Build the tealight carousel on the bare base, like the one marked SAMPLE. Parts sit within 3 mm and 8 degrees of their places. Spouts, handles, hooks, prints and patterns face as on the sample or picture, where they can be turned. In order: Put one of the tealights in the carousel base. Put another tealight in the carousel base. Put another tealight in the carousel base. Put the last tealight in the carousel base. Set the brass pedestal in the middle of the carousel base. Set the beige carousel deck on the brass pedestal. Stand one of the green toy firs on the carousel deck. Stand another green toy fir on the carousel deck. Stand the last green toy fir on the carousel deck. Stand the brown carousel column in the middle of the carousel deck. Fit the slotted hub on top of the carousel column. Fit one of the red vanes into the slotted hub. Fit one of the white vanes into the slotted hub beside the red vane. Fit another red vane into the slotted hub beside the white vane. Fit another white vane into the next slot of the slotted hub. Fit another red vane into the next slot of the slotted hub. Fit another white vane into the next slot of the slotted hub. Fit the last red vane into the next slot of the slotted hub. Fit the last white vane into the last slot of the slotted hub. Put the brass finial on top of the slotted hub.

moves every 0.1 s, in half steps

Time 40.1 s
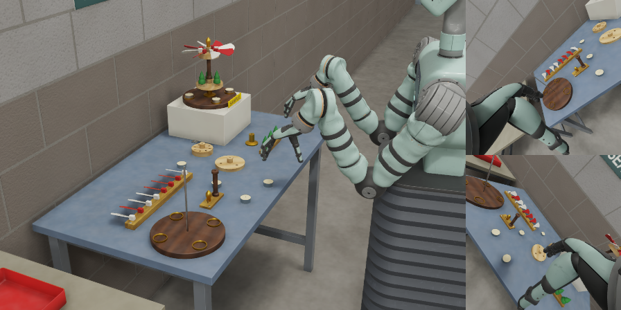C526 R559686704500600500403500526081t513490603i518589604m503590605e629696691 L535675604500600500597500474081t513510603i518411604m503410605e597691596

R502496499 L502496499
Re504500526
Re512496568 L502498499
Re516490594
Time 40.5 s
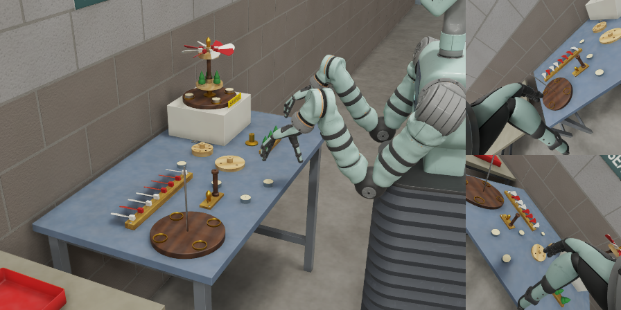C526 R559685704500600500403500526081t513490603i518589604m503590605e630696698 L535675604500600500597500474081t513510603i518411604m503410605e597691596

Re515480603
Re514468607
Re512456608
Re511444604
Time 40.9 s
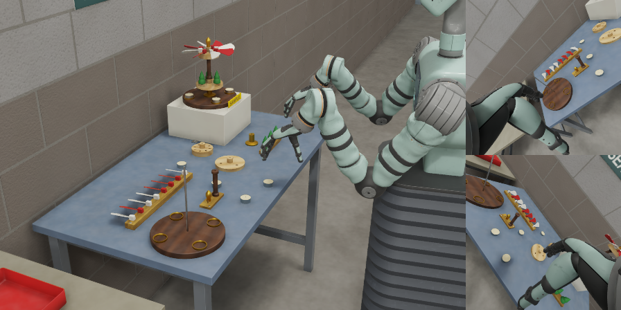C526 R559686704500600500403500526081t513490603i518589604m503590605e633689721 L535675604500600500597500474081t513510603i518411604m503410605e597691596

R501496497e507434599
Re503424592
R508492497e503430573
R519484494e506456542
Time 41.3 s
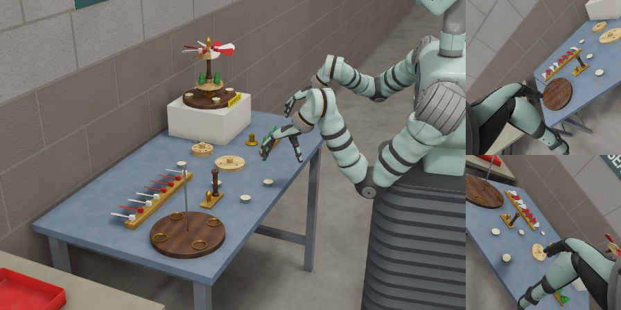C526 R560685704500600500403500526081t513490603i518589604m503590605e634674740 L535675604500600500597500474081t513510603i518411604m503410605e597691596

R534472489
R550460486
R560452483
R560450483e498464526
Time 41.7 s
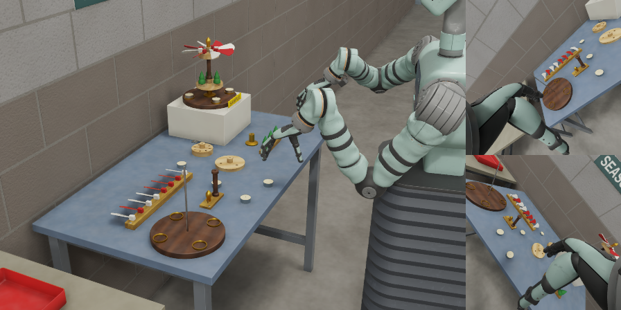C526 R571677701500600500403500526081t513490603i518589604m503590605e636668746 L535675604500600500597500474081t513510603i518411604m503410605e597691596

R549458484e492502496
R527476491e491542467
Re493534471
hold
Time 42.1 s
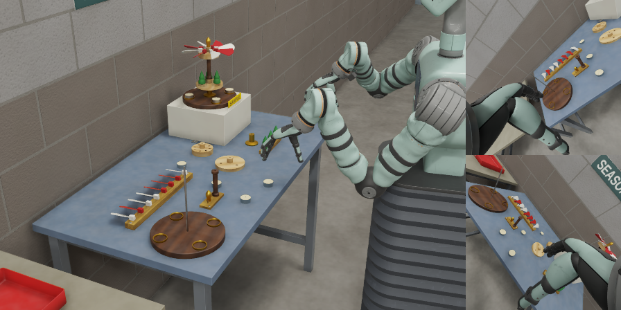C526 R576673700500600500403500526081t513490603i518589604m503590605e634672743 L535675604500600500597500475081t513510603i518411604m503410605e597691596

hold
hold
hold
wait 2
Le493504479
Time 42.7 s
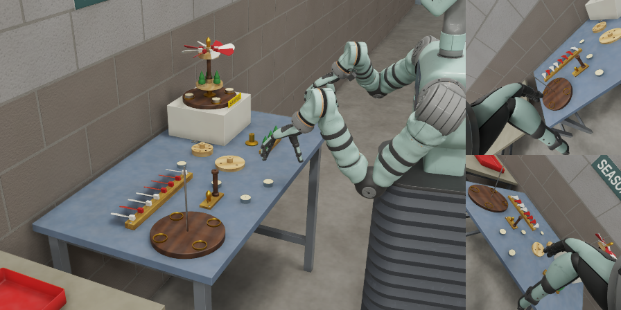C526 R576673700500600500403500526081t513490603i518589604m503590605e634671743 L535675604500600500597500474081t513510603i518411604m503410605e597691596

Le489506468
hold
hold
hold
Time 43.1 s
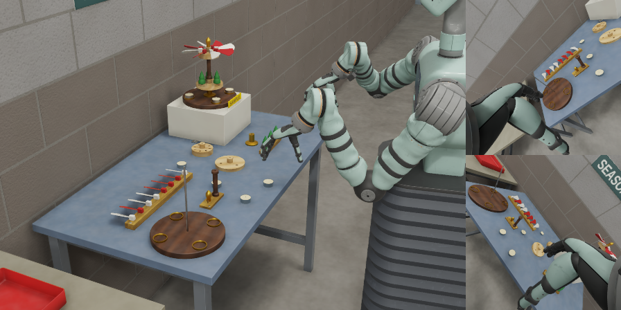C526 R576673700500600500403500526081t513490603i518589604m503590605e634672742 L535675604500600500597500474081t513510603i518411604m503410605e596692592

hold
B501500501
B504500508
B509500519
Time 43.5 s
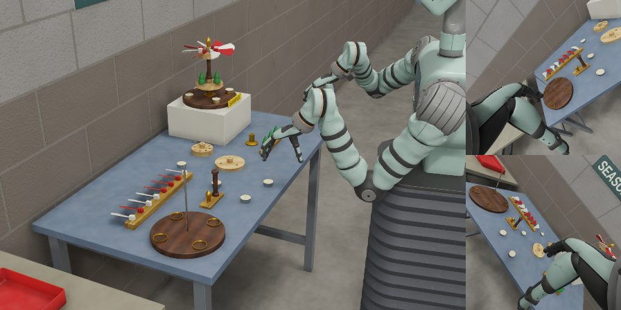C526 R575672699500600500403500525081t513490603i518589604m503590605e632672742 L535675603500600500597500475081t513510603i518411604m503410605e596692592

B515500531
B521500543
B527500553
B531500560
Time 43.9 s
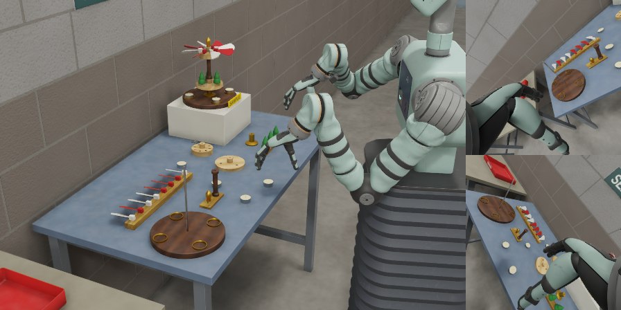C526 R558672691500600500401500512081t513490603i518589604m503590605e610672741 L531675591500600500599500488081t513510603i518411604m503410605e592692587

B533501567
B535501572
B537501575
B538501576
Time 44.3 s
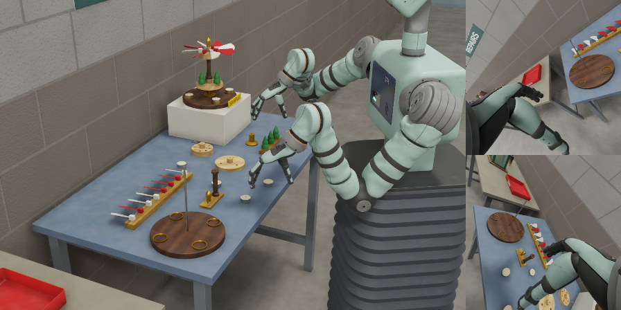C526 R527673670500600500401500488081t513490603i518589604m503590605e570672733 L525675566500600500599500512081t513510603i518411604m503410605e587692579

B538501575
B536501571
B533501566
B529501560
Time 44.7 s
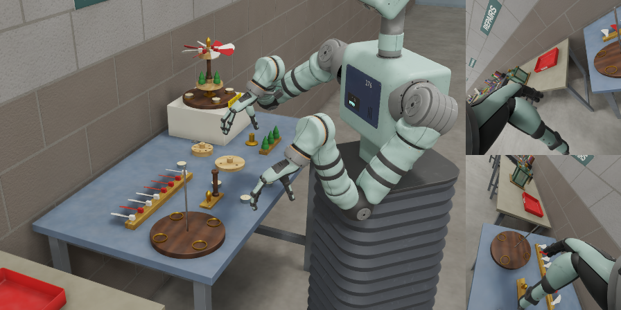C526 R507673648501600500405501469081t513490603i518589604m503590605e533671716 L525676546501600500595499531081t513510603i518411604m503410605e583692569

B525501551
B520500541
B515500530
B509500518
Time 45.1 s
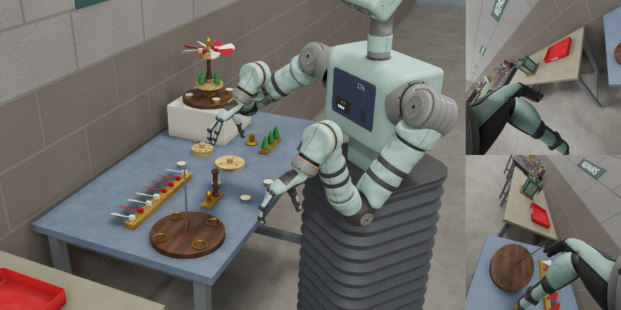C526 R496673630501600500410501456081t513490603i518589604m503590605e514671702 L528676531500600500590500544081t513510603i518411604m503410605e582692563

hold
hold
hold
hold
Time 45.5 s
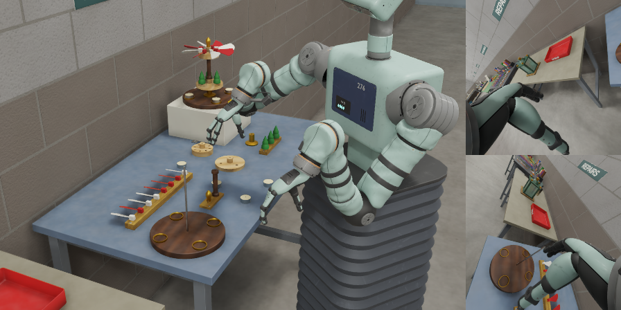C526 R497672630500600500410500456081t513490603i518589604m503590605e512671701 L529675532500600500590500544081t513510603i518411604m503410605e582692563

hold
hold
R499502498e497498505 L501502497
R503512501e503526491 L504512501e508520480
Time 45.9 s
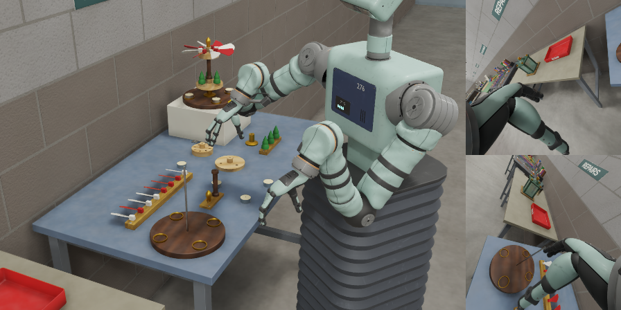C526 R496673630500600500410500456081t513490603i518589604m503590605e512671701 L528676531500600500590500544081t513510603i518411604m503410605e582692562

R504528501e513564475 L504528501e505536477
R501546497501500497500e510572478 L502542499e496544499
R497560497e511568488 L500550500e494548513
R496564499503500497500e510564492 L500550500e493548517
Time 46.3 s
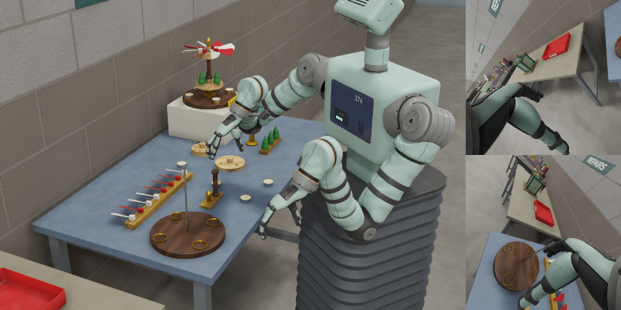C526 R496684630502600501410502456081t513490603i518589604m503590605e515686697 L529685531501600500590499544081t513510603i518411604m503410605e584702560

R497558499e504558494 L500548500502500499500e491546518
R499550498501500497500e497546499 L500544500501500497500e489542512
R499546498501500497500e496542499 L501546497e492542507
R499548498501500497500e497546497 L501550497501500497500e498546501
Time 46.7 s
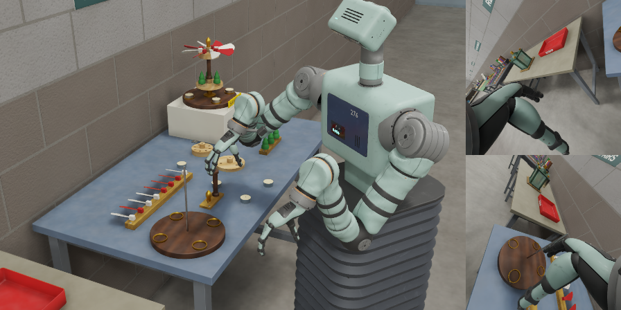C526 R495698629505600502411505456081t513490603i518589604m503590605e516698696 L528698531502600501590498544081t513510603i518411604m503410605e582712563

R499550498503500495500e497548497 L499552498503500495500e497546497
R499550498e497546497 L497554499e497546497
R499550498501500497500e495546497 L497554499501500497500e497548499
R499544498501500497500e484536501 L499546498501500497500e484542509
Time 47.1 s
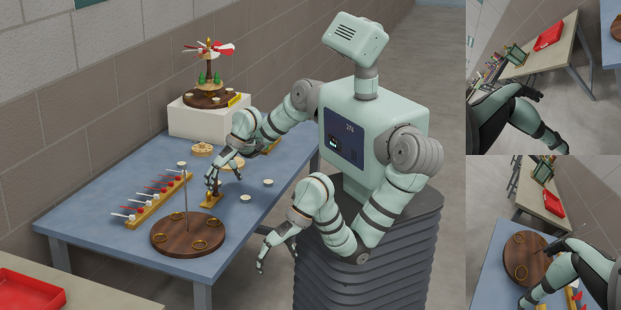C526 R494710629508600504411509456081t513490603i518589604m503590605e515709696 L527711531505600502589494544081t513510603i518411604m503410605e582723563

R499526498501500497500e474518504 L502528499501500497500e473528520
Le483510512
hold
hold
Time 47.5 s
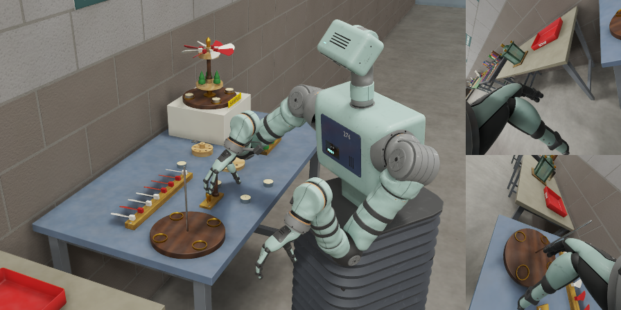C526 R494712629509600504411509456081t513490603i518589604m503590605e511710697 L527713531506600503589493544081t513510603i518411604m503410605e578726566

hold
hold
R502500499
R501504504501496497500
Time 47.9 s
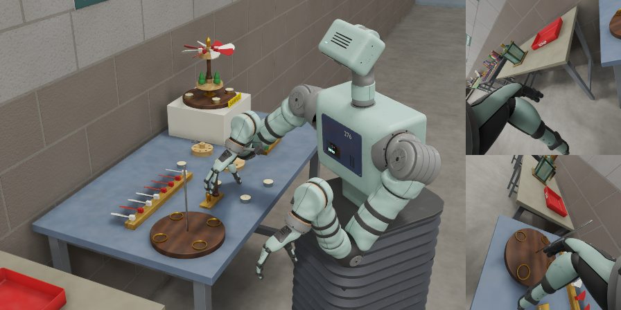C526 R494713629509600504411510455081t513490603i518589604m503590605e512711697 L527713531506600503589493544081t513510603i518411604m503410605e578726566

R504508511504490492500e510502511 L502498499
R506516519507482489500e511496526
R505522528508474485500e520498535
R503522535505466484500e526498542
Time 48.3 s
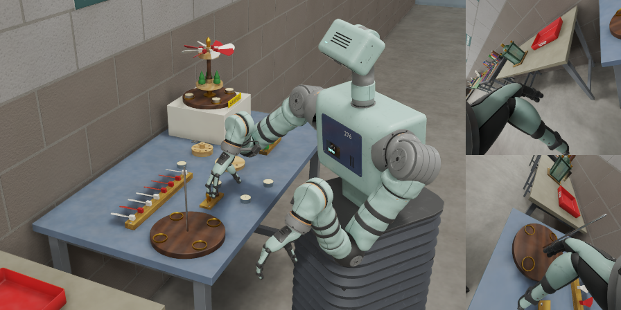C526 R495717634517598511421520442081t513490603i518589604m503590605e515711702 L527713531506600503589493544081t513510603i518411604m503410605e578726566

R499520536499460485500e531494549
R494516538494458489500e533490555
R487510538489456497500e535488554
R483504537485456505500e536484551
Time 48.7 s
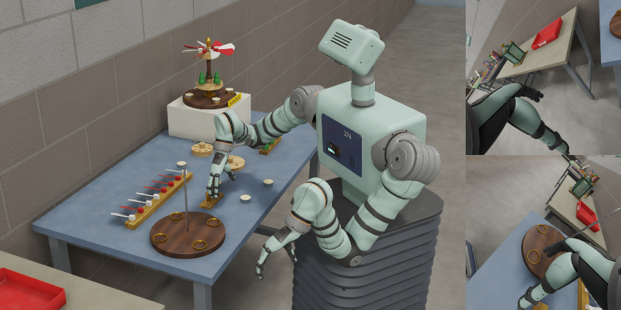C526 R493720643519598511445520419081t513490603i518589604m503590605e522709714 L527713531506600503589493544081t513510603i518411604m503410605e578726566

R476498535483460512500e535482548
R473492532485468518500e530480541
R473490528487474519500e523482532
R477490520489480518500e518486523
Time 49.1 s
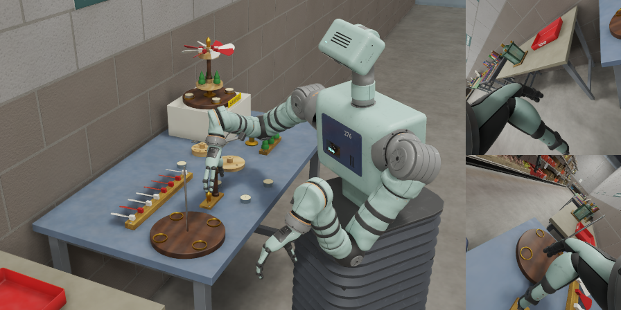C526 R486719649505600502464504407081t513490603i518589604m503590605e529704723 L527713531506600503589493544081t513510603i518411604m503410605e579726565

R484490514492486513500e512490517
R494494506496494508500e504496507
hold
hold
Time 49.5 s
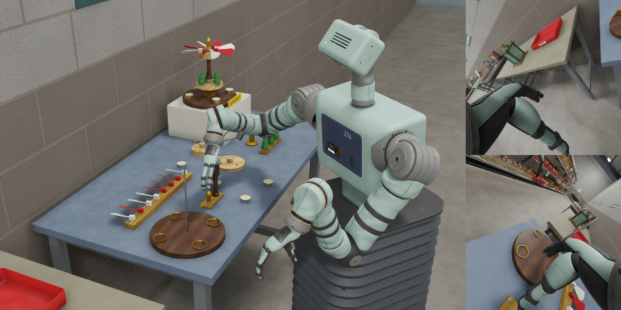C526 R484719650500600500468500405081t513490603i518589604m503590605e530703726 L527713531506600503589493544081t513510603i518411604m503410605e578726566

R502496499
hold
R511500507500498500500t500505501i500495501m500495500
R523504520500492500500t500510501i500490501m500489500
R542508537500486500500t500511501i500488501m500488500
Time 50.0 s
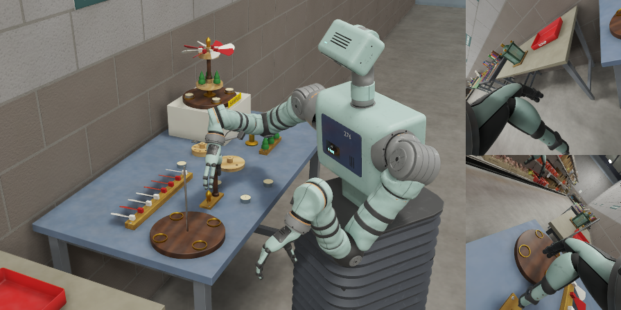C526 R485719652500600500469500405081t513492604i518586605m503587605e533703727 L527713531506600503589493544081t513510603i518411604m503410605e578726566

R558516555500478500500t500513500i500488500m500488500e573502529
R567520564502470499500t500506500i500497500m500497500e583502529
R571520567502466499500t500508500i500496500m500497500e585496527
R570520565502464499500t500502500i500499500m500498500e582490524
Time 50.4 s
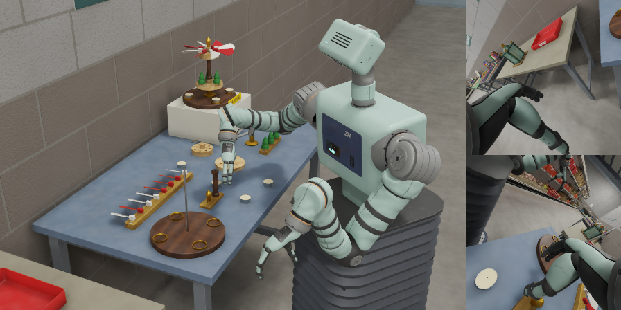C526 R499723666500600500491500400058t513505605i518575606m503576605e551703734 L527713531506600503589493544081t513510603i518411604m503410605e579726565

R567520564502464499500t500504500i500496500m500495500e576484521
R567520562502464499500t500502500i500496500m500495500e571480519
R567520562501464497500t500512499i500493500e566478514
R567520564501464497500t500501500i500499500e565474512
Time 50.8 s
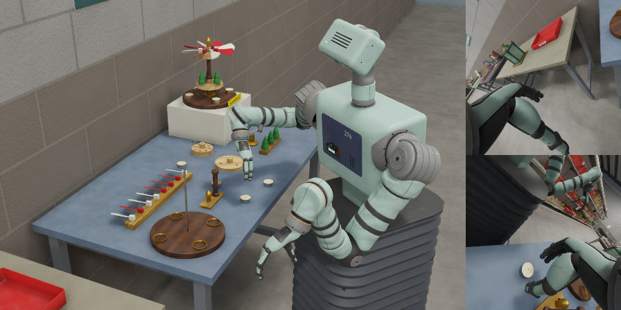C526 R514728680500600500518500402048t513510605i518570606m504571605e568699737 L527713531506600503589493544081t513510603i518411604m503410605e579726565

R568522566502462499500e566474508
R568526566502464499500i500502500e564476504
R565532563502468499500e562482496
R554538550501474497500e547494491
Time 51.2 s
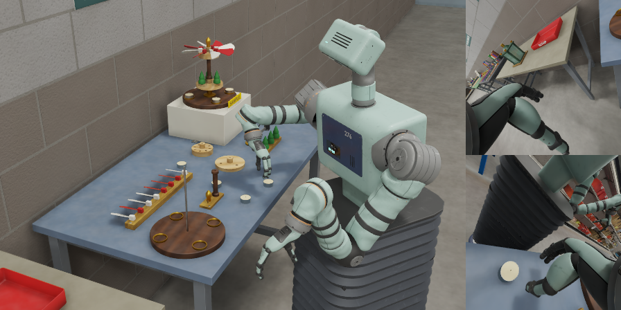C526 R528735695499600500543500410048t513509605i518570606m504570605e584695738 L527713531506600503589493544081t513510603i518411604m503410605e579726565

R535536530501484497500
R517528513502490499500
R506510504
hold
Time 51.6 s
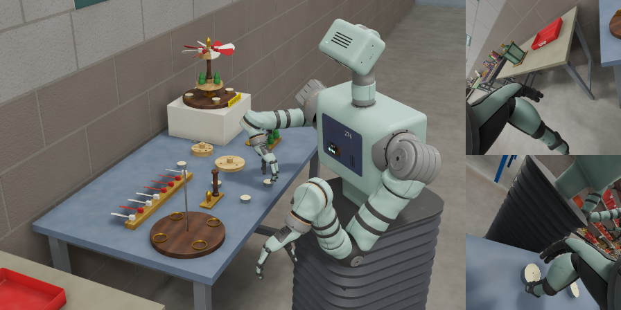C526 R533741699500600500550500414048t513509605i518570606m504570605e588696736 L527713531506600503589493544081t513510603i518411604m503410605e579726565

hold
hold
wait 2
R503494497
hold
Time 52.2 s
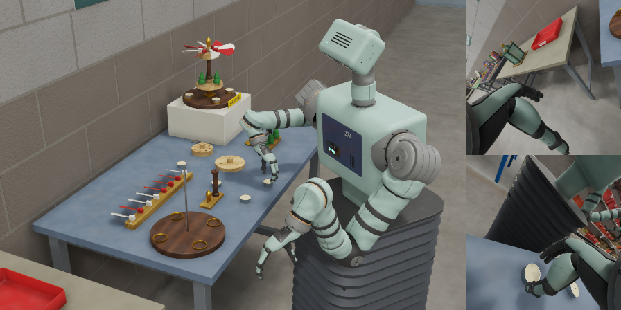C526 R533741699500600500550500414048t513509605i518570606m504570605e587696736 L527713531506600503589493544081t513510603i518411604m503410605e579726565

R504496499
hold
hold
R501508497
R501520497
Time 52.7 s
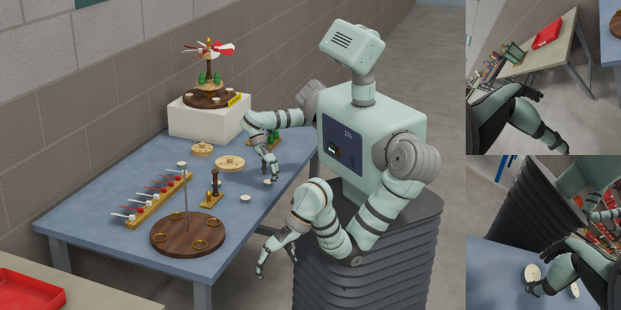C526 R533741699500600500550500414048t513509605i518570606m504570605e588696735 L527713531506600503589493544081t513510603i518411604m503410605e579726565

R502522499
R502518499
R501510497
hold
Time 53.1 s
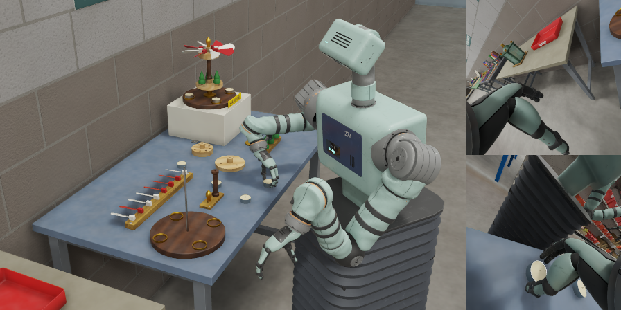C526 R533746699500600500550500414048t513509605i518570606m504570605e588699733 L527713531506600503589493544081t513510603i518411604m503410605e579726565

hold
hold
Rt500505500i500496500m500495500
hold
Rt500505500i500496500m500495500
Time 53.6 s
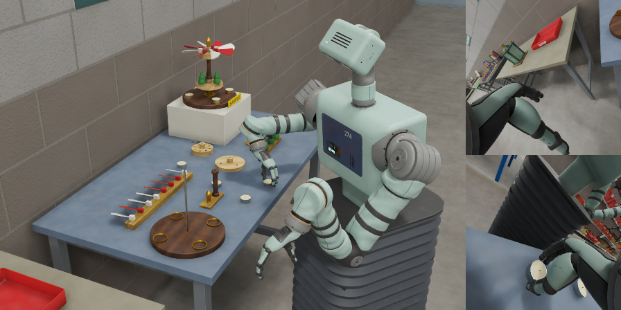C526 R533746699500600500550500414041t513513605i518567606m504566605e588699733 L527713531506600503589493544081t513510603i518411604m503410605e579726565

Rt500504500i500495500m500495500
Rt500504500i500495500m500495500
Rt500504500i500494500m500495500
Rt500504500i500494500m500495500
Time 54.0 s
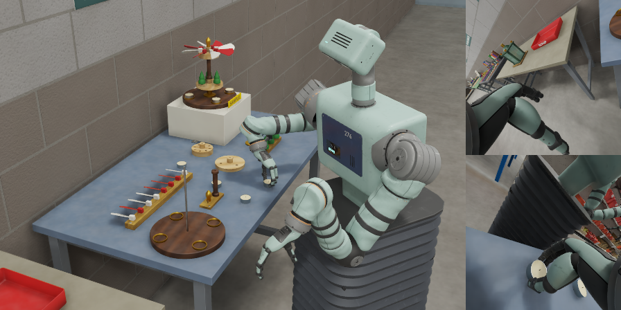C526 R533746699500600500550500414033t513516605i518562606m504561606e588699733 L527713531506600503589493544081t513510603i518411604m503410605e579726565

Rt500500499i500499500m500499500
Rt500505499i500497499m500499499
Rt500507499i500497499
R502488499i500496499m500498499
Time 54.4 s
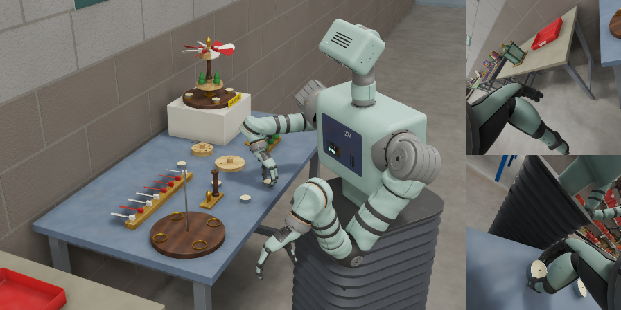C526 R533746699500600500550500414032t513516604i518561605m504561605e588699733 L527713531506600503589493544081t513510603i518411604m503410605e579726565

R499474496500502500500
R490464482500506500500
R475460458500510500500e470502510
R460466437500516500500e450520502
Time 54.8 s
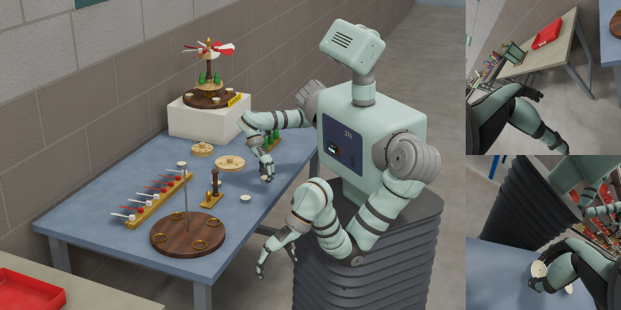C526 R528739692500600501545501411032t513516604i518561605m503561605e584697736 L527713531506600503589493544081t513510603i518411604m503410605e579726565

R452476425498518501500
R448480420498522501500
R448482418498524501500
R447484416499526503500e429540475
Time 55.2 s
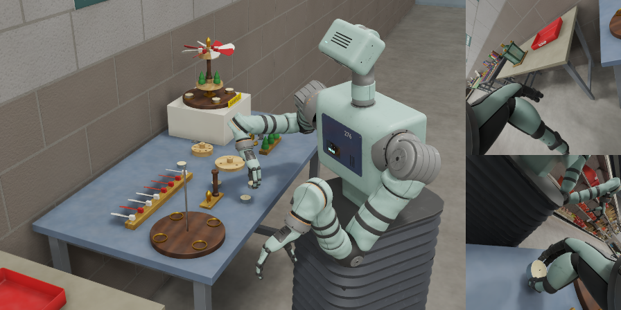C526 R516735675501600501529500404032t513516604i518561605m503561605e568703735 L527713531506600503589493544081t513510603i518411604m503410605e579726565

R448486418499526503500e428540467
R448486418498526501500e427536465
R448486418498528501500e426532459
R447488416499528503500e427532452
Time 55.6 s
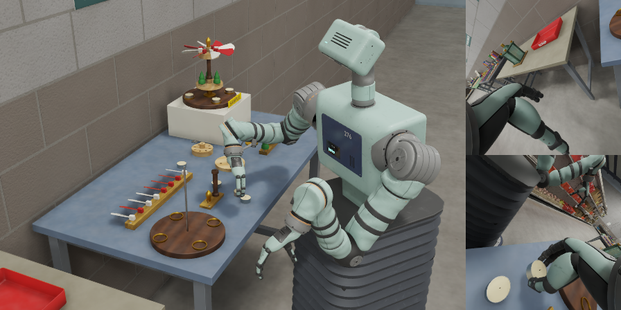C526 R504733657501600501509501400032t513516604i518561605m503561605e552711727 L527713531506600503589493544081t513510603i518411604m503410605e578726566

R447490416499526503500e430530447
R448492418499524503500e432526440
R448496418499524503500e436526435
R448504420498522501500e446526431
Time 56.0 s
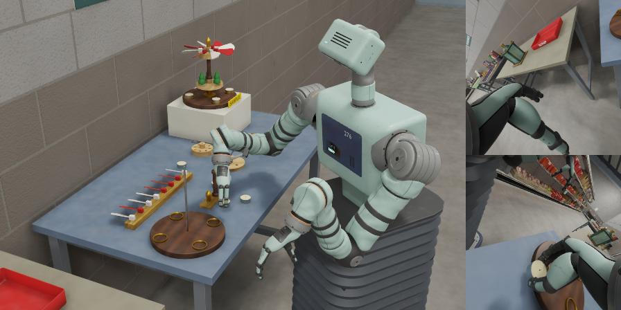C526 R494732641500600501493501400032t513516604i518561605m503561605e536716715 L527713531506600503589493544081t513510603i518411604m503410605e579726565

R452512425498518501500e458526430
R464520442499514503500
R483526468501510502500
R496520487
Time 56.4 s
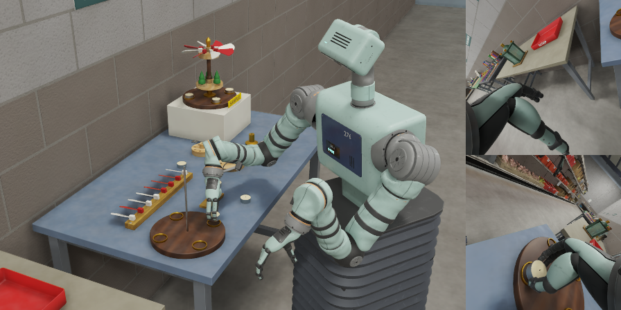C526 R486737629501600500482501402032t513516604i518561605m503561605e531721703 L527713530506600503589493544081t513510603i518411604m503410605e579726566

R501508496
hold
hold
hold
R501498497496500501500
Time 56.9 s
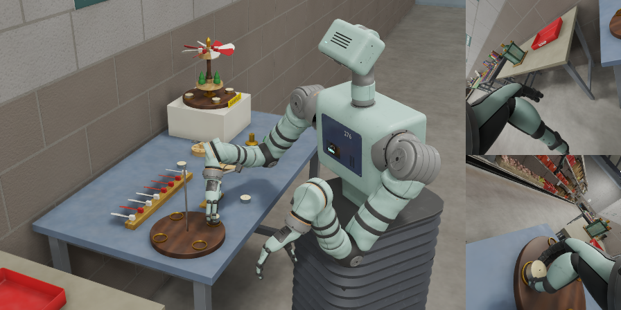C526 R485739629500600500482500402032t513516604i518561605m503561605e531722703 L527713531506600503589493544081t513510603i518411604m503410605e579726565

R501502497
R502506499498500501500
R503506501
R503508501
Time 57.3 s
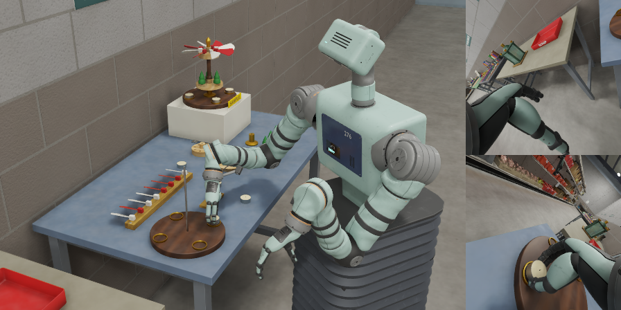C526 R485740629500600498482498402032t513516604i518561605m503561605e533723702 L527713531506600503589493544081t513510603i518411604m503410605e579726566

R502508499
hold
R502498499
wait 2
Rt501503500i500498500m500499500
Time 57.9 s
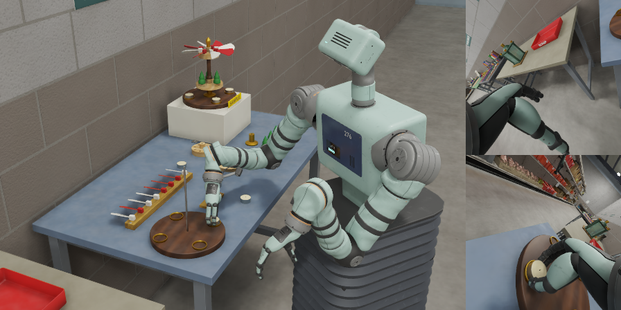C526 R485742629500600498482498402032t513516604i518561605m503561605e534723702 L527713531506600503589493544081t513510603i518411604m503410605e579726565

Rt499500500i500500501m500499500
Rt500499500i500501500m500501500
Rt500498500i500502500m500502500
Rt500498500i500502499m500503500
Rt500497500i500503500m500503500
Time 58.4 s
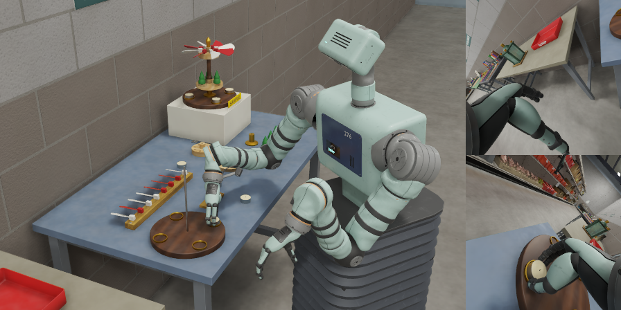C526 R485742629500600498482498402036t513514605i518563605m503563605e534723702 L527713531506600503589493544081t513510603i518411604m503410605e579726565

Rt500494500i500507500m500507500
hold
hold
hold
hold
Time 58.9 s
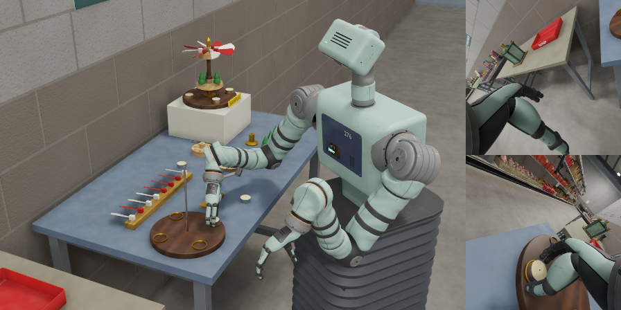C526 R485742629500600498482498402048t512509605i518569606m503570605e534723702 L527713531506600503589493544081t513510603i518411604m503410605e579726566

hold
R503486501
R503464503500498500500e483490506
R516454522500490500500e487480523
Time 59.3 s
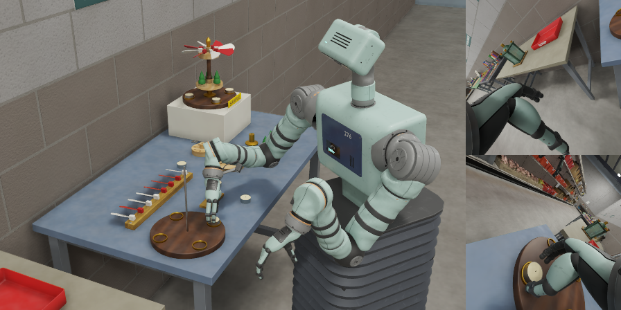C526 R486737630500600498484498401048t512509605i518569606m503570605e532722703 L527713531506600503589493544081t513510603i518411604m503410605e579726566

R534462552500478500500e505472553
R547474573500470500500e523468568
R552486580502466499500e533470567
R550496576502464499500
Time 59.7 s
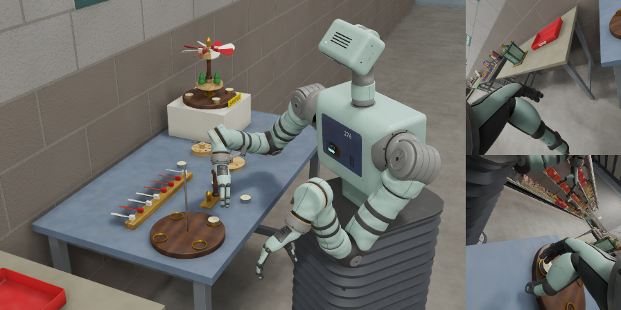C526 R495733645500600499506499400048t513509605i518569606m503570605e537716716 L527713531506600503589493544081t513510603i518411604m503410605e579726566

R547498573502464499500
R547498573502462499500
R548500575502462499500e540468546
R547506573502464499500e546474537
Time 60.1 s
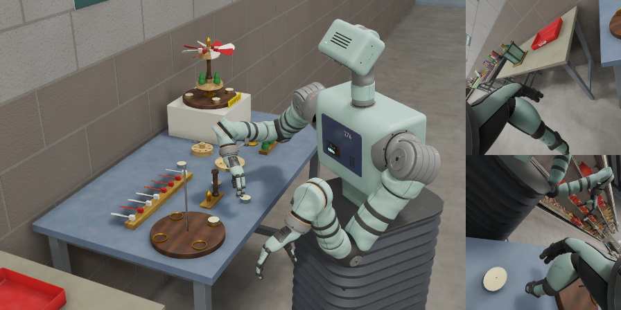C526 R504733659499600499530499405048t513509605i518569606m503570605e546709728 L527713531506600503589493544081t513510603i518411604m503410605e578726566

R546518569502468499500e548478531
R536530553502472499500e541490516
R521538527502480499500
R507530508502490499500
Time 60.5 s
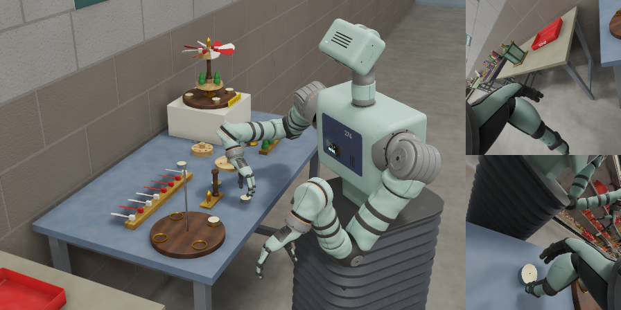C526 R511740671500600500550500413048t513509605i518569606m503570605e555707731 L527713531506600503589493544081t513510603i518411604m503410605e579726565

R502512499
hold
hold
hold
R504508501
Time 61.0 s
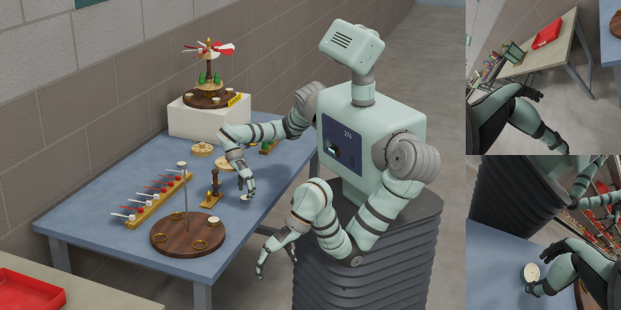C526 R511741671500600500550500413048t513509605i518569606m503570605e555708731 L527713531506600503589493544081t513510603i518411604m503410605e579726565

R504520499
R502522499
R502518499
R502510499
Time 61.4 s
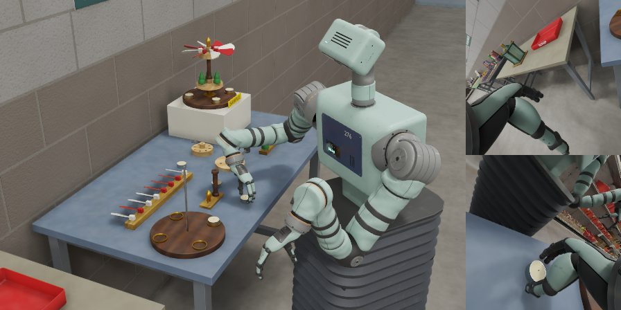C526 R511746671500600500550500413048t513509605i518569606m503570605e557710729 L527713531506600503589493544081t513510603i518411604m503410605e579726565

hold
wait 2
Rt500506500i500496500m500495500
hold
Rt500506500i500495500m500495500
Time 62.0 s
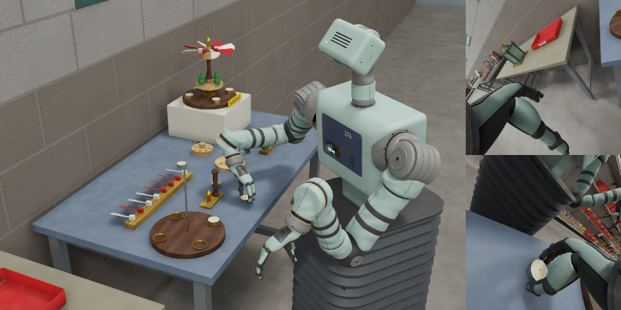C526 R511747671500600500550500413042t513512605i518567606m503566605e557710728 L527713531506600503589493544081t513510603i518411604m503410605e579726565

Rt500505500i500495500m500495500
Rt500504500i500494500m500495500
Rt500504500i500494500m500495500
Rt500499500i500494500m500495500
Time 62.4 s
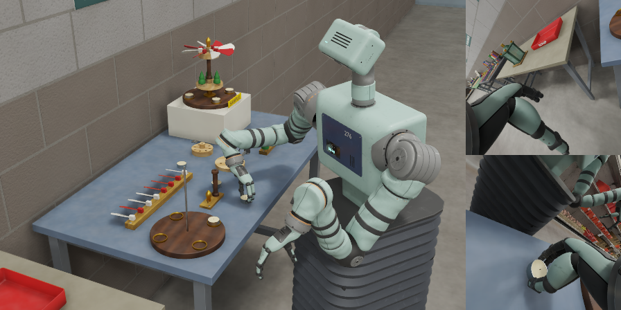C526 R511747671500600500550500413033t513516605i518562606m503562605e557710728 L527713531506600503589493544081t513510603i518411604m503410605e579726565

Rt500502500i500498500m500499500
Rt500507499i499496499
hold
R502488499t501509498i500496499m500498499
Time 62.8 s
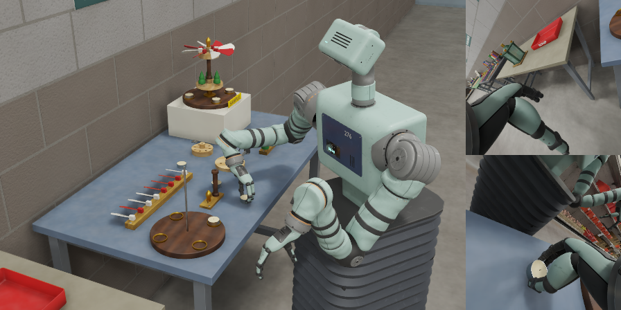C526 R511747671500600500550500413032t512516605i518560606m503561606e557710728 L527713531506600503589493544081t513510603i518411604m503410605e579726565

R501472496500504500500t501508499i500495499
R494456481500510500500t501507499m500497499e478492505
R482446458500518500500e461498496
R471446438500526500500e447502486
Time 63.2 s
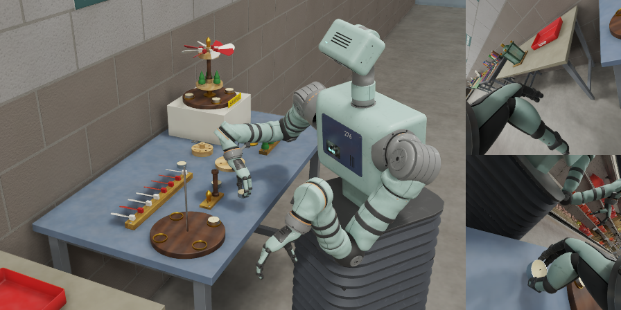C526 R509738666500600500543500410031t513517605i518561606m503560605e552709729 L527713531506600503589493544081t513510603i518411604m503410605e578726565

R465452427500534500500e442506477
R467458425498536501500e444510470
R468460428498536501500e445512468
R469466430498536501500e446512463
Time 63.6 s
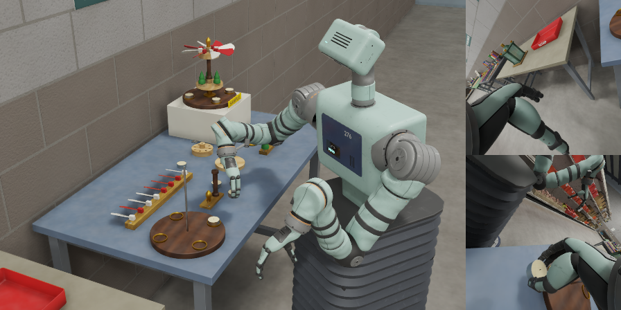C526 R500728648500600501515501401031t513517605i518561606m503560605e539710723 L527713531506600503589493544081t513510603i518411604m503410605e579726565

R469472430498536501500e448514458
R469478430498536501500e453514452
R469484430498536501500e455516447
R469490430499536503500e460518442
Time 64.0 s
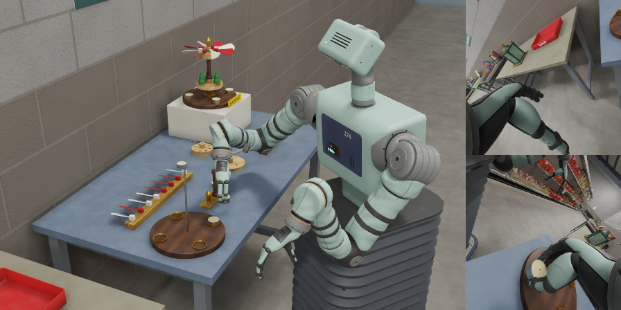C526 R493725633501600500488500401031t513517605i518561606m503560605e527713714 L527713531506600503589493544081t513510603i518411604m503410605e578726566

R468496428499536503500e465518438
R468502428500536500500e469520432
R467510427500536500500
R467516425499536503500
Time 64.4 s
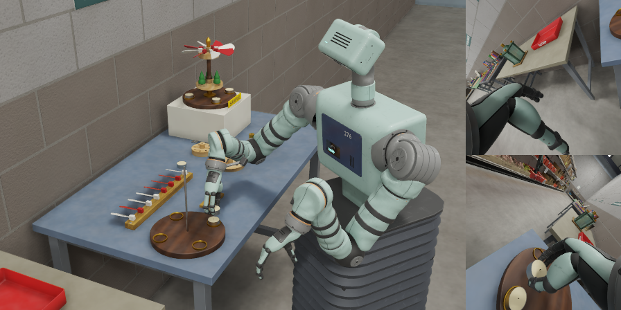C526 R485727617501600500461501408031t513517605i518561606m503560605e520716699 L527713531506600503589493544081t513510603i518411604m503410605e579726565

R464522423499536503500
R464530423501534502500
R467536425501532502500
R476538440499526503500
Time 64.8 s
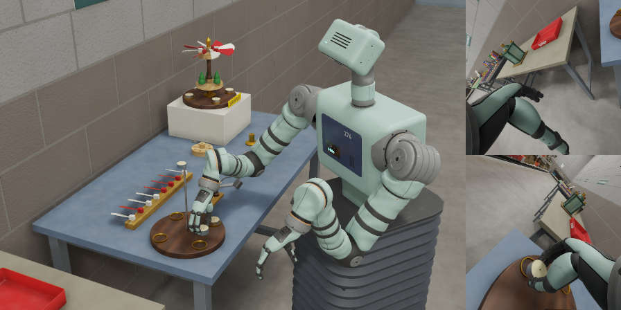C526 R477734601501600500440501420031t513517605i518561606m503560605e517720682 L527713530506600503589493544081t513510603i518411604m503410605e579726565

R486536465499516503500
R495526485501508502500
R501512497501504502500
R503502501
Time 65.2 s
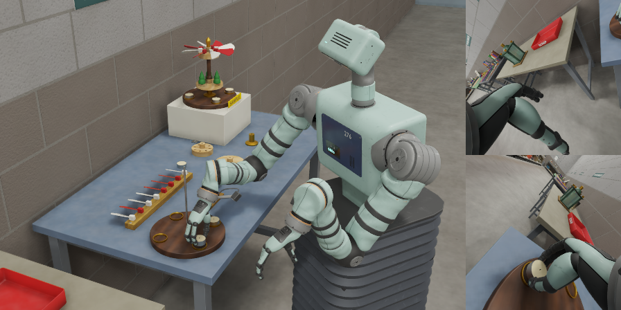C526 R475739598500600500435500424031t513517605i518561606m503560605e519722678 L527713530506600503589493544081t513510603i518411604m503410605e579726566

hold
Rt499507499
R502498499501500502500
R502500499502500506500
R502504499502500506500
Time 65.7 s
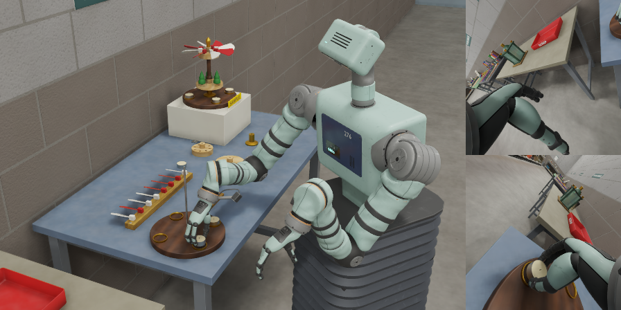C526 R475739598498600501435499424031t512517605i518560606m503560605e520722678 L527713530506600503589493544081t513510603i518411604m503410605e579726565

R503506501
R503506501
R502508499
R502506499
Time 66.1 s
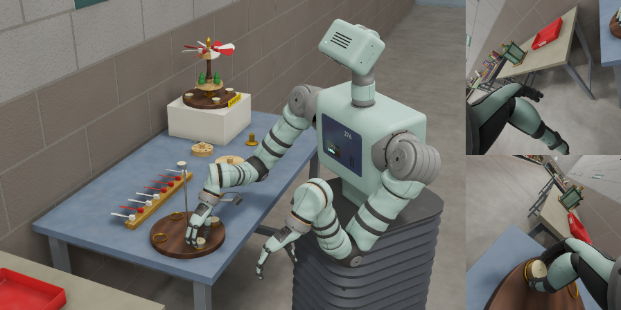C526 R475741598497600501435499424031t512517605i518560606m503560605e520723678 L527713530506600503589493544081t513510603i518411604m503410605e579726566

hold
hold
Rt501505499i500496499m500498499
Rt500502500i500499500m500499500
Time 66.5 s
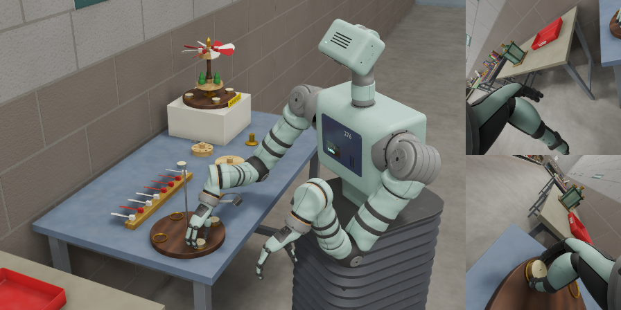C526 R475742598497600501435499424031t512516605i518560606m503560605e521723678 L527713530506600503589493544081t513510603i518411604m503410605e579726566

Rt500499500i500501500m500501500
Rt500499500i500502500m500502500
Rt500498500i500502500m500502500
Rt500498500i500503500m500503500
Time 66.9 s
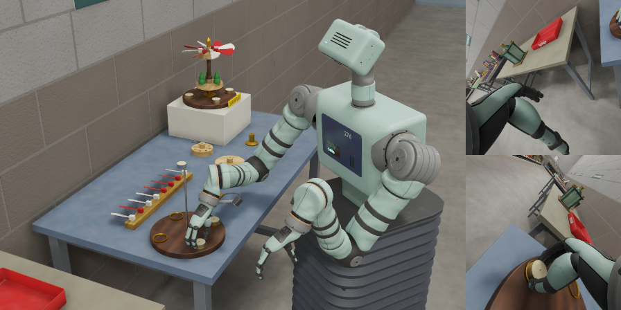C526 R475742598497600501435499424035t512515605i518562606m503562605e521723678 L527713530506600503589493544081t513510603i518411604m503410605e579726565

Rt500495500i500506500m500506500
Rt501494500i500508500m500507500
Ri500506500
hold
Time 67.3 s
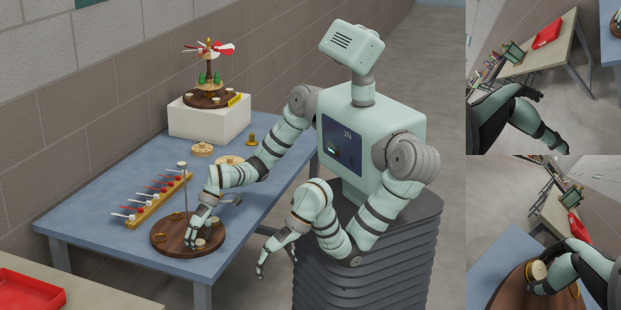C526 R475742598497600501435499424047t512509605i518569606m503569605e521723678 L527713530506600503589493544081t513510603i518411604m503410605e579726566

hold
hold
R503494501
R503476501e498500494
R507460508501496502500e495496497
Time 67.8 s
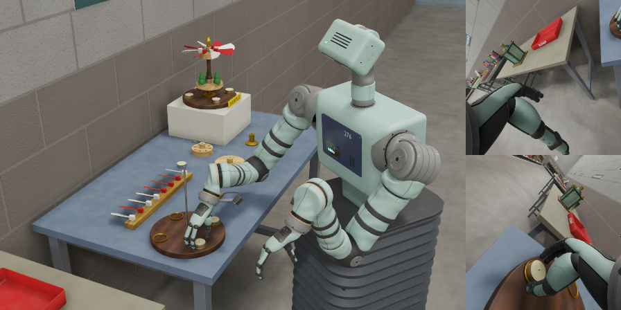C526 R475740598497600501435499424049t512508605i518570606m503570605e520723678 L527713530506600503589493544081t513510603i518411604m503410605e579726566

R519458538500488500500
R531466568500482500500
R536482589500476500500
R538494597499472498500
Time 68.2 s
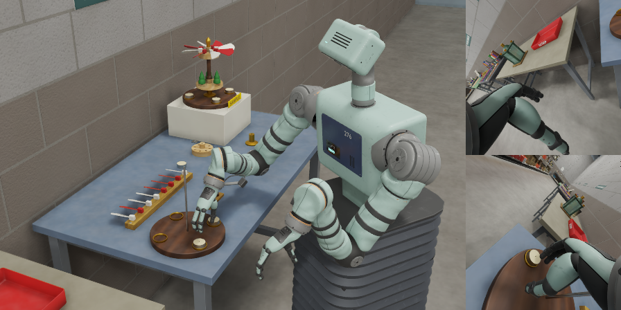C526 R481733611496600500445498416049t513508605i518570606m503570605e522721691 L527713530506600503589493544081t513510603i518411604m503410605e579726565

R541498598501470497500e538482601
R541500598501468497500e545476597
R540502596501464497500e548468596
R540500594501464497500e550462589
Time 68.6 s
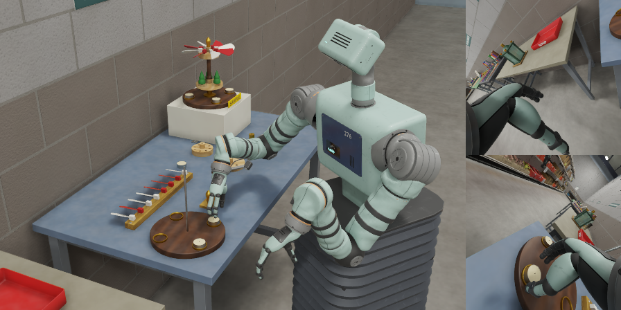C526 R489734632497600500468499405049t513508605i518570606m503570605e532716713 L527713531506600503589493544081t513510603i518411604m503410605e579726565

R540500594501464497500e553460579
R540500594501464497500e555458572
R537500593502464499500e552456563
R533500594502464499500e550456555
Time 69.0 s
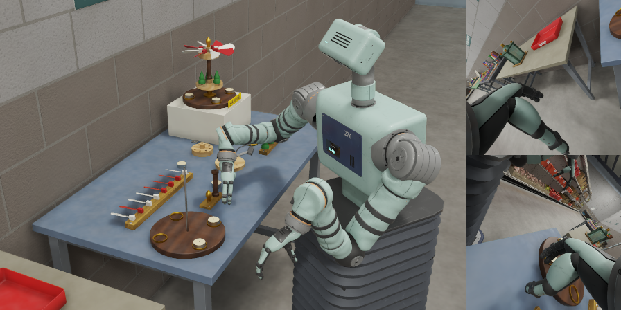C526 R498734653498600499494499400049t513508605i518570606m503570605e545707728 L527713531506600503589493544081t513510603i518411604m503410605e579726565

R527500596501464497500e545456546
R522500600501464497500e540456539
R512500601502464499500e528456533
R498500602502466499500e509456527
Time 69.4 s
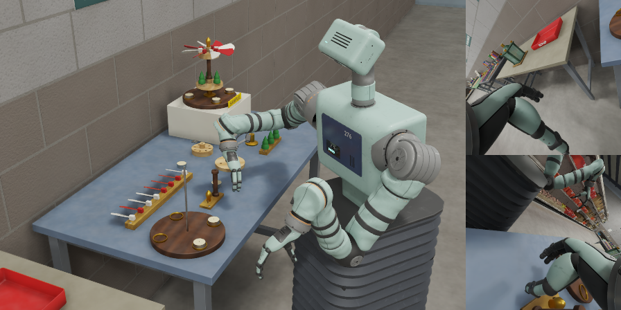C526 R502735675499600499521499402049t513508605i518570606m503570605e554698737 L527713531506600503589493544081t513510603i518411604m503410605e579726565

R470500594504468499500e478462518
R447502583504470499500
R436508567502474499500
R435516553502478499500
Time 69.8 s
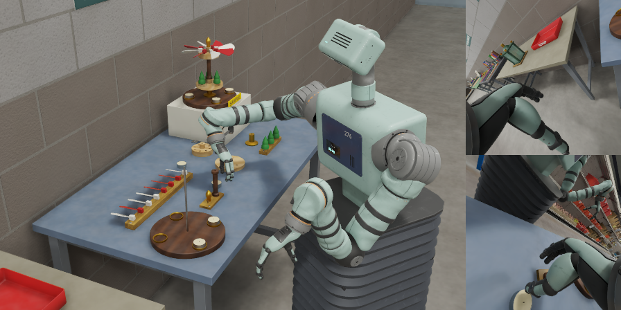C526 R492736693500600499543499410049t513508605i518570606m503570605e546691739 L527713531506600503589493544081t513510603i518411604m503410605e579726565

R457524535503484501500
R480524517503490501500
R496514506
hold
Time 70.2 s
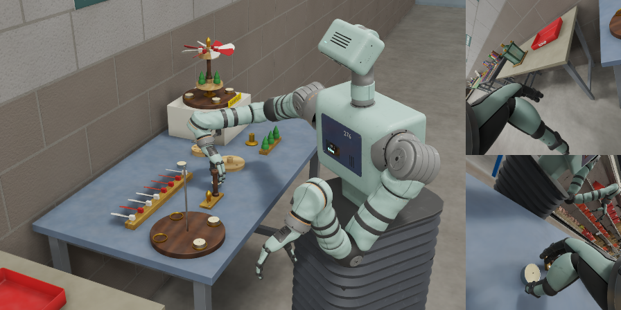C526 R486741698500600499550499413049t513508605i518570606m503570605e540692737 L527713531506600503589493544081t513510603i518411604m503410605e579726565

hold
hold
R500508500
R499520498
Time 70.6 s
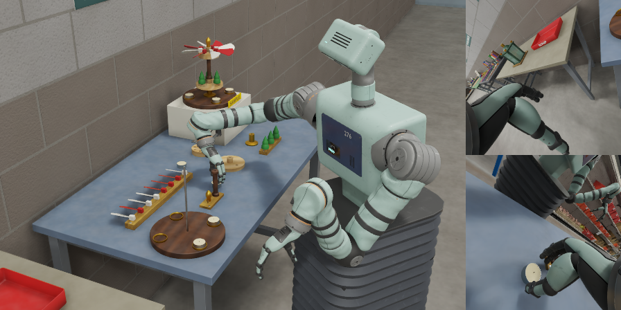C526 R485742698500600500550500413049t513508605i518570606m503570605e540693737 L527713531506600503589493544081t513510603i518411604m503410605e579726565

R501520497
R502516499
R502510499
hold
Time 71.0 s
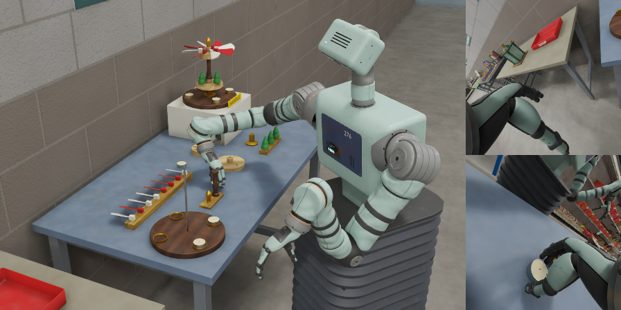C526 R485747698500600500550500413049t513508605i518570606m503570605e540696735 L527713531506600503589493544081t513510603i518411604m503410605e579726565

hold
hold
Rt500506500i500496500m500495500
hold
Rt500506500i500496500m500495500
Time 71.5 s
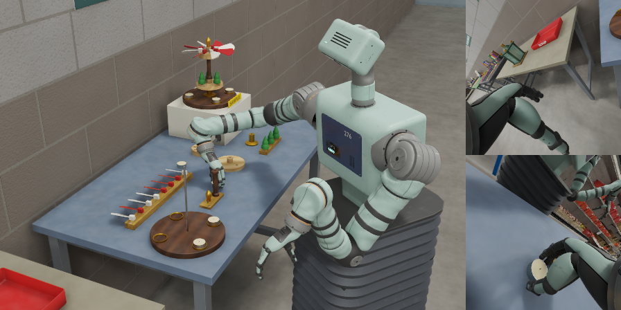C526 R485747698500600500550500413041t513513605i518567606m503566605e540696735 L527713531506600503589493544081t513510603i518411604m503410605e579726565

Rt500505500i500495500m500495500
Rt500504500i500495500m500495500
Rt500504500i500494500m500495500
Rt500504500i500494500m500495500
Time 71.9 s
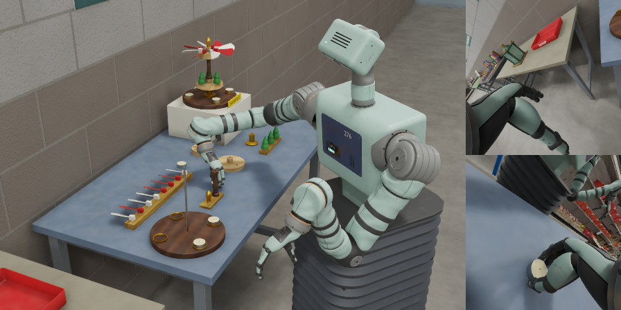C526 R485747698500600500550500413033t513516605i518562606m503561606e540696735 L527713531506600503589493544081t513510603i518411604m503410605e579726565

Rt500500499i500496500m501500500
Rt500505499i500497499m500499499
Rt500507499i499497499
R501488497m500498499
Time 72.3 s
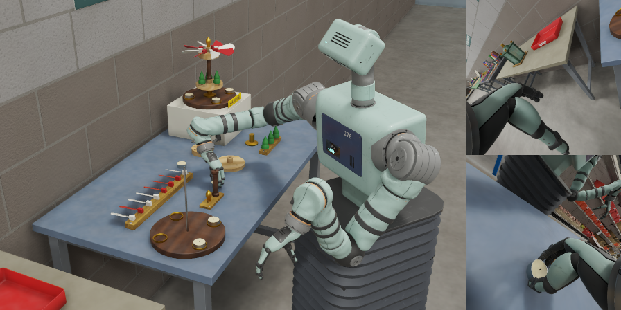C526 R485747698500600500550500413032t512516604i518561606m503560605e540696735 L527713531506600503589493544081t513510603i518411604m503410605e579726565

R497472497t501507499i500496499
R480462490i500496499e476488497
R453464478500502500500
R431472468500504500500
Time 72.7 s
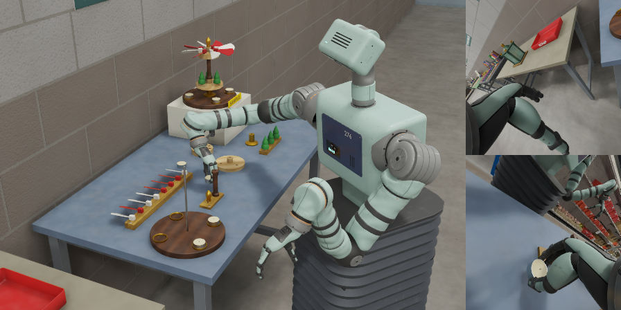C526 R477740694500600500549500413031t513517604i518561605m503560605e534693734 L528713531506600503589493544081t513510603i518411604m503410605e578726565

R417482464
R414488457501504502500
R421490446501506502500
R432488434501506502500
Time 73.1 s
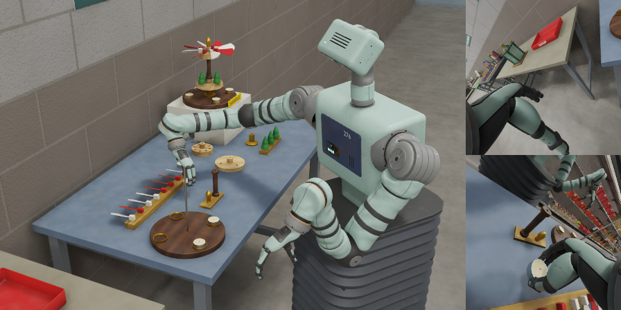C526 R461738686501600500547500412031t513517604i518561605m503560605e517692723 L527713531506600503589493544081t513510603i518411604m503410605e578726566

R443488422501506502500
R456488411
R467490406499506503500e460516435
R476490403499506503500e469516437
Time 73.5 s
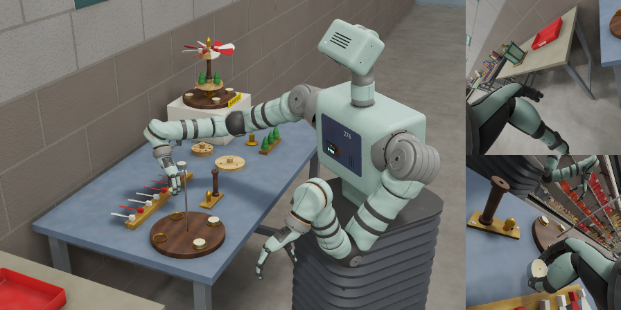C526 R449736665500600500542500409031t513517604i518561605m503560605e506694709 L527713531506600503589493544081t513510603i518411604m503410605e579726566

R485490402501506502500e472512440
R490488400501506502500
R495488401498506501500
R497490402498506501500
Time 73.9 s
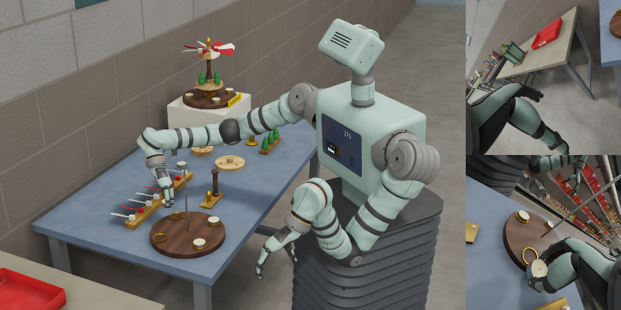C526 R446735643500600500538500408031t513517604i518561605m503560605e500696697 L527713531506600503589493544081t513510603i518411604m503410605e579726565

R497490402
R497490402501504502500
R499492401501506502500
R500496403
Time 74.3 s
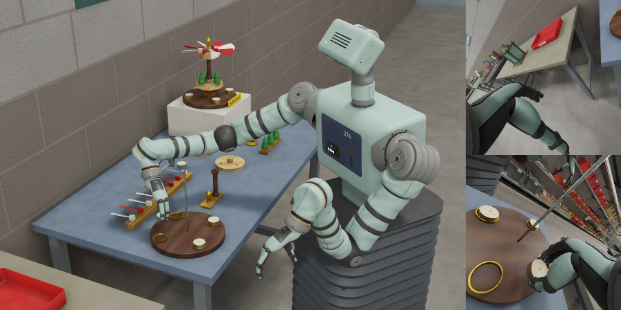C526 R445734621500600501535501406031t513517604i518561605m503560605e495696683 L527713531506600503589493544081t513510603i518411604m503410605e579726565

R498506412498504501500t499506499
R501516432
R502520461
R501516485
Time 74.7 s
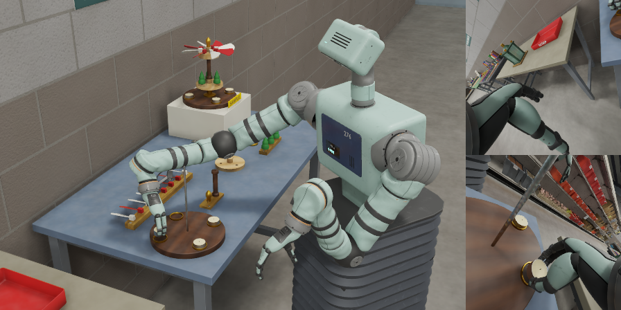C526 R445738608500600500534500406031t512517604i518561605m503561605e494696670 L527713530506600503589493544081t513510603i518411604m503410605e579726566

R503506495
hold
hold
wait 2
R503500501
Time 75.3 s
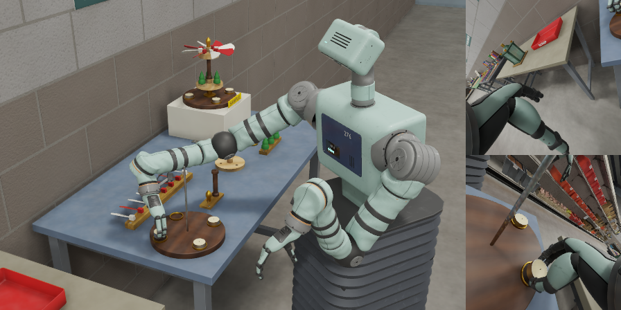C526 R445739608500600500534500406031t512517604i518561605m503561605e494696669 L527713531506600503589493544081t513510603i518411604m503410605e579726566

R501504502497500499500
R503506501t501506500
R503506501
R502508499
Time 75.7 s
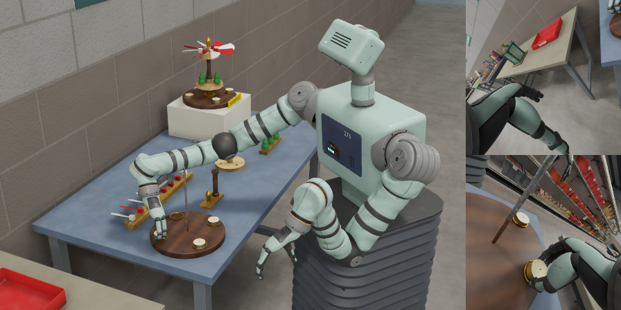C526 R445741608501600499534499406031t512517605i518561605m503560605e495697669 L527713531506600503589493544081t513510603i518411604m503410605e579726566

R504506499
R504502501
R503498501
hold
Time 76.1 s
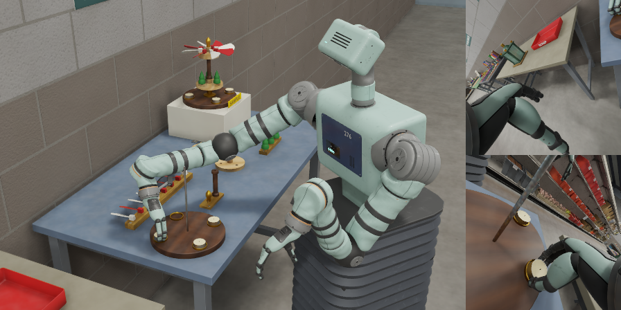C526 R445742608501600499534499406031t512517605i518561605m503560605e495697669 L527713531506600503589493544081t513510603i518411604m503410605e579726566

hold
Rt501505499i500497500
Rt500502500i500499500m500499500
Rt500499500i500501500m500501500
Rt500498500i500501500m500502500
Rt500498500i500502500m500503500
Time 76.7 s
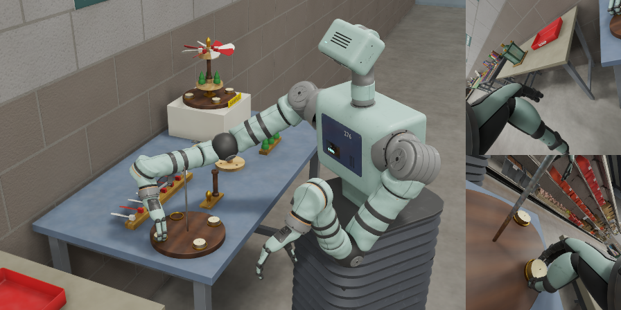C526 R445742608501600499534499406034t512515605i518562605m503561605e495697669 L527713531506600503589493544081t513510603i518411604m503410605e579726565

Rt500497500i500503500m500503500
Rt500494500i500506500m500507501
Rt500493500i500507500m500511501
Rt500495500i500505500m500508501
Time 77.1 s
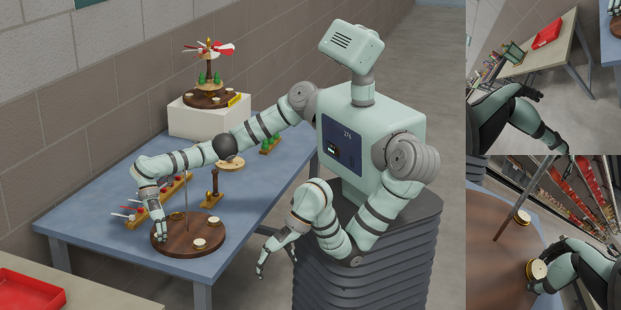C526 R445742608501600499534499406042t512512605i518566605m503566605e495697669 L527713531506600503589493544081t513510603i518411604m503410605e579726565

Rm500503500
R502492499
R503476501t500500499
R504460507500502500500m500499500
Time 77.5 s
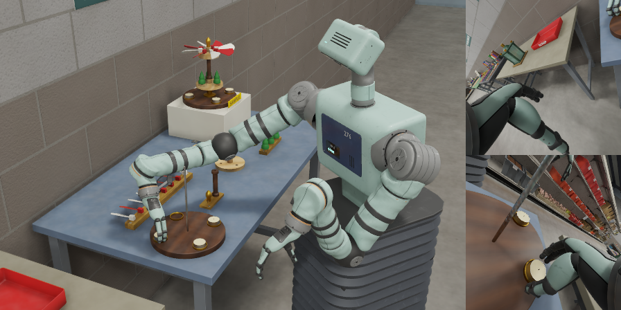C526 R445740608501600499534499406050t512508605i518570605m503571605e494696669 L527713531506600503589493544081t513510603i518411604m503410605e579726566

R505452534500508500500
R504450564500514500500
R507458586499518498500
R508468594499520498500
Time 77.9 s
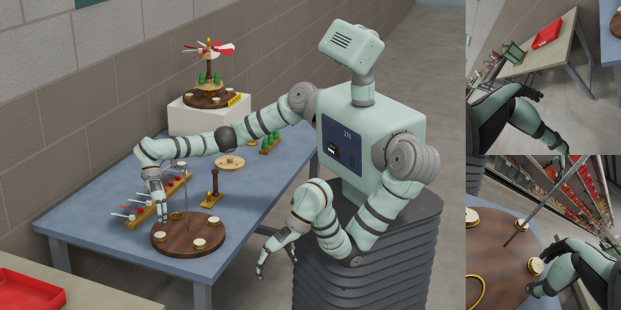C526 R445731621501600499525499403049t512508604i518570605m503570605e496696684 L527713531506600503589493544081t513510603i518411604m503410605e579726566

R507474597500522500500
R507476597500522500500
R507476597502524499500e533496575
R507478597501526497500
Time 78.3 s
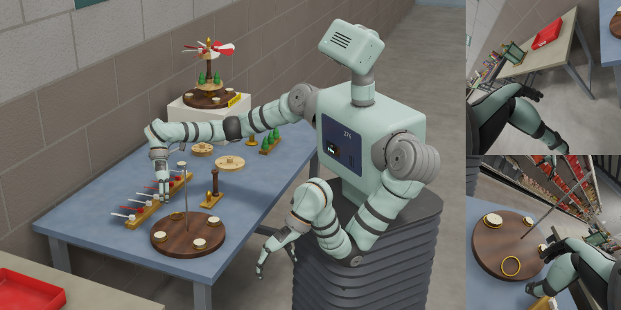C526 R446726640500600499510499400049t512508604i518570605m503570605e503696703 L527713531506600503589493544081t513510603i518411604m503410605e579726566

R507482599499526498500
R507486599500526500500
R507490599502528499500
R507492599502528499500
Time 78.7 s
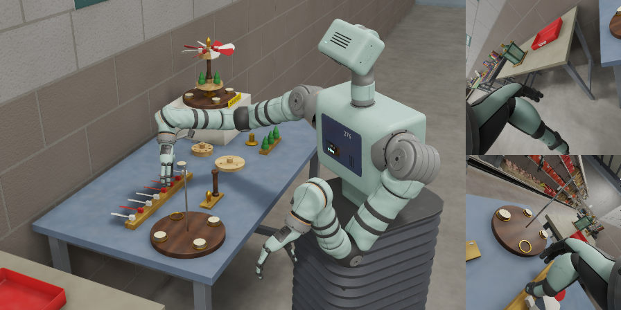C526 R447723665500600499486499401049t512508604i518570605m503570605e512692719 L527713531506600503589493544081t513510603i518411604m503410605e579726566

R507496599502528499500e547494548
R507502599502528499500
R507506597503528501500
R507508597503528501500
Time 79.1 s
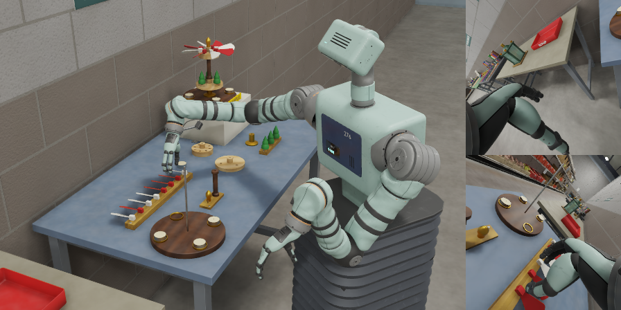C526 R448724687500600499465499406049t512508604i518570605m503570605e523691729 L527713531506600503589493544081t513510603i518411604m503410605e578726566

R509514598500528500500
R509518596500526500500
R507520597502524499500
R507520597502524499500
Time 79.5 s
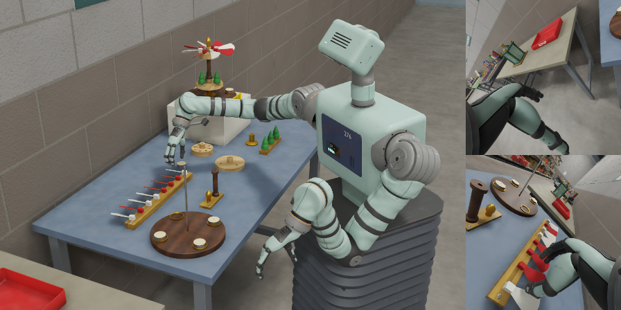C526 R450728709500600499447499415049t512508604i518570605m503570605e532691734 L527713531506600503589493544081t513510603i518411604m503410605e578726566

R506522595502524499500
R507526592503522501500
R507532584503518501500
R506536570502514499500
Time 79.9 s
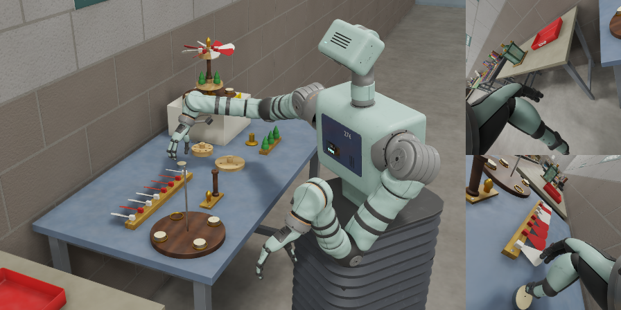C526 R451734727500600499435499424049t512508604i518570605m503570605e535692735 L527713531506600503589493544081t513510603i518411604m503410605e578726566

R504534543502510499500
R502528520502506499500
R502514506503504501500
hold
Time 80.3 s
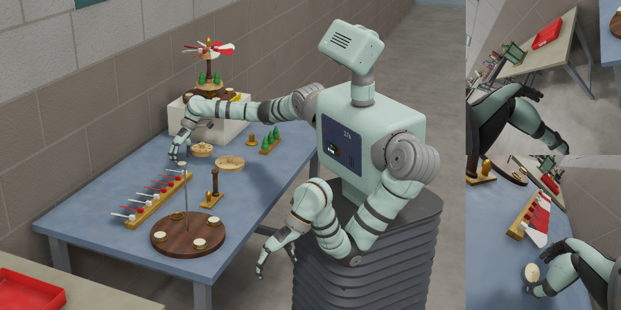C526 R451741736500600500429500429049t512508604i518570605m503570605e535694734 L527713531506600503589493544081t513510603i518411604m503410605e578726566

hold
hold
R501508497
R499520498
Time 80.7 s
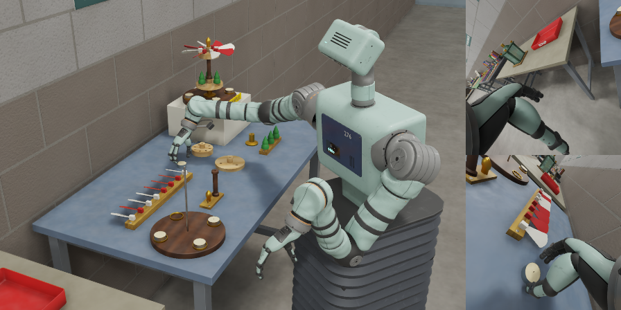C526 R451742736500600500429500429049t512508604i518570605m503570605e535694734 L527713531506600503589493544081t513510603i518411604m503410605e578726566

R499520498
R502518499
R504510499
hold
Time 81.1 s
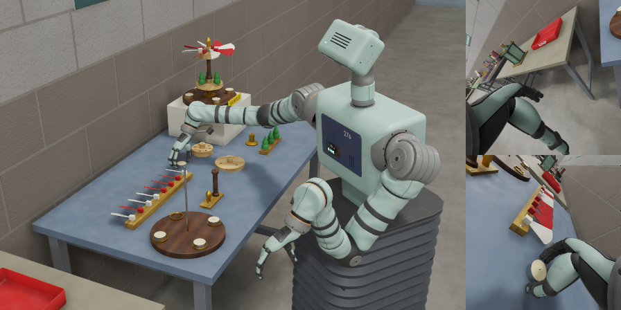C526 R451747736500600500429500429049t512508604i518570605m503570605e534696732 L527713531506600503589493544081t513510603i518411604m503410605e578726566

hold
hold
Rt500506500i500495500m500495500
hold
Ri500495500m500495500
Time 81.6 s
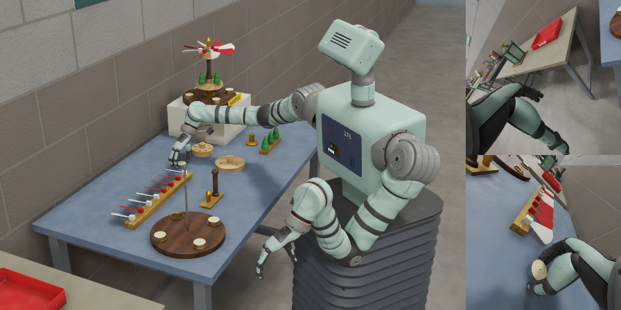C526 R451747736500600500429500429041t512513604i518566605m503566606e534696732 L527713531506600503589493544081t513510603i518411604m503410605e578726566

Rt500504500i500495500m500495500
Rt500504500i500495500m500494500
Rt500504500i500495500m500495500
Rt500504500i500494500m500494500
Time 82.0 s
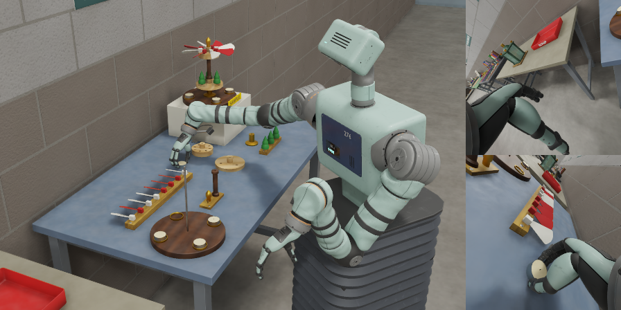C526 R451747736500600500429500429033t512515604i518561606m503560606e534696732 L527713531506600503589493544081t513510603i518411604m503410605e578726566

Rt500501500i500498500m500499500
Rt501505499i499497499m500499499
Rt501506499
R504488499t501507499i500496499m500497499
R503472495i500495499
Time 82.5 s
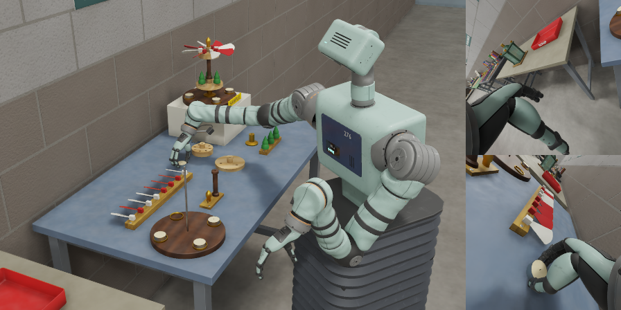C526 R451746736500600500429500429032t513516604i518561605m503560605e534696732 L527713531506600503589493544081t513510603i518411604m503410605e578726566

R503456478500498500500t500506499
R505448452500494500500
R506448429500492500500e509494508
R507452411497492499500
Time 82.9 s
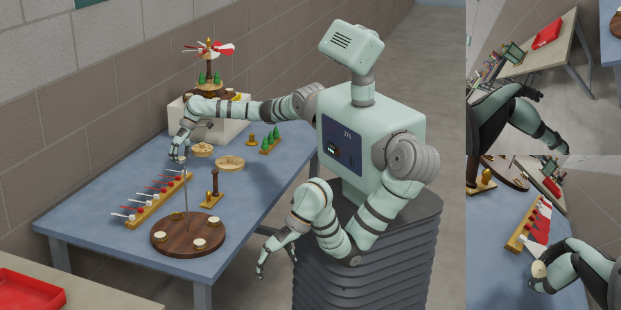C526 R451736726500600501432501427031t513516604i518560605m503560605e537694735 L527713531506600503589493544081t513510603i518411604m503410605e578726566

R506458403497492499500
R505460401498490501500
R505462401498490501500
R507468399498490501500
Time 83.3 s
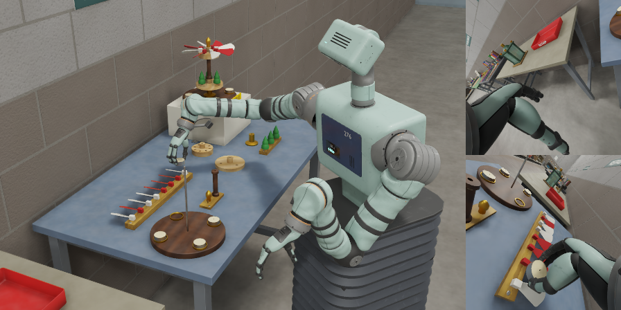C526 R452728705500600501437500422031t513516604i518560605m503560605e536691736 L527713531506600503589493544081t513510603i518411604m503410605e578726566

R508476396498488501500
R505482395498488501500e466506480
R505488395498488501500e462510475
R505494395498488501500e458512469
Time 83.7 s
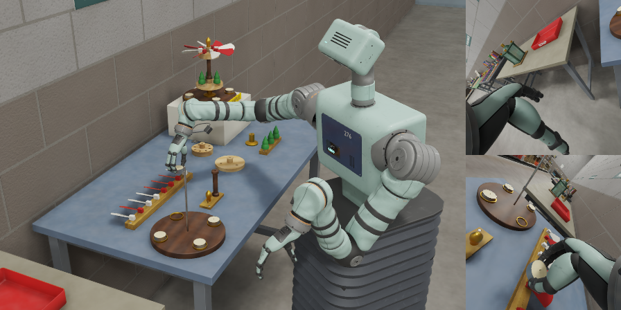C526 R453725682500600501444500417031t513516604i518560605m503560605e529692732 L527713531506600503589493544081t513510603i518411604m503410605e579726565

R505502395498488501500e458518463
R505510395498490501500e458524457
R508516396500490500500e459528452
R506520397500490500500
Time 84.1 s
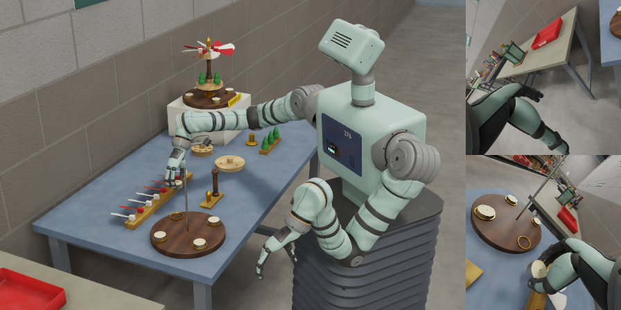C526 R454728659500600501451501413031t513516604i518560605m503560605e520696724 L527713531506600503589493544081t513510603i518411604m503410605e579726565

R505526401498492501500
R507532411498492501500
R505534433498494501500t499506499
R504532461498496501500
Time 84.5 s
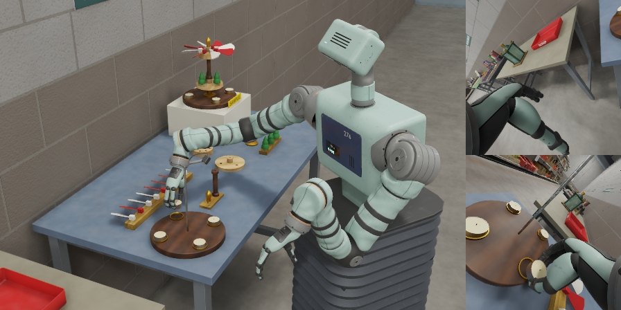C526 R454735641500600500456501410031t513516604i518560605m503560605e514703712 L527713531506600503589493544081t513510603i518411604m503410605e579726566

R503524484
hold
hold
R504496499
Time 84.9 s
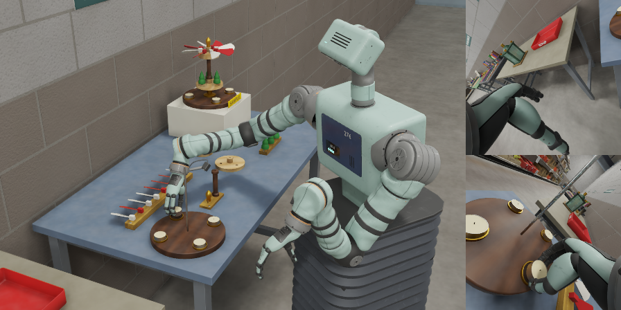C526 R455739639500600500457500410032t512516604i518560605m503560605e515705710 L527713531506600503589493544081t513510603i518411604m503410605e579726566

hold
R502498499501500502500
R503500497501500504500
R505502496
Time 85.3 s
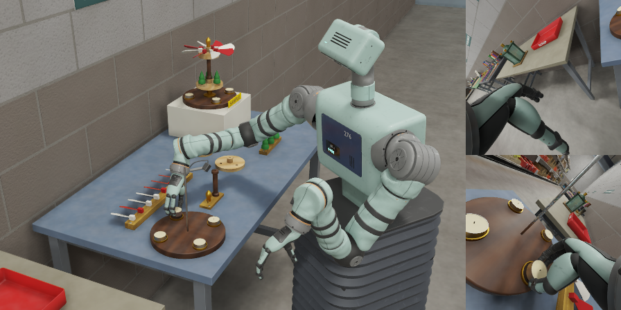C526 R455739638499600500457500410032t512516604i518560605m503560605e515705710 L527713531506600503589493544081t513510603i518411604m503410605e579726566

R504506499
R502508499
R502508499
R502504499
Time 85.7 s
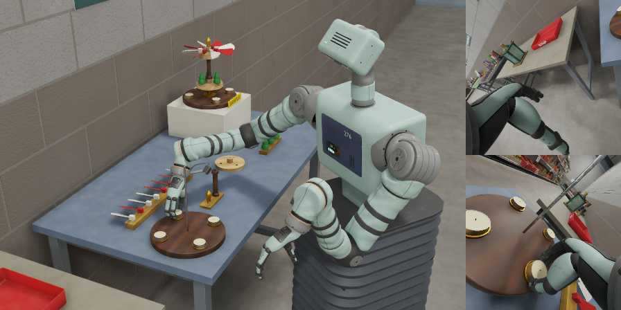C526 R455742638499600500457500410032t512516604i518560605m503560605e516706710 L527713531506600503589493544081t513510603i518411604m503410605e579726566

hold
hold
Rt500503500i500498500m500499500
Rt500501500i500500501m500499500
Rt500499500i500501500m500501500
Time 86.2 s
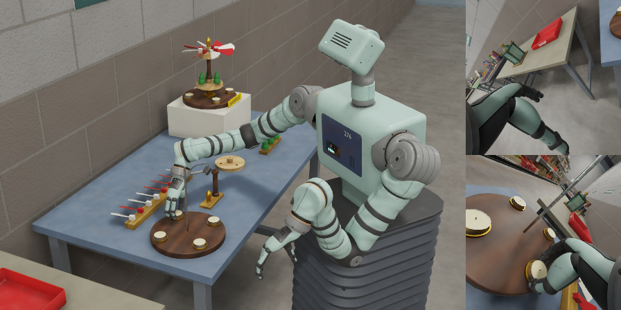C526 R455742638499600500457500410032t512515604i518560606m503560605e516706710 L527713531506600503589493544081t513510603i518411604m503410605e579726566

Rt500498500i500502500m500502500
Rt500498500i500503499m500503500
Rt500497500i500503500m500504500
Rt500494500i500508500m500511500
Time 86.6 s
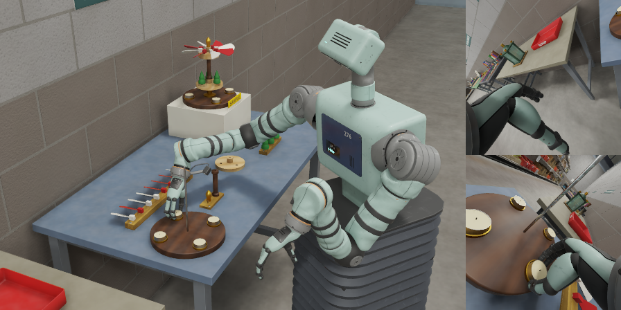C526 R455742638499600500457500410036t512513604i518562605m503561605e516706710 L527713531506600503589493544081t513510603i518411604m503410605e579726566

Rt501496500
Rm500506500
Rm500501500
R504486499501500502500e501502496
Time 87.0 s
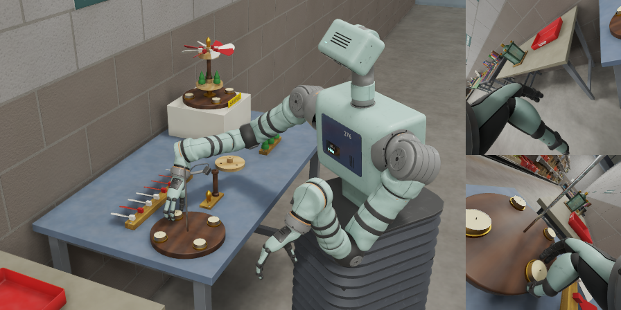C526 R455742638499600500457500410049t512509604i518570605m503571605e516706710 L527713531506600503589493544081t513510603i518411604m503410605e579726566

R504466501
R508456523501506504500
R515458558502514506500
R520470586504520507500
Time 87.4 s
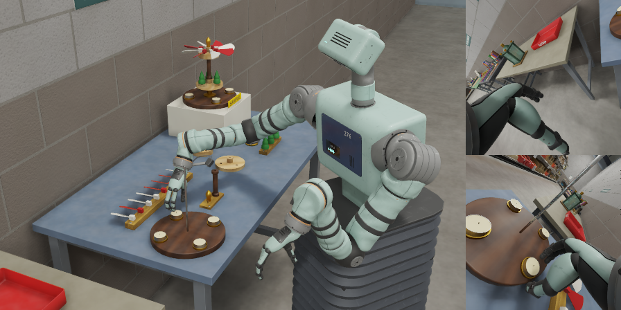C526 R456734644496600501452499412049t512509604i518570605m503570605e518703716 L527713530506600503589493544081t513510603i518411604m503410605e579726565

R522484598507524508500e557482565
R523492602508528510500e567488558
R521496603510528511500e573488554
R521496603510530511500e572488546
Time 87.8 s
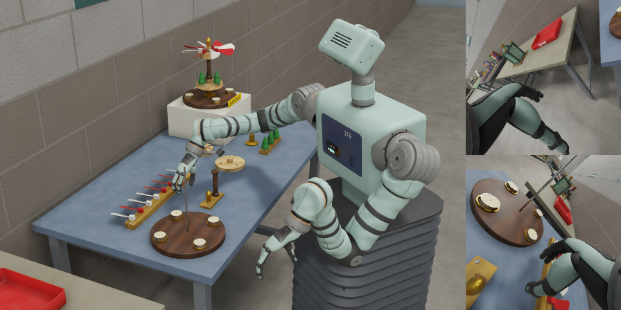C526 R460732667489599508436499423049t512509604i518570605m503570605e533699730 L527713531506600503589493544081t513510603i518411604m503410605e579726565

R523496602512532511500e573490537
R524496599512534511500e573494529
R524496599513534508500e570498521
R527498596513534508500e566500516
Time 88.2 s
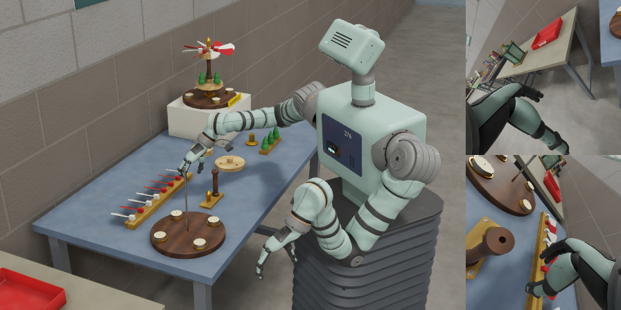C526 R464732687485597518421499439049t512509604i518570605m503570605e549698737 L527713531506600503589493544081t513510603i518411604m503410605e579726565

R529498594515534508500e564502510
R532498591517534507500
R534498590517536507500
R537498587516536505500
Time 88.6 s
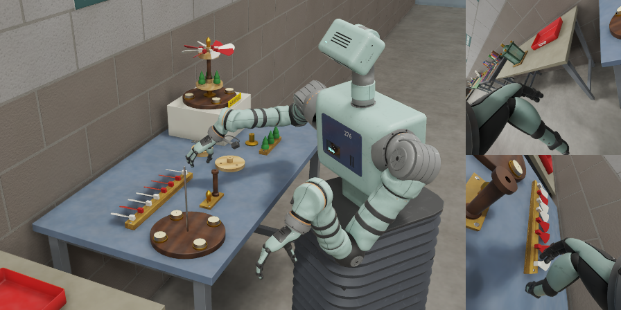C526 R471732710486593534407499464049t512509604i518570605m503570605e563698738 L527713531506600503589493544081t513510603i518411604m503410605e579726565

R541498586516534503500
R543498585516534503500
R545498584518534503500
R549498585517534501500
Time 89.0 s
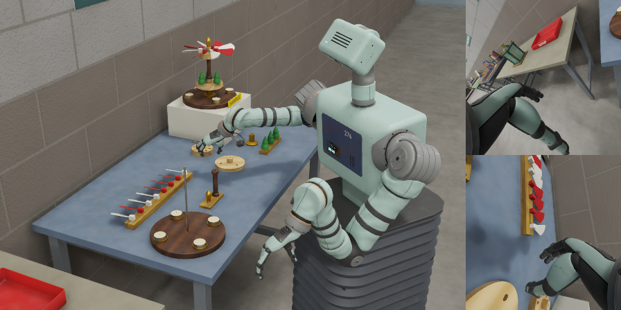C526 R479731727493589545401500486049t512509604i518570605m503570605e575698738 L527713531506600503589493544081t513510603i518411604m503410605e579726565

R553498584517536501500
R557498584517536501500
R562498585516534499500
R562500585516534497500
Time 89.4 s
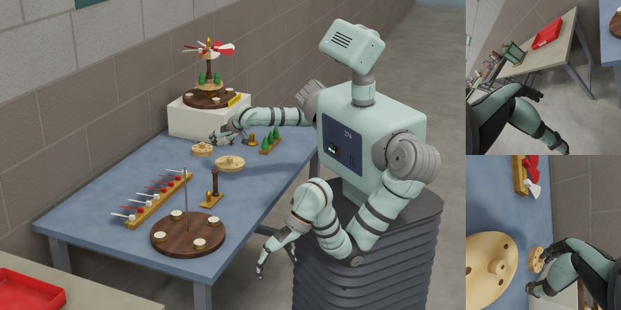C526 R493731749507582556401499514049t512509604i518570605m503570605e585698735 L527713531506600503589493544081t513510603i518411604m503410605e579726565

R562500585515532495500
R564500586515530495500
R564500586513530496500
R560506581511528494500
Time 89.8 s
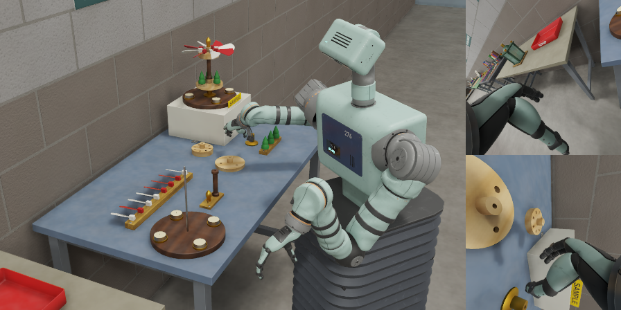C526 R505731766522576561406499534049t512509604i518570605m503570605e592697733 L527713531506600503589493544081t513510603i518411604m503410605e579726565

R555516577511522494500e516494497
R543522562509518495500e512496498
R527522537506512498500e503502497
R514518518504506499500
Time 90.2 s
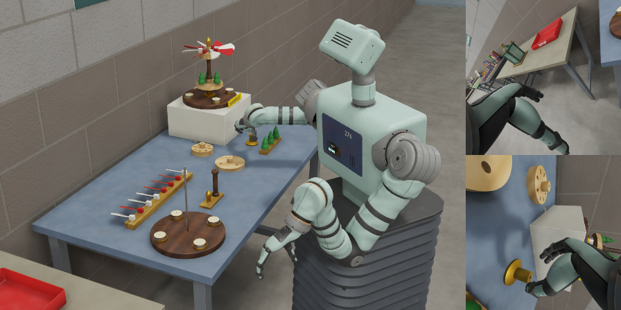C526 R516735781534571561413500549049t512509604i518570605m503570605e594696733 L527713531506600503589493544081t513510603i518411604m503410605e579726565

hold
hold
hold
R507508508t500506500i500495500m500495500
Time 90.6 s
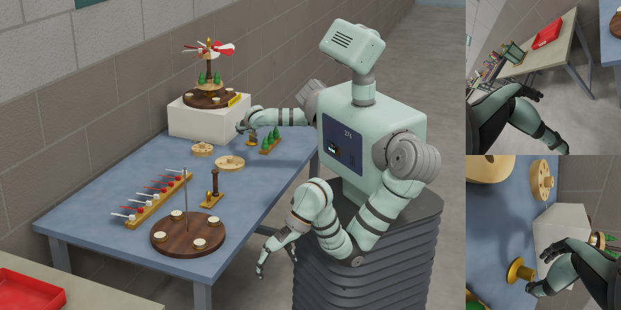C526 R516737782535571562413500550049t512509604i518570605m503570605e594697732 L527713531506600503589493544081t513510603i518411604m503410605e579726565

R514520518
R516522522i500495500m500495500
R513520519t500502500i500499500m500499500
R508510510t500505500i500497500m500498500
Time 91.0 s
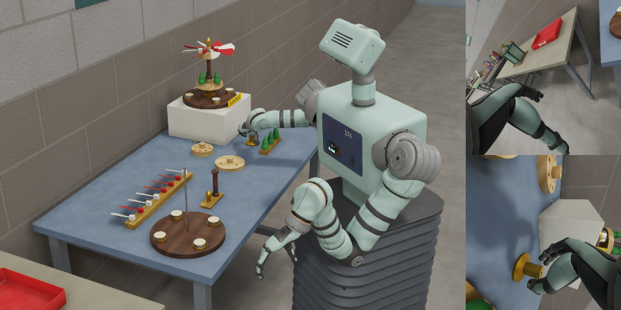C526 R519741786535571562413500550039t513514604i518565605m503565605e595697732 L527713531506600503589493544081t513510603i518411604m503410605e579726565

R505500503t501500500i500499500m500499500
Rt500504500i500496500m500498500
Rt500499500i500499500
Rt500502500i500497500m500497500
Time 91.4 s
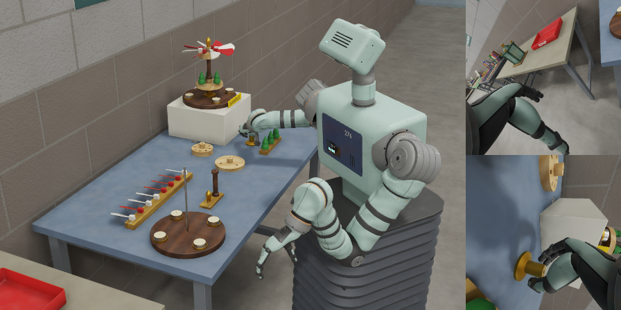C526 R519742787535571562413500550034t513517604i518562605m503564605e595696732 L527713531506600503589493544081t513510603i518411604m503410605e579726565

Rt500504500i500494500m500495500
Rm500495500
Rt500504500i500494500m500495500
Rt500504500i500494500m500495500
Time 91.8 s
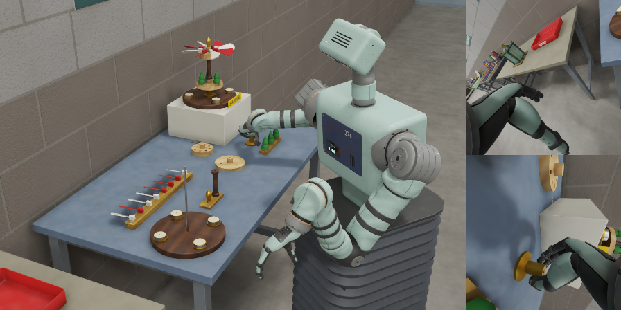C526 R519742787535571562413500550025t513520604i518556606m503558605e595696732 L527713531506600503589493544081t513510603i518411604m503410605e579726565

Rt500504500i500494500m500495500
Rt500504500i500499500m500495500
Rt500499500m500495500
Rm500495500
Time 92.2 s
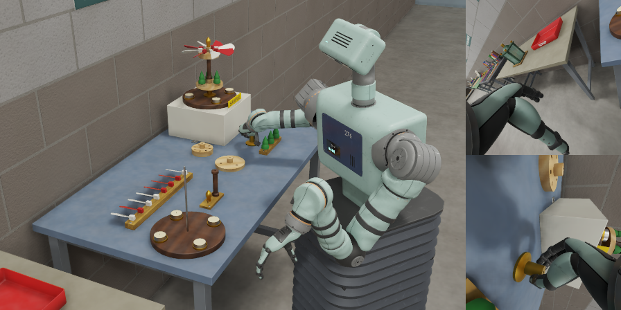C526 R519742787535571562413500550019t513522605i518554606m503553606e595696732 L527713531506600503589493544081t513510603i518411604m503410605e579726565

Rt500504499i500494499m500499499
Rt501512497i499491497m500498498
Rt501518496i499488497m500497498
R501494497t501517495
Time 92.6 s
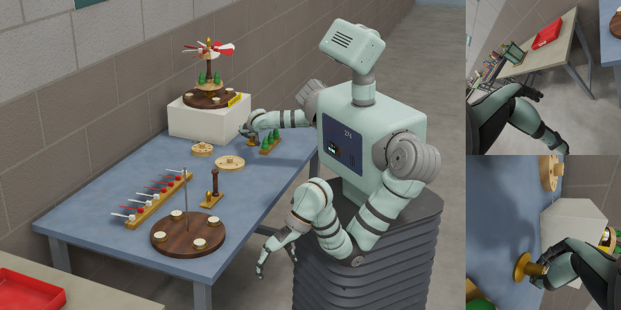C526 R519742787535571562413500550017t513522604i518552605m503552605e595696732 L527713531506600503589493544081t513510603i518411604m503410605e579726565

R498478494500498500500i500490497
R491460486500496500500m500496498
R474450464500490500500i499489496
R455444441500484500500
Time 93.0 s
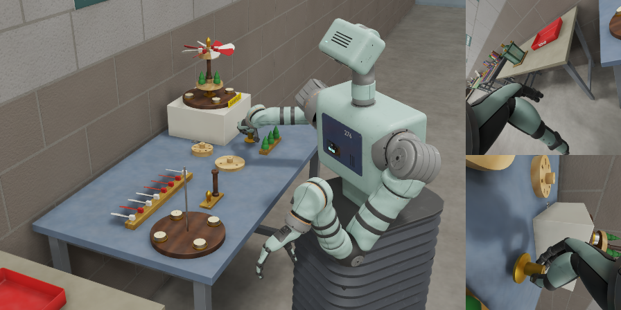C526 R516736783532571563411500546016t513524604i518552606m503553605e595695733 L527713531506600503589493544081t513510603i518411604m503410605e579726565

R445448428500480500500e475494514
R439456423500480500500
R436458422500478500500
R438458421500476500500
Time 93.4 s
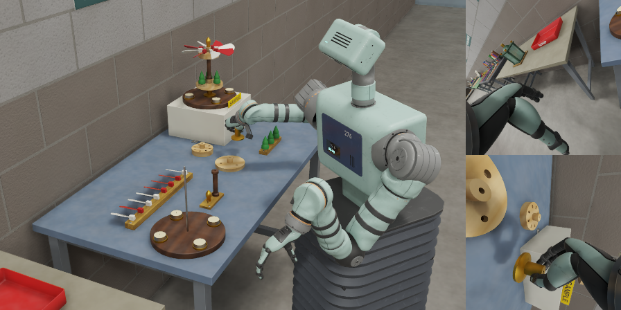C526 R502726767522571567405500532016t513523604i517552606m503552605e588695736 L527713531506600503589493544081t513510603i518411604m503410605e579726565

R441460423500474500500
R441460423500474500500e451496516
R439458423500472500500e444494516
R439458423500472500500e442494515
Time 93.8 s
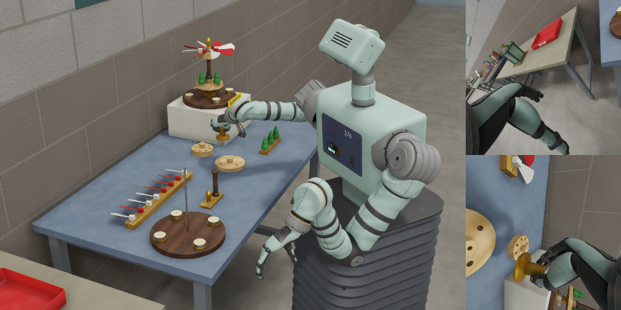C526 R488718750508570570401500511016t513523604i517552606m503552605e577695739 L527713531506600503589493544081t513510603i518411604m503410605e579726565

R440458421498470501500e437490512
R442458420498470501500e439488512
R446458419501470502500
R450458418501468502500t500514496i500488496
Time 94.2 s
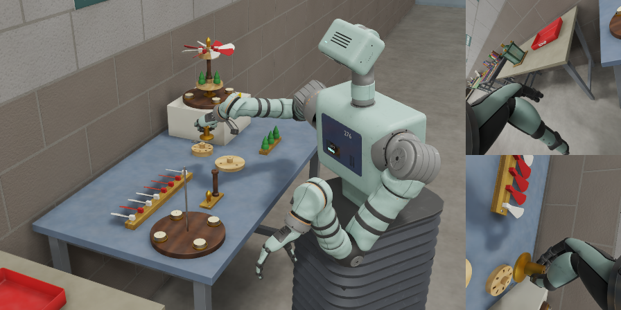C526 R474710733492570571401500489016t513523604i517552606m503552605e562693741 L527713531506600503589493544081t513510603i518411604m503410605e579726565

R457456415498468501500
R462456411498468501500
R467456408500468500500
R475456405500468500500
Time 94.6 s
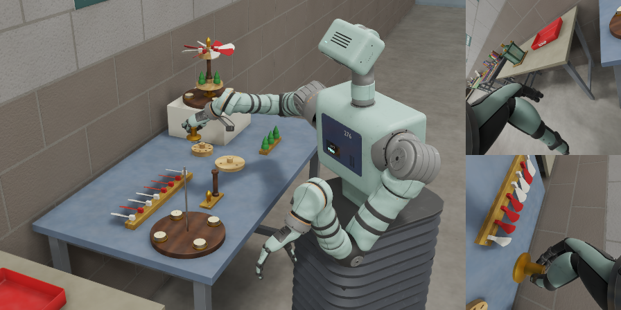C526 R465703716477571567405500468016t513523604i518552606m503552605e548689741 L527713531506600503589493544081t513510603i518411604m503410605e579726565

R483456403498468501500
R489456403498468501500
R495456401498468501500
R501458401498468501500
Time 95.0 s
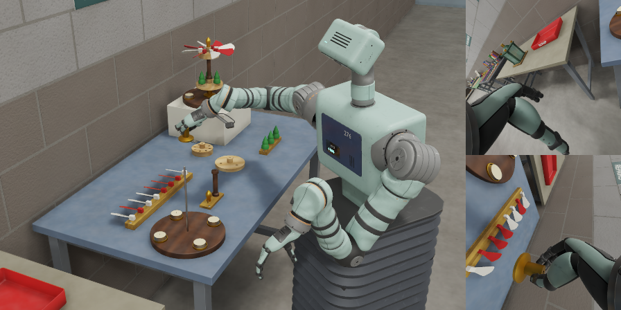C526 R460694694462570560416500446016t513523604i518552606m503552605e533681739 L527713531506600503589493544081t513510603i518411604m503410605e579726565

R507458401498468501500
R511458399498468501500
R513458399498470501500
R516458400500470500500
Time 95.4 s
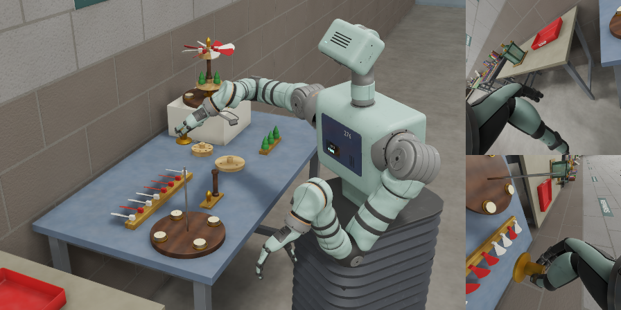C526 R461685669447570548432500426016t513523604i518552606m503552605e520669734 L527713531506600503589493544081t513510603i518411604m503410605e579726565

R516458400499472498500e432472455
R513458399497472499500
R512462397497472499500
R514464396498474501500
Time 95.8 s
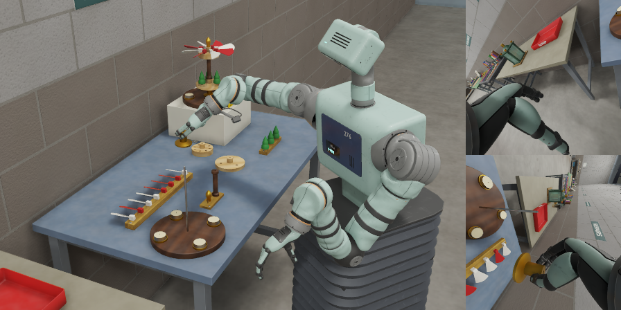C526 R463678650440570538447501415016t513523604i518552606m503552605e505665722 L527713531506600503589493544081t513510603i518411604m503410605e579726565

R516468394498476501500
R516476394497476499500e441522404
R514494403498480501500
R513512418498484501500
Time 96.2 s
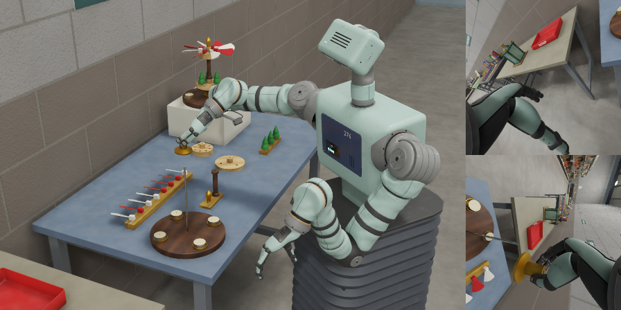C526 R465673625434571526464501407016t513523604i518552606m503552605e492668702 L527713531506600503589493544081t513510603i518411604m503410605e579726565

R508522449498488501500
R506522479498492501500
R505514496
hold
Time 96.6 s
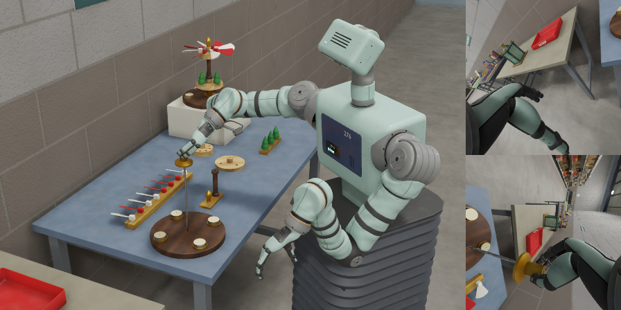C526 R466678618433571522469500405016t513523604i518552606m503552605e491673698 L527713530506600503589493544081t513510603i518411604m503410605e579726565

hold
hold
R503498495497500497500
R503500495494500494500
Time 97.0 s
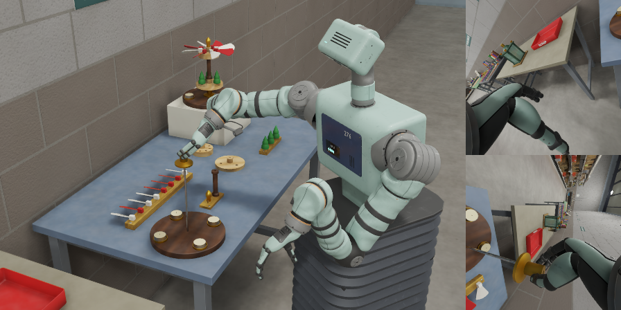C526 R466679618433572521469499405016t513523604i518552606m503552605e491674698 L527713531506600503589493544081t513510603i518411604m503410605e579726565

R503504497494500496500
R504510499
R504514501
R506518498
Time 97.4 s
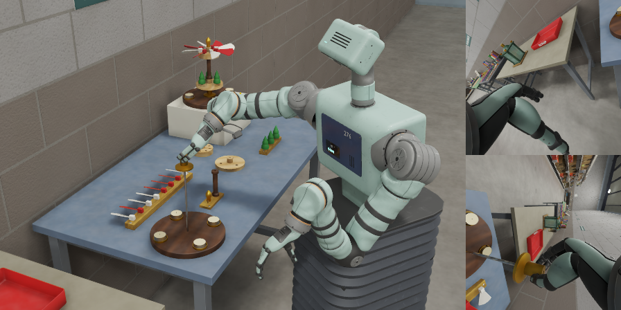C526 R466682618435574519469497405016t513523604i518552606m503552605e492676699 L527713531506600503589493544081t513510603i518411604m503410605e579726565

R504534499
R504552499
R504566499e523554507
R504574499e527558510
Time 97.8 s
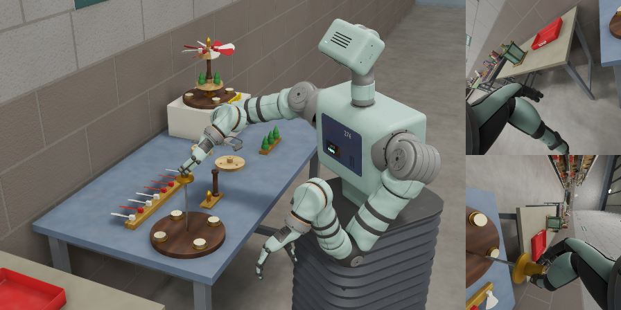C526 R466693617435574519469497405016t512523604i518551606m503552605e496685700 L527713531506600503589493544081t513510603i518411604m503410605e579726565

R502578499
R504578499
R504576499
R504576499
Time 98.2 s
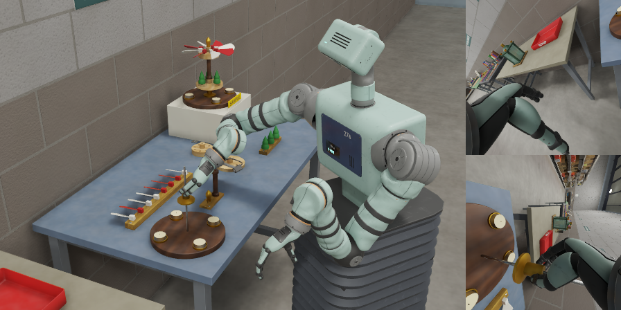C526 R466710617435574519469497405016t512523604i518551606m503552605e502695703 L527713531506600503589493544081t513510603i518411604m503410605e578726566

R504576499
R502576499
R504572499t501515496m501497500
R504564501
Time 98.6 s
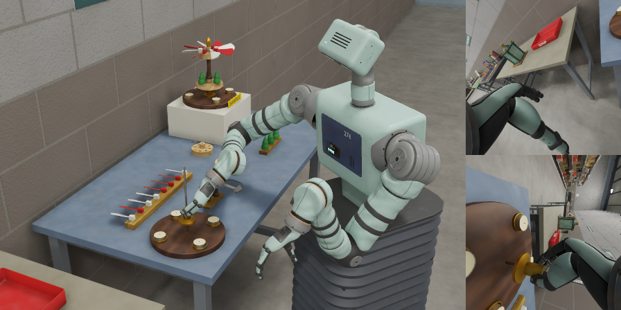C526 R466727617435574519469497405016t512523604i518551606m503552605e508702704 L527713531506600503589493544081t513510603i518411604m503410605e579726566

R504546501
R504526499
R504510499
hold
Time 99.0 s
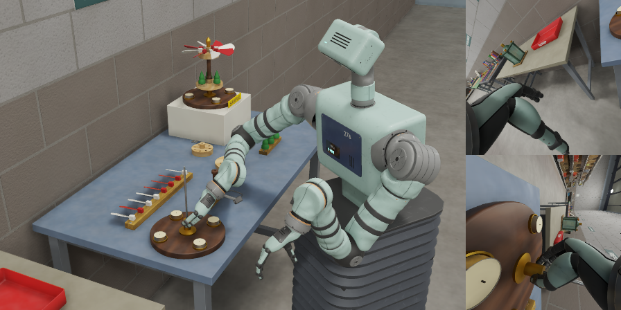C526 R466737617435573519469497405016t512523604i518551606m504552606e511705704 L527713531506600503589493544081t513510603i518411604m503410605e579726566

R502496499
hold
Rt502512497i499492497m500498499
Rt501504499i500497499m500499499
Rt500499500i500501500m500501500
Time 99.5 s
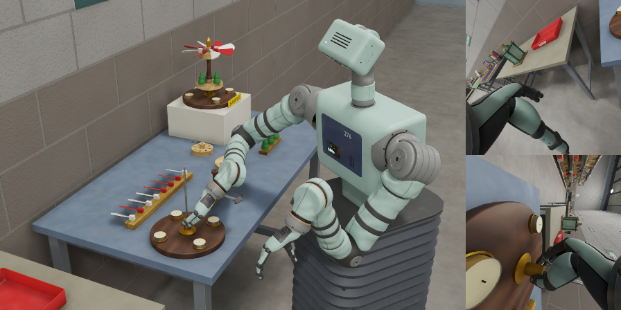C526 R466737617435573519469497405017t512522605i518552606m504552606e511705704 L527713531506600503589493544081t513510603i518411604m503410605e579726565

Ri500501500m500502500
Rt500498500i500502500m500502500
Rt500498500i500502500m500503500
Rt500495500i500507500m500507500
Rt500493500i500510500m500509500
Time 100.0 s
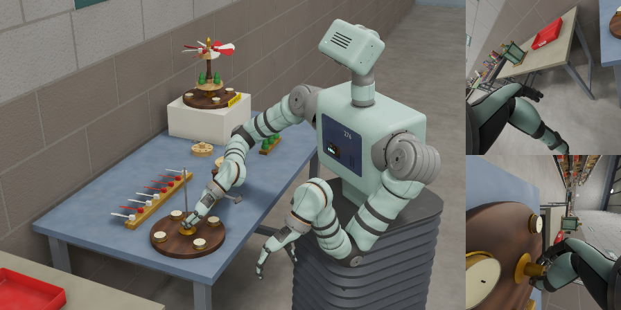C526 R466737617435573519469497405022t512520605i518554606m504555606e510705704 L527713531506600503589493544081t513510603i518411604m503410605e579726565

Rt500496500
hold
Ri500501500
hold
R506496498
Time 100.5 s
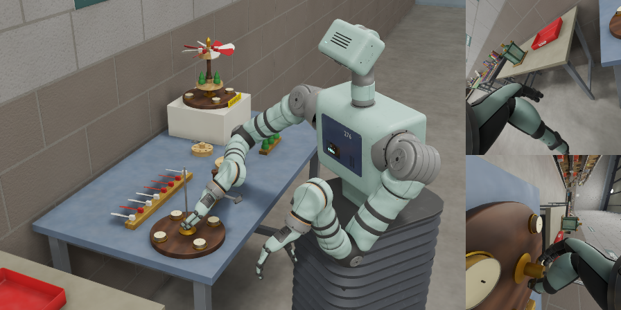C526 R466737617435573519469497405036t512515605i518563606m504563606e510705704 L527713531506600503589493544081t513510603i518411604m503410605e579726565

R522490495
R540482493500502500500
R558472502498510494500e514520491
R566466520496520489500e524526496
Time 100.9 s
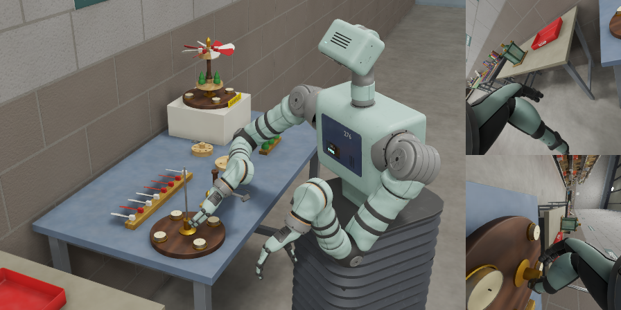C526 R472735617436574520468497405036t512515605i518563606m504563606e513708703 L527713531506600503589493544081t513510603i518411604m503410605e579726566

R542472551493528485500e530516520
R511480578492532484500
R489486588492532482500
R479492585490530482500
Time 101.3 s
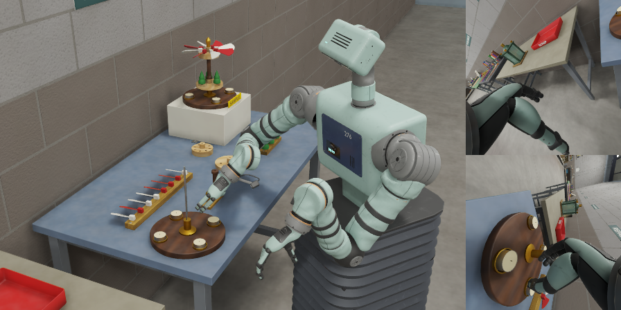C526 R479730629450582527449497414036t512515605i518563606m504563606e519708711 L527713530506600503589493544081t513510603i518411604m503410605e578726566

R475494578489532485500
R473494572489532487500
R474496569489530487500
R474496569487530487500
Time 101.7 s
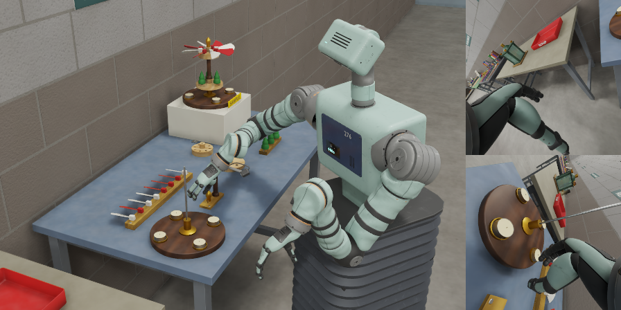C526 R473730649469591529428498431036t512515605i518563606m504563606e524702722 L527713531506600503589493544081t513510603i518411604m503410605e578726566

R476496567485532488500
R478496566485532488500
R481498565484530490500
R486498566485530492500
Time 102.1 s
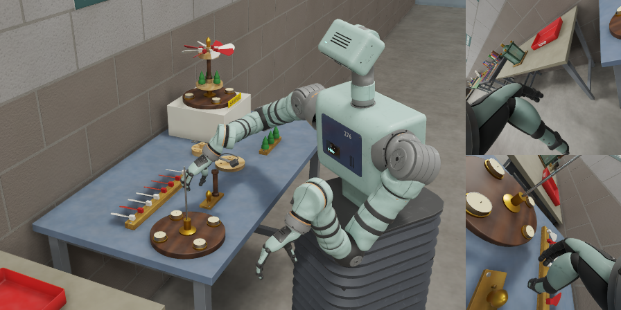C526 R468730664485596522413498450036t512515605i518563606m504563606e530697730 L527713531506600503589493544081t513510603i518411604m503410605e578726566

R490496566485532492500
R495496567483532493500
R499498568483530493500
R501498567484530495500
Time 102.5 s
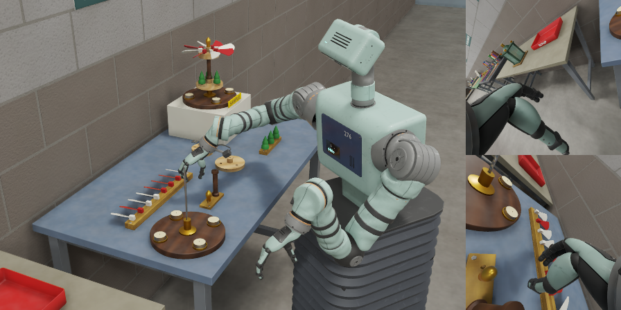C526 R466730678495599512404498472036t512515605i518563606m504563606e539694736 L527713531506600503589493544081t513510603i518411604m503410605e578726565

R505498566482530497500
R511498566482530497500
R517498566482530497500
R521498565483532499500
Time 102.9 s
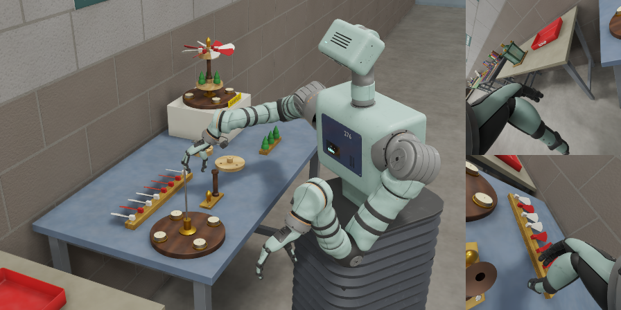C526 R467730691499600500400498492036t512515605i518563606m504563606e551693740 L527713531506600503589493544081t513510603i518411604m503410605e578726565

R526498565484532501500
R529498564482530502500
R533498563482530502500
R538498563482530504500
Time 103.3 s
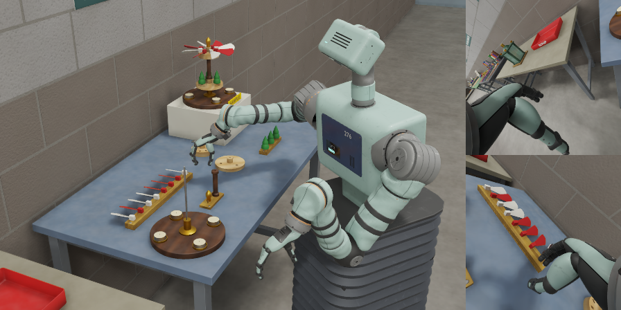C526 R474730707496599484402499519036t512515605i518563606m504563606e566694740 L527713531506600503589493544081t513510603i518411604m503410605e578726565

R543500562482530504500
R547500560483530506500
R552498561484532508500
R555500564484532508500
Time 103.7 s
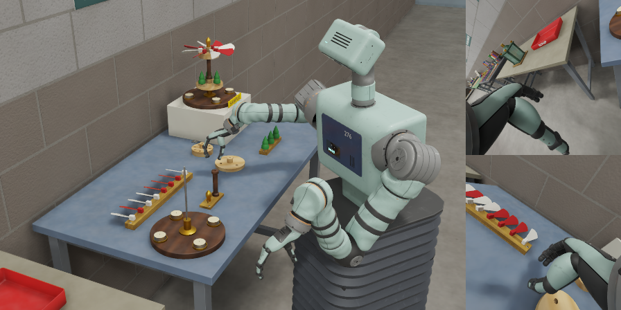C526 R483731721486595472409499542036t512515605i518563606m504563606e584696737 L527713531506600503589493544081t513510603i518411604m503410605e578726565

R556502568482530508500e575508467
R557502570484530509500
R559510569487528511500
R555520564489524510500
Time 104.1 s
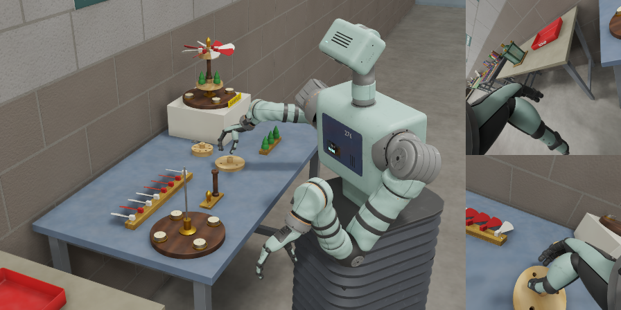C526 R495732736472589465421500561036t512515605i518563606m504563606e600697729 L527713531506600503589493544081t513510603i518411604m503410605e579726565

R535524541492518507500
R514524516495512504500
R505516503
R502502499
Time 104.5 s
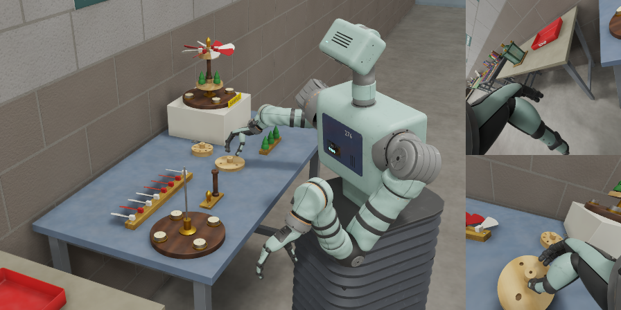C526 R500737742466587464427500569036t512515605i518563606m504563606e604699725 L528713531506600503589493544081t513510603i518411604m503410605e579726565

hold
hold
R496510493
R492522488
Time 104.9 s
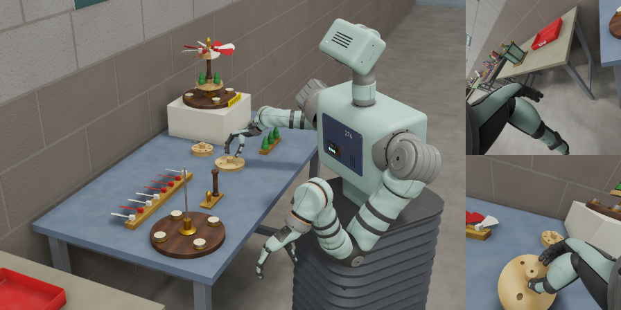C526 R499739741466587464427500569036t512515605i518563606m504563606e604700724 L528713531506600503589493544081t513510603i518411604m503410605e579726565

R492524488
R492520488
R496510493
hold
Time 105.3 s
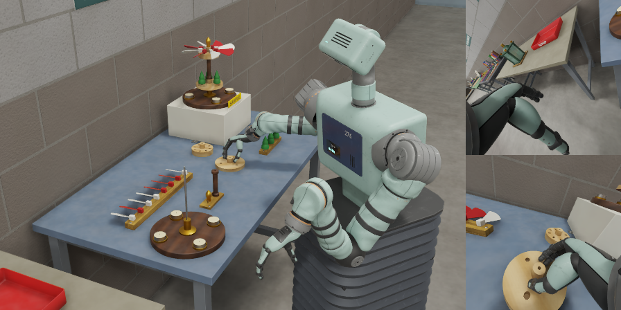C526 R497744739466587464427500569036t512515605i518563606m504563605e602704722 L527713531506600503589493544081t513510603i518411604m503410605e579726565

hold
Rt501504500i500496500m500497500
Rt501506500i500494500m500495500
Ri500494500m500495500
Rt500505500i500493500m500495500
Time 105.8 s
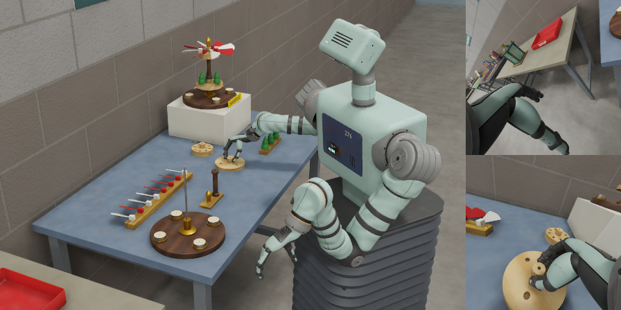C526 R497744740466587464427500569027t513519605i518558606m504559605e602704722 L527713531506600503589493544081t513510603i518411604m503410605e579726565

Rt500505500i500493500m500495500
Rt500505500i500493500m500495500
Rt500505500i500498500m500495500
Rt500500499i500499499m500495500
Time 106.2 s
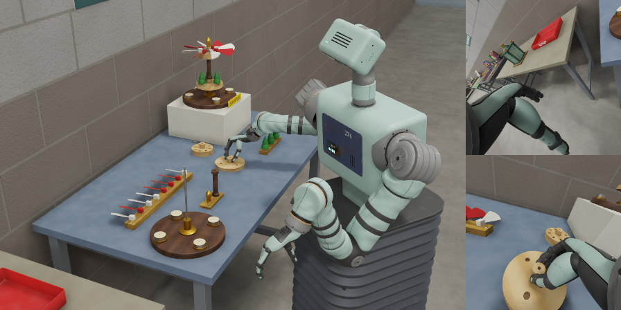C526 R497744740466587464427500569018t513523605i518554606m504554606e602704722 L527713531506600503589493544081t513510603i518411604m503410605e579726565

Rm500497500
Rt500507498i499492498m500498499
Rt501514497i499489498
Rt501518496i499488497m500497498
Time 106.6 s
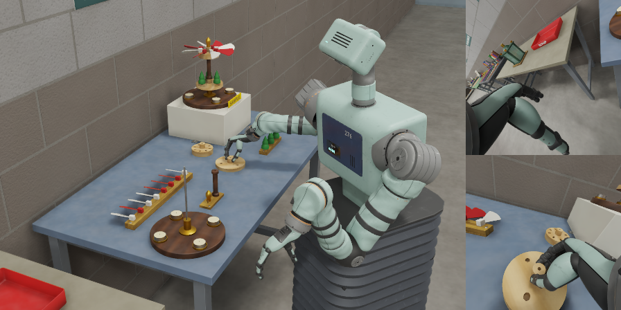C526 R497744739466587464427500569016t513523604i518551606m504553605e602704722 L527713531506600503589493544081t513510603i518411604m503410605e579726565

R501494497
R498480494m500496498
R492462490t502515496
R476446472500496500500m500495498
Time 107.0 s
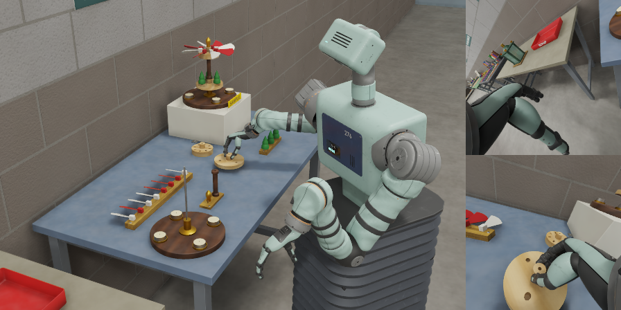C526 R496740739466587464427500569015t512524605i518551606m504553605e601703724 L527713531506600503589493544081t513510603i518411604m503410605e579726565

R457438453500494500500
R445440440500494500500e446508526
R439446436500492500500
R436450433501490502500
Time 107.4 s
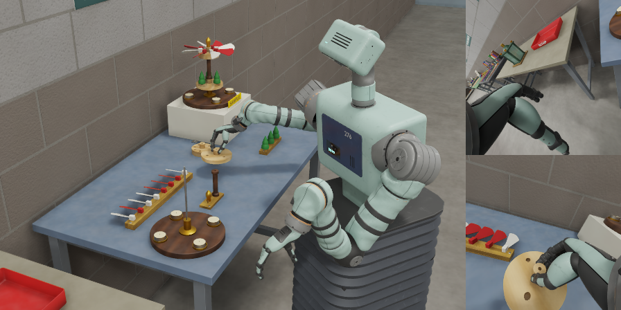C526 R483727725468587462423500564015t512524605i518551606m503553605e590703730 L527713531506600503589493544081t513510603i518411604m503410605e578726565

R438450432499490503500
R443448428498492501500
R447446427500492500500
R452446423500490500500
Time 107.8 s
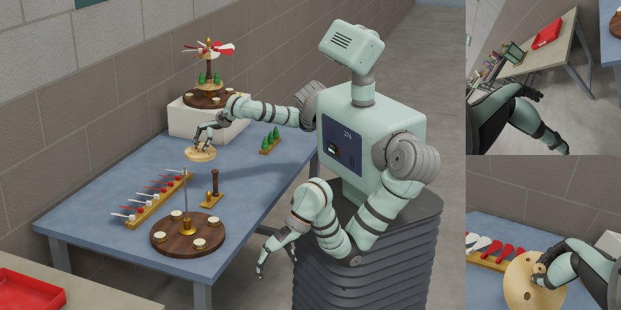C526 R470716709471587460419500559015t512524605i518551606m503553605e571702736 L527713531506600503589493544081t513510603i518411604m503410605e578726565

R459446419500488500500
R466444416501488502500e413482505
R474444414499490503500
R482444413498490501500
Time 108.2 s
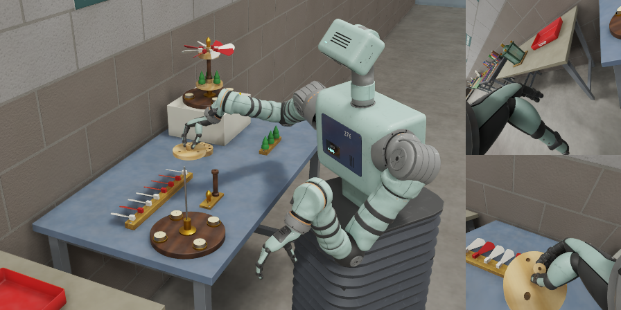C526 R462705690474587458415500552015t512524605i518551606m503553605e552697738 L527713531506600503589493544081t513510603i518411604m503410605e579726565

R488446411500488500500
R493446410500488500500
R497444408498490501500
R503444408498490501500
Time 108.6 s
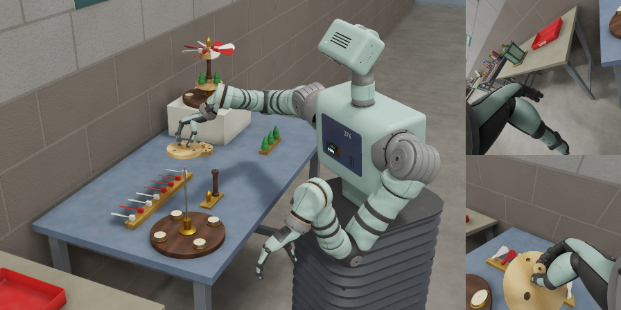C526 R460694670477587456411500546015t512524605i518551606m503553605e533685737 L527713531506600503589493544081t513510603i518411604m503410605e579726565

R509446406498488501500e421436478
R511446406498488501500e423434471
R512446408500488500500e421434459
R512448408500490500500e422448448
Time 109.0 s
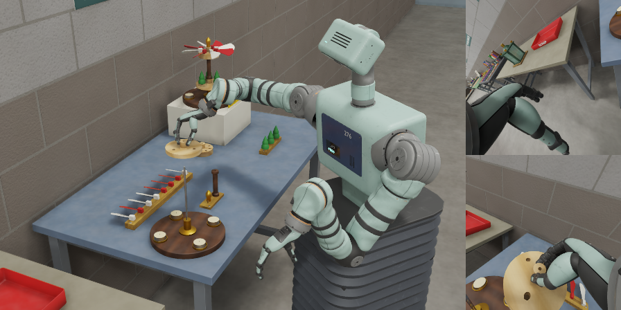C526 R462684650481587455408499538015t512524605i518551606m503553605e515669730 L527713531506600503589493544081t513510603i518411604m503410605e579726565

R511450406497490499500e421470433
R510454402497490499500e421488421
R512462401498490501500
R513478405498492501500
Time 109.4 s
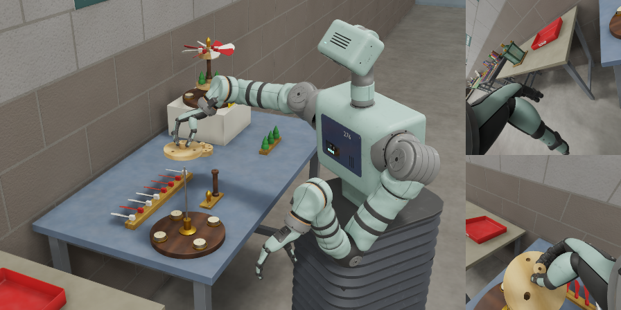C526 R463676631483587453406500533015t512524605i518551606m503553605e498664714 L527713531506600503589493544081t513510603i518411604m503410605e578726566

R512498416498494501500
R510512446498494501500
R507520477
R504514494
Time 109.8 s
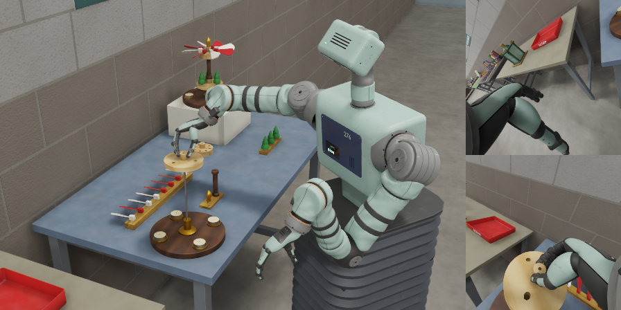C526 R465680619485587452405500530015t512524605i518551606m503553605e492667703 L527713530506600503589493544081t513510603i518411604m503410605e578726566

Rt503515495
hold
hold
R503498497504496499500
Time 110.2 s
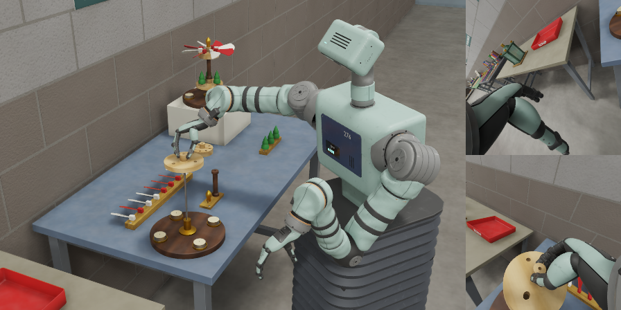C526 R465680619485586452405500530015t513524604i518551606m503553605e492668703 L527713531506600503589493544081t513510603i518411604m503410605e578726566

R503500495506494500500
R503504497
R504510499e503520495
R504514501
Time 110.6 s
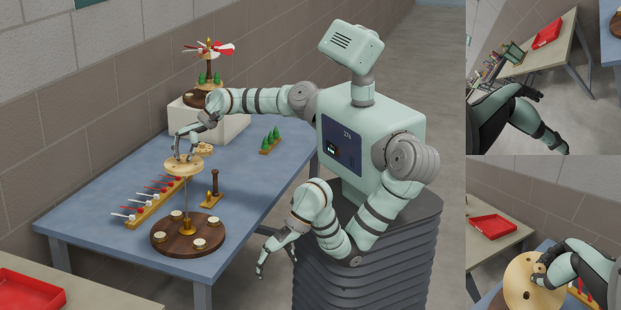C526 R465682618486588454404500527015t513524604i518551606m503553605e492670702 L527713531506600503589493544081t513510603i518411604m503410605e579726566

R504518501
R504532499
R502548499
R502562499
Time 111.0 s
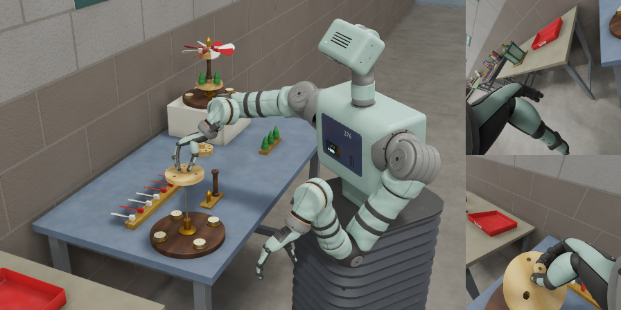C526 R465692618486588454404499527015t513524604i518551606m503553605e494676703 L527713531506600503589493544081t513510603i518411604m503410605e579726565

R504572499
R504576499
R502576499
R502576499
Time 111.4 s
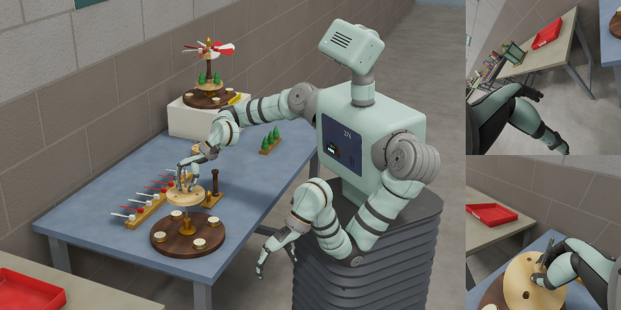C526 R465710618486588454404499527015t513524604i518551606m503553605e499687704 L527713531506600503589493544081t513510603i518411604m503410605e579726565

R504576501
R504572499
R502562499
R503544501
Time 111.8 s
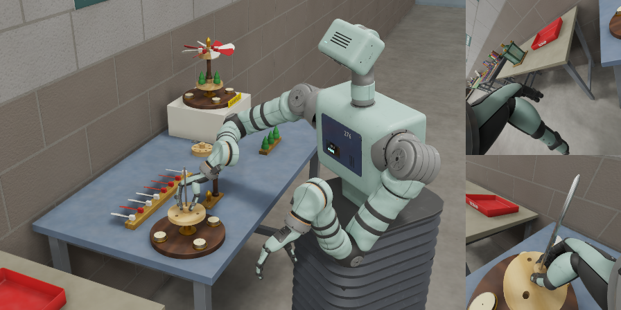C526 R465725618486588454404499527015t513525604i518551606m503553605e504695705 L527713531506600503589493544081t513510603i518411604m503410605e579726565

R503524501
R504510499
Rt501514496m500496499
hold
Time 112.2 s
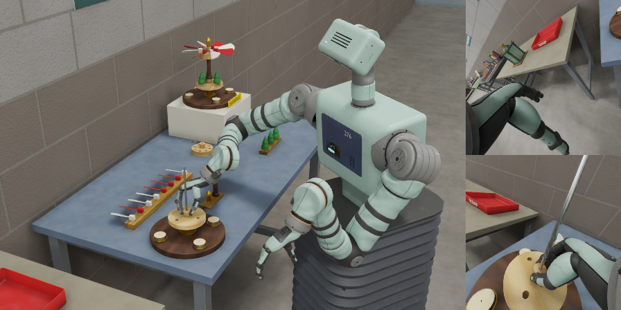C526 R465728618486588454404499527015t513524604i518551606m503553605e505697706 L527713531506600503589493544081t513510603i518411604m503410605e579726565

hold
Rt500507498i500494498m500498499
Rt501500500i500500501m501500500
Rt500499500i500501500m500501500
Rt500499500i500502500m500502500
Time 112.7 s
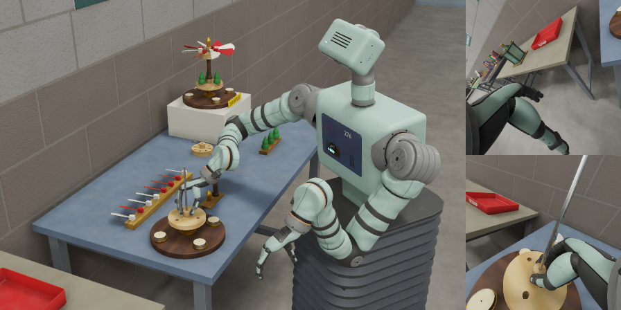C526 R465728618486588454404499527018t513523605i518552607m503554605e505697706 L527713531506600503589493544081t513510603i518411604m503410605e579726565

Rt500498500i500502499m500502500
Rt500498500i500503500m500503500
Rt500492500i500511499m500508500
Rt500493500m500508500
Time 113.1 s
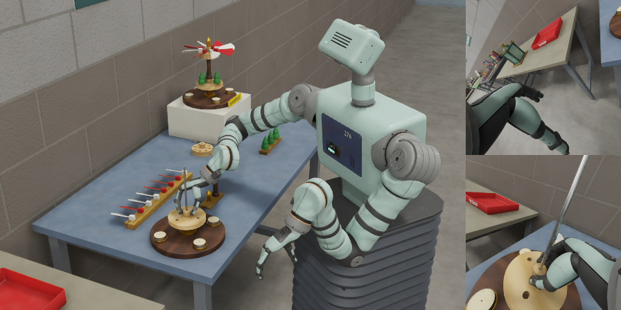C526 R465728618486588454404499527028t513518605i518559606m503559605e505697706 L527713531506600503589493544081t513510603i518411604m503410605e579726565

Rt500495500
Ri500503500
hold
hold
R503486503
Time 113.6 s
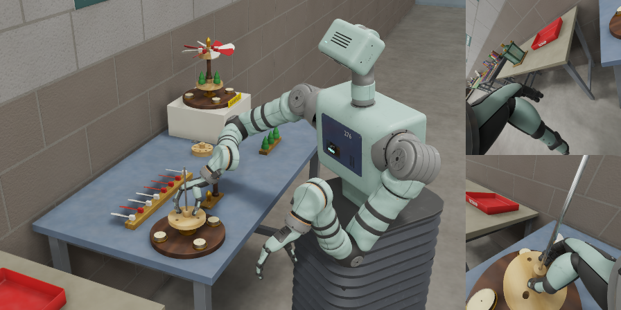C526 R465728618486588454404499527036t513515605i518564606m503563605e505697706 L527713531506600503589493544081t513510603i518411604m503410605e579726565

R504468507
R504446513500502500500
R504422524500508500500e483462512
R504412537500512500500e483450520
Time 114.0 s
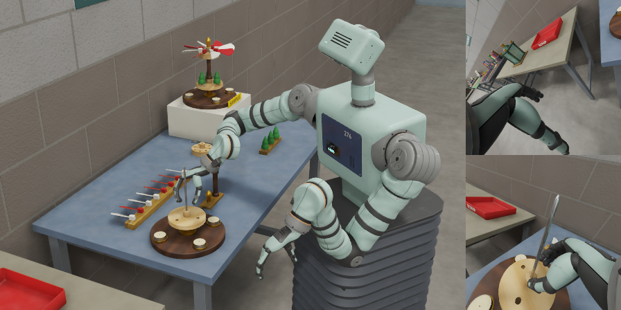C526 R465717622485588454405500530036t513515605i518564606m503563605e503691708 L527713531506600503589493544081t513510603i518411604m503410605e579726565

R500412552500516500500
R497420568500518500500
R493432582500518500500
R491448594500518500500
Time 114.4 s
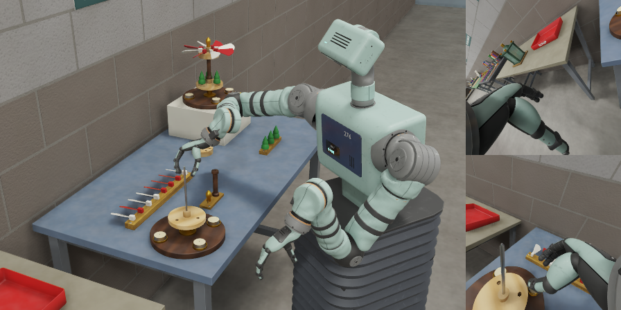C526 R464700636479587456409500542036t513515605i518564606m503563605e504677718 L527713531506600503589493544081t513510603i518411604m503410605e578726566

R486462599500520500500
R485472602502522499500
R483482602502522499500e565428557
R483488600500522500500e566454548
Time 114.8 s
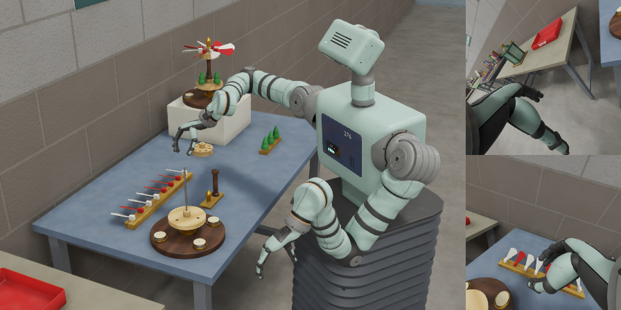C526 R460694659473587459417500555036t513515605i518564606m503563605e518660733 L527713531506600503589493544081t513510603i518411604m503410605e579726565

R483492600500522500500e561496539 Le499500498
R483494602503524501500e554534531
R482498605503526501500e551550525
R481496607501526502500e549546520
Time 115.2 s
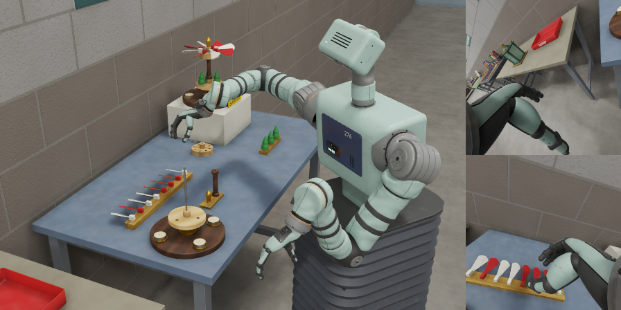C526 R455693681467587464427500569036t513515605i518564606m503563605e531664741 L527713531506600503589493544081t513510603i518411604m503410605e579726565

R482496605501526502500
R486496606502526499500
R491498606502526499500
R501502605501528502500
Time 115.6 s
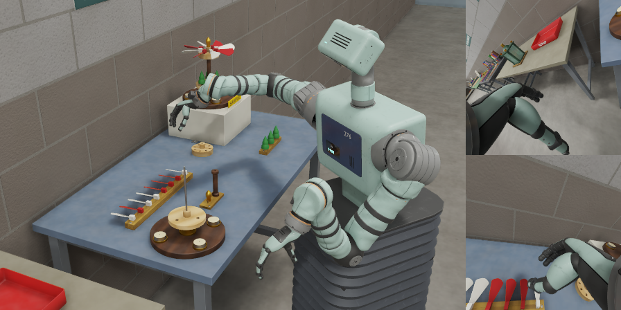C526 R451693705461587471441501581036t513515605i518564606m503563605e540672744 L527713531506600503589493544081t513510603i518411604m503410605e578726566

R514508605501528502500
R527512601502528499500
R544516595502528499500
R560520586500526500500
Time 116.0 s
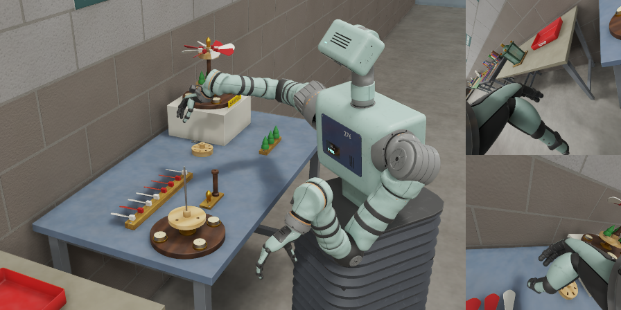C526 R456695727455587479459500591036t513515605i518564606m503563605e551678745 L527713531506600503589493544081t513510603i518411604m503410605e578726566

R572524573500526500500
R585528560500526500500
R592530550502526499500
R597530540502526499500
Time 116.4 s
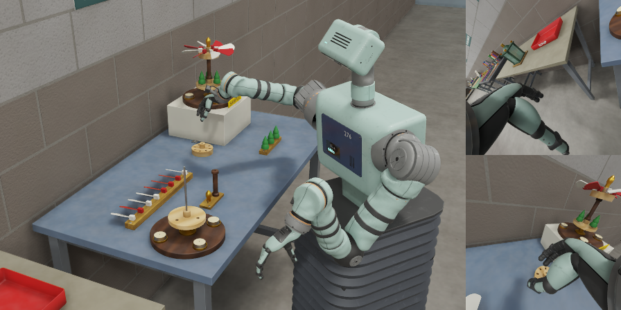C526 R473701742452587488477500597036t513515605i518564606m503563605e569685745 L527713531506600503589493544081t513510603i518411604m503410605e578726565

R599532533500526500500
R601532532500524500500
R602532529500524500500
R602532528497524499500
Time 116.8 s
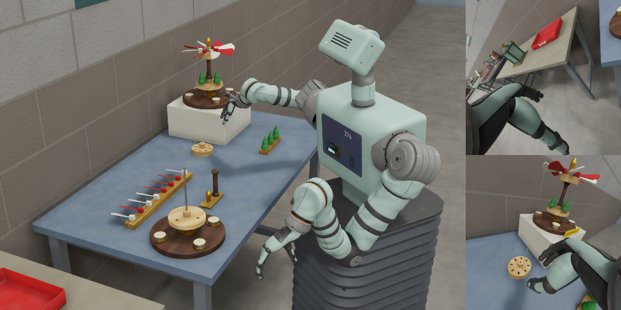C526 R495708750450586498495500600036t513515605i518564606m503563605e590690738 L527713531506600503589493544081t513510603i518411604m503410605e578726565

R600532528497522499500e587528444
R600530530500520500500e582538429
R600530530500520500500e578530424
R598532529499518498500e565534417
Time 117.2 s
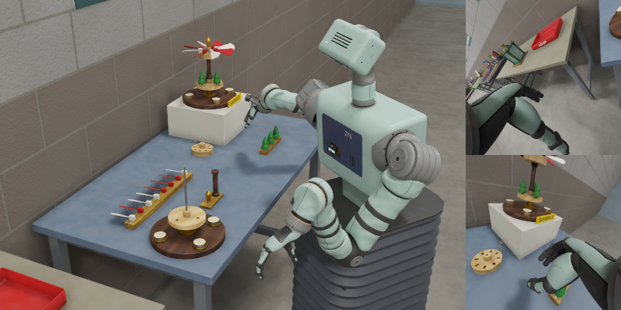C526 R517715757449586505510501599036t513515605i518564606m503563605e609696724 L527713531506600503589493544081t513510603i518411604m503410605e579726565

R598532529499518498500e558528415
R589536528500516500500e553510426
R576540526502514499500e543502438
R555540520502510499500
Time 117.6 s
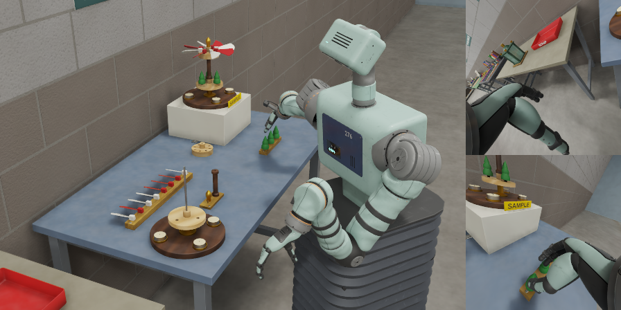C526 R534722763450586510521501598036t513515605i518564606m503563605e620699707 L528713531506600503589493544081t513510603i518411604m503410605e579726565

R527534510500508500500
R508522504
hold
hold
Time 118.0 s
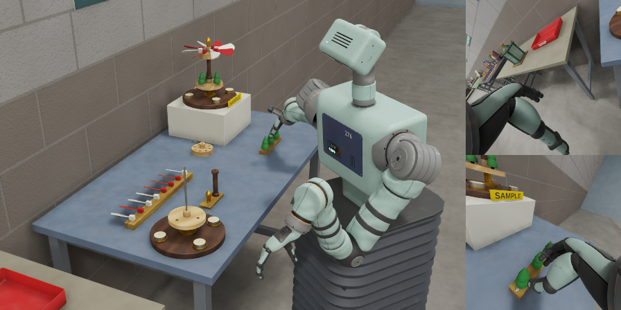C526 R540729765451586512526501597036t513515605i518564606m503563605e621701703 L527713531506600503589493544081t513510603i518411604m503410605e579726565

hold
hold
hold
R492510501
R484524503
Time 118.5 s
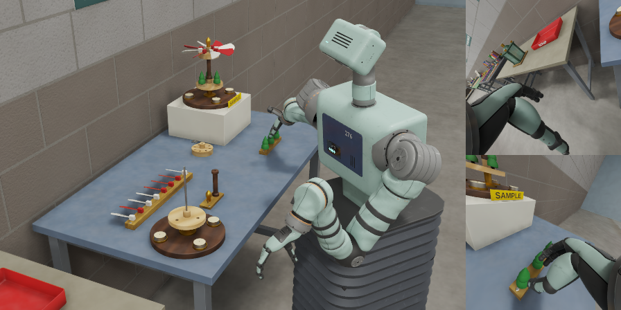C526 R539730765451586513525500597036t513515605i518564606m503563605e620702703 L528713531506600503589493544081t513510603i518411604m503410605e579726565

R480532504
R480534504
R482532504
R486524502
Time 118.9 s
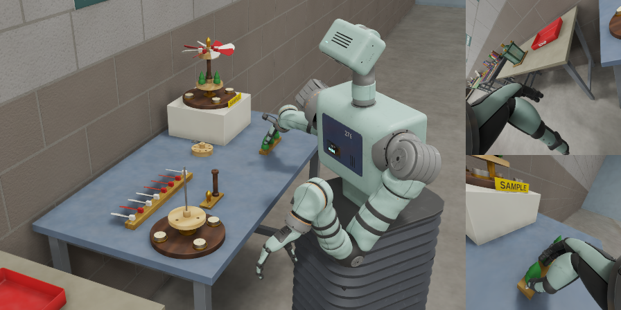C526 R535737766451586512525500597036t513515605i518564606m503563605e616707703 L527713531506600503589493544081t513510603i518411604m503410605e579726565

R494510500
hold
hold
Rt500504500i500496500m500497500
R502498499t500506500i500494500m500495500
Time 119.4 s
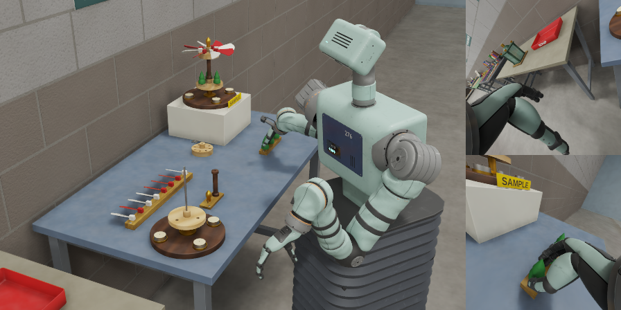C526 R533739767451586512525500597033t513517605i518562606m503562605e614708703 L528713531506600503589493544081t513510603i518411604m503410605e579726565

Rt500506500m500495500
Rt500505500i500494500m500495500
Rt500505500i500494500m500495500
Rt500504500i500494500m500495500
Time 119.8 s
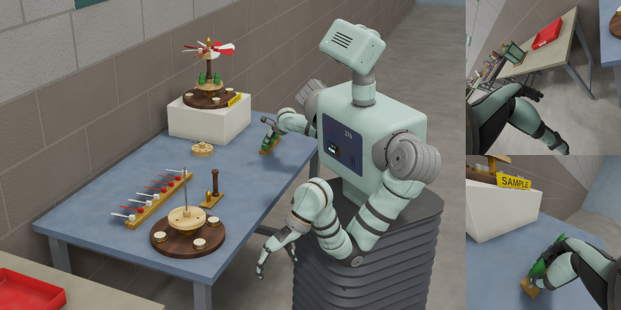C526 R533739767451586512525500597021t513522605i518556606m503556605e614708703 L527713531506600503589493544081t513510603i518411604m503410605e579726565

Rt500502500m500495500
Rt500501500m500499500
Rt500506498i499496498m500499499
Rt501511497i499494498m500499499
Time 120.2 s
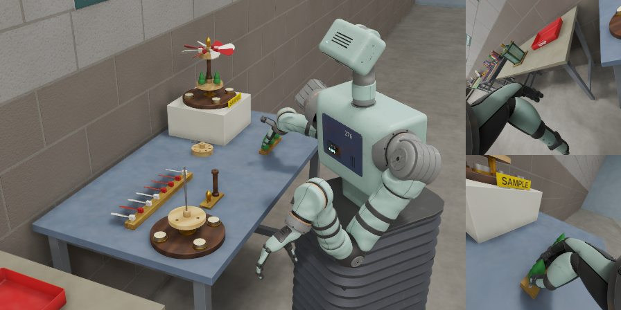C526 R533739767451586512525500597019t513522605i518554606m503554605e614708703 L528713531506600503589493544081t513510603i518411604m503410605e579726565

R502494499t501513496i499492497m500497498
R502482499t501512497m500497499
R497470497
R482462485500494500500
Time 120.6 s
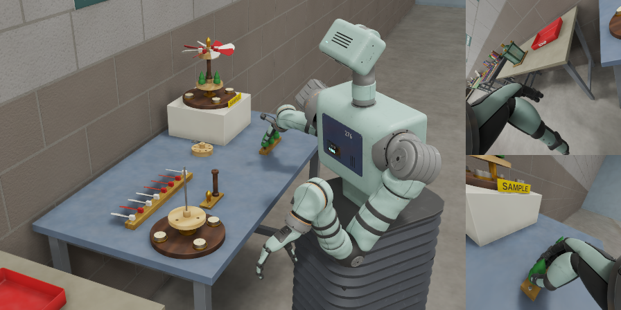C526 R532735766451586512525501597018t513523604i518554605m503554605e615708704 L528713531506600503589493544081t513510603i518411604m503410605e579726565

R463458470500488500500e492492526
R443466456500482500500
R427476444500478500500e466510530
R421482438500474500500e460506538
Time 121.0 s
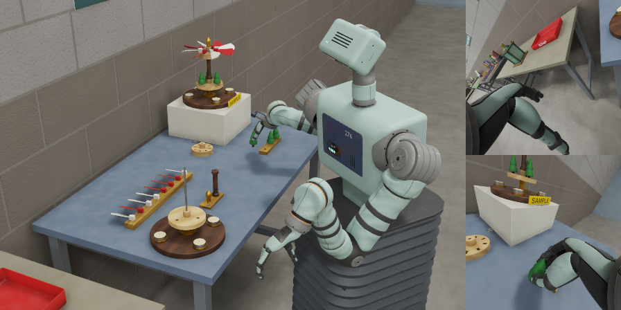C526 R521730757450587506513500599018t513523604i518554605m503554605e610708710 L528713531506600503589493544081t513510603i518411604m503410605e579726565

R418486436500472500500e454508538
R418486436500472500500e451504542
R421486438498470501500e447500543
R421486438498468501500e440504536
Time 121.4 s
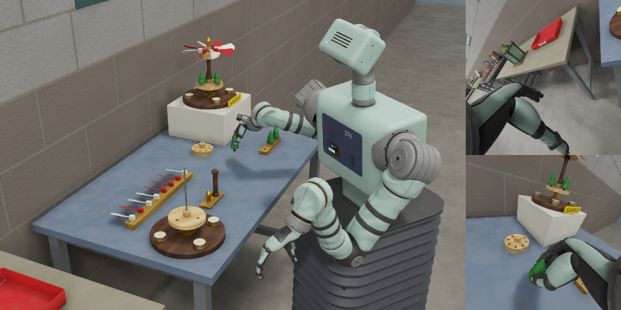C526 R500727741451587494488500599018t513523604i518554605m503554605e599709719 L527713531506600503589493544081t513510603i518411604m503410605e579726565

R421486438501468502500e435508532
R423484433501466502500e433506528
R426484430498466501500e432506524
R431484426498466501500e433502520
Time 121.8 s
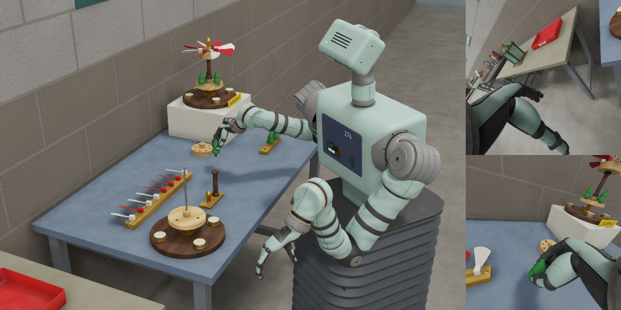C526 R483725726454587482464500593018t513523604i518554605m503554605e583711725 L527713531506600503589493544081t513510603i518411604m503410605e578726565

R438484421500464500500
R445484415500464500500
R450484411499464503500
R457484409498464501500
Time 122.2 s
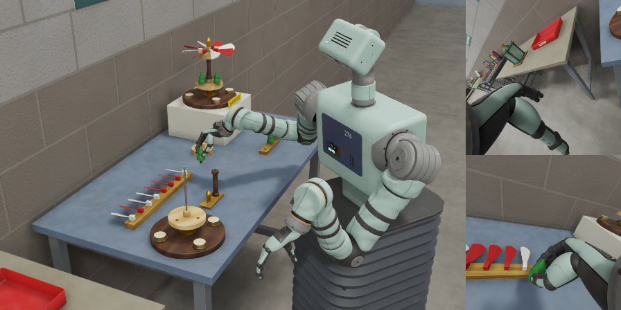C526 R472722709459587471443500582018t513523604i518554605m503554605e568712728 L527713531506600503589493544081t513510603i518411604m503410605e579726565

R466484404498464501500
R474484401498464501500
R481484399498464501500
R490486398500464500500e443498493
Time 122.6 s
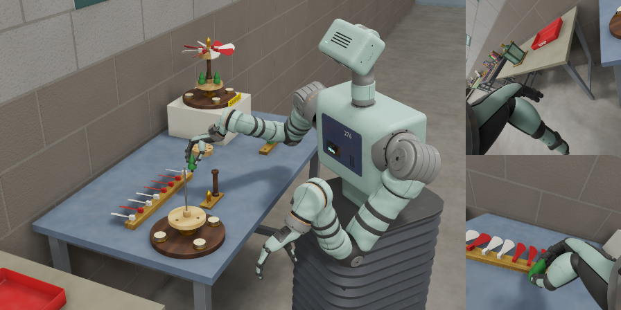C526 R465720684470587461421500561018t513523604i518554605m503554605e555712727 L527713531506600503589493544081t513510603i518411604m503410605e579726565

R495486396500466500500e444498489
R497486396498466501500e441502481
R499484395498468501500
R499486395498470501500
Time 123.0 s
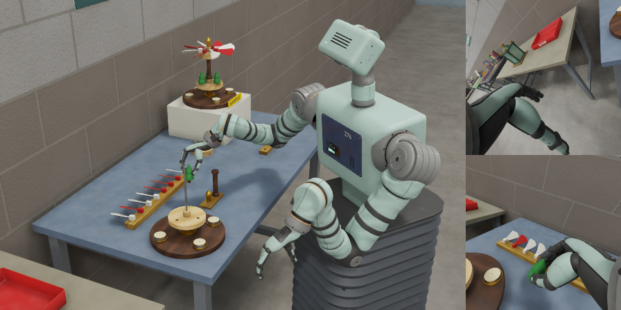C526 R464717661480587455408500540018t513523604i518554605m503554605e541712723 L527713531506600503589493544081t513510603i518411604m503410605e578726565

R499486395498470501500
R501486394498472501500
R501488394498474501500
R501498401497476499500
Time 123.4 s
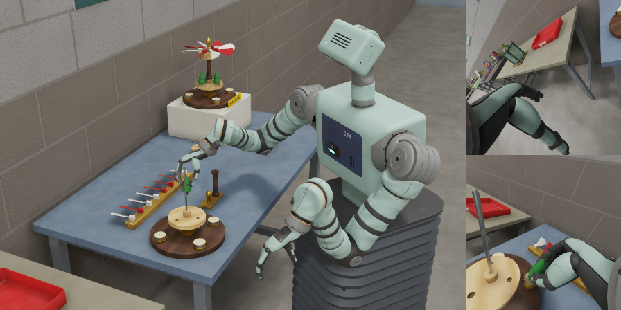C526 R463716638490587452402500521018t513523604i518554605m503554605e527713712 L527713531506600503589493544081t513510603i518411604m503410605e578726565

R501508413497480499500
R502516442498486501500
R503520472498492501500
R503512491
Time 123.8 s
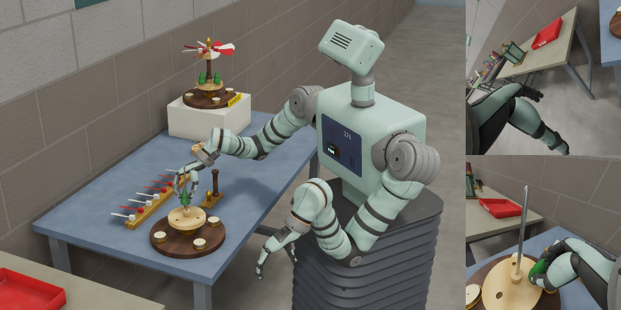C526 R463720628494587451401500512018t513523604i518554605m503554605e523715705 L527713531506600503589493544081t513510603i518411604m503410605e578726566

hold
hold
hold
R501498497503500501500
R503500497509500503500
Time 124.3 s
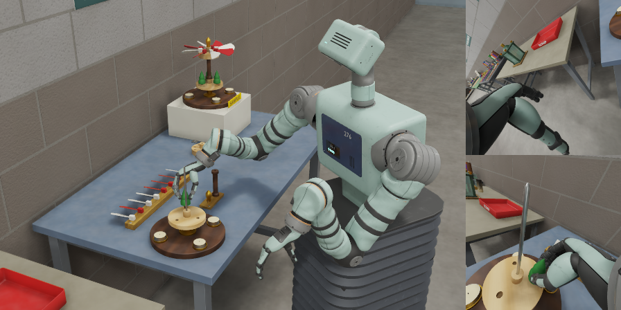C526 R463720628494587451401500512018t513523604i518554605m503554605e523716705 L527713531506600503589493544081t513510603i518411604m503410605e578726566

R503500497509500503500
R501500497
R502502499t500511497i500492498m500496498
R503504501
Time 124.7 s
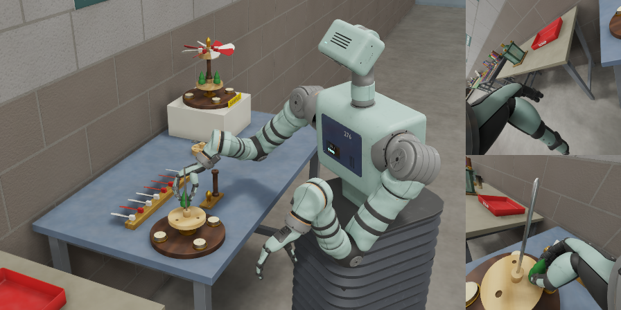C526 R463721627493589455401498512018t513523604i518554605m503554605e522716704 L527713531506600503589493544081t513510603i518411604m503410605e578726566

R502504499
R502506499500498500500
R502506499502496499500
R500506500500492500500
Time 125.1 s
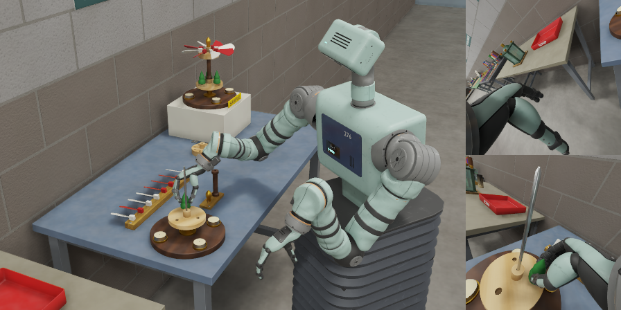C526 R463723627494589455401498510018t512523604i518554606m503554605e523716704 L527713531506600503589493544081t513510603i518411604m503410605e578726566

R499504498
R500500500500498500500
hold
hold
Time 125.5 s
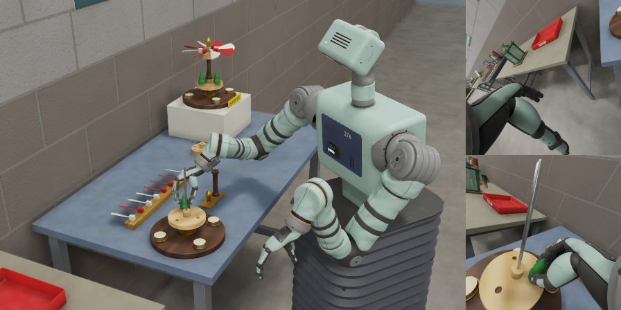C526 R463724628495589455400498507018t512523604i518554606m503554605e523715705 L527713531506600503589493544081t513510603i518411604m503410605e578726566

hold
Rt500506499i500496499m500498500
Rt501500500i500499500m500499500
Rt500499500i500501500m500501500
Rt500498500i500502500m500502500
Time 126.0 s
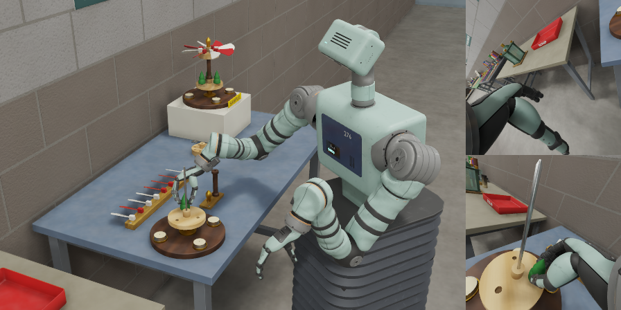C526 R463724627495589455400499507020t513522605i518555606m503554605e523715705 L527713531506600503589493544081t513510603i518411604m503410605e578726566

Rt500498500i500503500m500503500
Rt500498500i500503500m500504500
Rt500494500i500508500m500507500
R504496499
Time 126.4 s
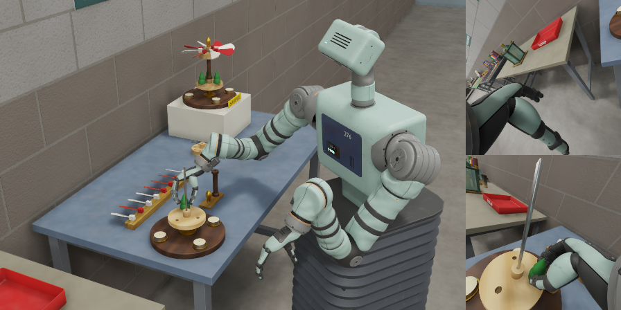C526 R463724627495589455400499507027t512519605i518559606m503559605e523715705 L527713531506600503589493544081t513510603i518411604m503410605e578726566

hold
hold
Rm501501500
hold
R502488506
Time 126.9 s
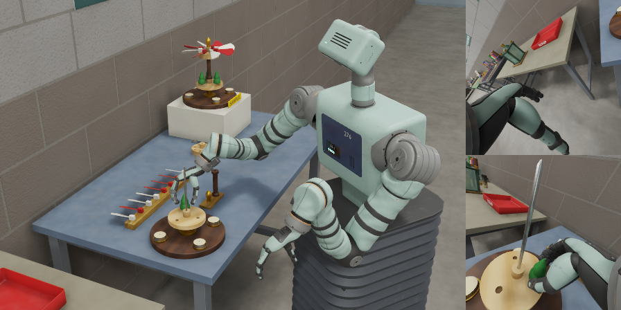C526 R463724627495589455400499507036t512515605i518564606m503563605e523716705 L527713531506600503589493544081t513510603i518411604m503410605e578726566

R504470513
R508454531500498500500i499499499
R511444553
R518452574503498501500
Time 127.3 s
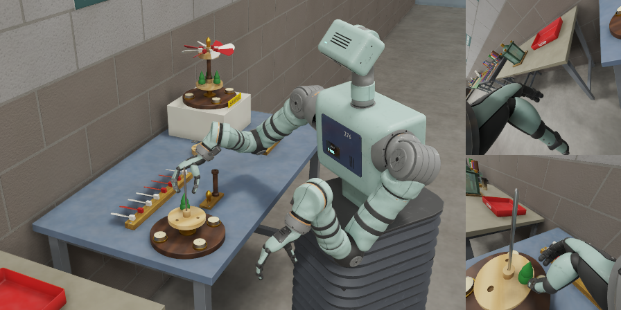C526 R464716635496589454400499506036t512515605i518563605m504563605e523711711 L527713530506600503589493544081t513510603i518411604m503410605e578726566

R524474591504496501500
R529492600504494499500
R529500602502494499500e585480565
R527504603504494499500e591486552
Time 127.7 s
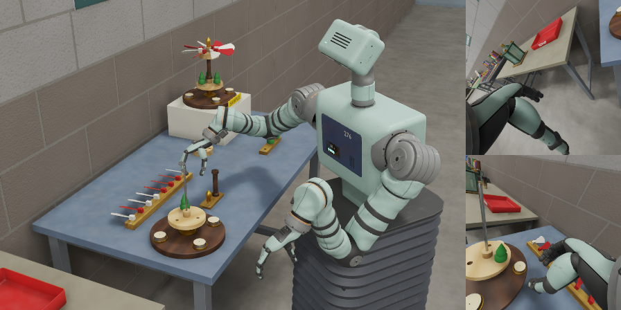C526 R469713653497590456400498503036t512515605i517563605m504563605e537705728 L527713531506600503589493544081t513510603i518411604m503410605e578726566

R527504603504496501500e592486541
R529504602504496501500e589484534
R529504602506494498500e585484529
R529504602506494498500e580486518
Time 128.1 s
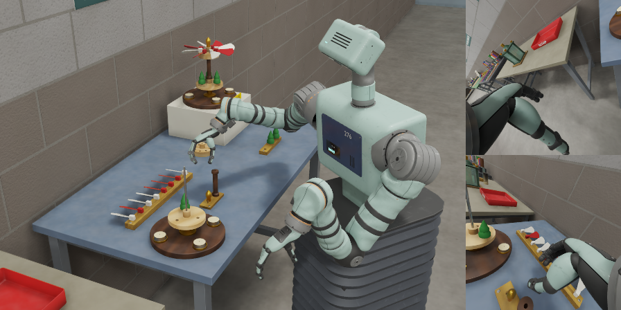C526 R475714676499591458400498499036t512515605i517563605m504563605e557701736 L527713531506600503589493544081t513510603i518411604m503410605e579726565

R531504601504494501500
R536506602504494501500
R538506601506494500500
R541504598506494500500e557488500
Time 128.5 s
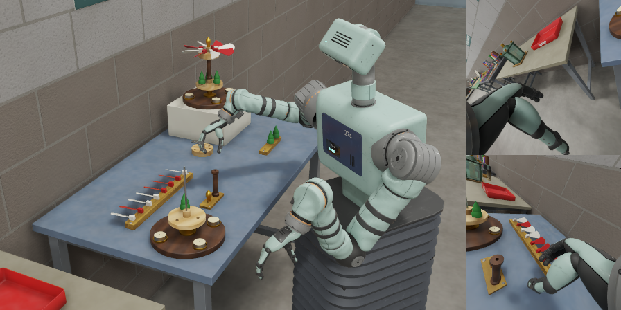C526 R482716699501592461400498494036t512515605i517563605m504563605e573698738 L527713531506600503589493544081t513510603i518411604m503410605e579726565

R545502597506494498500e552492498
R548504596506494498500
R552504593504492501500
R555504589504492501500
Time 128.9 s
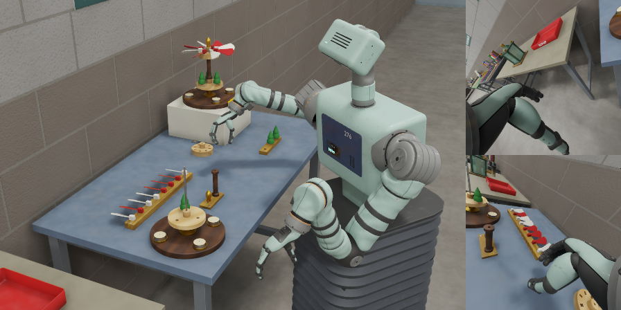C526 R493717723503594465401498488036t512515605i517563605m504563605e585696737 L527713531506600503589493544081t513510603i518411604m503410605e578726565

R559504590506494500500e536488494
R560504587506494500500e530490494
R564504584506494498500e527486498
R565504584504494499500e523484499
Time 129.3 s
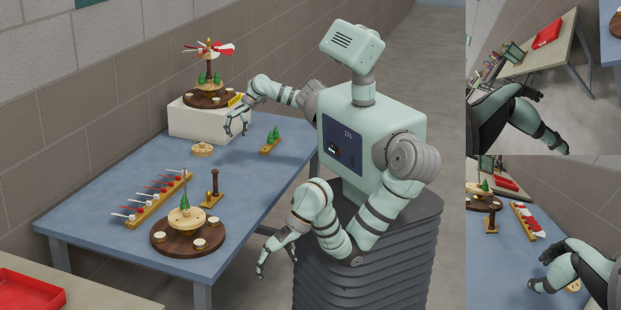C526 R506718743504595468401499483036t512515605i517563605m504563605e592693736 L527713531506600503589493544081t513510603i518411604m503410605e579726565

R567504581504494501500e519484500
R567504581506494498500e516480503
R567504583506494498500e505480509
R567504583504494499500e503480508
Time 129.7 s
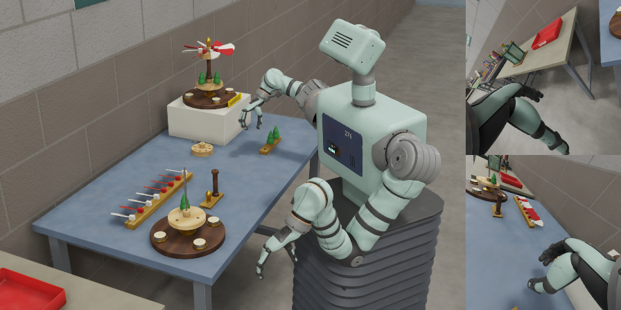C526 R521720762505596471402499478036t512515605i517563605m504563605e596689736 L528713531506600503589493544081t513510603i518411604m503410605e579726565

R567506581504494499500e492480513
R564510578504496499500
R559520569504496499500
R546526550
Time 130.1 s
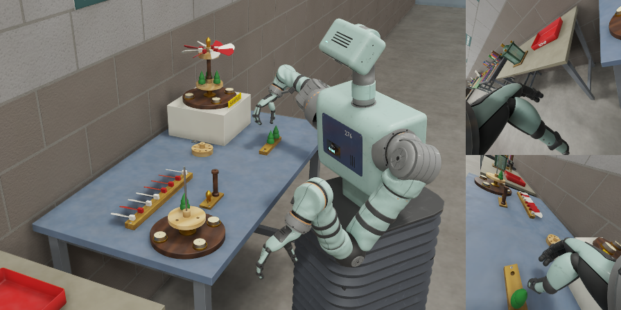C526 R533722777505596473403498475036t512515605i517563605m504563605e593685739 L528713531506600503589493544081t513510603i518411604m503410605e579726565

R525528525504498499500
R511520509
R504508501
hold
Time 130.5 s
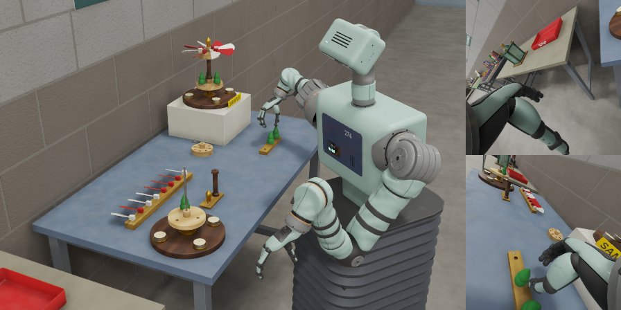C526 R538727783506597474404499474036t512515605i517563605m504563605e591686739 L527713531506600503589493544081t513510603i518411604m503410605e579726565

hold
hold
R500512494
R501526489
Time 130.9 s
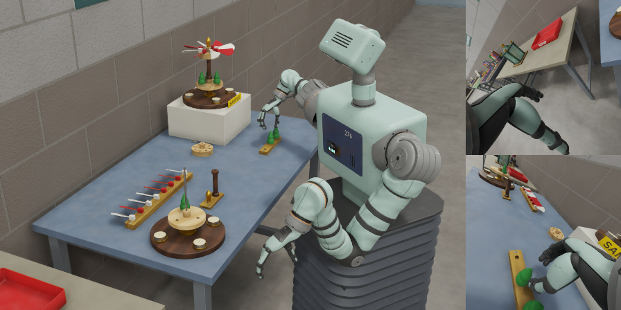C526 R538730782506597475404499474036t512515605i517563605m504563605e591687739 L528713531506600503589493544081t513510603i518411604m503410605e579726565

R502534487
R502538487
R503534489
R504526492
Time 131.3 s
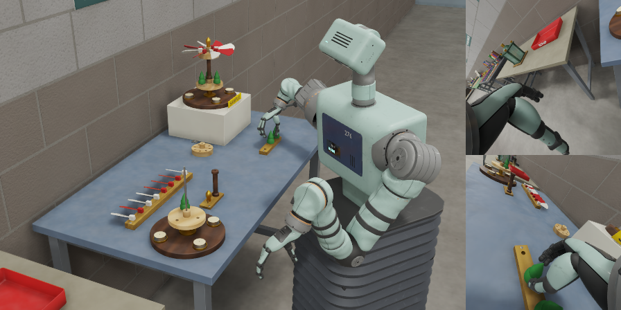C526 R539738780506597475404499474036t512515605i517563605m504563605e591692736 L528713531506600503589493544081t513510603i518411604m503410605e579726565

R503514495
hold
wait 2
Rt500505500i500496500m500495500
hold
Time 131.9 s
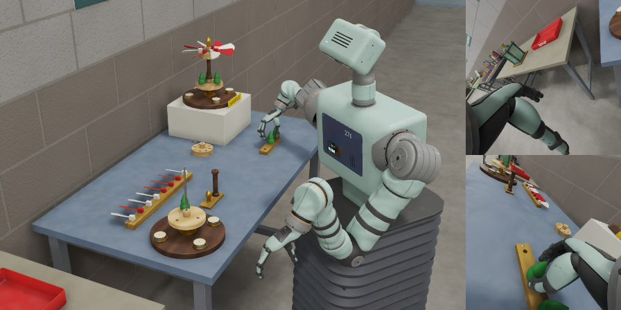C526 R539739780506597475404499474034t512516605i517562605m504563605e591693736 L528713531506600503589493544081t513510603i518411604m503410605e579726565

Rt500505500
Rt500505500i500496500m500495500
Rt500505500m500496500
Rt500505500i500497500m500495500
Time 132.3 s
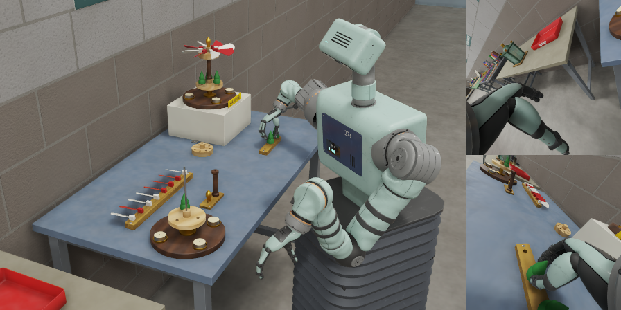C526 R539739780506597475404499474022t513522605i517557605m504556605e591693736 L528713531506600503589493544081t513510603i518411604m503410605e579726565

Rt500505500i500497500m500495500
Rt500500499i500496500m499500500
Rt500504499i500499500m500500499
Rt501509498i500498499m500499499
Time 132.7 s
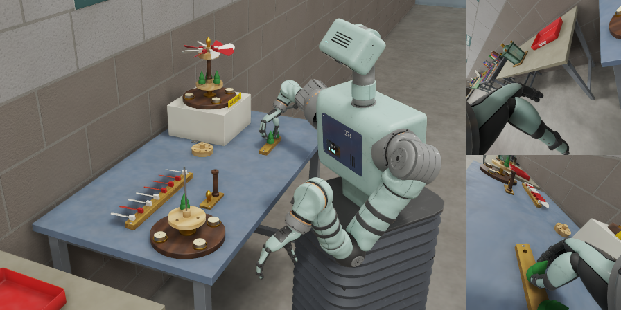C526 R539739780506597475404499474020t513522605i517556605m503555605e591693736 L528713531506600503589493544081t513510603i518411604m503410605e579726565

Rt501511497i500497499m500497499
Rt501508498m500497499
R501488497
R501474497i500495499
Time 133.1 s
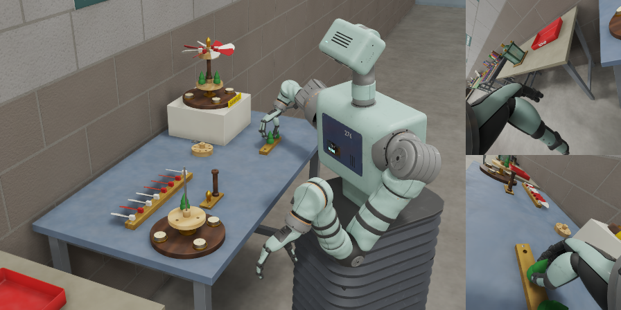C526 R539739780506597475404499474018t513525604i518557605m503555605e592693736 L527713531506600503589493544081t513510603i518411604m503410605e579726565

R493464485500496500500
R477458461500492500500
R461460439500488500500e515502493
R449472422500484500500t500508498i500494499m500496499e506512492
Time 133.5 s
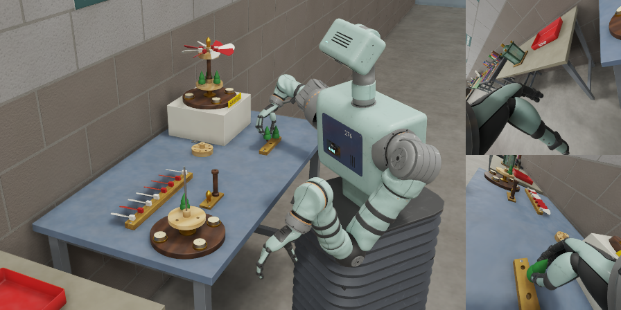C526 R534731772508597476405500468018t513525604i518557605m503555605e595691735 L528713531506600503589493544081t513510603i518411604m503410605e579726565

R442482412498482501500t500509498e497516492
R438486409498482501500t500510497i499493498
R438486409498480501500
R440486408498478501500
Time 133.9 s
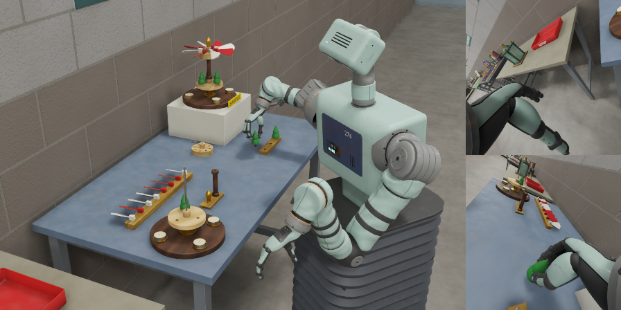C526 R521728753512597477411500455018t513525604i518556605m503554605e594694735 L527713531506600503589493544081t513510603i518411604m503410605e579726565

R440486408498476501500
R438486409499476503500e457512510
R438486409499476503500e449512511
R438486409498474501500e441510511
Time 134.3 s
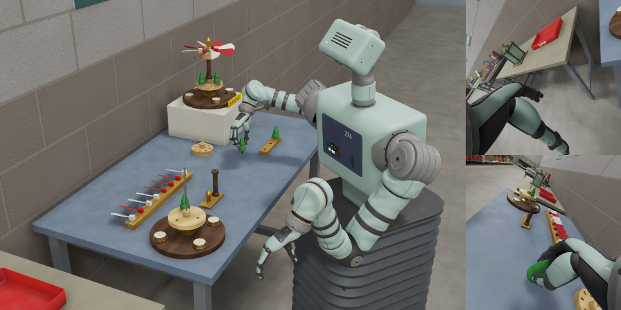C526 R507726733516597479420500440018t513525604i517556605m503554605e585695737 L527713531506600503589493544081t513510603i518411604m503410605e579726565

R438484409498474501500e432508512
R440484408498474501500e425506510
R440486408498474501500
R441486410501474502500
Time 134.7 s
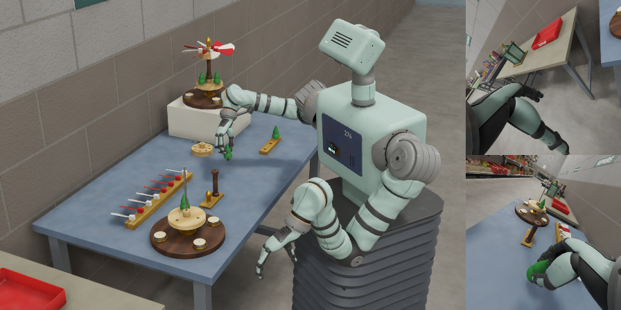C526 R494723713520596482434500425018t513525604i517556605m503554605e569696739 L527713531506600503589493544081t513510603i518411604m503410605e579726565

R441486410501472502500
R440484408499472503500e400500491
R440484408498472501500e397500481
R441484410498474501500e394496474
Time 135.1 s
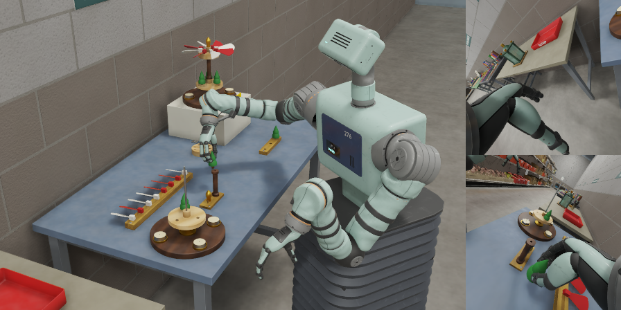C526 R480721693524596487452500412018t513525604i517556605m503554605e548695738 L527713531506600503589493544081t513510603i518411604m503410605e579726565

R439484411499474503500e396494467
R441484410499472503500e395494457
R440484408499474503500e396494446
R440484408499474503500e400494434
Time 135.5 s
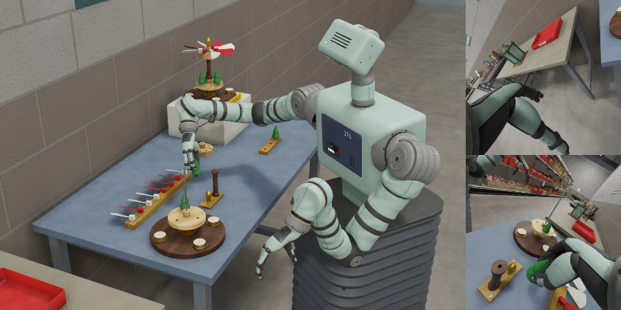C526 R467718674526596492471500404018t513525604i517556605m503554605e525693729 L527713531506600503589493544081t513510603i518411604m503410605e579726565

R442484407501474502500e405494424
R444484407501476502500e411494416
R447486404499476503500e417494409
R453486402499478503500e426492402
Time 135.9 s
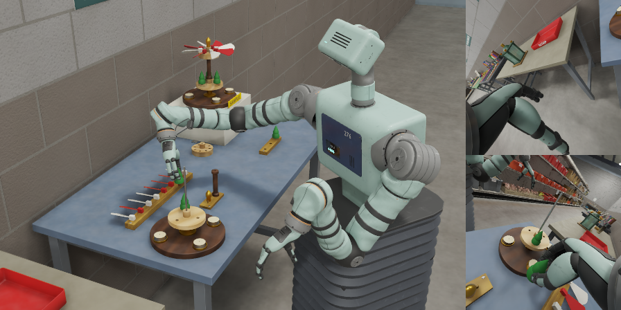C526 R454716654527596497490500400018t513525604i517556605m503554605e505691711 L527713531506600503589493544081t513510603i518411604m503410605e579726565

R461484399499478503500
R472484396499478503500
R494488392499480503500
R520492394501482502500
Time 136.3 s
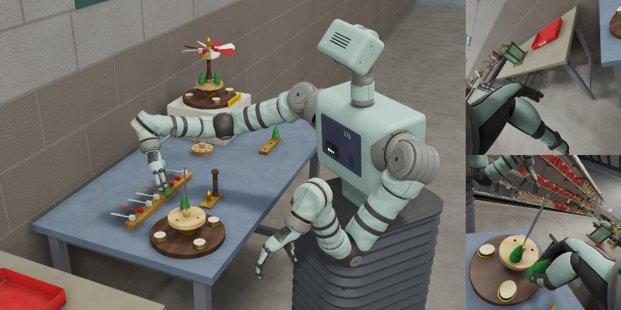C526 R448714634527596501505499400018t513525604i517556605m503554605e493689690 L527713531506600503589493544081t513510603i518411604m503410605e579726565

R538500405501482502500
R547512419499484503500
R539520441498490501500t500508498i500494499
R524524469498494501500t500506499i500496499m501497499
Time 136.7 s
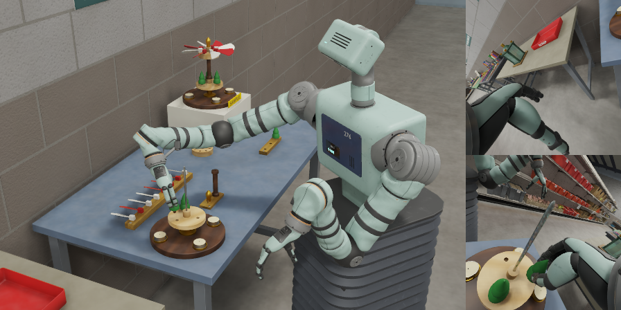C526 R456717614526596504518500402018t513525604i517556605m503554605e492691680 L527713531506600503589493544081t513510603i518411604m503410605e579726566

R511518488498496501500
R505508496
hold
hold
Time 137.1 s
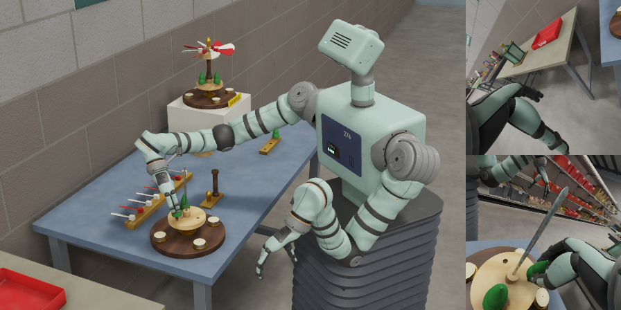C526 R458720612526597504520499402019t512524605i517556605m504554605e493693678 L527713531506600503589493544081t513510603i518411604m503410605e579726566

hold
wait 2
R503498501498500501500
R503502503497500503500
R503504503e507512496
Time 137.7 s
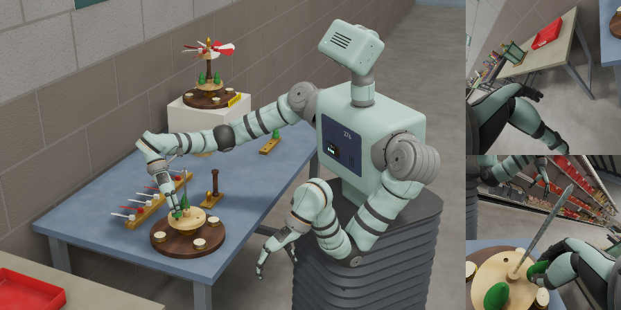C526 R458721612525597503520498402019t512524605i517556605m504554605e494694679 L527713531506600503589493544081t513510603i518411604m503410605e579726565

R503504501
R504506499
R504508499
R502508499
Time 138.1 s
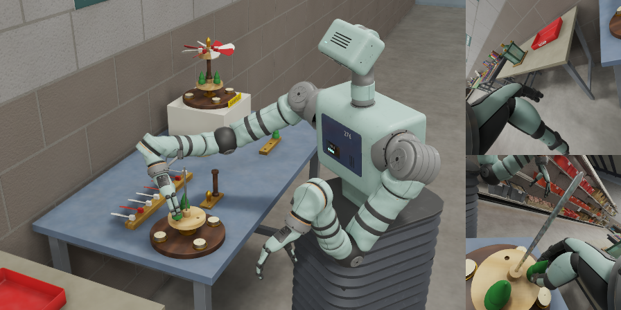C526 R458723612525597503520498402019t512524605i517556605m504554605e495696678 L527713531506600503589493544081t513510603i518411604m503410605e579726565

R502506499
hold
hold
hold
Rt500504499i500498499m500499499
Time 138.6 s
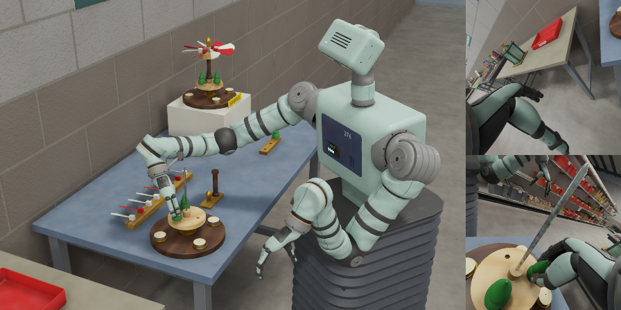C526 R458724612524597503520498402019t512524605i517556605m504554605e495696678 L527713531506600503589493544081t513510603i518411604m503410605e579726565

Rt501500500i500499500m500499500
Rt500499500i500501500m500501500
Rt500498500i500502500m500502500
Rt500498500i500503500m500503500
Rt500497500i500503500m500503500
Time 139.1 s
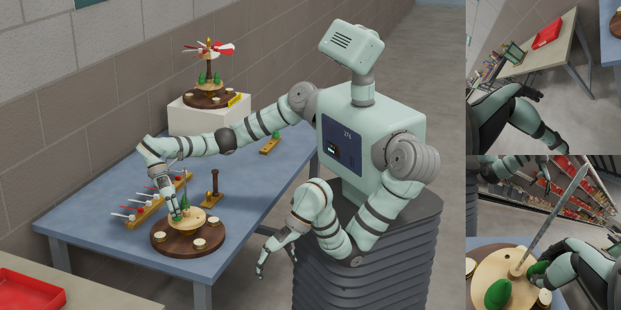C526 R458724612524597503520498402023t513522605i518558605m504556605e495696678 L527713531506600503589493544081t513510603i518411604m503410605e579726565

Rt500493500i500506500m500507500
Ri500504500
hold
hold
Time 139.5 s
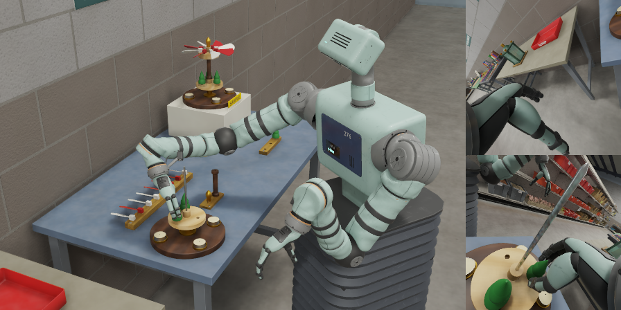C526 R458724612524597503520498402035t512515605i518563605m504563605e495696678 L527713531506600503589493544081t513510603i518411604m503410605e579726565

hold
hold
R500488500i500501500
R496470499
R490452508
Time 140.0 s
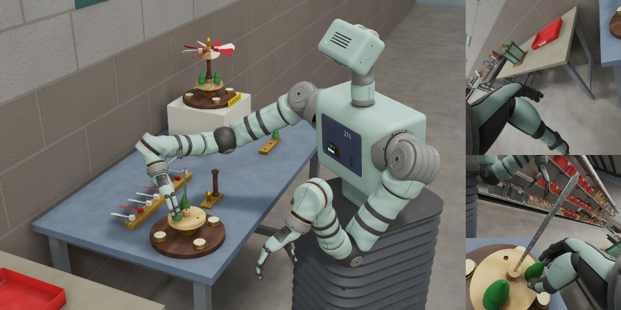C526 R457721612524597503520498402036t512515605i518563605m504563605e494695678 L527713531506600503589493544081t513510603i518411604m503410605e579726565

R484438522501502502500
R480444549499506503500
R479466578499508504500
R483484596499510504500
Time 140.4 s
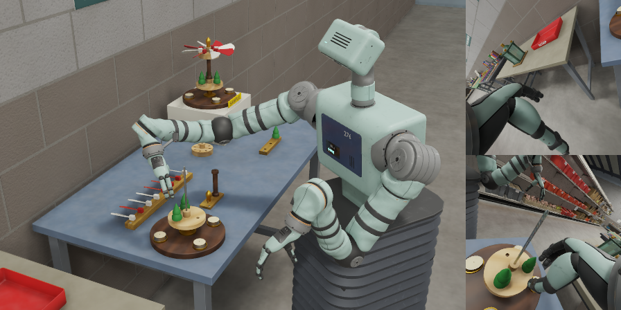C526 R452711623522597502516498401036t512515605i518564605m504563605e492689686 L527713530506600503589493544081t513510603i518411604m503410605e579726565

R488494603499512504500
R498498602500512506500e529506570
R510498602500512506500e537508574
R522500600500512506500e545506580
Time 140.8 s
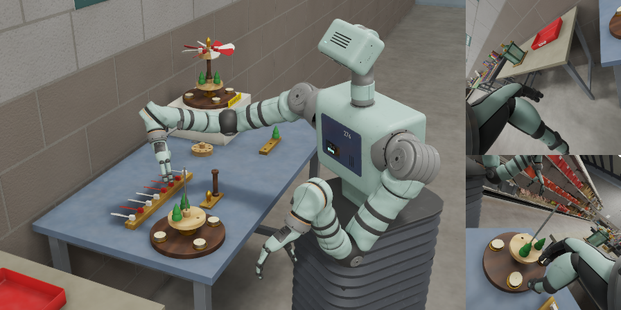C526 R451711646518598499507497400036t512515605i518564605m504563605e499689703 L527713531506600503589493544081t513510603i518411604m503410605e579726565

R534500596502512506500e553504579
R541502594502514506500
R549502591500514506500
R555504589500514506500
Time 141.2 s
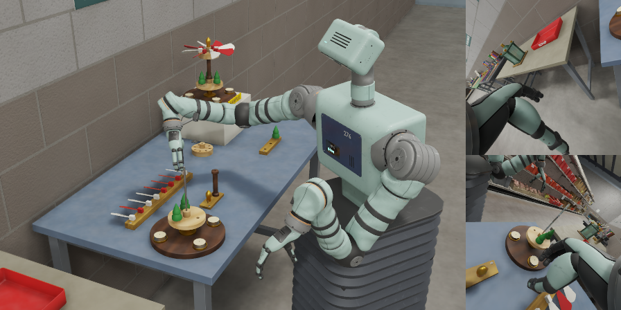C526 R458712664513599497497498400036t512515605i518564605m504563605e514690722 L527713531506600503589493544081t513510603i518411604m503410605e579726565

R558504586502514506500e583510561
R561504583503514508500e589512553
R563504582503516508500e593512545
R565504582502516506500e596514536
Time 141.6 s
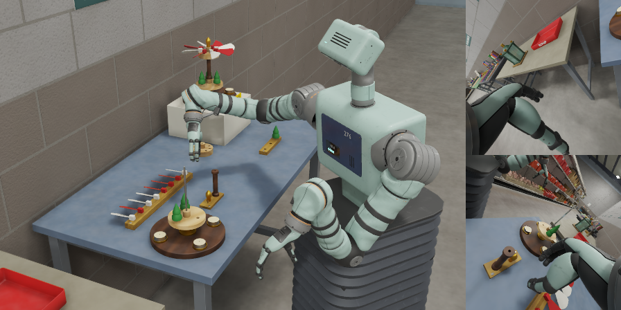C526 R471713686505600497485498401036t513515605i518564605m504563605e534693734 L527713531506600503589493544081t513510603i518411604m503410605e579726565

R567504581504516505500e595514528
R567504581504516507500
R565506582503516508500
R565506584502516506500
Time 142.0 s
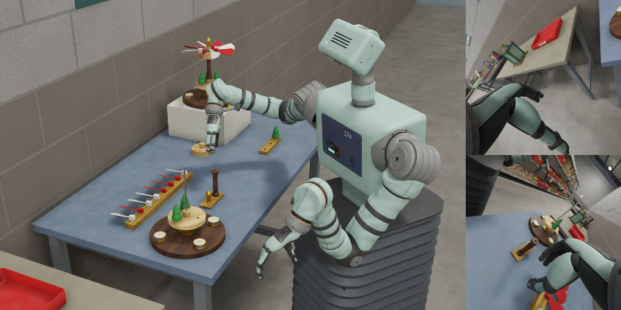C526 R484714702499600498474498403036t513515605i518564605m504563605e556696739 L527713531506600503589493544081t513510603i518411604m503410605e579726565

R565506584504516505500e588510498
R565506584504518507500e583512490
R565506582504518507500e580510486
R567506581504516507500e573506484
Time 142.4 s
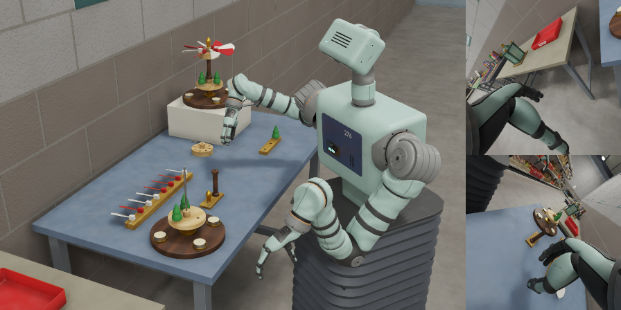C526 R497715721493600501462498408036t513515605i518564605m504563605e575698737 L527713531506600503589493544081t513510603i518411604m503410605e579726565

R567506581504516505500e566504483
R565506582504516505500e560502483
R565506584506516506500e553500482
R565506584506516504500e545500483
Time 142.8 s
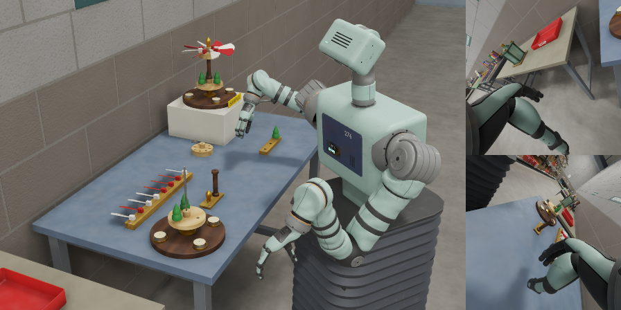C526 R513717741488599506450499413036t512515605i518564605m504563605e589698734 L527713531506600503589493544081t513510603i518411604m503410605e579726565

R567506581504516505500e537500484
R567508581504514505500e532498487
R565508582506514504500e524498490
R564506580506514504500e517496494
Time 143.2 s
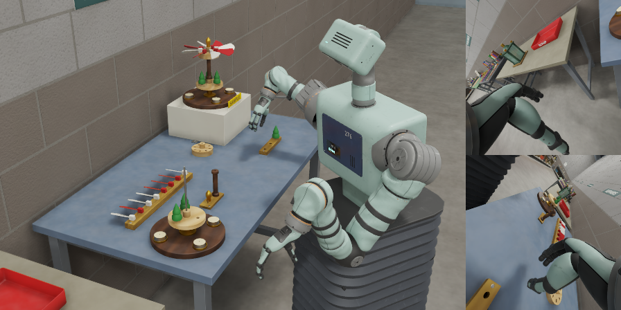C526 R525718757485598509442499418036t512515605i518564605m504563605e596698731 L528713531506600503589493544081t513510603i518411604m503410605e579726565

R564506580506514504500e512492498
R565508582505512503500e505490503
R565510582503512503500
R559518575503512503500
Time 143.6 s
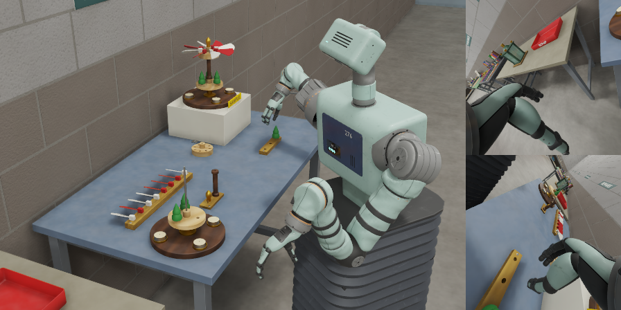C526 R538720776482597514435499424036t512515605i518564605m504563605e597695732 L528713531506600503589493544081t513510603i518411604m503410605e579726565

R552526567505510503500
R538530551504508501500
R521528527
R509520508
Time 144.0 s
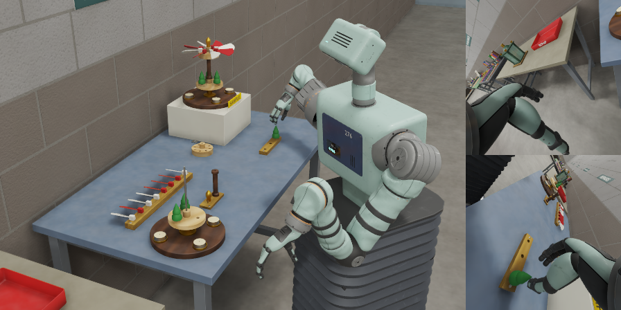C526 R548726790481597518430499429036t512515605i518564605m504563605e594694734 L528713531506600503589493544081t513510603i518411604m503410605e579726565

R502508499500502500500
hold
hold
hold
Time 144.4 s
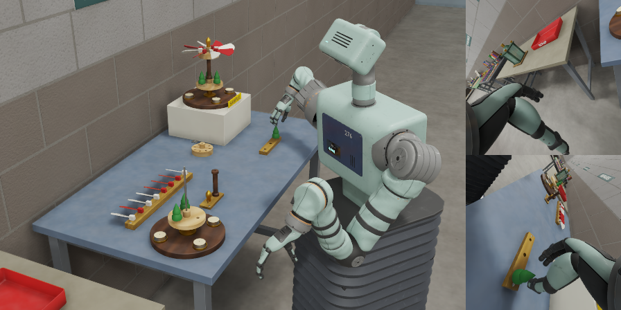C526 R548727790481597518429499429036t513515605i518564605m504563605e594695734 L528713531506600503589493544081t513510603i518411604m503410605e579726565

R498514501
R495528504
R492536507502500499500e472522499
R492540507e468522500
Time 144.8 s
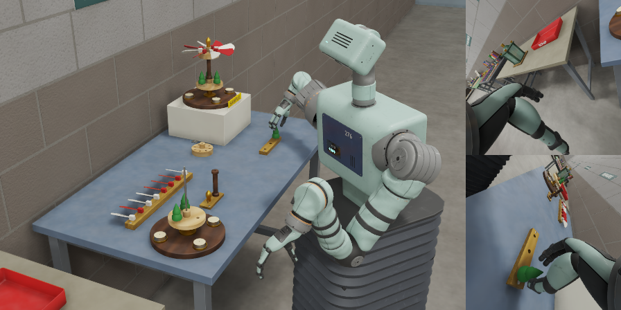C526 R547733791481597518430500429036t512515605i518564605m504563605e590697734 L528713531506600503589493544081t513510603i518411604m503410605e579726565

R493536504
R495526504
R498512501
hold
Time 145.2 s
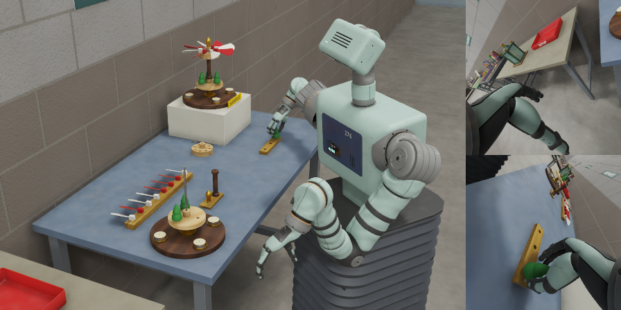C526 R545739792482597518430500429036t513515605i518564605m504563605e586700734 L528713531506600503589493544081t513510603i518411604m503410605e579726565

hold
hold
R502498499t500506499i500496500m500495500
hold
Rt500505500i500496500
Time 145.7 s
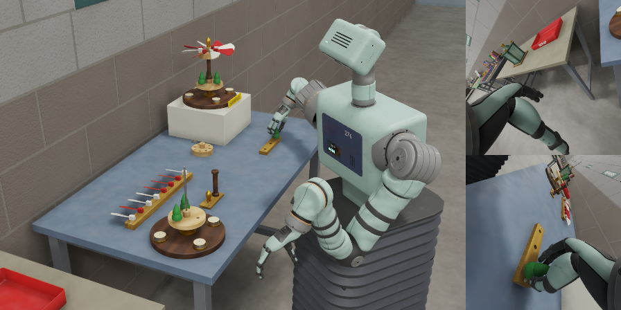C526 R546739792482597518429500429030t513518604i518561605m504560605e586700734 L528713531506600503589493544081t513510603i518411604m503410605e579726565

Rt500504500i500496500m500495500
Ri500496500m500496500
Rt500504500i500496500m500496500
Rt500504500i500496500m500495500
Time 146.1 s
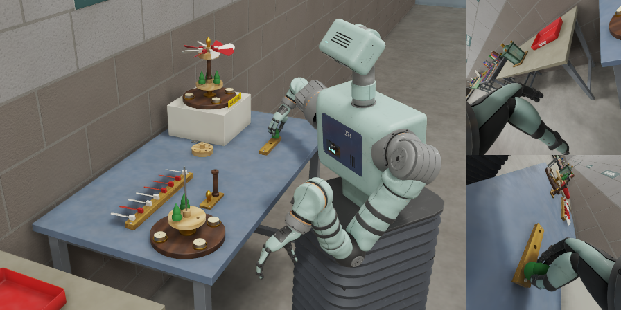C526 R545739792482597518429500429021t513522604i518556605m504555605e586700734 L528713531506600503589493544081t513510603i518411604m503410605e579726565

Rt500499500i500496500
Rt500501500i500499500m499500500
Rt501506498i500498499m500500499
Rt501512497i500497499m500499499
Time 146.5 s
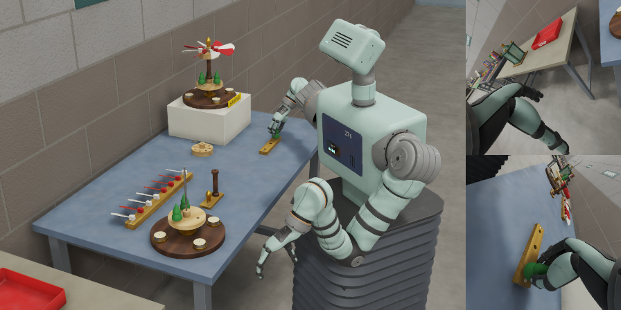C526 R546739792482597518429500429020t513523604i518555605m503554605e586700734 L528713531506600503589493544081t513510603i518411604m503410605e579726565

Rt501512497i500495499
R501488497i500494499m500496499
R501474497t500505499i499495499m500497499
R494462489
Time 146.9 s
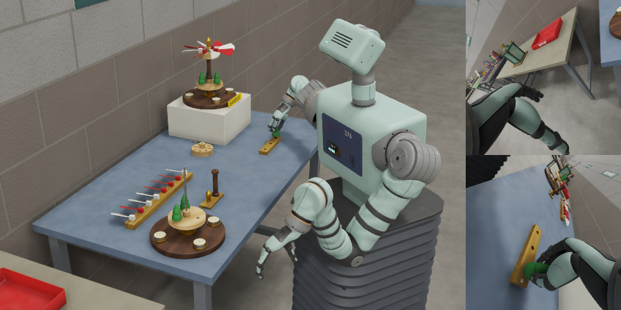C526 R545736792482597518429500429018t513524604i518556605m503554605e587699734 L527713531506600503589493544081t513510603i518411604m503410605e579726565

R480454471500496500500
R467454450500494500500t500507499
R452460432499492503500t500508498i500494498m500497499e518518479
R444468419499492503500t500509498e510522480
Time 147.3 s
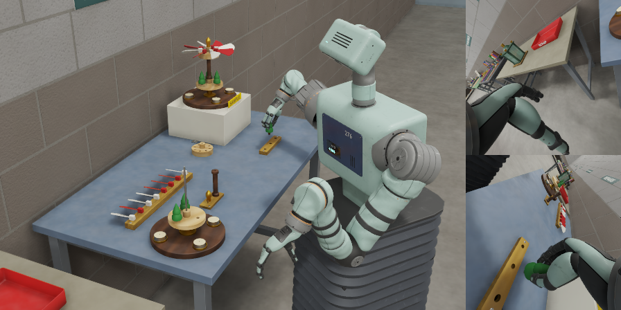C526 R538728782481597518432500427018t513524604i517555605m503554605e592700731 L528713531506600503589493544081t513510603i518411604m503410605e579726565

R441472418498492501500t500510497i500494498e507518483
R441472416498490501500m501496498e499514490
R441472416498488501500m501496499
R441472416499488503500
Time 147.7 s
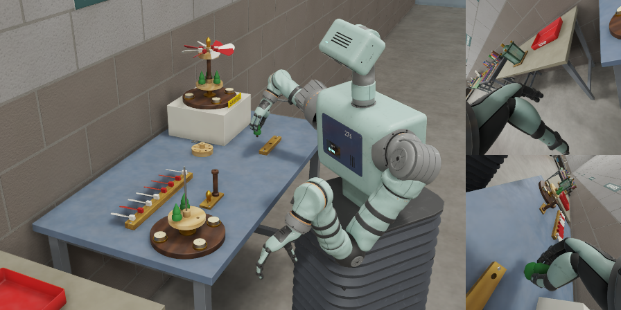C526 R523722762480597517438501421018t512524604i518555605m504554605e593703728 L527713531506600503589493544081t513510603i518411604m503410605e579726565

R441472416499490503500
R441472418498488501500e477506506
R440472419498488501500e469506508
R440472419499488503500e466504511
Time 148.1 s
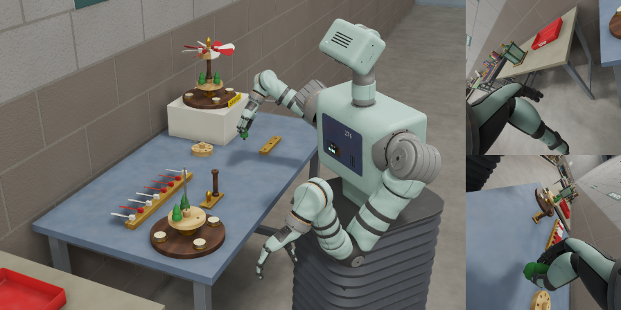C526 R510716744479597515445501417018t512524604i518555605m504554605e589704729 L527713531506600503589493544081t513510603i518411604m503410605e579726565

R441472416499488503500e460502513
R443474416498488501500e453500516
R443472416498486501500e447496518
R445474415499486503500e442496515
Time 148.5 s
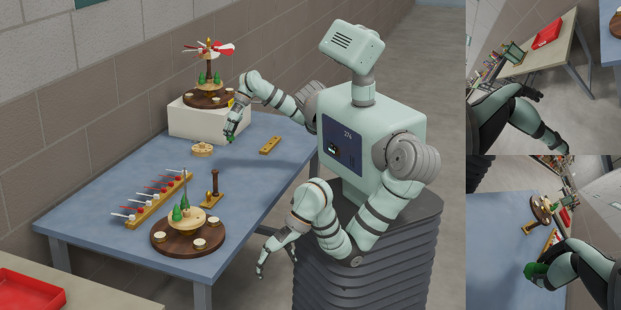C526 R497711726477597512453500412018t512524604i518555605m504554605e579704733 L527713531506600503589493544081t513510603i518411604m503410605e578726565

R448476412501488502500e439496512
R453480408498488501500e435498507
R457482407498486501500e434500503
R460484406499486503500e432500499
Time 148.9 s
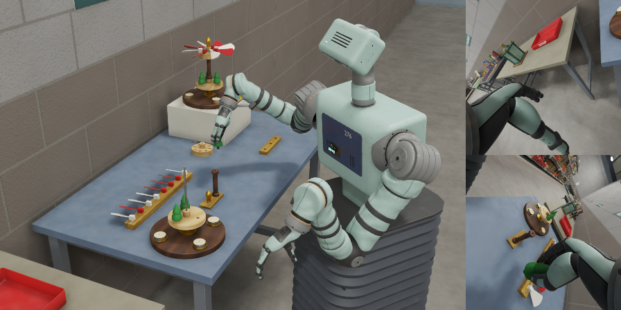C526 R488708708477597510461501408018t512524604i518555605m504554605e565703735 L527713531506600503589493544081t513510603i518411604m503410605e579726565

R466488402499488503500e431500495
R469492401498488501500e430500492
R473494399498486501500e428502486
R479496397499486503500e430504481
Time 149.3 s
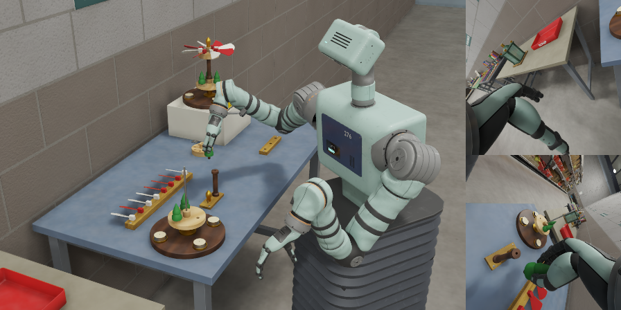C526 R480707686476597508470500405018t512524604i518555605m504554605e549703733 L527713531506600503589493544081t513510603i518411604m503410605e579726565

R485500397501488502500e431504474
R489502396501488502500e431506468
R491504396498488501500e433508463
R493506395498490501500t502509498m500496498e433510457
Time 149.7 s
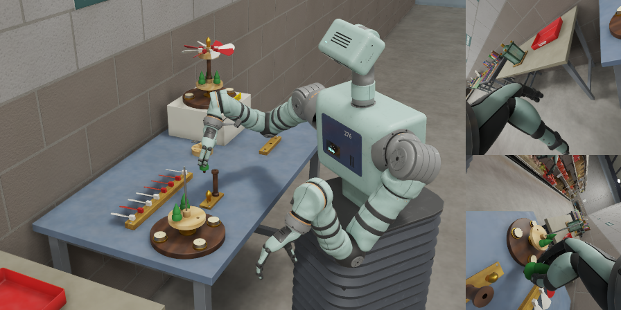C526 R477709664475597506479501402018t512524604i518555605m504554605e534703727 L527713531506600503589493544081t513510603i518411604m503410605e579726565

R495508394499490503500e433512449
R495508396498488501500e436516441
R493506397498488501500e438516432
R493508397499490503500e444516426
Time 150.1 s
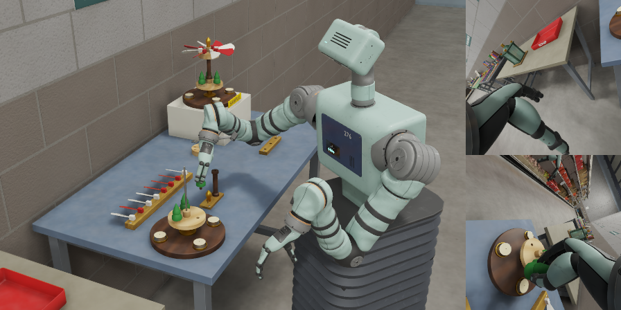C526 R475712638475597504487501401018t514524604i518555605m504554605e520706715 L527713531506600503589493544081t513510603i518411604m503410605e579726565

R495510394499492503500e450518419
R497516402498492501500e463522420
R497524413498492501500e478526425
R498528435t500510498e494524443
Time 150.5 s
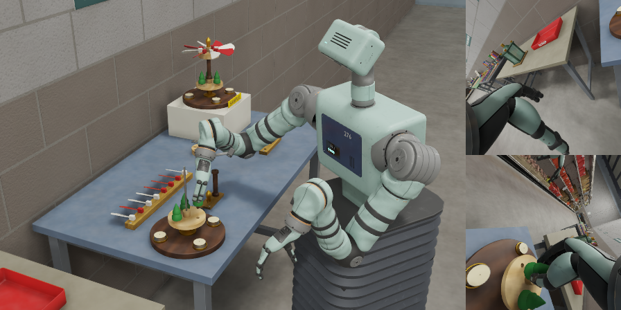C526 R474716620475597502493500400018t514524604i518555605m504554605e511710698 L527713531506600503589493544081t513510603i518411604m503410605e579726565

R499526466e506520467
R500516487499498503500
hold
R502498499
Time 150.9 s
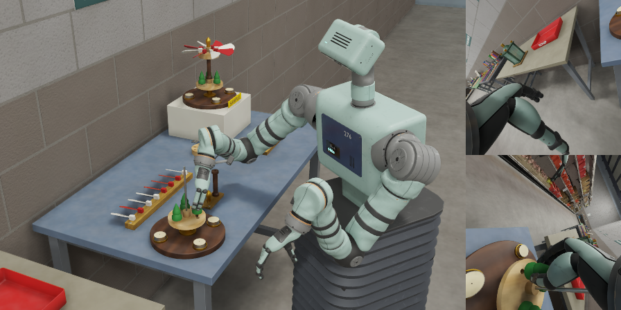C526 R474720615474597501494500400018t513524605i518555605m504554605e512713694 L527713531506600503589493544081t513510603i518411604m503410605e579726565

R502498499
hold
R502498499501500497500
R502500499504500492500
R502502499504500492500
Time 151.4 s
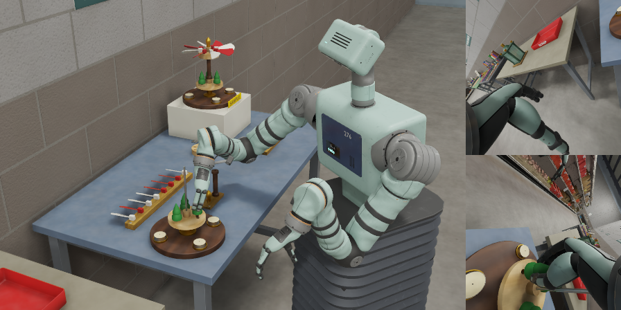C526 R474721615476597503494501400018t513524605i518555605m504554605e512712694 L527713531506600503589493544081t513510603i518411604m503410605e579726565

R503504501
R503506501499500498500
R502506499t499510497
R502506499
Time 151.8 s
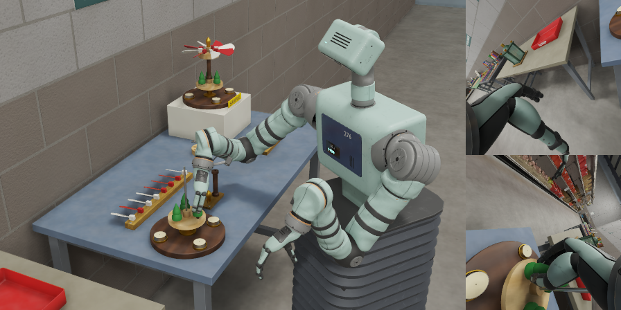C526 R474723615479598503494502400018t513524605i518555605m504554605e512713694 L527713531506600503589493544081t513510603i518411604m503410605e579726565

R502508499
hold
R502500499
hold
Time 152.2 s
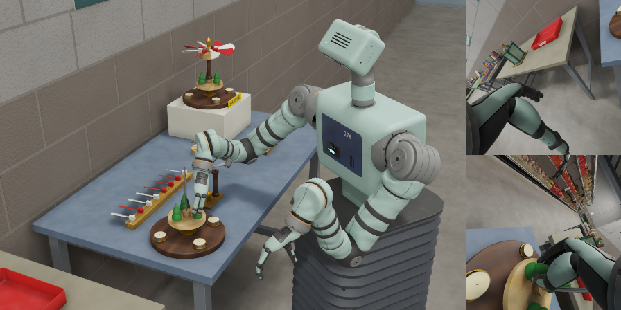C526 R474724615479598503494502400018t512524604i518555605m504554605e513713694 L527713531506600503589493544081t513510603i518411604m503410605e579726565

hold
Rt501507498i500496499m500497499
Rt500502500i500499500m500499500
Rt500499500i500501500m500501500
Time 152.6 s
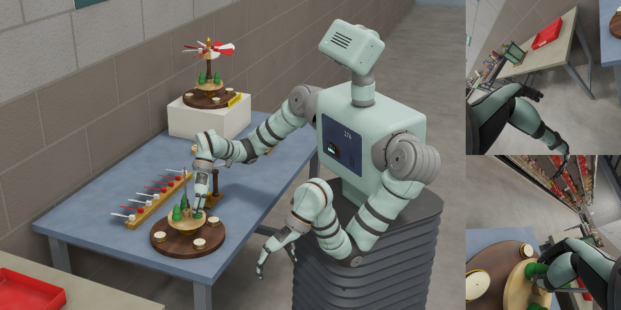C526 R474724615479598503494502400019t512523604i518555605m504554605e513713694 L527713531506600503589493544081t513510603i518411604m503410605e579726565

Rt500499500m500502500
Rt500499500i500502500m500502500
Rt500498500i500503500m500503500
Rt500494500i500506500m500506500
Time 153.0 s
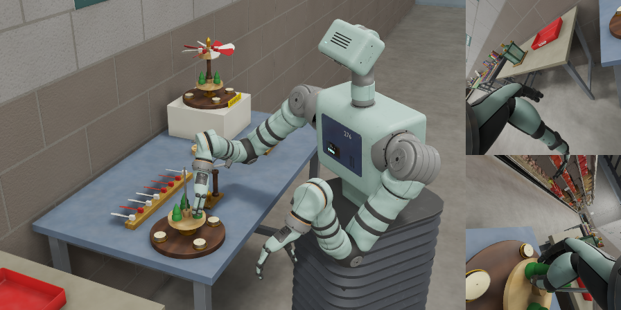C526 R474724615479598503494502400023t512521605i518557605m504556605e513713694 L527713531506600503589493544081t513510603i518411604m503410605e579726565

Rt500494500i500506500m500507500
Rt501495500
hold
hold
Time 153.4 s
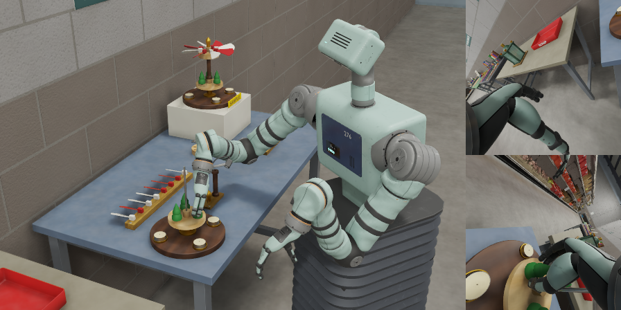C526 R474724615479598503494502400035t513516605i518563605m504563605e513713694 L527713531506600503589493544081t513510603i518411604m503410605e579726565

hold
R504494501
R508478499
R511458501
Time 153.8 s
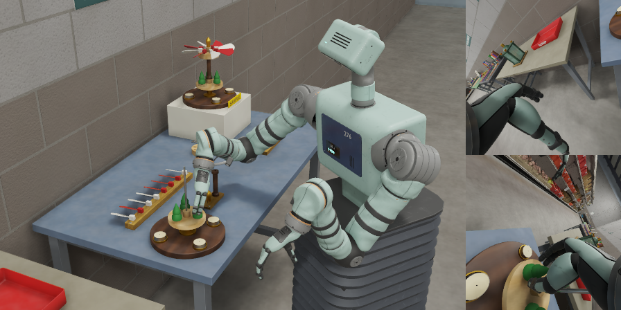C526 R475721615479598503494502400035t513515605i518563605m504563605e512712694 L527713531506600503589493544081t513510603i518411604m503410605e579726565

R513442515501502496500e474468511
R515438533500504487500e477462526
R514456561498504480500
R509478585498506473500
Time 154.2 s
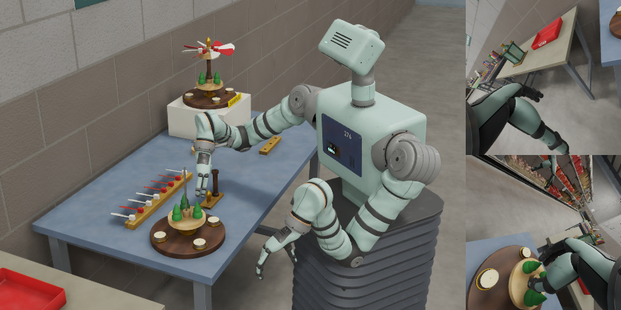C526 R477711625489599503491502400035t513515605i518563605m504563605e508705701 L527713530506600503589493544081t513510603i518411604m503410605e579726565

R506490595496508470500e529474575
R503498594496508468500e535480567
R500502590496508468500e535480560
R500504589496510468500e535478554
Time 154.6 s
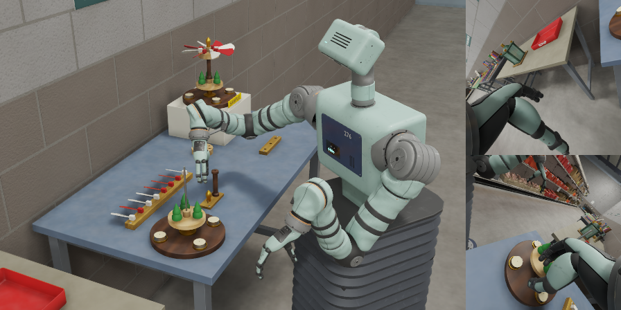C526 R478711645513599499485501401035t513515605i518563605m504563605e516700716 L527713531506600503589493544081t513510603i518411604m503410605e579726565

R497506587496510468500e533476548
R497508587495508466500e528476541
R495514592495508466500e526478536
R493518593494508468500e525480532
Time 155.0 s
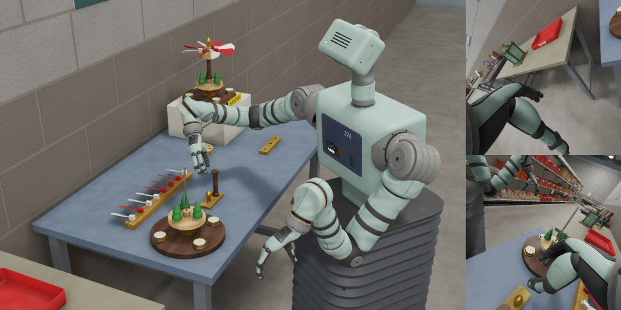C526 R478714665537592492479500402035t513515605i518563605m504563605e523695726 L527713531506600503589493544081t513510603i518411604m503410605e579726565

R497524587493508473500e523484526
R500530576495506478500e518490517
R504532549499504484500e513500506
R508530523501502489500
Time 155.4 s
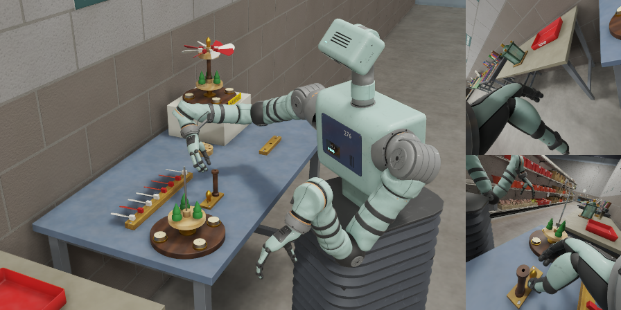C526 R478721679551585487475500403035t513515605i518563605m504563605e527693730 L527713531506600503589493544081t513510603i518411604m503410605e579726565

R507518508501502496500
hold
hold
hold
R509510497t500502500
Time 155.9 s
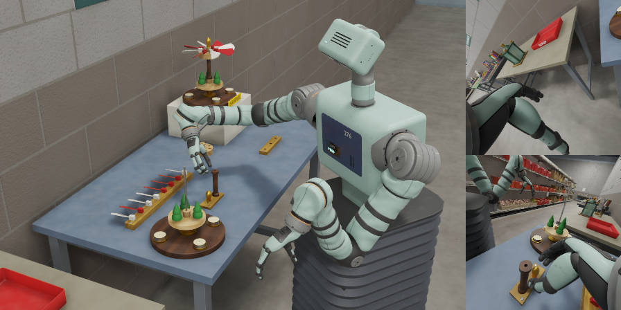C526 R478722679551585486474500403035t513515605i518563605m504563605e528694730 L527713531506600503589493544081t513510603i518411604m503410605e579726565

R517524494t500506499i500497500m500499500
R523530492t500503500i500498500m500498500
R525534494t500503500i500499500m500499500
R523530494t500505500i500497500m500498500
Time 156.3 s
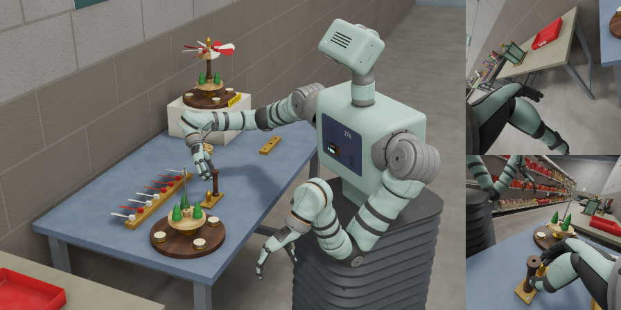C526 R482729678551585487474500403030t513519604i518561605m504562605e532699729 L527713531506600503589493544081t513510603i518411604m503410605e579726565

R520522496t500499500i500500501m500500501
R511510496i500499500m500498500
Rm500499500
hold
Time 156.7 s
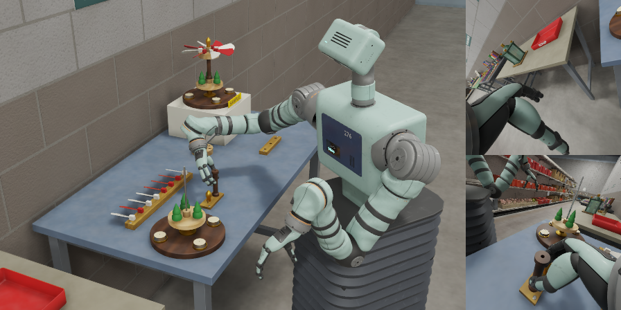C526 R484733678551585487474500403029t513518604i518560605m504561605e535701729 L527713531506600503589493544081t513510603i518411604m503410605e579726565

hold
Rt500502500i500498500m500497500
Rt500504500i500496500m500495500
Rt500504500m500495500
Rt500504500i500496500m500495500
Rt500504500i500496500m500495500
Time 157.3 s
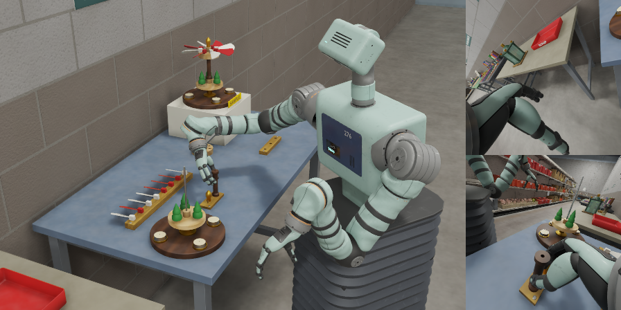C526 R484733678551585487474500403022t513522604i518556605m504556605e534701729 L527713531506600503589493544081t513510603i518411604m503410605e579726565

Rt500499500i500496500m500495500
Rt500501500i500499500m500499500
R502498499t500506498i500498499m500499499
Rt501512497i500496498
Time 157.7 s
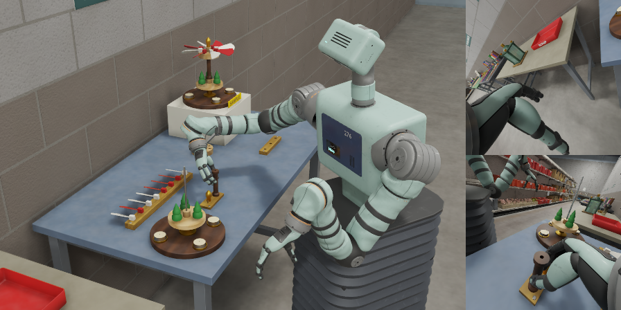C526 R484733678551585487474500403020t513521605i518554605m504554606e534701729 L527713531506600503589493544081t513510603i518411604m503410605e579726565

Rt501512497i500495498m500498498
R504494499i499494498m500496498
R504482499
R501466497m500496499
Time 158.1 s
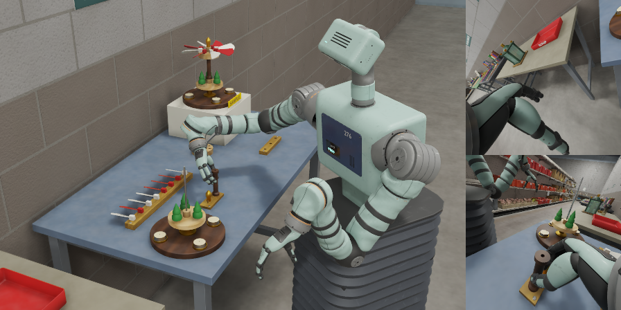C526 R484732678551585487474500403018t513524604i517555605m503554605e534700730 L527713531506600503589493544081t513510603i518411604m503410605e579726565

R499446490
R496428480e479472507
R491418467
R486414452
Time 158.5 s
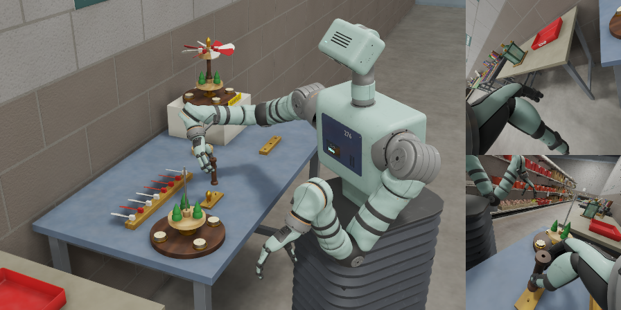C526 R483717673551585487474501403018t513523604i517555605m503554605e530693731 L527713531506600503589493544081t513510603i518411604m503410605e579726565

R483418442500502500500
R481420435
R479424431498502501500e442474471
R481428428
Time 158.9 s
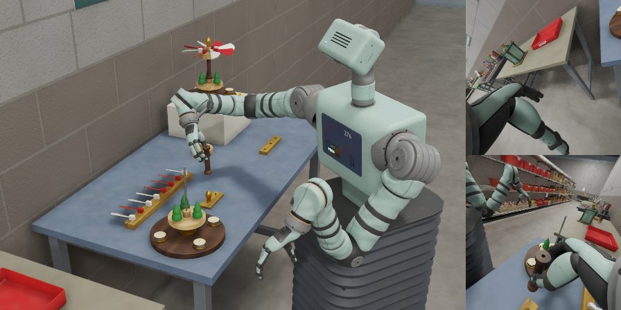C526 R478700659551585487473501404018t513523604i517555605m503554605e517685727 L527713531506600503589493544081t513510603i518411604m503410605e579726565

R480432427498502501500
R478432425498504501500
R477434423
R477434423
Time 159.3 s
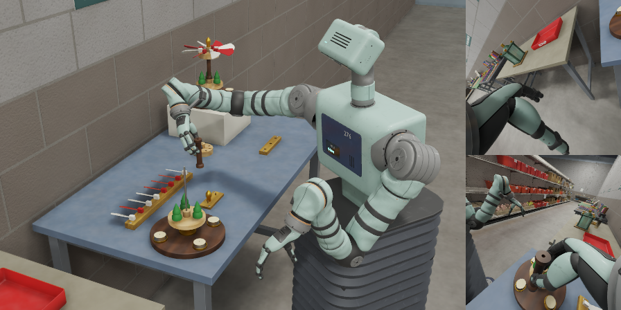C526 R473686643551585486472501404018t513523604i517555605m503554605e504678718 L527713531506600503589493544081t513510603i518411604m503410605e579726565

R477434423498502501500e444476432
R476436421t499510498e449476428
R477444423e453474427
R481454428499502503500e463482432
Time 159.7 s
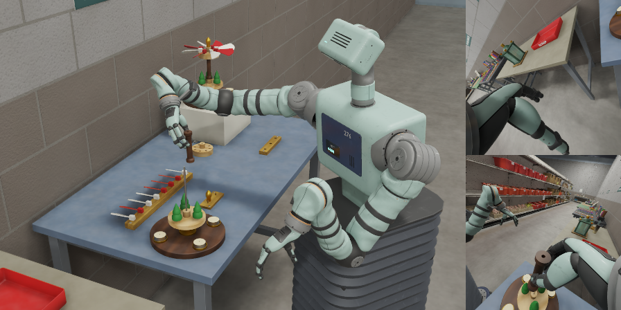C526 R467673626551585485472501404018t512524604i517555605m503554605e493672703 L527713531506600503589493544081t513510603i518411604m503410605e579726565

R486480446
R491504467500502500500
R499508485
hold
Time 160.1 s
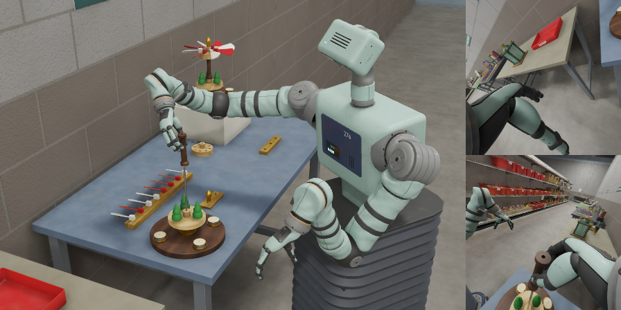C526 R464672618551585485471501404018t512524604i517555605m503554605e489671695 L527713531506600503589493544081t513510603i518411604m503410605e579726565

hold
hold
R502498499501500504500
R502500499504500507500
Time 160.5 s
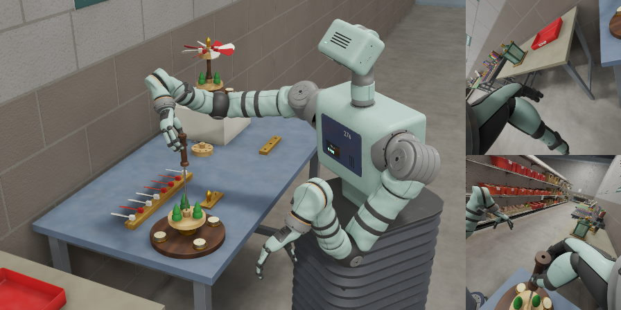C526 R464672618550585485471500404018t512524604i517555605m503554605e489671695 L527713531506600503589493544081t513510603i518411604m503410605e579726565

R504506499
R504510499
R504514499501500502500
R504520499
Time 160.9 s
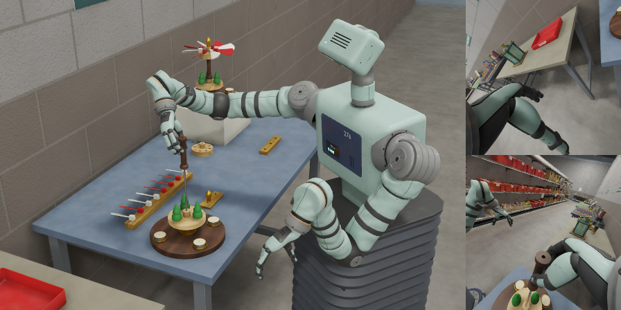C526 R464675618548587486470501404018t512524604i517555605m503554605e490672696 L527713531506600503589493544081t513510603i518411604m503410605e579726565

R502536499
R502554499t501510498i500494499
R504566499
R504574499
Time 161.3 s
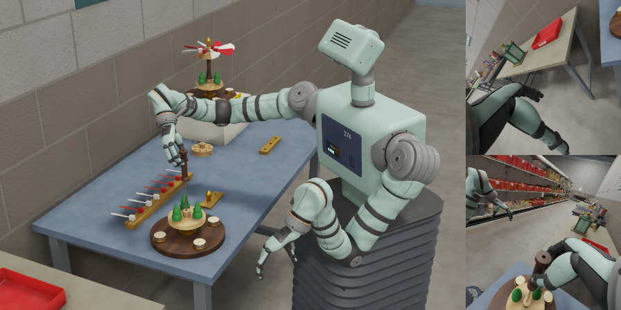C526 R464687618548587487470501404018t512524605i517555605m503554605e492680697 L527713531506600503589493544081t513510603i518411604m503410605e579726565

R502576499
R502576499e519552494
R504572499e520550491
R504564499
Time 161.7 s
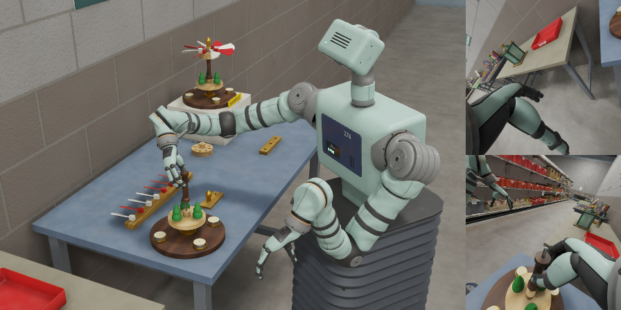C526 R464704618548587486470501404018t512523605i517554605m503554605e496690696 L527713531506600503589493544081t513510603i518411604m503410605e579726565

R502544499
R502526499
R504510499
hold
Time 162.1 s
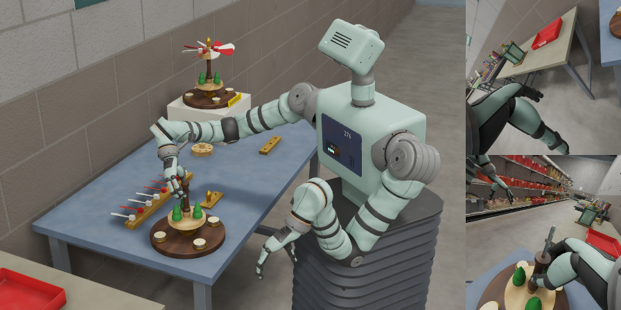C526 R464711618548587486470501404018t512523605i517554605m503554605e498694696 L527713531506600503589493544081t513510603i518411604m503410605e579726565

hold
R502498499t501505498i500497499m500498499
Rt500501500i500499500m500499500
Rt500499500i500501500m500501500
Rt500499500i500502500m500502500
Rt500498500i500503500m500503500
Rt500497500i500503500m500504500
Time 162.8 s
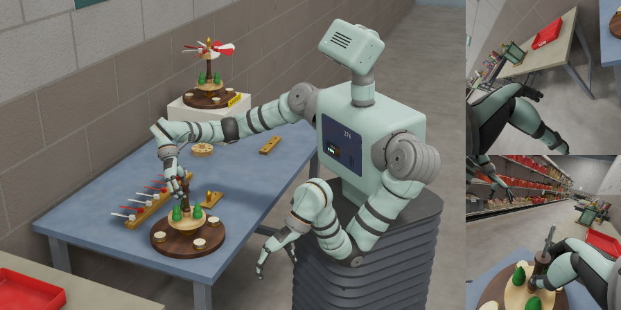C526 R464712618548587487470501404022t512521605i518556605m503555605e498694696 L527713531506600503589493544081t513510603i518411604m503410605e579726565

Rt500493500i500507500m500508500
Rt500494500
Rt500496500i500504500
hold
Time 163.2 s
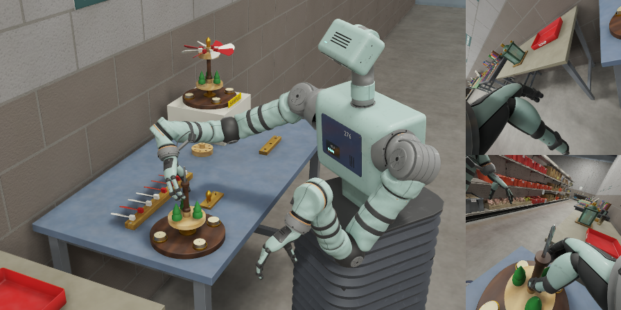C526 R464712618548587486470501404034t512516605i518562605m503562605e498694696 L527713531506600503589493544081t513510603i518411604m503410605e579726565

hold
hold
R498488501
R489470504
R482454514501502502500
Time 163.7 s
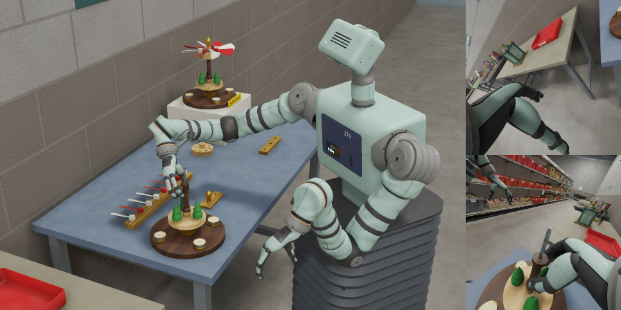C526 R463710619548587487470501405035t512515605i518563605m503563605e497692696 L527713531506600503589493544081t513510603i518411604m503410605e579726565

R476444531501506504500
R481450557503510508500
R491470583504514511500
R503486598505518515500e540494577
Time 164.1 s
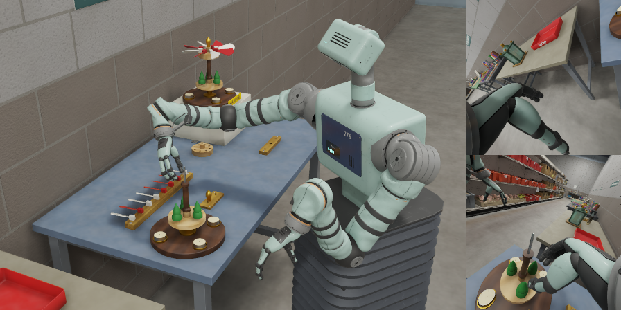C526 R458700631542590485463501407035t512515605i518563605m503563605e499686705 L527713530506600503589493544081t513510603i518411604m503410605e579726565

R508496602508520516500e552498580
R510504600509522516500e559496575
R511510597509524516500e566496571
R513514597512524517500e570500565
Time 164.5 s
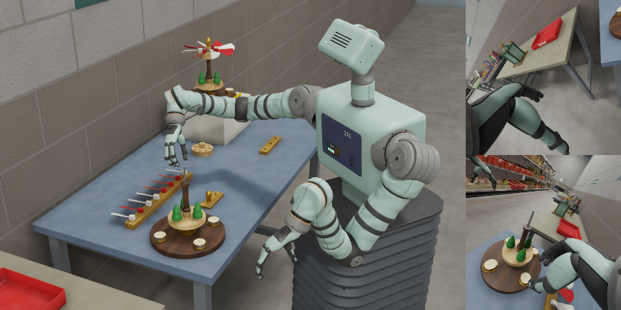C526 R459701653527595484447501415035t512515605i518563605m503563605e512685723 L527713531506600503589493544081t513510603i518411604m503410605e579726565

R514518599514524516500e572504558
R513520597514526516500e573510548
R512520595516526518500e571516538
R512522595518528517500
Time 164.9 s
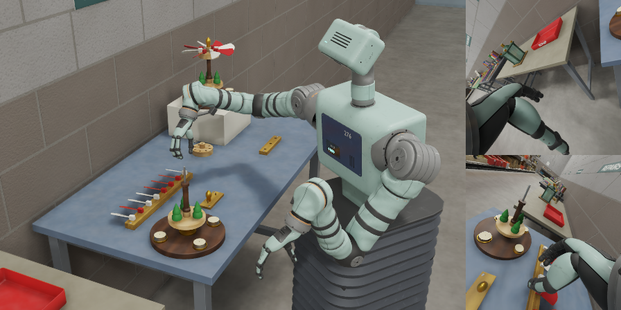C526 R461706675511599490432500427035t512515605i518563605m503563605e529687734 L527713531506600503589493544081t513510603i518411604m503410605e579726565

R514524592518528515500
R513524590517528513500
R513524590519528513500e562526509
R512524589521528512500e558530504
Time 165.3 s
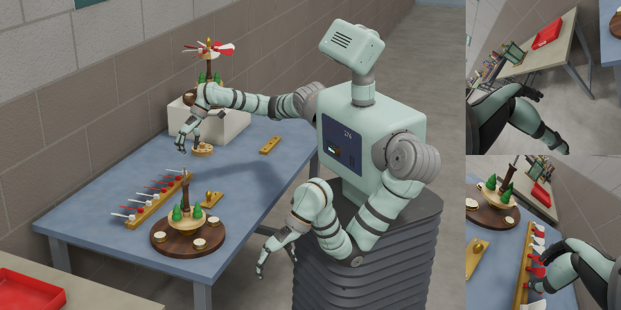C526 R463711693500600500420500441035t512515605i518563605m503563605e543692738 L527713531506600503589493544081t513510603i518411604m503410605e579726565

R513526590521528512500
R513526590521526512500
R512526593522528510500
R512528595521528508500
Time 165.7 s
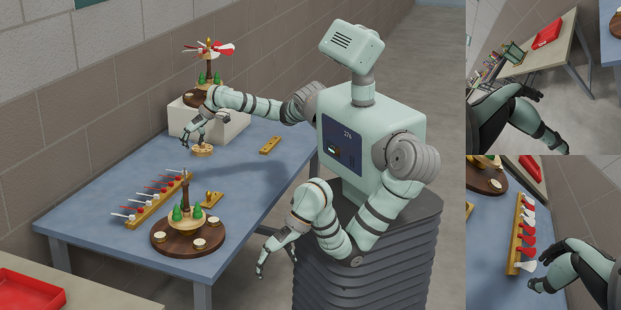C526 R465717717493598518408500461035t512515605i518563605m503563605e555697738 L527713531506600503589493544081t513510603i518411604m503410605e579726565

R512528595521528508500e535528486
R512528595523526507500e529528484
R510528596523526505500e523522488
R510530596520524504500e517518488
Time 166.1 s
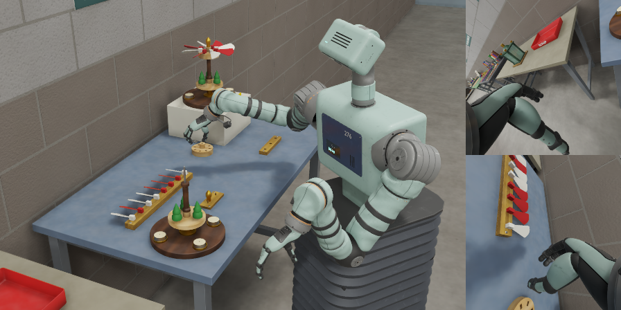C526 R466723736493594533403500477035t512515605i518563605m503563605e562702736 L527713531506600503589493544081t513510603i518411604m503410605e579726565

R512532595518522504500
R510534589518520503500
R509540579515518501500
R507540559511514501500
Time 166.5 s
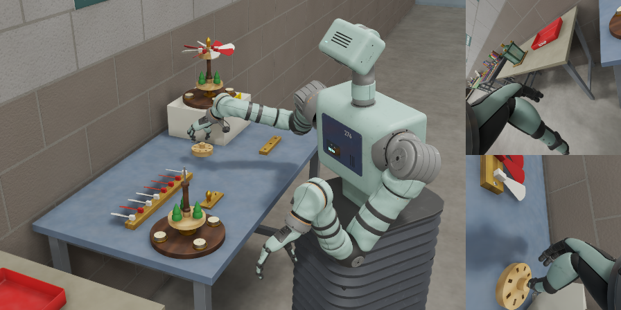C526 R468731759497588547400500494035t512515605i518563605m503563605e564705734 L527713531506600503589493544081t513510603i518411604m503410605e579726564

R505534534508508499500
R504522513506504500500
R503508503
R504500499500502500500
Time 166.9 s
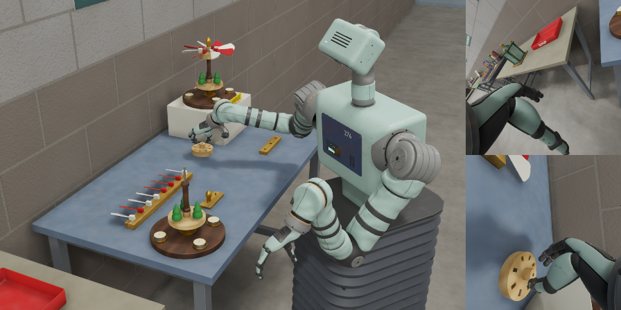C526 R469736764499586550400500498035t512515605i518563605m503563605e564706732 L527713531506600503589493544081t513510603i518411604m503410605e579726564

R504498499
hold
R501504504
R503514509
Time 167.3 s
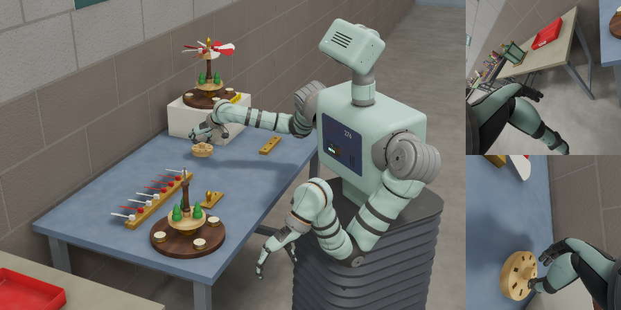C526 R469737764500587550400500499035t512515605i518563605m503563605e564707732 L527713531506600503589493544081t513510603i518411604m503410605e579726564

R502520514
R502522514
R503514508
R503504503
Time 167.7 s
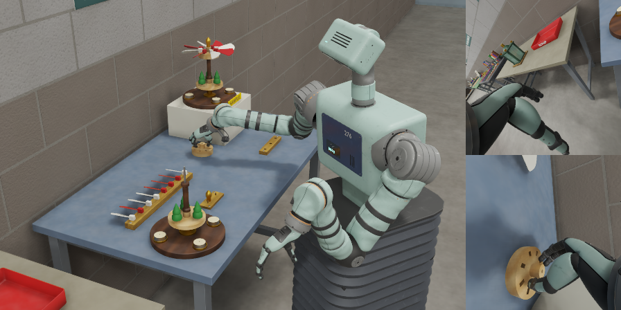C526 R469742767500587550400500499035t512515605i518563605m503563605e563707731 L527713531506600503589493544081t513510603i518411604m503410605e579726564

hold
hold
Rt500507500i500495500m500495500
hold
Rt500507500i500495500m500495500
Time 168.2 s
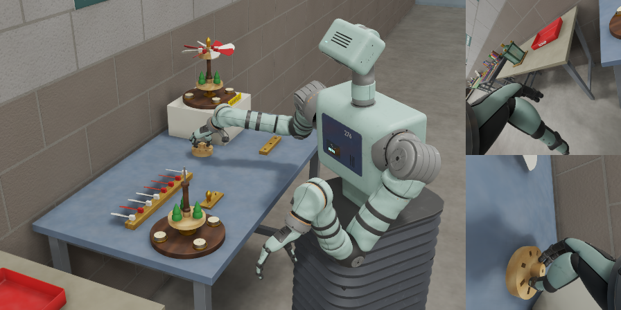C526 R469742767500587550400500499028t512519605i517560605m503560605e563707731 L527713531506600503589493544081t513510603i518411604m503410605e579726564

Rt500506500i500495500m500495500
Rt500505500i500495500m500495500
Rt500500499i500495500m500495500
Ri500494500m500495500
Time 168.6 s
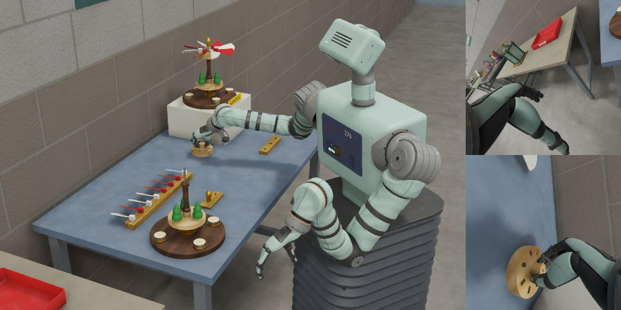C526 R469742767500587550400500499019t512524605i517555606m503555605e564707731 L527713531506600503589493544081t513510603i518411604m503410605e579726564

Ri500499500m500495500
Rm500495500
Rm500494500
Rt501505499i500495499m500499499
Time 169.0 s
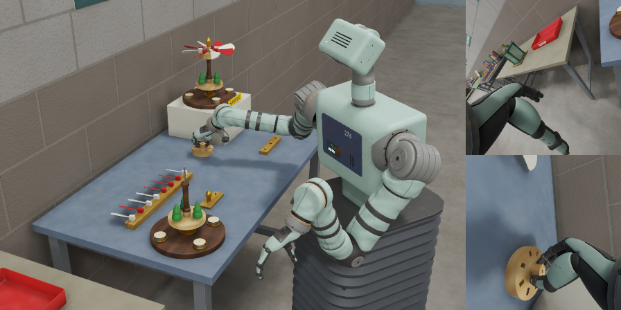C526 R469742767500587550400500499018t512521604i517553605m503551606e563707731 L527713531506600503589493544081t513510603i518411604m503410605e579726564

Rt501510498i500492498m501498498
Rt501515497i500489497m501498498
Ri500491497m501497498
R501486496t500510498i500494498
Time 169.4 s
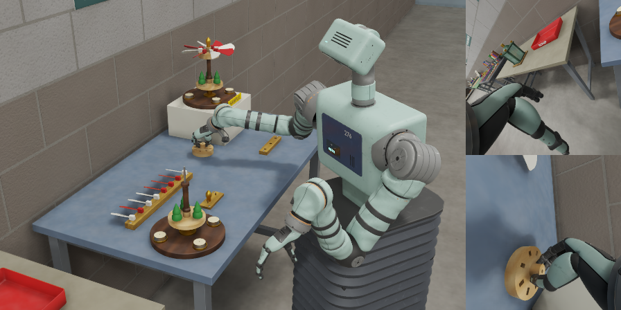C526 R469742767500587550400500499016t513523604i518551605m504550605e564707731 L527713531506600503589493544081t513510603i518411604m503410605e579726564

R499470492500496500500m500497499
R496456474501492502500
R491446446501488502500t501509498i499493498
R486444425500482500500t501510497
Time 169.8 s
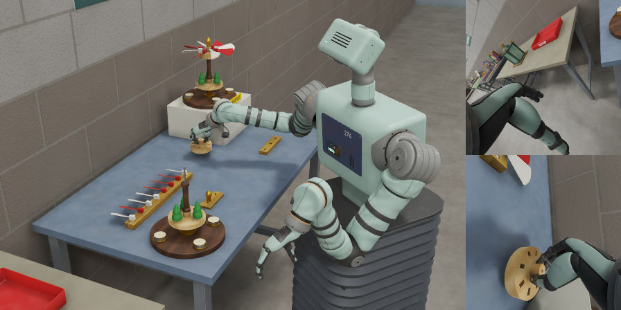C526 R468736763497586550400500495016t512523604i518552605m504551605e564705733 L527713531506600503589493544081t513510603i518411604m503410605e579726564

R481450411500478500500t502512497i499491497m500496498
R479454406500476500500t502513496
R477454404498474501500i500490497e473494502
R479456404498472501500e467492502
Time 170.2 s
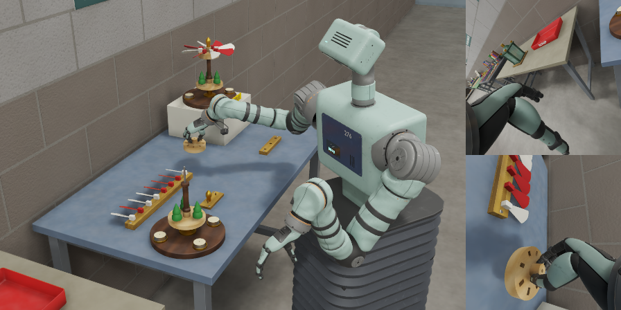C526 R462724741488586549403500476015t513523604i518552605m504550605e560704734 L527713531506600503589493544081t513510603i518411604m503410605e579726564

R479454404500472500500e464488506
R481456403499470498500
R481454405497468499500
R485454404498468501500
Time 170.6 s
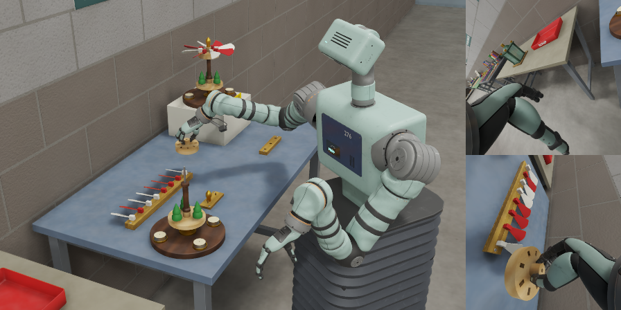C526 R457715720478586545411500455015t513523604i518552606m504550605e551700736 L527713531506600503589493544081t513510603i518411604m503410605e579726565

R487454403498468501500
R491454402498466501500
R495454403500466500500e448478496
R498454404500466500500
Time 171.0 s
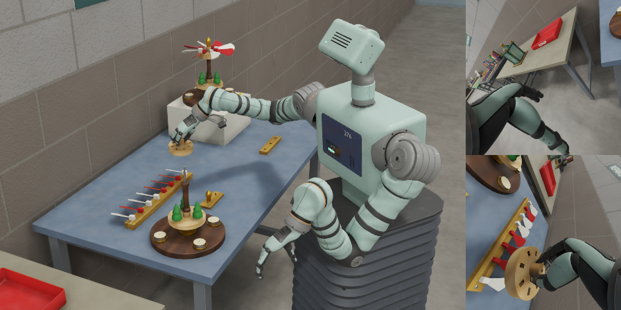C526 R454706698467586538425500434015t513523604i518552606m504550605e541694736 L527713531506600503589493544081t513510603i518411604m503410605e579726565

R502454403498466501500
R506454403498466501500
R510454402498466501500
R512454403498468501500e441468481
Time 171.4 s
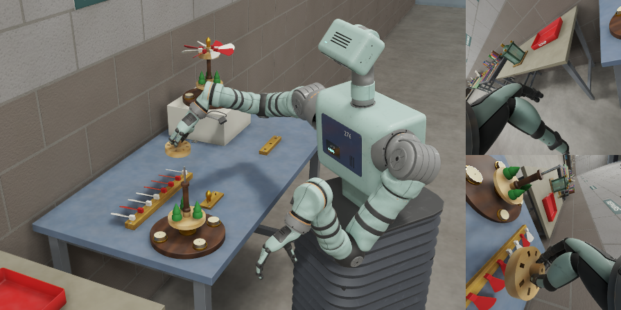C526 R455697677459586529443500418015t513523604i518552606m504550605e529686734 L527713531506600503589493544081t513510603i518411604m503410605e579726565

R516452402498468501500e439468476
R519454403500468500500e438464472
R521454403500468500500e439464468
R523454404497470499500e438468459
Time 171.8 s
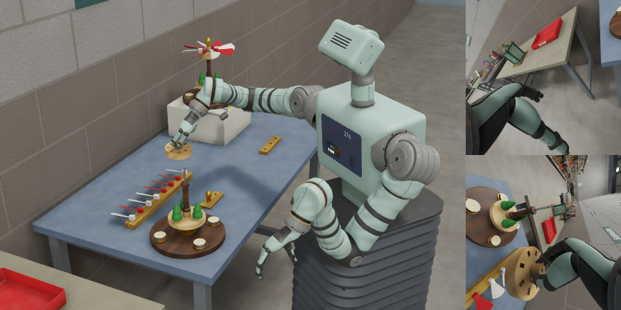C526 R458688655453586519464501407015t513523604i518552606m504550605e515678728 L527713531506600503589493544081t513510603i518411604m503410605e579726565

R523454404497472499500e438474451
R523454404498474501500e437480443
R523454404498474501500e438482434
R523462404497476499500e443490428
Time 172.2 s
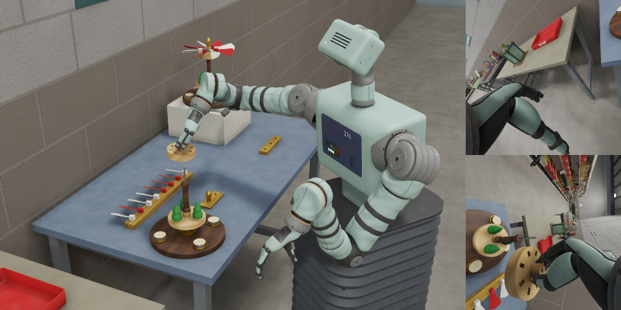C526 R462679634450586509483501401015t513523604i518552606m504550605e501672716 L527713531506600503589493544081t513510603i518411604m503410605e579726565

R521472409498480501500e449496422
R518486427498484501500
R513504456498490501500
R508510480498494501500
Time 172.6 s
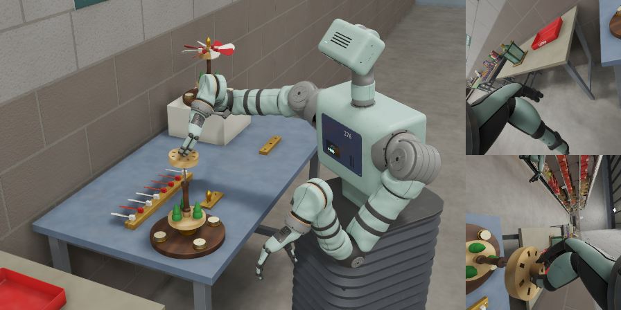C526 R465677620450587504494501400015t513523604i518552606m504550605e494673704 L527713530506600503589493544081t513510603i518411604m503410605e579726565

R504506494
hold
hold
hold
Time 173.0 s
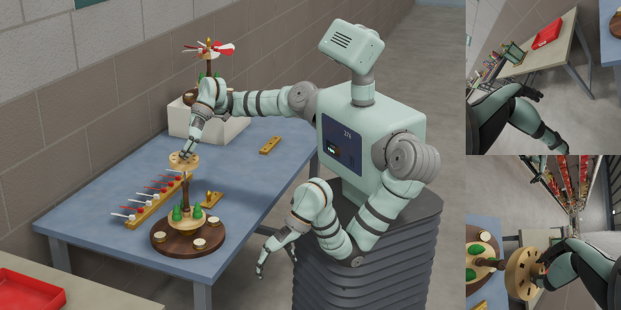C526 R466679618450586502496500400015t513523604i518552606m504550605e494674704 L527713531506600503589493544081t513510603i518411604m503410605e579726565

R501496497497500492500
R499498496493498485500
R499504498494498489500
R502512499
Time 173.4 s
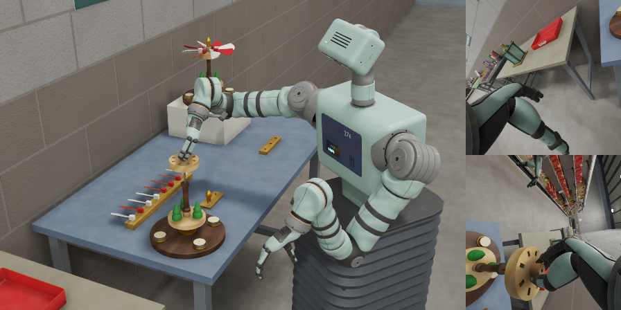C526 R465680618456590499497497400015t513523604i518552606m504550605e494675704 L527713531506600503589493544081t513510603i518411604m503410605e579726565

R503518501
R504524499
R504538499
R502552499e515544501
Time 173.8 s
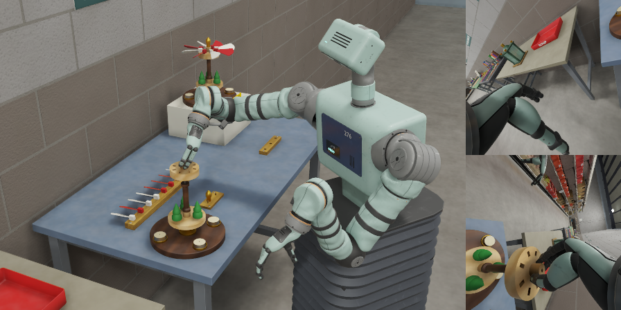C526 R465688618456590499497497400015t513523604i518552606m504550605e496680705 L527713531506600503589493544081t513510603i518411604m503410605e579726565

R502544499e515540499
R504528499t501511497i499491497m500498499e510526499
R504512499t501509498i499493498
hold
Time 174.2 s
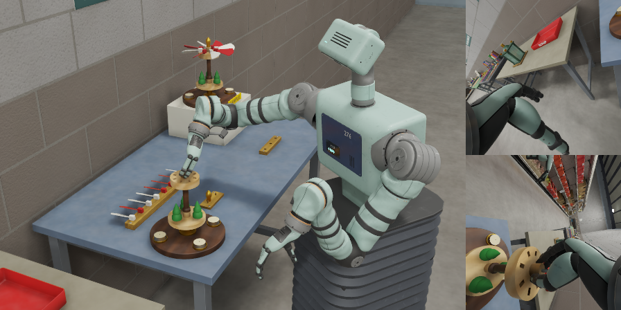C526 R465694618456590499497497400015t513523604i518552606m503550605e498686705 L527713531506600503589493544081t513510603i518411604m503410605e579726565

hold
hold
Rt500505499i499496499m500499500
Rt500501500i501500500m500499500
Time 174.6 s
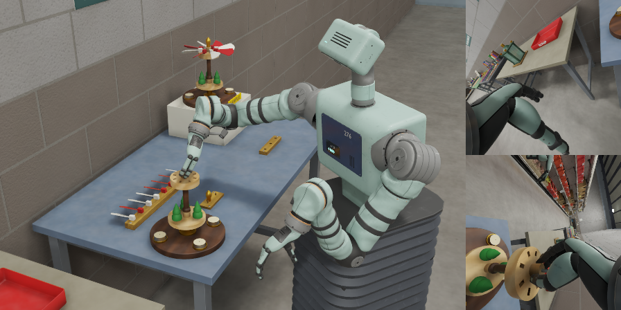C526 R465694618456590499497497400016t513522604i518552606m503551605e498686705 L527713531506600503589493544081t513510603i518411604m503410605e579726565

Rt500499500i500501500m500501500
Rt500498500i500502500m500502500
Rt500498500i500502500m500503500
Rt500497500i500503500m500503500
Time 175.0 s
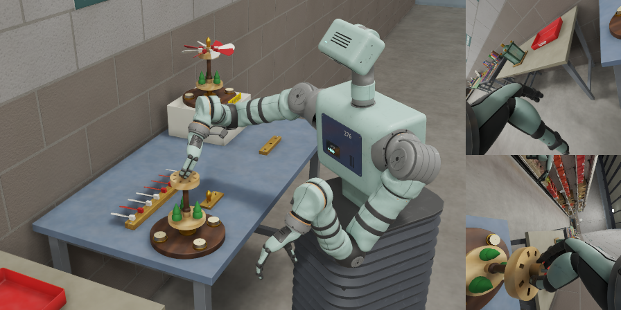C526 R465694618456590499497497400020t513520604i518554606m503552605e498686705 L527713531506600503589493544081t513510603i518411604m503410605e579726565

Rt500493500i500510500m500511500
Rt500495500
Rt500497500
Ri500502499
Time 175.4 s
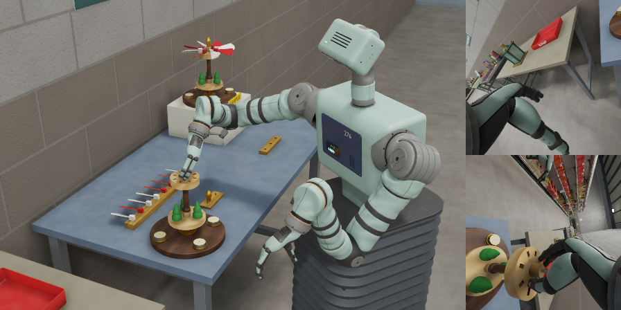C526 R465694618456590499497497400035t512515604i518563606m503562605e498686705 L527713531506600503589493544081t513510603i518411604m503410605e579726565

hold
hold
R506488500
R513470500
R513458500
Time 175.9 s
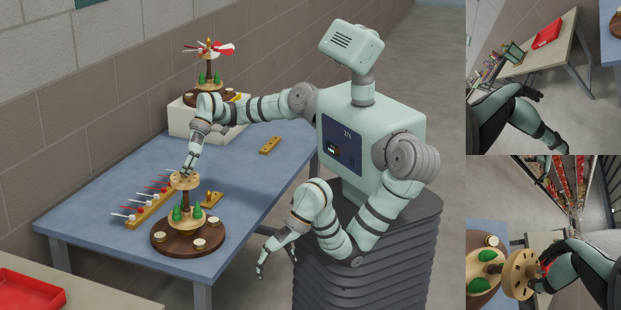C526 R466690618456590499497497400035t512515604i518563605m503563605e498683705 L527713531506600503589493544081t513510603i518411604m503410605e579726565

R510456499
R508466497
R504482499
hold
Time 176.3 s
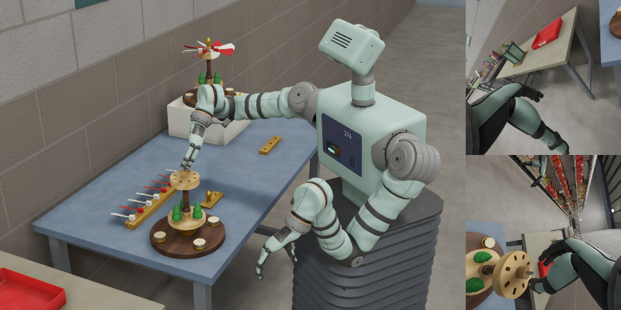C526 R467685618456590499497497400035t512515604i518563605m503563605e496678705 L527713531506600503589493544081t513510603i518411604m503410605e579726565

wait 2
Ri499501501m500499500
Rt500494501i498508502m500491496
Rt500485501i497516501m501481483
Rt500478499i496519499m501476467
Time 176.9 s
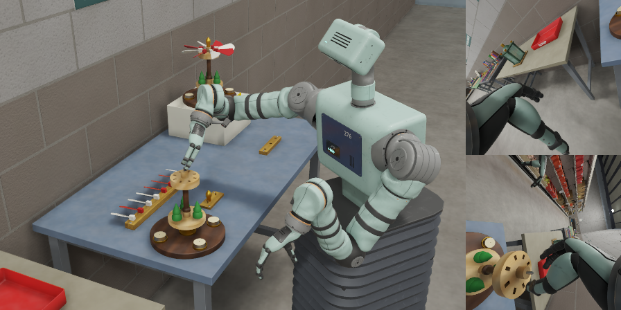C526 R467685618456590499497497400040t512510605i517571607m504554600e496678705 L527713531506600503589493544081t513510603i518411604m503410605e579726565

Rt500480498i496518497m501482463
Rm501493475
Rm501498488
Rm501500496
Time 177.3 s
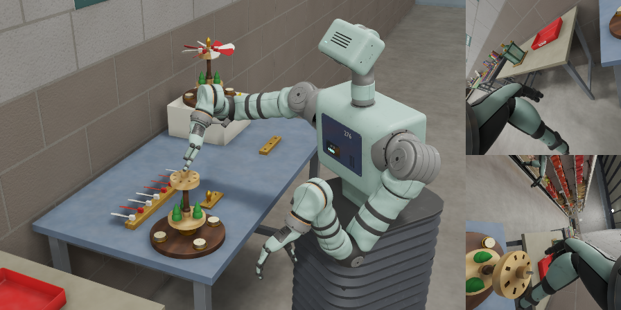C526 R467685618456590499497497400060t512490603i513589604m505537564e496678705 L527713531506600503589493544081t513510603i518411604m503410605e579726565

hold
R492498501500502500500t500509501i500495501m500500499
R468502500501504497500t500515501i500490501
R441510500501506496500t500514501i500489501e493514479
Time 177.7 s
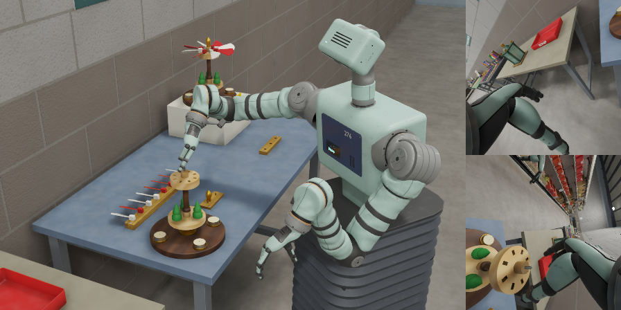C526 R462686618458591500495498400046t512500605i513581605m505537563e495679704 L527713531506600503589493544081t513510603i518411604m503410605e579726565

R419518504500510494500t500511500i500487500e493522471
R406528510501514489500t500511500i500487500
R408538520501516489500t500512500i500488500
R418548531499518490500t500512500i500488500
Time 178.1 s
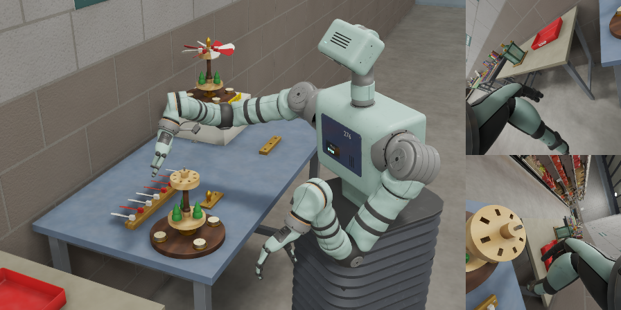C526 R442694621466594504484499401026t512513605i513567605m505537563e494682699 L527713530506600503589493544081t513510603i518411604m503410605e579726565

R428558543499520490500t500509500i500488500
R444568554498520488500t500508500i500489500
R461574559498520488500t500503500i500495500
R469580561499518490500t500504500i500496500
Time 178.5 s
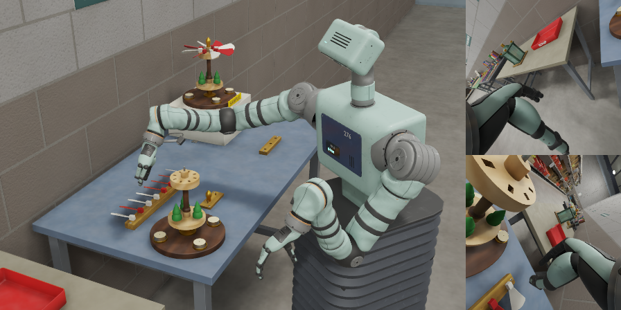C526 R430710633476597507470499405012t512521605i513556605m505537562e496687700 L527713531506600503589493544081t513510603i518411604m503410605e579726565

R475584559499518490500t500502499i500497499
R479584551499516490500t501507498i501493498m500500498
R484584541499514490500t500501500i500499500m500500499
R489576529499512492500t501505499i501496499
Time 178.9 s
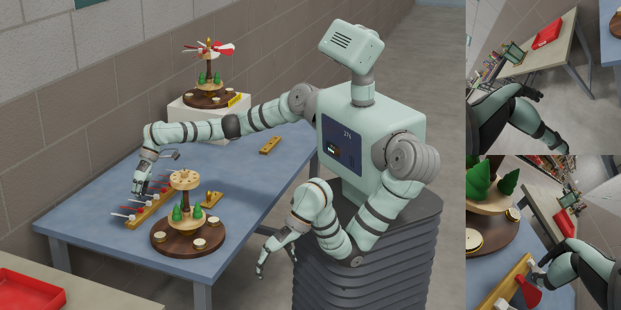C526 R426730644486599507459501409007t513525604i513552605m505537561e500694701 L527713531506600503589493544081t513510603i518411604m503410605e579726565

R494556515499508496500t501508498i501493498m500500498
R499532504t499500500i500501500m500500501e506520487
R503508501t499497501i499505501
hold
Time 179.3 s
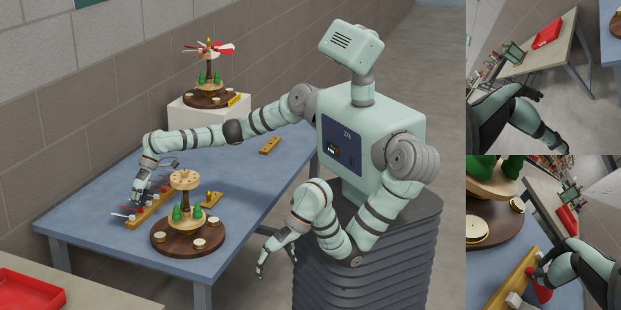C526 R425736645487599507457501410005t513526604i513552604m505537562e502698700 L527713531506600503589493544081t513510603i518411604m503410605e579726565

R502496499
hold
hold
R502506499
R500518500
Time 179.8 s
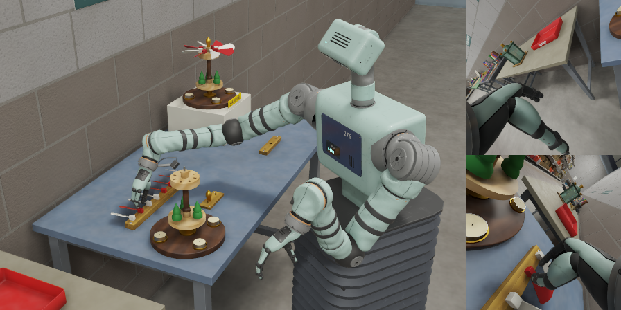C526 R425737645487599507457501410008t512525604i513554605m505537562e502698699 L527713531506600503589493544081t513510603i518411604m503410605e579726565

R500522500
R500518500
R500508500
R502500499
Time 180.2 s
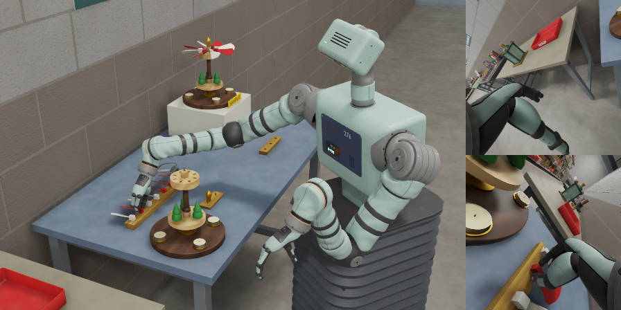C526 R424742646487599507457501410008t512525604i513554605m505537562e502699698 L527713531506600503589493544081t513510603i518411604m503410605e579726565

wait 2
Rt500503500i500499500
Rt500505500i500497501
hold
Rt500505500i500496500
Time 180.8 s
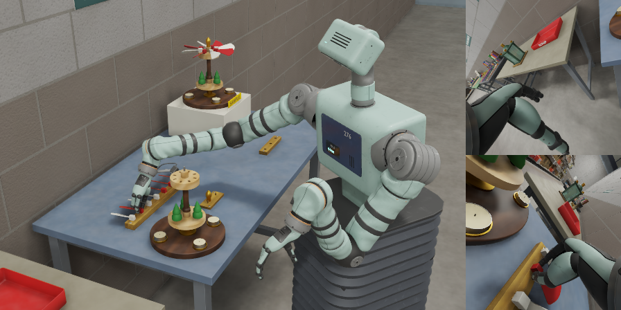C526 R424742645487599507457501410003t512528604i513552606m505537562e502699698 L527713531506600503589493544081t513510603i518411604m503410605e579726565

Rt500504500i500494500
Rt500501500i500497500
Rt501504498i501494498m500500499
Rt501509497i502490496m500500497
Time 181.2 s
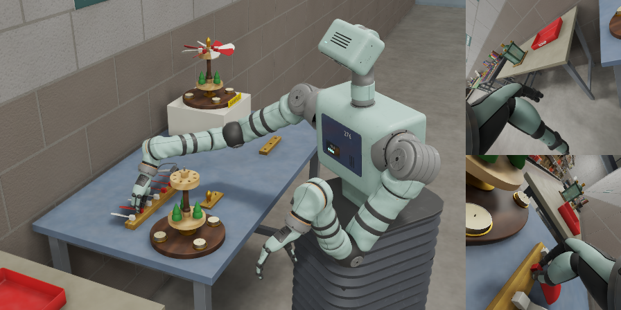C526 R424742645487599507457501410002t512529605i513550606m505537562e502699698 L527713531506600503589493544081t513510603i518411604m503410605e579726565

R502494499t501512495i502489495
R502482499t501512496i502490496m500500497
R504468499t501513496i501490496m500500497
R506458498500502500500t501512496
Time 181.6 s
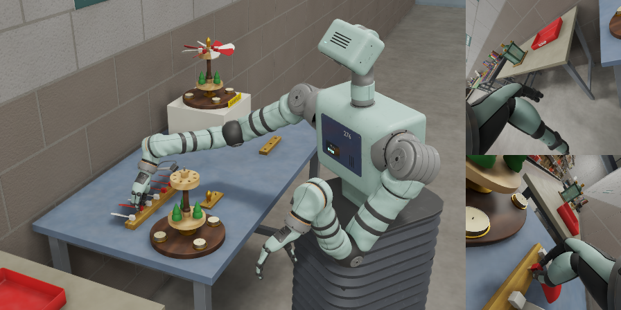C526 R424739645487599507457501410000t513530604i513549605m505537559e502698699 L527713531506600503589493544081t513510603i518411604m503410605e579726565

R509450497500506500500i502489496m500500497
R518434490501512502500
R527418485501518502500
R536410482501522502500m500500498
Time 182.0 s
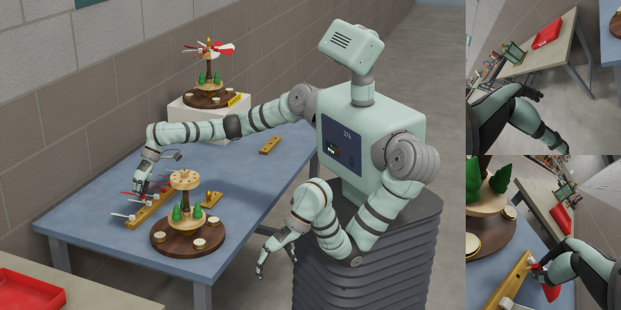C526 R428725644486599509449501414000t512530604i514549605m505537556e501693703 L527713531506600503589493544081t513510603i518411604m503410605e579726565

R541406478501526502500
R544408475501528502500e487466506
R546410474501528502500m500501498e483464499 Le496498501
R548410472501530502500
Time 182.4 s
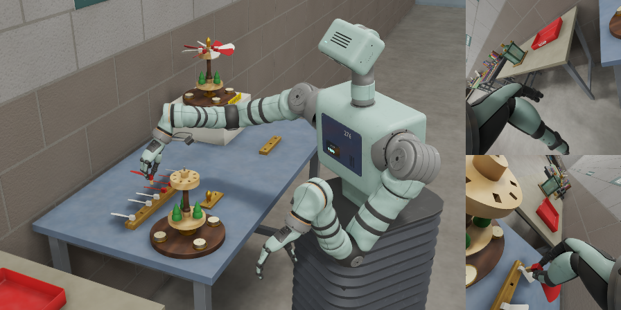C526 R437705639486598513433500426000t512530604i514549605m506537554e499685706 L527713531506600503589493544081t513510603i518411604m503410605e579726565

R553416470502530499500
R561422467502530499500
R568430463501528502500
R573448459501524502500
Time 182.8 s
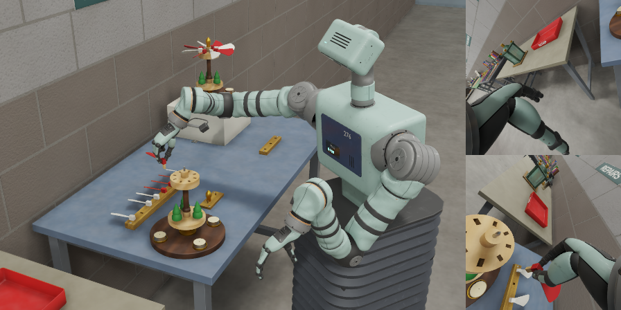C526 R449689632488598517418500443001t512530604i514549605m505538553e494673704 L527713531506600503589493544081t513510603i518411604m503410605e578726566

R571470460502520499500
R552496472499514498500
R529514484499508498500
R513514494
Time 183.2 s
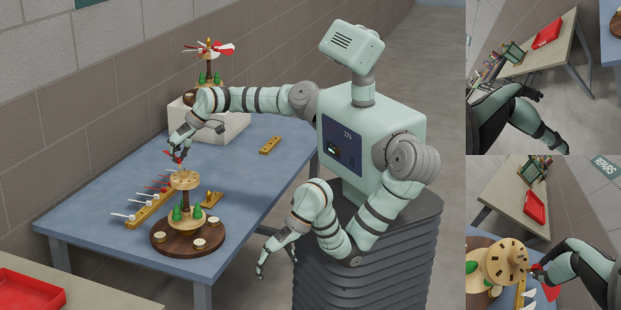C526 R460687626490598519412500453001t512530604i514549605m505538553e490668699 L527713530506600503589493544081t513510603i518411604m503410605e579726566

hold
hold
Rt502511496
R504496499500502500500
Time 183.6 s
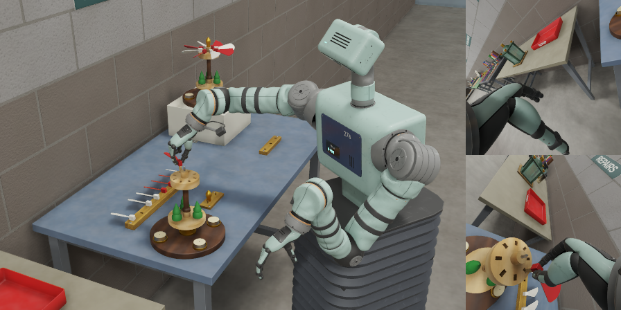C526 R461688626490598519412500453001t512530604i514549605m505538553e490668699 L527713531506600503589493544081t513510603i518411604m503410605e578726566

R504498501497506505500
R503502503497508509500
R503502503498506507500
R503502501
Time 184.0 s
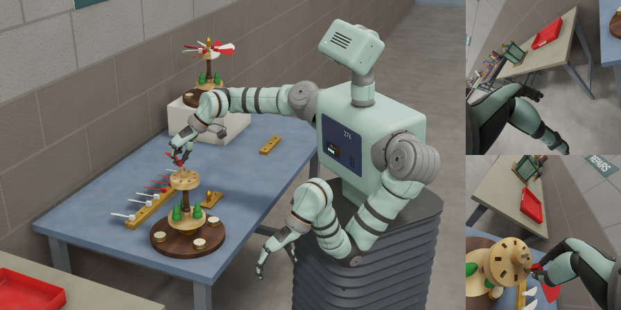C526 R461689626487598517410496457001t513530604i514549605m505538553e491668700 L527713531506600503589493544081t513510603i518411604m503410605e578726566

R504502499
R503504497e501516496
R502506499
R502506499
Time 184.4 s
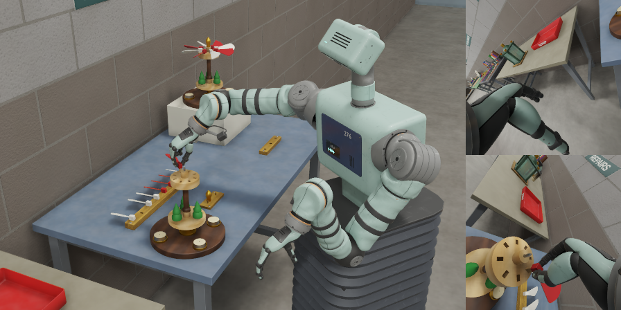C526 R461690626487598517410496457001t513530604i514549605m505538553e491670700 L527713531506600503589493544081t513510603i518411604m503410605e579726565

R504504499
R504504499
hold
R502500499
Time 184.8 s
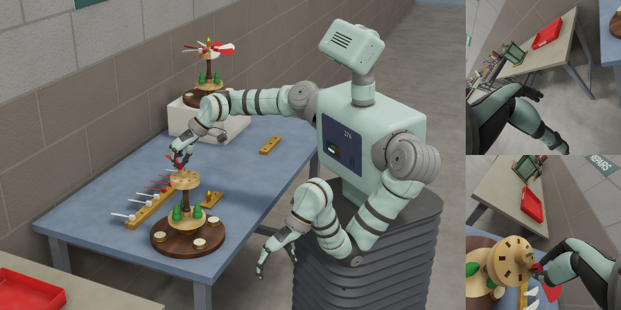C526 R461692626487598517410495457001t513530604i514549605m505538553e491671700 L527713531506600503589493544081t513510603i518411604m503410605e579726565

hold
hold
R503506501501498502500t503513496i501488496
R503512501501496502500t503514495i501487495
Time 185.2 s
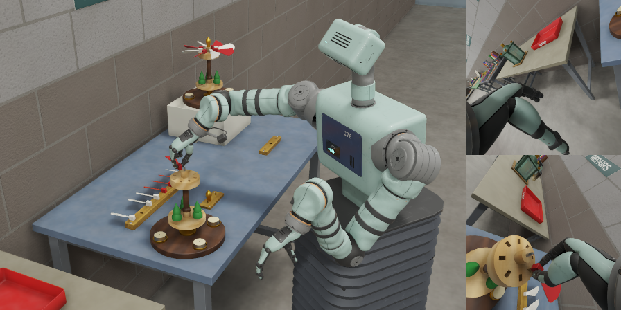C526 R461692626487598517410495457001t513530604i514549605m505538553e491672700 L527713531506600503589493544081t513510603i518411604m503410605e579726565

R504514499i502487495
R502514499i502486495
R502510499
hold
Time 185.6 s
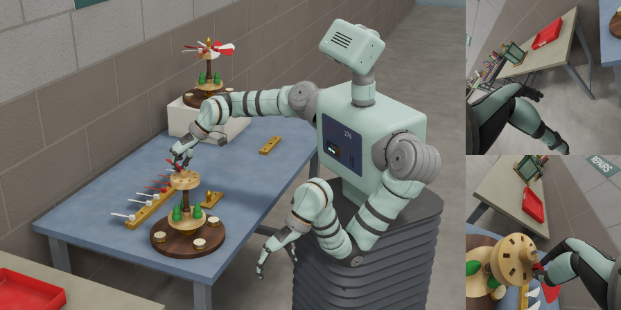C526 R461695626485597517411495456000t513531604i513550605m506538553e492674700 L528713531506600503589493544081t513510603i518411604m503410605e579726565

R502500499499502498500
R504494499499504498500
R504494499500504500500
hold
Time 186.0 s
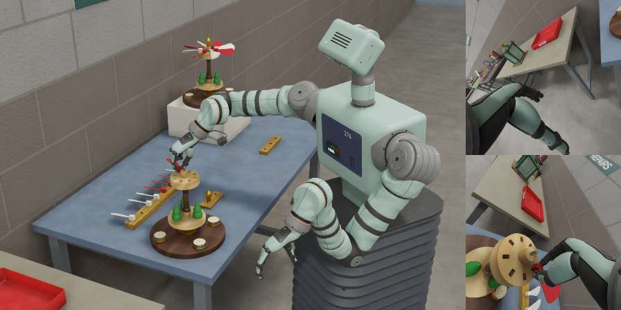C526 R461694626487598517410495458000t513531604i513550605m506538553e492673700 L527713531506600503589493544081t513510603i518411604m503410605e579726565

R504496501
hold
hold
hold
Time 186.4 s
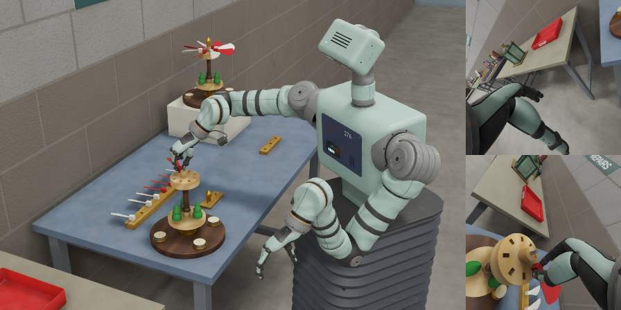C526 R461694626486598517409495458000t513531604i513550605m506538553e492673700 L527713531506600503589493544081t513510603i518411604m503410605e579726566

hold
Rt501507498i501493498
Rt501500500i500500501
Rt500499500i500501500
Rt500498500i500501500
Rt500498500i500502499
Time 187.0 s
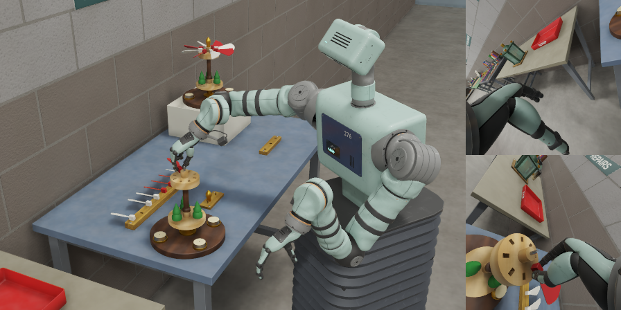C526 R461694626486598517409495458003t513529604i513551606m506538553e492672700 L527713531506600503589493544081t513510603i518411604m503410605e579726565

Rt500498500i499503500
Rt500498500
Rt500498500i500501500m500499502
Rt500498500m500498504
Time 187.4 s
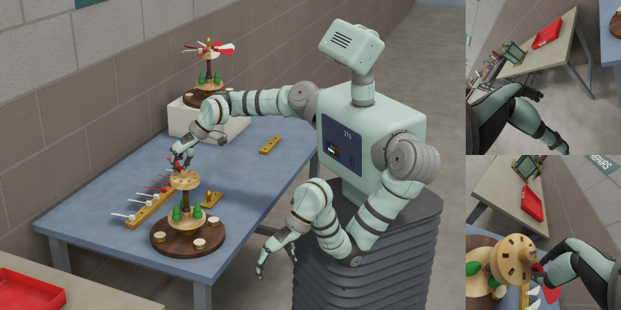C526 R461694626486598517409495458007t513526604i513554606m506537554e492673700 L527713531506600503589493544081t513510603i518411604m503410605e579726565

Rt500498500m500499506
R503486497m500501504
R506468494m500500503
R491458497497494499500m500500502
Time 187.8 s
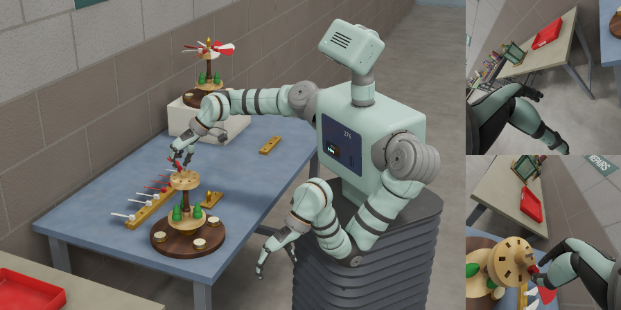C526 R461690625486598517410495457008t513525604i513554606m506537559e491670699 L527713531506600503589493544081t513510603i518411604m503410605e579726565

R457460504497488497500m500500502
R432480512494482496500m500500502
R420510518492478494500e512546504
R418536521494474494500m500500502
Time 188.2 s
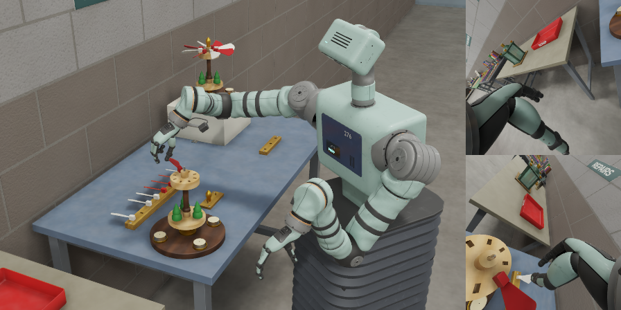C526 R445689628489599511417497445008t513525604i513554606m506537561e492674700 L527713531506600503589493544081t513510603i518411604m503410605e579726565

R423550521494472494500
R427556520492472494500
R430562519493472492500
R438568516495470491500
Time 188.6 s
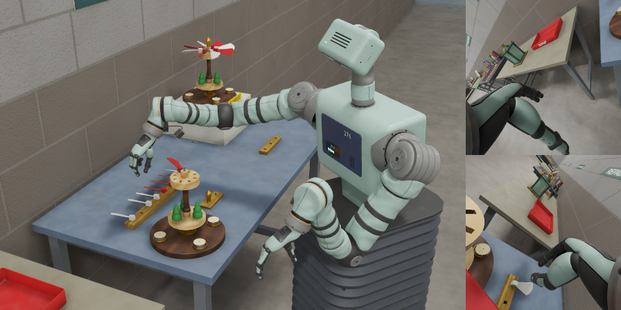C526 R429702632495600504431499428008t513525604i513554606m506537562e494683699 L527713531506600503589493544081t513510603i518411604m503410605e579726566

R447576513495470491500
R457582510495472491500
R469588508496474493500
R478588505496476493500
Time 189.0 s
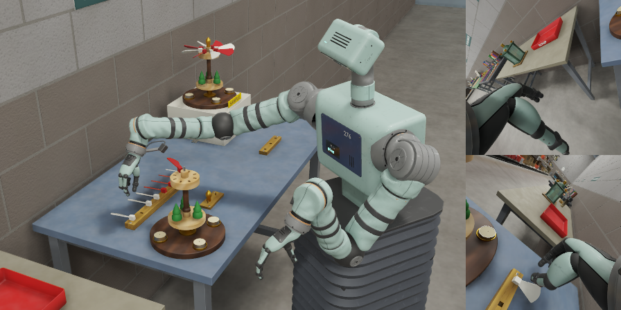C526 R420722635502600499447500415008t513525604i513554606m506537562e493688691 L527713531506600503589493544081t513510603i518411604m503410605e579726566

R487584504498480494500
R496570501501484496500
R502548499501490497500
R504526499500494500500
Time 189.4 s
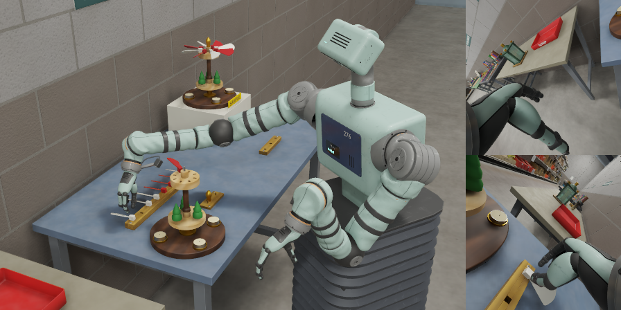C526 R418736635506600499457501410008t513525604i513554606m506537562e492690682 L527713531506600503589493544081t513510603i518411604m503410605e579726566

R504510499500498500500
hold
hold
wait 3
R504494501
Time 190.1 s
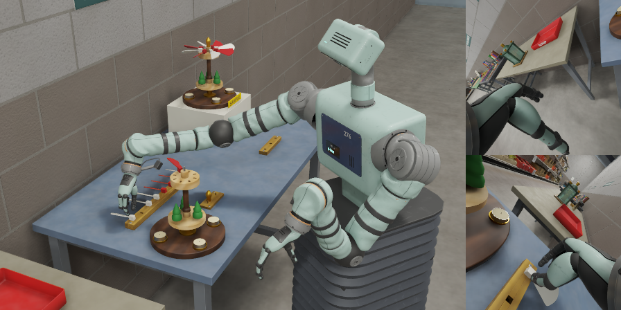C526 R418737635506600499457501410008t513525604i513554606m506537562e492691681 L527713531506600503589493544081t513510603i518411604m503410605e579726566

hold
hold
hold
R504508499
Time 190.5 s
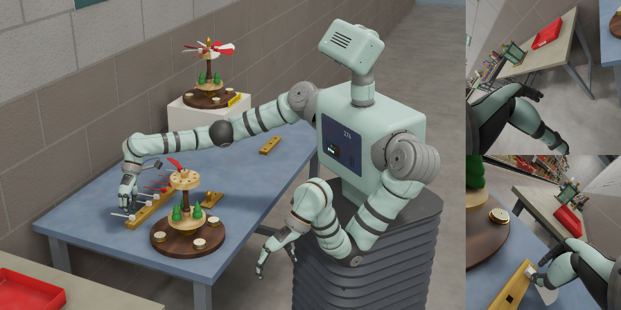C526 R419737635506600499457501410008t513525604i513554606m506537562e492691682 L527713531506600503589493544081t513510603i518411604m503410605e579726566

R506518498
R506520498
R504518499
R504508499
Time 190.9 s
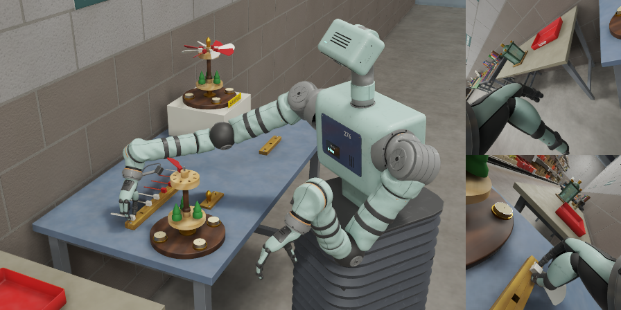C526 R419742635506600499457501410008t513525604i513554606m506537562e493692680 L527713531506600503589493544081t513510603i518411604m503410605e579726566

hold
R504496499
hold
Rt500502500i500497500
Rt500504500i500494500
hold
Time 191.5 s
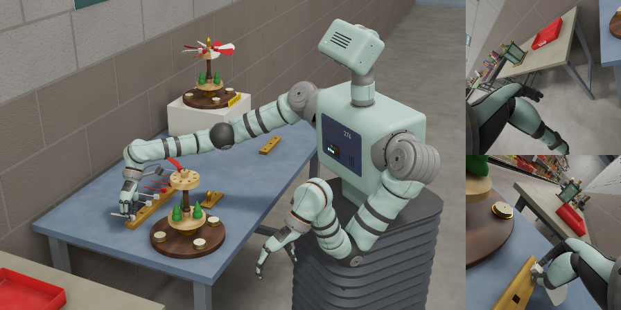C526 R419742635506600499457501410006t513526604i513553606m506537562e493693680 L527713531506600503589493544081t513510603i518411604m503410605e579726566

Rt500504500i501494500
Rt500501500i500497499
Rt500505499i501494498
Rt501509497i502490496m500500497
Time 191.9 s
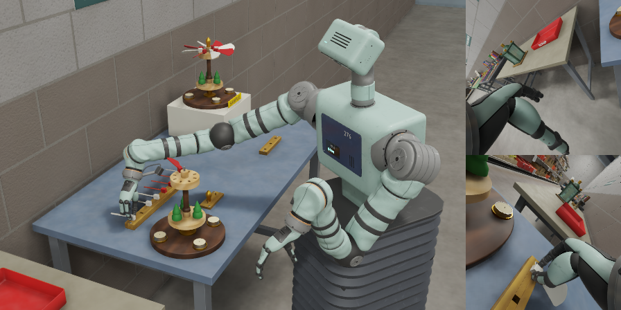C526 R419742635506600499457501410003t513527605i513548606m506537562e493693680 L527713531506600503589493544081t513510603i518411604m503410605e579726566

Rt501512496i502489496
R504494501
R504482501t501512496i502488496m500500497
R504468499
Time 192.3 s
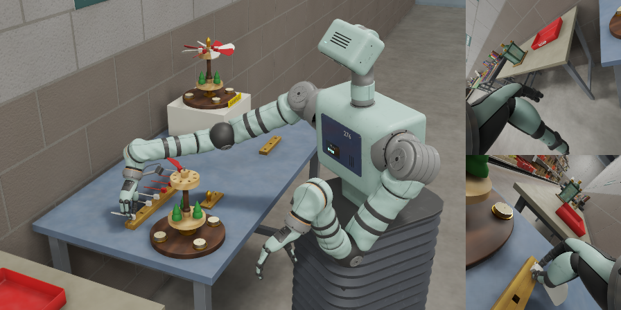C526 R419741635506600499457501410001t513529604i514548606m506537559e493692681 L527713531506600503589493544081t513510603i518411604m503410605e579726566

R506458498t501511497m500500497
R509450497
R517434494501498502500m500500497
R528418491501496502500
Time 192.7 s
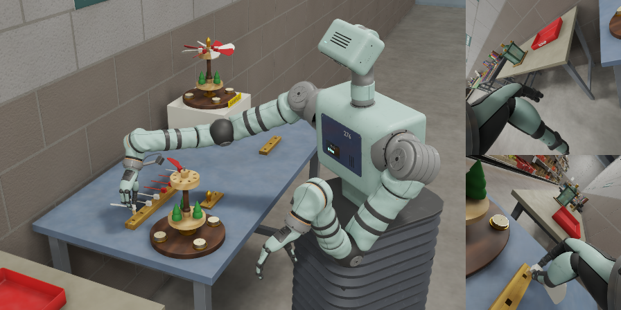C526 R421730634505600499458501409001t513529604i514548606m506537556e493690685 L527713531506600503589493544081t513510603i518411604m503410605e579726566

R538410487501494502500
R543408484501494502500m500501498
R547408482499494503500
R549408482498494501500
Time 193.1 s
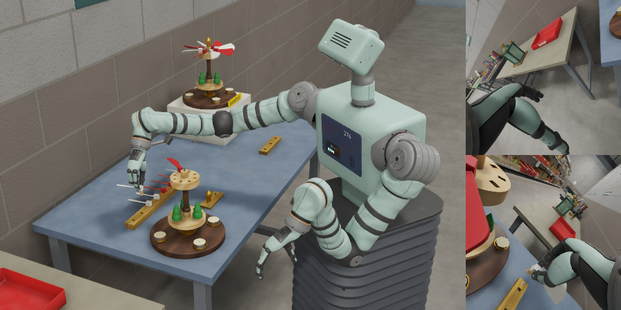C526 R429711631503600500461501408001t513529604i514548606m506538553e493686692 L527713531506600503589493544081t513510603i518411604m503410605e579726566

R551410481500492500500
R554414480501492502500
R564420477501494502500
R572430474498494501500
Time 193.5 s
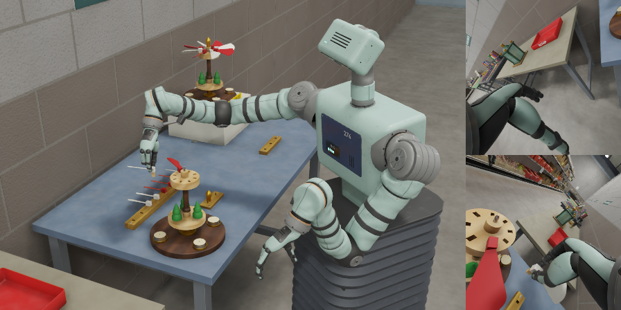C526 R441693627501600501466501406002t513529604i514548606m506538553e492678697 L527713531506600503589493544081t513510603i518411604m503410605e579726566

R577448471498494501500e499484509
R575466471500496500500e499494504
R554494480500496500500
R530514488
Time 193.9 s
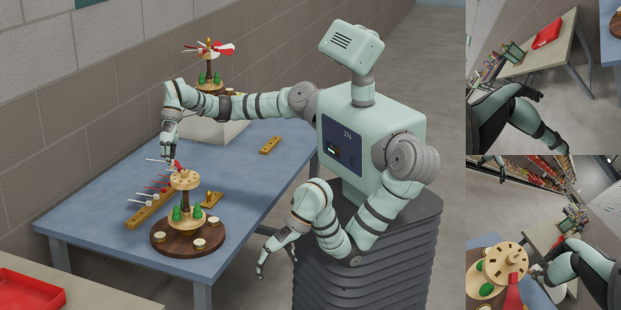C526 R455686621499600501469500405002t513529604i514548606m506538553e492677700 L527713531506600503589493544081t513510603i518411604m503410605e578726566

R513512494t502511496
hold
hold
hold
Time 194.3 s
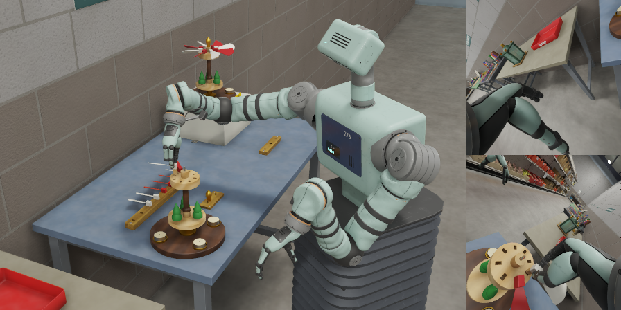C526 R456688621500600500470500405001t513529604i514548606m506538553e493678700 L527713531506600503589493544081t513510603i518411604m503410605e578726566

R502500499498504501500
R500502500496506501500
R500504500497504503500
R502506499
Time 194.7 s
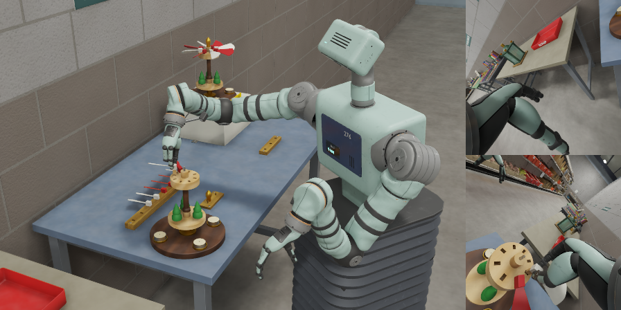C526 R456689621499600498467498406001t513529604i514548606m506538553e494679701 L527713531506600503589493544081t513510603i518411604m503410605e578726566

R504508499
R504506499
R504504499
R504504499
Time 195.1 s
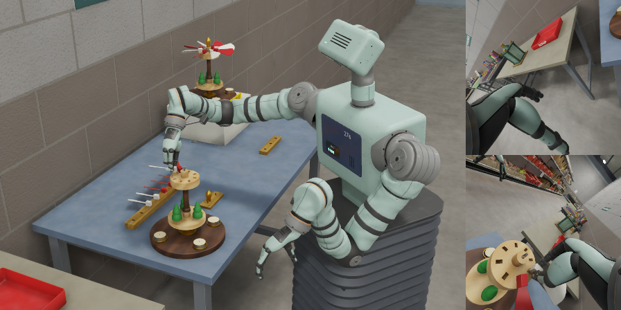C526 R456691621498600498467498406001t513529604i514548606m506538553e494681701 L527713531506600503589493544081t513510603i518411604m503410605e578726566

hold
R502500499
hold
hold
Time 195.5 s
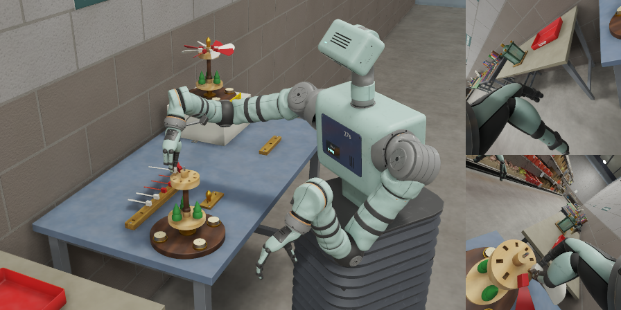C526 R456692621498600498467498406001t513529604i514548606m506538553e494681701 L527713531506600503589493544081t513510603i518411604m503410605e578726566

R504504499
R504510499
R502512499
R502510499
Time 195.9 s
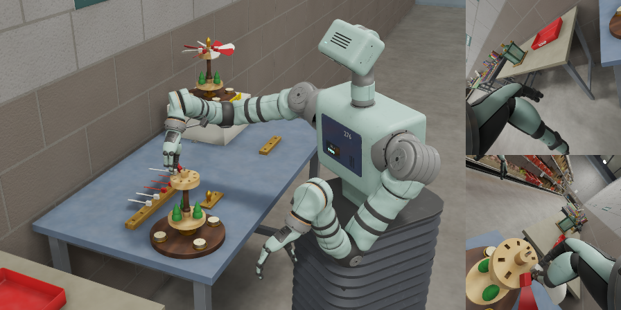C526 R456694621498600498467498406001t513529604i514548606m506538553e495682701 L527713531506600503589493544081t513510603i518411604m503410605e578726566

R504506499
R504504499
R502500499t503511497
R502494499
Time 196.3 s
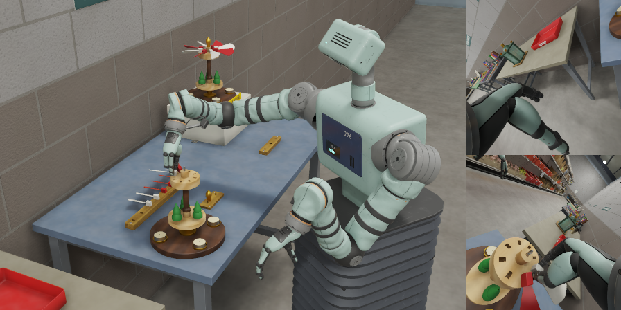C526 R456694621498600498467498406001t513529604i514548606m506538553e495682701 L527713531506600503589493544081t513510603i518411604m503410605e578726566

hold
hold
hold
R506494504500514500500
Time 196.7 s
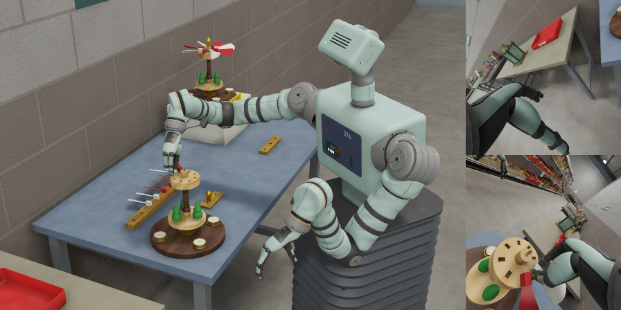C526 R456694621498600498467498406002t514529604i514548606m506538553e495682701 L527713531506600503589493544081t513510603i518411604m503410605e578726566

R507494508500528500500
R507494508500534500500
R507494508500534500500
R509496508500534500500e503494509
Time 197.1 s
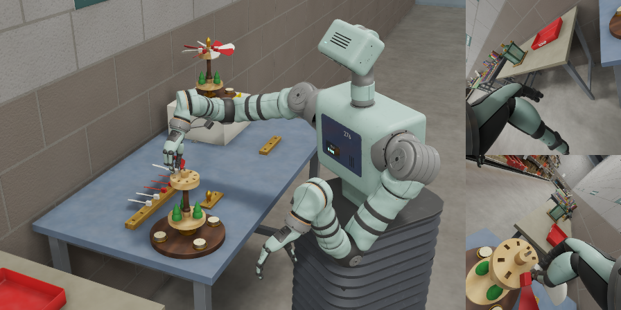C526 R457693623498600499446498416002t514529604i514548606m506538553e496680705 L527713531506600503589493544081t513510603i518411604m503410605e578726566

R509496508500534500500e503496508
R509496508500534500500e502492506
R511496507500534500500
R513496506500534500500
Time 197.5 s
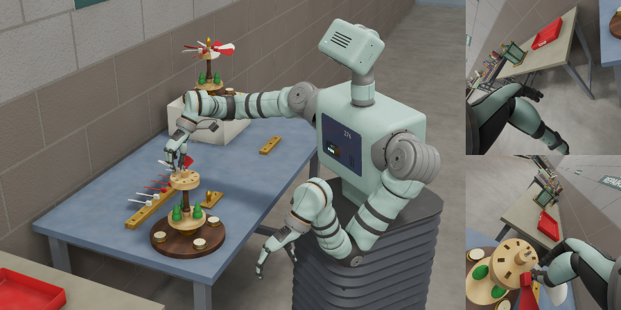C526 R458693625498600499425498433002t514529604i514548606m506538553e496677707 L527713531506600503589493544081t513510603i518411604m503410605e579726565

R511496507500534500500
R510498505500534500500
R510498505501532502500
R509498501501520502500
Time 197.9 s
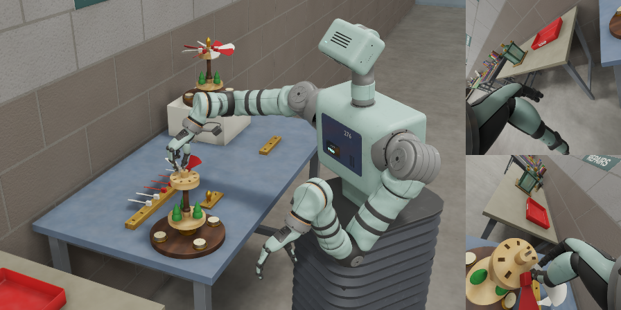C526 R460694626498600499412498452002t514529604i514548606m506538553e495674707 L527713531506600503589493544081t513510603i518411604m503410605e579726565

hold
hold
hold
hold
hold
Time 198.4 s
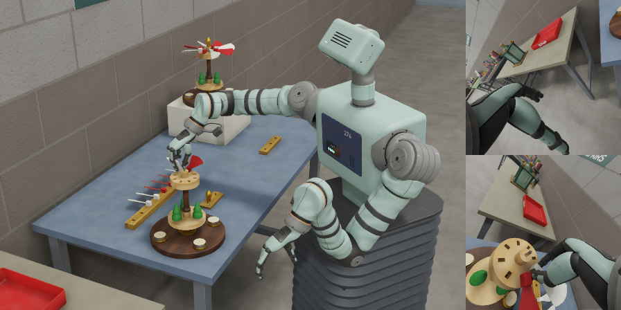C526 R460694626497600500410497457002t514529604i514548606m506538553e495673706 L527713531506600503589493544081t513510603i518411604m503410605e579726565

R504500499
hold
hold
Rt502509497i501491497
Rt500503499i500497499
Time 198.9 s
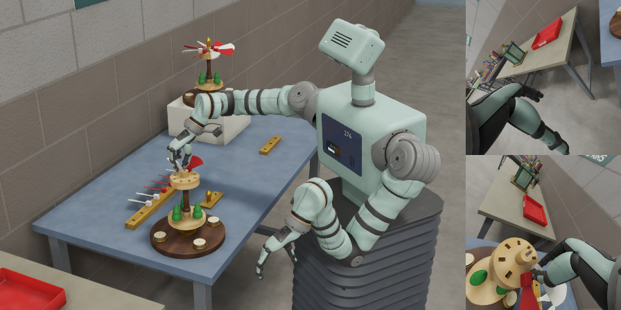C526 R460694626497600500410497457002t514529604i514548606m506538553e495673706 L527713531506600503589493544081t513510603i518411604m503410605e579726565

Rt500499500i500501500
Rt500499500i500501500
R504498499t500498500i500502500
Rt500497500i500502500
Rt501496500i500504500
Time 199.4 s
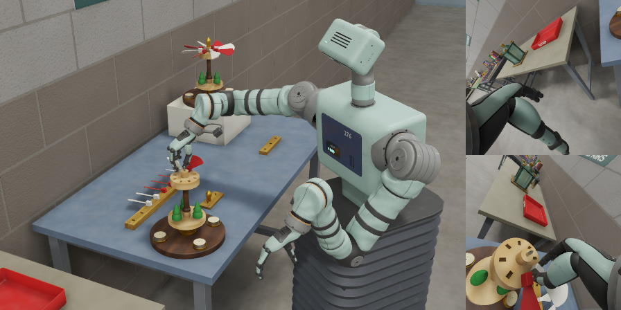C526 R461694626497600500410497457006t513526604i514551606m506538553e495674706 L527713531506600503589493544081t513510603i518411604m503410605e579726565

hold
hold
Rt500499500
R502492499
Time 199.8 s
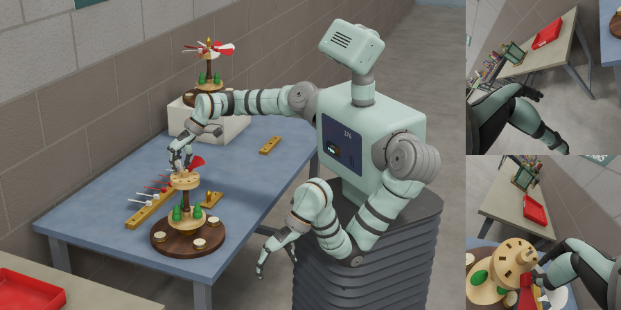C526 R461694626497600500410497457010t514523604i514554606m506538553e495674706 L527713531506600503589493544081t513510603i518411604m503410605e579726565

R503474501499500498500
R499456511499498498500i500501500m500499502
R487456542497490499500t499501500i499501499m500499506e515484533
R472468575495484497500m500498506e536496558 Le496500499
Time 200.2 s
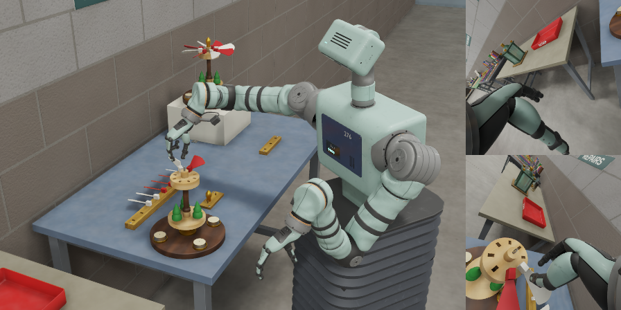C526 R458687632499600498412498453009t514523604i513554606m506537556e496670710 L527714530506600503589493544081t513510603i518411604m503410605e578726566

R464486594494480494500m500499506e549506566
R461502599494478494500t499501500m499500504e550518557
R463526592492474494500i500499500e545536540
R464546583494472494500e538548525
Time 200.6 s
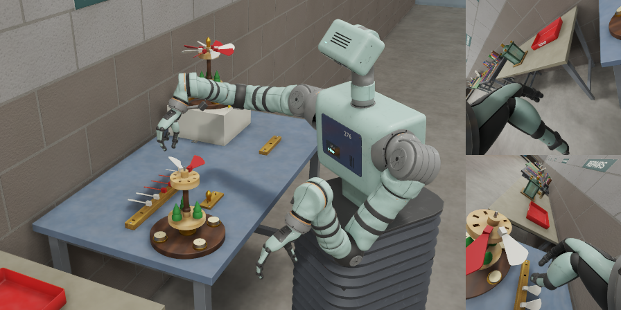C526 R450688651504600492420499439008t513524604i513555605m505536561e507674723 L527713531506600503589493544081t513510603i518411604m503410605e578726566

R467564574496472493500m500500501e528552510
R473576564495472491500m500500501e518554496
R476582556495472491500e510552484
R477588552495472491500
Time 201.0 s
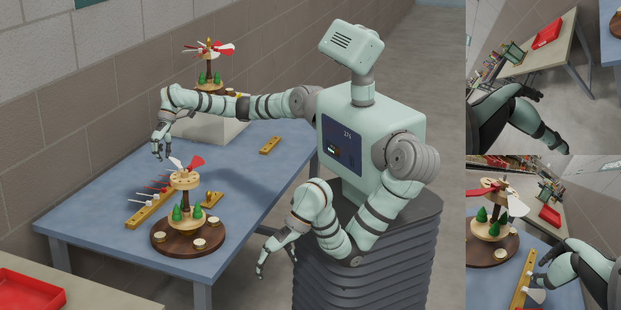C526 R444705666513598489435500424008t513525604i513554605m505536562e512685723 L527713531506600503589493544081t513510603i518411604m503410605e579726565

R480590547497474492500
R481592544497474492500
R485590539498478494500
R489584531498482494500
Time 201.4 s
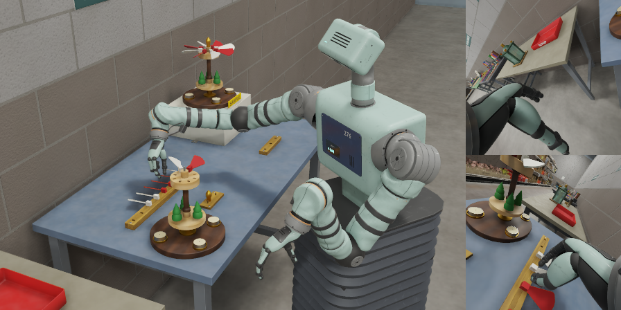C526 R439726676522597488451500413008t513525604i513554605m505536562e510693716 L527713531506600503589493544081t513510603i518411604m503410605e579726565

R496564518501486496500
R500542506502492499500
R503520501503496501500
hold
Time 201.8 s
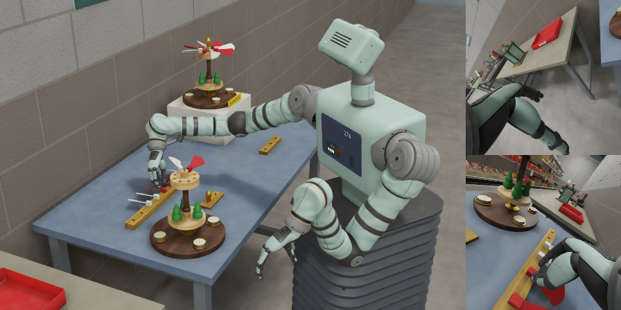C526 R438737679524596489457501410008t513525604i513554605m505536562e508695711 L527713531506600503589493544081t513510603i518411604m503410605e579726565

hold
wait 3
R502494499
hold
R502494499
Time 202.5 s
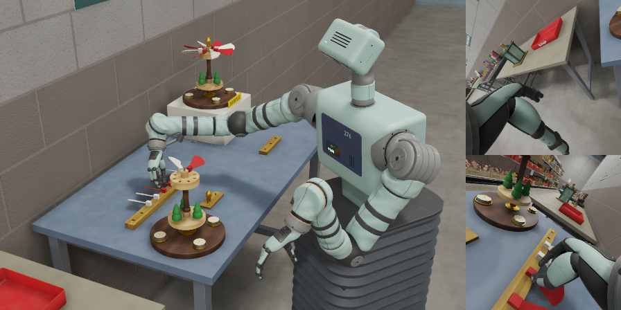C526 R438737679524596490457501410008t513525604i513554605m505536562e508695711 L527713531506600503589493544081t513510603i518411604m503410605e579726565

hold
hold
hold
R506508498
R507518496
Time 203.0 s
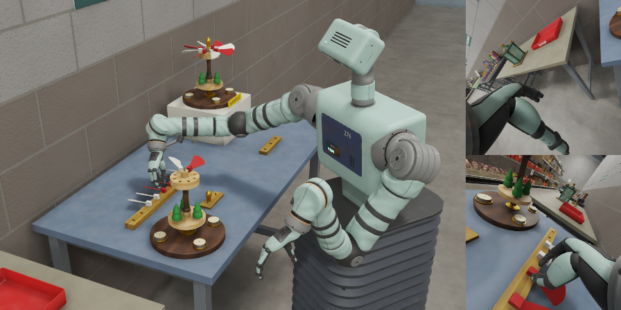C526 R439739679524596490457501410008t513525604i513554605m505536562e508695711 L527713531506600503589493544081t513510603i518411604m503410605e579726565

R509520495
R508516497
R506508498
hold
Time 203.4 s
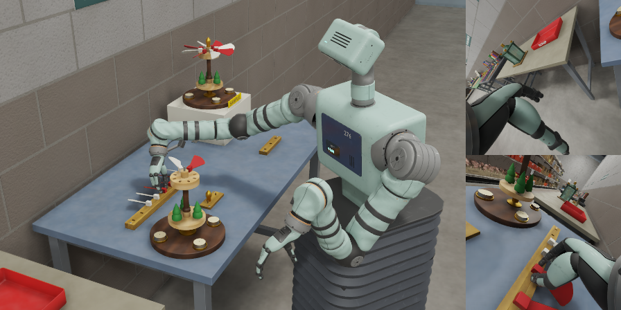C526 R439742678524596490457501410008t513525604i513554605m505536562e509697710 L527713531506600503589493544081t513510603i518411604m503410605e579726565

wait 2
Rt500505500i500496500
hold
Ri500496500
Rt500505500i500495500
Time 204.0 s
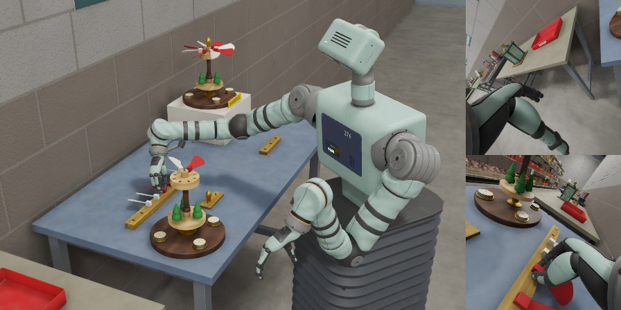C526 R439742678524596490457501410003t513528605i513551605m505536562e509697710 L527713531506600503589493544081t513510603i518411604m503410605e579726565

Rt500501500i500499500
Rt501505498i501495498
Rt501509496i502491496m500500498
Rt501511496i502489496m500500497
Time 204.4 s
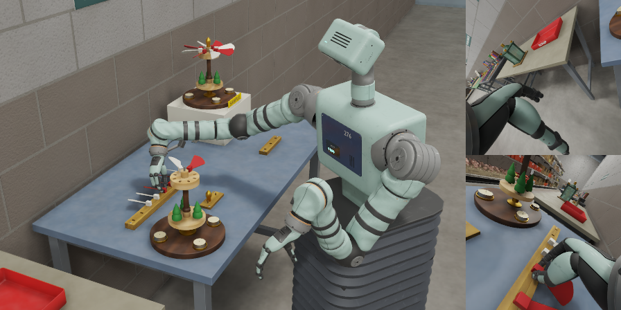C526 R439742678524596490457501410001t513529604i513549605m505536562e509697710 L527713531506600503589493544081t513510603i518411604m503410605e579726565

R504488499
R504474499m500500497
R501460497m500500497
R499448492
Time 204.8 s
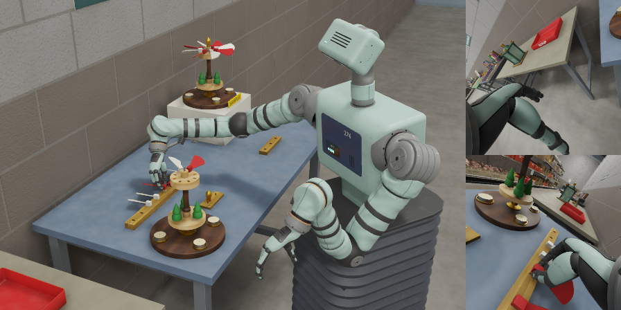C526 R439739678524596490457501410000t513530604i514549605m505536559e509696712 L527713531506600503589493544081t513510603i518411604m503410605e579726565

R497436478500498500500
R493422458500496500500m500500497
R489414441499496503500
R486414433501496502500
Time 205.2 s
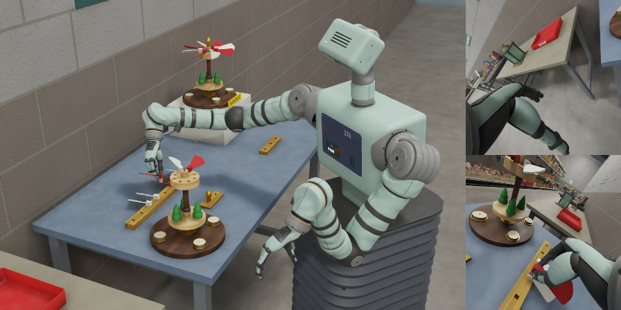C526 R437722670524597491459501409001t513530604i514549605m505537555e504690711 L527713531506600503589493544081t513510603i518411604m503410605e579726565

R488416432501494502500m500501498e461470464
R490416430499494503500e462470460
R493418429499494503500e464468461
R503418425499494503500
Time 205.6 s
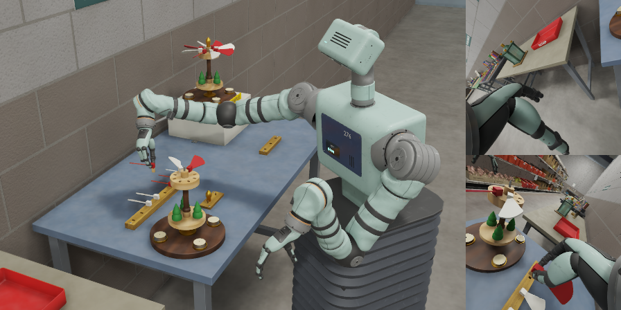C526 R434704654523597492463501407001t513530604i514549605m505538553e496682703 L527713531506600503589493544081t513510603i518411604m503410605e579726565

R515424424499494503500
R529430421501494502500
R546440422501494502500
R560450426499494503500
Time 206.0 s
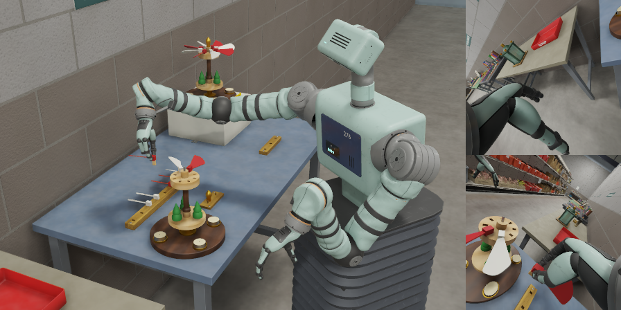C526 R440690637522597494468501405001t513530604i514549605m505538553e492677698 L527713531506600503589493544081t513510603i518411604m503410605e578726566

R569464427499496503500
R572480430499496503500e498512486
R560496445498496501500
R539514466
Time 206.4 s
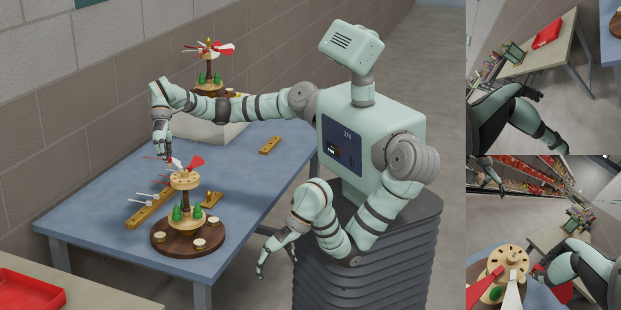C526 R452685624520598494470501404001t513530604i514549605m505538553e491678696 L527713531506600503589493544081t513510603i518411604m503410605e578726566

R522518482
R509508495
hold
hold
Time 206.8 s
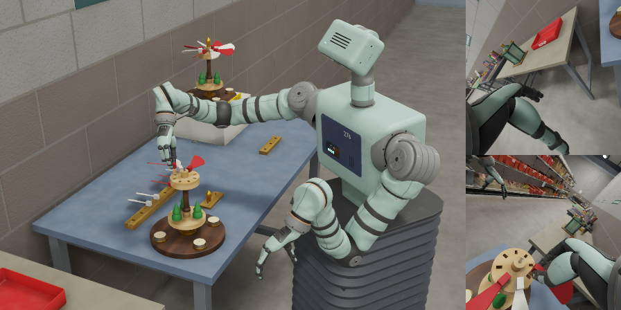C526 R456688621520598494471500404001t513530604i514549605m505538553e492680696 L527713531506600503589493544081t513510603i518411604m503410605e578726566

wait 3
R504498499
hold
Rt502511497i501491497
hold
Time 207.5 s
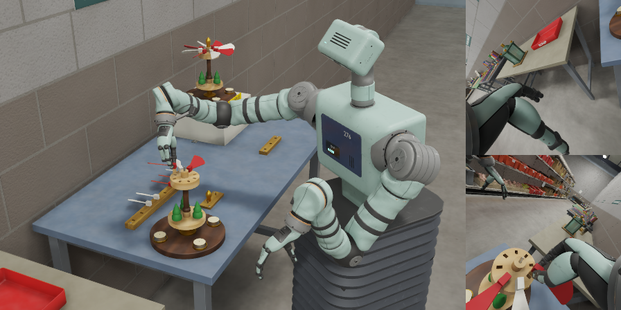C526 R456688621520598494471500404001t513530604i513549605m505538553e492680696 L527713531506600503589493544081t513510603i518411604m503410605e578726566

hold
R503500503497508503500
R504502507493518504500
R504502507495514504500
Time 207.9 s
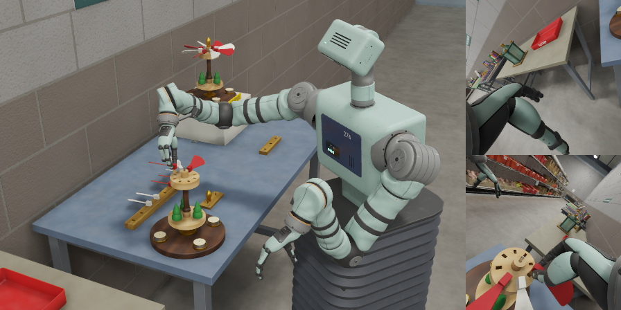C526 R456689622518598490463497407001t513530604i513549605m505538553e494682699 L527713531506600503589493544081t513510603i518411604m503410605e578726566

R503502503
R501504497
R503504497
R504504499
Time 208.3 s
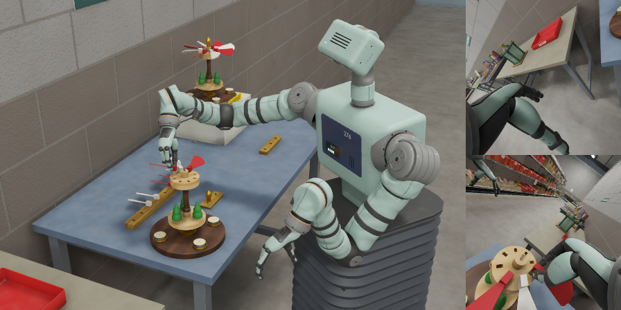C526 R456691622517598489463496407001t513530604i513549605m505538553e494683699 L527713531506600503589493544081t513510603i518411604m503410605e578726566

R502504499
R502506499
R504506499
hold
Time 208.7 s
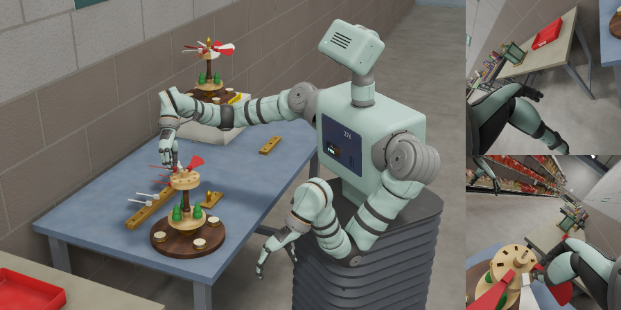C526 R456692622517598489463496407001t513530604i513549605m505538553e495684699 L527713531506600503589493544081t513510603i518411604m503410605e578726566

hold
hold
R502506499500494500500
R504510499500490500500
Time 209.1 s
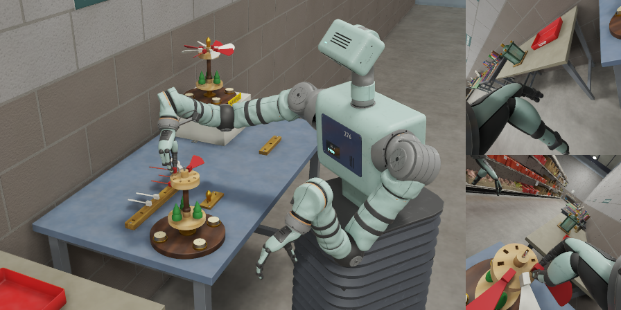C526 R456693622518598489465496406001t513530604i513549605m505538553e495684699 L527713531506600503589493544081t513510603i518411604m503410605e578726566

R504514499
R504514499500498500500
R504510499
hold
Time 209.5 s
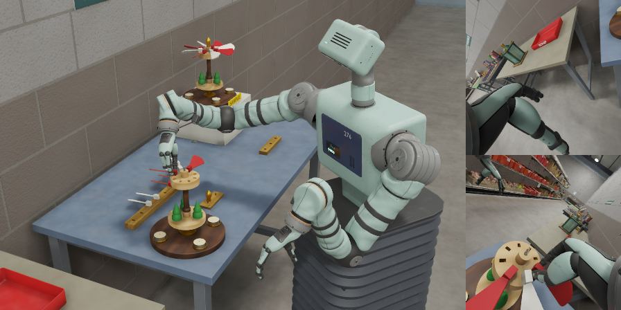C526 R456695621518598490467496406000t513530604i513549605m505538553e495686699 L527713531506600503589493544081t513510603i518411604m503410605e578726566

R502500499500496500500
R501496497500492500500
R501496497
hold
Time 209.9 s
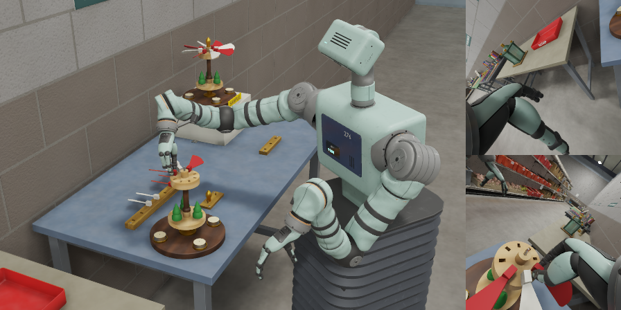C526 R456694621518598490470496405001t514530604i513549605m505538553e495685698 L527713531506600503589493544081t513510603i518411604m503410605e578726566

R504496499
hold
R504496499500502500500
R506496504500514500500t500510496i502490496
R507494508500528500500e512506517
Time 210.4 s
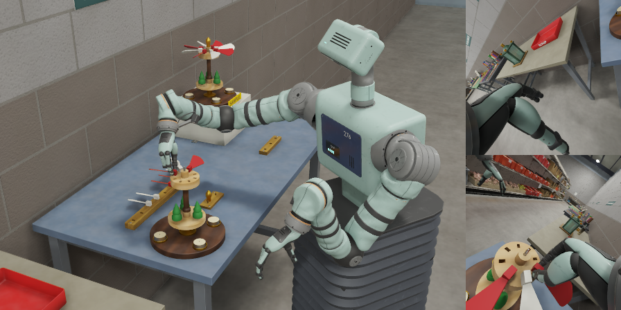C526 R456694622518598489466496406001t514530604i513549605m505538553e495685699 L527713531506600503589493544081t513510603i518411604m503410605e578726566

R509494510500534500500e513506519
R509496510500534500500
R509496510500532500500
R509496508500532500500
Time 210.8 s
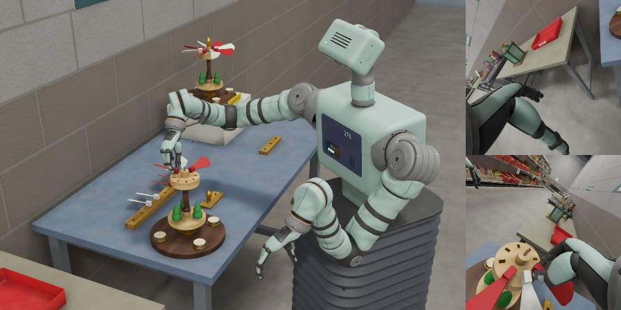C526 R457694624515598485443496418001t513530604i514549605m505538553e498686705 L527713531506600503589493544081t513510603i518411604m503410605e579726566

R511496507500534500500
R511496507500534500500
R513496508500532500500
R513496506502532499500
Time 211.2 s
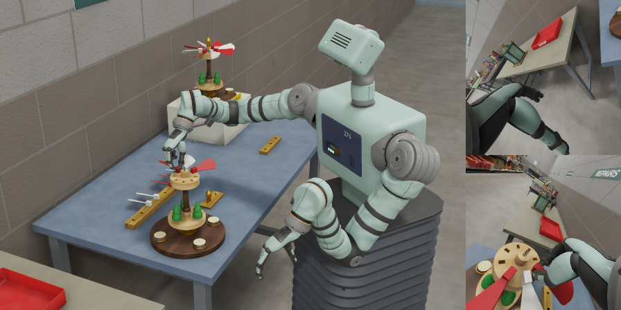C526 R459694625511598482424496435001t513530604i514549605m505538553e500683710 L527713531506600503589493544081t513510603i518411604m503410605e579726565

R513496506502534499500e502494506
R512498504500532500500e501498504
R509498501500520500500
hold
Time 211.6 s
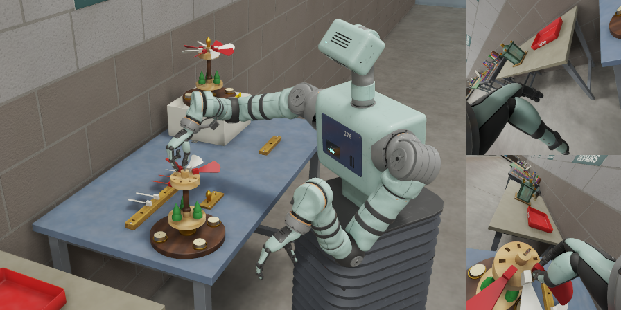C526 R461694627507598480412497453001t513530604i514549605m505538553e500682711 L527713531506600503589493544081t513510603i518411604m503410605e579726565

hold
hold
Rt500505499i500495499
Rt500501500i500500501
Rt500499500i500501500
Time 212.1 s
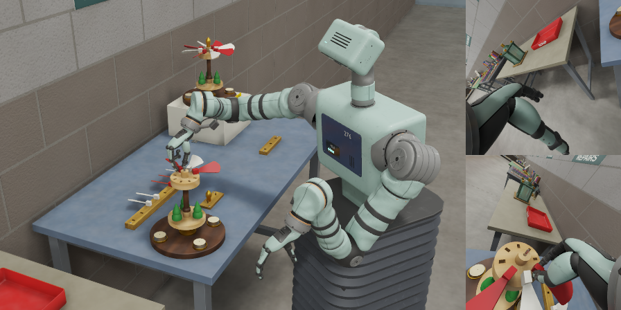C526 R461694626507598480412497453002t513529604i513551606m505538553e500682711 L527713531506600503589493544081t513510603i518411604m503410605e579726565

Rt500498500i500501500
R502498499t500498500i500502499
hold
hold
R504496499501500502500t500498500m500499502
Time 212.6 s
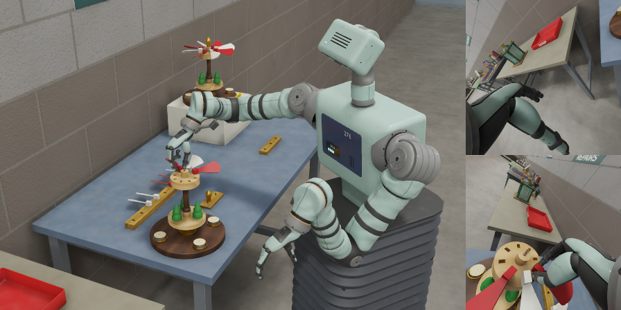C526 R461694627507598480412497453005t513527604i513552605m505538553e500682711 L527713531506600503589493544081t513510603i518411604m503410605e579726565

R503486501m500500504
R500468506500498500500t500498500i499501500m500498505
R486456521500494500500m500500506
R463454540503490501500t500499500m500500504
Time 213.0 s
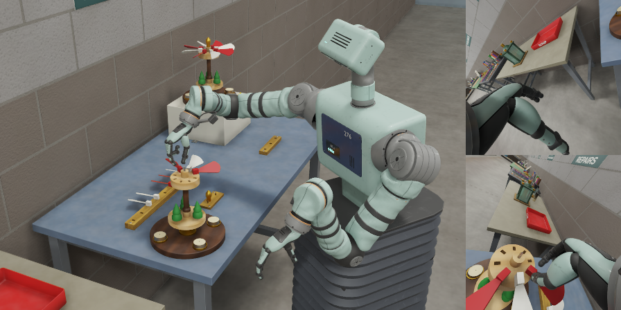C526 R459689629507598481413496451007t513525604i513554605m505536558e500678712 L527713531506600503589493544081t513510603i518411604m503410605e579726565

R446468554504484501500m500501503
R436492561506480500500m500500502e503506501
R433518560507476502500m500500502e505526496
R440542554506476504500e506534492
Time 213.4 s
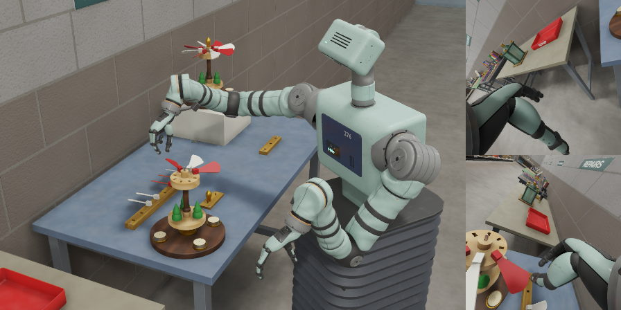C526 R447686640509598485420498441008t513525604i513554605m505536561e501678713 L527713531506600503589493544081t513510603i518411604m503410605e579726565

R447558549506476504500e504538486
R455570542508474504500e501538479
R461580536508472504500e500540475
R470584529508474504500
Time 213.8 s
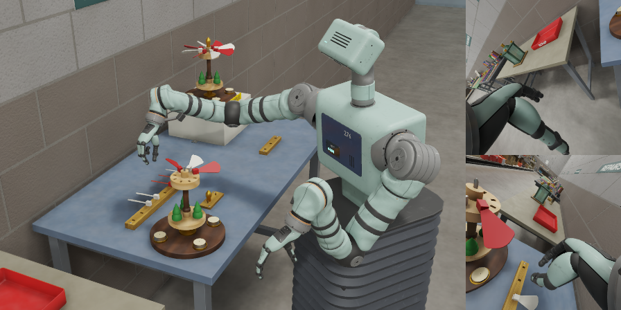C526 R434703652509599491435499424008t513525604i513554605m505536562e502686710 L527713531506600503589493544081t513510603i518411604m503410605e579726565

R478590522508476504500
R484592516506476504500
R489590512506478504500
R496586506506482504500
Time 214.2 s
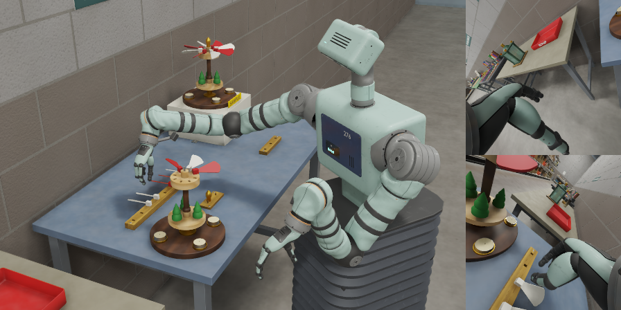C526 R430721656508600496448501414008t513525604i513554605m505536562e502694704 L527713531506600503589493544081t513510603i518411604m503410605e578726566

R501572502504486505500
R503550501501490504500
R502528499
R502508499503498501500
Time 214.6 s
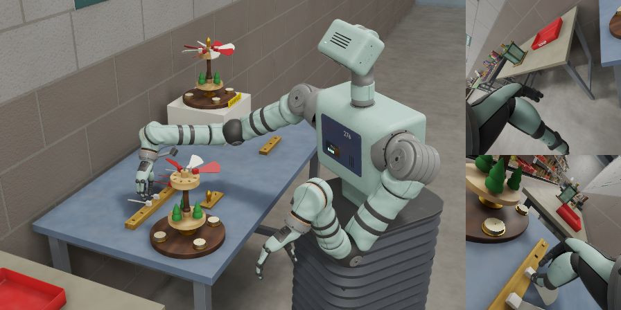C526 R429736657506600498457501410008t513525604i513554605m505536562e503699701 L527713531506600503589493544081t513510603i518411604m503410605e578726566

hold
hold
hold
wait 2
R502494499
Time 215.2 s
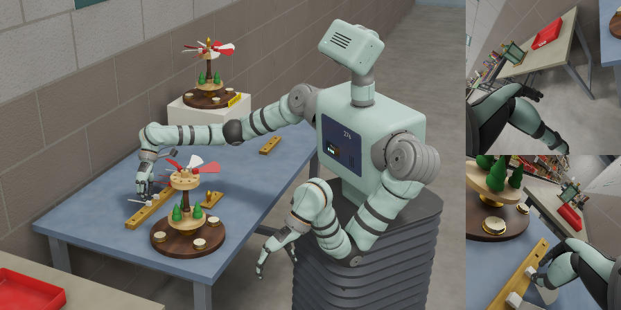C526 R429737657506600499458502409008t513525604i513554605m505536562e503698701 L527713531506600503589493544081t513510603i518411604m503410605e579726566

hold
hold
hold
R504508499
R505518496
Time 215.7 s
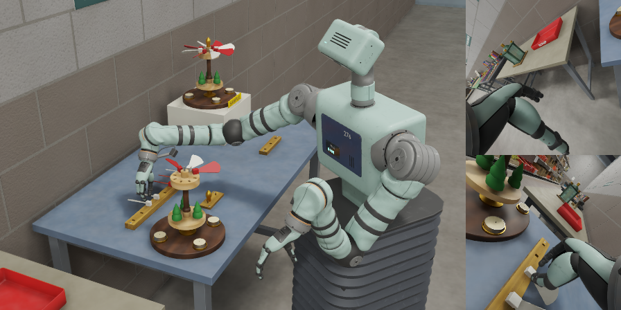C526 R429737657506600499458502409008t513525604i513554605m505536562e503699700 L527713531506600503589493544081t513510603i518411604m503410605e578726566

R505520496
R506518498
hold
R504500501
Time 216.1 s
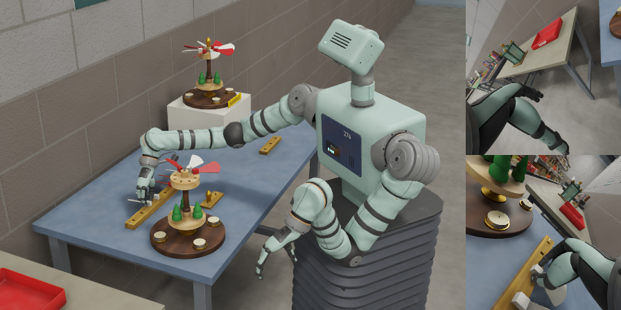C526 R429742656506600499458502409008t513525604i513554605m505536562e504700699 L527713531506600503589493544081t513510603i518411604m503410605e578726566

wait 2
Rt500502500i500499500
Rt500504500i500497500
Rt500504500
Rt500504500i500497500
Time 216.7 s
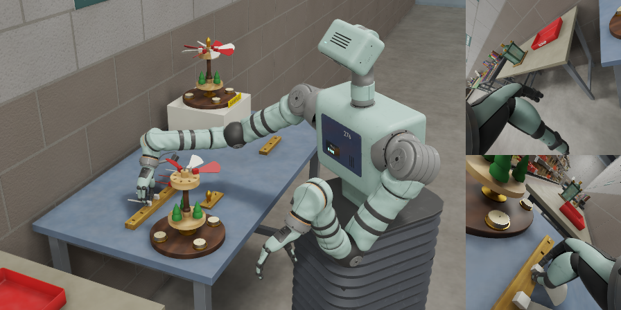C526 R429742657506600499457502410005t513527604i513553605m505536562e504701700 L527713531506600503589493544081t513510603i518411604m503410605e578726566

R502496499t500504500i500497500
Rt500504500i500496500
Rt500502499i500498499
Rt500506498i501494498m500500498
Rt501510496i502490496m500500497
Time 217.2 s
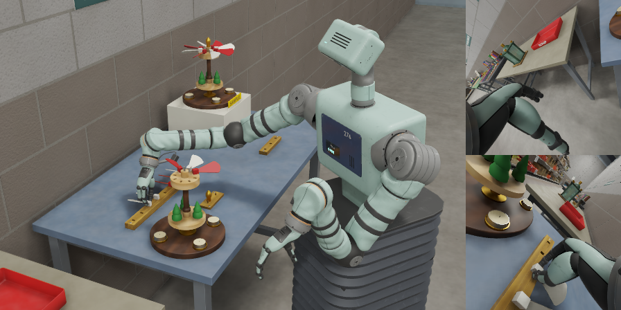C526 R429742657506600499458502410001t513530604i513550605m505537562e504700699 L527713531506600503589493544081t513510603i518411604m503410605e578726566

hold
R504494499t501511497i502490497m500500497
R504480499m500500497
R502466499t501510497
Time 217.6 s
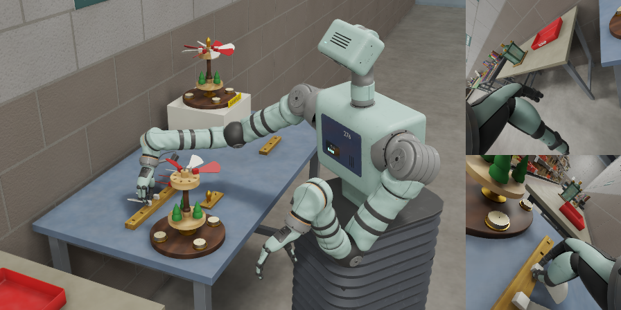C526 R429740656506600500458502410000t513531604i514550605m505537558e504700700 L527713531506600503589493544081t513510603i518411604m503410605e578726566

R502458493m500500497
R503450484
R501436466498498501500
R501426445499496503500m500500498e475480475
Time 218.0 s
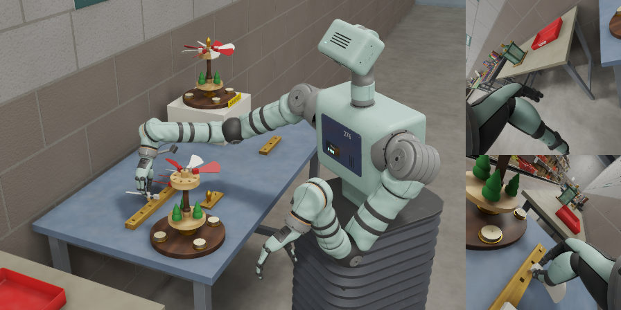C526 R429730653506600499458501409000t513531604i514550605m505537555e502696700 L527713531506600503589493544081t513510603i518411604m503410605e578726566

R504424429501494502500
R506426422501494502500
R512424427499494503500m500501499
R522422434499492503500
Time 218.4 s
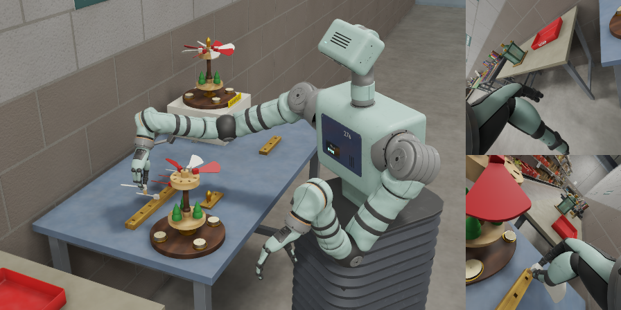C526 R430714637504600500462501407000t513531604i514550605m505537554e495691694 L527713530506600503589493544081t513510603i518411604m503410605e579726565

R538420441499492504500
R551420450499494504500
R563422460501494502500
R570426471500494500500
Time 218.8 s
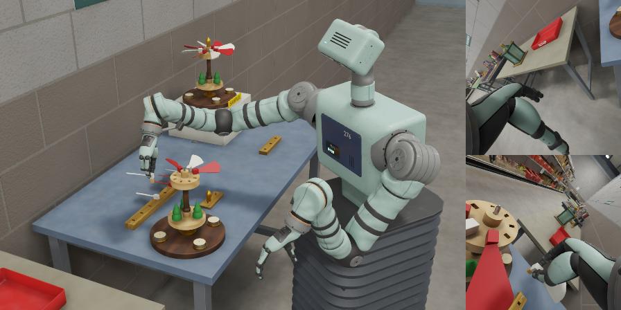C526 R440697626501600500467501406000t513531604i514550605m505538553e493684693 L527713531506600503589493544081t513510603i518411604m503410605e579726566

R577436477498494501500
R575448479498494501500e500484513
R556474486e502496506
R535498491500498500500e503508503
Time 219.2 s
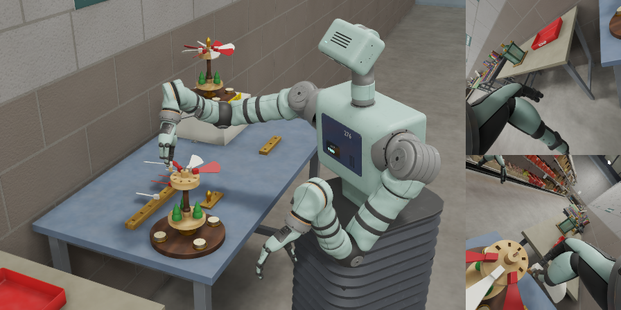C526 R454687621500600500470500405000t513531604i514550605m505538553e493680697 L527713531506600503589493544081t513510603i518411604m503410605e579726565

R518506496
hold
hold
hold
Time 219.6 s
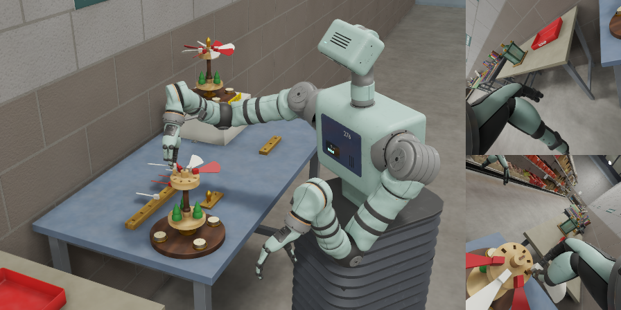C526 R456688621500600500470500404000t513531604i514550605m505538553e493682697 L527713531506600503589493544081t513510603i518411604m503410605e578726566

Rt502510496
R504496499
hold
R504498499
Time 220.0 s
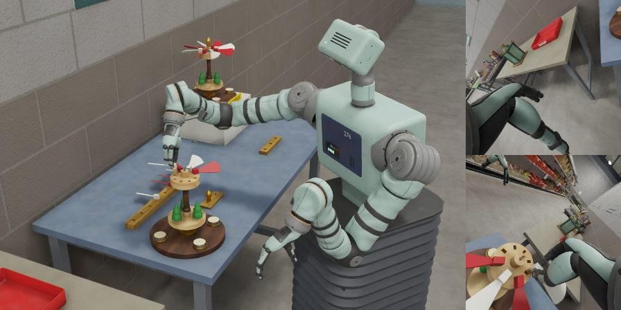C526 R456688621500600500471500404000t513531604i514550605m505538553e493682697 L527713531506600503589493544081t513510603i518411604m503410605e579726566

hold
hold
hold
R504498501493502504500
R504500505488502508500
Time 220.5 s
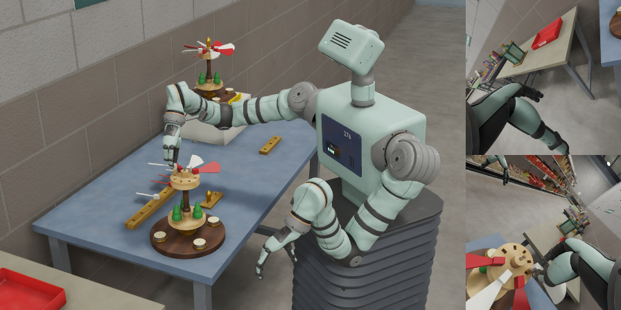C526 R457688621499600498470498405000t513531604i514550605m505538553e494683698 L527713531506600503589493544081t513510603i518411604m503410605e579726566

R503502503492502507500
R503502501
R502502499
R503504497
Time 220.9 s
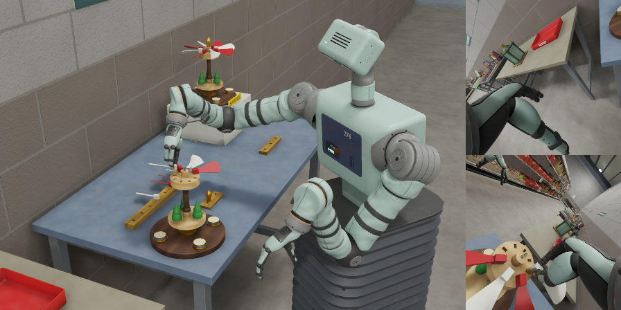C526 R456689621496600494469493405000t513531604i514550605m505538553e495686699 L527713531506600503589493544081t513510603i518411604m503410605e579726566

R503506497
R504504499
R503504501
R503504501
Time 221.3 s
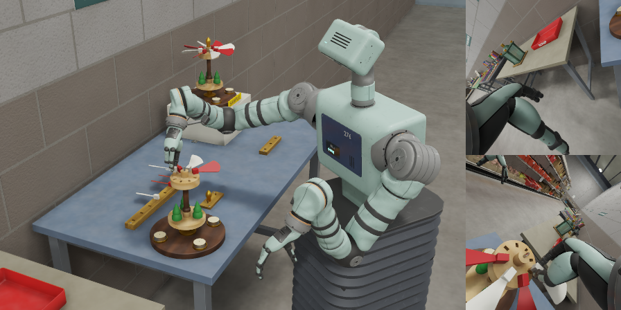C526 R456691621496600494469493405000t513531604i514550605m505538553e496687699 L527713531506600503589493544081t513510603i518411604m503410605e579726566

R504502499
hold
R502500499t502509497i501489496
hold
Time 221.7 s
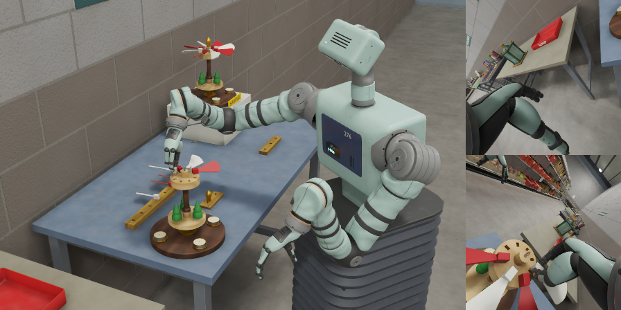C526 R456692621496600494469493405000t513531604i514550605m505538553e496687699 L527713531506600503589493544081t513510603i518411604m503410605e579726566

Rt502510497i501488496
R502504499t502511496i502488495
R502510499
R502514499
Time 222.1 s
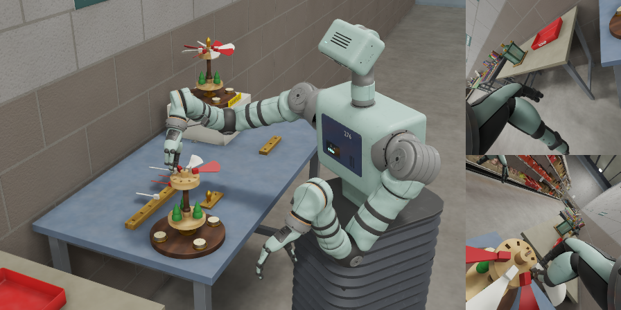C526 R456692621496600494469493405000t514531604i513550605m505538553e496688699 L527713531506600503589493544081t513510603i518411604m503410605e579726566

R504514499
R504510499
hold
R504500499
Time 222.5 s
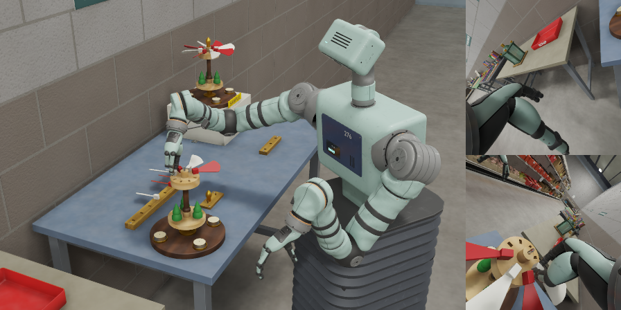C526 R456694621495600494469493405000t514531604i514550605m505538553e497689699 L527713531506600503589493544081t513510603i518411604m503410605e579726565

R504494499500502500500
hold
hold
hold
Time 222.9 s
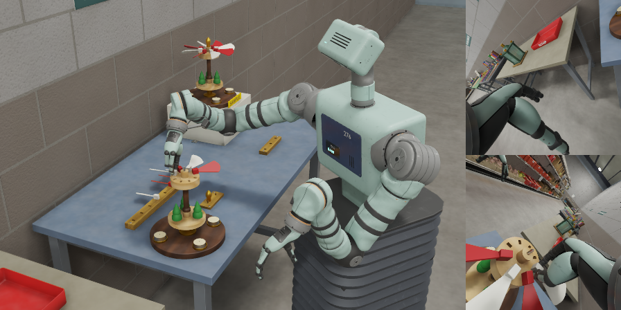C526 R456694621496600494468493405000t514531604i514550605m505538553e497688700 L527713531506600503589493544081t513510603i518411604m503410605e579726566

R505494503500514500500
R506494506500530500500
R508494510500534500500t501510497i501489496e506498513
R509494510500534500500e505498509
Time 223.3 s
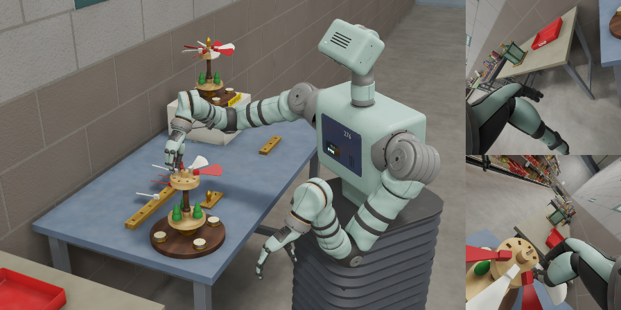C526 R457694623495600495452493412000t514531604i514550605m505538553e498688702 L527713531506600503589493544081t513510603i518411604m503410605e579726565

R509494508500534500500
R509496508500534500500
R511496507500534500500
R510496505500534500500
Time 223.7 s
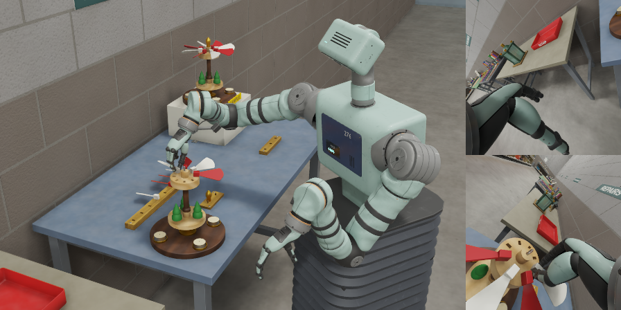C526 R459693625494600497429493430001t514531604i513550605m505538553e498685705 L527713531506600503589493544081t513510603i518411604m503410605e579726565

R510496505500534500500
R512496504500534500500
R512498504500534500500
R512498504500532500500e491490490
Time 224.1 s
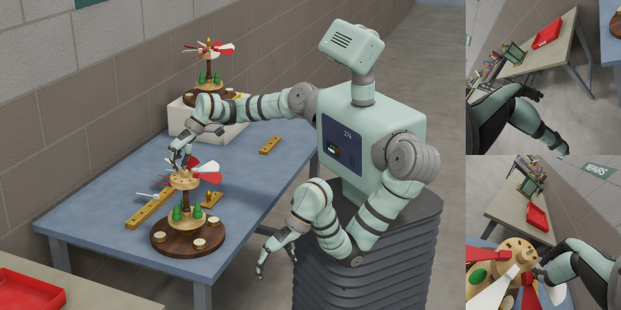C526 R461694626493600498413493451001t513531604i513550605m505538553e497682706 L527713531506600503589493544081t513510603i518411604m503410605e579726565

R509498501500520500500
hold
R502496499
hold
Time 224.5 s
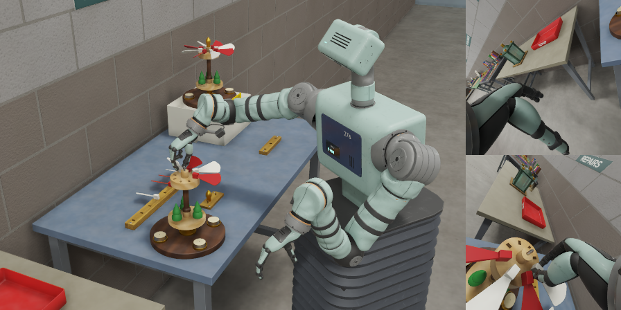C526 R461694626493600499410493456001t513531604i513550605m505538553e496681705 L527713531506600503589493544081t513510603i518411604m503410605e578726566

hold
Rt501507498i501492498
Rt500502499i500497499
Rt500499500i500501500
Rt500499500i500501500
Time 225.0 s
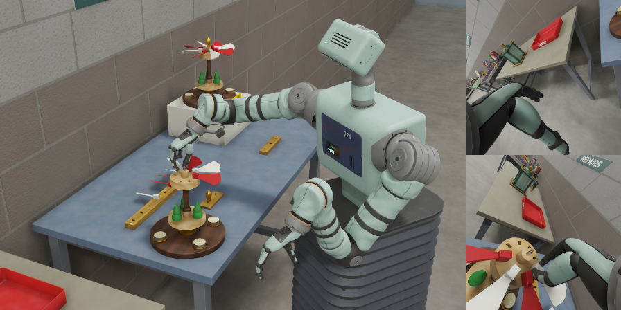C526 R461694626493600499410493456003t513529604i513551605m505538553e496681705 L527713531506600503589493544081t513510603i518411604m503410605e578726566

Rt500498500i500502500
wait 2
Rt500498500m500500502
R504494501t500497500m500498503
R504478501i500501500m500499503
R503460508500498500500m500499506
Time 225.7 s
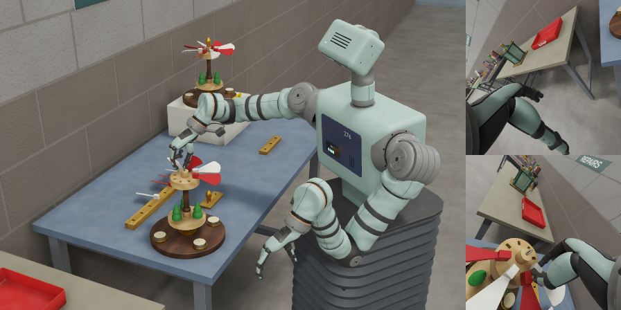C526 R461692627493600499410493456006t513526604i513553605m506536556e496680705 L527713531506600503589493544081t513510603i518411604m503410605e578726566

R494462538499492498500
R483476571496488495500e536500558
R477492590494484494500m500500502e550520563
R472508595494480496500m500500502e557530557
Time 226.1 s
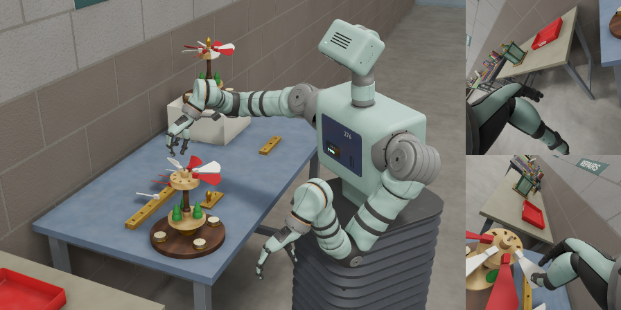C526 R458687640497600495414495448007t513525604i513554605m506536560e503679716 L527713531506600503589493544081t513510603i518411604m503410605e578726566

R472522594494478494500e554538543
R474532588496478493500e547542529
R474542582496476493500e537542515
R475550578495474491500e530538507
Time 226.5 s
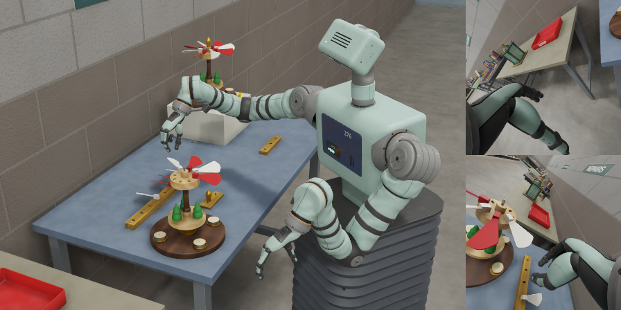C526 R451694660503599490425496434007t513525604i513554605m506536562e514688723 L527713531506600503589493544081t513510603i518411604m503410605e579726565

R476558575497476491500e520534498
R479564572497476491500e510528492
R482568567497474491500e503522489
R481570563499476492500e494516483
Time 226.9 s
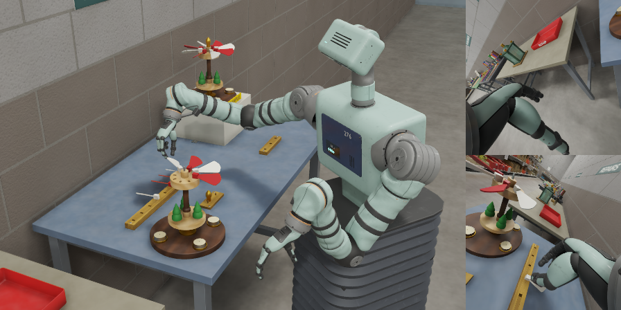C526 R447707674512598487436498423007t513525604i513554605m506536562e517694722 L527713531506600503589493544081t513510603i518411604m503410605e579726565

R483574558499478492500e487514479
R487580551499478492500e483512474
R492580540500480494500e480512471
R497574528503484495500
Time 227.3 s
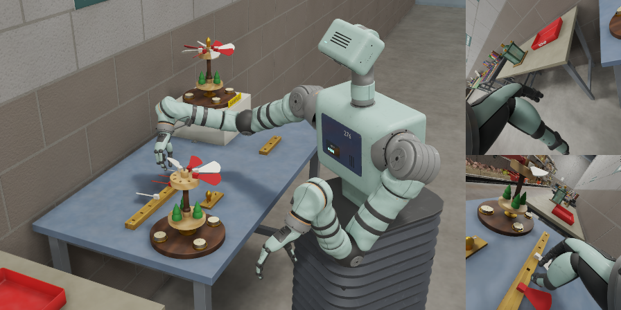C526 R443727688521597487452499412007t513525604i513554605m506536562e514697717 L527713531506600503589493544081t513510603i518411604m503410605e579726565

R502560514503490495500
R505538503501494497500
R504516499
hold
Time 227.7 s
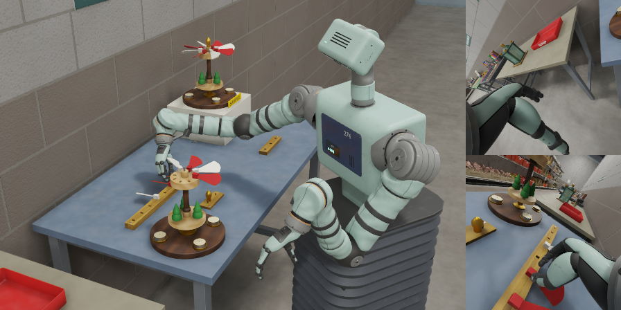C526 R443737690525596489457501410007t513525604i513554605m506536562e513699714 L527713531506600503589493544081t513510603i518411604m503410605e579726565

hold
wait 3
R502494499
hold
R502496499
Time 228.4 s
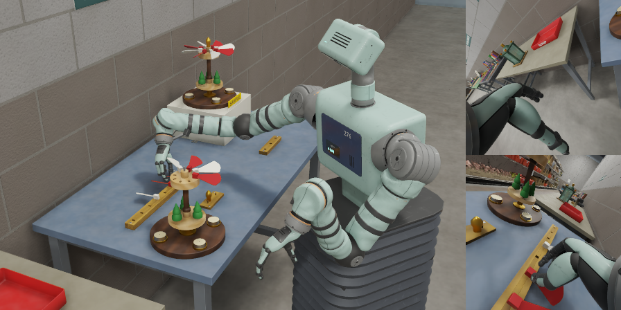C526 R443737690524596489457501410007t513525604i513554605m506536562e512699714 L527713531506600503589493544081t513510603i518411604m503410605e579726565

hold
hold
R506508498
R509518495
R509520495
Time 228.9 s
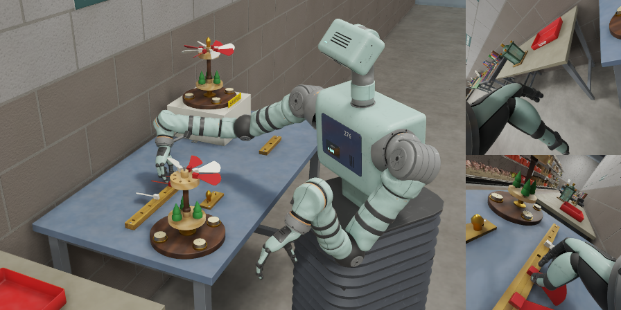C526 R444739690525596489457501410007t513525604i513554605m506536562e513700713 L527713531506600503589493544081t513510603i518411604m503410605e579726565

R508516497
R506508498
hold
hold
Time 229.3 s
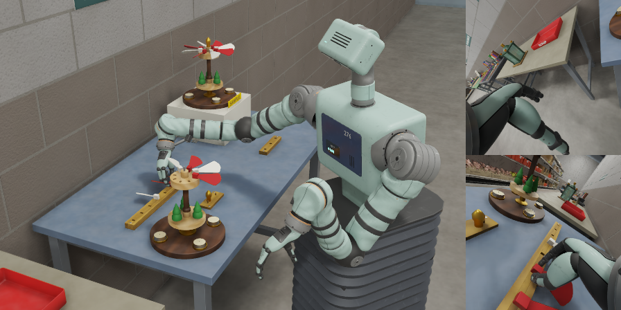C526 R444742689524596489457501410007t513525604i513554605m506536562e514701713 L527713531506600503589493544081t513510603i518411604m503410605e579726565

hold
Rt500504500i500497500
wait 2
Rt500503500i500497500
Rt500503500i500497500
Rt500499500i500499500
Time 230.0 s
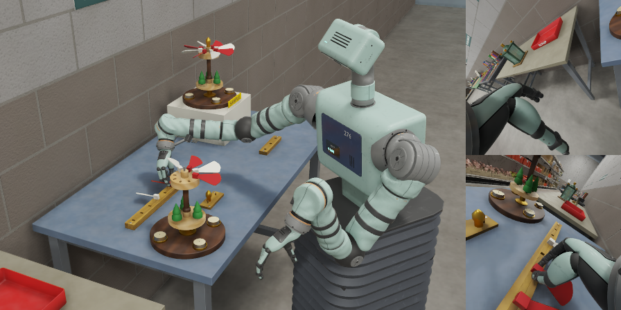C526 R444742689524596489457501410002t513529604i513551605m506536562e514701713 L527713531506600503589493544081t513510603i518411604m503410605e579726565

Rt500503499i500497499
Rt500508497i501493497m500500498
Rt501511496i502490496m500500497
hold
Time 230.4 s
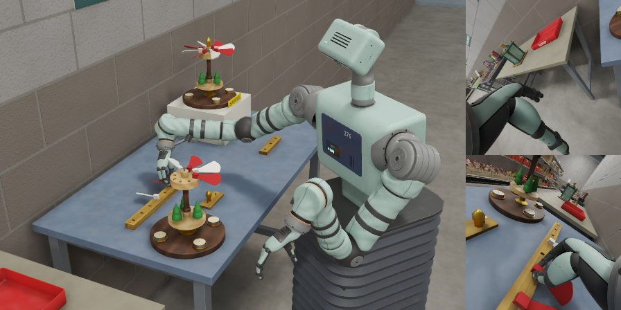C526 R444742689524596489457501410001t513530604i513549605m506536560e514701713 L527713531506600503589493544081t513510603i518411604m503410605e579726565

R502490499t501510497m500500497
R502476499i501491497m500500497
R504462499
R503454497m500500497
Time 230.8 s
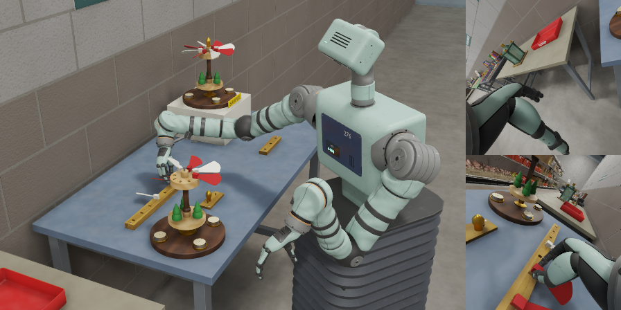C526 R444738689524596489457501410000t513530604i513549605m506536557e514700714 L527713531506600503589493544081t513510603i518411604m503410605e579726565

R503440497500498500500
R504420492
R506406485501496502500m500500498
R508400479e486462515
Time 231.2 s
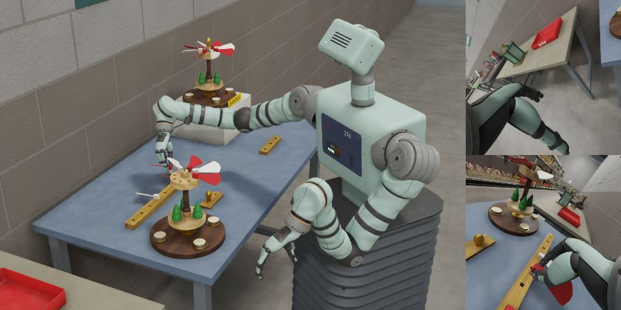C526 R445722688524597490459501409000t513530604i513549605m506536555e513693719 L527713531506600503589493544081t513510603i518411604m503410605e579726565

R509400470500496500500e484462509
R508404461499496503500m500501499e478458505
R509410451499496503500e481460500
R514416439501496502500e477464493
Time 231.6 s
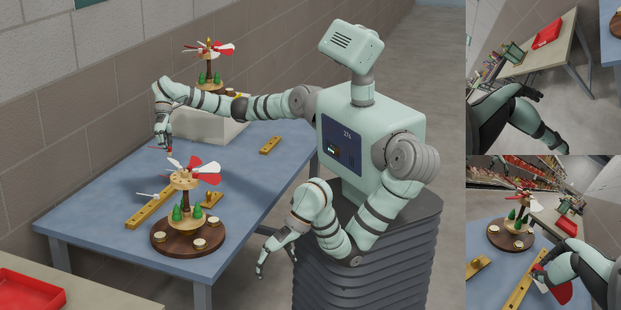C526 R446701679523597491461501408001t513530604i513549605m506537553e509684720 L527713531506600503589493544081t513510603i518411604m503410605e579726565

R517426429500496500500
R517434423498496501500
R517440417499496503500
R517450410499494503500
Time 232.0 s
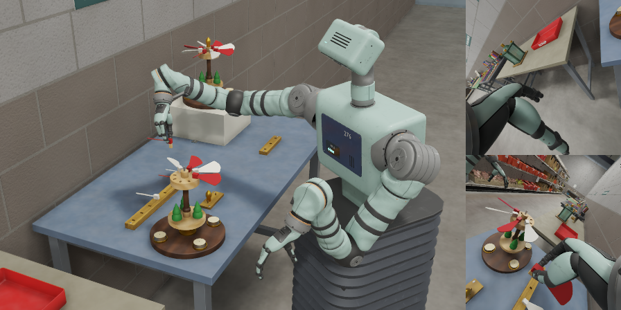C526 R449687663522597493464501407001t513530604i513549605m506537553e503677717 L527713531506600503589493544081t513510603i518411604m503410605e579726565

R518460408e465492457
R519470403498496501500e467500450
R520484401499496503500e467506445
R519496399499496503500
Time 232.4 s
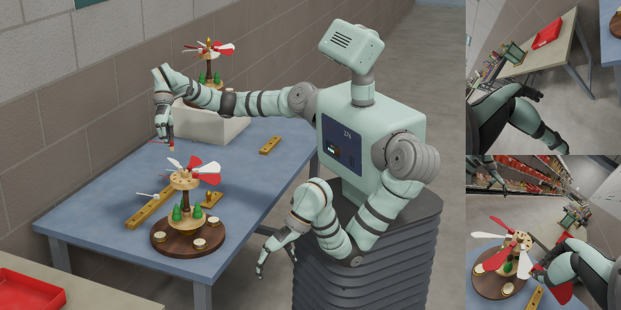C526 R452681644521597494467501406001t513530604i513549605m506537553e496676707 L527713531506600503589493544081t513510603i518411604m503410605e579726565

R519508403499496503500
R517518412
R514526432498498501500
R510528461
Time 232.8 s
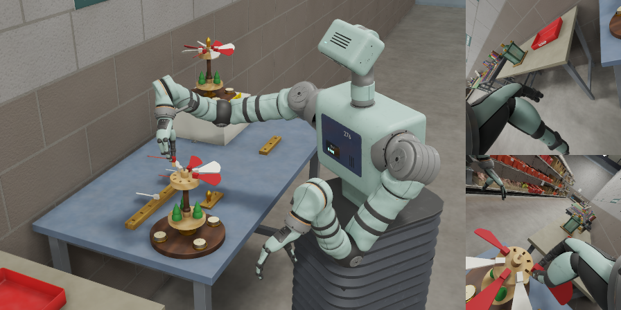C526 R456685623521598495470501405001t513530604i513549605m506537553e492680696 L527713531506600503589493544081t513510603i518411604m503410605e579726566

R507520483
R505508496
hold
hold
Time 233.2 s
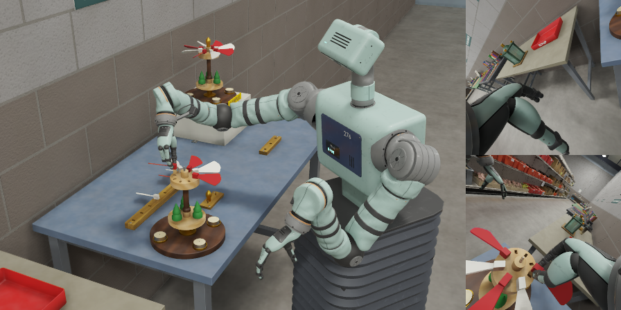C526 R456689621521598494470500405001t513530604i513549605m506537553e492682695 L527713531506600503589493544081t513510603i518411604m503410605e579726566

R502496499501500502500
hold
hold
R503498501497502503500e503514497
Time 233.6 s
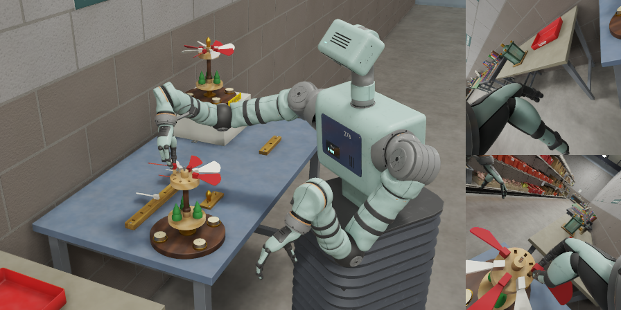C526 R456688621519598494470500405001t513530604i513549605m506537553e492682695 L527713531506600503589493544081t513510603i518411604m503410605e579726566

R503500503495504504500
R503504503497502503500
R503506501
R504508499
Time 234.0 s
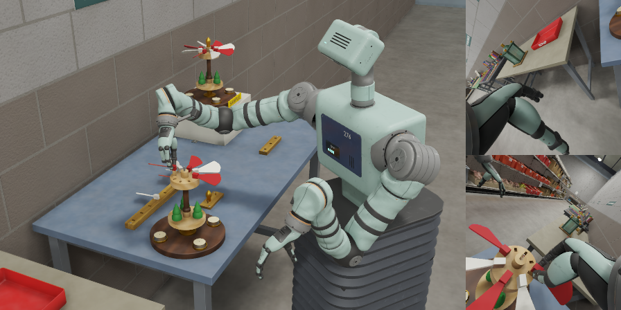C526 R456690621517598491468497405001t513530604i513549605m506537553e494685696 L527713531506600503589493544081t513510603i518411604m503410605e578726566

R503508497
R504506499
R502504499
hold
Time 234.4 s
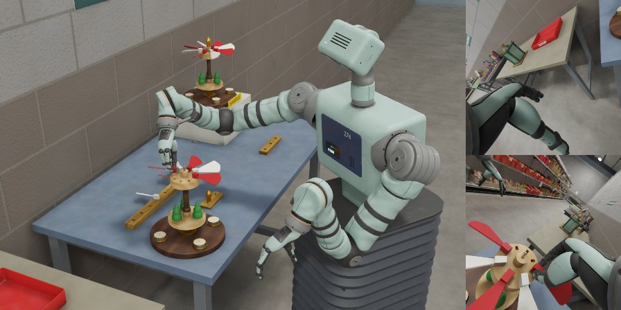C526 R456692621518598492469497405001t513530604i513549605m506537553e494686696 L527713531506600503589493544081t513510603i518411604m503410605e578726566

hold
R504498499
hold
hold
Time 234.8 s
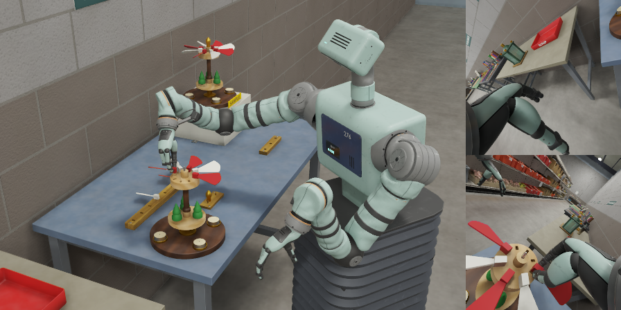C526 R456692621518598492469497405001t513530604i513549605m506537553e494686696 L527713531506600503589493544081t513510603i518411604m503410605e578726566

R504502499
R504508499
R504512499
R504512499
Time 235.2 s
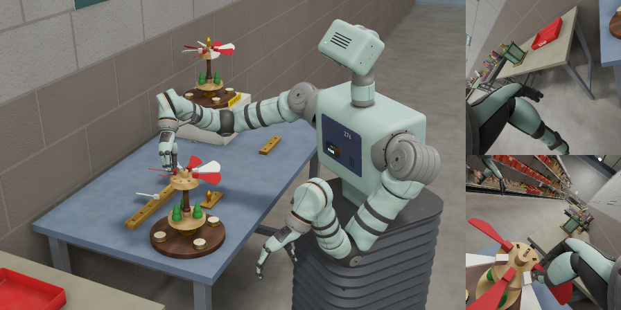C526 R456694621518598491468497405001t513530604i513549605m506537553e495687696 L527713531506600503589493544081t513510603i518411604m503410605e578726566

hold
hold
R504500499
R502496499
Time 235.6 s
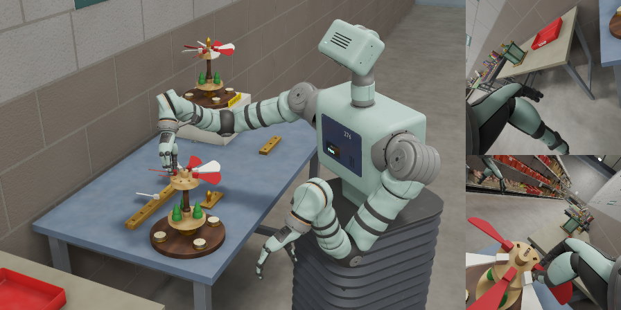C526 R456694621518598491468497405001t513530604i513549605m506537553e495688696 L527713531506600503589493544081t513510603i518411604m503410605e578726566

hold
hold
R504496501
hold
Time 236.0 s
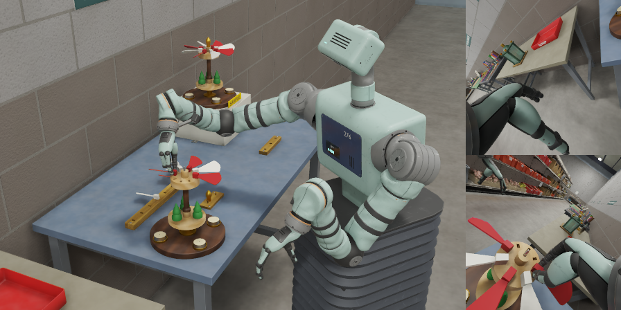C526 R456694621518598492469497405001t513530604i513550605m506537553e495687696 L527713531506600503589493544081t513510603i518411604m503410605e578726566

R503496501500508500500
R506494504500522500500
R509494510500532500500
R509494510500534500500e513506521
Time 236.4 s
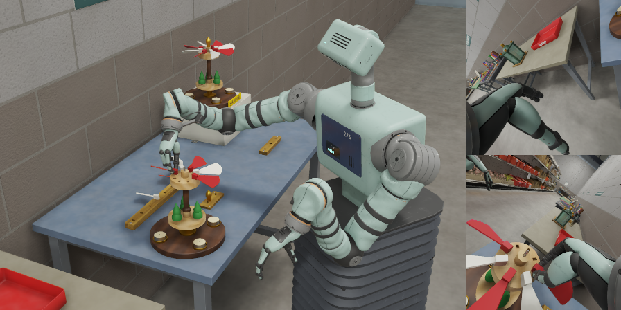C526 R457694623516598489452498412001t513530604i513550605m506537553e496687699 L527713531506600503589493544081t513510603i518411604m503410605e578726566

R509494510500534500500e512506517
R509496510500534500500
R509496508500532500500
R511496507500532500500
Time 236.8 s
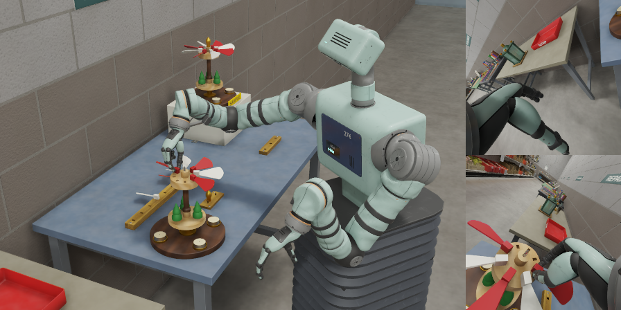C526 R458694625513598485431498427001t513530604i513550605m506537553e499688704 L527713531506600503589493544081t513510603i518411604m503410605e579726565

R511496507500534500500
R513496506500534500500
R513498506501534502500
R513498506501534502500e502496506
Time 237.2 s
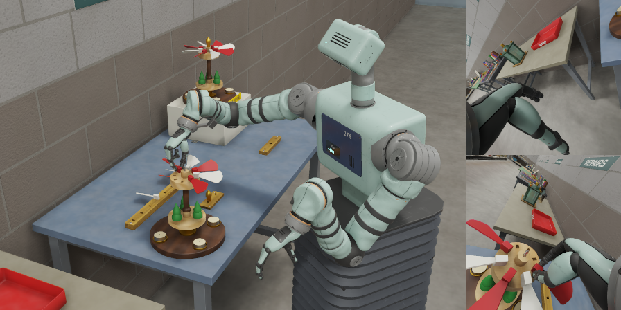C526 R460694626507598482415497448001t513530604i513550605m506537553e500685708 L527713531506600503589493544081t513510603i518411604m503410605e579726565

R509498503500524500500e501498502
R506498500500510500500e500498500
R504498499500502500500
hold
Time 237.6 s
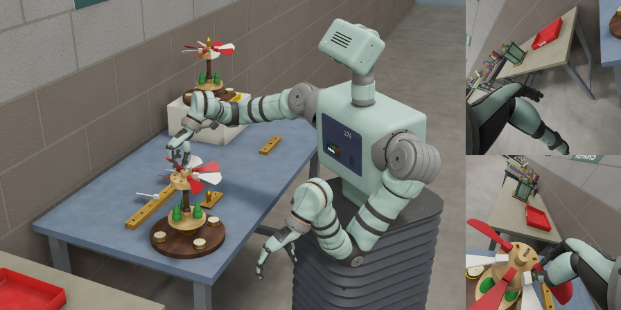C526 R461694627506598481411497455001t513530604i513550605m506537553e500685708 L527713531506600503589493544081t513510603i518411604m503410605e579726565

hold
R504496499t501505499i501495499
Rt499500500i500499500
Rt500499500i500501500
Rt500498500i500501500
Ri500502500
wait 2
Rt500498500m500499502
R501486502t500497500i500501500m500499506
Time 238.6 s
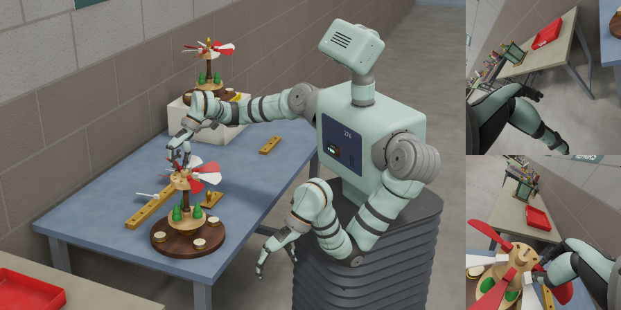C526 R461694626506598481411497455005t513528604i513553605m506537553e500685708 L527713531506600503589493544081t513510603i518411604m503410605e579726565

R500466506m500500505
R490456522500496500500m500500503
R472460549499488498500m500500502e507484521
R457482569499482498500e518506523
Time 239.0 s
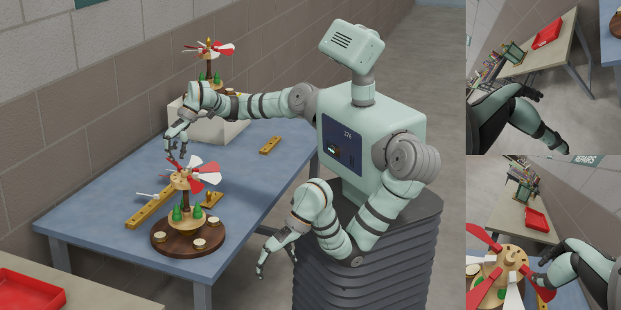C526 R457686632508598481413498451007t513525604i513554605m506536558e500680712 L527713530506600503589493544081t513510603i518411604m503410605e579726565

R451512575499478498500m499500502e523524520
R450534573499476498500e523532511
R452548571499476498500m500500502e517536501
R452554566501474497500m500500502e510532492
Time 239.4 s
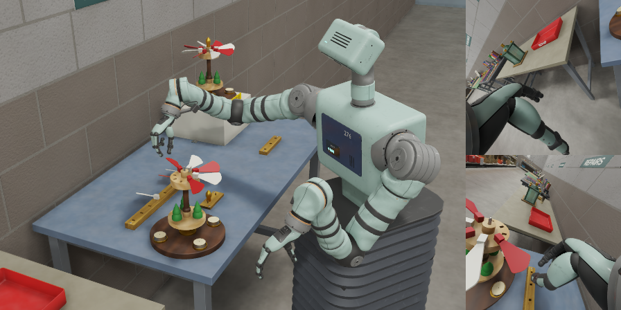C526 R446693649513597482423499436007t513525604i513554605m505536560e505686715 L527713531506600503589493544081t513510603i518411604m503410605e579726565

R455558563501472497500e501526485
R460566557501472497500
R464574552501474497500
R472582543501474497500
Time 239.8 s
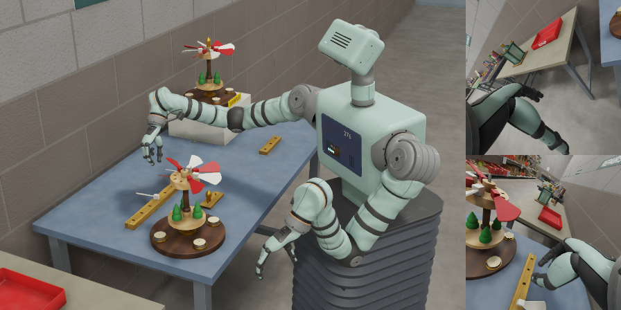C526 R436708662520597484438500422007t513525604i513554605m505536562e505691711 L527713531506600503589493544081t513510603i518411604m503410605e579726565

R479588532501474497500
R488588521502476499500
R496586512504480499500
R500574506504486499500
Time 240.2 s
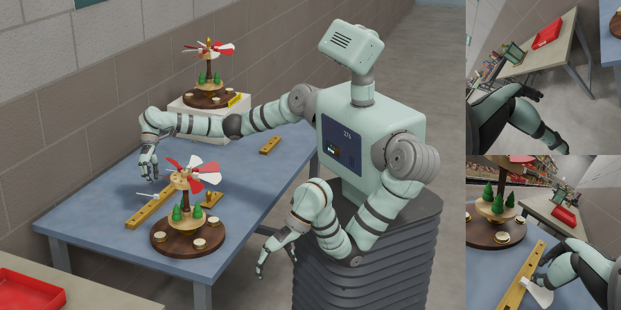C526 R433729668524596488453501412007t513525604i513554605m505536562e503695704 L527713531506600503589493544081t513510603i518411604m503410605e579726565

R503552501502490499500
R504528499
R504508499
R504498499501500502500
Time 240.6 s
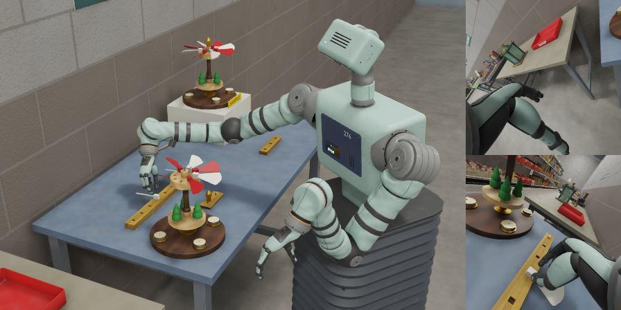C526 R433737668525596490457502410007t513525604i513554605m505536562e502697700 L527713531506600503589493544081t513510603i518411604m503410605e579726565

hold
hold
R506506498
R507518496
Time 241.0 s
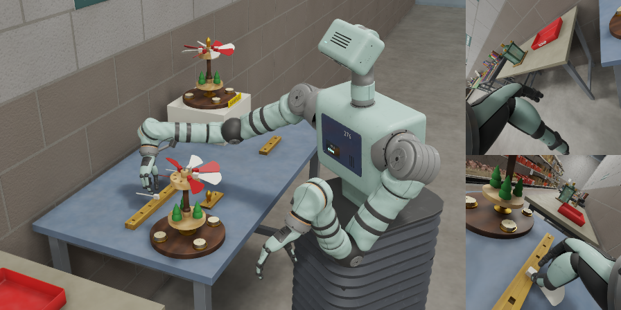C526 R433738668525596490457502410007t513525604i513554605m505536562e502697700 L527713531506600503589493544081t513510603i518411604m503410605e579726565

R507520496
R508516497
R506506498
R504498499
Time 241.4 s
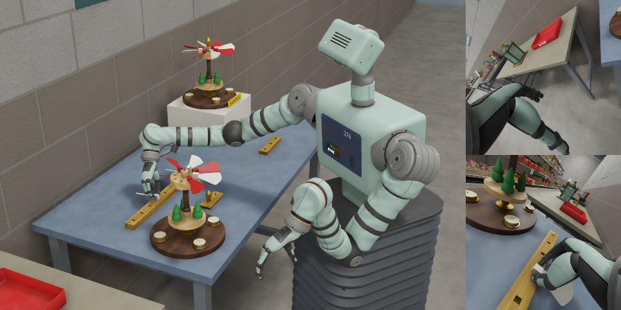C526 R434742668525596490457502410007t513525604i513554605m505536562e503699700 L527713531506600503589493544081t513510603i518411604m503410605e579726565

R504496499
hold
Rt500501500i500498500
Rt500504500i500496500
Ri500496500
Ri500495500m500500501
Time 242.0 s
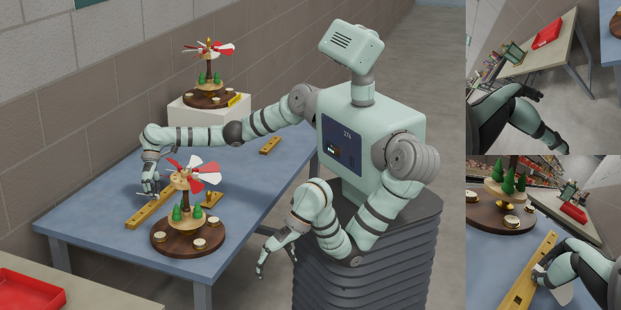C526 R434742668525596490457502410003t513527604i513551605m505536562e503699700 L527713531506600503589493544081t513510603i518411604m503410605e579726565

Rt500503500i500495500
Rt500501500i500497499
Rt501506498i501494497m500500498
Rt501511497i502490496m500500497
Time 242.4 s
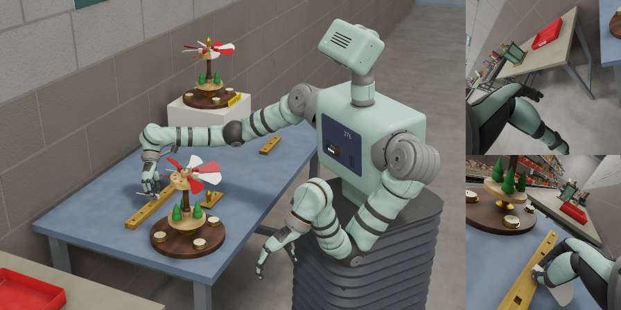C526 R434742668525596490457502410002t513528604i513549605m505536562e503699700 L527713531506600503589493544081t513510603i518411604m503410605e579726565

R502494499t501511496
R504482499m500500497
R504468499t501511496i502490496m500500497
R503462497t501510497
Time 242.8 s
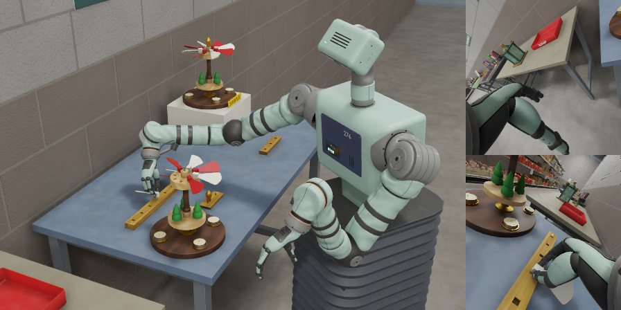C526 R434739668525596490457502410000t513529604i514549605m505536558e503699701 L527713531506600503589493544081t513510603i518411604m503410605e579726565

R501456489500498500500i501489496m500500497
R499444471501498502500
R496434451501496502500e480484479
R494432437501494502500m500500498
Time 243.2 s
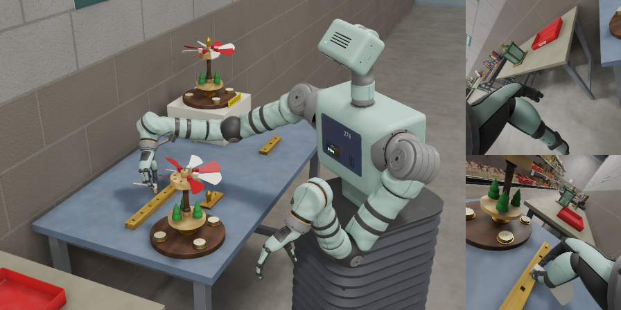C526 R433728661524597491459502409001t513529604i513548605m505536556e501695700 L527713531506600503589493544081t513510603i518411604m503410605e579726565

R491432427499494503500
R495434426499494503500
R503432425501494502500m500501498
R514430428501494502500
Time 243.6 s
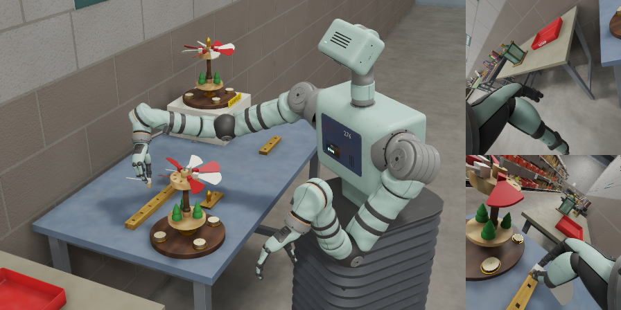C526 R432714645523597493463502407001t513529604i513548605m505537554e495690693 L527713531506600503589493544081t513510603i518411604m503410605e579726565

R524430433499494503500
R537430439499494503500
R549430444499494503500
R558432452499494503500
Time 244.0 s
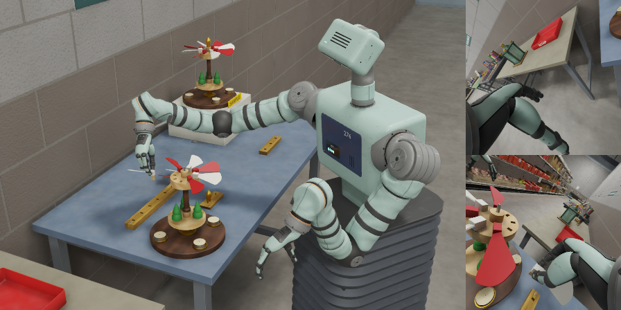C526 R439699632521598494467501405001t513529604i513548605m505538553e492686691 L527713531506600503589493544081t513510603i518411604m503410605e579726565

R564436458499494503500
R567444461498494501500e496492501
R564456464500496500500
R548482474500498500500
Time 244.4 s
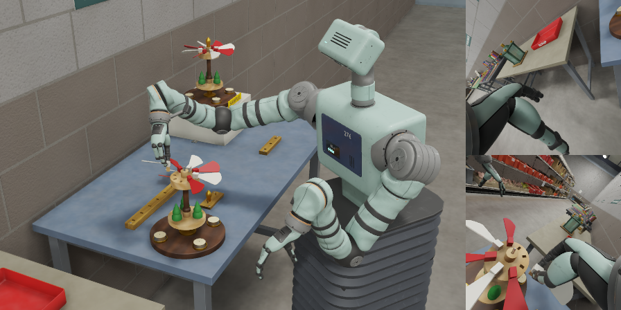C526 R453687623520598495471501404001t513529604i513548605m505538553e492683692 L527713531506600503589493544081t513510603i518411604m503410605e579726566

R529504484
R515506493497498499500
R506500498
hold
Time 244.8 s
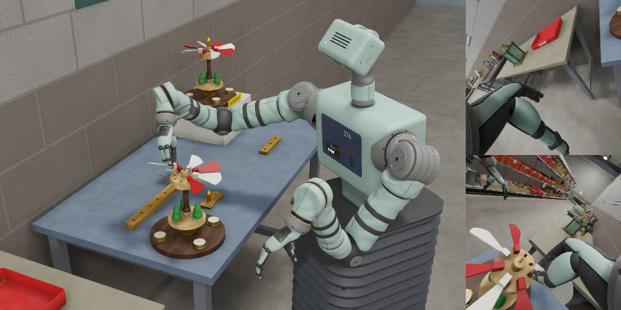C526 R456688621520598494472500404001t513529604i513548605m505538553e492685692 L527713531506600503589493544081t513510603i518411604m503410605e579726566

hold
R502500499500504500500
R502504499502506499500
R503504501503504501500
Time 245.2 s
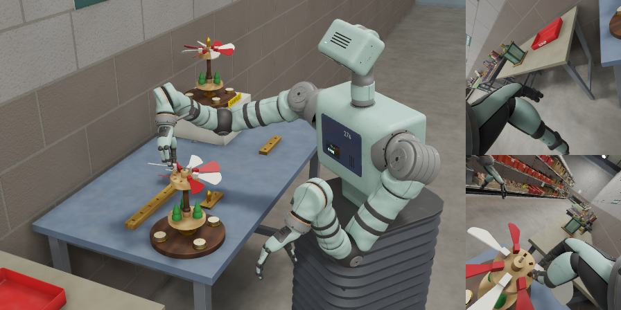C526 R456689621520598494470500405001t513529604i513548605m505538553e493685693 L527713531506600503589493544081t513510603i518411604m503410605e579726566

R503506501501502502500
R504508499
R504506499
R502504499
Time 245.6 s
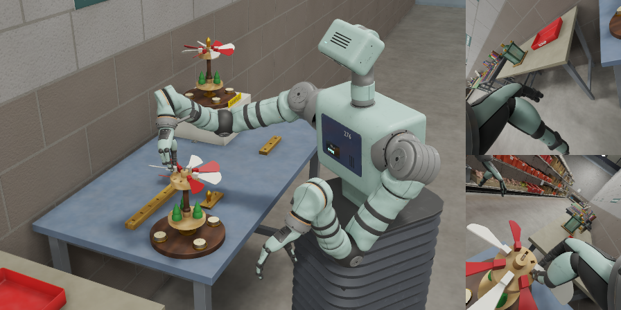C526 R456691621519598494469500405001t513529604i513548605m505538553e493686693 L527713531506600503589493544081t513510603i518411604m503410605e579726565

R502504499
hold
hold
hold
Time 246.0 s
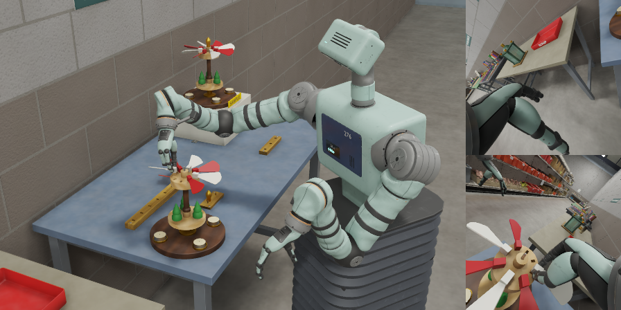C526 R456692621519598494469500405001t513529604i513548605m505538553e493687693 L527713531506600503589493544081t513510603i518411604m503410605e579726565

R504506499t502512496
R504512499i502489496
R504514499
R504512499
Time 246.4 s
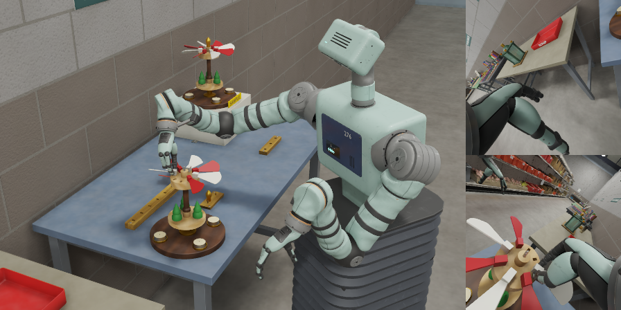C526 R456694621519598494469500405001t513529604i514548605m505538553e494688693 L527713531506600503589493544081t513510603i518411604m503410605e579726565

R504508499
hold
R504498499
R502494499
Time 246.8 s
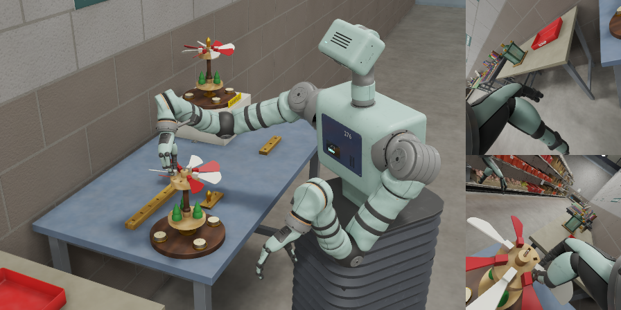C526 R456694621519598494469500405001t513530604i514548605m505538553e494688693 L527713531506600503589493544081t513510603i518411604m503410605e579726565

R502494499
hold
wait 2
R504496499
hold
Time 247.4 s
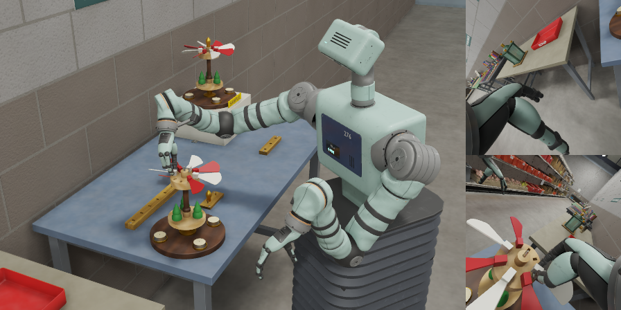C526 R456694621519598494469500405001t513529604i514548605m505538553e494688693 L527713531506600503589493544081t513510603i518411604m503410605e579726566

R506498498
hold
hold
R506494504500514500500
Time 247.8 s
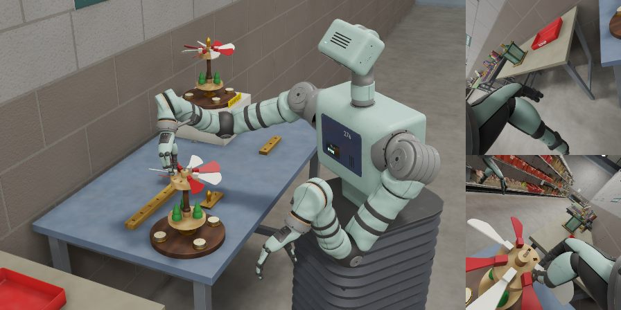C526 R456694621519598494467500405001t513529604i514548605m505538553e494688693 L527713531506600503589493544081t513510603i518411604m503410605e579726566

R507494508500528500500e509510516
R508494510500534500500e512510517
R509494510500534500500
R509496510500534500500
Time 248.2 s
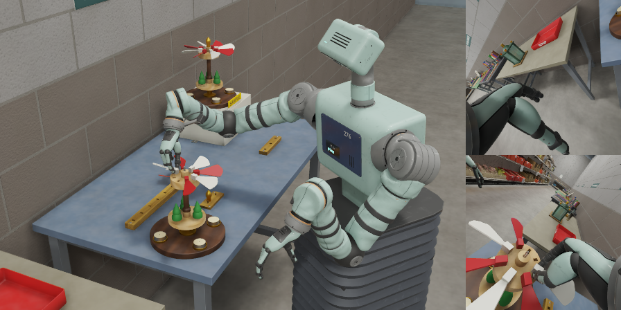C526 R457694623517598489445500417001t513529604i514549605m505538553e497689698 L527713531506600503589493544081t513510603i518411604m503410605e579726565

R509496508500534500500t502510497i502490497
R511496507500534500500
R511496507500534500500
R511496507500534500500e506500513
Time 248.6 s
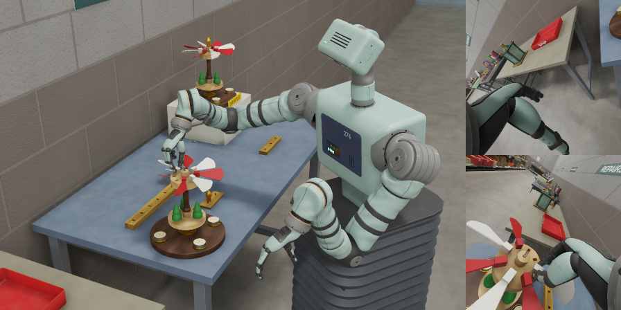C526 R459694625514598485427500432001t513530604i514549606m505537553e499688703 L527713531506600503589493544081t513510603i518411604m503410605e579726565

R513496506500532500500
R513498506500532500500
R512498504500532500500
R509498501500520500500
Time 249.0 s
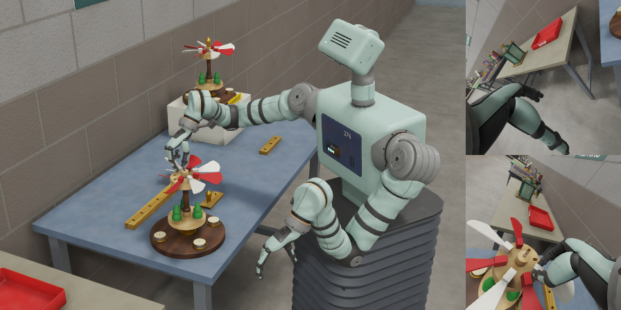C526 R460694626510598482412500452001t513530604i514549606m505537553e500687706 L527713531506600503589493544081t513510603i518411604m503410605e579726565

hold
R504498499
hold
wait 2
Rt501505499i500494498
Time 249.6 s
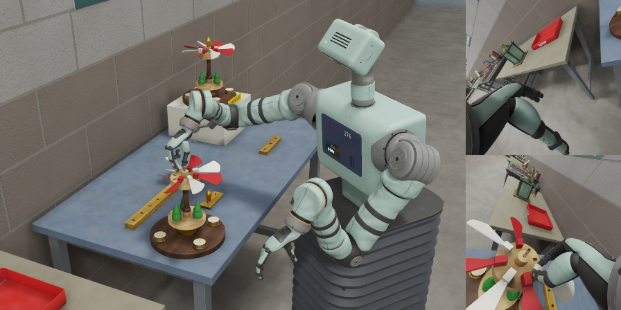C526 R461694626510598481411500455001t513530604i514549606m505537553e500686706 L527713531506600503589493544081t513510603i518411604m503410605e579726565

Rt499500500i500499500
Rt500499500i500501500
Rt500499500i500502500
Rt500498500i500502500
Rt500497500i500503500
hold
Rt500499500i499503500m500499503
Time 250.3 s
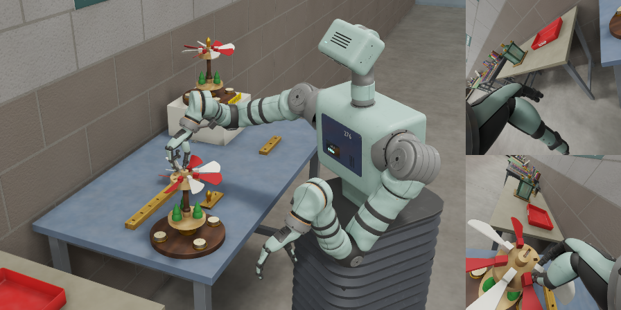C526 R461694626510598482411500455007t513526604i514553606m505537553e500686706 L527713531506600503589493544081t513510603i518411604m503410605e579726565

Rt500499500m500500505
Rm500500505
R503486501m500500503
R500466506m500500502
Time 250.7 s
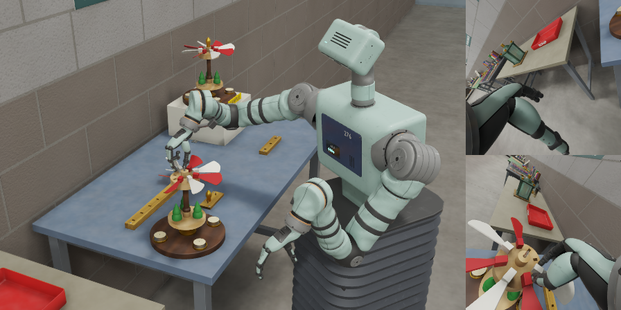C526 R461693626510598482411500455008t513525604i513555606m505537558e499686706 L527713531506600503589493544081t513510603i518411604m503410605e579726565

R494456527500496500500m500500502
R490460560500490500500e516484535
R488482584500484500500m500500502e534506546
R486514593499482498500m500500502e547528546
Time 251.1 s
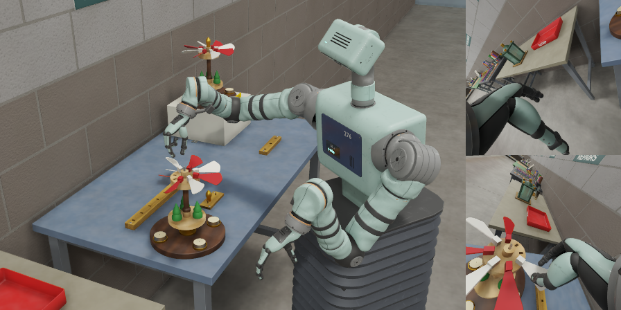C526 R458686638511598482414500448008t513525604i513555606m505537560e503683714 L527713530506600503589493544081t513510603i518411604m503410605e579726565

R486538593499480498500e550542538
R486550587499478498500m500500502e549546528
R487556582500478500500e544544517
R489560582500476500500e539540510
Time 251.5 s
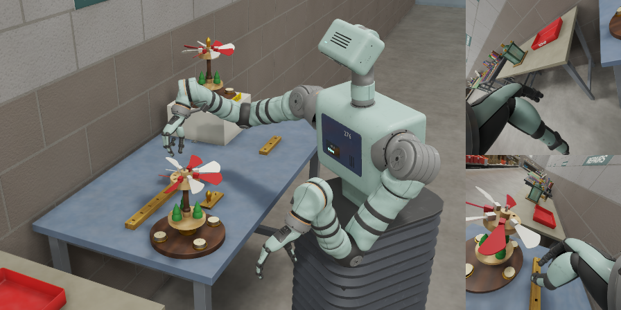C526 R455697658515597482424500435008t513525604i513555606m506537562e514692721 L527713531506600503589493544081t513510603i518411604m503410605e579726565

R489562582501476497500e531534505
R489562582501476497500e521526501
R488562580501476497500e515518499
R488560580499476498500e507512496
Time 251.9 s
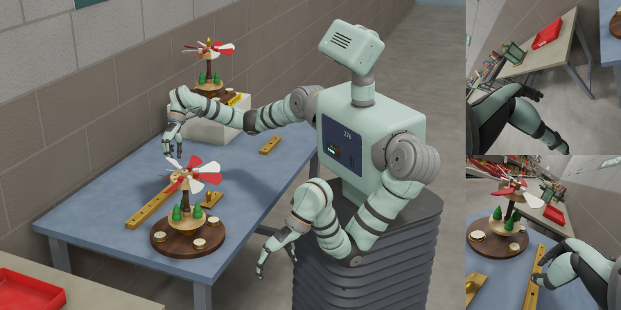C526 R452711676520597485437500422008t513525604i513555606m506537562e520698721 L527713531506600503589493544081t513510603i518411604m503410605e578726565

R488560580499478498500e500508494
R490564577502478499500e492504490
R490564573504480499500e487502485
R494566565502484499500
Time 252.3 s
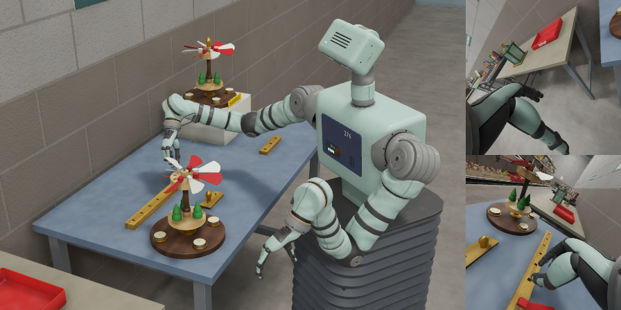C526 R449725694523596487451500413008t513525604i513555606m506537562e519699720 L527713531506600503589493544081t513510603i518411604m503410605e579726565

R497560547502488499500
R500546525504492499500
R503526508502494499500
R504508501
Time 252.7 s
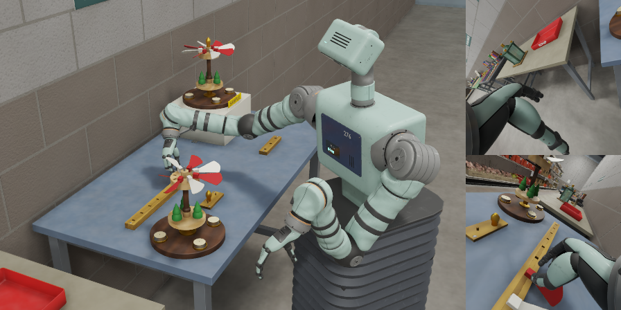C526 R448736701525596489457500410008t513525604i513555606m506537562e516700717 L527713531506600503589493544081t513510603i518411604m503410605e579726565

R504498499503500501500
hold
hold
R506508498
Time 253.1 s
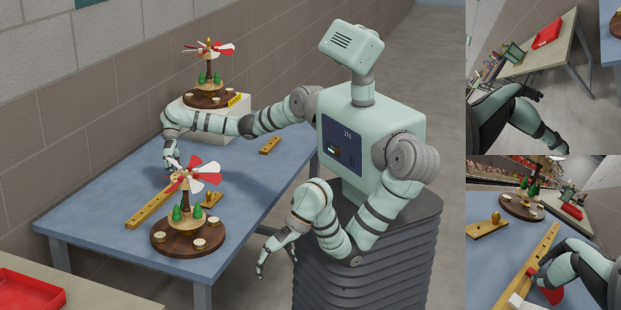C526 R449737701524596490457501410008t513525604i513555606m506537562e517700717 L527713531506600503589493544081t513510603i518411604m503410605e579726565

R507518496
R507520496
R507518496
R506508498
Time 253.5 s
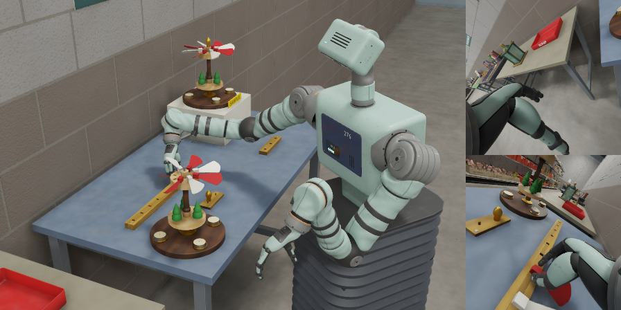C526 R450742700524596490457501410008t513525604i513555606m506537562e518703716 L527713531506600503589493544081t513510603i518411604m503410605e579726565

hold
R504496499
hold
Rt500502500i500495499
Rt500504500i500493499
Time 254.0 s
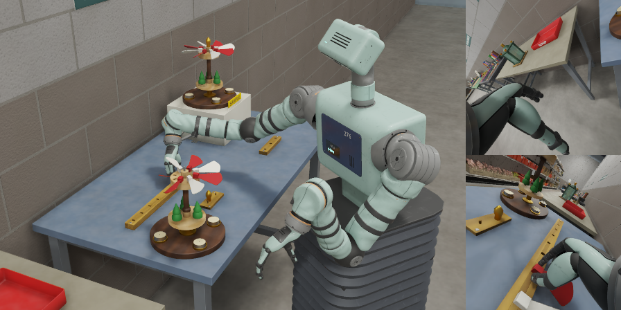C526 R450742700524596490457501410008t513525604i513554606m506537562e518703716 L527713531506600503589493544081t513510603i518411604m503410605e579726565

hold
Rt500504500i500495500
Rt500501500i500499500
Rt501505498i501495498m500500499
Rt501509497i502491496m500500497
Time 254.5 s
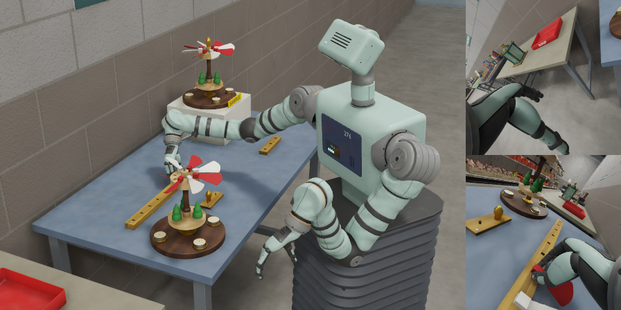C526 R450742700524596490457501410003t513528604i513549605m506537562e518703716 L527713531506600503589493544081t513510603i518411604m503410605e579726565

Rt501511496i502490496
R502494499i502490497m500500497
R502482499m500500497
R504468499i501490496
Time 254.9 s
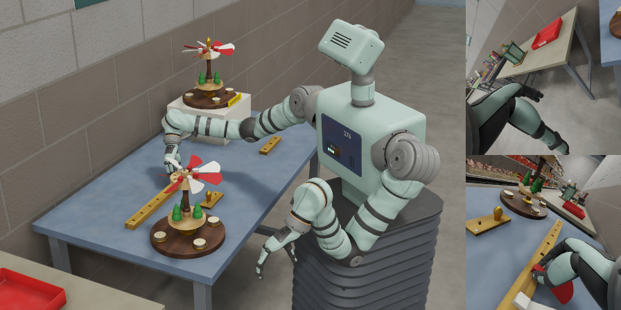C526 R450741700524596490457501410001t513529604i514549605m506537558e518703716 L527713531506600503589493544081t513510603i518411604m503410605e579726565

R504458494i501489496m500500497
R504450488
R505436471500498500500
R506424454m500500498e494484506
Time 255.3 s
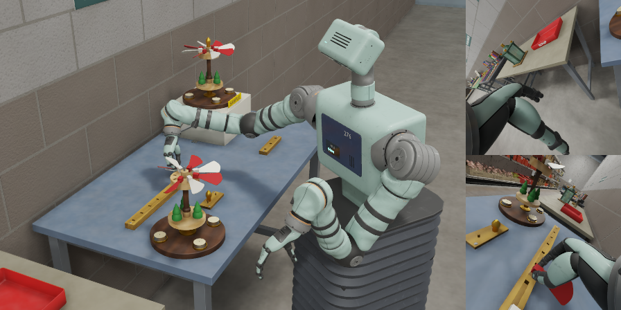C526 R450732698524597490457502410001t513529604i514548605m506537556e518699719 L527713531506600503589493544081t513510603i518411604m503410605e579726565

R508420441499496503500
R507420432499496503500
R508422430498496501500m500501498
R508422430498494501500
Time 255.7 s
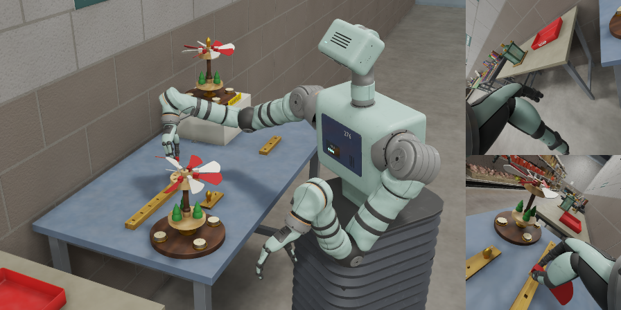C526 R451713683523597491460501408001t513529604i514548605m506537554e515694721 L527713531506600503589493544081t513510603i518411604m503410605e579726565

R510422427499494503500
R509424424499496503500e465472484
R508428422499496503500e462474475
R509432419501494502500e462470473
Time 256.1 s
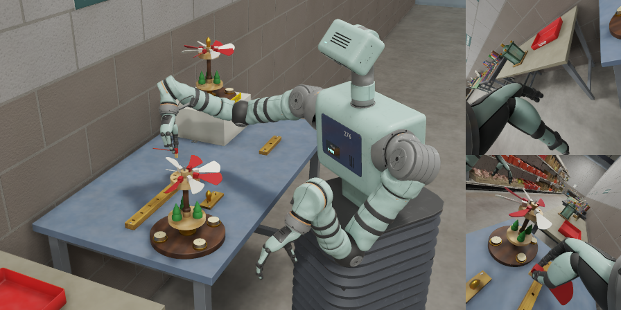C526 R452699669522597492464501407002t513529604i514548605m506538553e508687718 L527713531506600503589493544081t513510603i518411604m503410605e579726565

R510436417e460470467
R509442413498496501500
R510448408497494503500
R511456406499494503500
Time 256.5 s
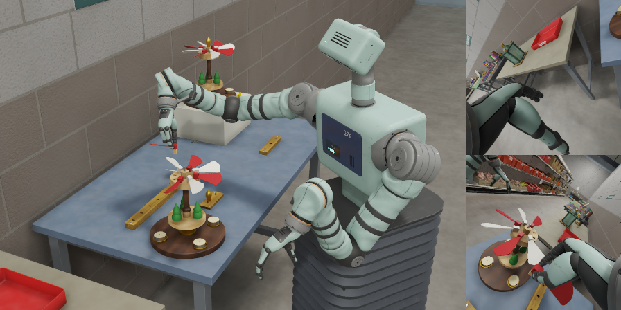C526 R454687650522597494467501406002t513529604i514548605m506538553e499681710 L527713531506600503589493544081t513510603i518411604m503410605e579726565

R510464404499496503500e458486438
R510476402499496503500e465498432
R510502408e474514435
R509524424498498501500e486526446
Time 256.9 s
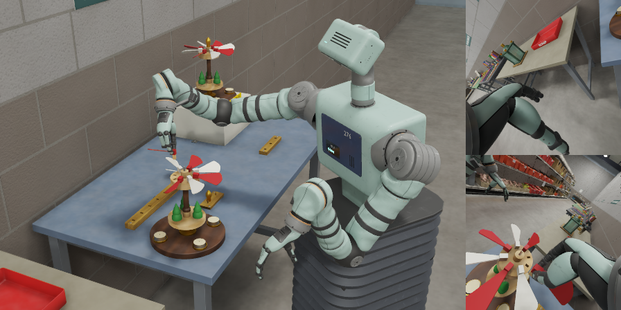C526 R456682627520598495471501404002t513529604i514548605m506538553e492679696 L527713531506600503589493544081t513510603i518411604m503410605e579726565

R506532456498498501500e499532466
R505530484
R505518496
hold
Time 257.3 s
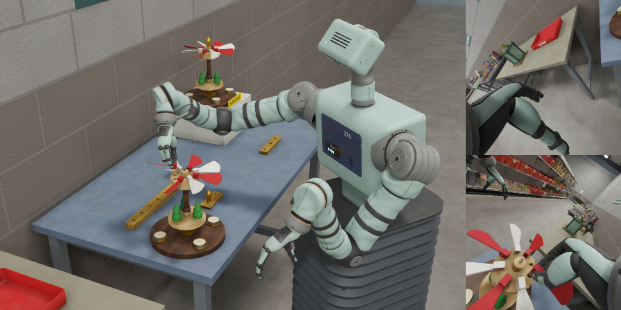C526 R456688620521598495472501404002t513529604i514548605m506538553e492684692 L527713531506600503589493544081t513510603i518411604m503410605e579726565

hold
hold
hold
R503500501497504503500
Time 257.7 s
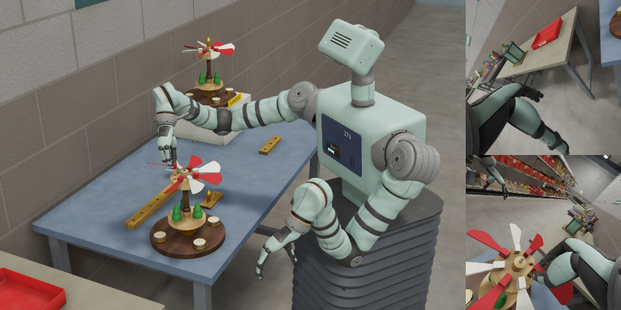C526 R456688620520598494471500404002t513529604i514548605m506538553e492685692 L527713531506600503589493544081t513510603i518411604m503410605e579726565

R501502502495508504500
R501504502
R504506499
R504508499
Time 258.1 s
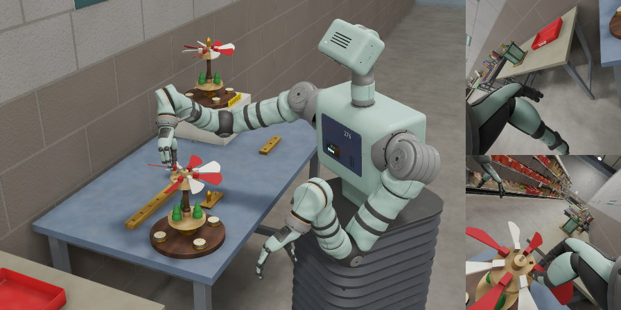C526 R456690621519598491468498405002t513529604i514548605m506538553e494687693 L527713531506600503589493544081t513510603i518411604m503410605e579726565

R504508499
R504506499
R502504499
hold
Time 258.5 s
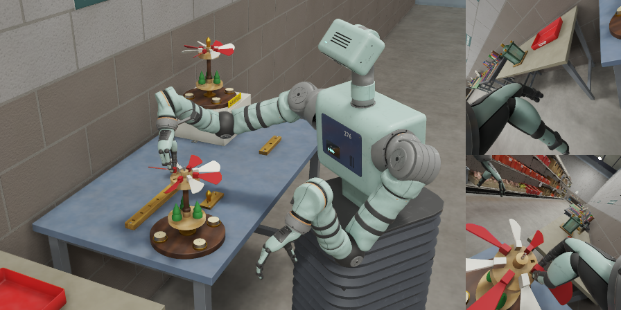C526 R456692621519598491468498405001t513529604i514548605m506538553e494688693 L527713531506600503589493544081t513510603i518411604m503410605e579726565

hold
hold
R504504499500502500500
R506510498
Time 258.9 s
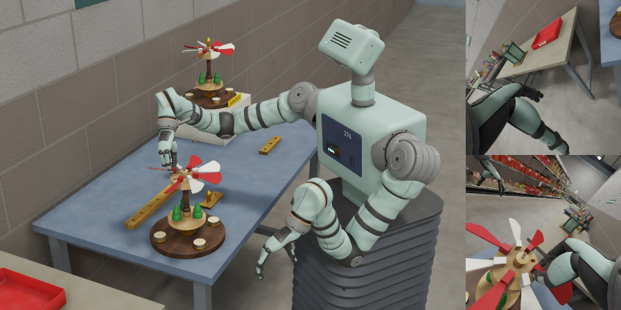C526 R456693621519598491467498405001t513529604i514548605m506538553e494689693 L527713531506600503589493544081t513510603i518411604m503410605e579726565

R506512498
R504514499
R502510499
hold
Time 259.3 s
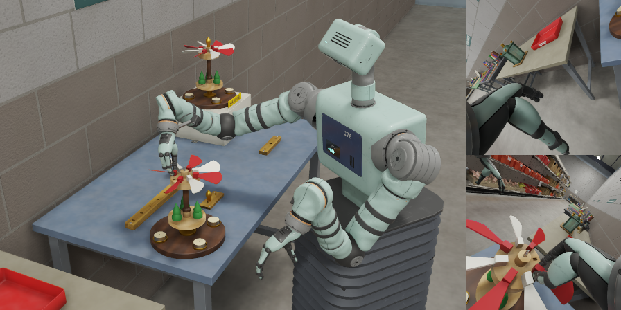C526 R456695621519598491467498406001t513529604i514548605m506538553e495690693 L527713531506600503589493544081t513510603i518411604m503410605e579726565

R502500499t503510498
R502496499
R502496499
hold
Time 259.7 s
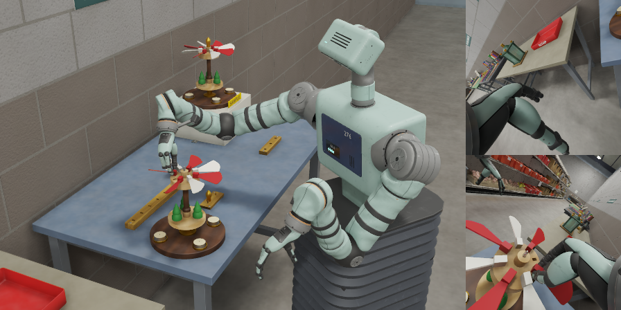C526 R456694621519598491467498405002t514529604i514548605m506538553e495690693 L527713531506600503589493544081t513510603i518411604m503410605e579726565

hold
Rt501505498i501495498
Rt500499500i500499500
Ri500501500
R504496499t500498500i500502500
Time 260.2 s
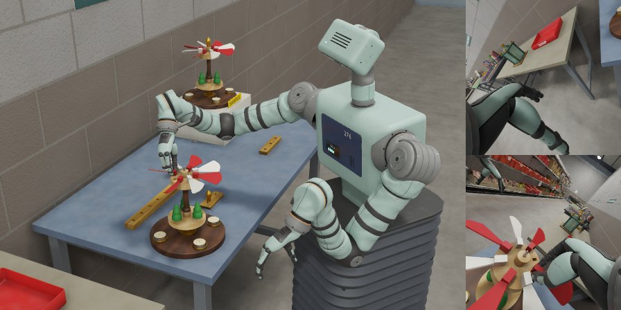C526 R456694621519598491467498405004t513527605i514549605m506538553e495690693 L527713531506600503589493544081t513510603i518411604m503410605e579726565

Rt500498500i500502500
Rt500497500i499503500
hold
Rt500499500i499503500m500498503
Rm500499503
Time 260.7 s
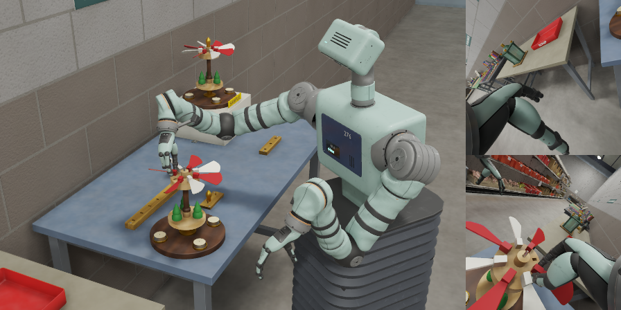C526 R456694621519598491467498405008t513524605i513553605m506537554e495690693 L527713531506600503589493544081t513510603i518411604m503410605e579726565

Rm500499506
R501486502m500500503
R497466505
R496456527501500502500m500500502
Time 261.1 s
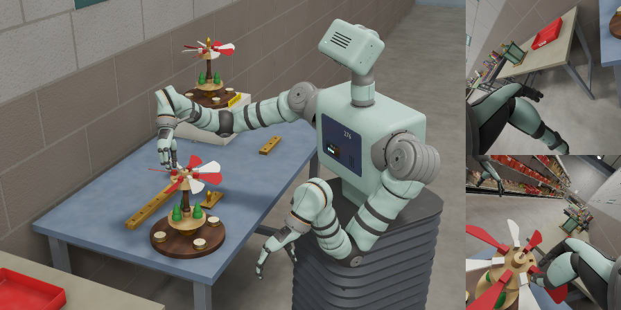C526 R455690622518598491468498405008t513524605i513554605m506537558e494687694 L527713531506600503589493544081t513510603i518411604m503410605e579726565

R495460563501502502500e507478540
R498474591501502502500e518486555
R500490603503502503500m499500502e529492564
R501506605503502503500e535500562
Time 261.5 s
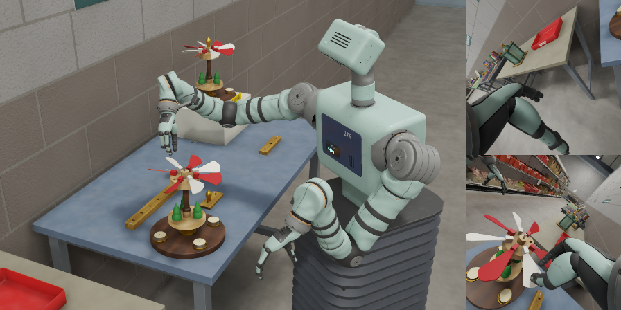C526 R454686642516598492466498406008t513524605i513554605m505536560e498684706 L527713531506600503589493544081t513510603i518411604m503410605e579726565

R502522602503504503500m500500502e543510560
R503534598503504503500m500500502e547518552
R503542594506502504500e548524543
R505550591506504504500e548528537
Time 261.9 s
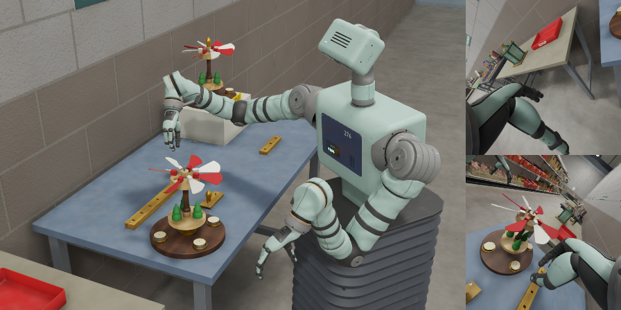C526 R454695664513599494463499407008t513524605i513554605m505536562e508687718 L527713531506600503589493544081t513510603i518411604m503410605e579726565

R504556589505504503500e548532531
R503558587505504503500e545534521
R503560587504504505500
R503562585504504505500
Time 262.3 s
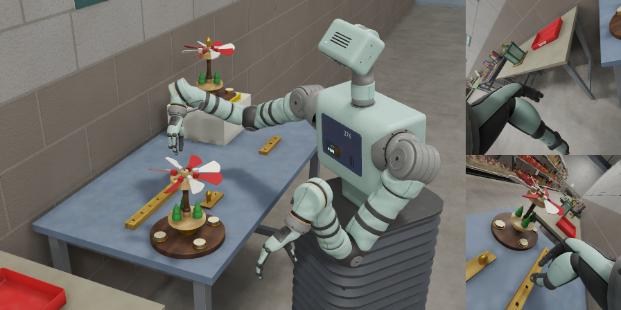C526 R454708683510599495460499408008t513524605i513554605m505536562e519695723 L527713531506600503589493544081t513510603i518411604m503410605e579726565

R504564583505502503500
R504566583505502503500
R504566583506504504500e527534493
R505568578
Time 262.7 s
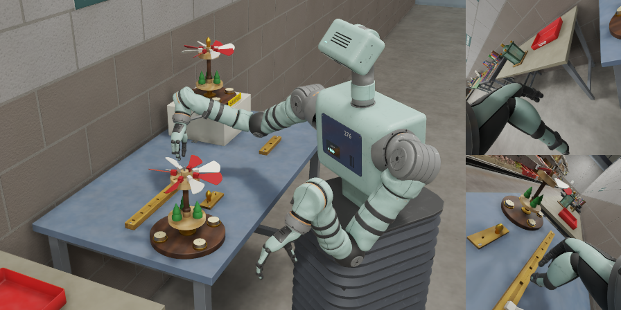C526 R454723701507600497459500409008t513524605i513554605m505536562e526701724 L527713531506600503589493544081t513510603i518411604m503410605e579726565

R505570568503502503500
R504564551503502503500
R505548528504502501500
R504530511
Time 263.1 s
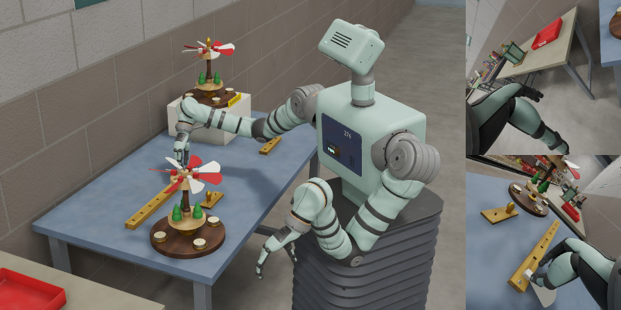C526 R455735711506600498457501410008t513524605i513554605m505536562e529706722 L527713531506600503589493544081t513510603i518411604m503410605e579726565

hold
R504500499
hold
hold
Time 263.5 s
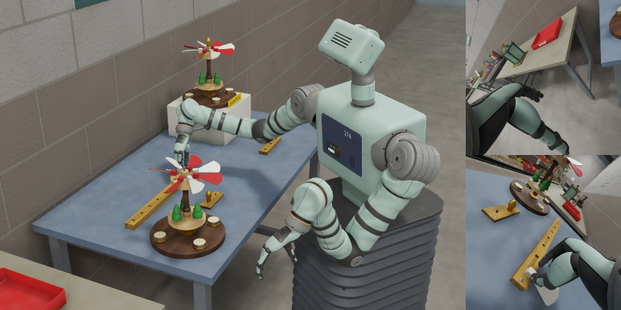C526 R455736711506600499457502410008t513524605i513554605m505536562e529707721 L527713531506600503589493544081t513510603i518411604m503410605e579726565

R504508499
R504520499
R504522499
R503516497e499514485
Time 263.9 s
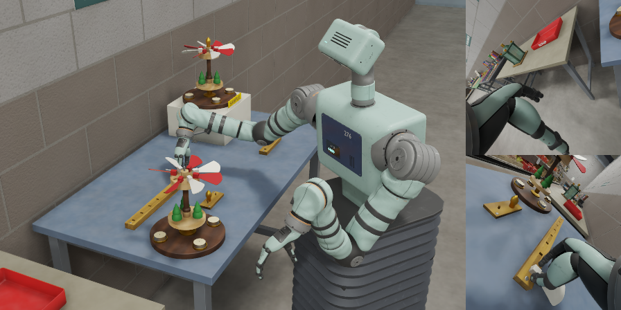C526 R455741711506600499457502410008t513524605i513554605m505536562e530708720 L527713531506600503589493544081t513510603i518411604m503410605e579726565

R504508499
hold
hold
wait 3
R500496500
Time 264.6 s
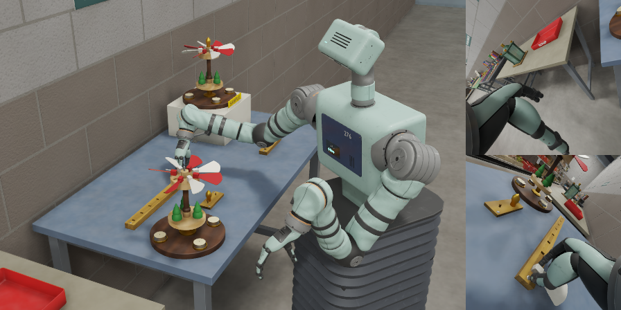C526 R455742711506600499457502410008t513524605i513554605m505536562e530710719 L527713531506600503589493544081t513510603i518411604m503410605e579726565

hold
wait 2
Rt500505500i501495500
hold
Rt500505500i501495500
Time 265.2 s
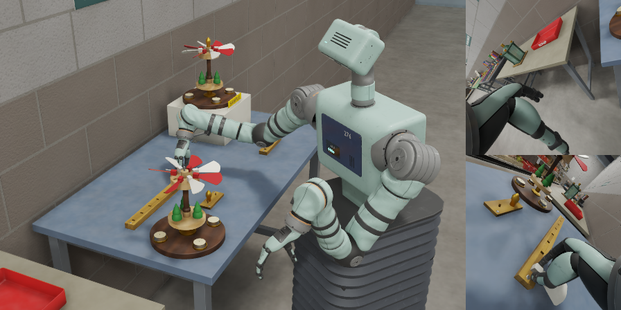C526 R455742711506600499457502410005t513526605i513552605m505536562e529709719 L527713531506600503589493544081t513510603i518411604m503410605e579726565

Rt499505500i500495500
Rt500503499i500497499
Rt500507497i501493497m500500498
Rt501511496i502489495m500500497
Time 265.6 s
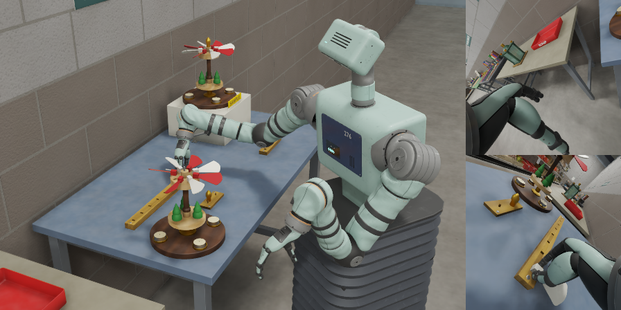C526 R455742711506600499457502410001t513529604i513549605m505536561e529709719 L527713531506600503589493544081t513510603i518411604m503410605e579726565

Rt501511496
R501488497m500500497
R501474497m500500497
R505460496
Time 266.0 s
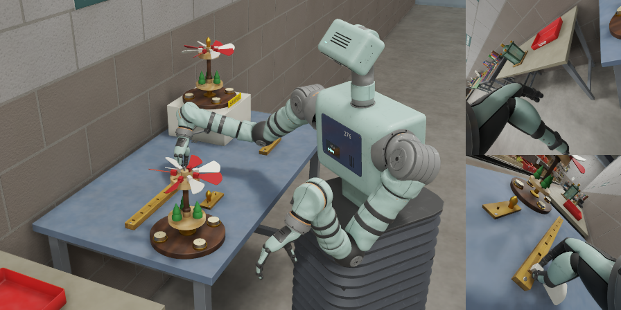C526 R455739711506600499457502410001t513529604i513549605m505537558e529709720 L527713531506600503589493544081t513510603i518411604m503410605e579726565

R506450494501498502500m500500497
R511438482501492502500
R517424461498488501500
R522414446498484501500m500500498e495468523
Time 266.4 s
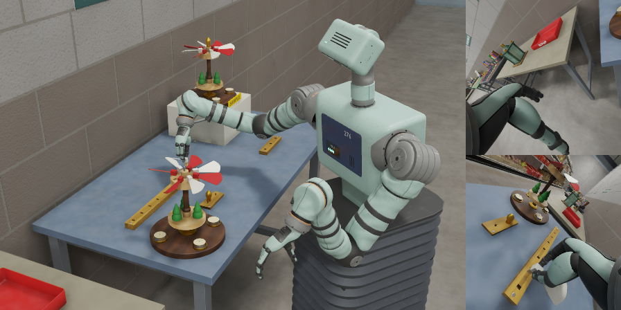C526 R457724705505600500463501407001t513530604i513549605m505537555e530703725 L527713531506600503589493544081t513510603i518411604m503410605e579726565

R527412441500482500500e490464520
R527412436500480500500e485458520
R527414434498478501500m500501498
R527414434498478501500
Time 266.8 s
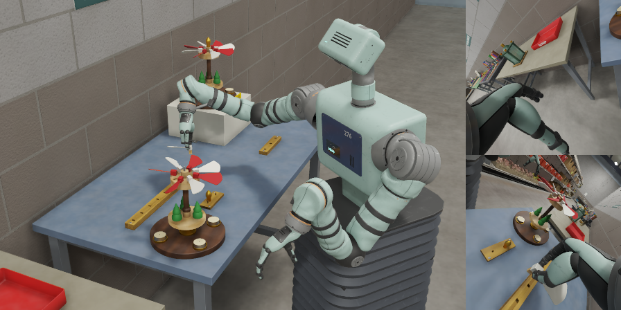C526 R462708693504600501476502403001t513530604i513549605m505537554e527694729 L527713531506600503589493544081t513510603i518411604m503410605e579726565

R527414434498476501500
R526414432498474501500e463446502
R526414431496474501500
R522418425496474501500
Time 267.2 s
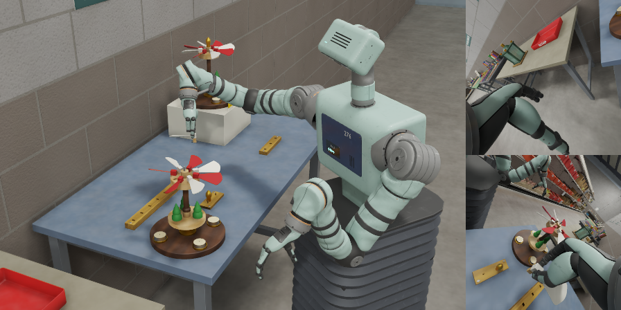C526 R467690678503600501495502400001t513530604i513549605m505538553e519682731 L527713531506600503589493544081t513510603i518411604m503410605e579726565

R516426421498476501500
R512432414499476503500e441454462
R505440406497474503500e434464446
R497454400496474501500e429474431
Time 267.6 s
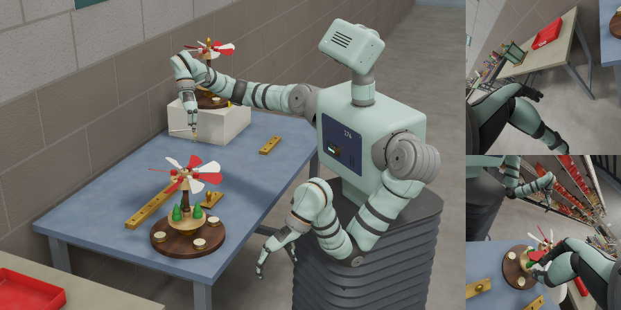C526 R469675657502600502517502401001t513530604i513549605m505538553e507670723 L527713531506600503589493544081t513510603i518411604m503410605e579726565

R489468396498476501500e429488418
R480482395497478503500
R474496395497478503500
R472510396497478503500
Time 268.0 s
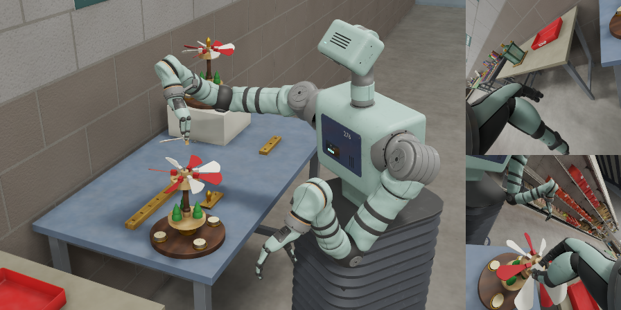C526 R464673634501600502533501406001t513530604i513549605m505538553e493668704 L527713531506600503589493544081t513510603i518411604m503410605e578726566

R471520398497480503500
R474534408497482503500
R479550423499484503500e486536412
R484552446499488503500
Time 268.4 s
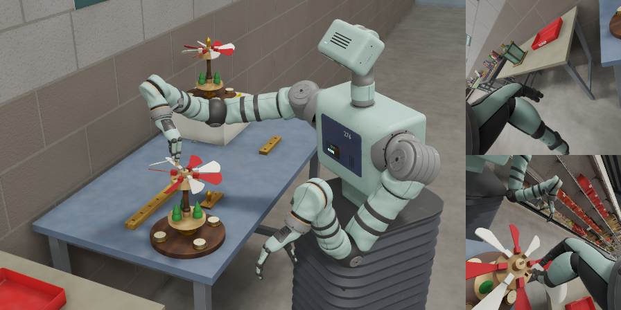C526 R458681618501600501544500410001t513530604i513549605m505538553e487673684 L527713531506600503589493544081t513510603i518411604m503410605e579726566

R493544471499492503500
R499528490499496503500
hold
R504500499
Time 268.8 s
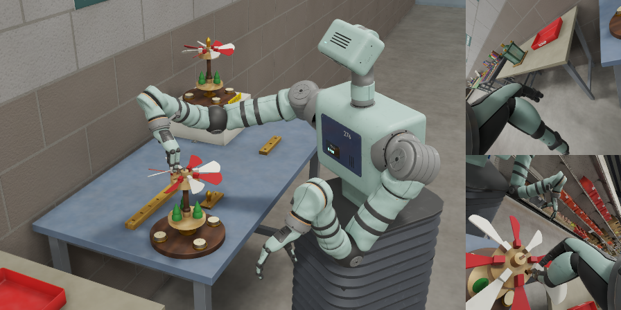C526 R457688614500600500548500412001t513530604i513549605m505538553e487677680 L527713531506600503589493544081t513510603i518411604m503410605e579726566

hold
hold
hold
R502498499501502502500
R502502499499504504500
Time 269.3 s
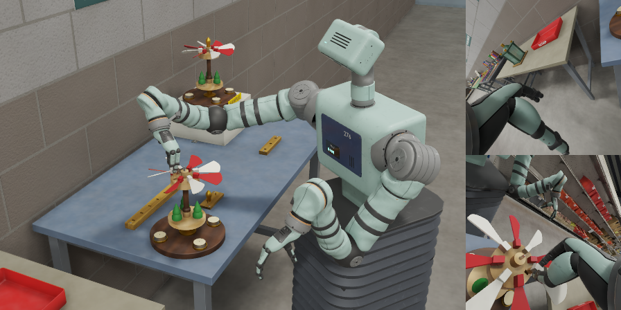C526 R457688614499600500547501412001t513530604i513549605m505538553e487678680 L527713531506600503589493544081t513510603i518411604m503410605e579726565

R502506499
R502506499
R504506499
R504506501
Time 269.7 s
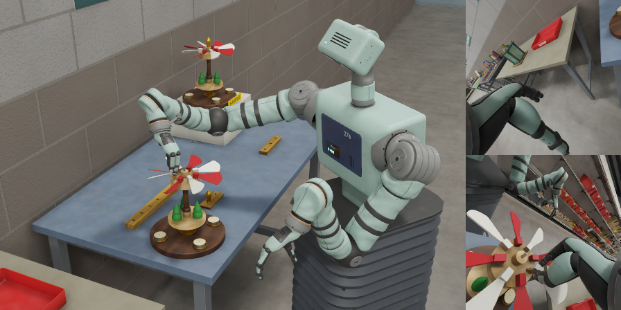C526 R457690614498600500546501411001t513530604i513549605m505538553e488680680 L527713531506600503589493544081t513510603i518411604m503410605e579726565

R503506501
R502508499
hold
R500506500
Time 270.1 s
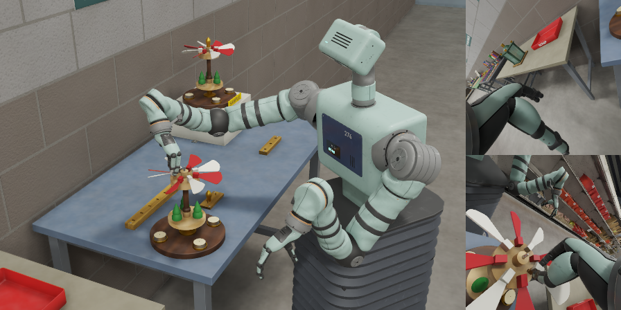C526 R457691614498600500546501411001t513529604i514548604m505538553e488680680 L528713531506600503589493544081t513510603i518411604m503410605e579726565

hold
hold
R501494502t502511496i501491497
R503484501
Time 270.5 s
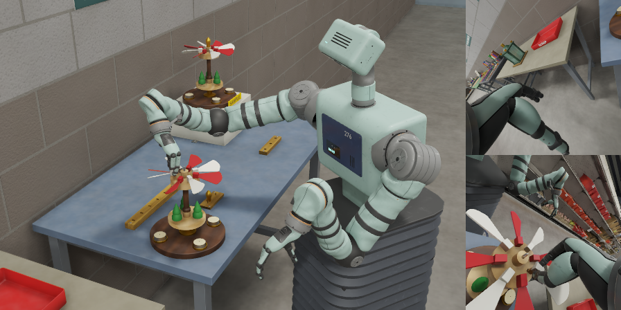C526 R457691614498600500546501411001t513529604i513548605m505538553e488680680 L527713531506600503589493544081t513510603i518411604m503410605e579726565

R502486499
hold
hold
hold
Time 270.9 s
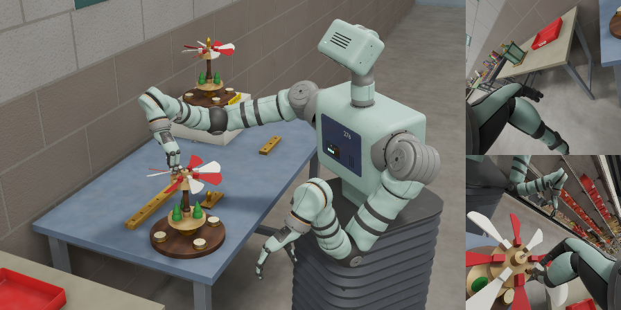C526 R457689614498600500546501411001t513530604i513549605m505538553e487679680 L527713531506600503589493544081t513510603i518411604m503410605e579726565

R503496501494498494500
R501496504489496487500
R501498504
R503502501497500497500
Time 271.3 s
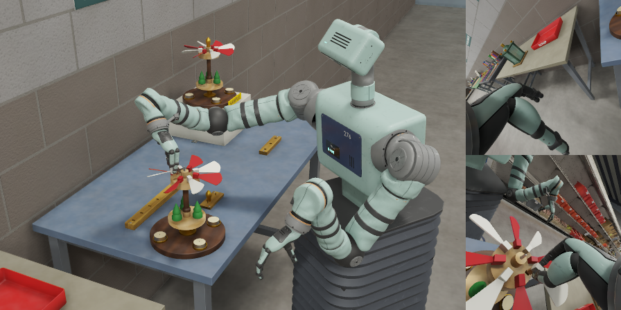C526 R457689614504600495548494412001t513530604i513549605m505538553e488679680 L527713531506600503589493544081t513510603i518411604m503410605e579726565

R504504499
R504504499
R504504499
R502506499
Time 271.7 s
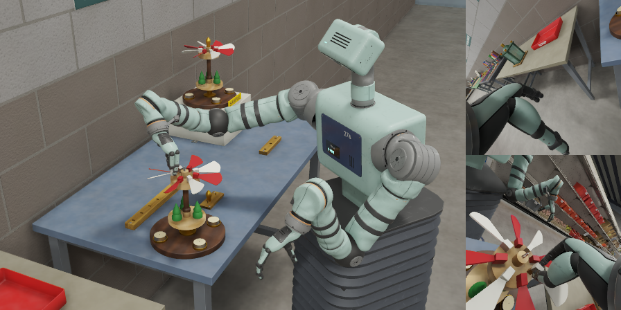C526 R457691614504600494547493412001t513530604i513549605m505538553e488681680 L527713531506600503589493544081t513510603i518411604m503410605e579726565

R502504499
R503504501
hold
hold
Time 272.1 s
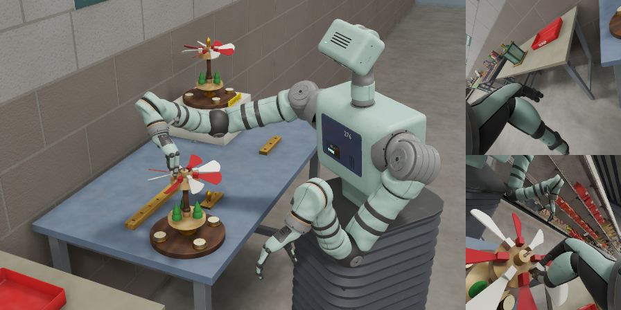C526 R457692614504600494548493412001t513530604i513549605m505538553e488681680 L527713531506600503589493544081t513510603i518411604m503410605e579726565

R504500499
hold
R503500501
Rt501512496i502487495
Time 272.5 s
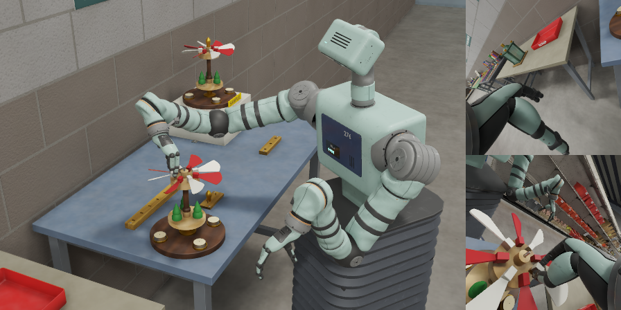C526 R457692614504600494548493412001t513530604i513549605m505538553e488681680 L527713531506600503589493544081t513510603i518411604m503410605e579726565

R502506499501498502500t502515495i503484494
R502514499
R503516501
R503514501
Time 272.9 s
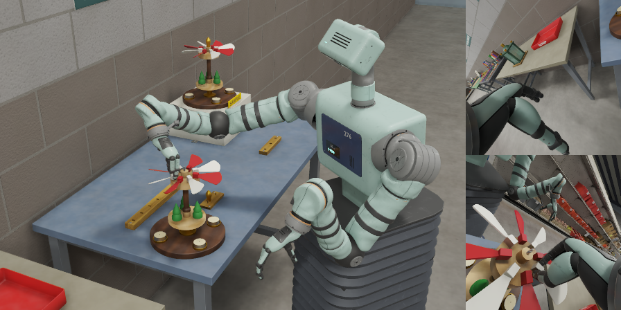C526 R457694614504600494548493413000t513530604i514549605m505538553e489683680 L527713531506600503589493544081t513510603i518411604m503410605e579726565

R504508499
hold
R503500501
R503494501
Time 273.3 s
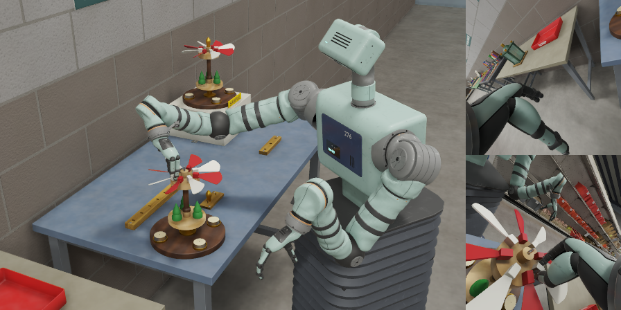C526 R457695614504600494548493413000t513530604i514549605m505538553e489683680 L527713531506600503589493544081t513510603i518411604m503410605e579726565

hold
hold
hold
hold
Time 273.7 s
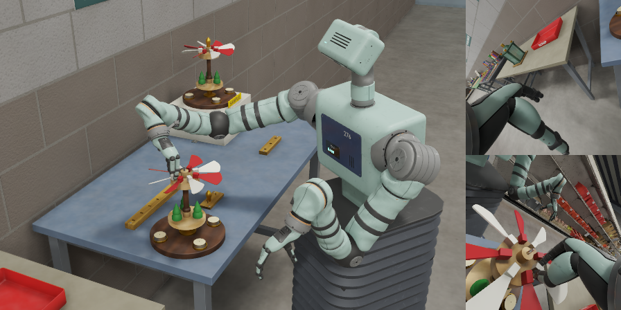C526 R457694614504600494548493413000t513530604i514549605m505538553e489683681 L527713531506600503589493544081t513510603i518411604m503410605e579726565

R502496499
hold
Rt502513495i501486494
Rt502513496i501487495
Rt502512496i501488495
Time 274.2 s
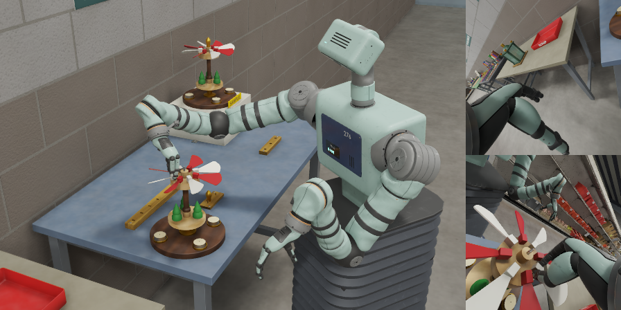C526 R457694614504600494548493413001t514530604i513548605m505538553e489683680 L527713531506600503589493544081t513510603i518411604m503410605e579726565

Ri502489496
Rt502511496
hold
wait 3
R504498501
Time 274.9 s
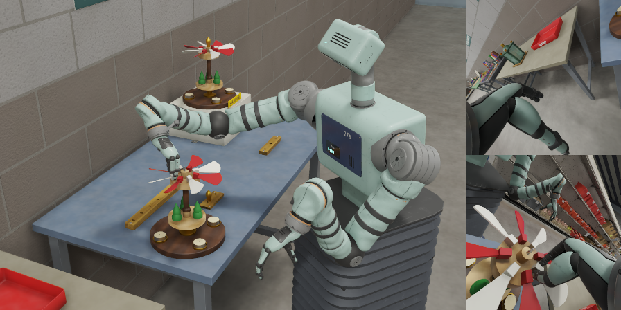C526 R457694614504600494548493413001t514529604i514548605m505538553e489682680 L527713531506600503589493544081t513510603i518411604m503410605e579726565

hold
hold
R504496499500498500500
R504496499500496500500
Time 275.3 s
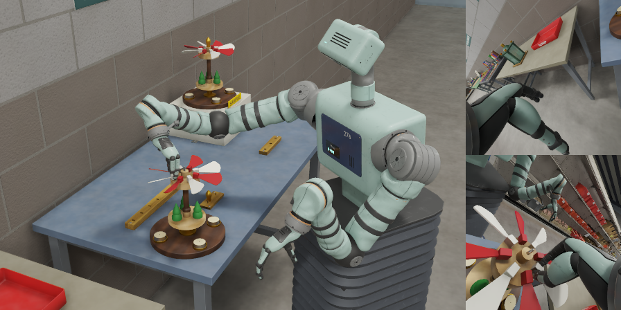C526 R457694614504600494549493413001t514529604i514548605m505538553e489682681 L527713531506600503589493544081t513510603i518411604m503410605e579726565

hold
Rt501511497
hold
hold
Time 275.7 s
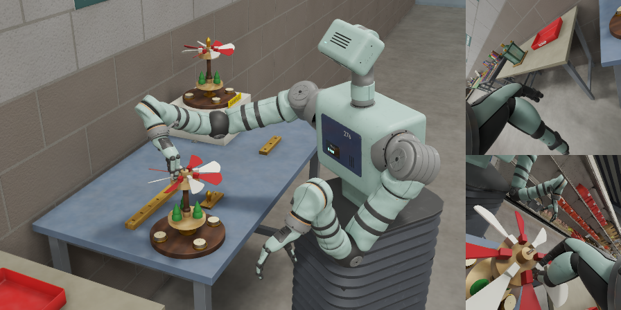C526 R457694614504600494550493414001t514529604i514548605m505538553e489682680 L527713531506600503589493544081t513510603i518411604m503410605e579726565

Rt501505498i501495498
Rt500500499i500499500
Rt500499500i500501500
Rt500499500i500502500
Rt501498500i500502500
Ri500502500
Rt500498500
Ri499502500m500500502
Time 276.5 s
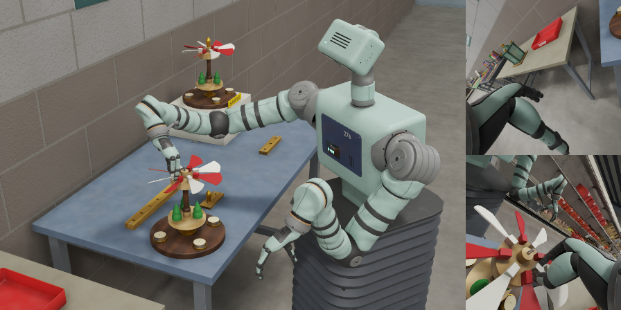C526 R457694614504600495550493414006t514526604i513552605m505538553e489682680 L527713531506600503589493544081t513510603i518411604m503410605e579726565

R503486501
R503468501i500501500e494486494
R516452511500502500500m500499503e494480508
R537442528500504500500t499499500m500499504e499478536
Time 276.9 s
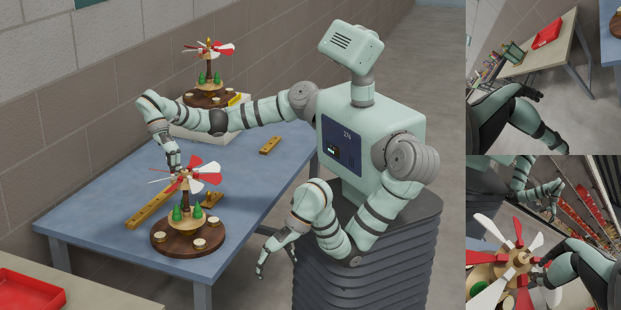C526 R458689615504600495549493413007t514525604i513553605m505537555e488680682 L527713530506600503589493544081t513510603i518411604m503410605e579726566

R556442541500504500500i500501500m500500503e506480557
R569450549502506499500m500498504e514484567
R573464556502506499500m500499503e522490573
R571480563502506499500m500499503e530494579
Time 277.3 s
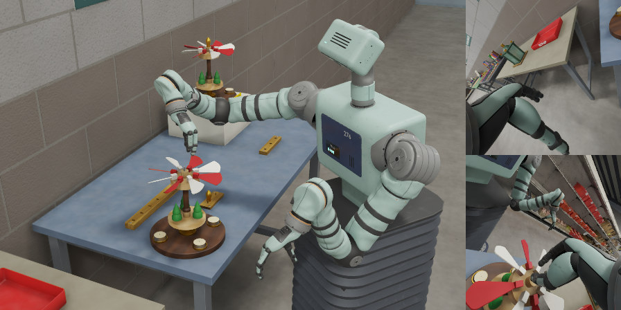C526 R469679624503600495546494411008t513525604i513554605m505536559e491676696 L527713531506600503589493544081t513510603i518411604m503410605e579726565

R562506568502508499500e541510579
R547534571502508499500e550526576
R531556570502508499500m500501501e555538566
R517568564504508499500e557546553
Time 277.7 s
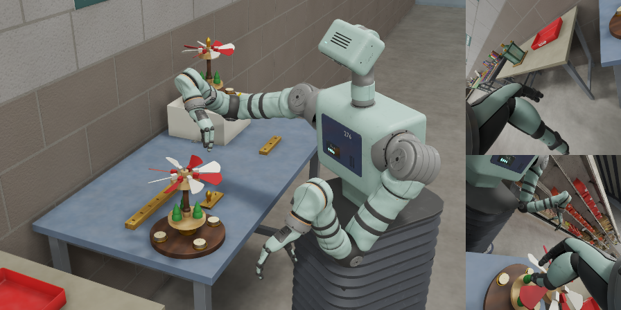C526 R481685641501600496540496408008t513525604i513554605m505535561e502681713 L527713531506600503589493544081t513510603i518411604m503410605e578726566

R507576559504508499500m500501501e557550540
R503580554504508501500m500501501e557554532
R498580551503508501500e556554522
R495580550503508501500e555552513
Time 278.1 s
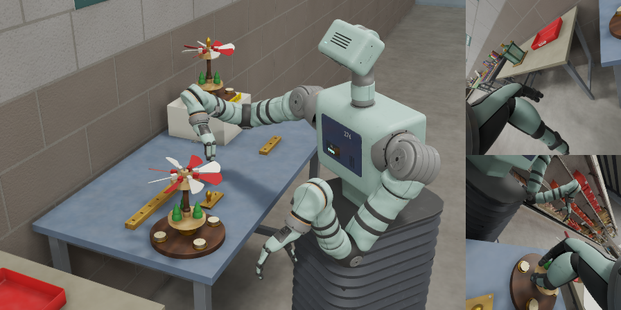C526 R482701652501600497534497406008t513525604i513554605m506536562e515693721 L527713531506600503589493544081t513510603i518411604m503410605e579726565

R495580550504508501500e553550508
R497582547504506501500
R497580541503506501500
R497576535503506503500
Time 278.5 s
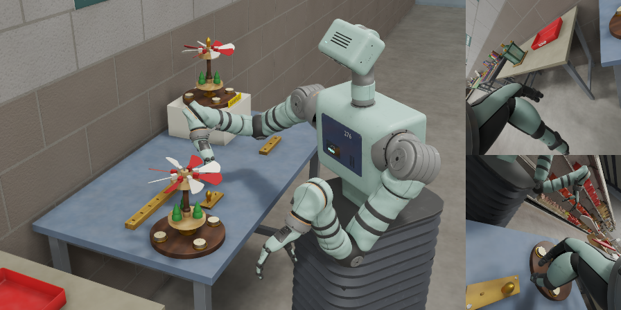C526 R480722664501600499528498404008t513525604i513554605m506537562e527704722 L527713531506600503589493544081t513510603i518411604m503410605e579726565

R498564526e533540485
R501546515503502501500e522532482
R501524504
R502506499
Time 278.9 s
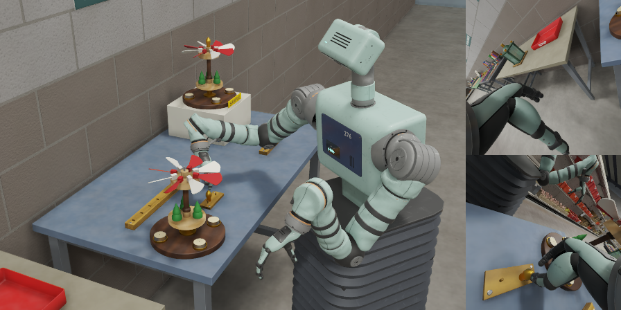C526 R479733668500600500526500404008t513525604i513554605m506537562e532711719 L527713531506600503589493544081t513510603i518411604m503410605e579726565

hold
R504496499
hold
R502506499t500494500i500506500
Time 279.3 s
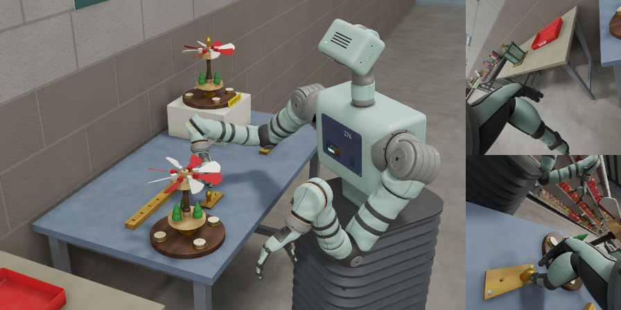C526 R480733668500600500526500404008t513525604i513554605m506537562e533711719 L527713531506600503589493544081t513510603i518411604m503410605e579726565

R502522499t500492500i500508500
R502530499
R502530499
R502522499
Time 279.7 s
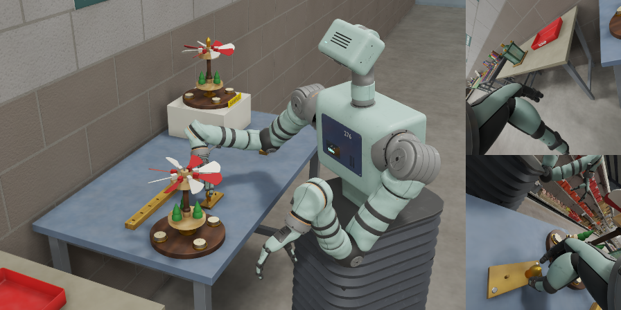C526 R479740668500600500526500404019t513517604i513562605m506537562e535714717 L527713531506600503589493544081t513510603i518411604m503410605e579726565

hold
hold
hold
Rt500505500i500495500
hold
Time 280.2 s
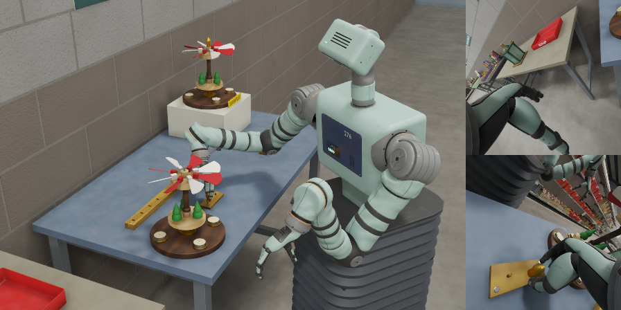C526 R479741668500600500526500404020t513517604i513562605m506537562e535715716 L527713531506600503589493544081t513510603i518411604m503410605e579726565

hold
Rt500504500i500495500
Ri500495500
Rt500503500i500495500
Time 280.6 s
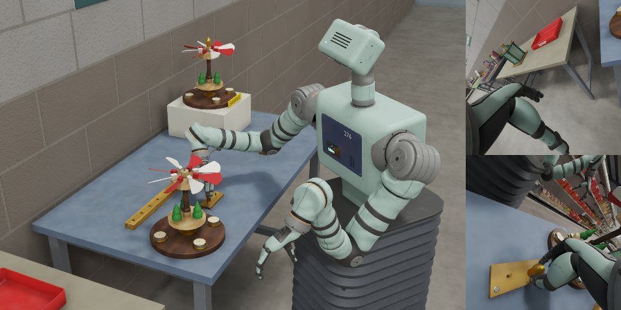C526 R479741668500600500526500404011t513523604i513555606m506537562e535715716 L527713531506600503589493544081t513510603i518411604m503410605e579726565

Rt500503500i500495500
Rt499500500i500498500
Rt500505499i501494498m500500499
Rt501511497i502489496m500500497
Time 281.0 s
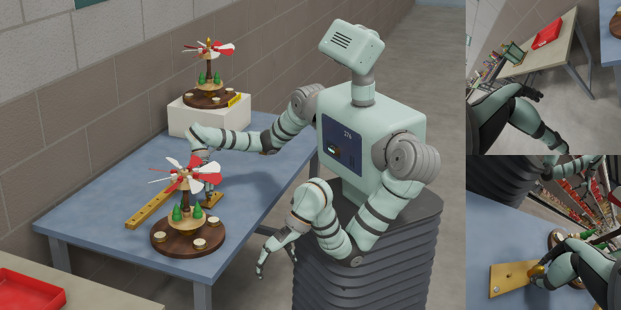C526 R479741668500600500526500404010t513523605i513553606m506537562e535715716 L527713531506600503589493544081t513510603i518411604m503410605e579726565

Rt502514496i502487495
Rt501514496i501489496m500500497
R502490499t501514496i501488496m500500497
R502476499
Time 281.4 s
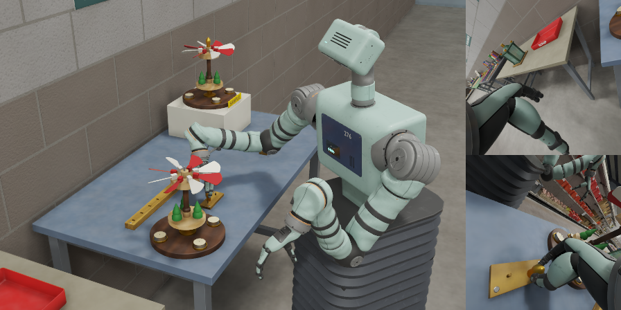C526 R479741668500600500526500404008t513524604i513552605m506537559e535715716 L527713531506600503589493544081t513510603i518411604m503410605e579726565

R503458497m500500497e487484511
R503440495500502500500e480476515
R499424492e470462523
R497410484m500500498e459448524
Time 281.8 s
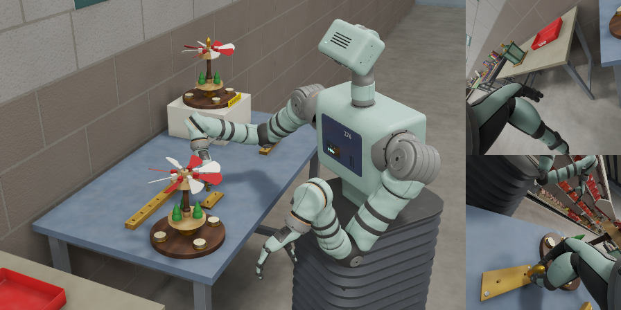C526 R479731667500600500526500403008t513524604i513552605m506537556e530709720 L527713531506600503589493544081t513510603i518411604m503410605e578726565

R497404478e454442519
R496402474e452440514
R495404472500502500500m500501498e449440506
R494404468e448436500
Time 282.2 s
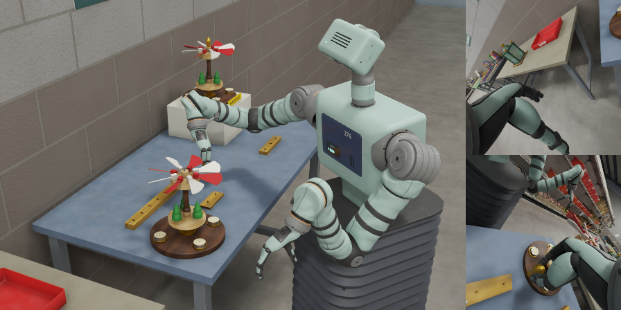C526 R478710663500600501525501403008t513524604i513552605m506537554e520695724 L527713531506600503589493544081t513510603i518411604m503410605e579726565

R493404465498502501500e448438494
R490406463e449438487
R489412455e449438479
R489416447500502500500e448442469
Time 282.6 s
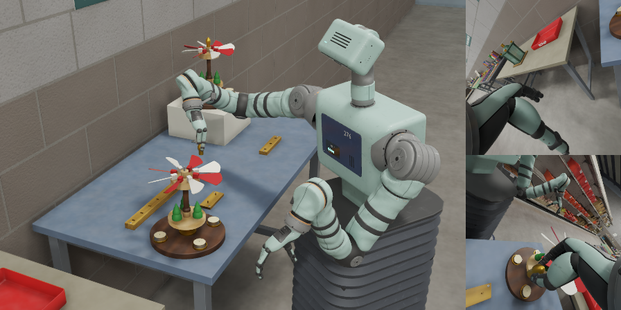C526 R475690655500600501524501403008t513524604i513552605m506538553e508680721 L527713531506600503589493544081t513510603i518411604m503410605e579726565

R486426437e445454453
R480438427498502501500
R477456417498502501500
R476478409498502501500
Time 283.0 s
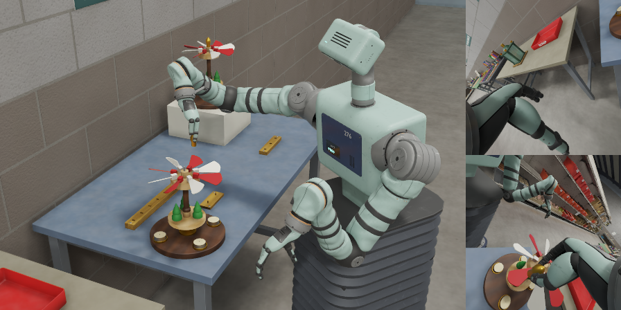C526 R470675638500600501523501403008t513524604i513552605m506538553e496671709 L527713531506600503589493544081t513510603i518411604m503410605e579726565

R476498409
R479512416
R485522435e481528437
R494526462
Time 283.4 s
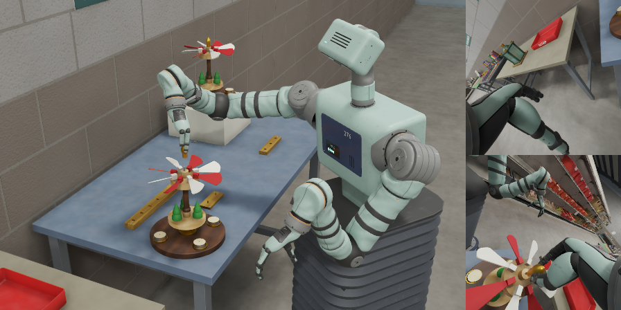C526 R465677620501600501522501403008t513524604i513552605m506538553e489673693 L527713530506600503589493544081t513510603i518411604m503410605e579726565

R499522484
R503510495
hold
hold
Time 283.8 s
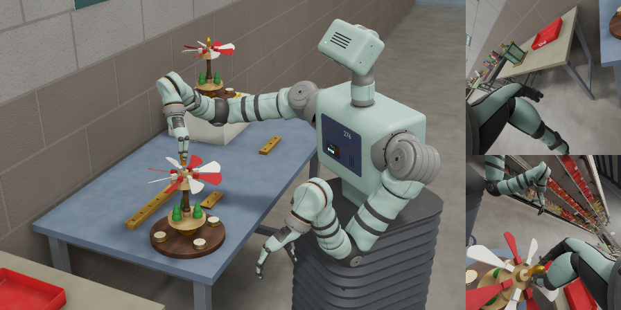C526 R465680618500600500522500402008t513524604i513552605m506538553e489676691 L527713531506600503589493544081t513510603i518411604m503410605e579726565

hold
R503498497502502499500
R503500497503500497500
R503504497
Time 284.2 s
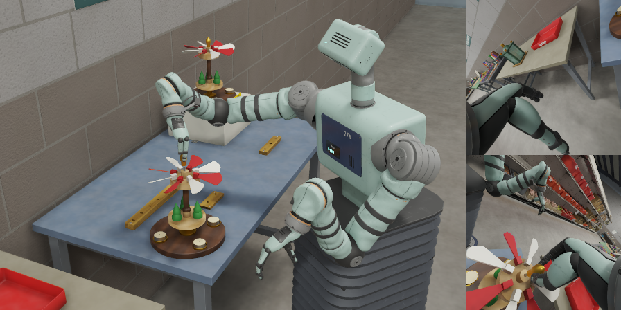C526 R465681618502600501522501402008t513524604i513552605m506538553e489676691 L527713531506600503589493544081t513510603i518411604m503410605e579726565

R504508499500500500500
R504510501
R504512499
R504512499
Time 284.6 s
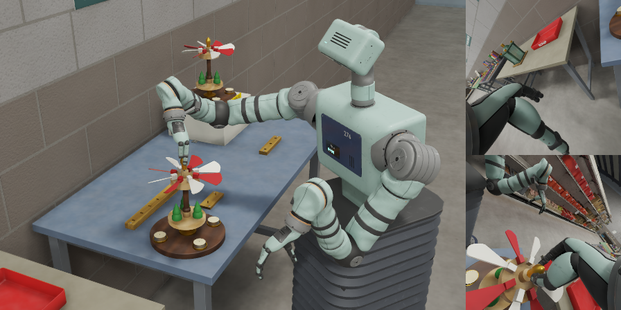C526 R465684618501600501522501402008t513524604i513552605m506538553e490678691 L527713531506600503589493544081t513510603i518411604m503410605e579726565

R502510499
R502506499
hold
hold
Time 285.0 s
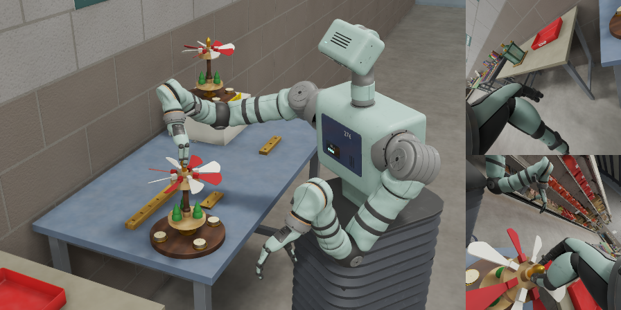C526 R465686618501600501522501402008t513524604i513552605m506538553e490679691 L527713531506600503589493544081t513510603i518411604m503410605e579726565

hold
Rt501507498i501494498
Rt499500500i500499500
Rt500499500i500501500
Rt500498500i500502500
Rt500498500i500502500
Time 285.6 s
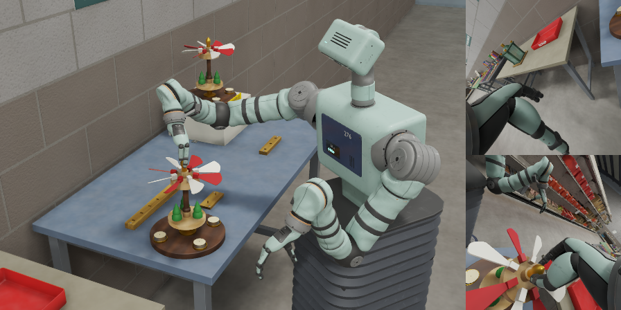C526 R465686618501600501522501402011t513522604i513554605m506538553e490679691 L527713531506600503589493544081t513510603i518411604m503410605e579726565

Rt500498500i500503500
Rt500494500i500507500m500499503
Rt500495500i500507500m500498506
Rm500498506
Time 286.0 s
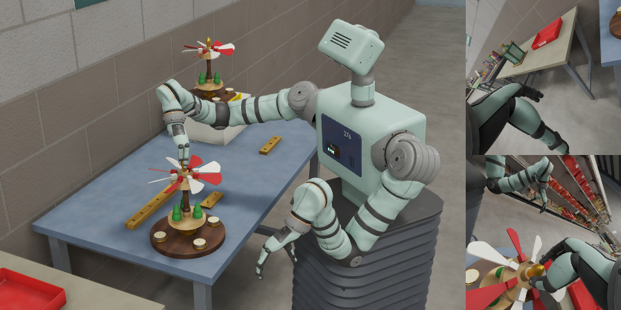C526 R465686618501600501522501402018t513518604i513560605m506537555e490679691 L527713531506600503589493544081t513510603i518411604m503410605e579726565

Rm500499506
hold
Rm499501503
R504486499
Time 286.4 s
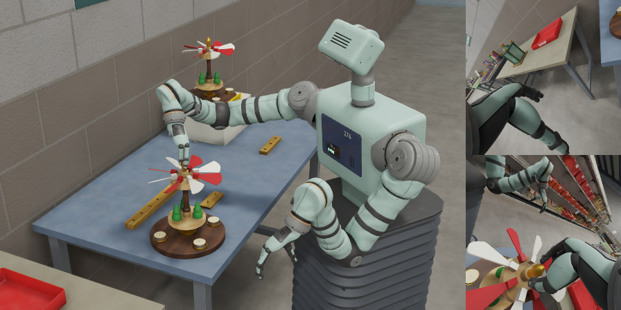C526 R465686618501600501522501402020t513516604i513562605m506536561e490679691 L527713531506600503589493544081t513510603i518411604m503410605e579726565

R504468499
R509452503m500500501
R522442510
R545446521e501472523
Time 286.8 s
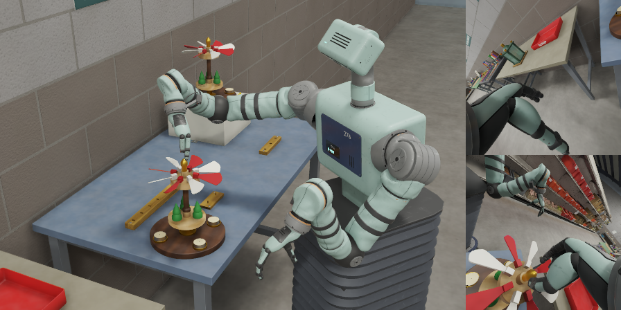C526 R467677619501600501522501402020t513516604i513562605m505536562e489672693 L527713531506600503589493544081t513510603i518411604m503410605e579726565

R571464536e515488546
R585478546e524492561
R587486547e528492565
R576490540e526492553
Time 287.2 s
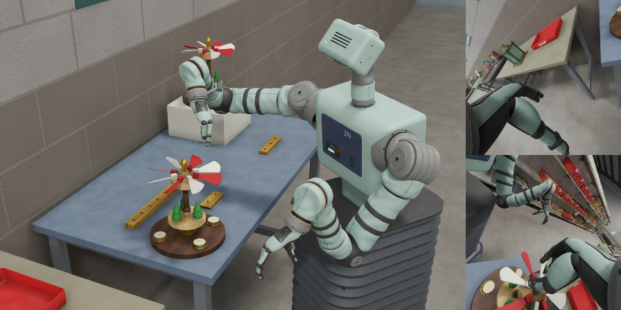C526 R483671628500600501522501402020t513516604i513562605m505536562e493670705 L527713531506600503589493544081t513510603i518411604m503410605e579726566

R556490528
R535490516
hold
hold
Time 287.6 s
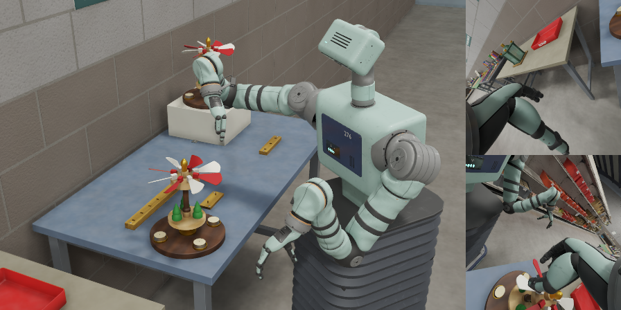C526 R491670632501600501522501402020t513516604i513562605m505536562e497668711 L527713531506600503589493544081t513510603i518411604m503410605e579726565

hold
hold
hold
hold
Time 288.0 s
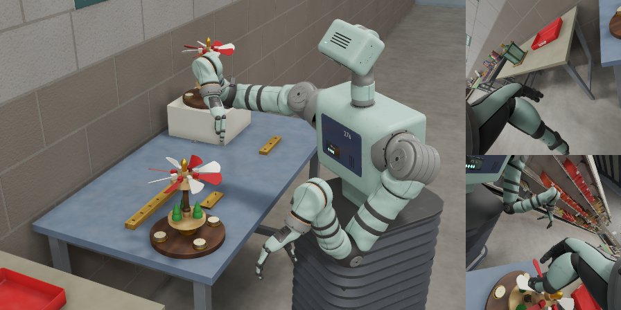C526 R491670632501600501522501402020t513516604i513562605m505536562e497668711 L527713531506600503589493544081t513510603i518411604m503410605e579726565

hold
hold
hold
hold
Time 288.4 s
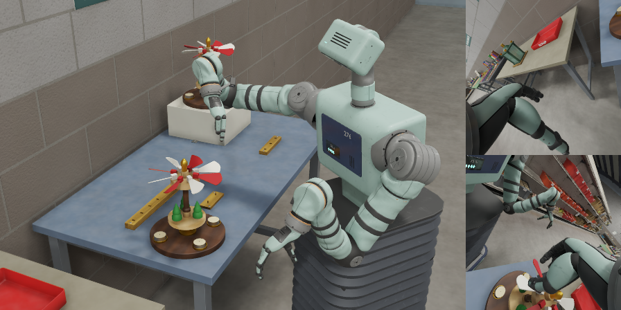C526 R491670632501600501522501402020t513516604i513562605m505536562e497668711 L527713531506600503589493544081t513510603i518411604m503410605e579726565

done
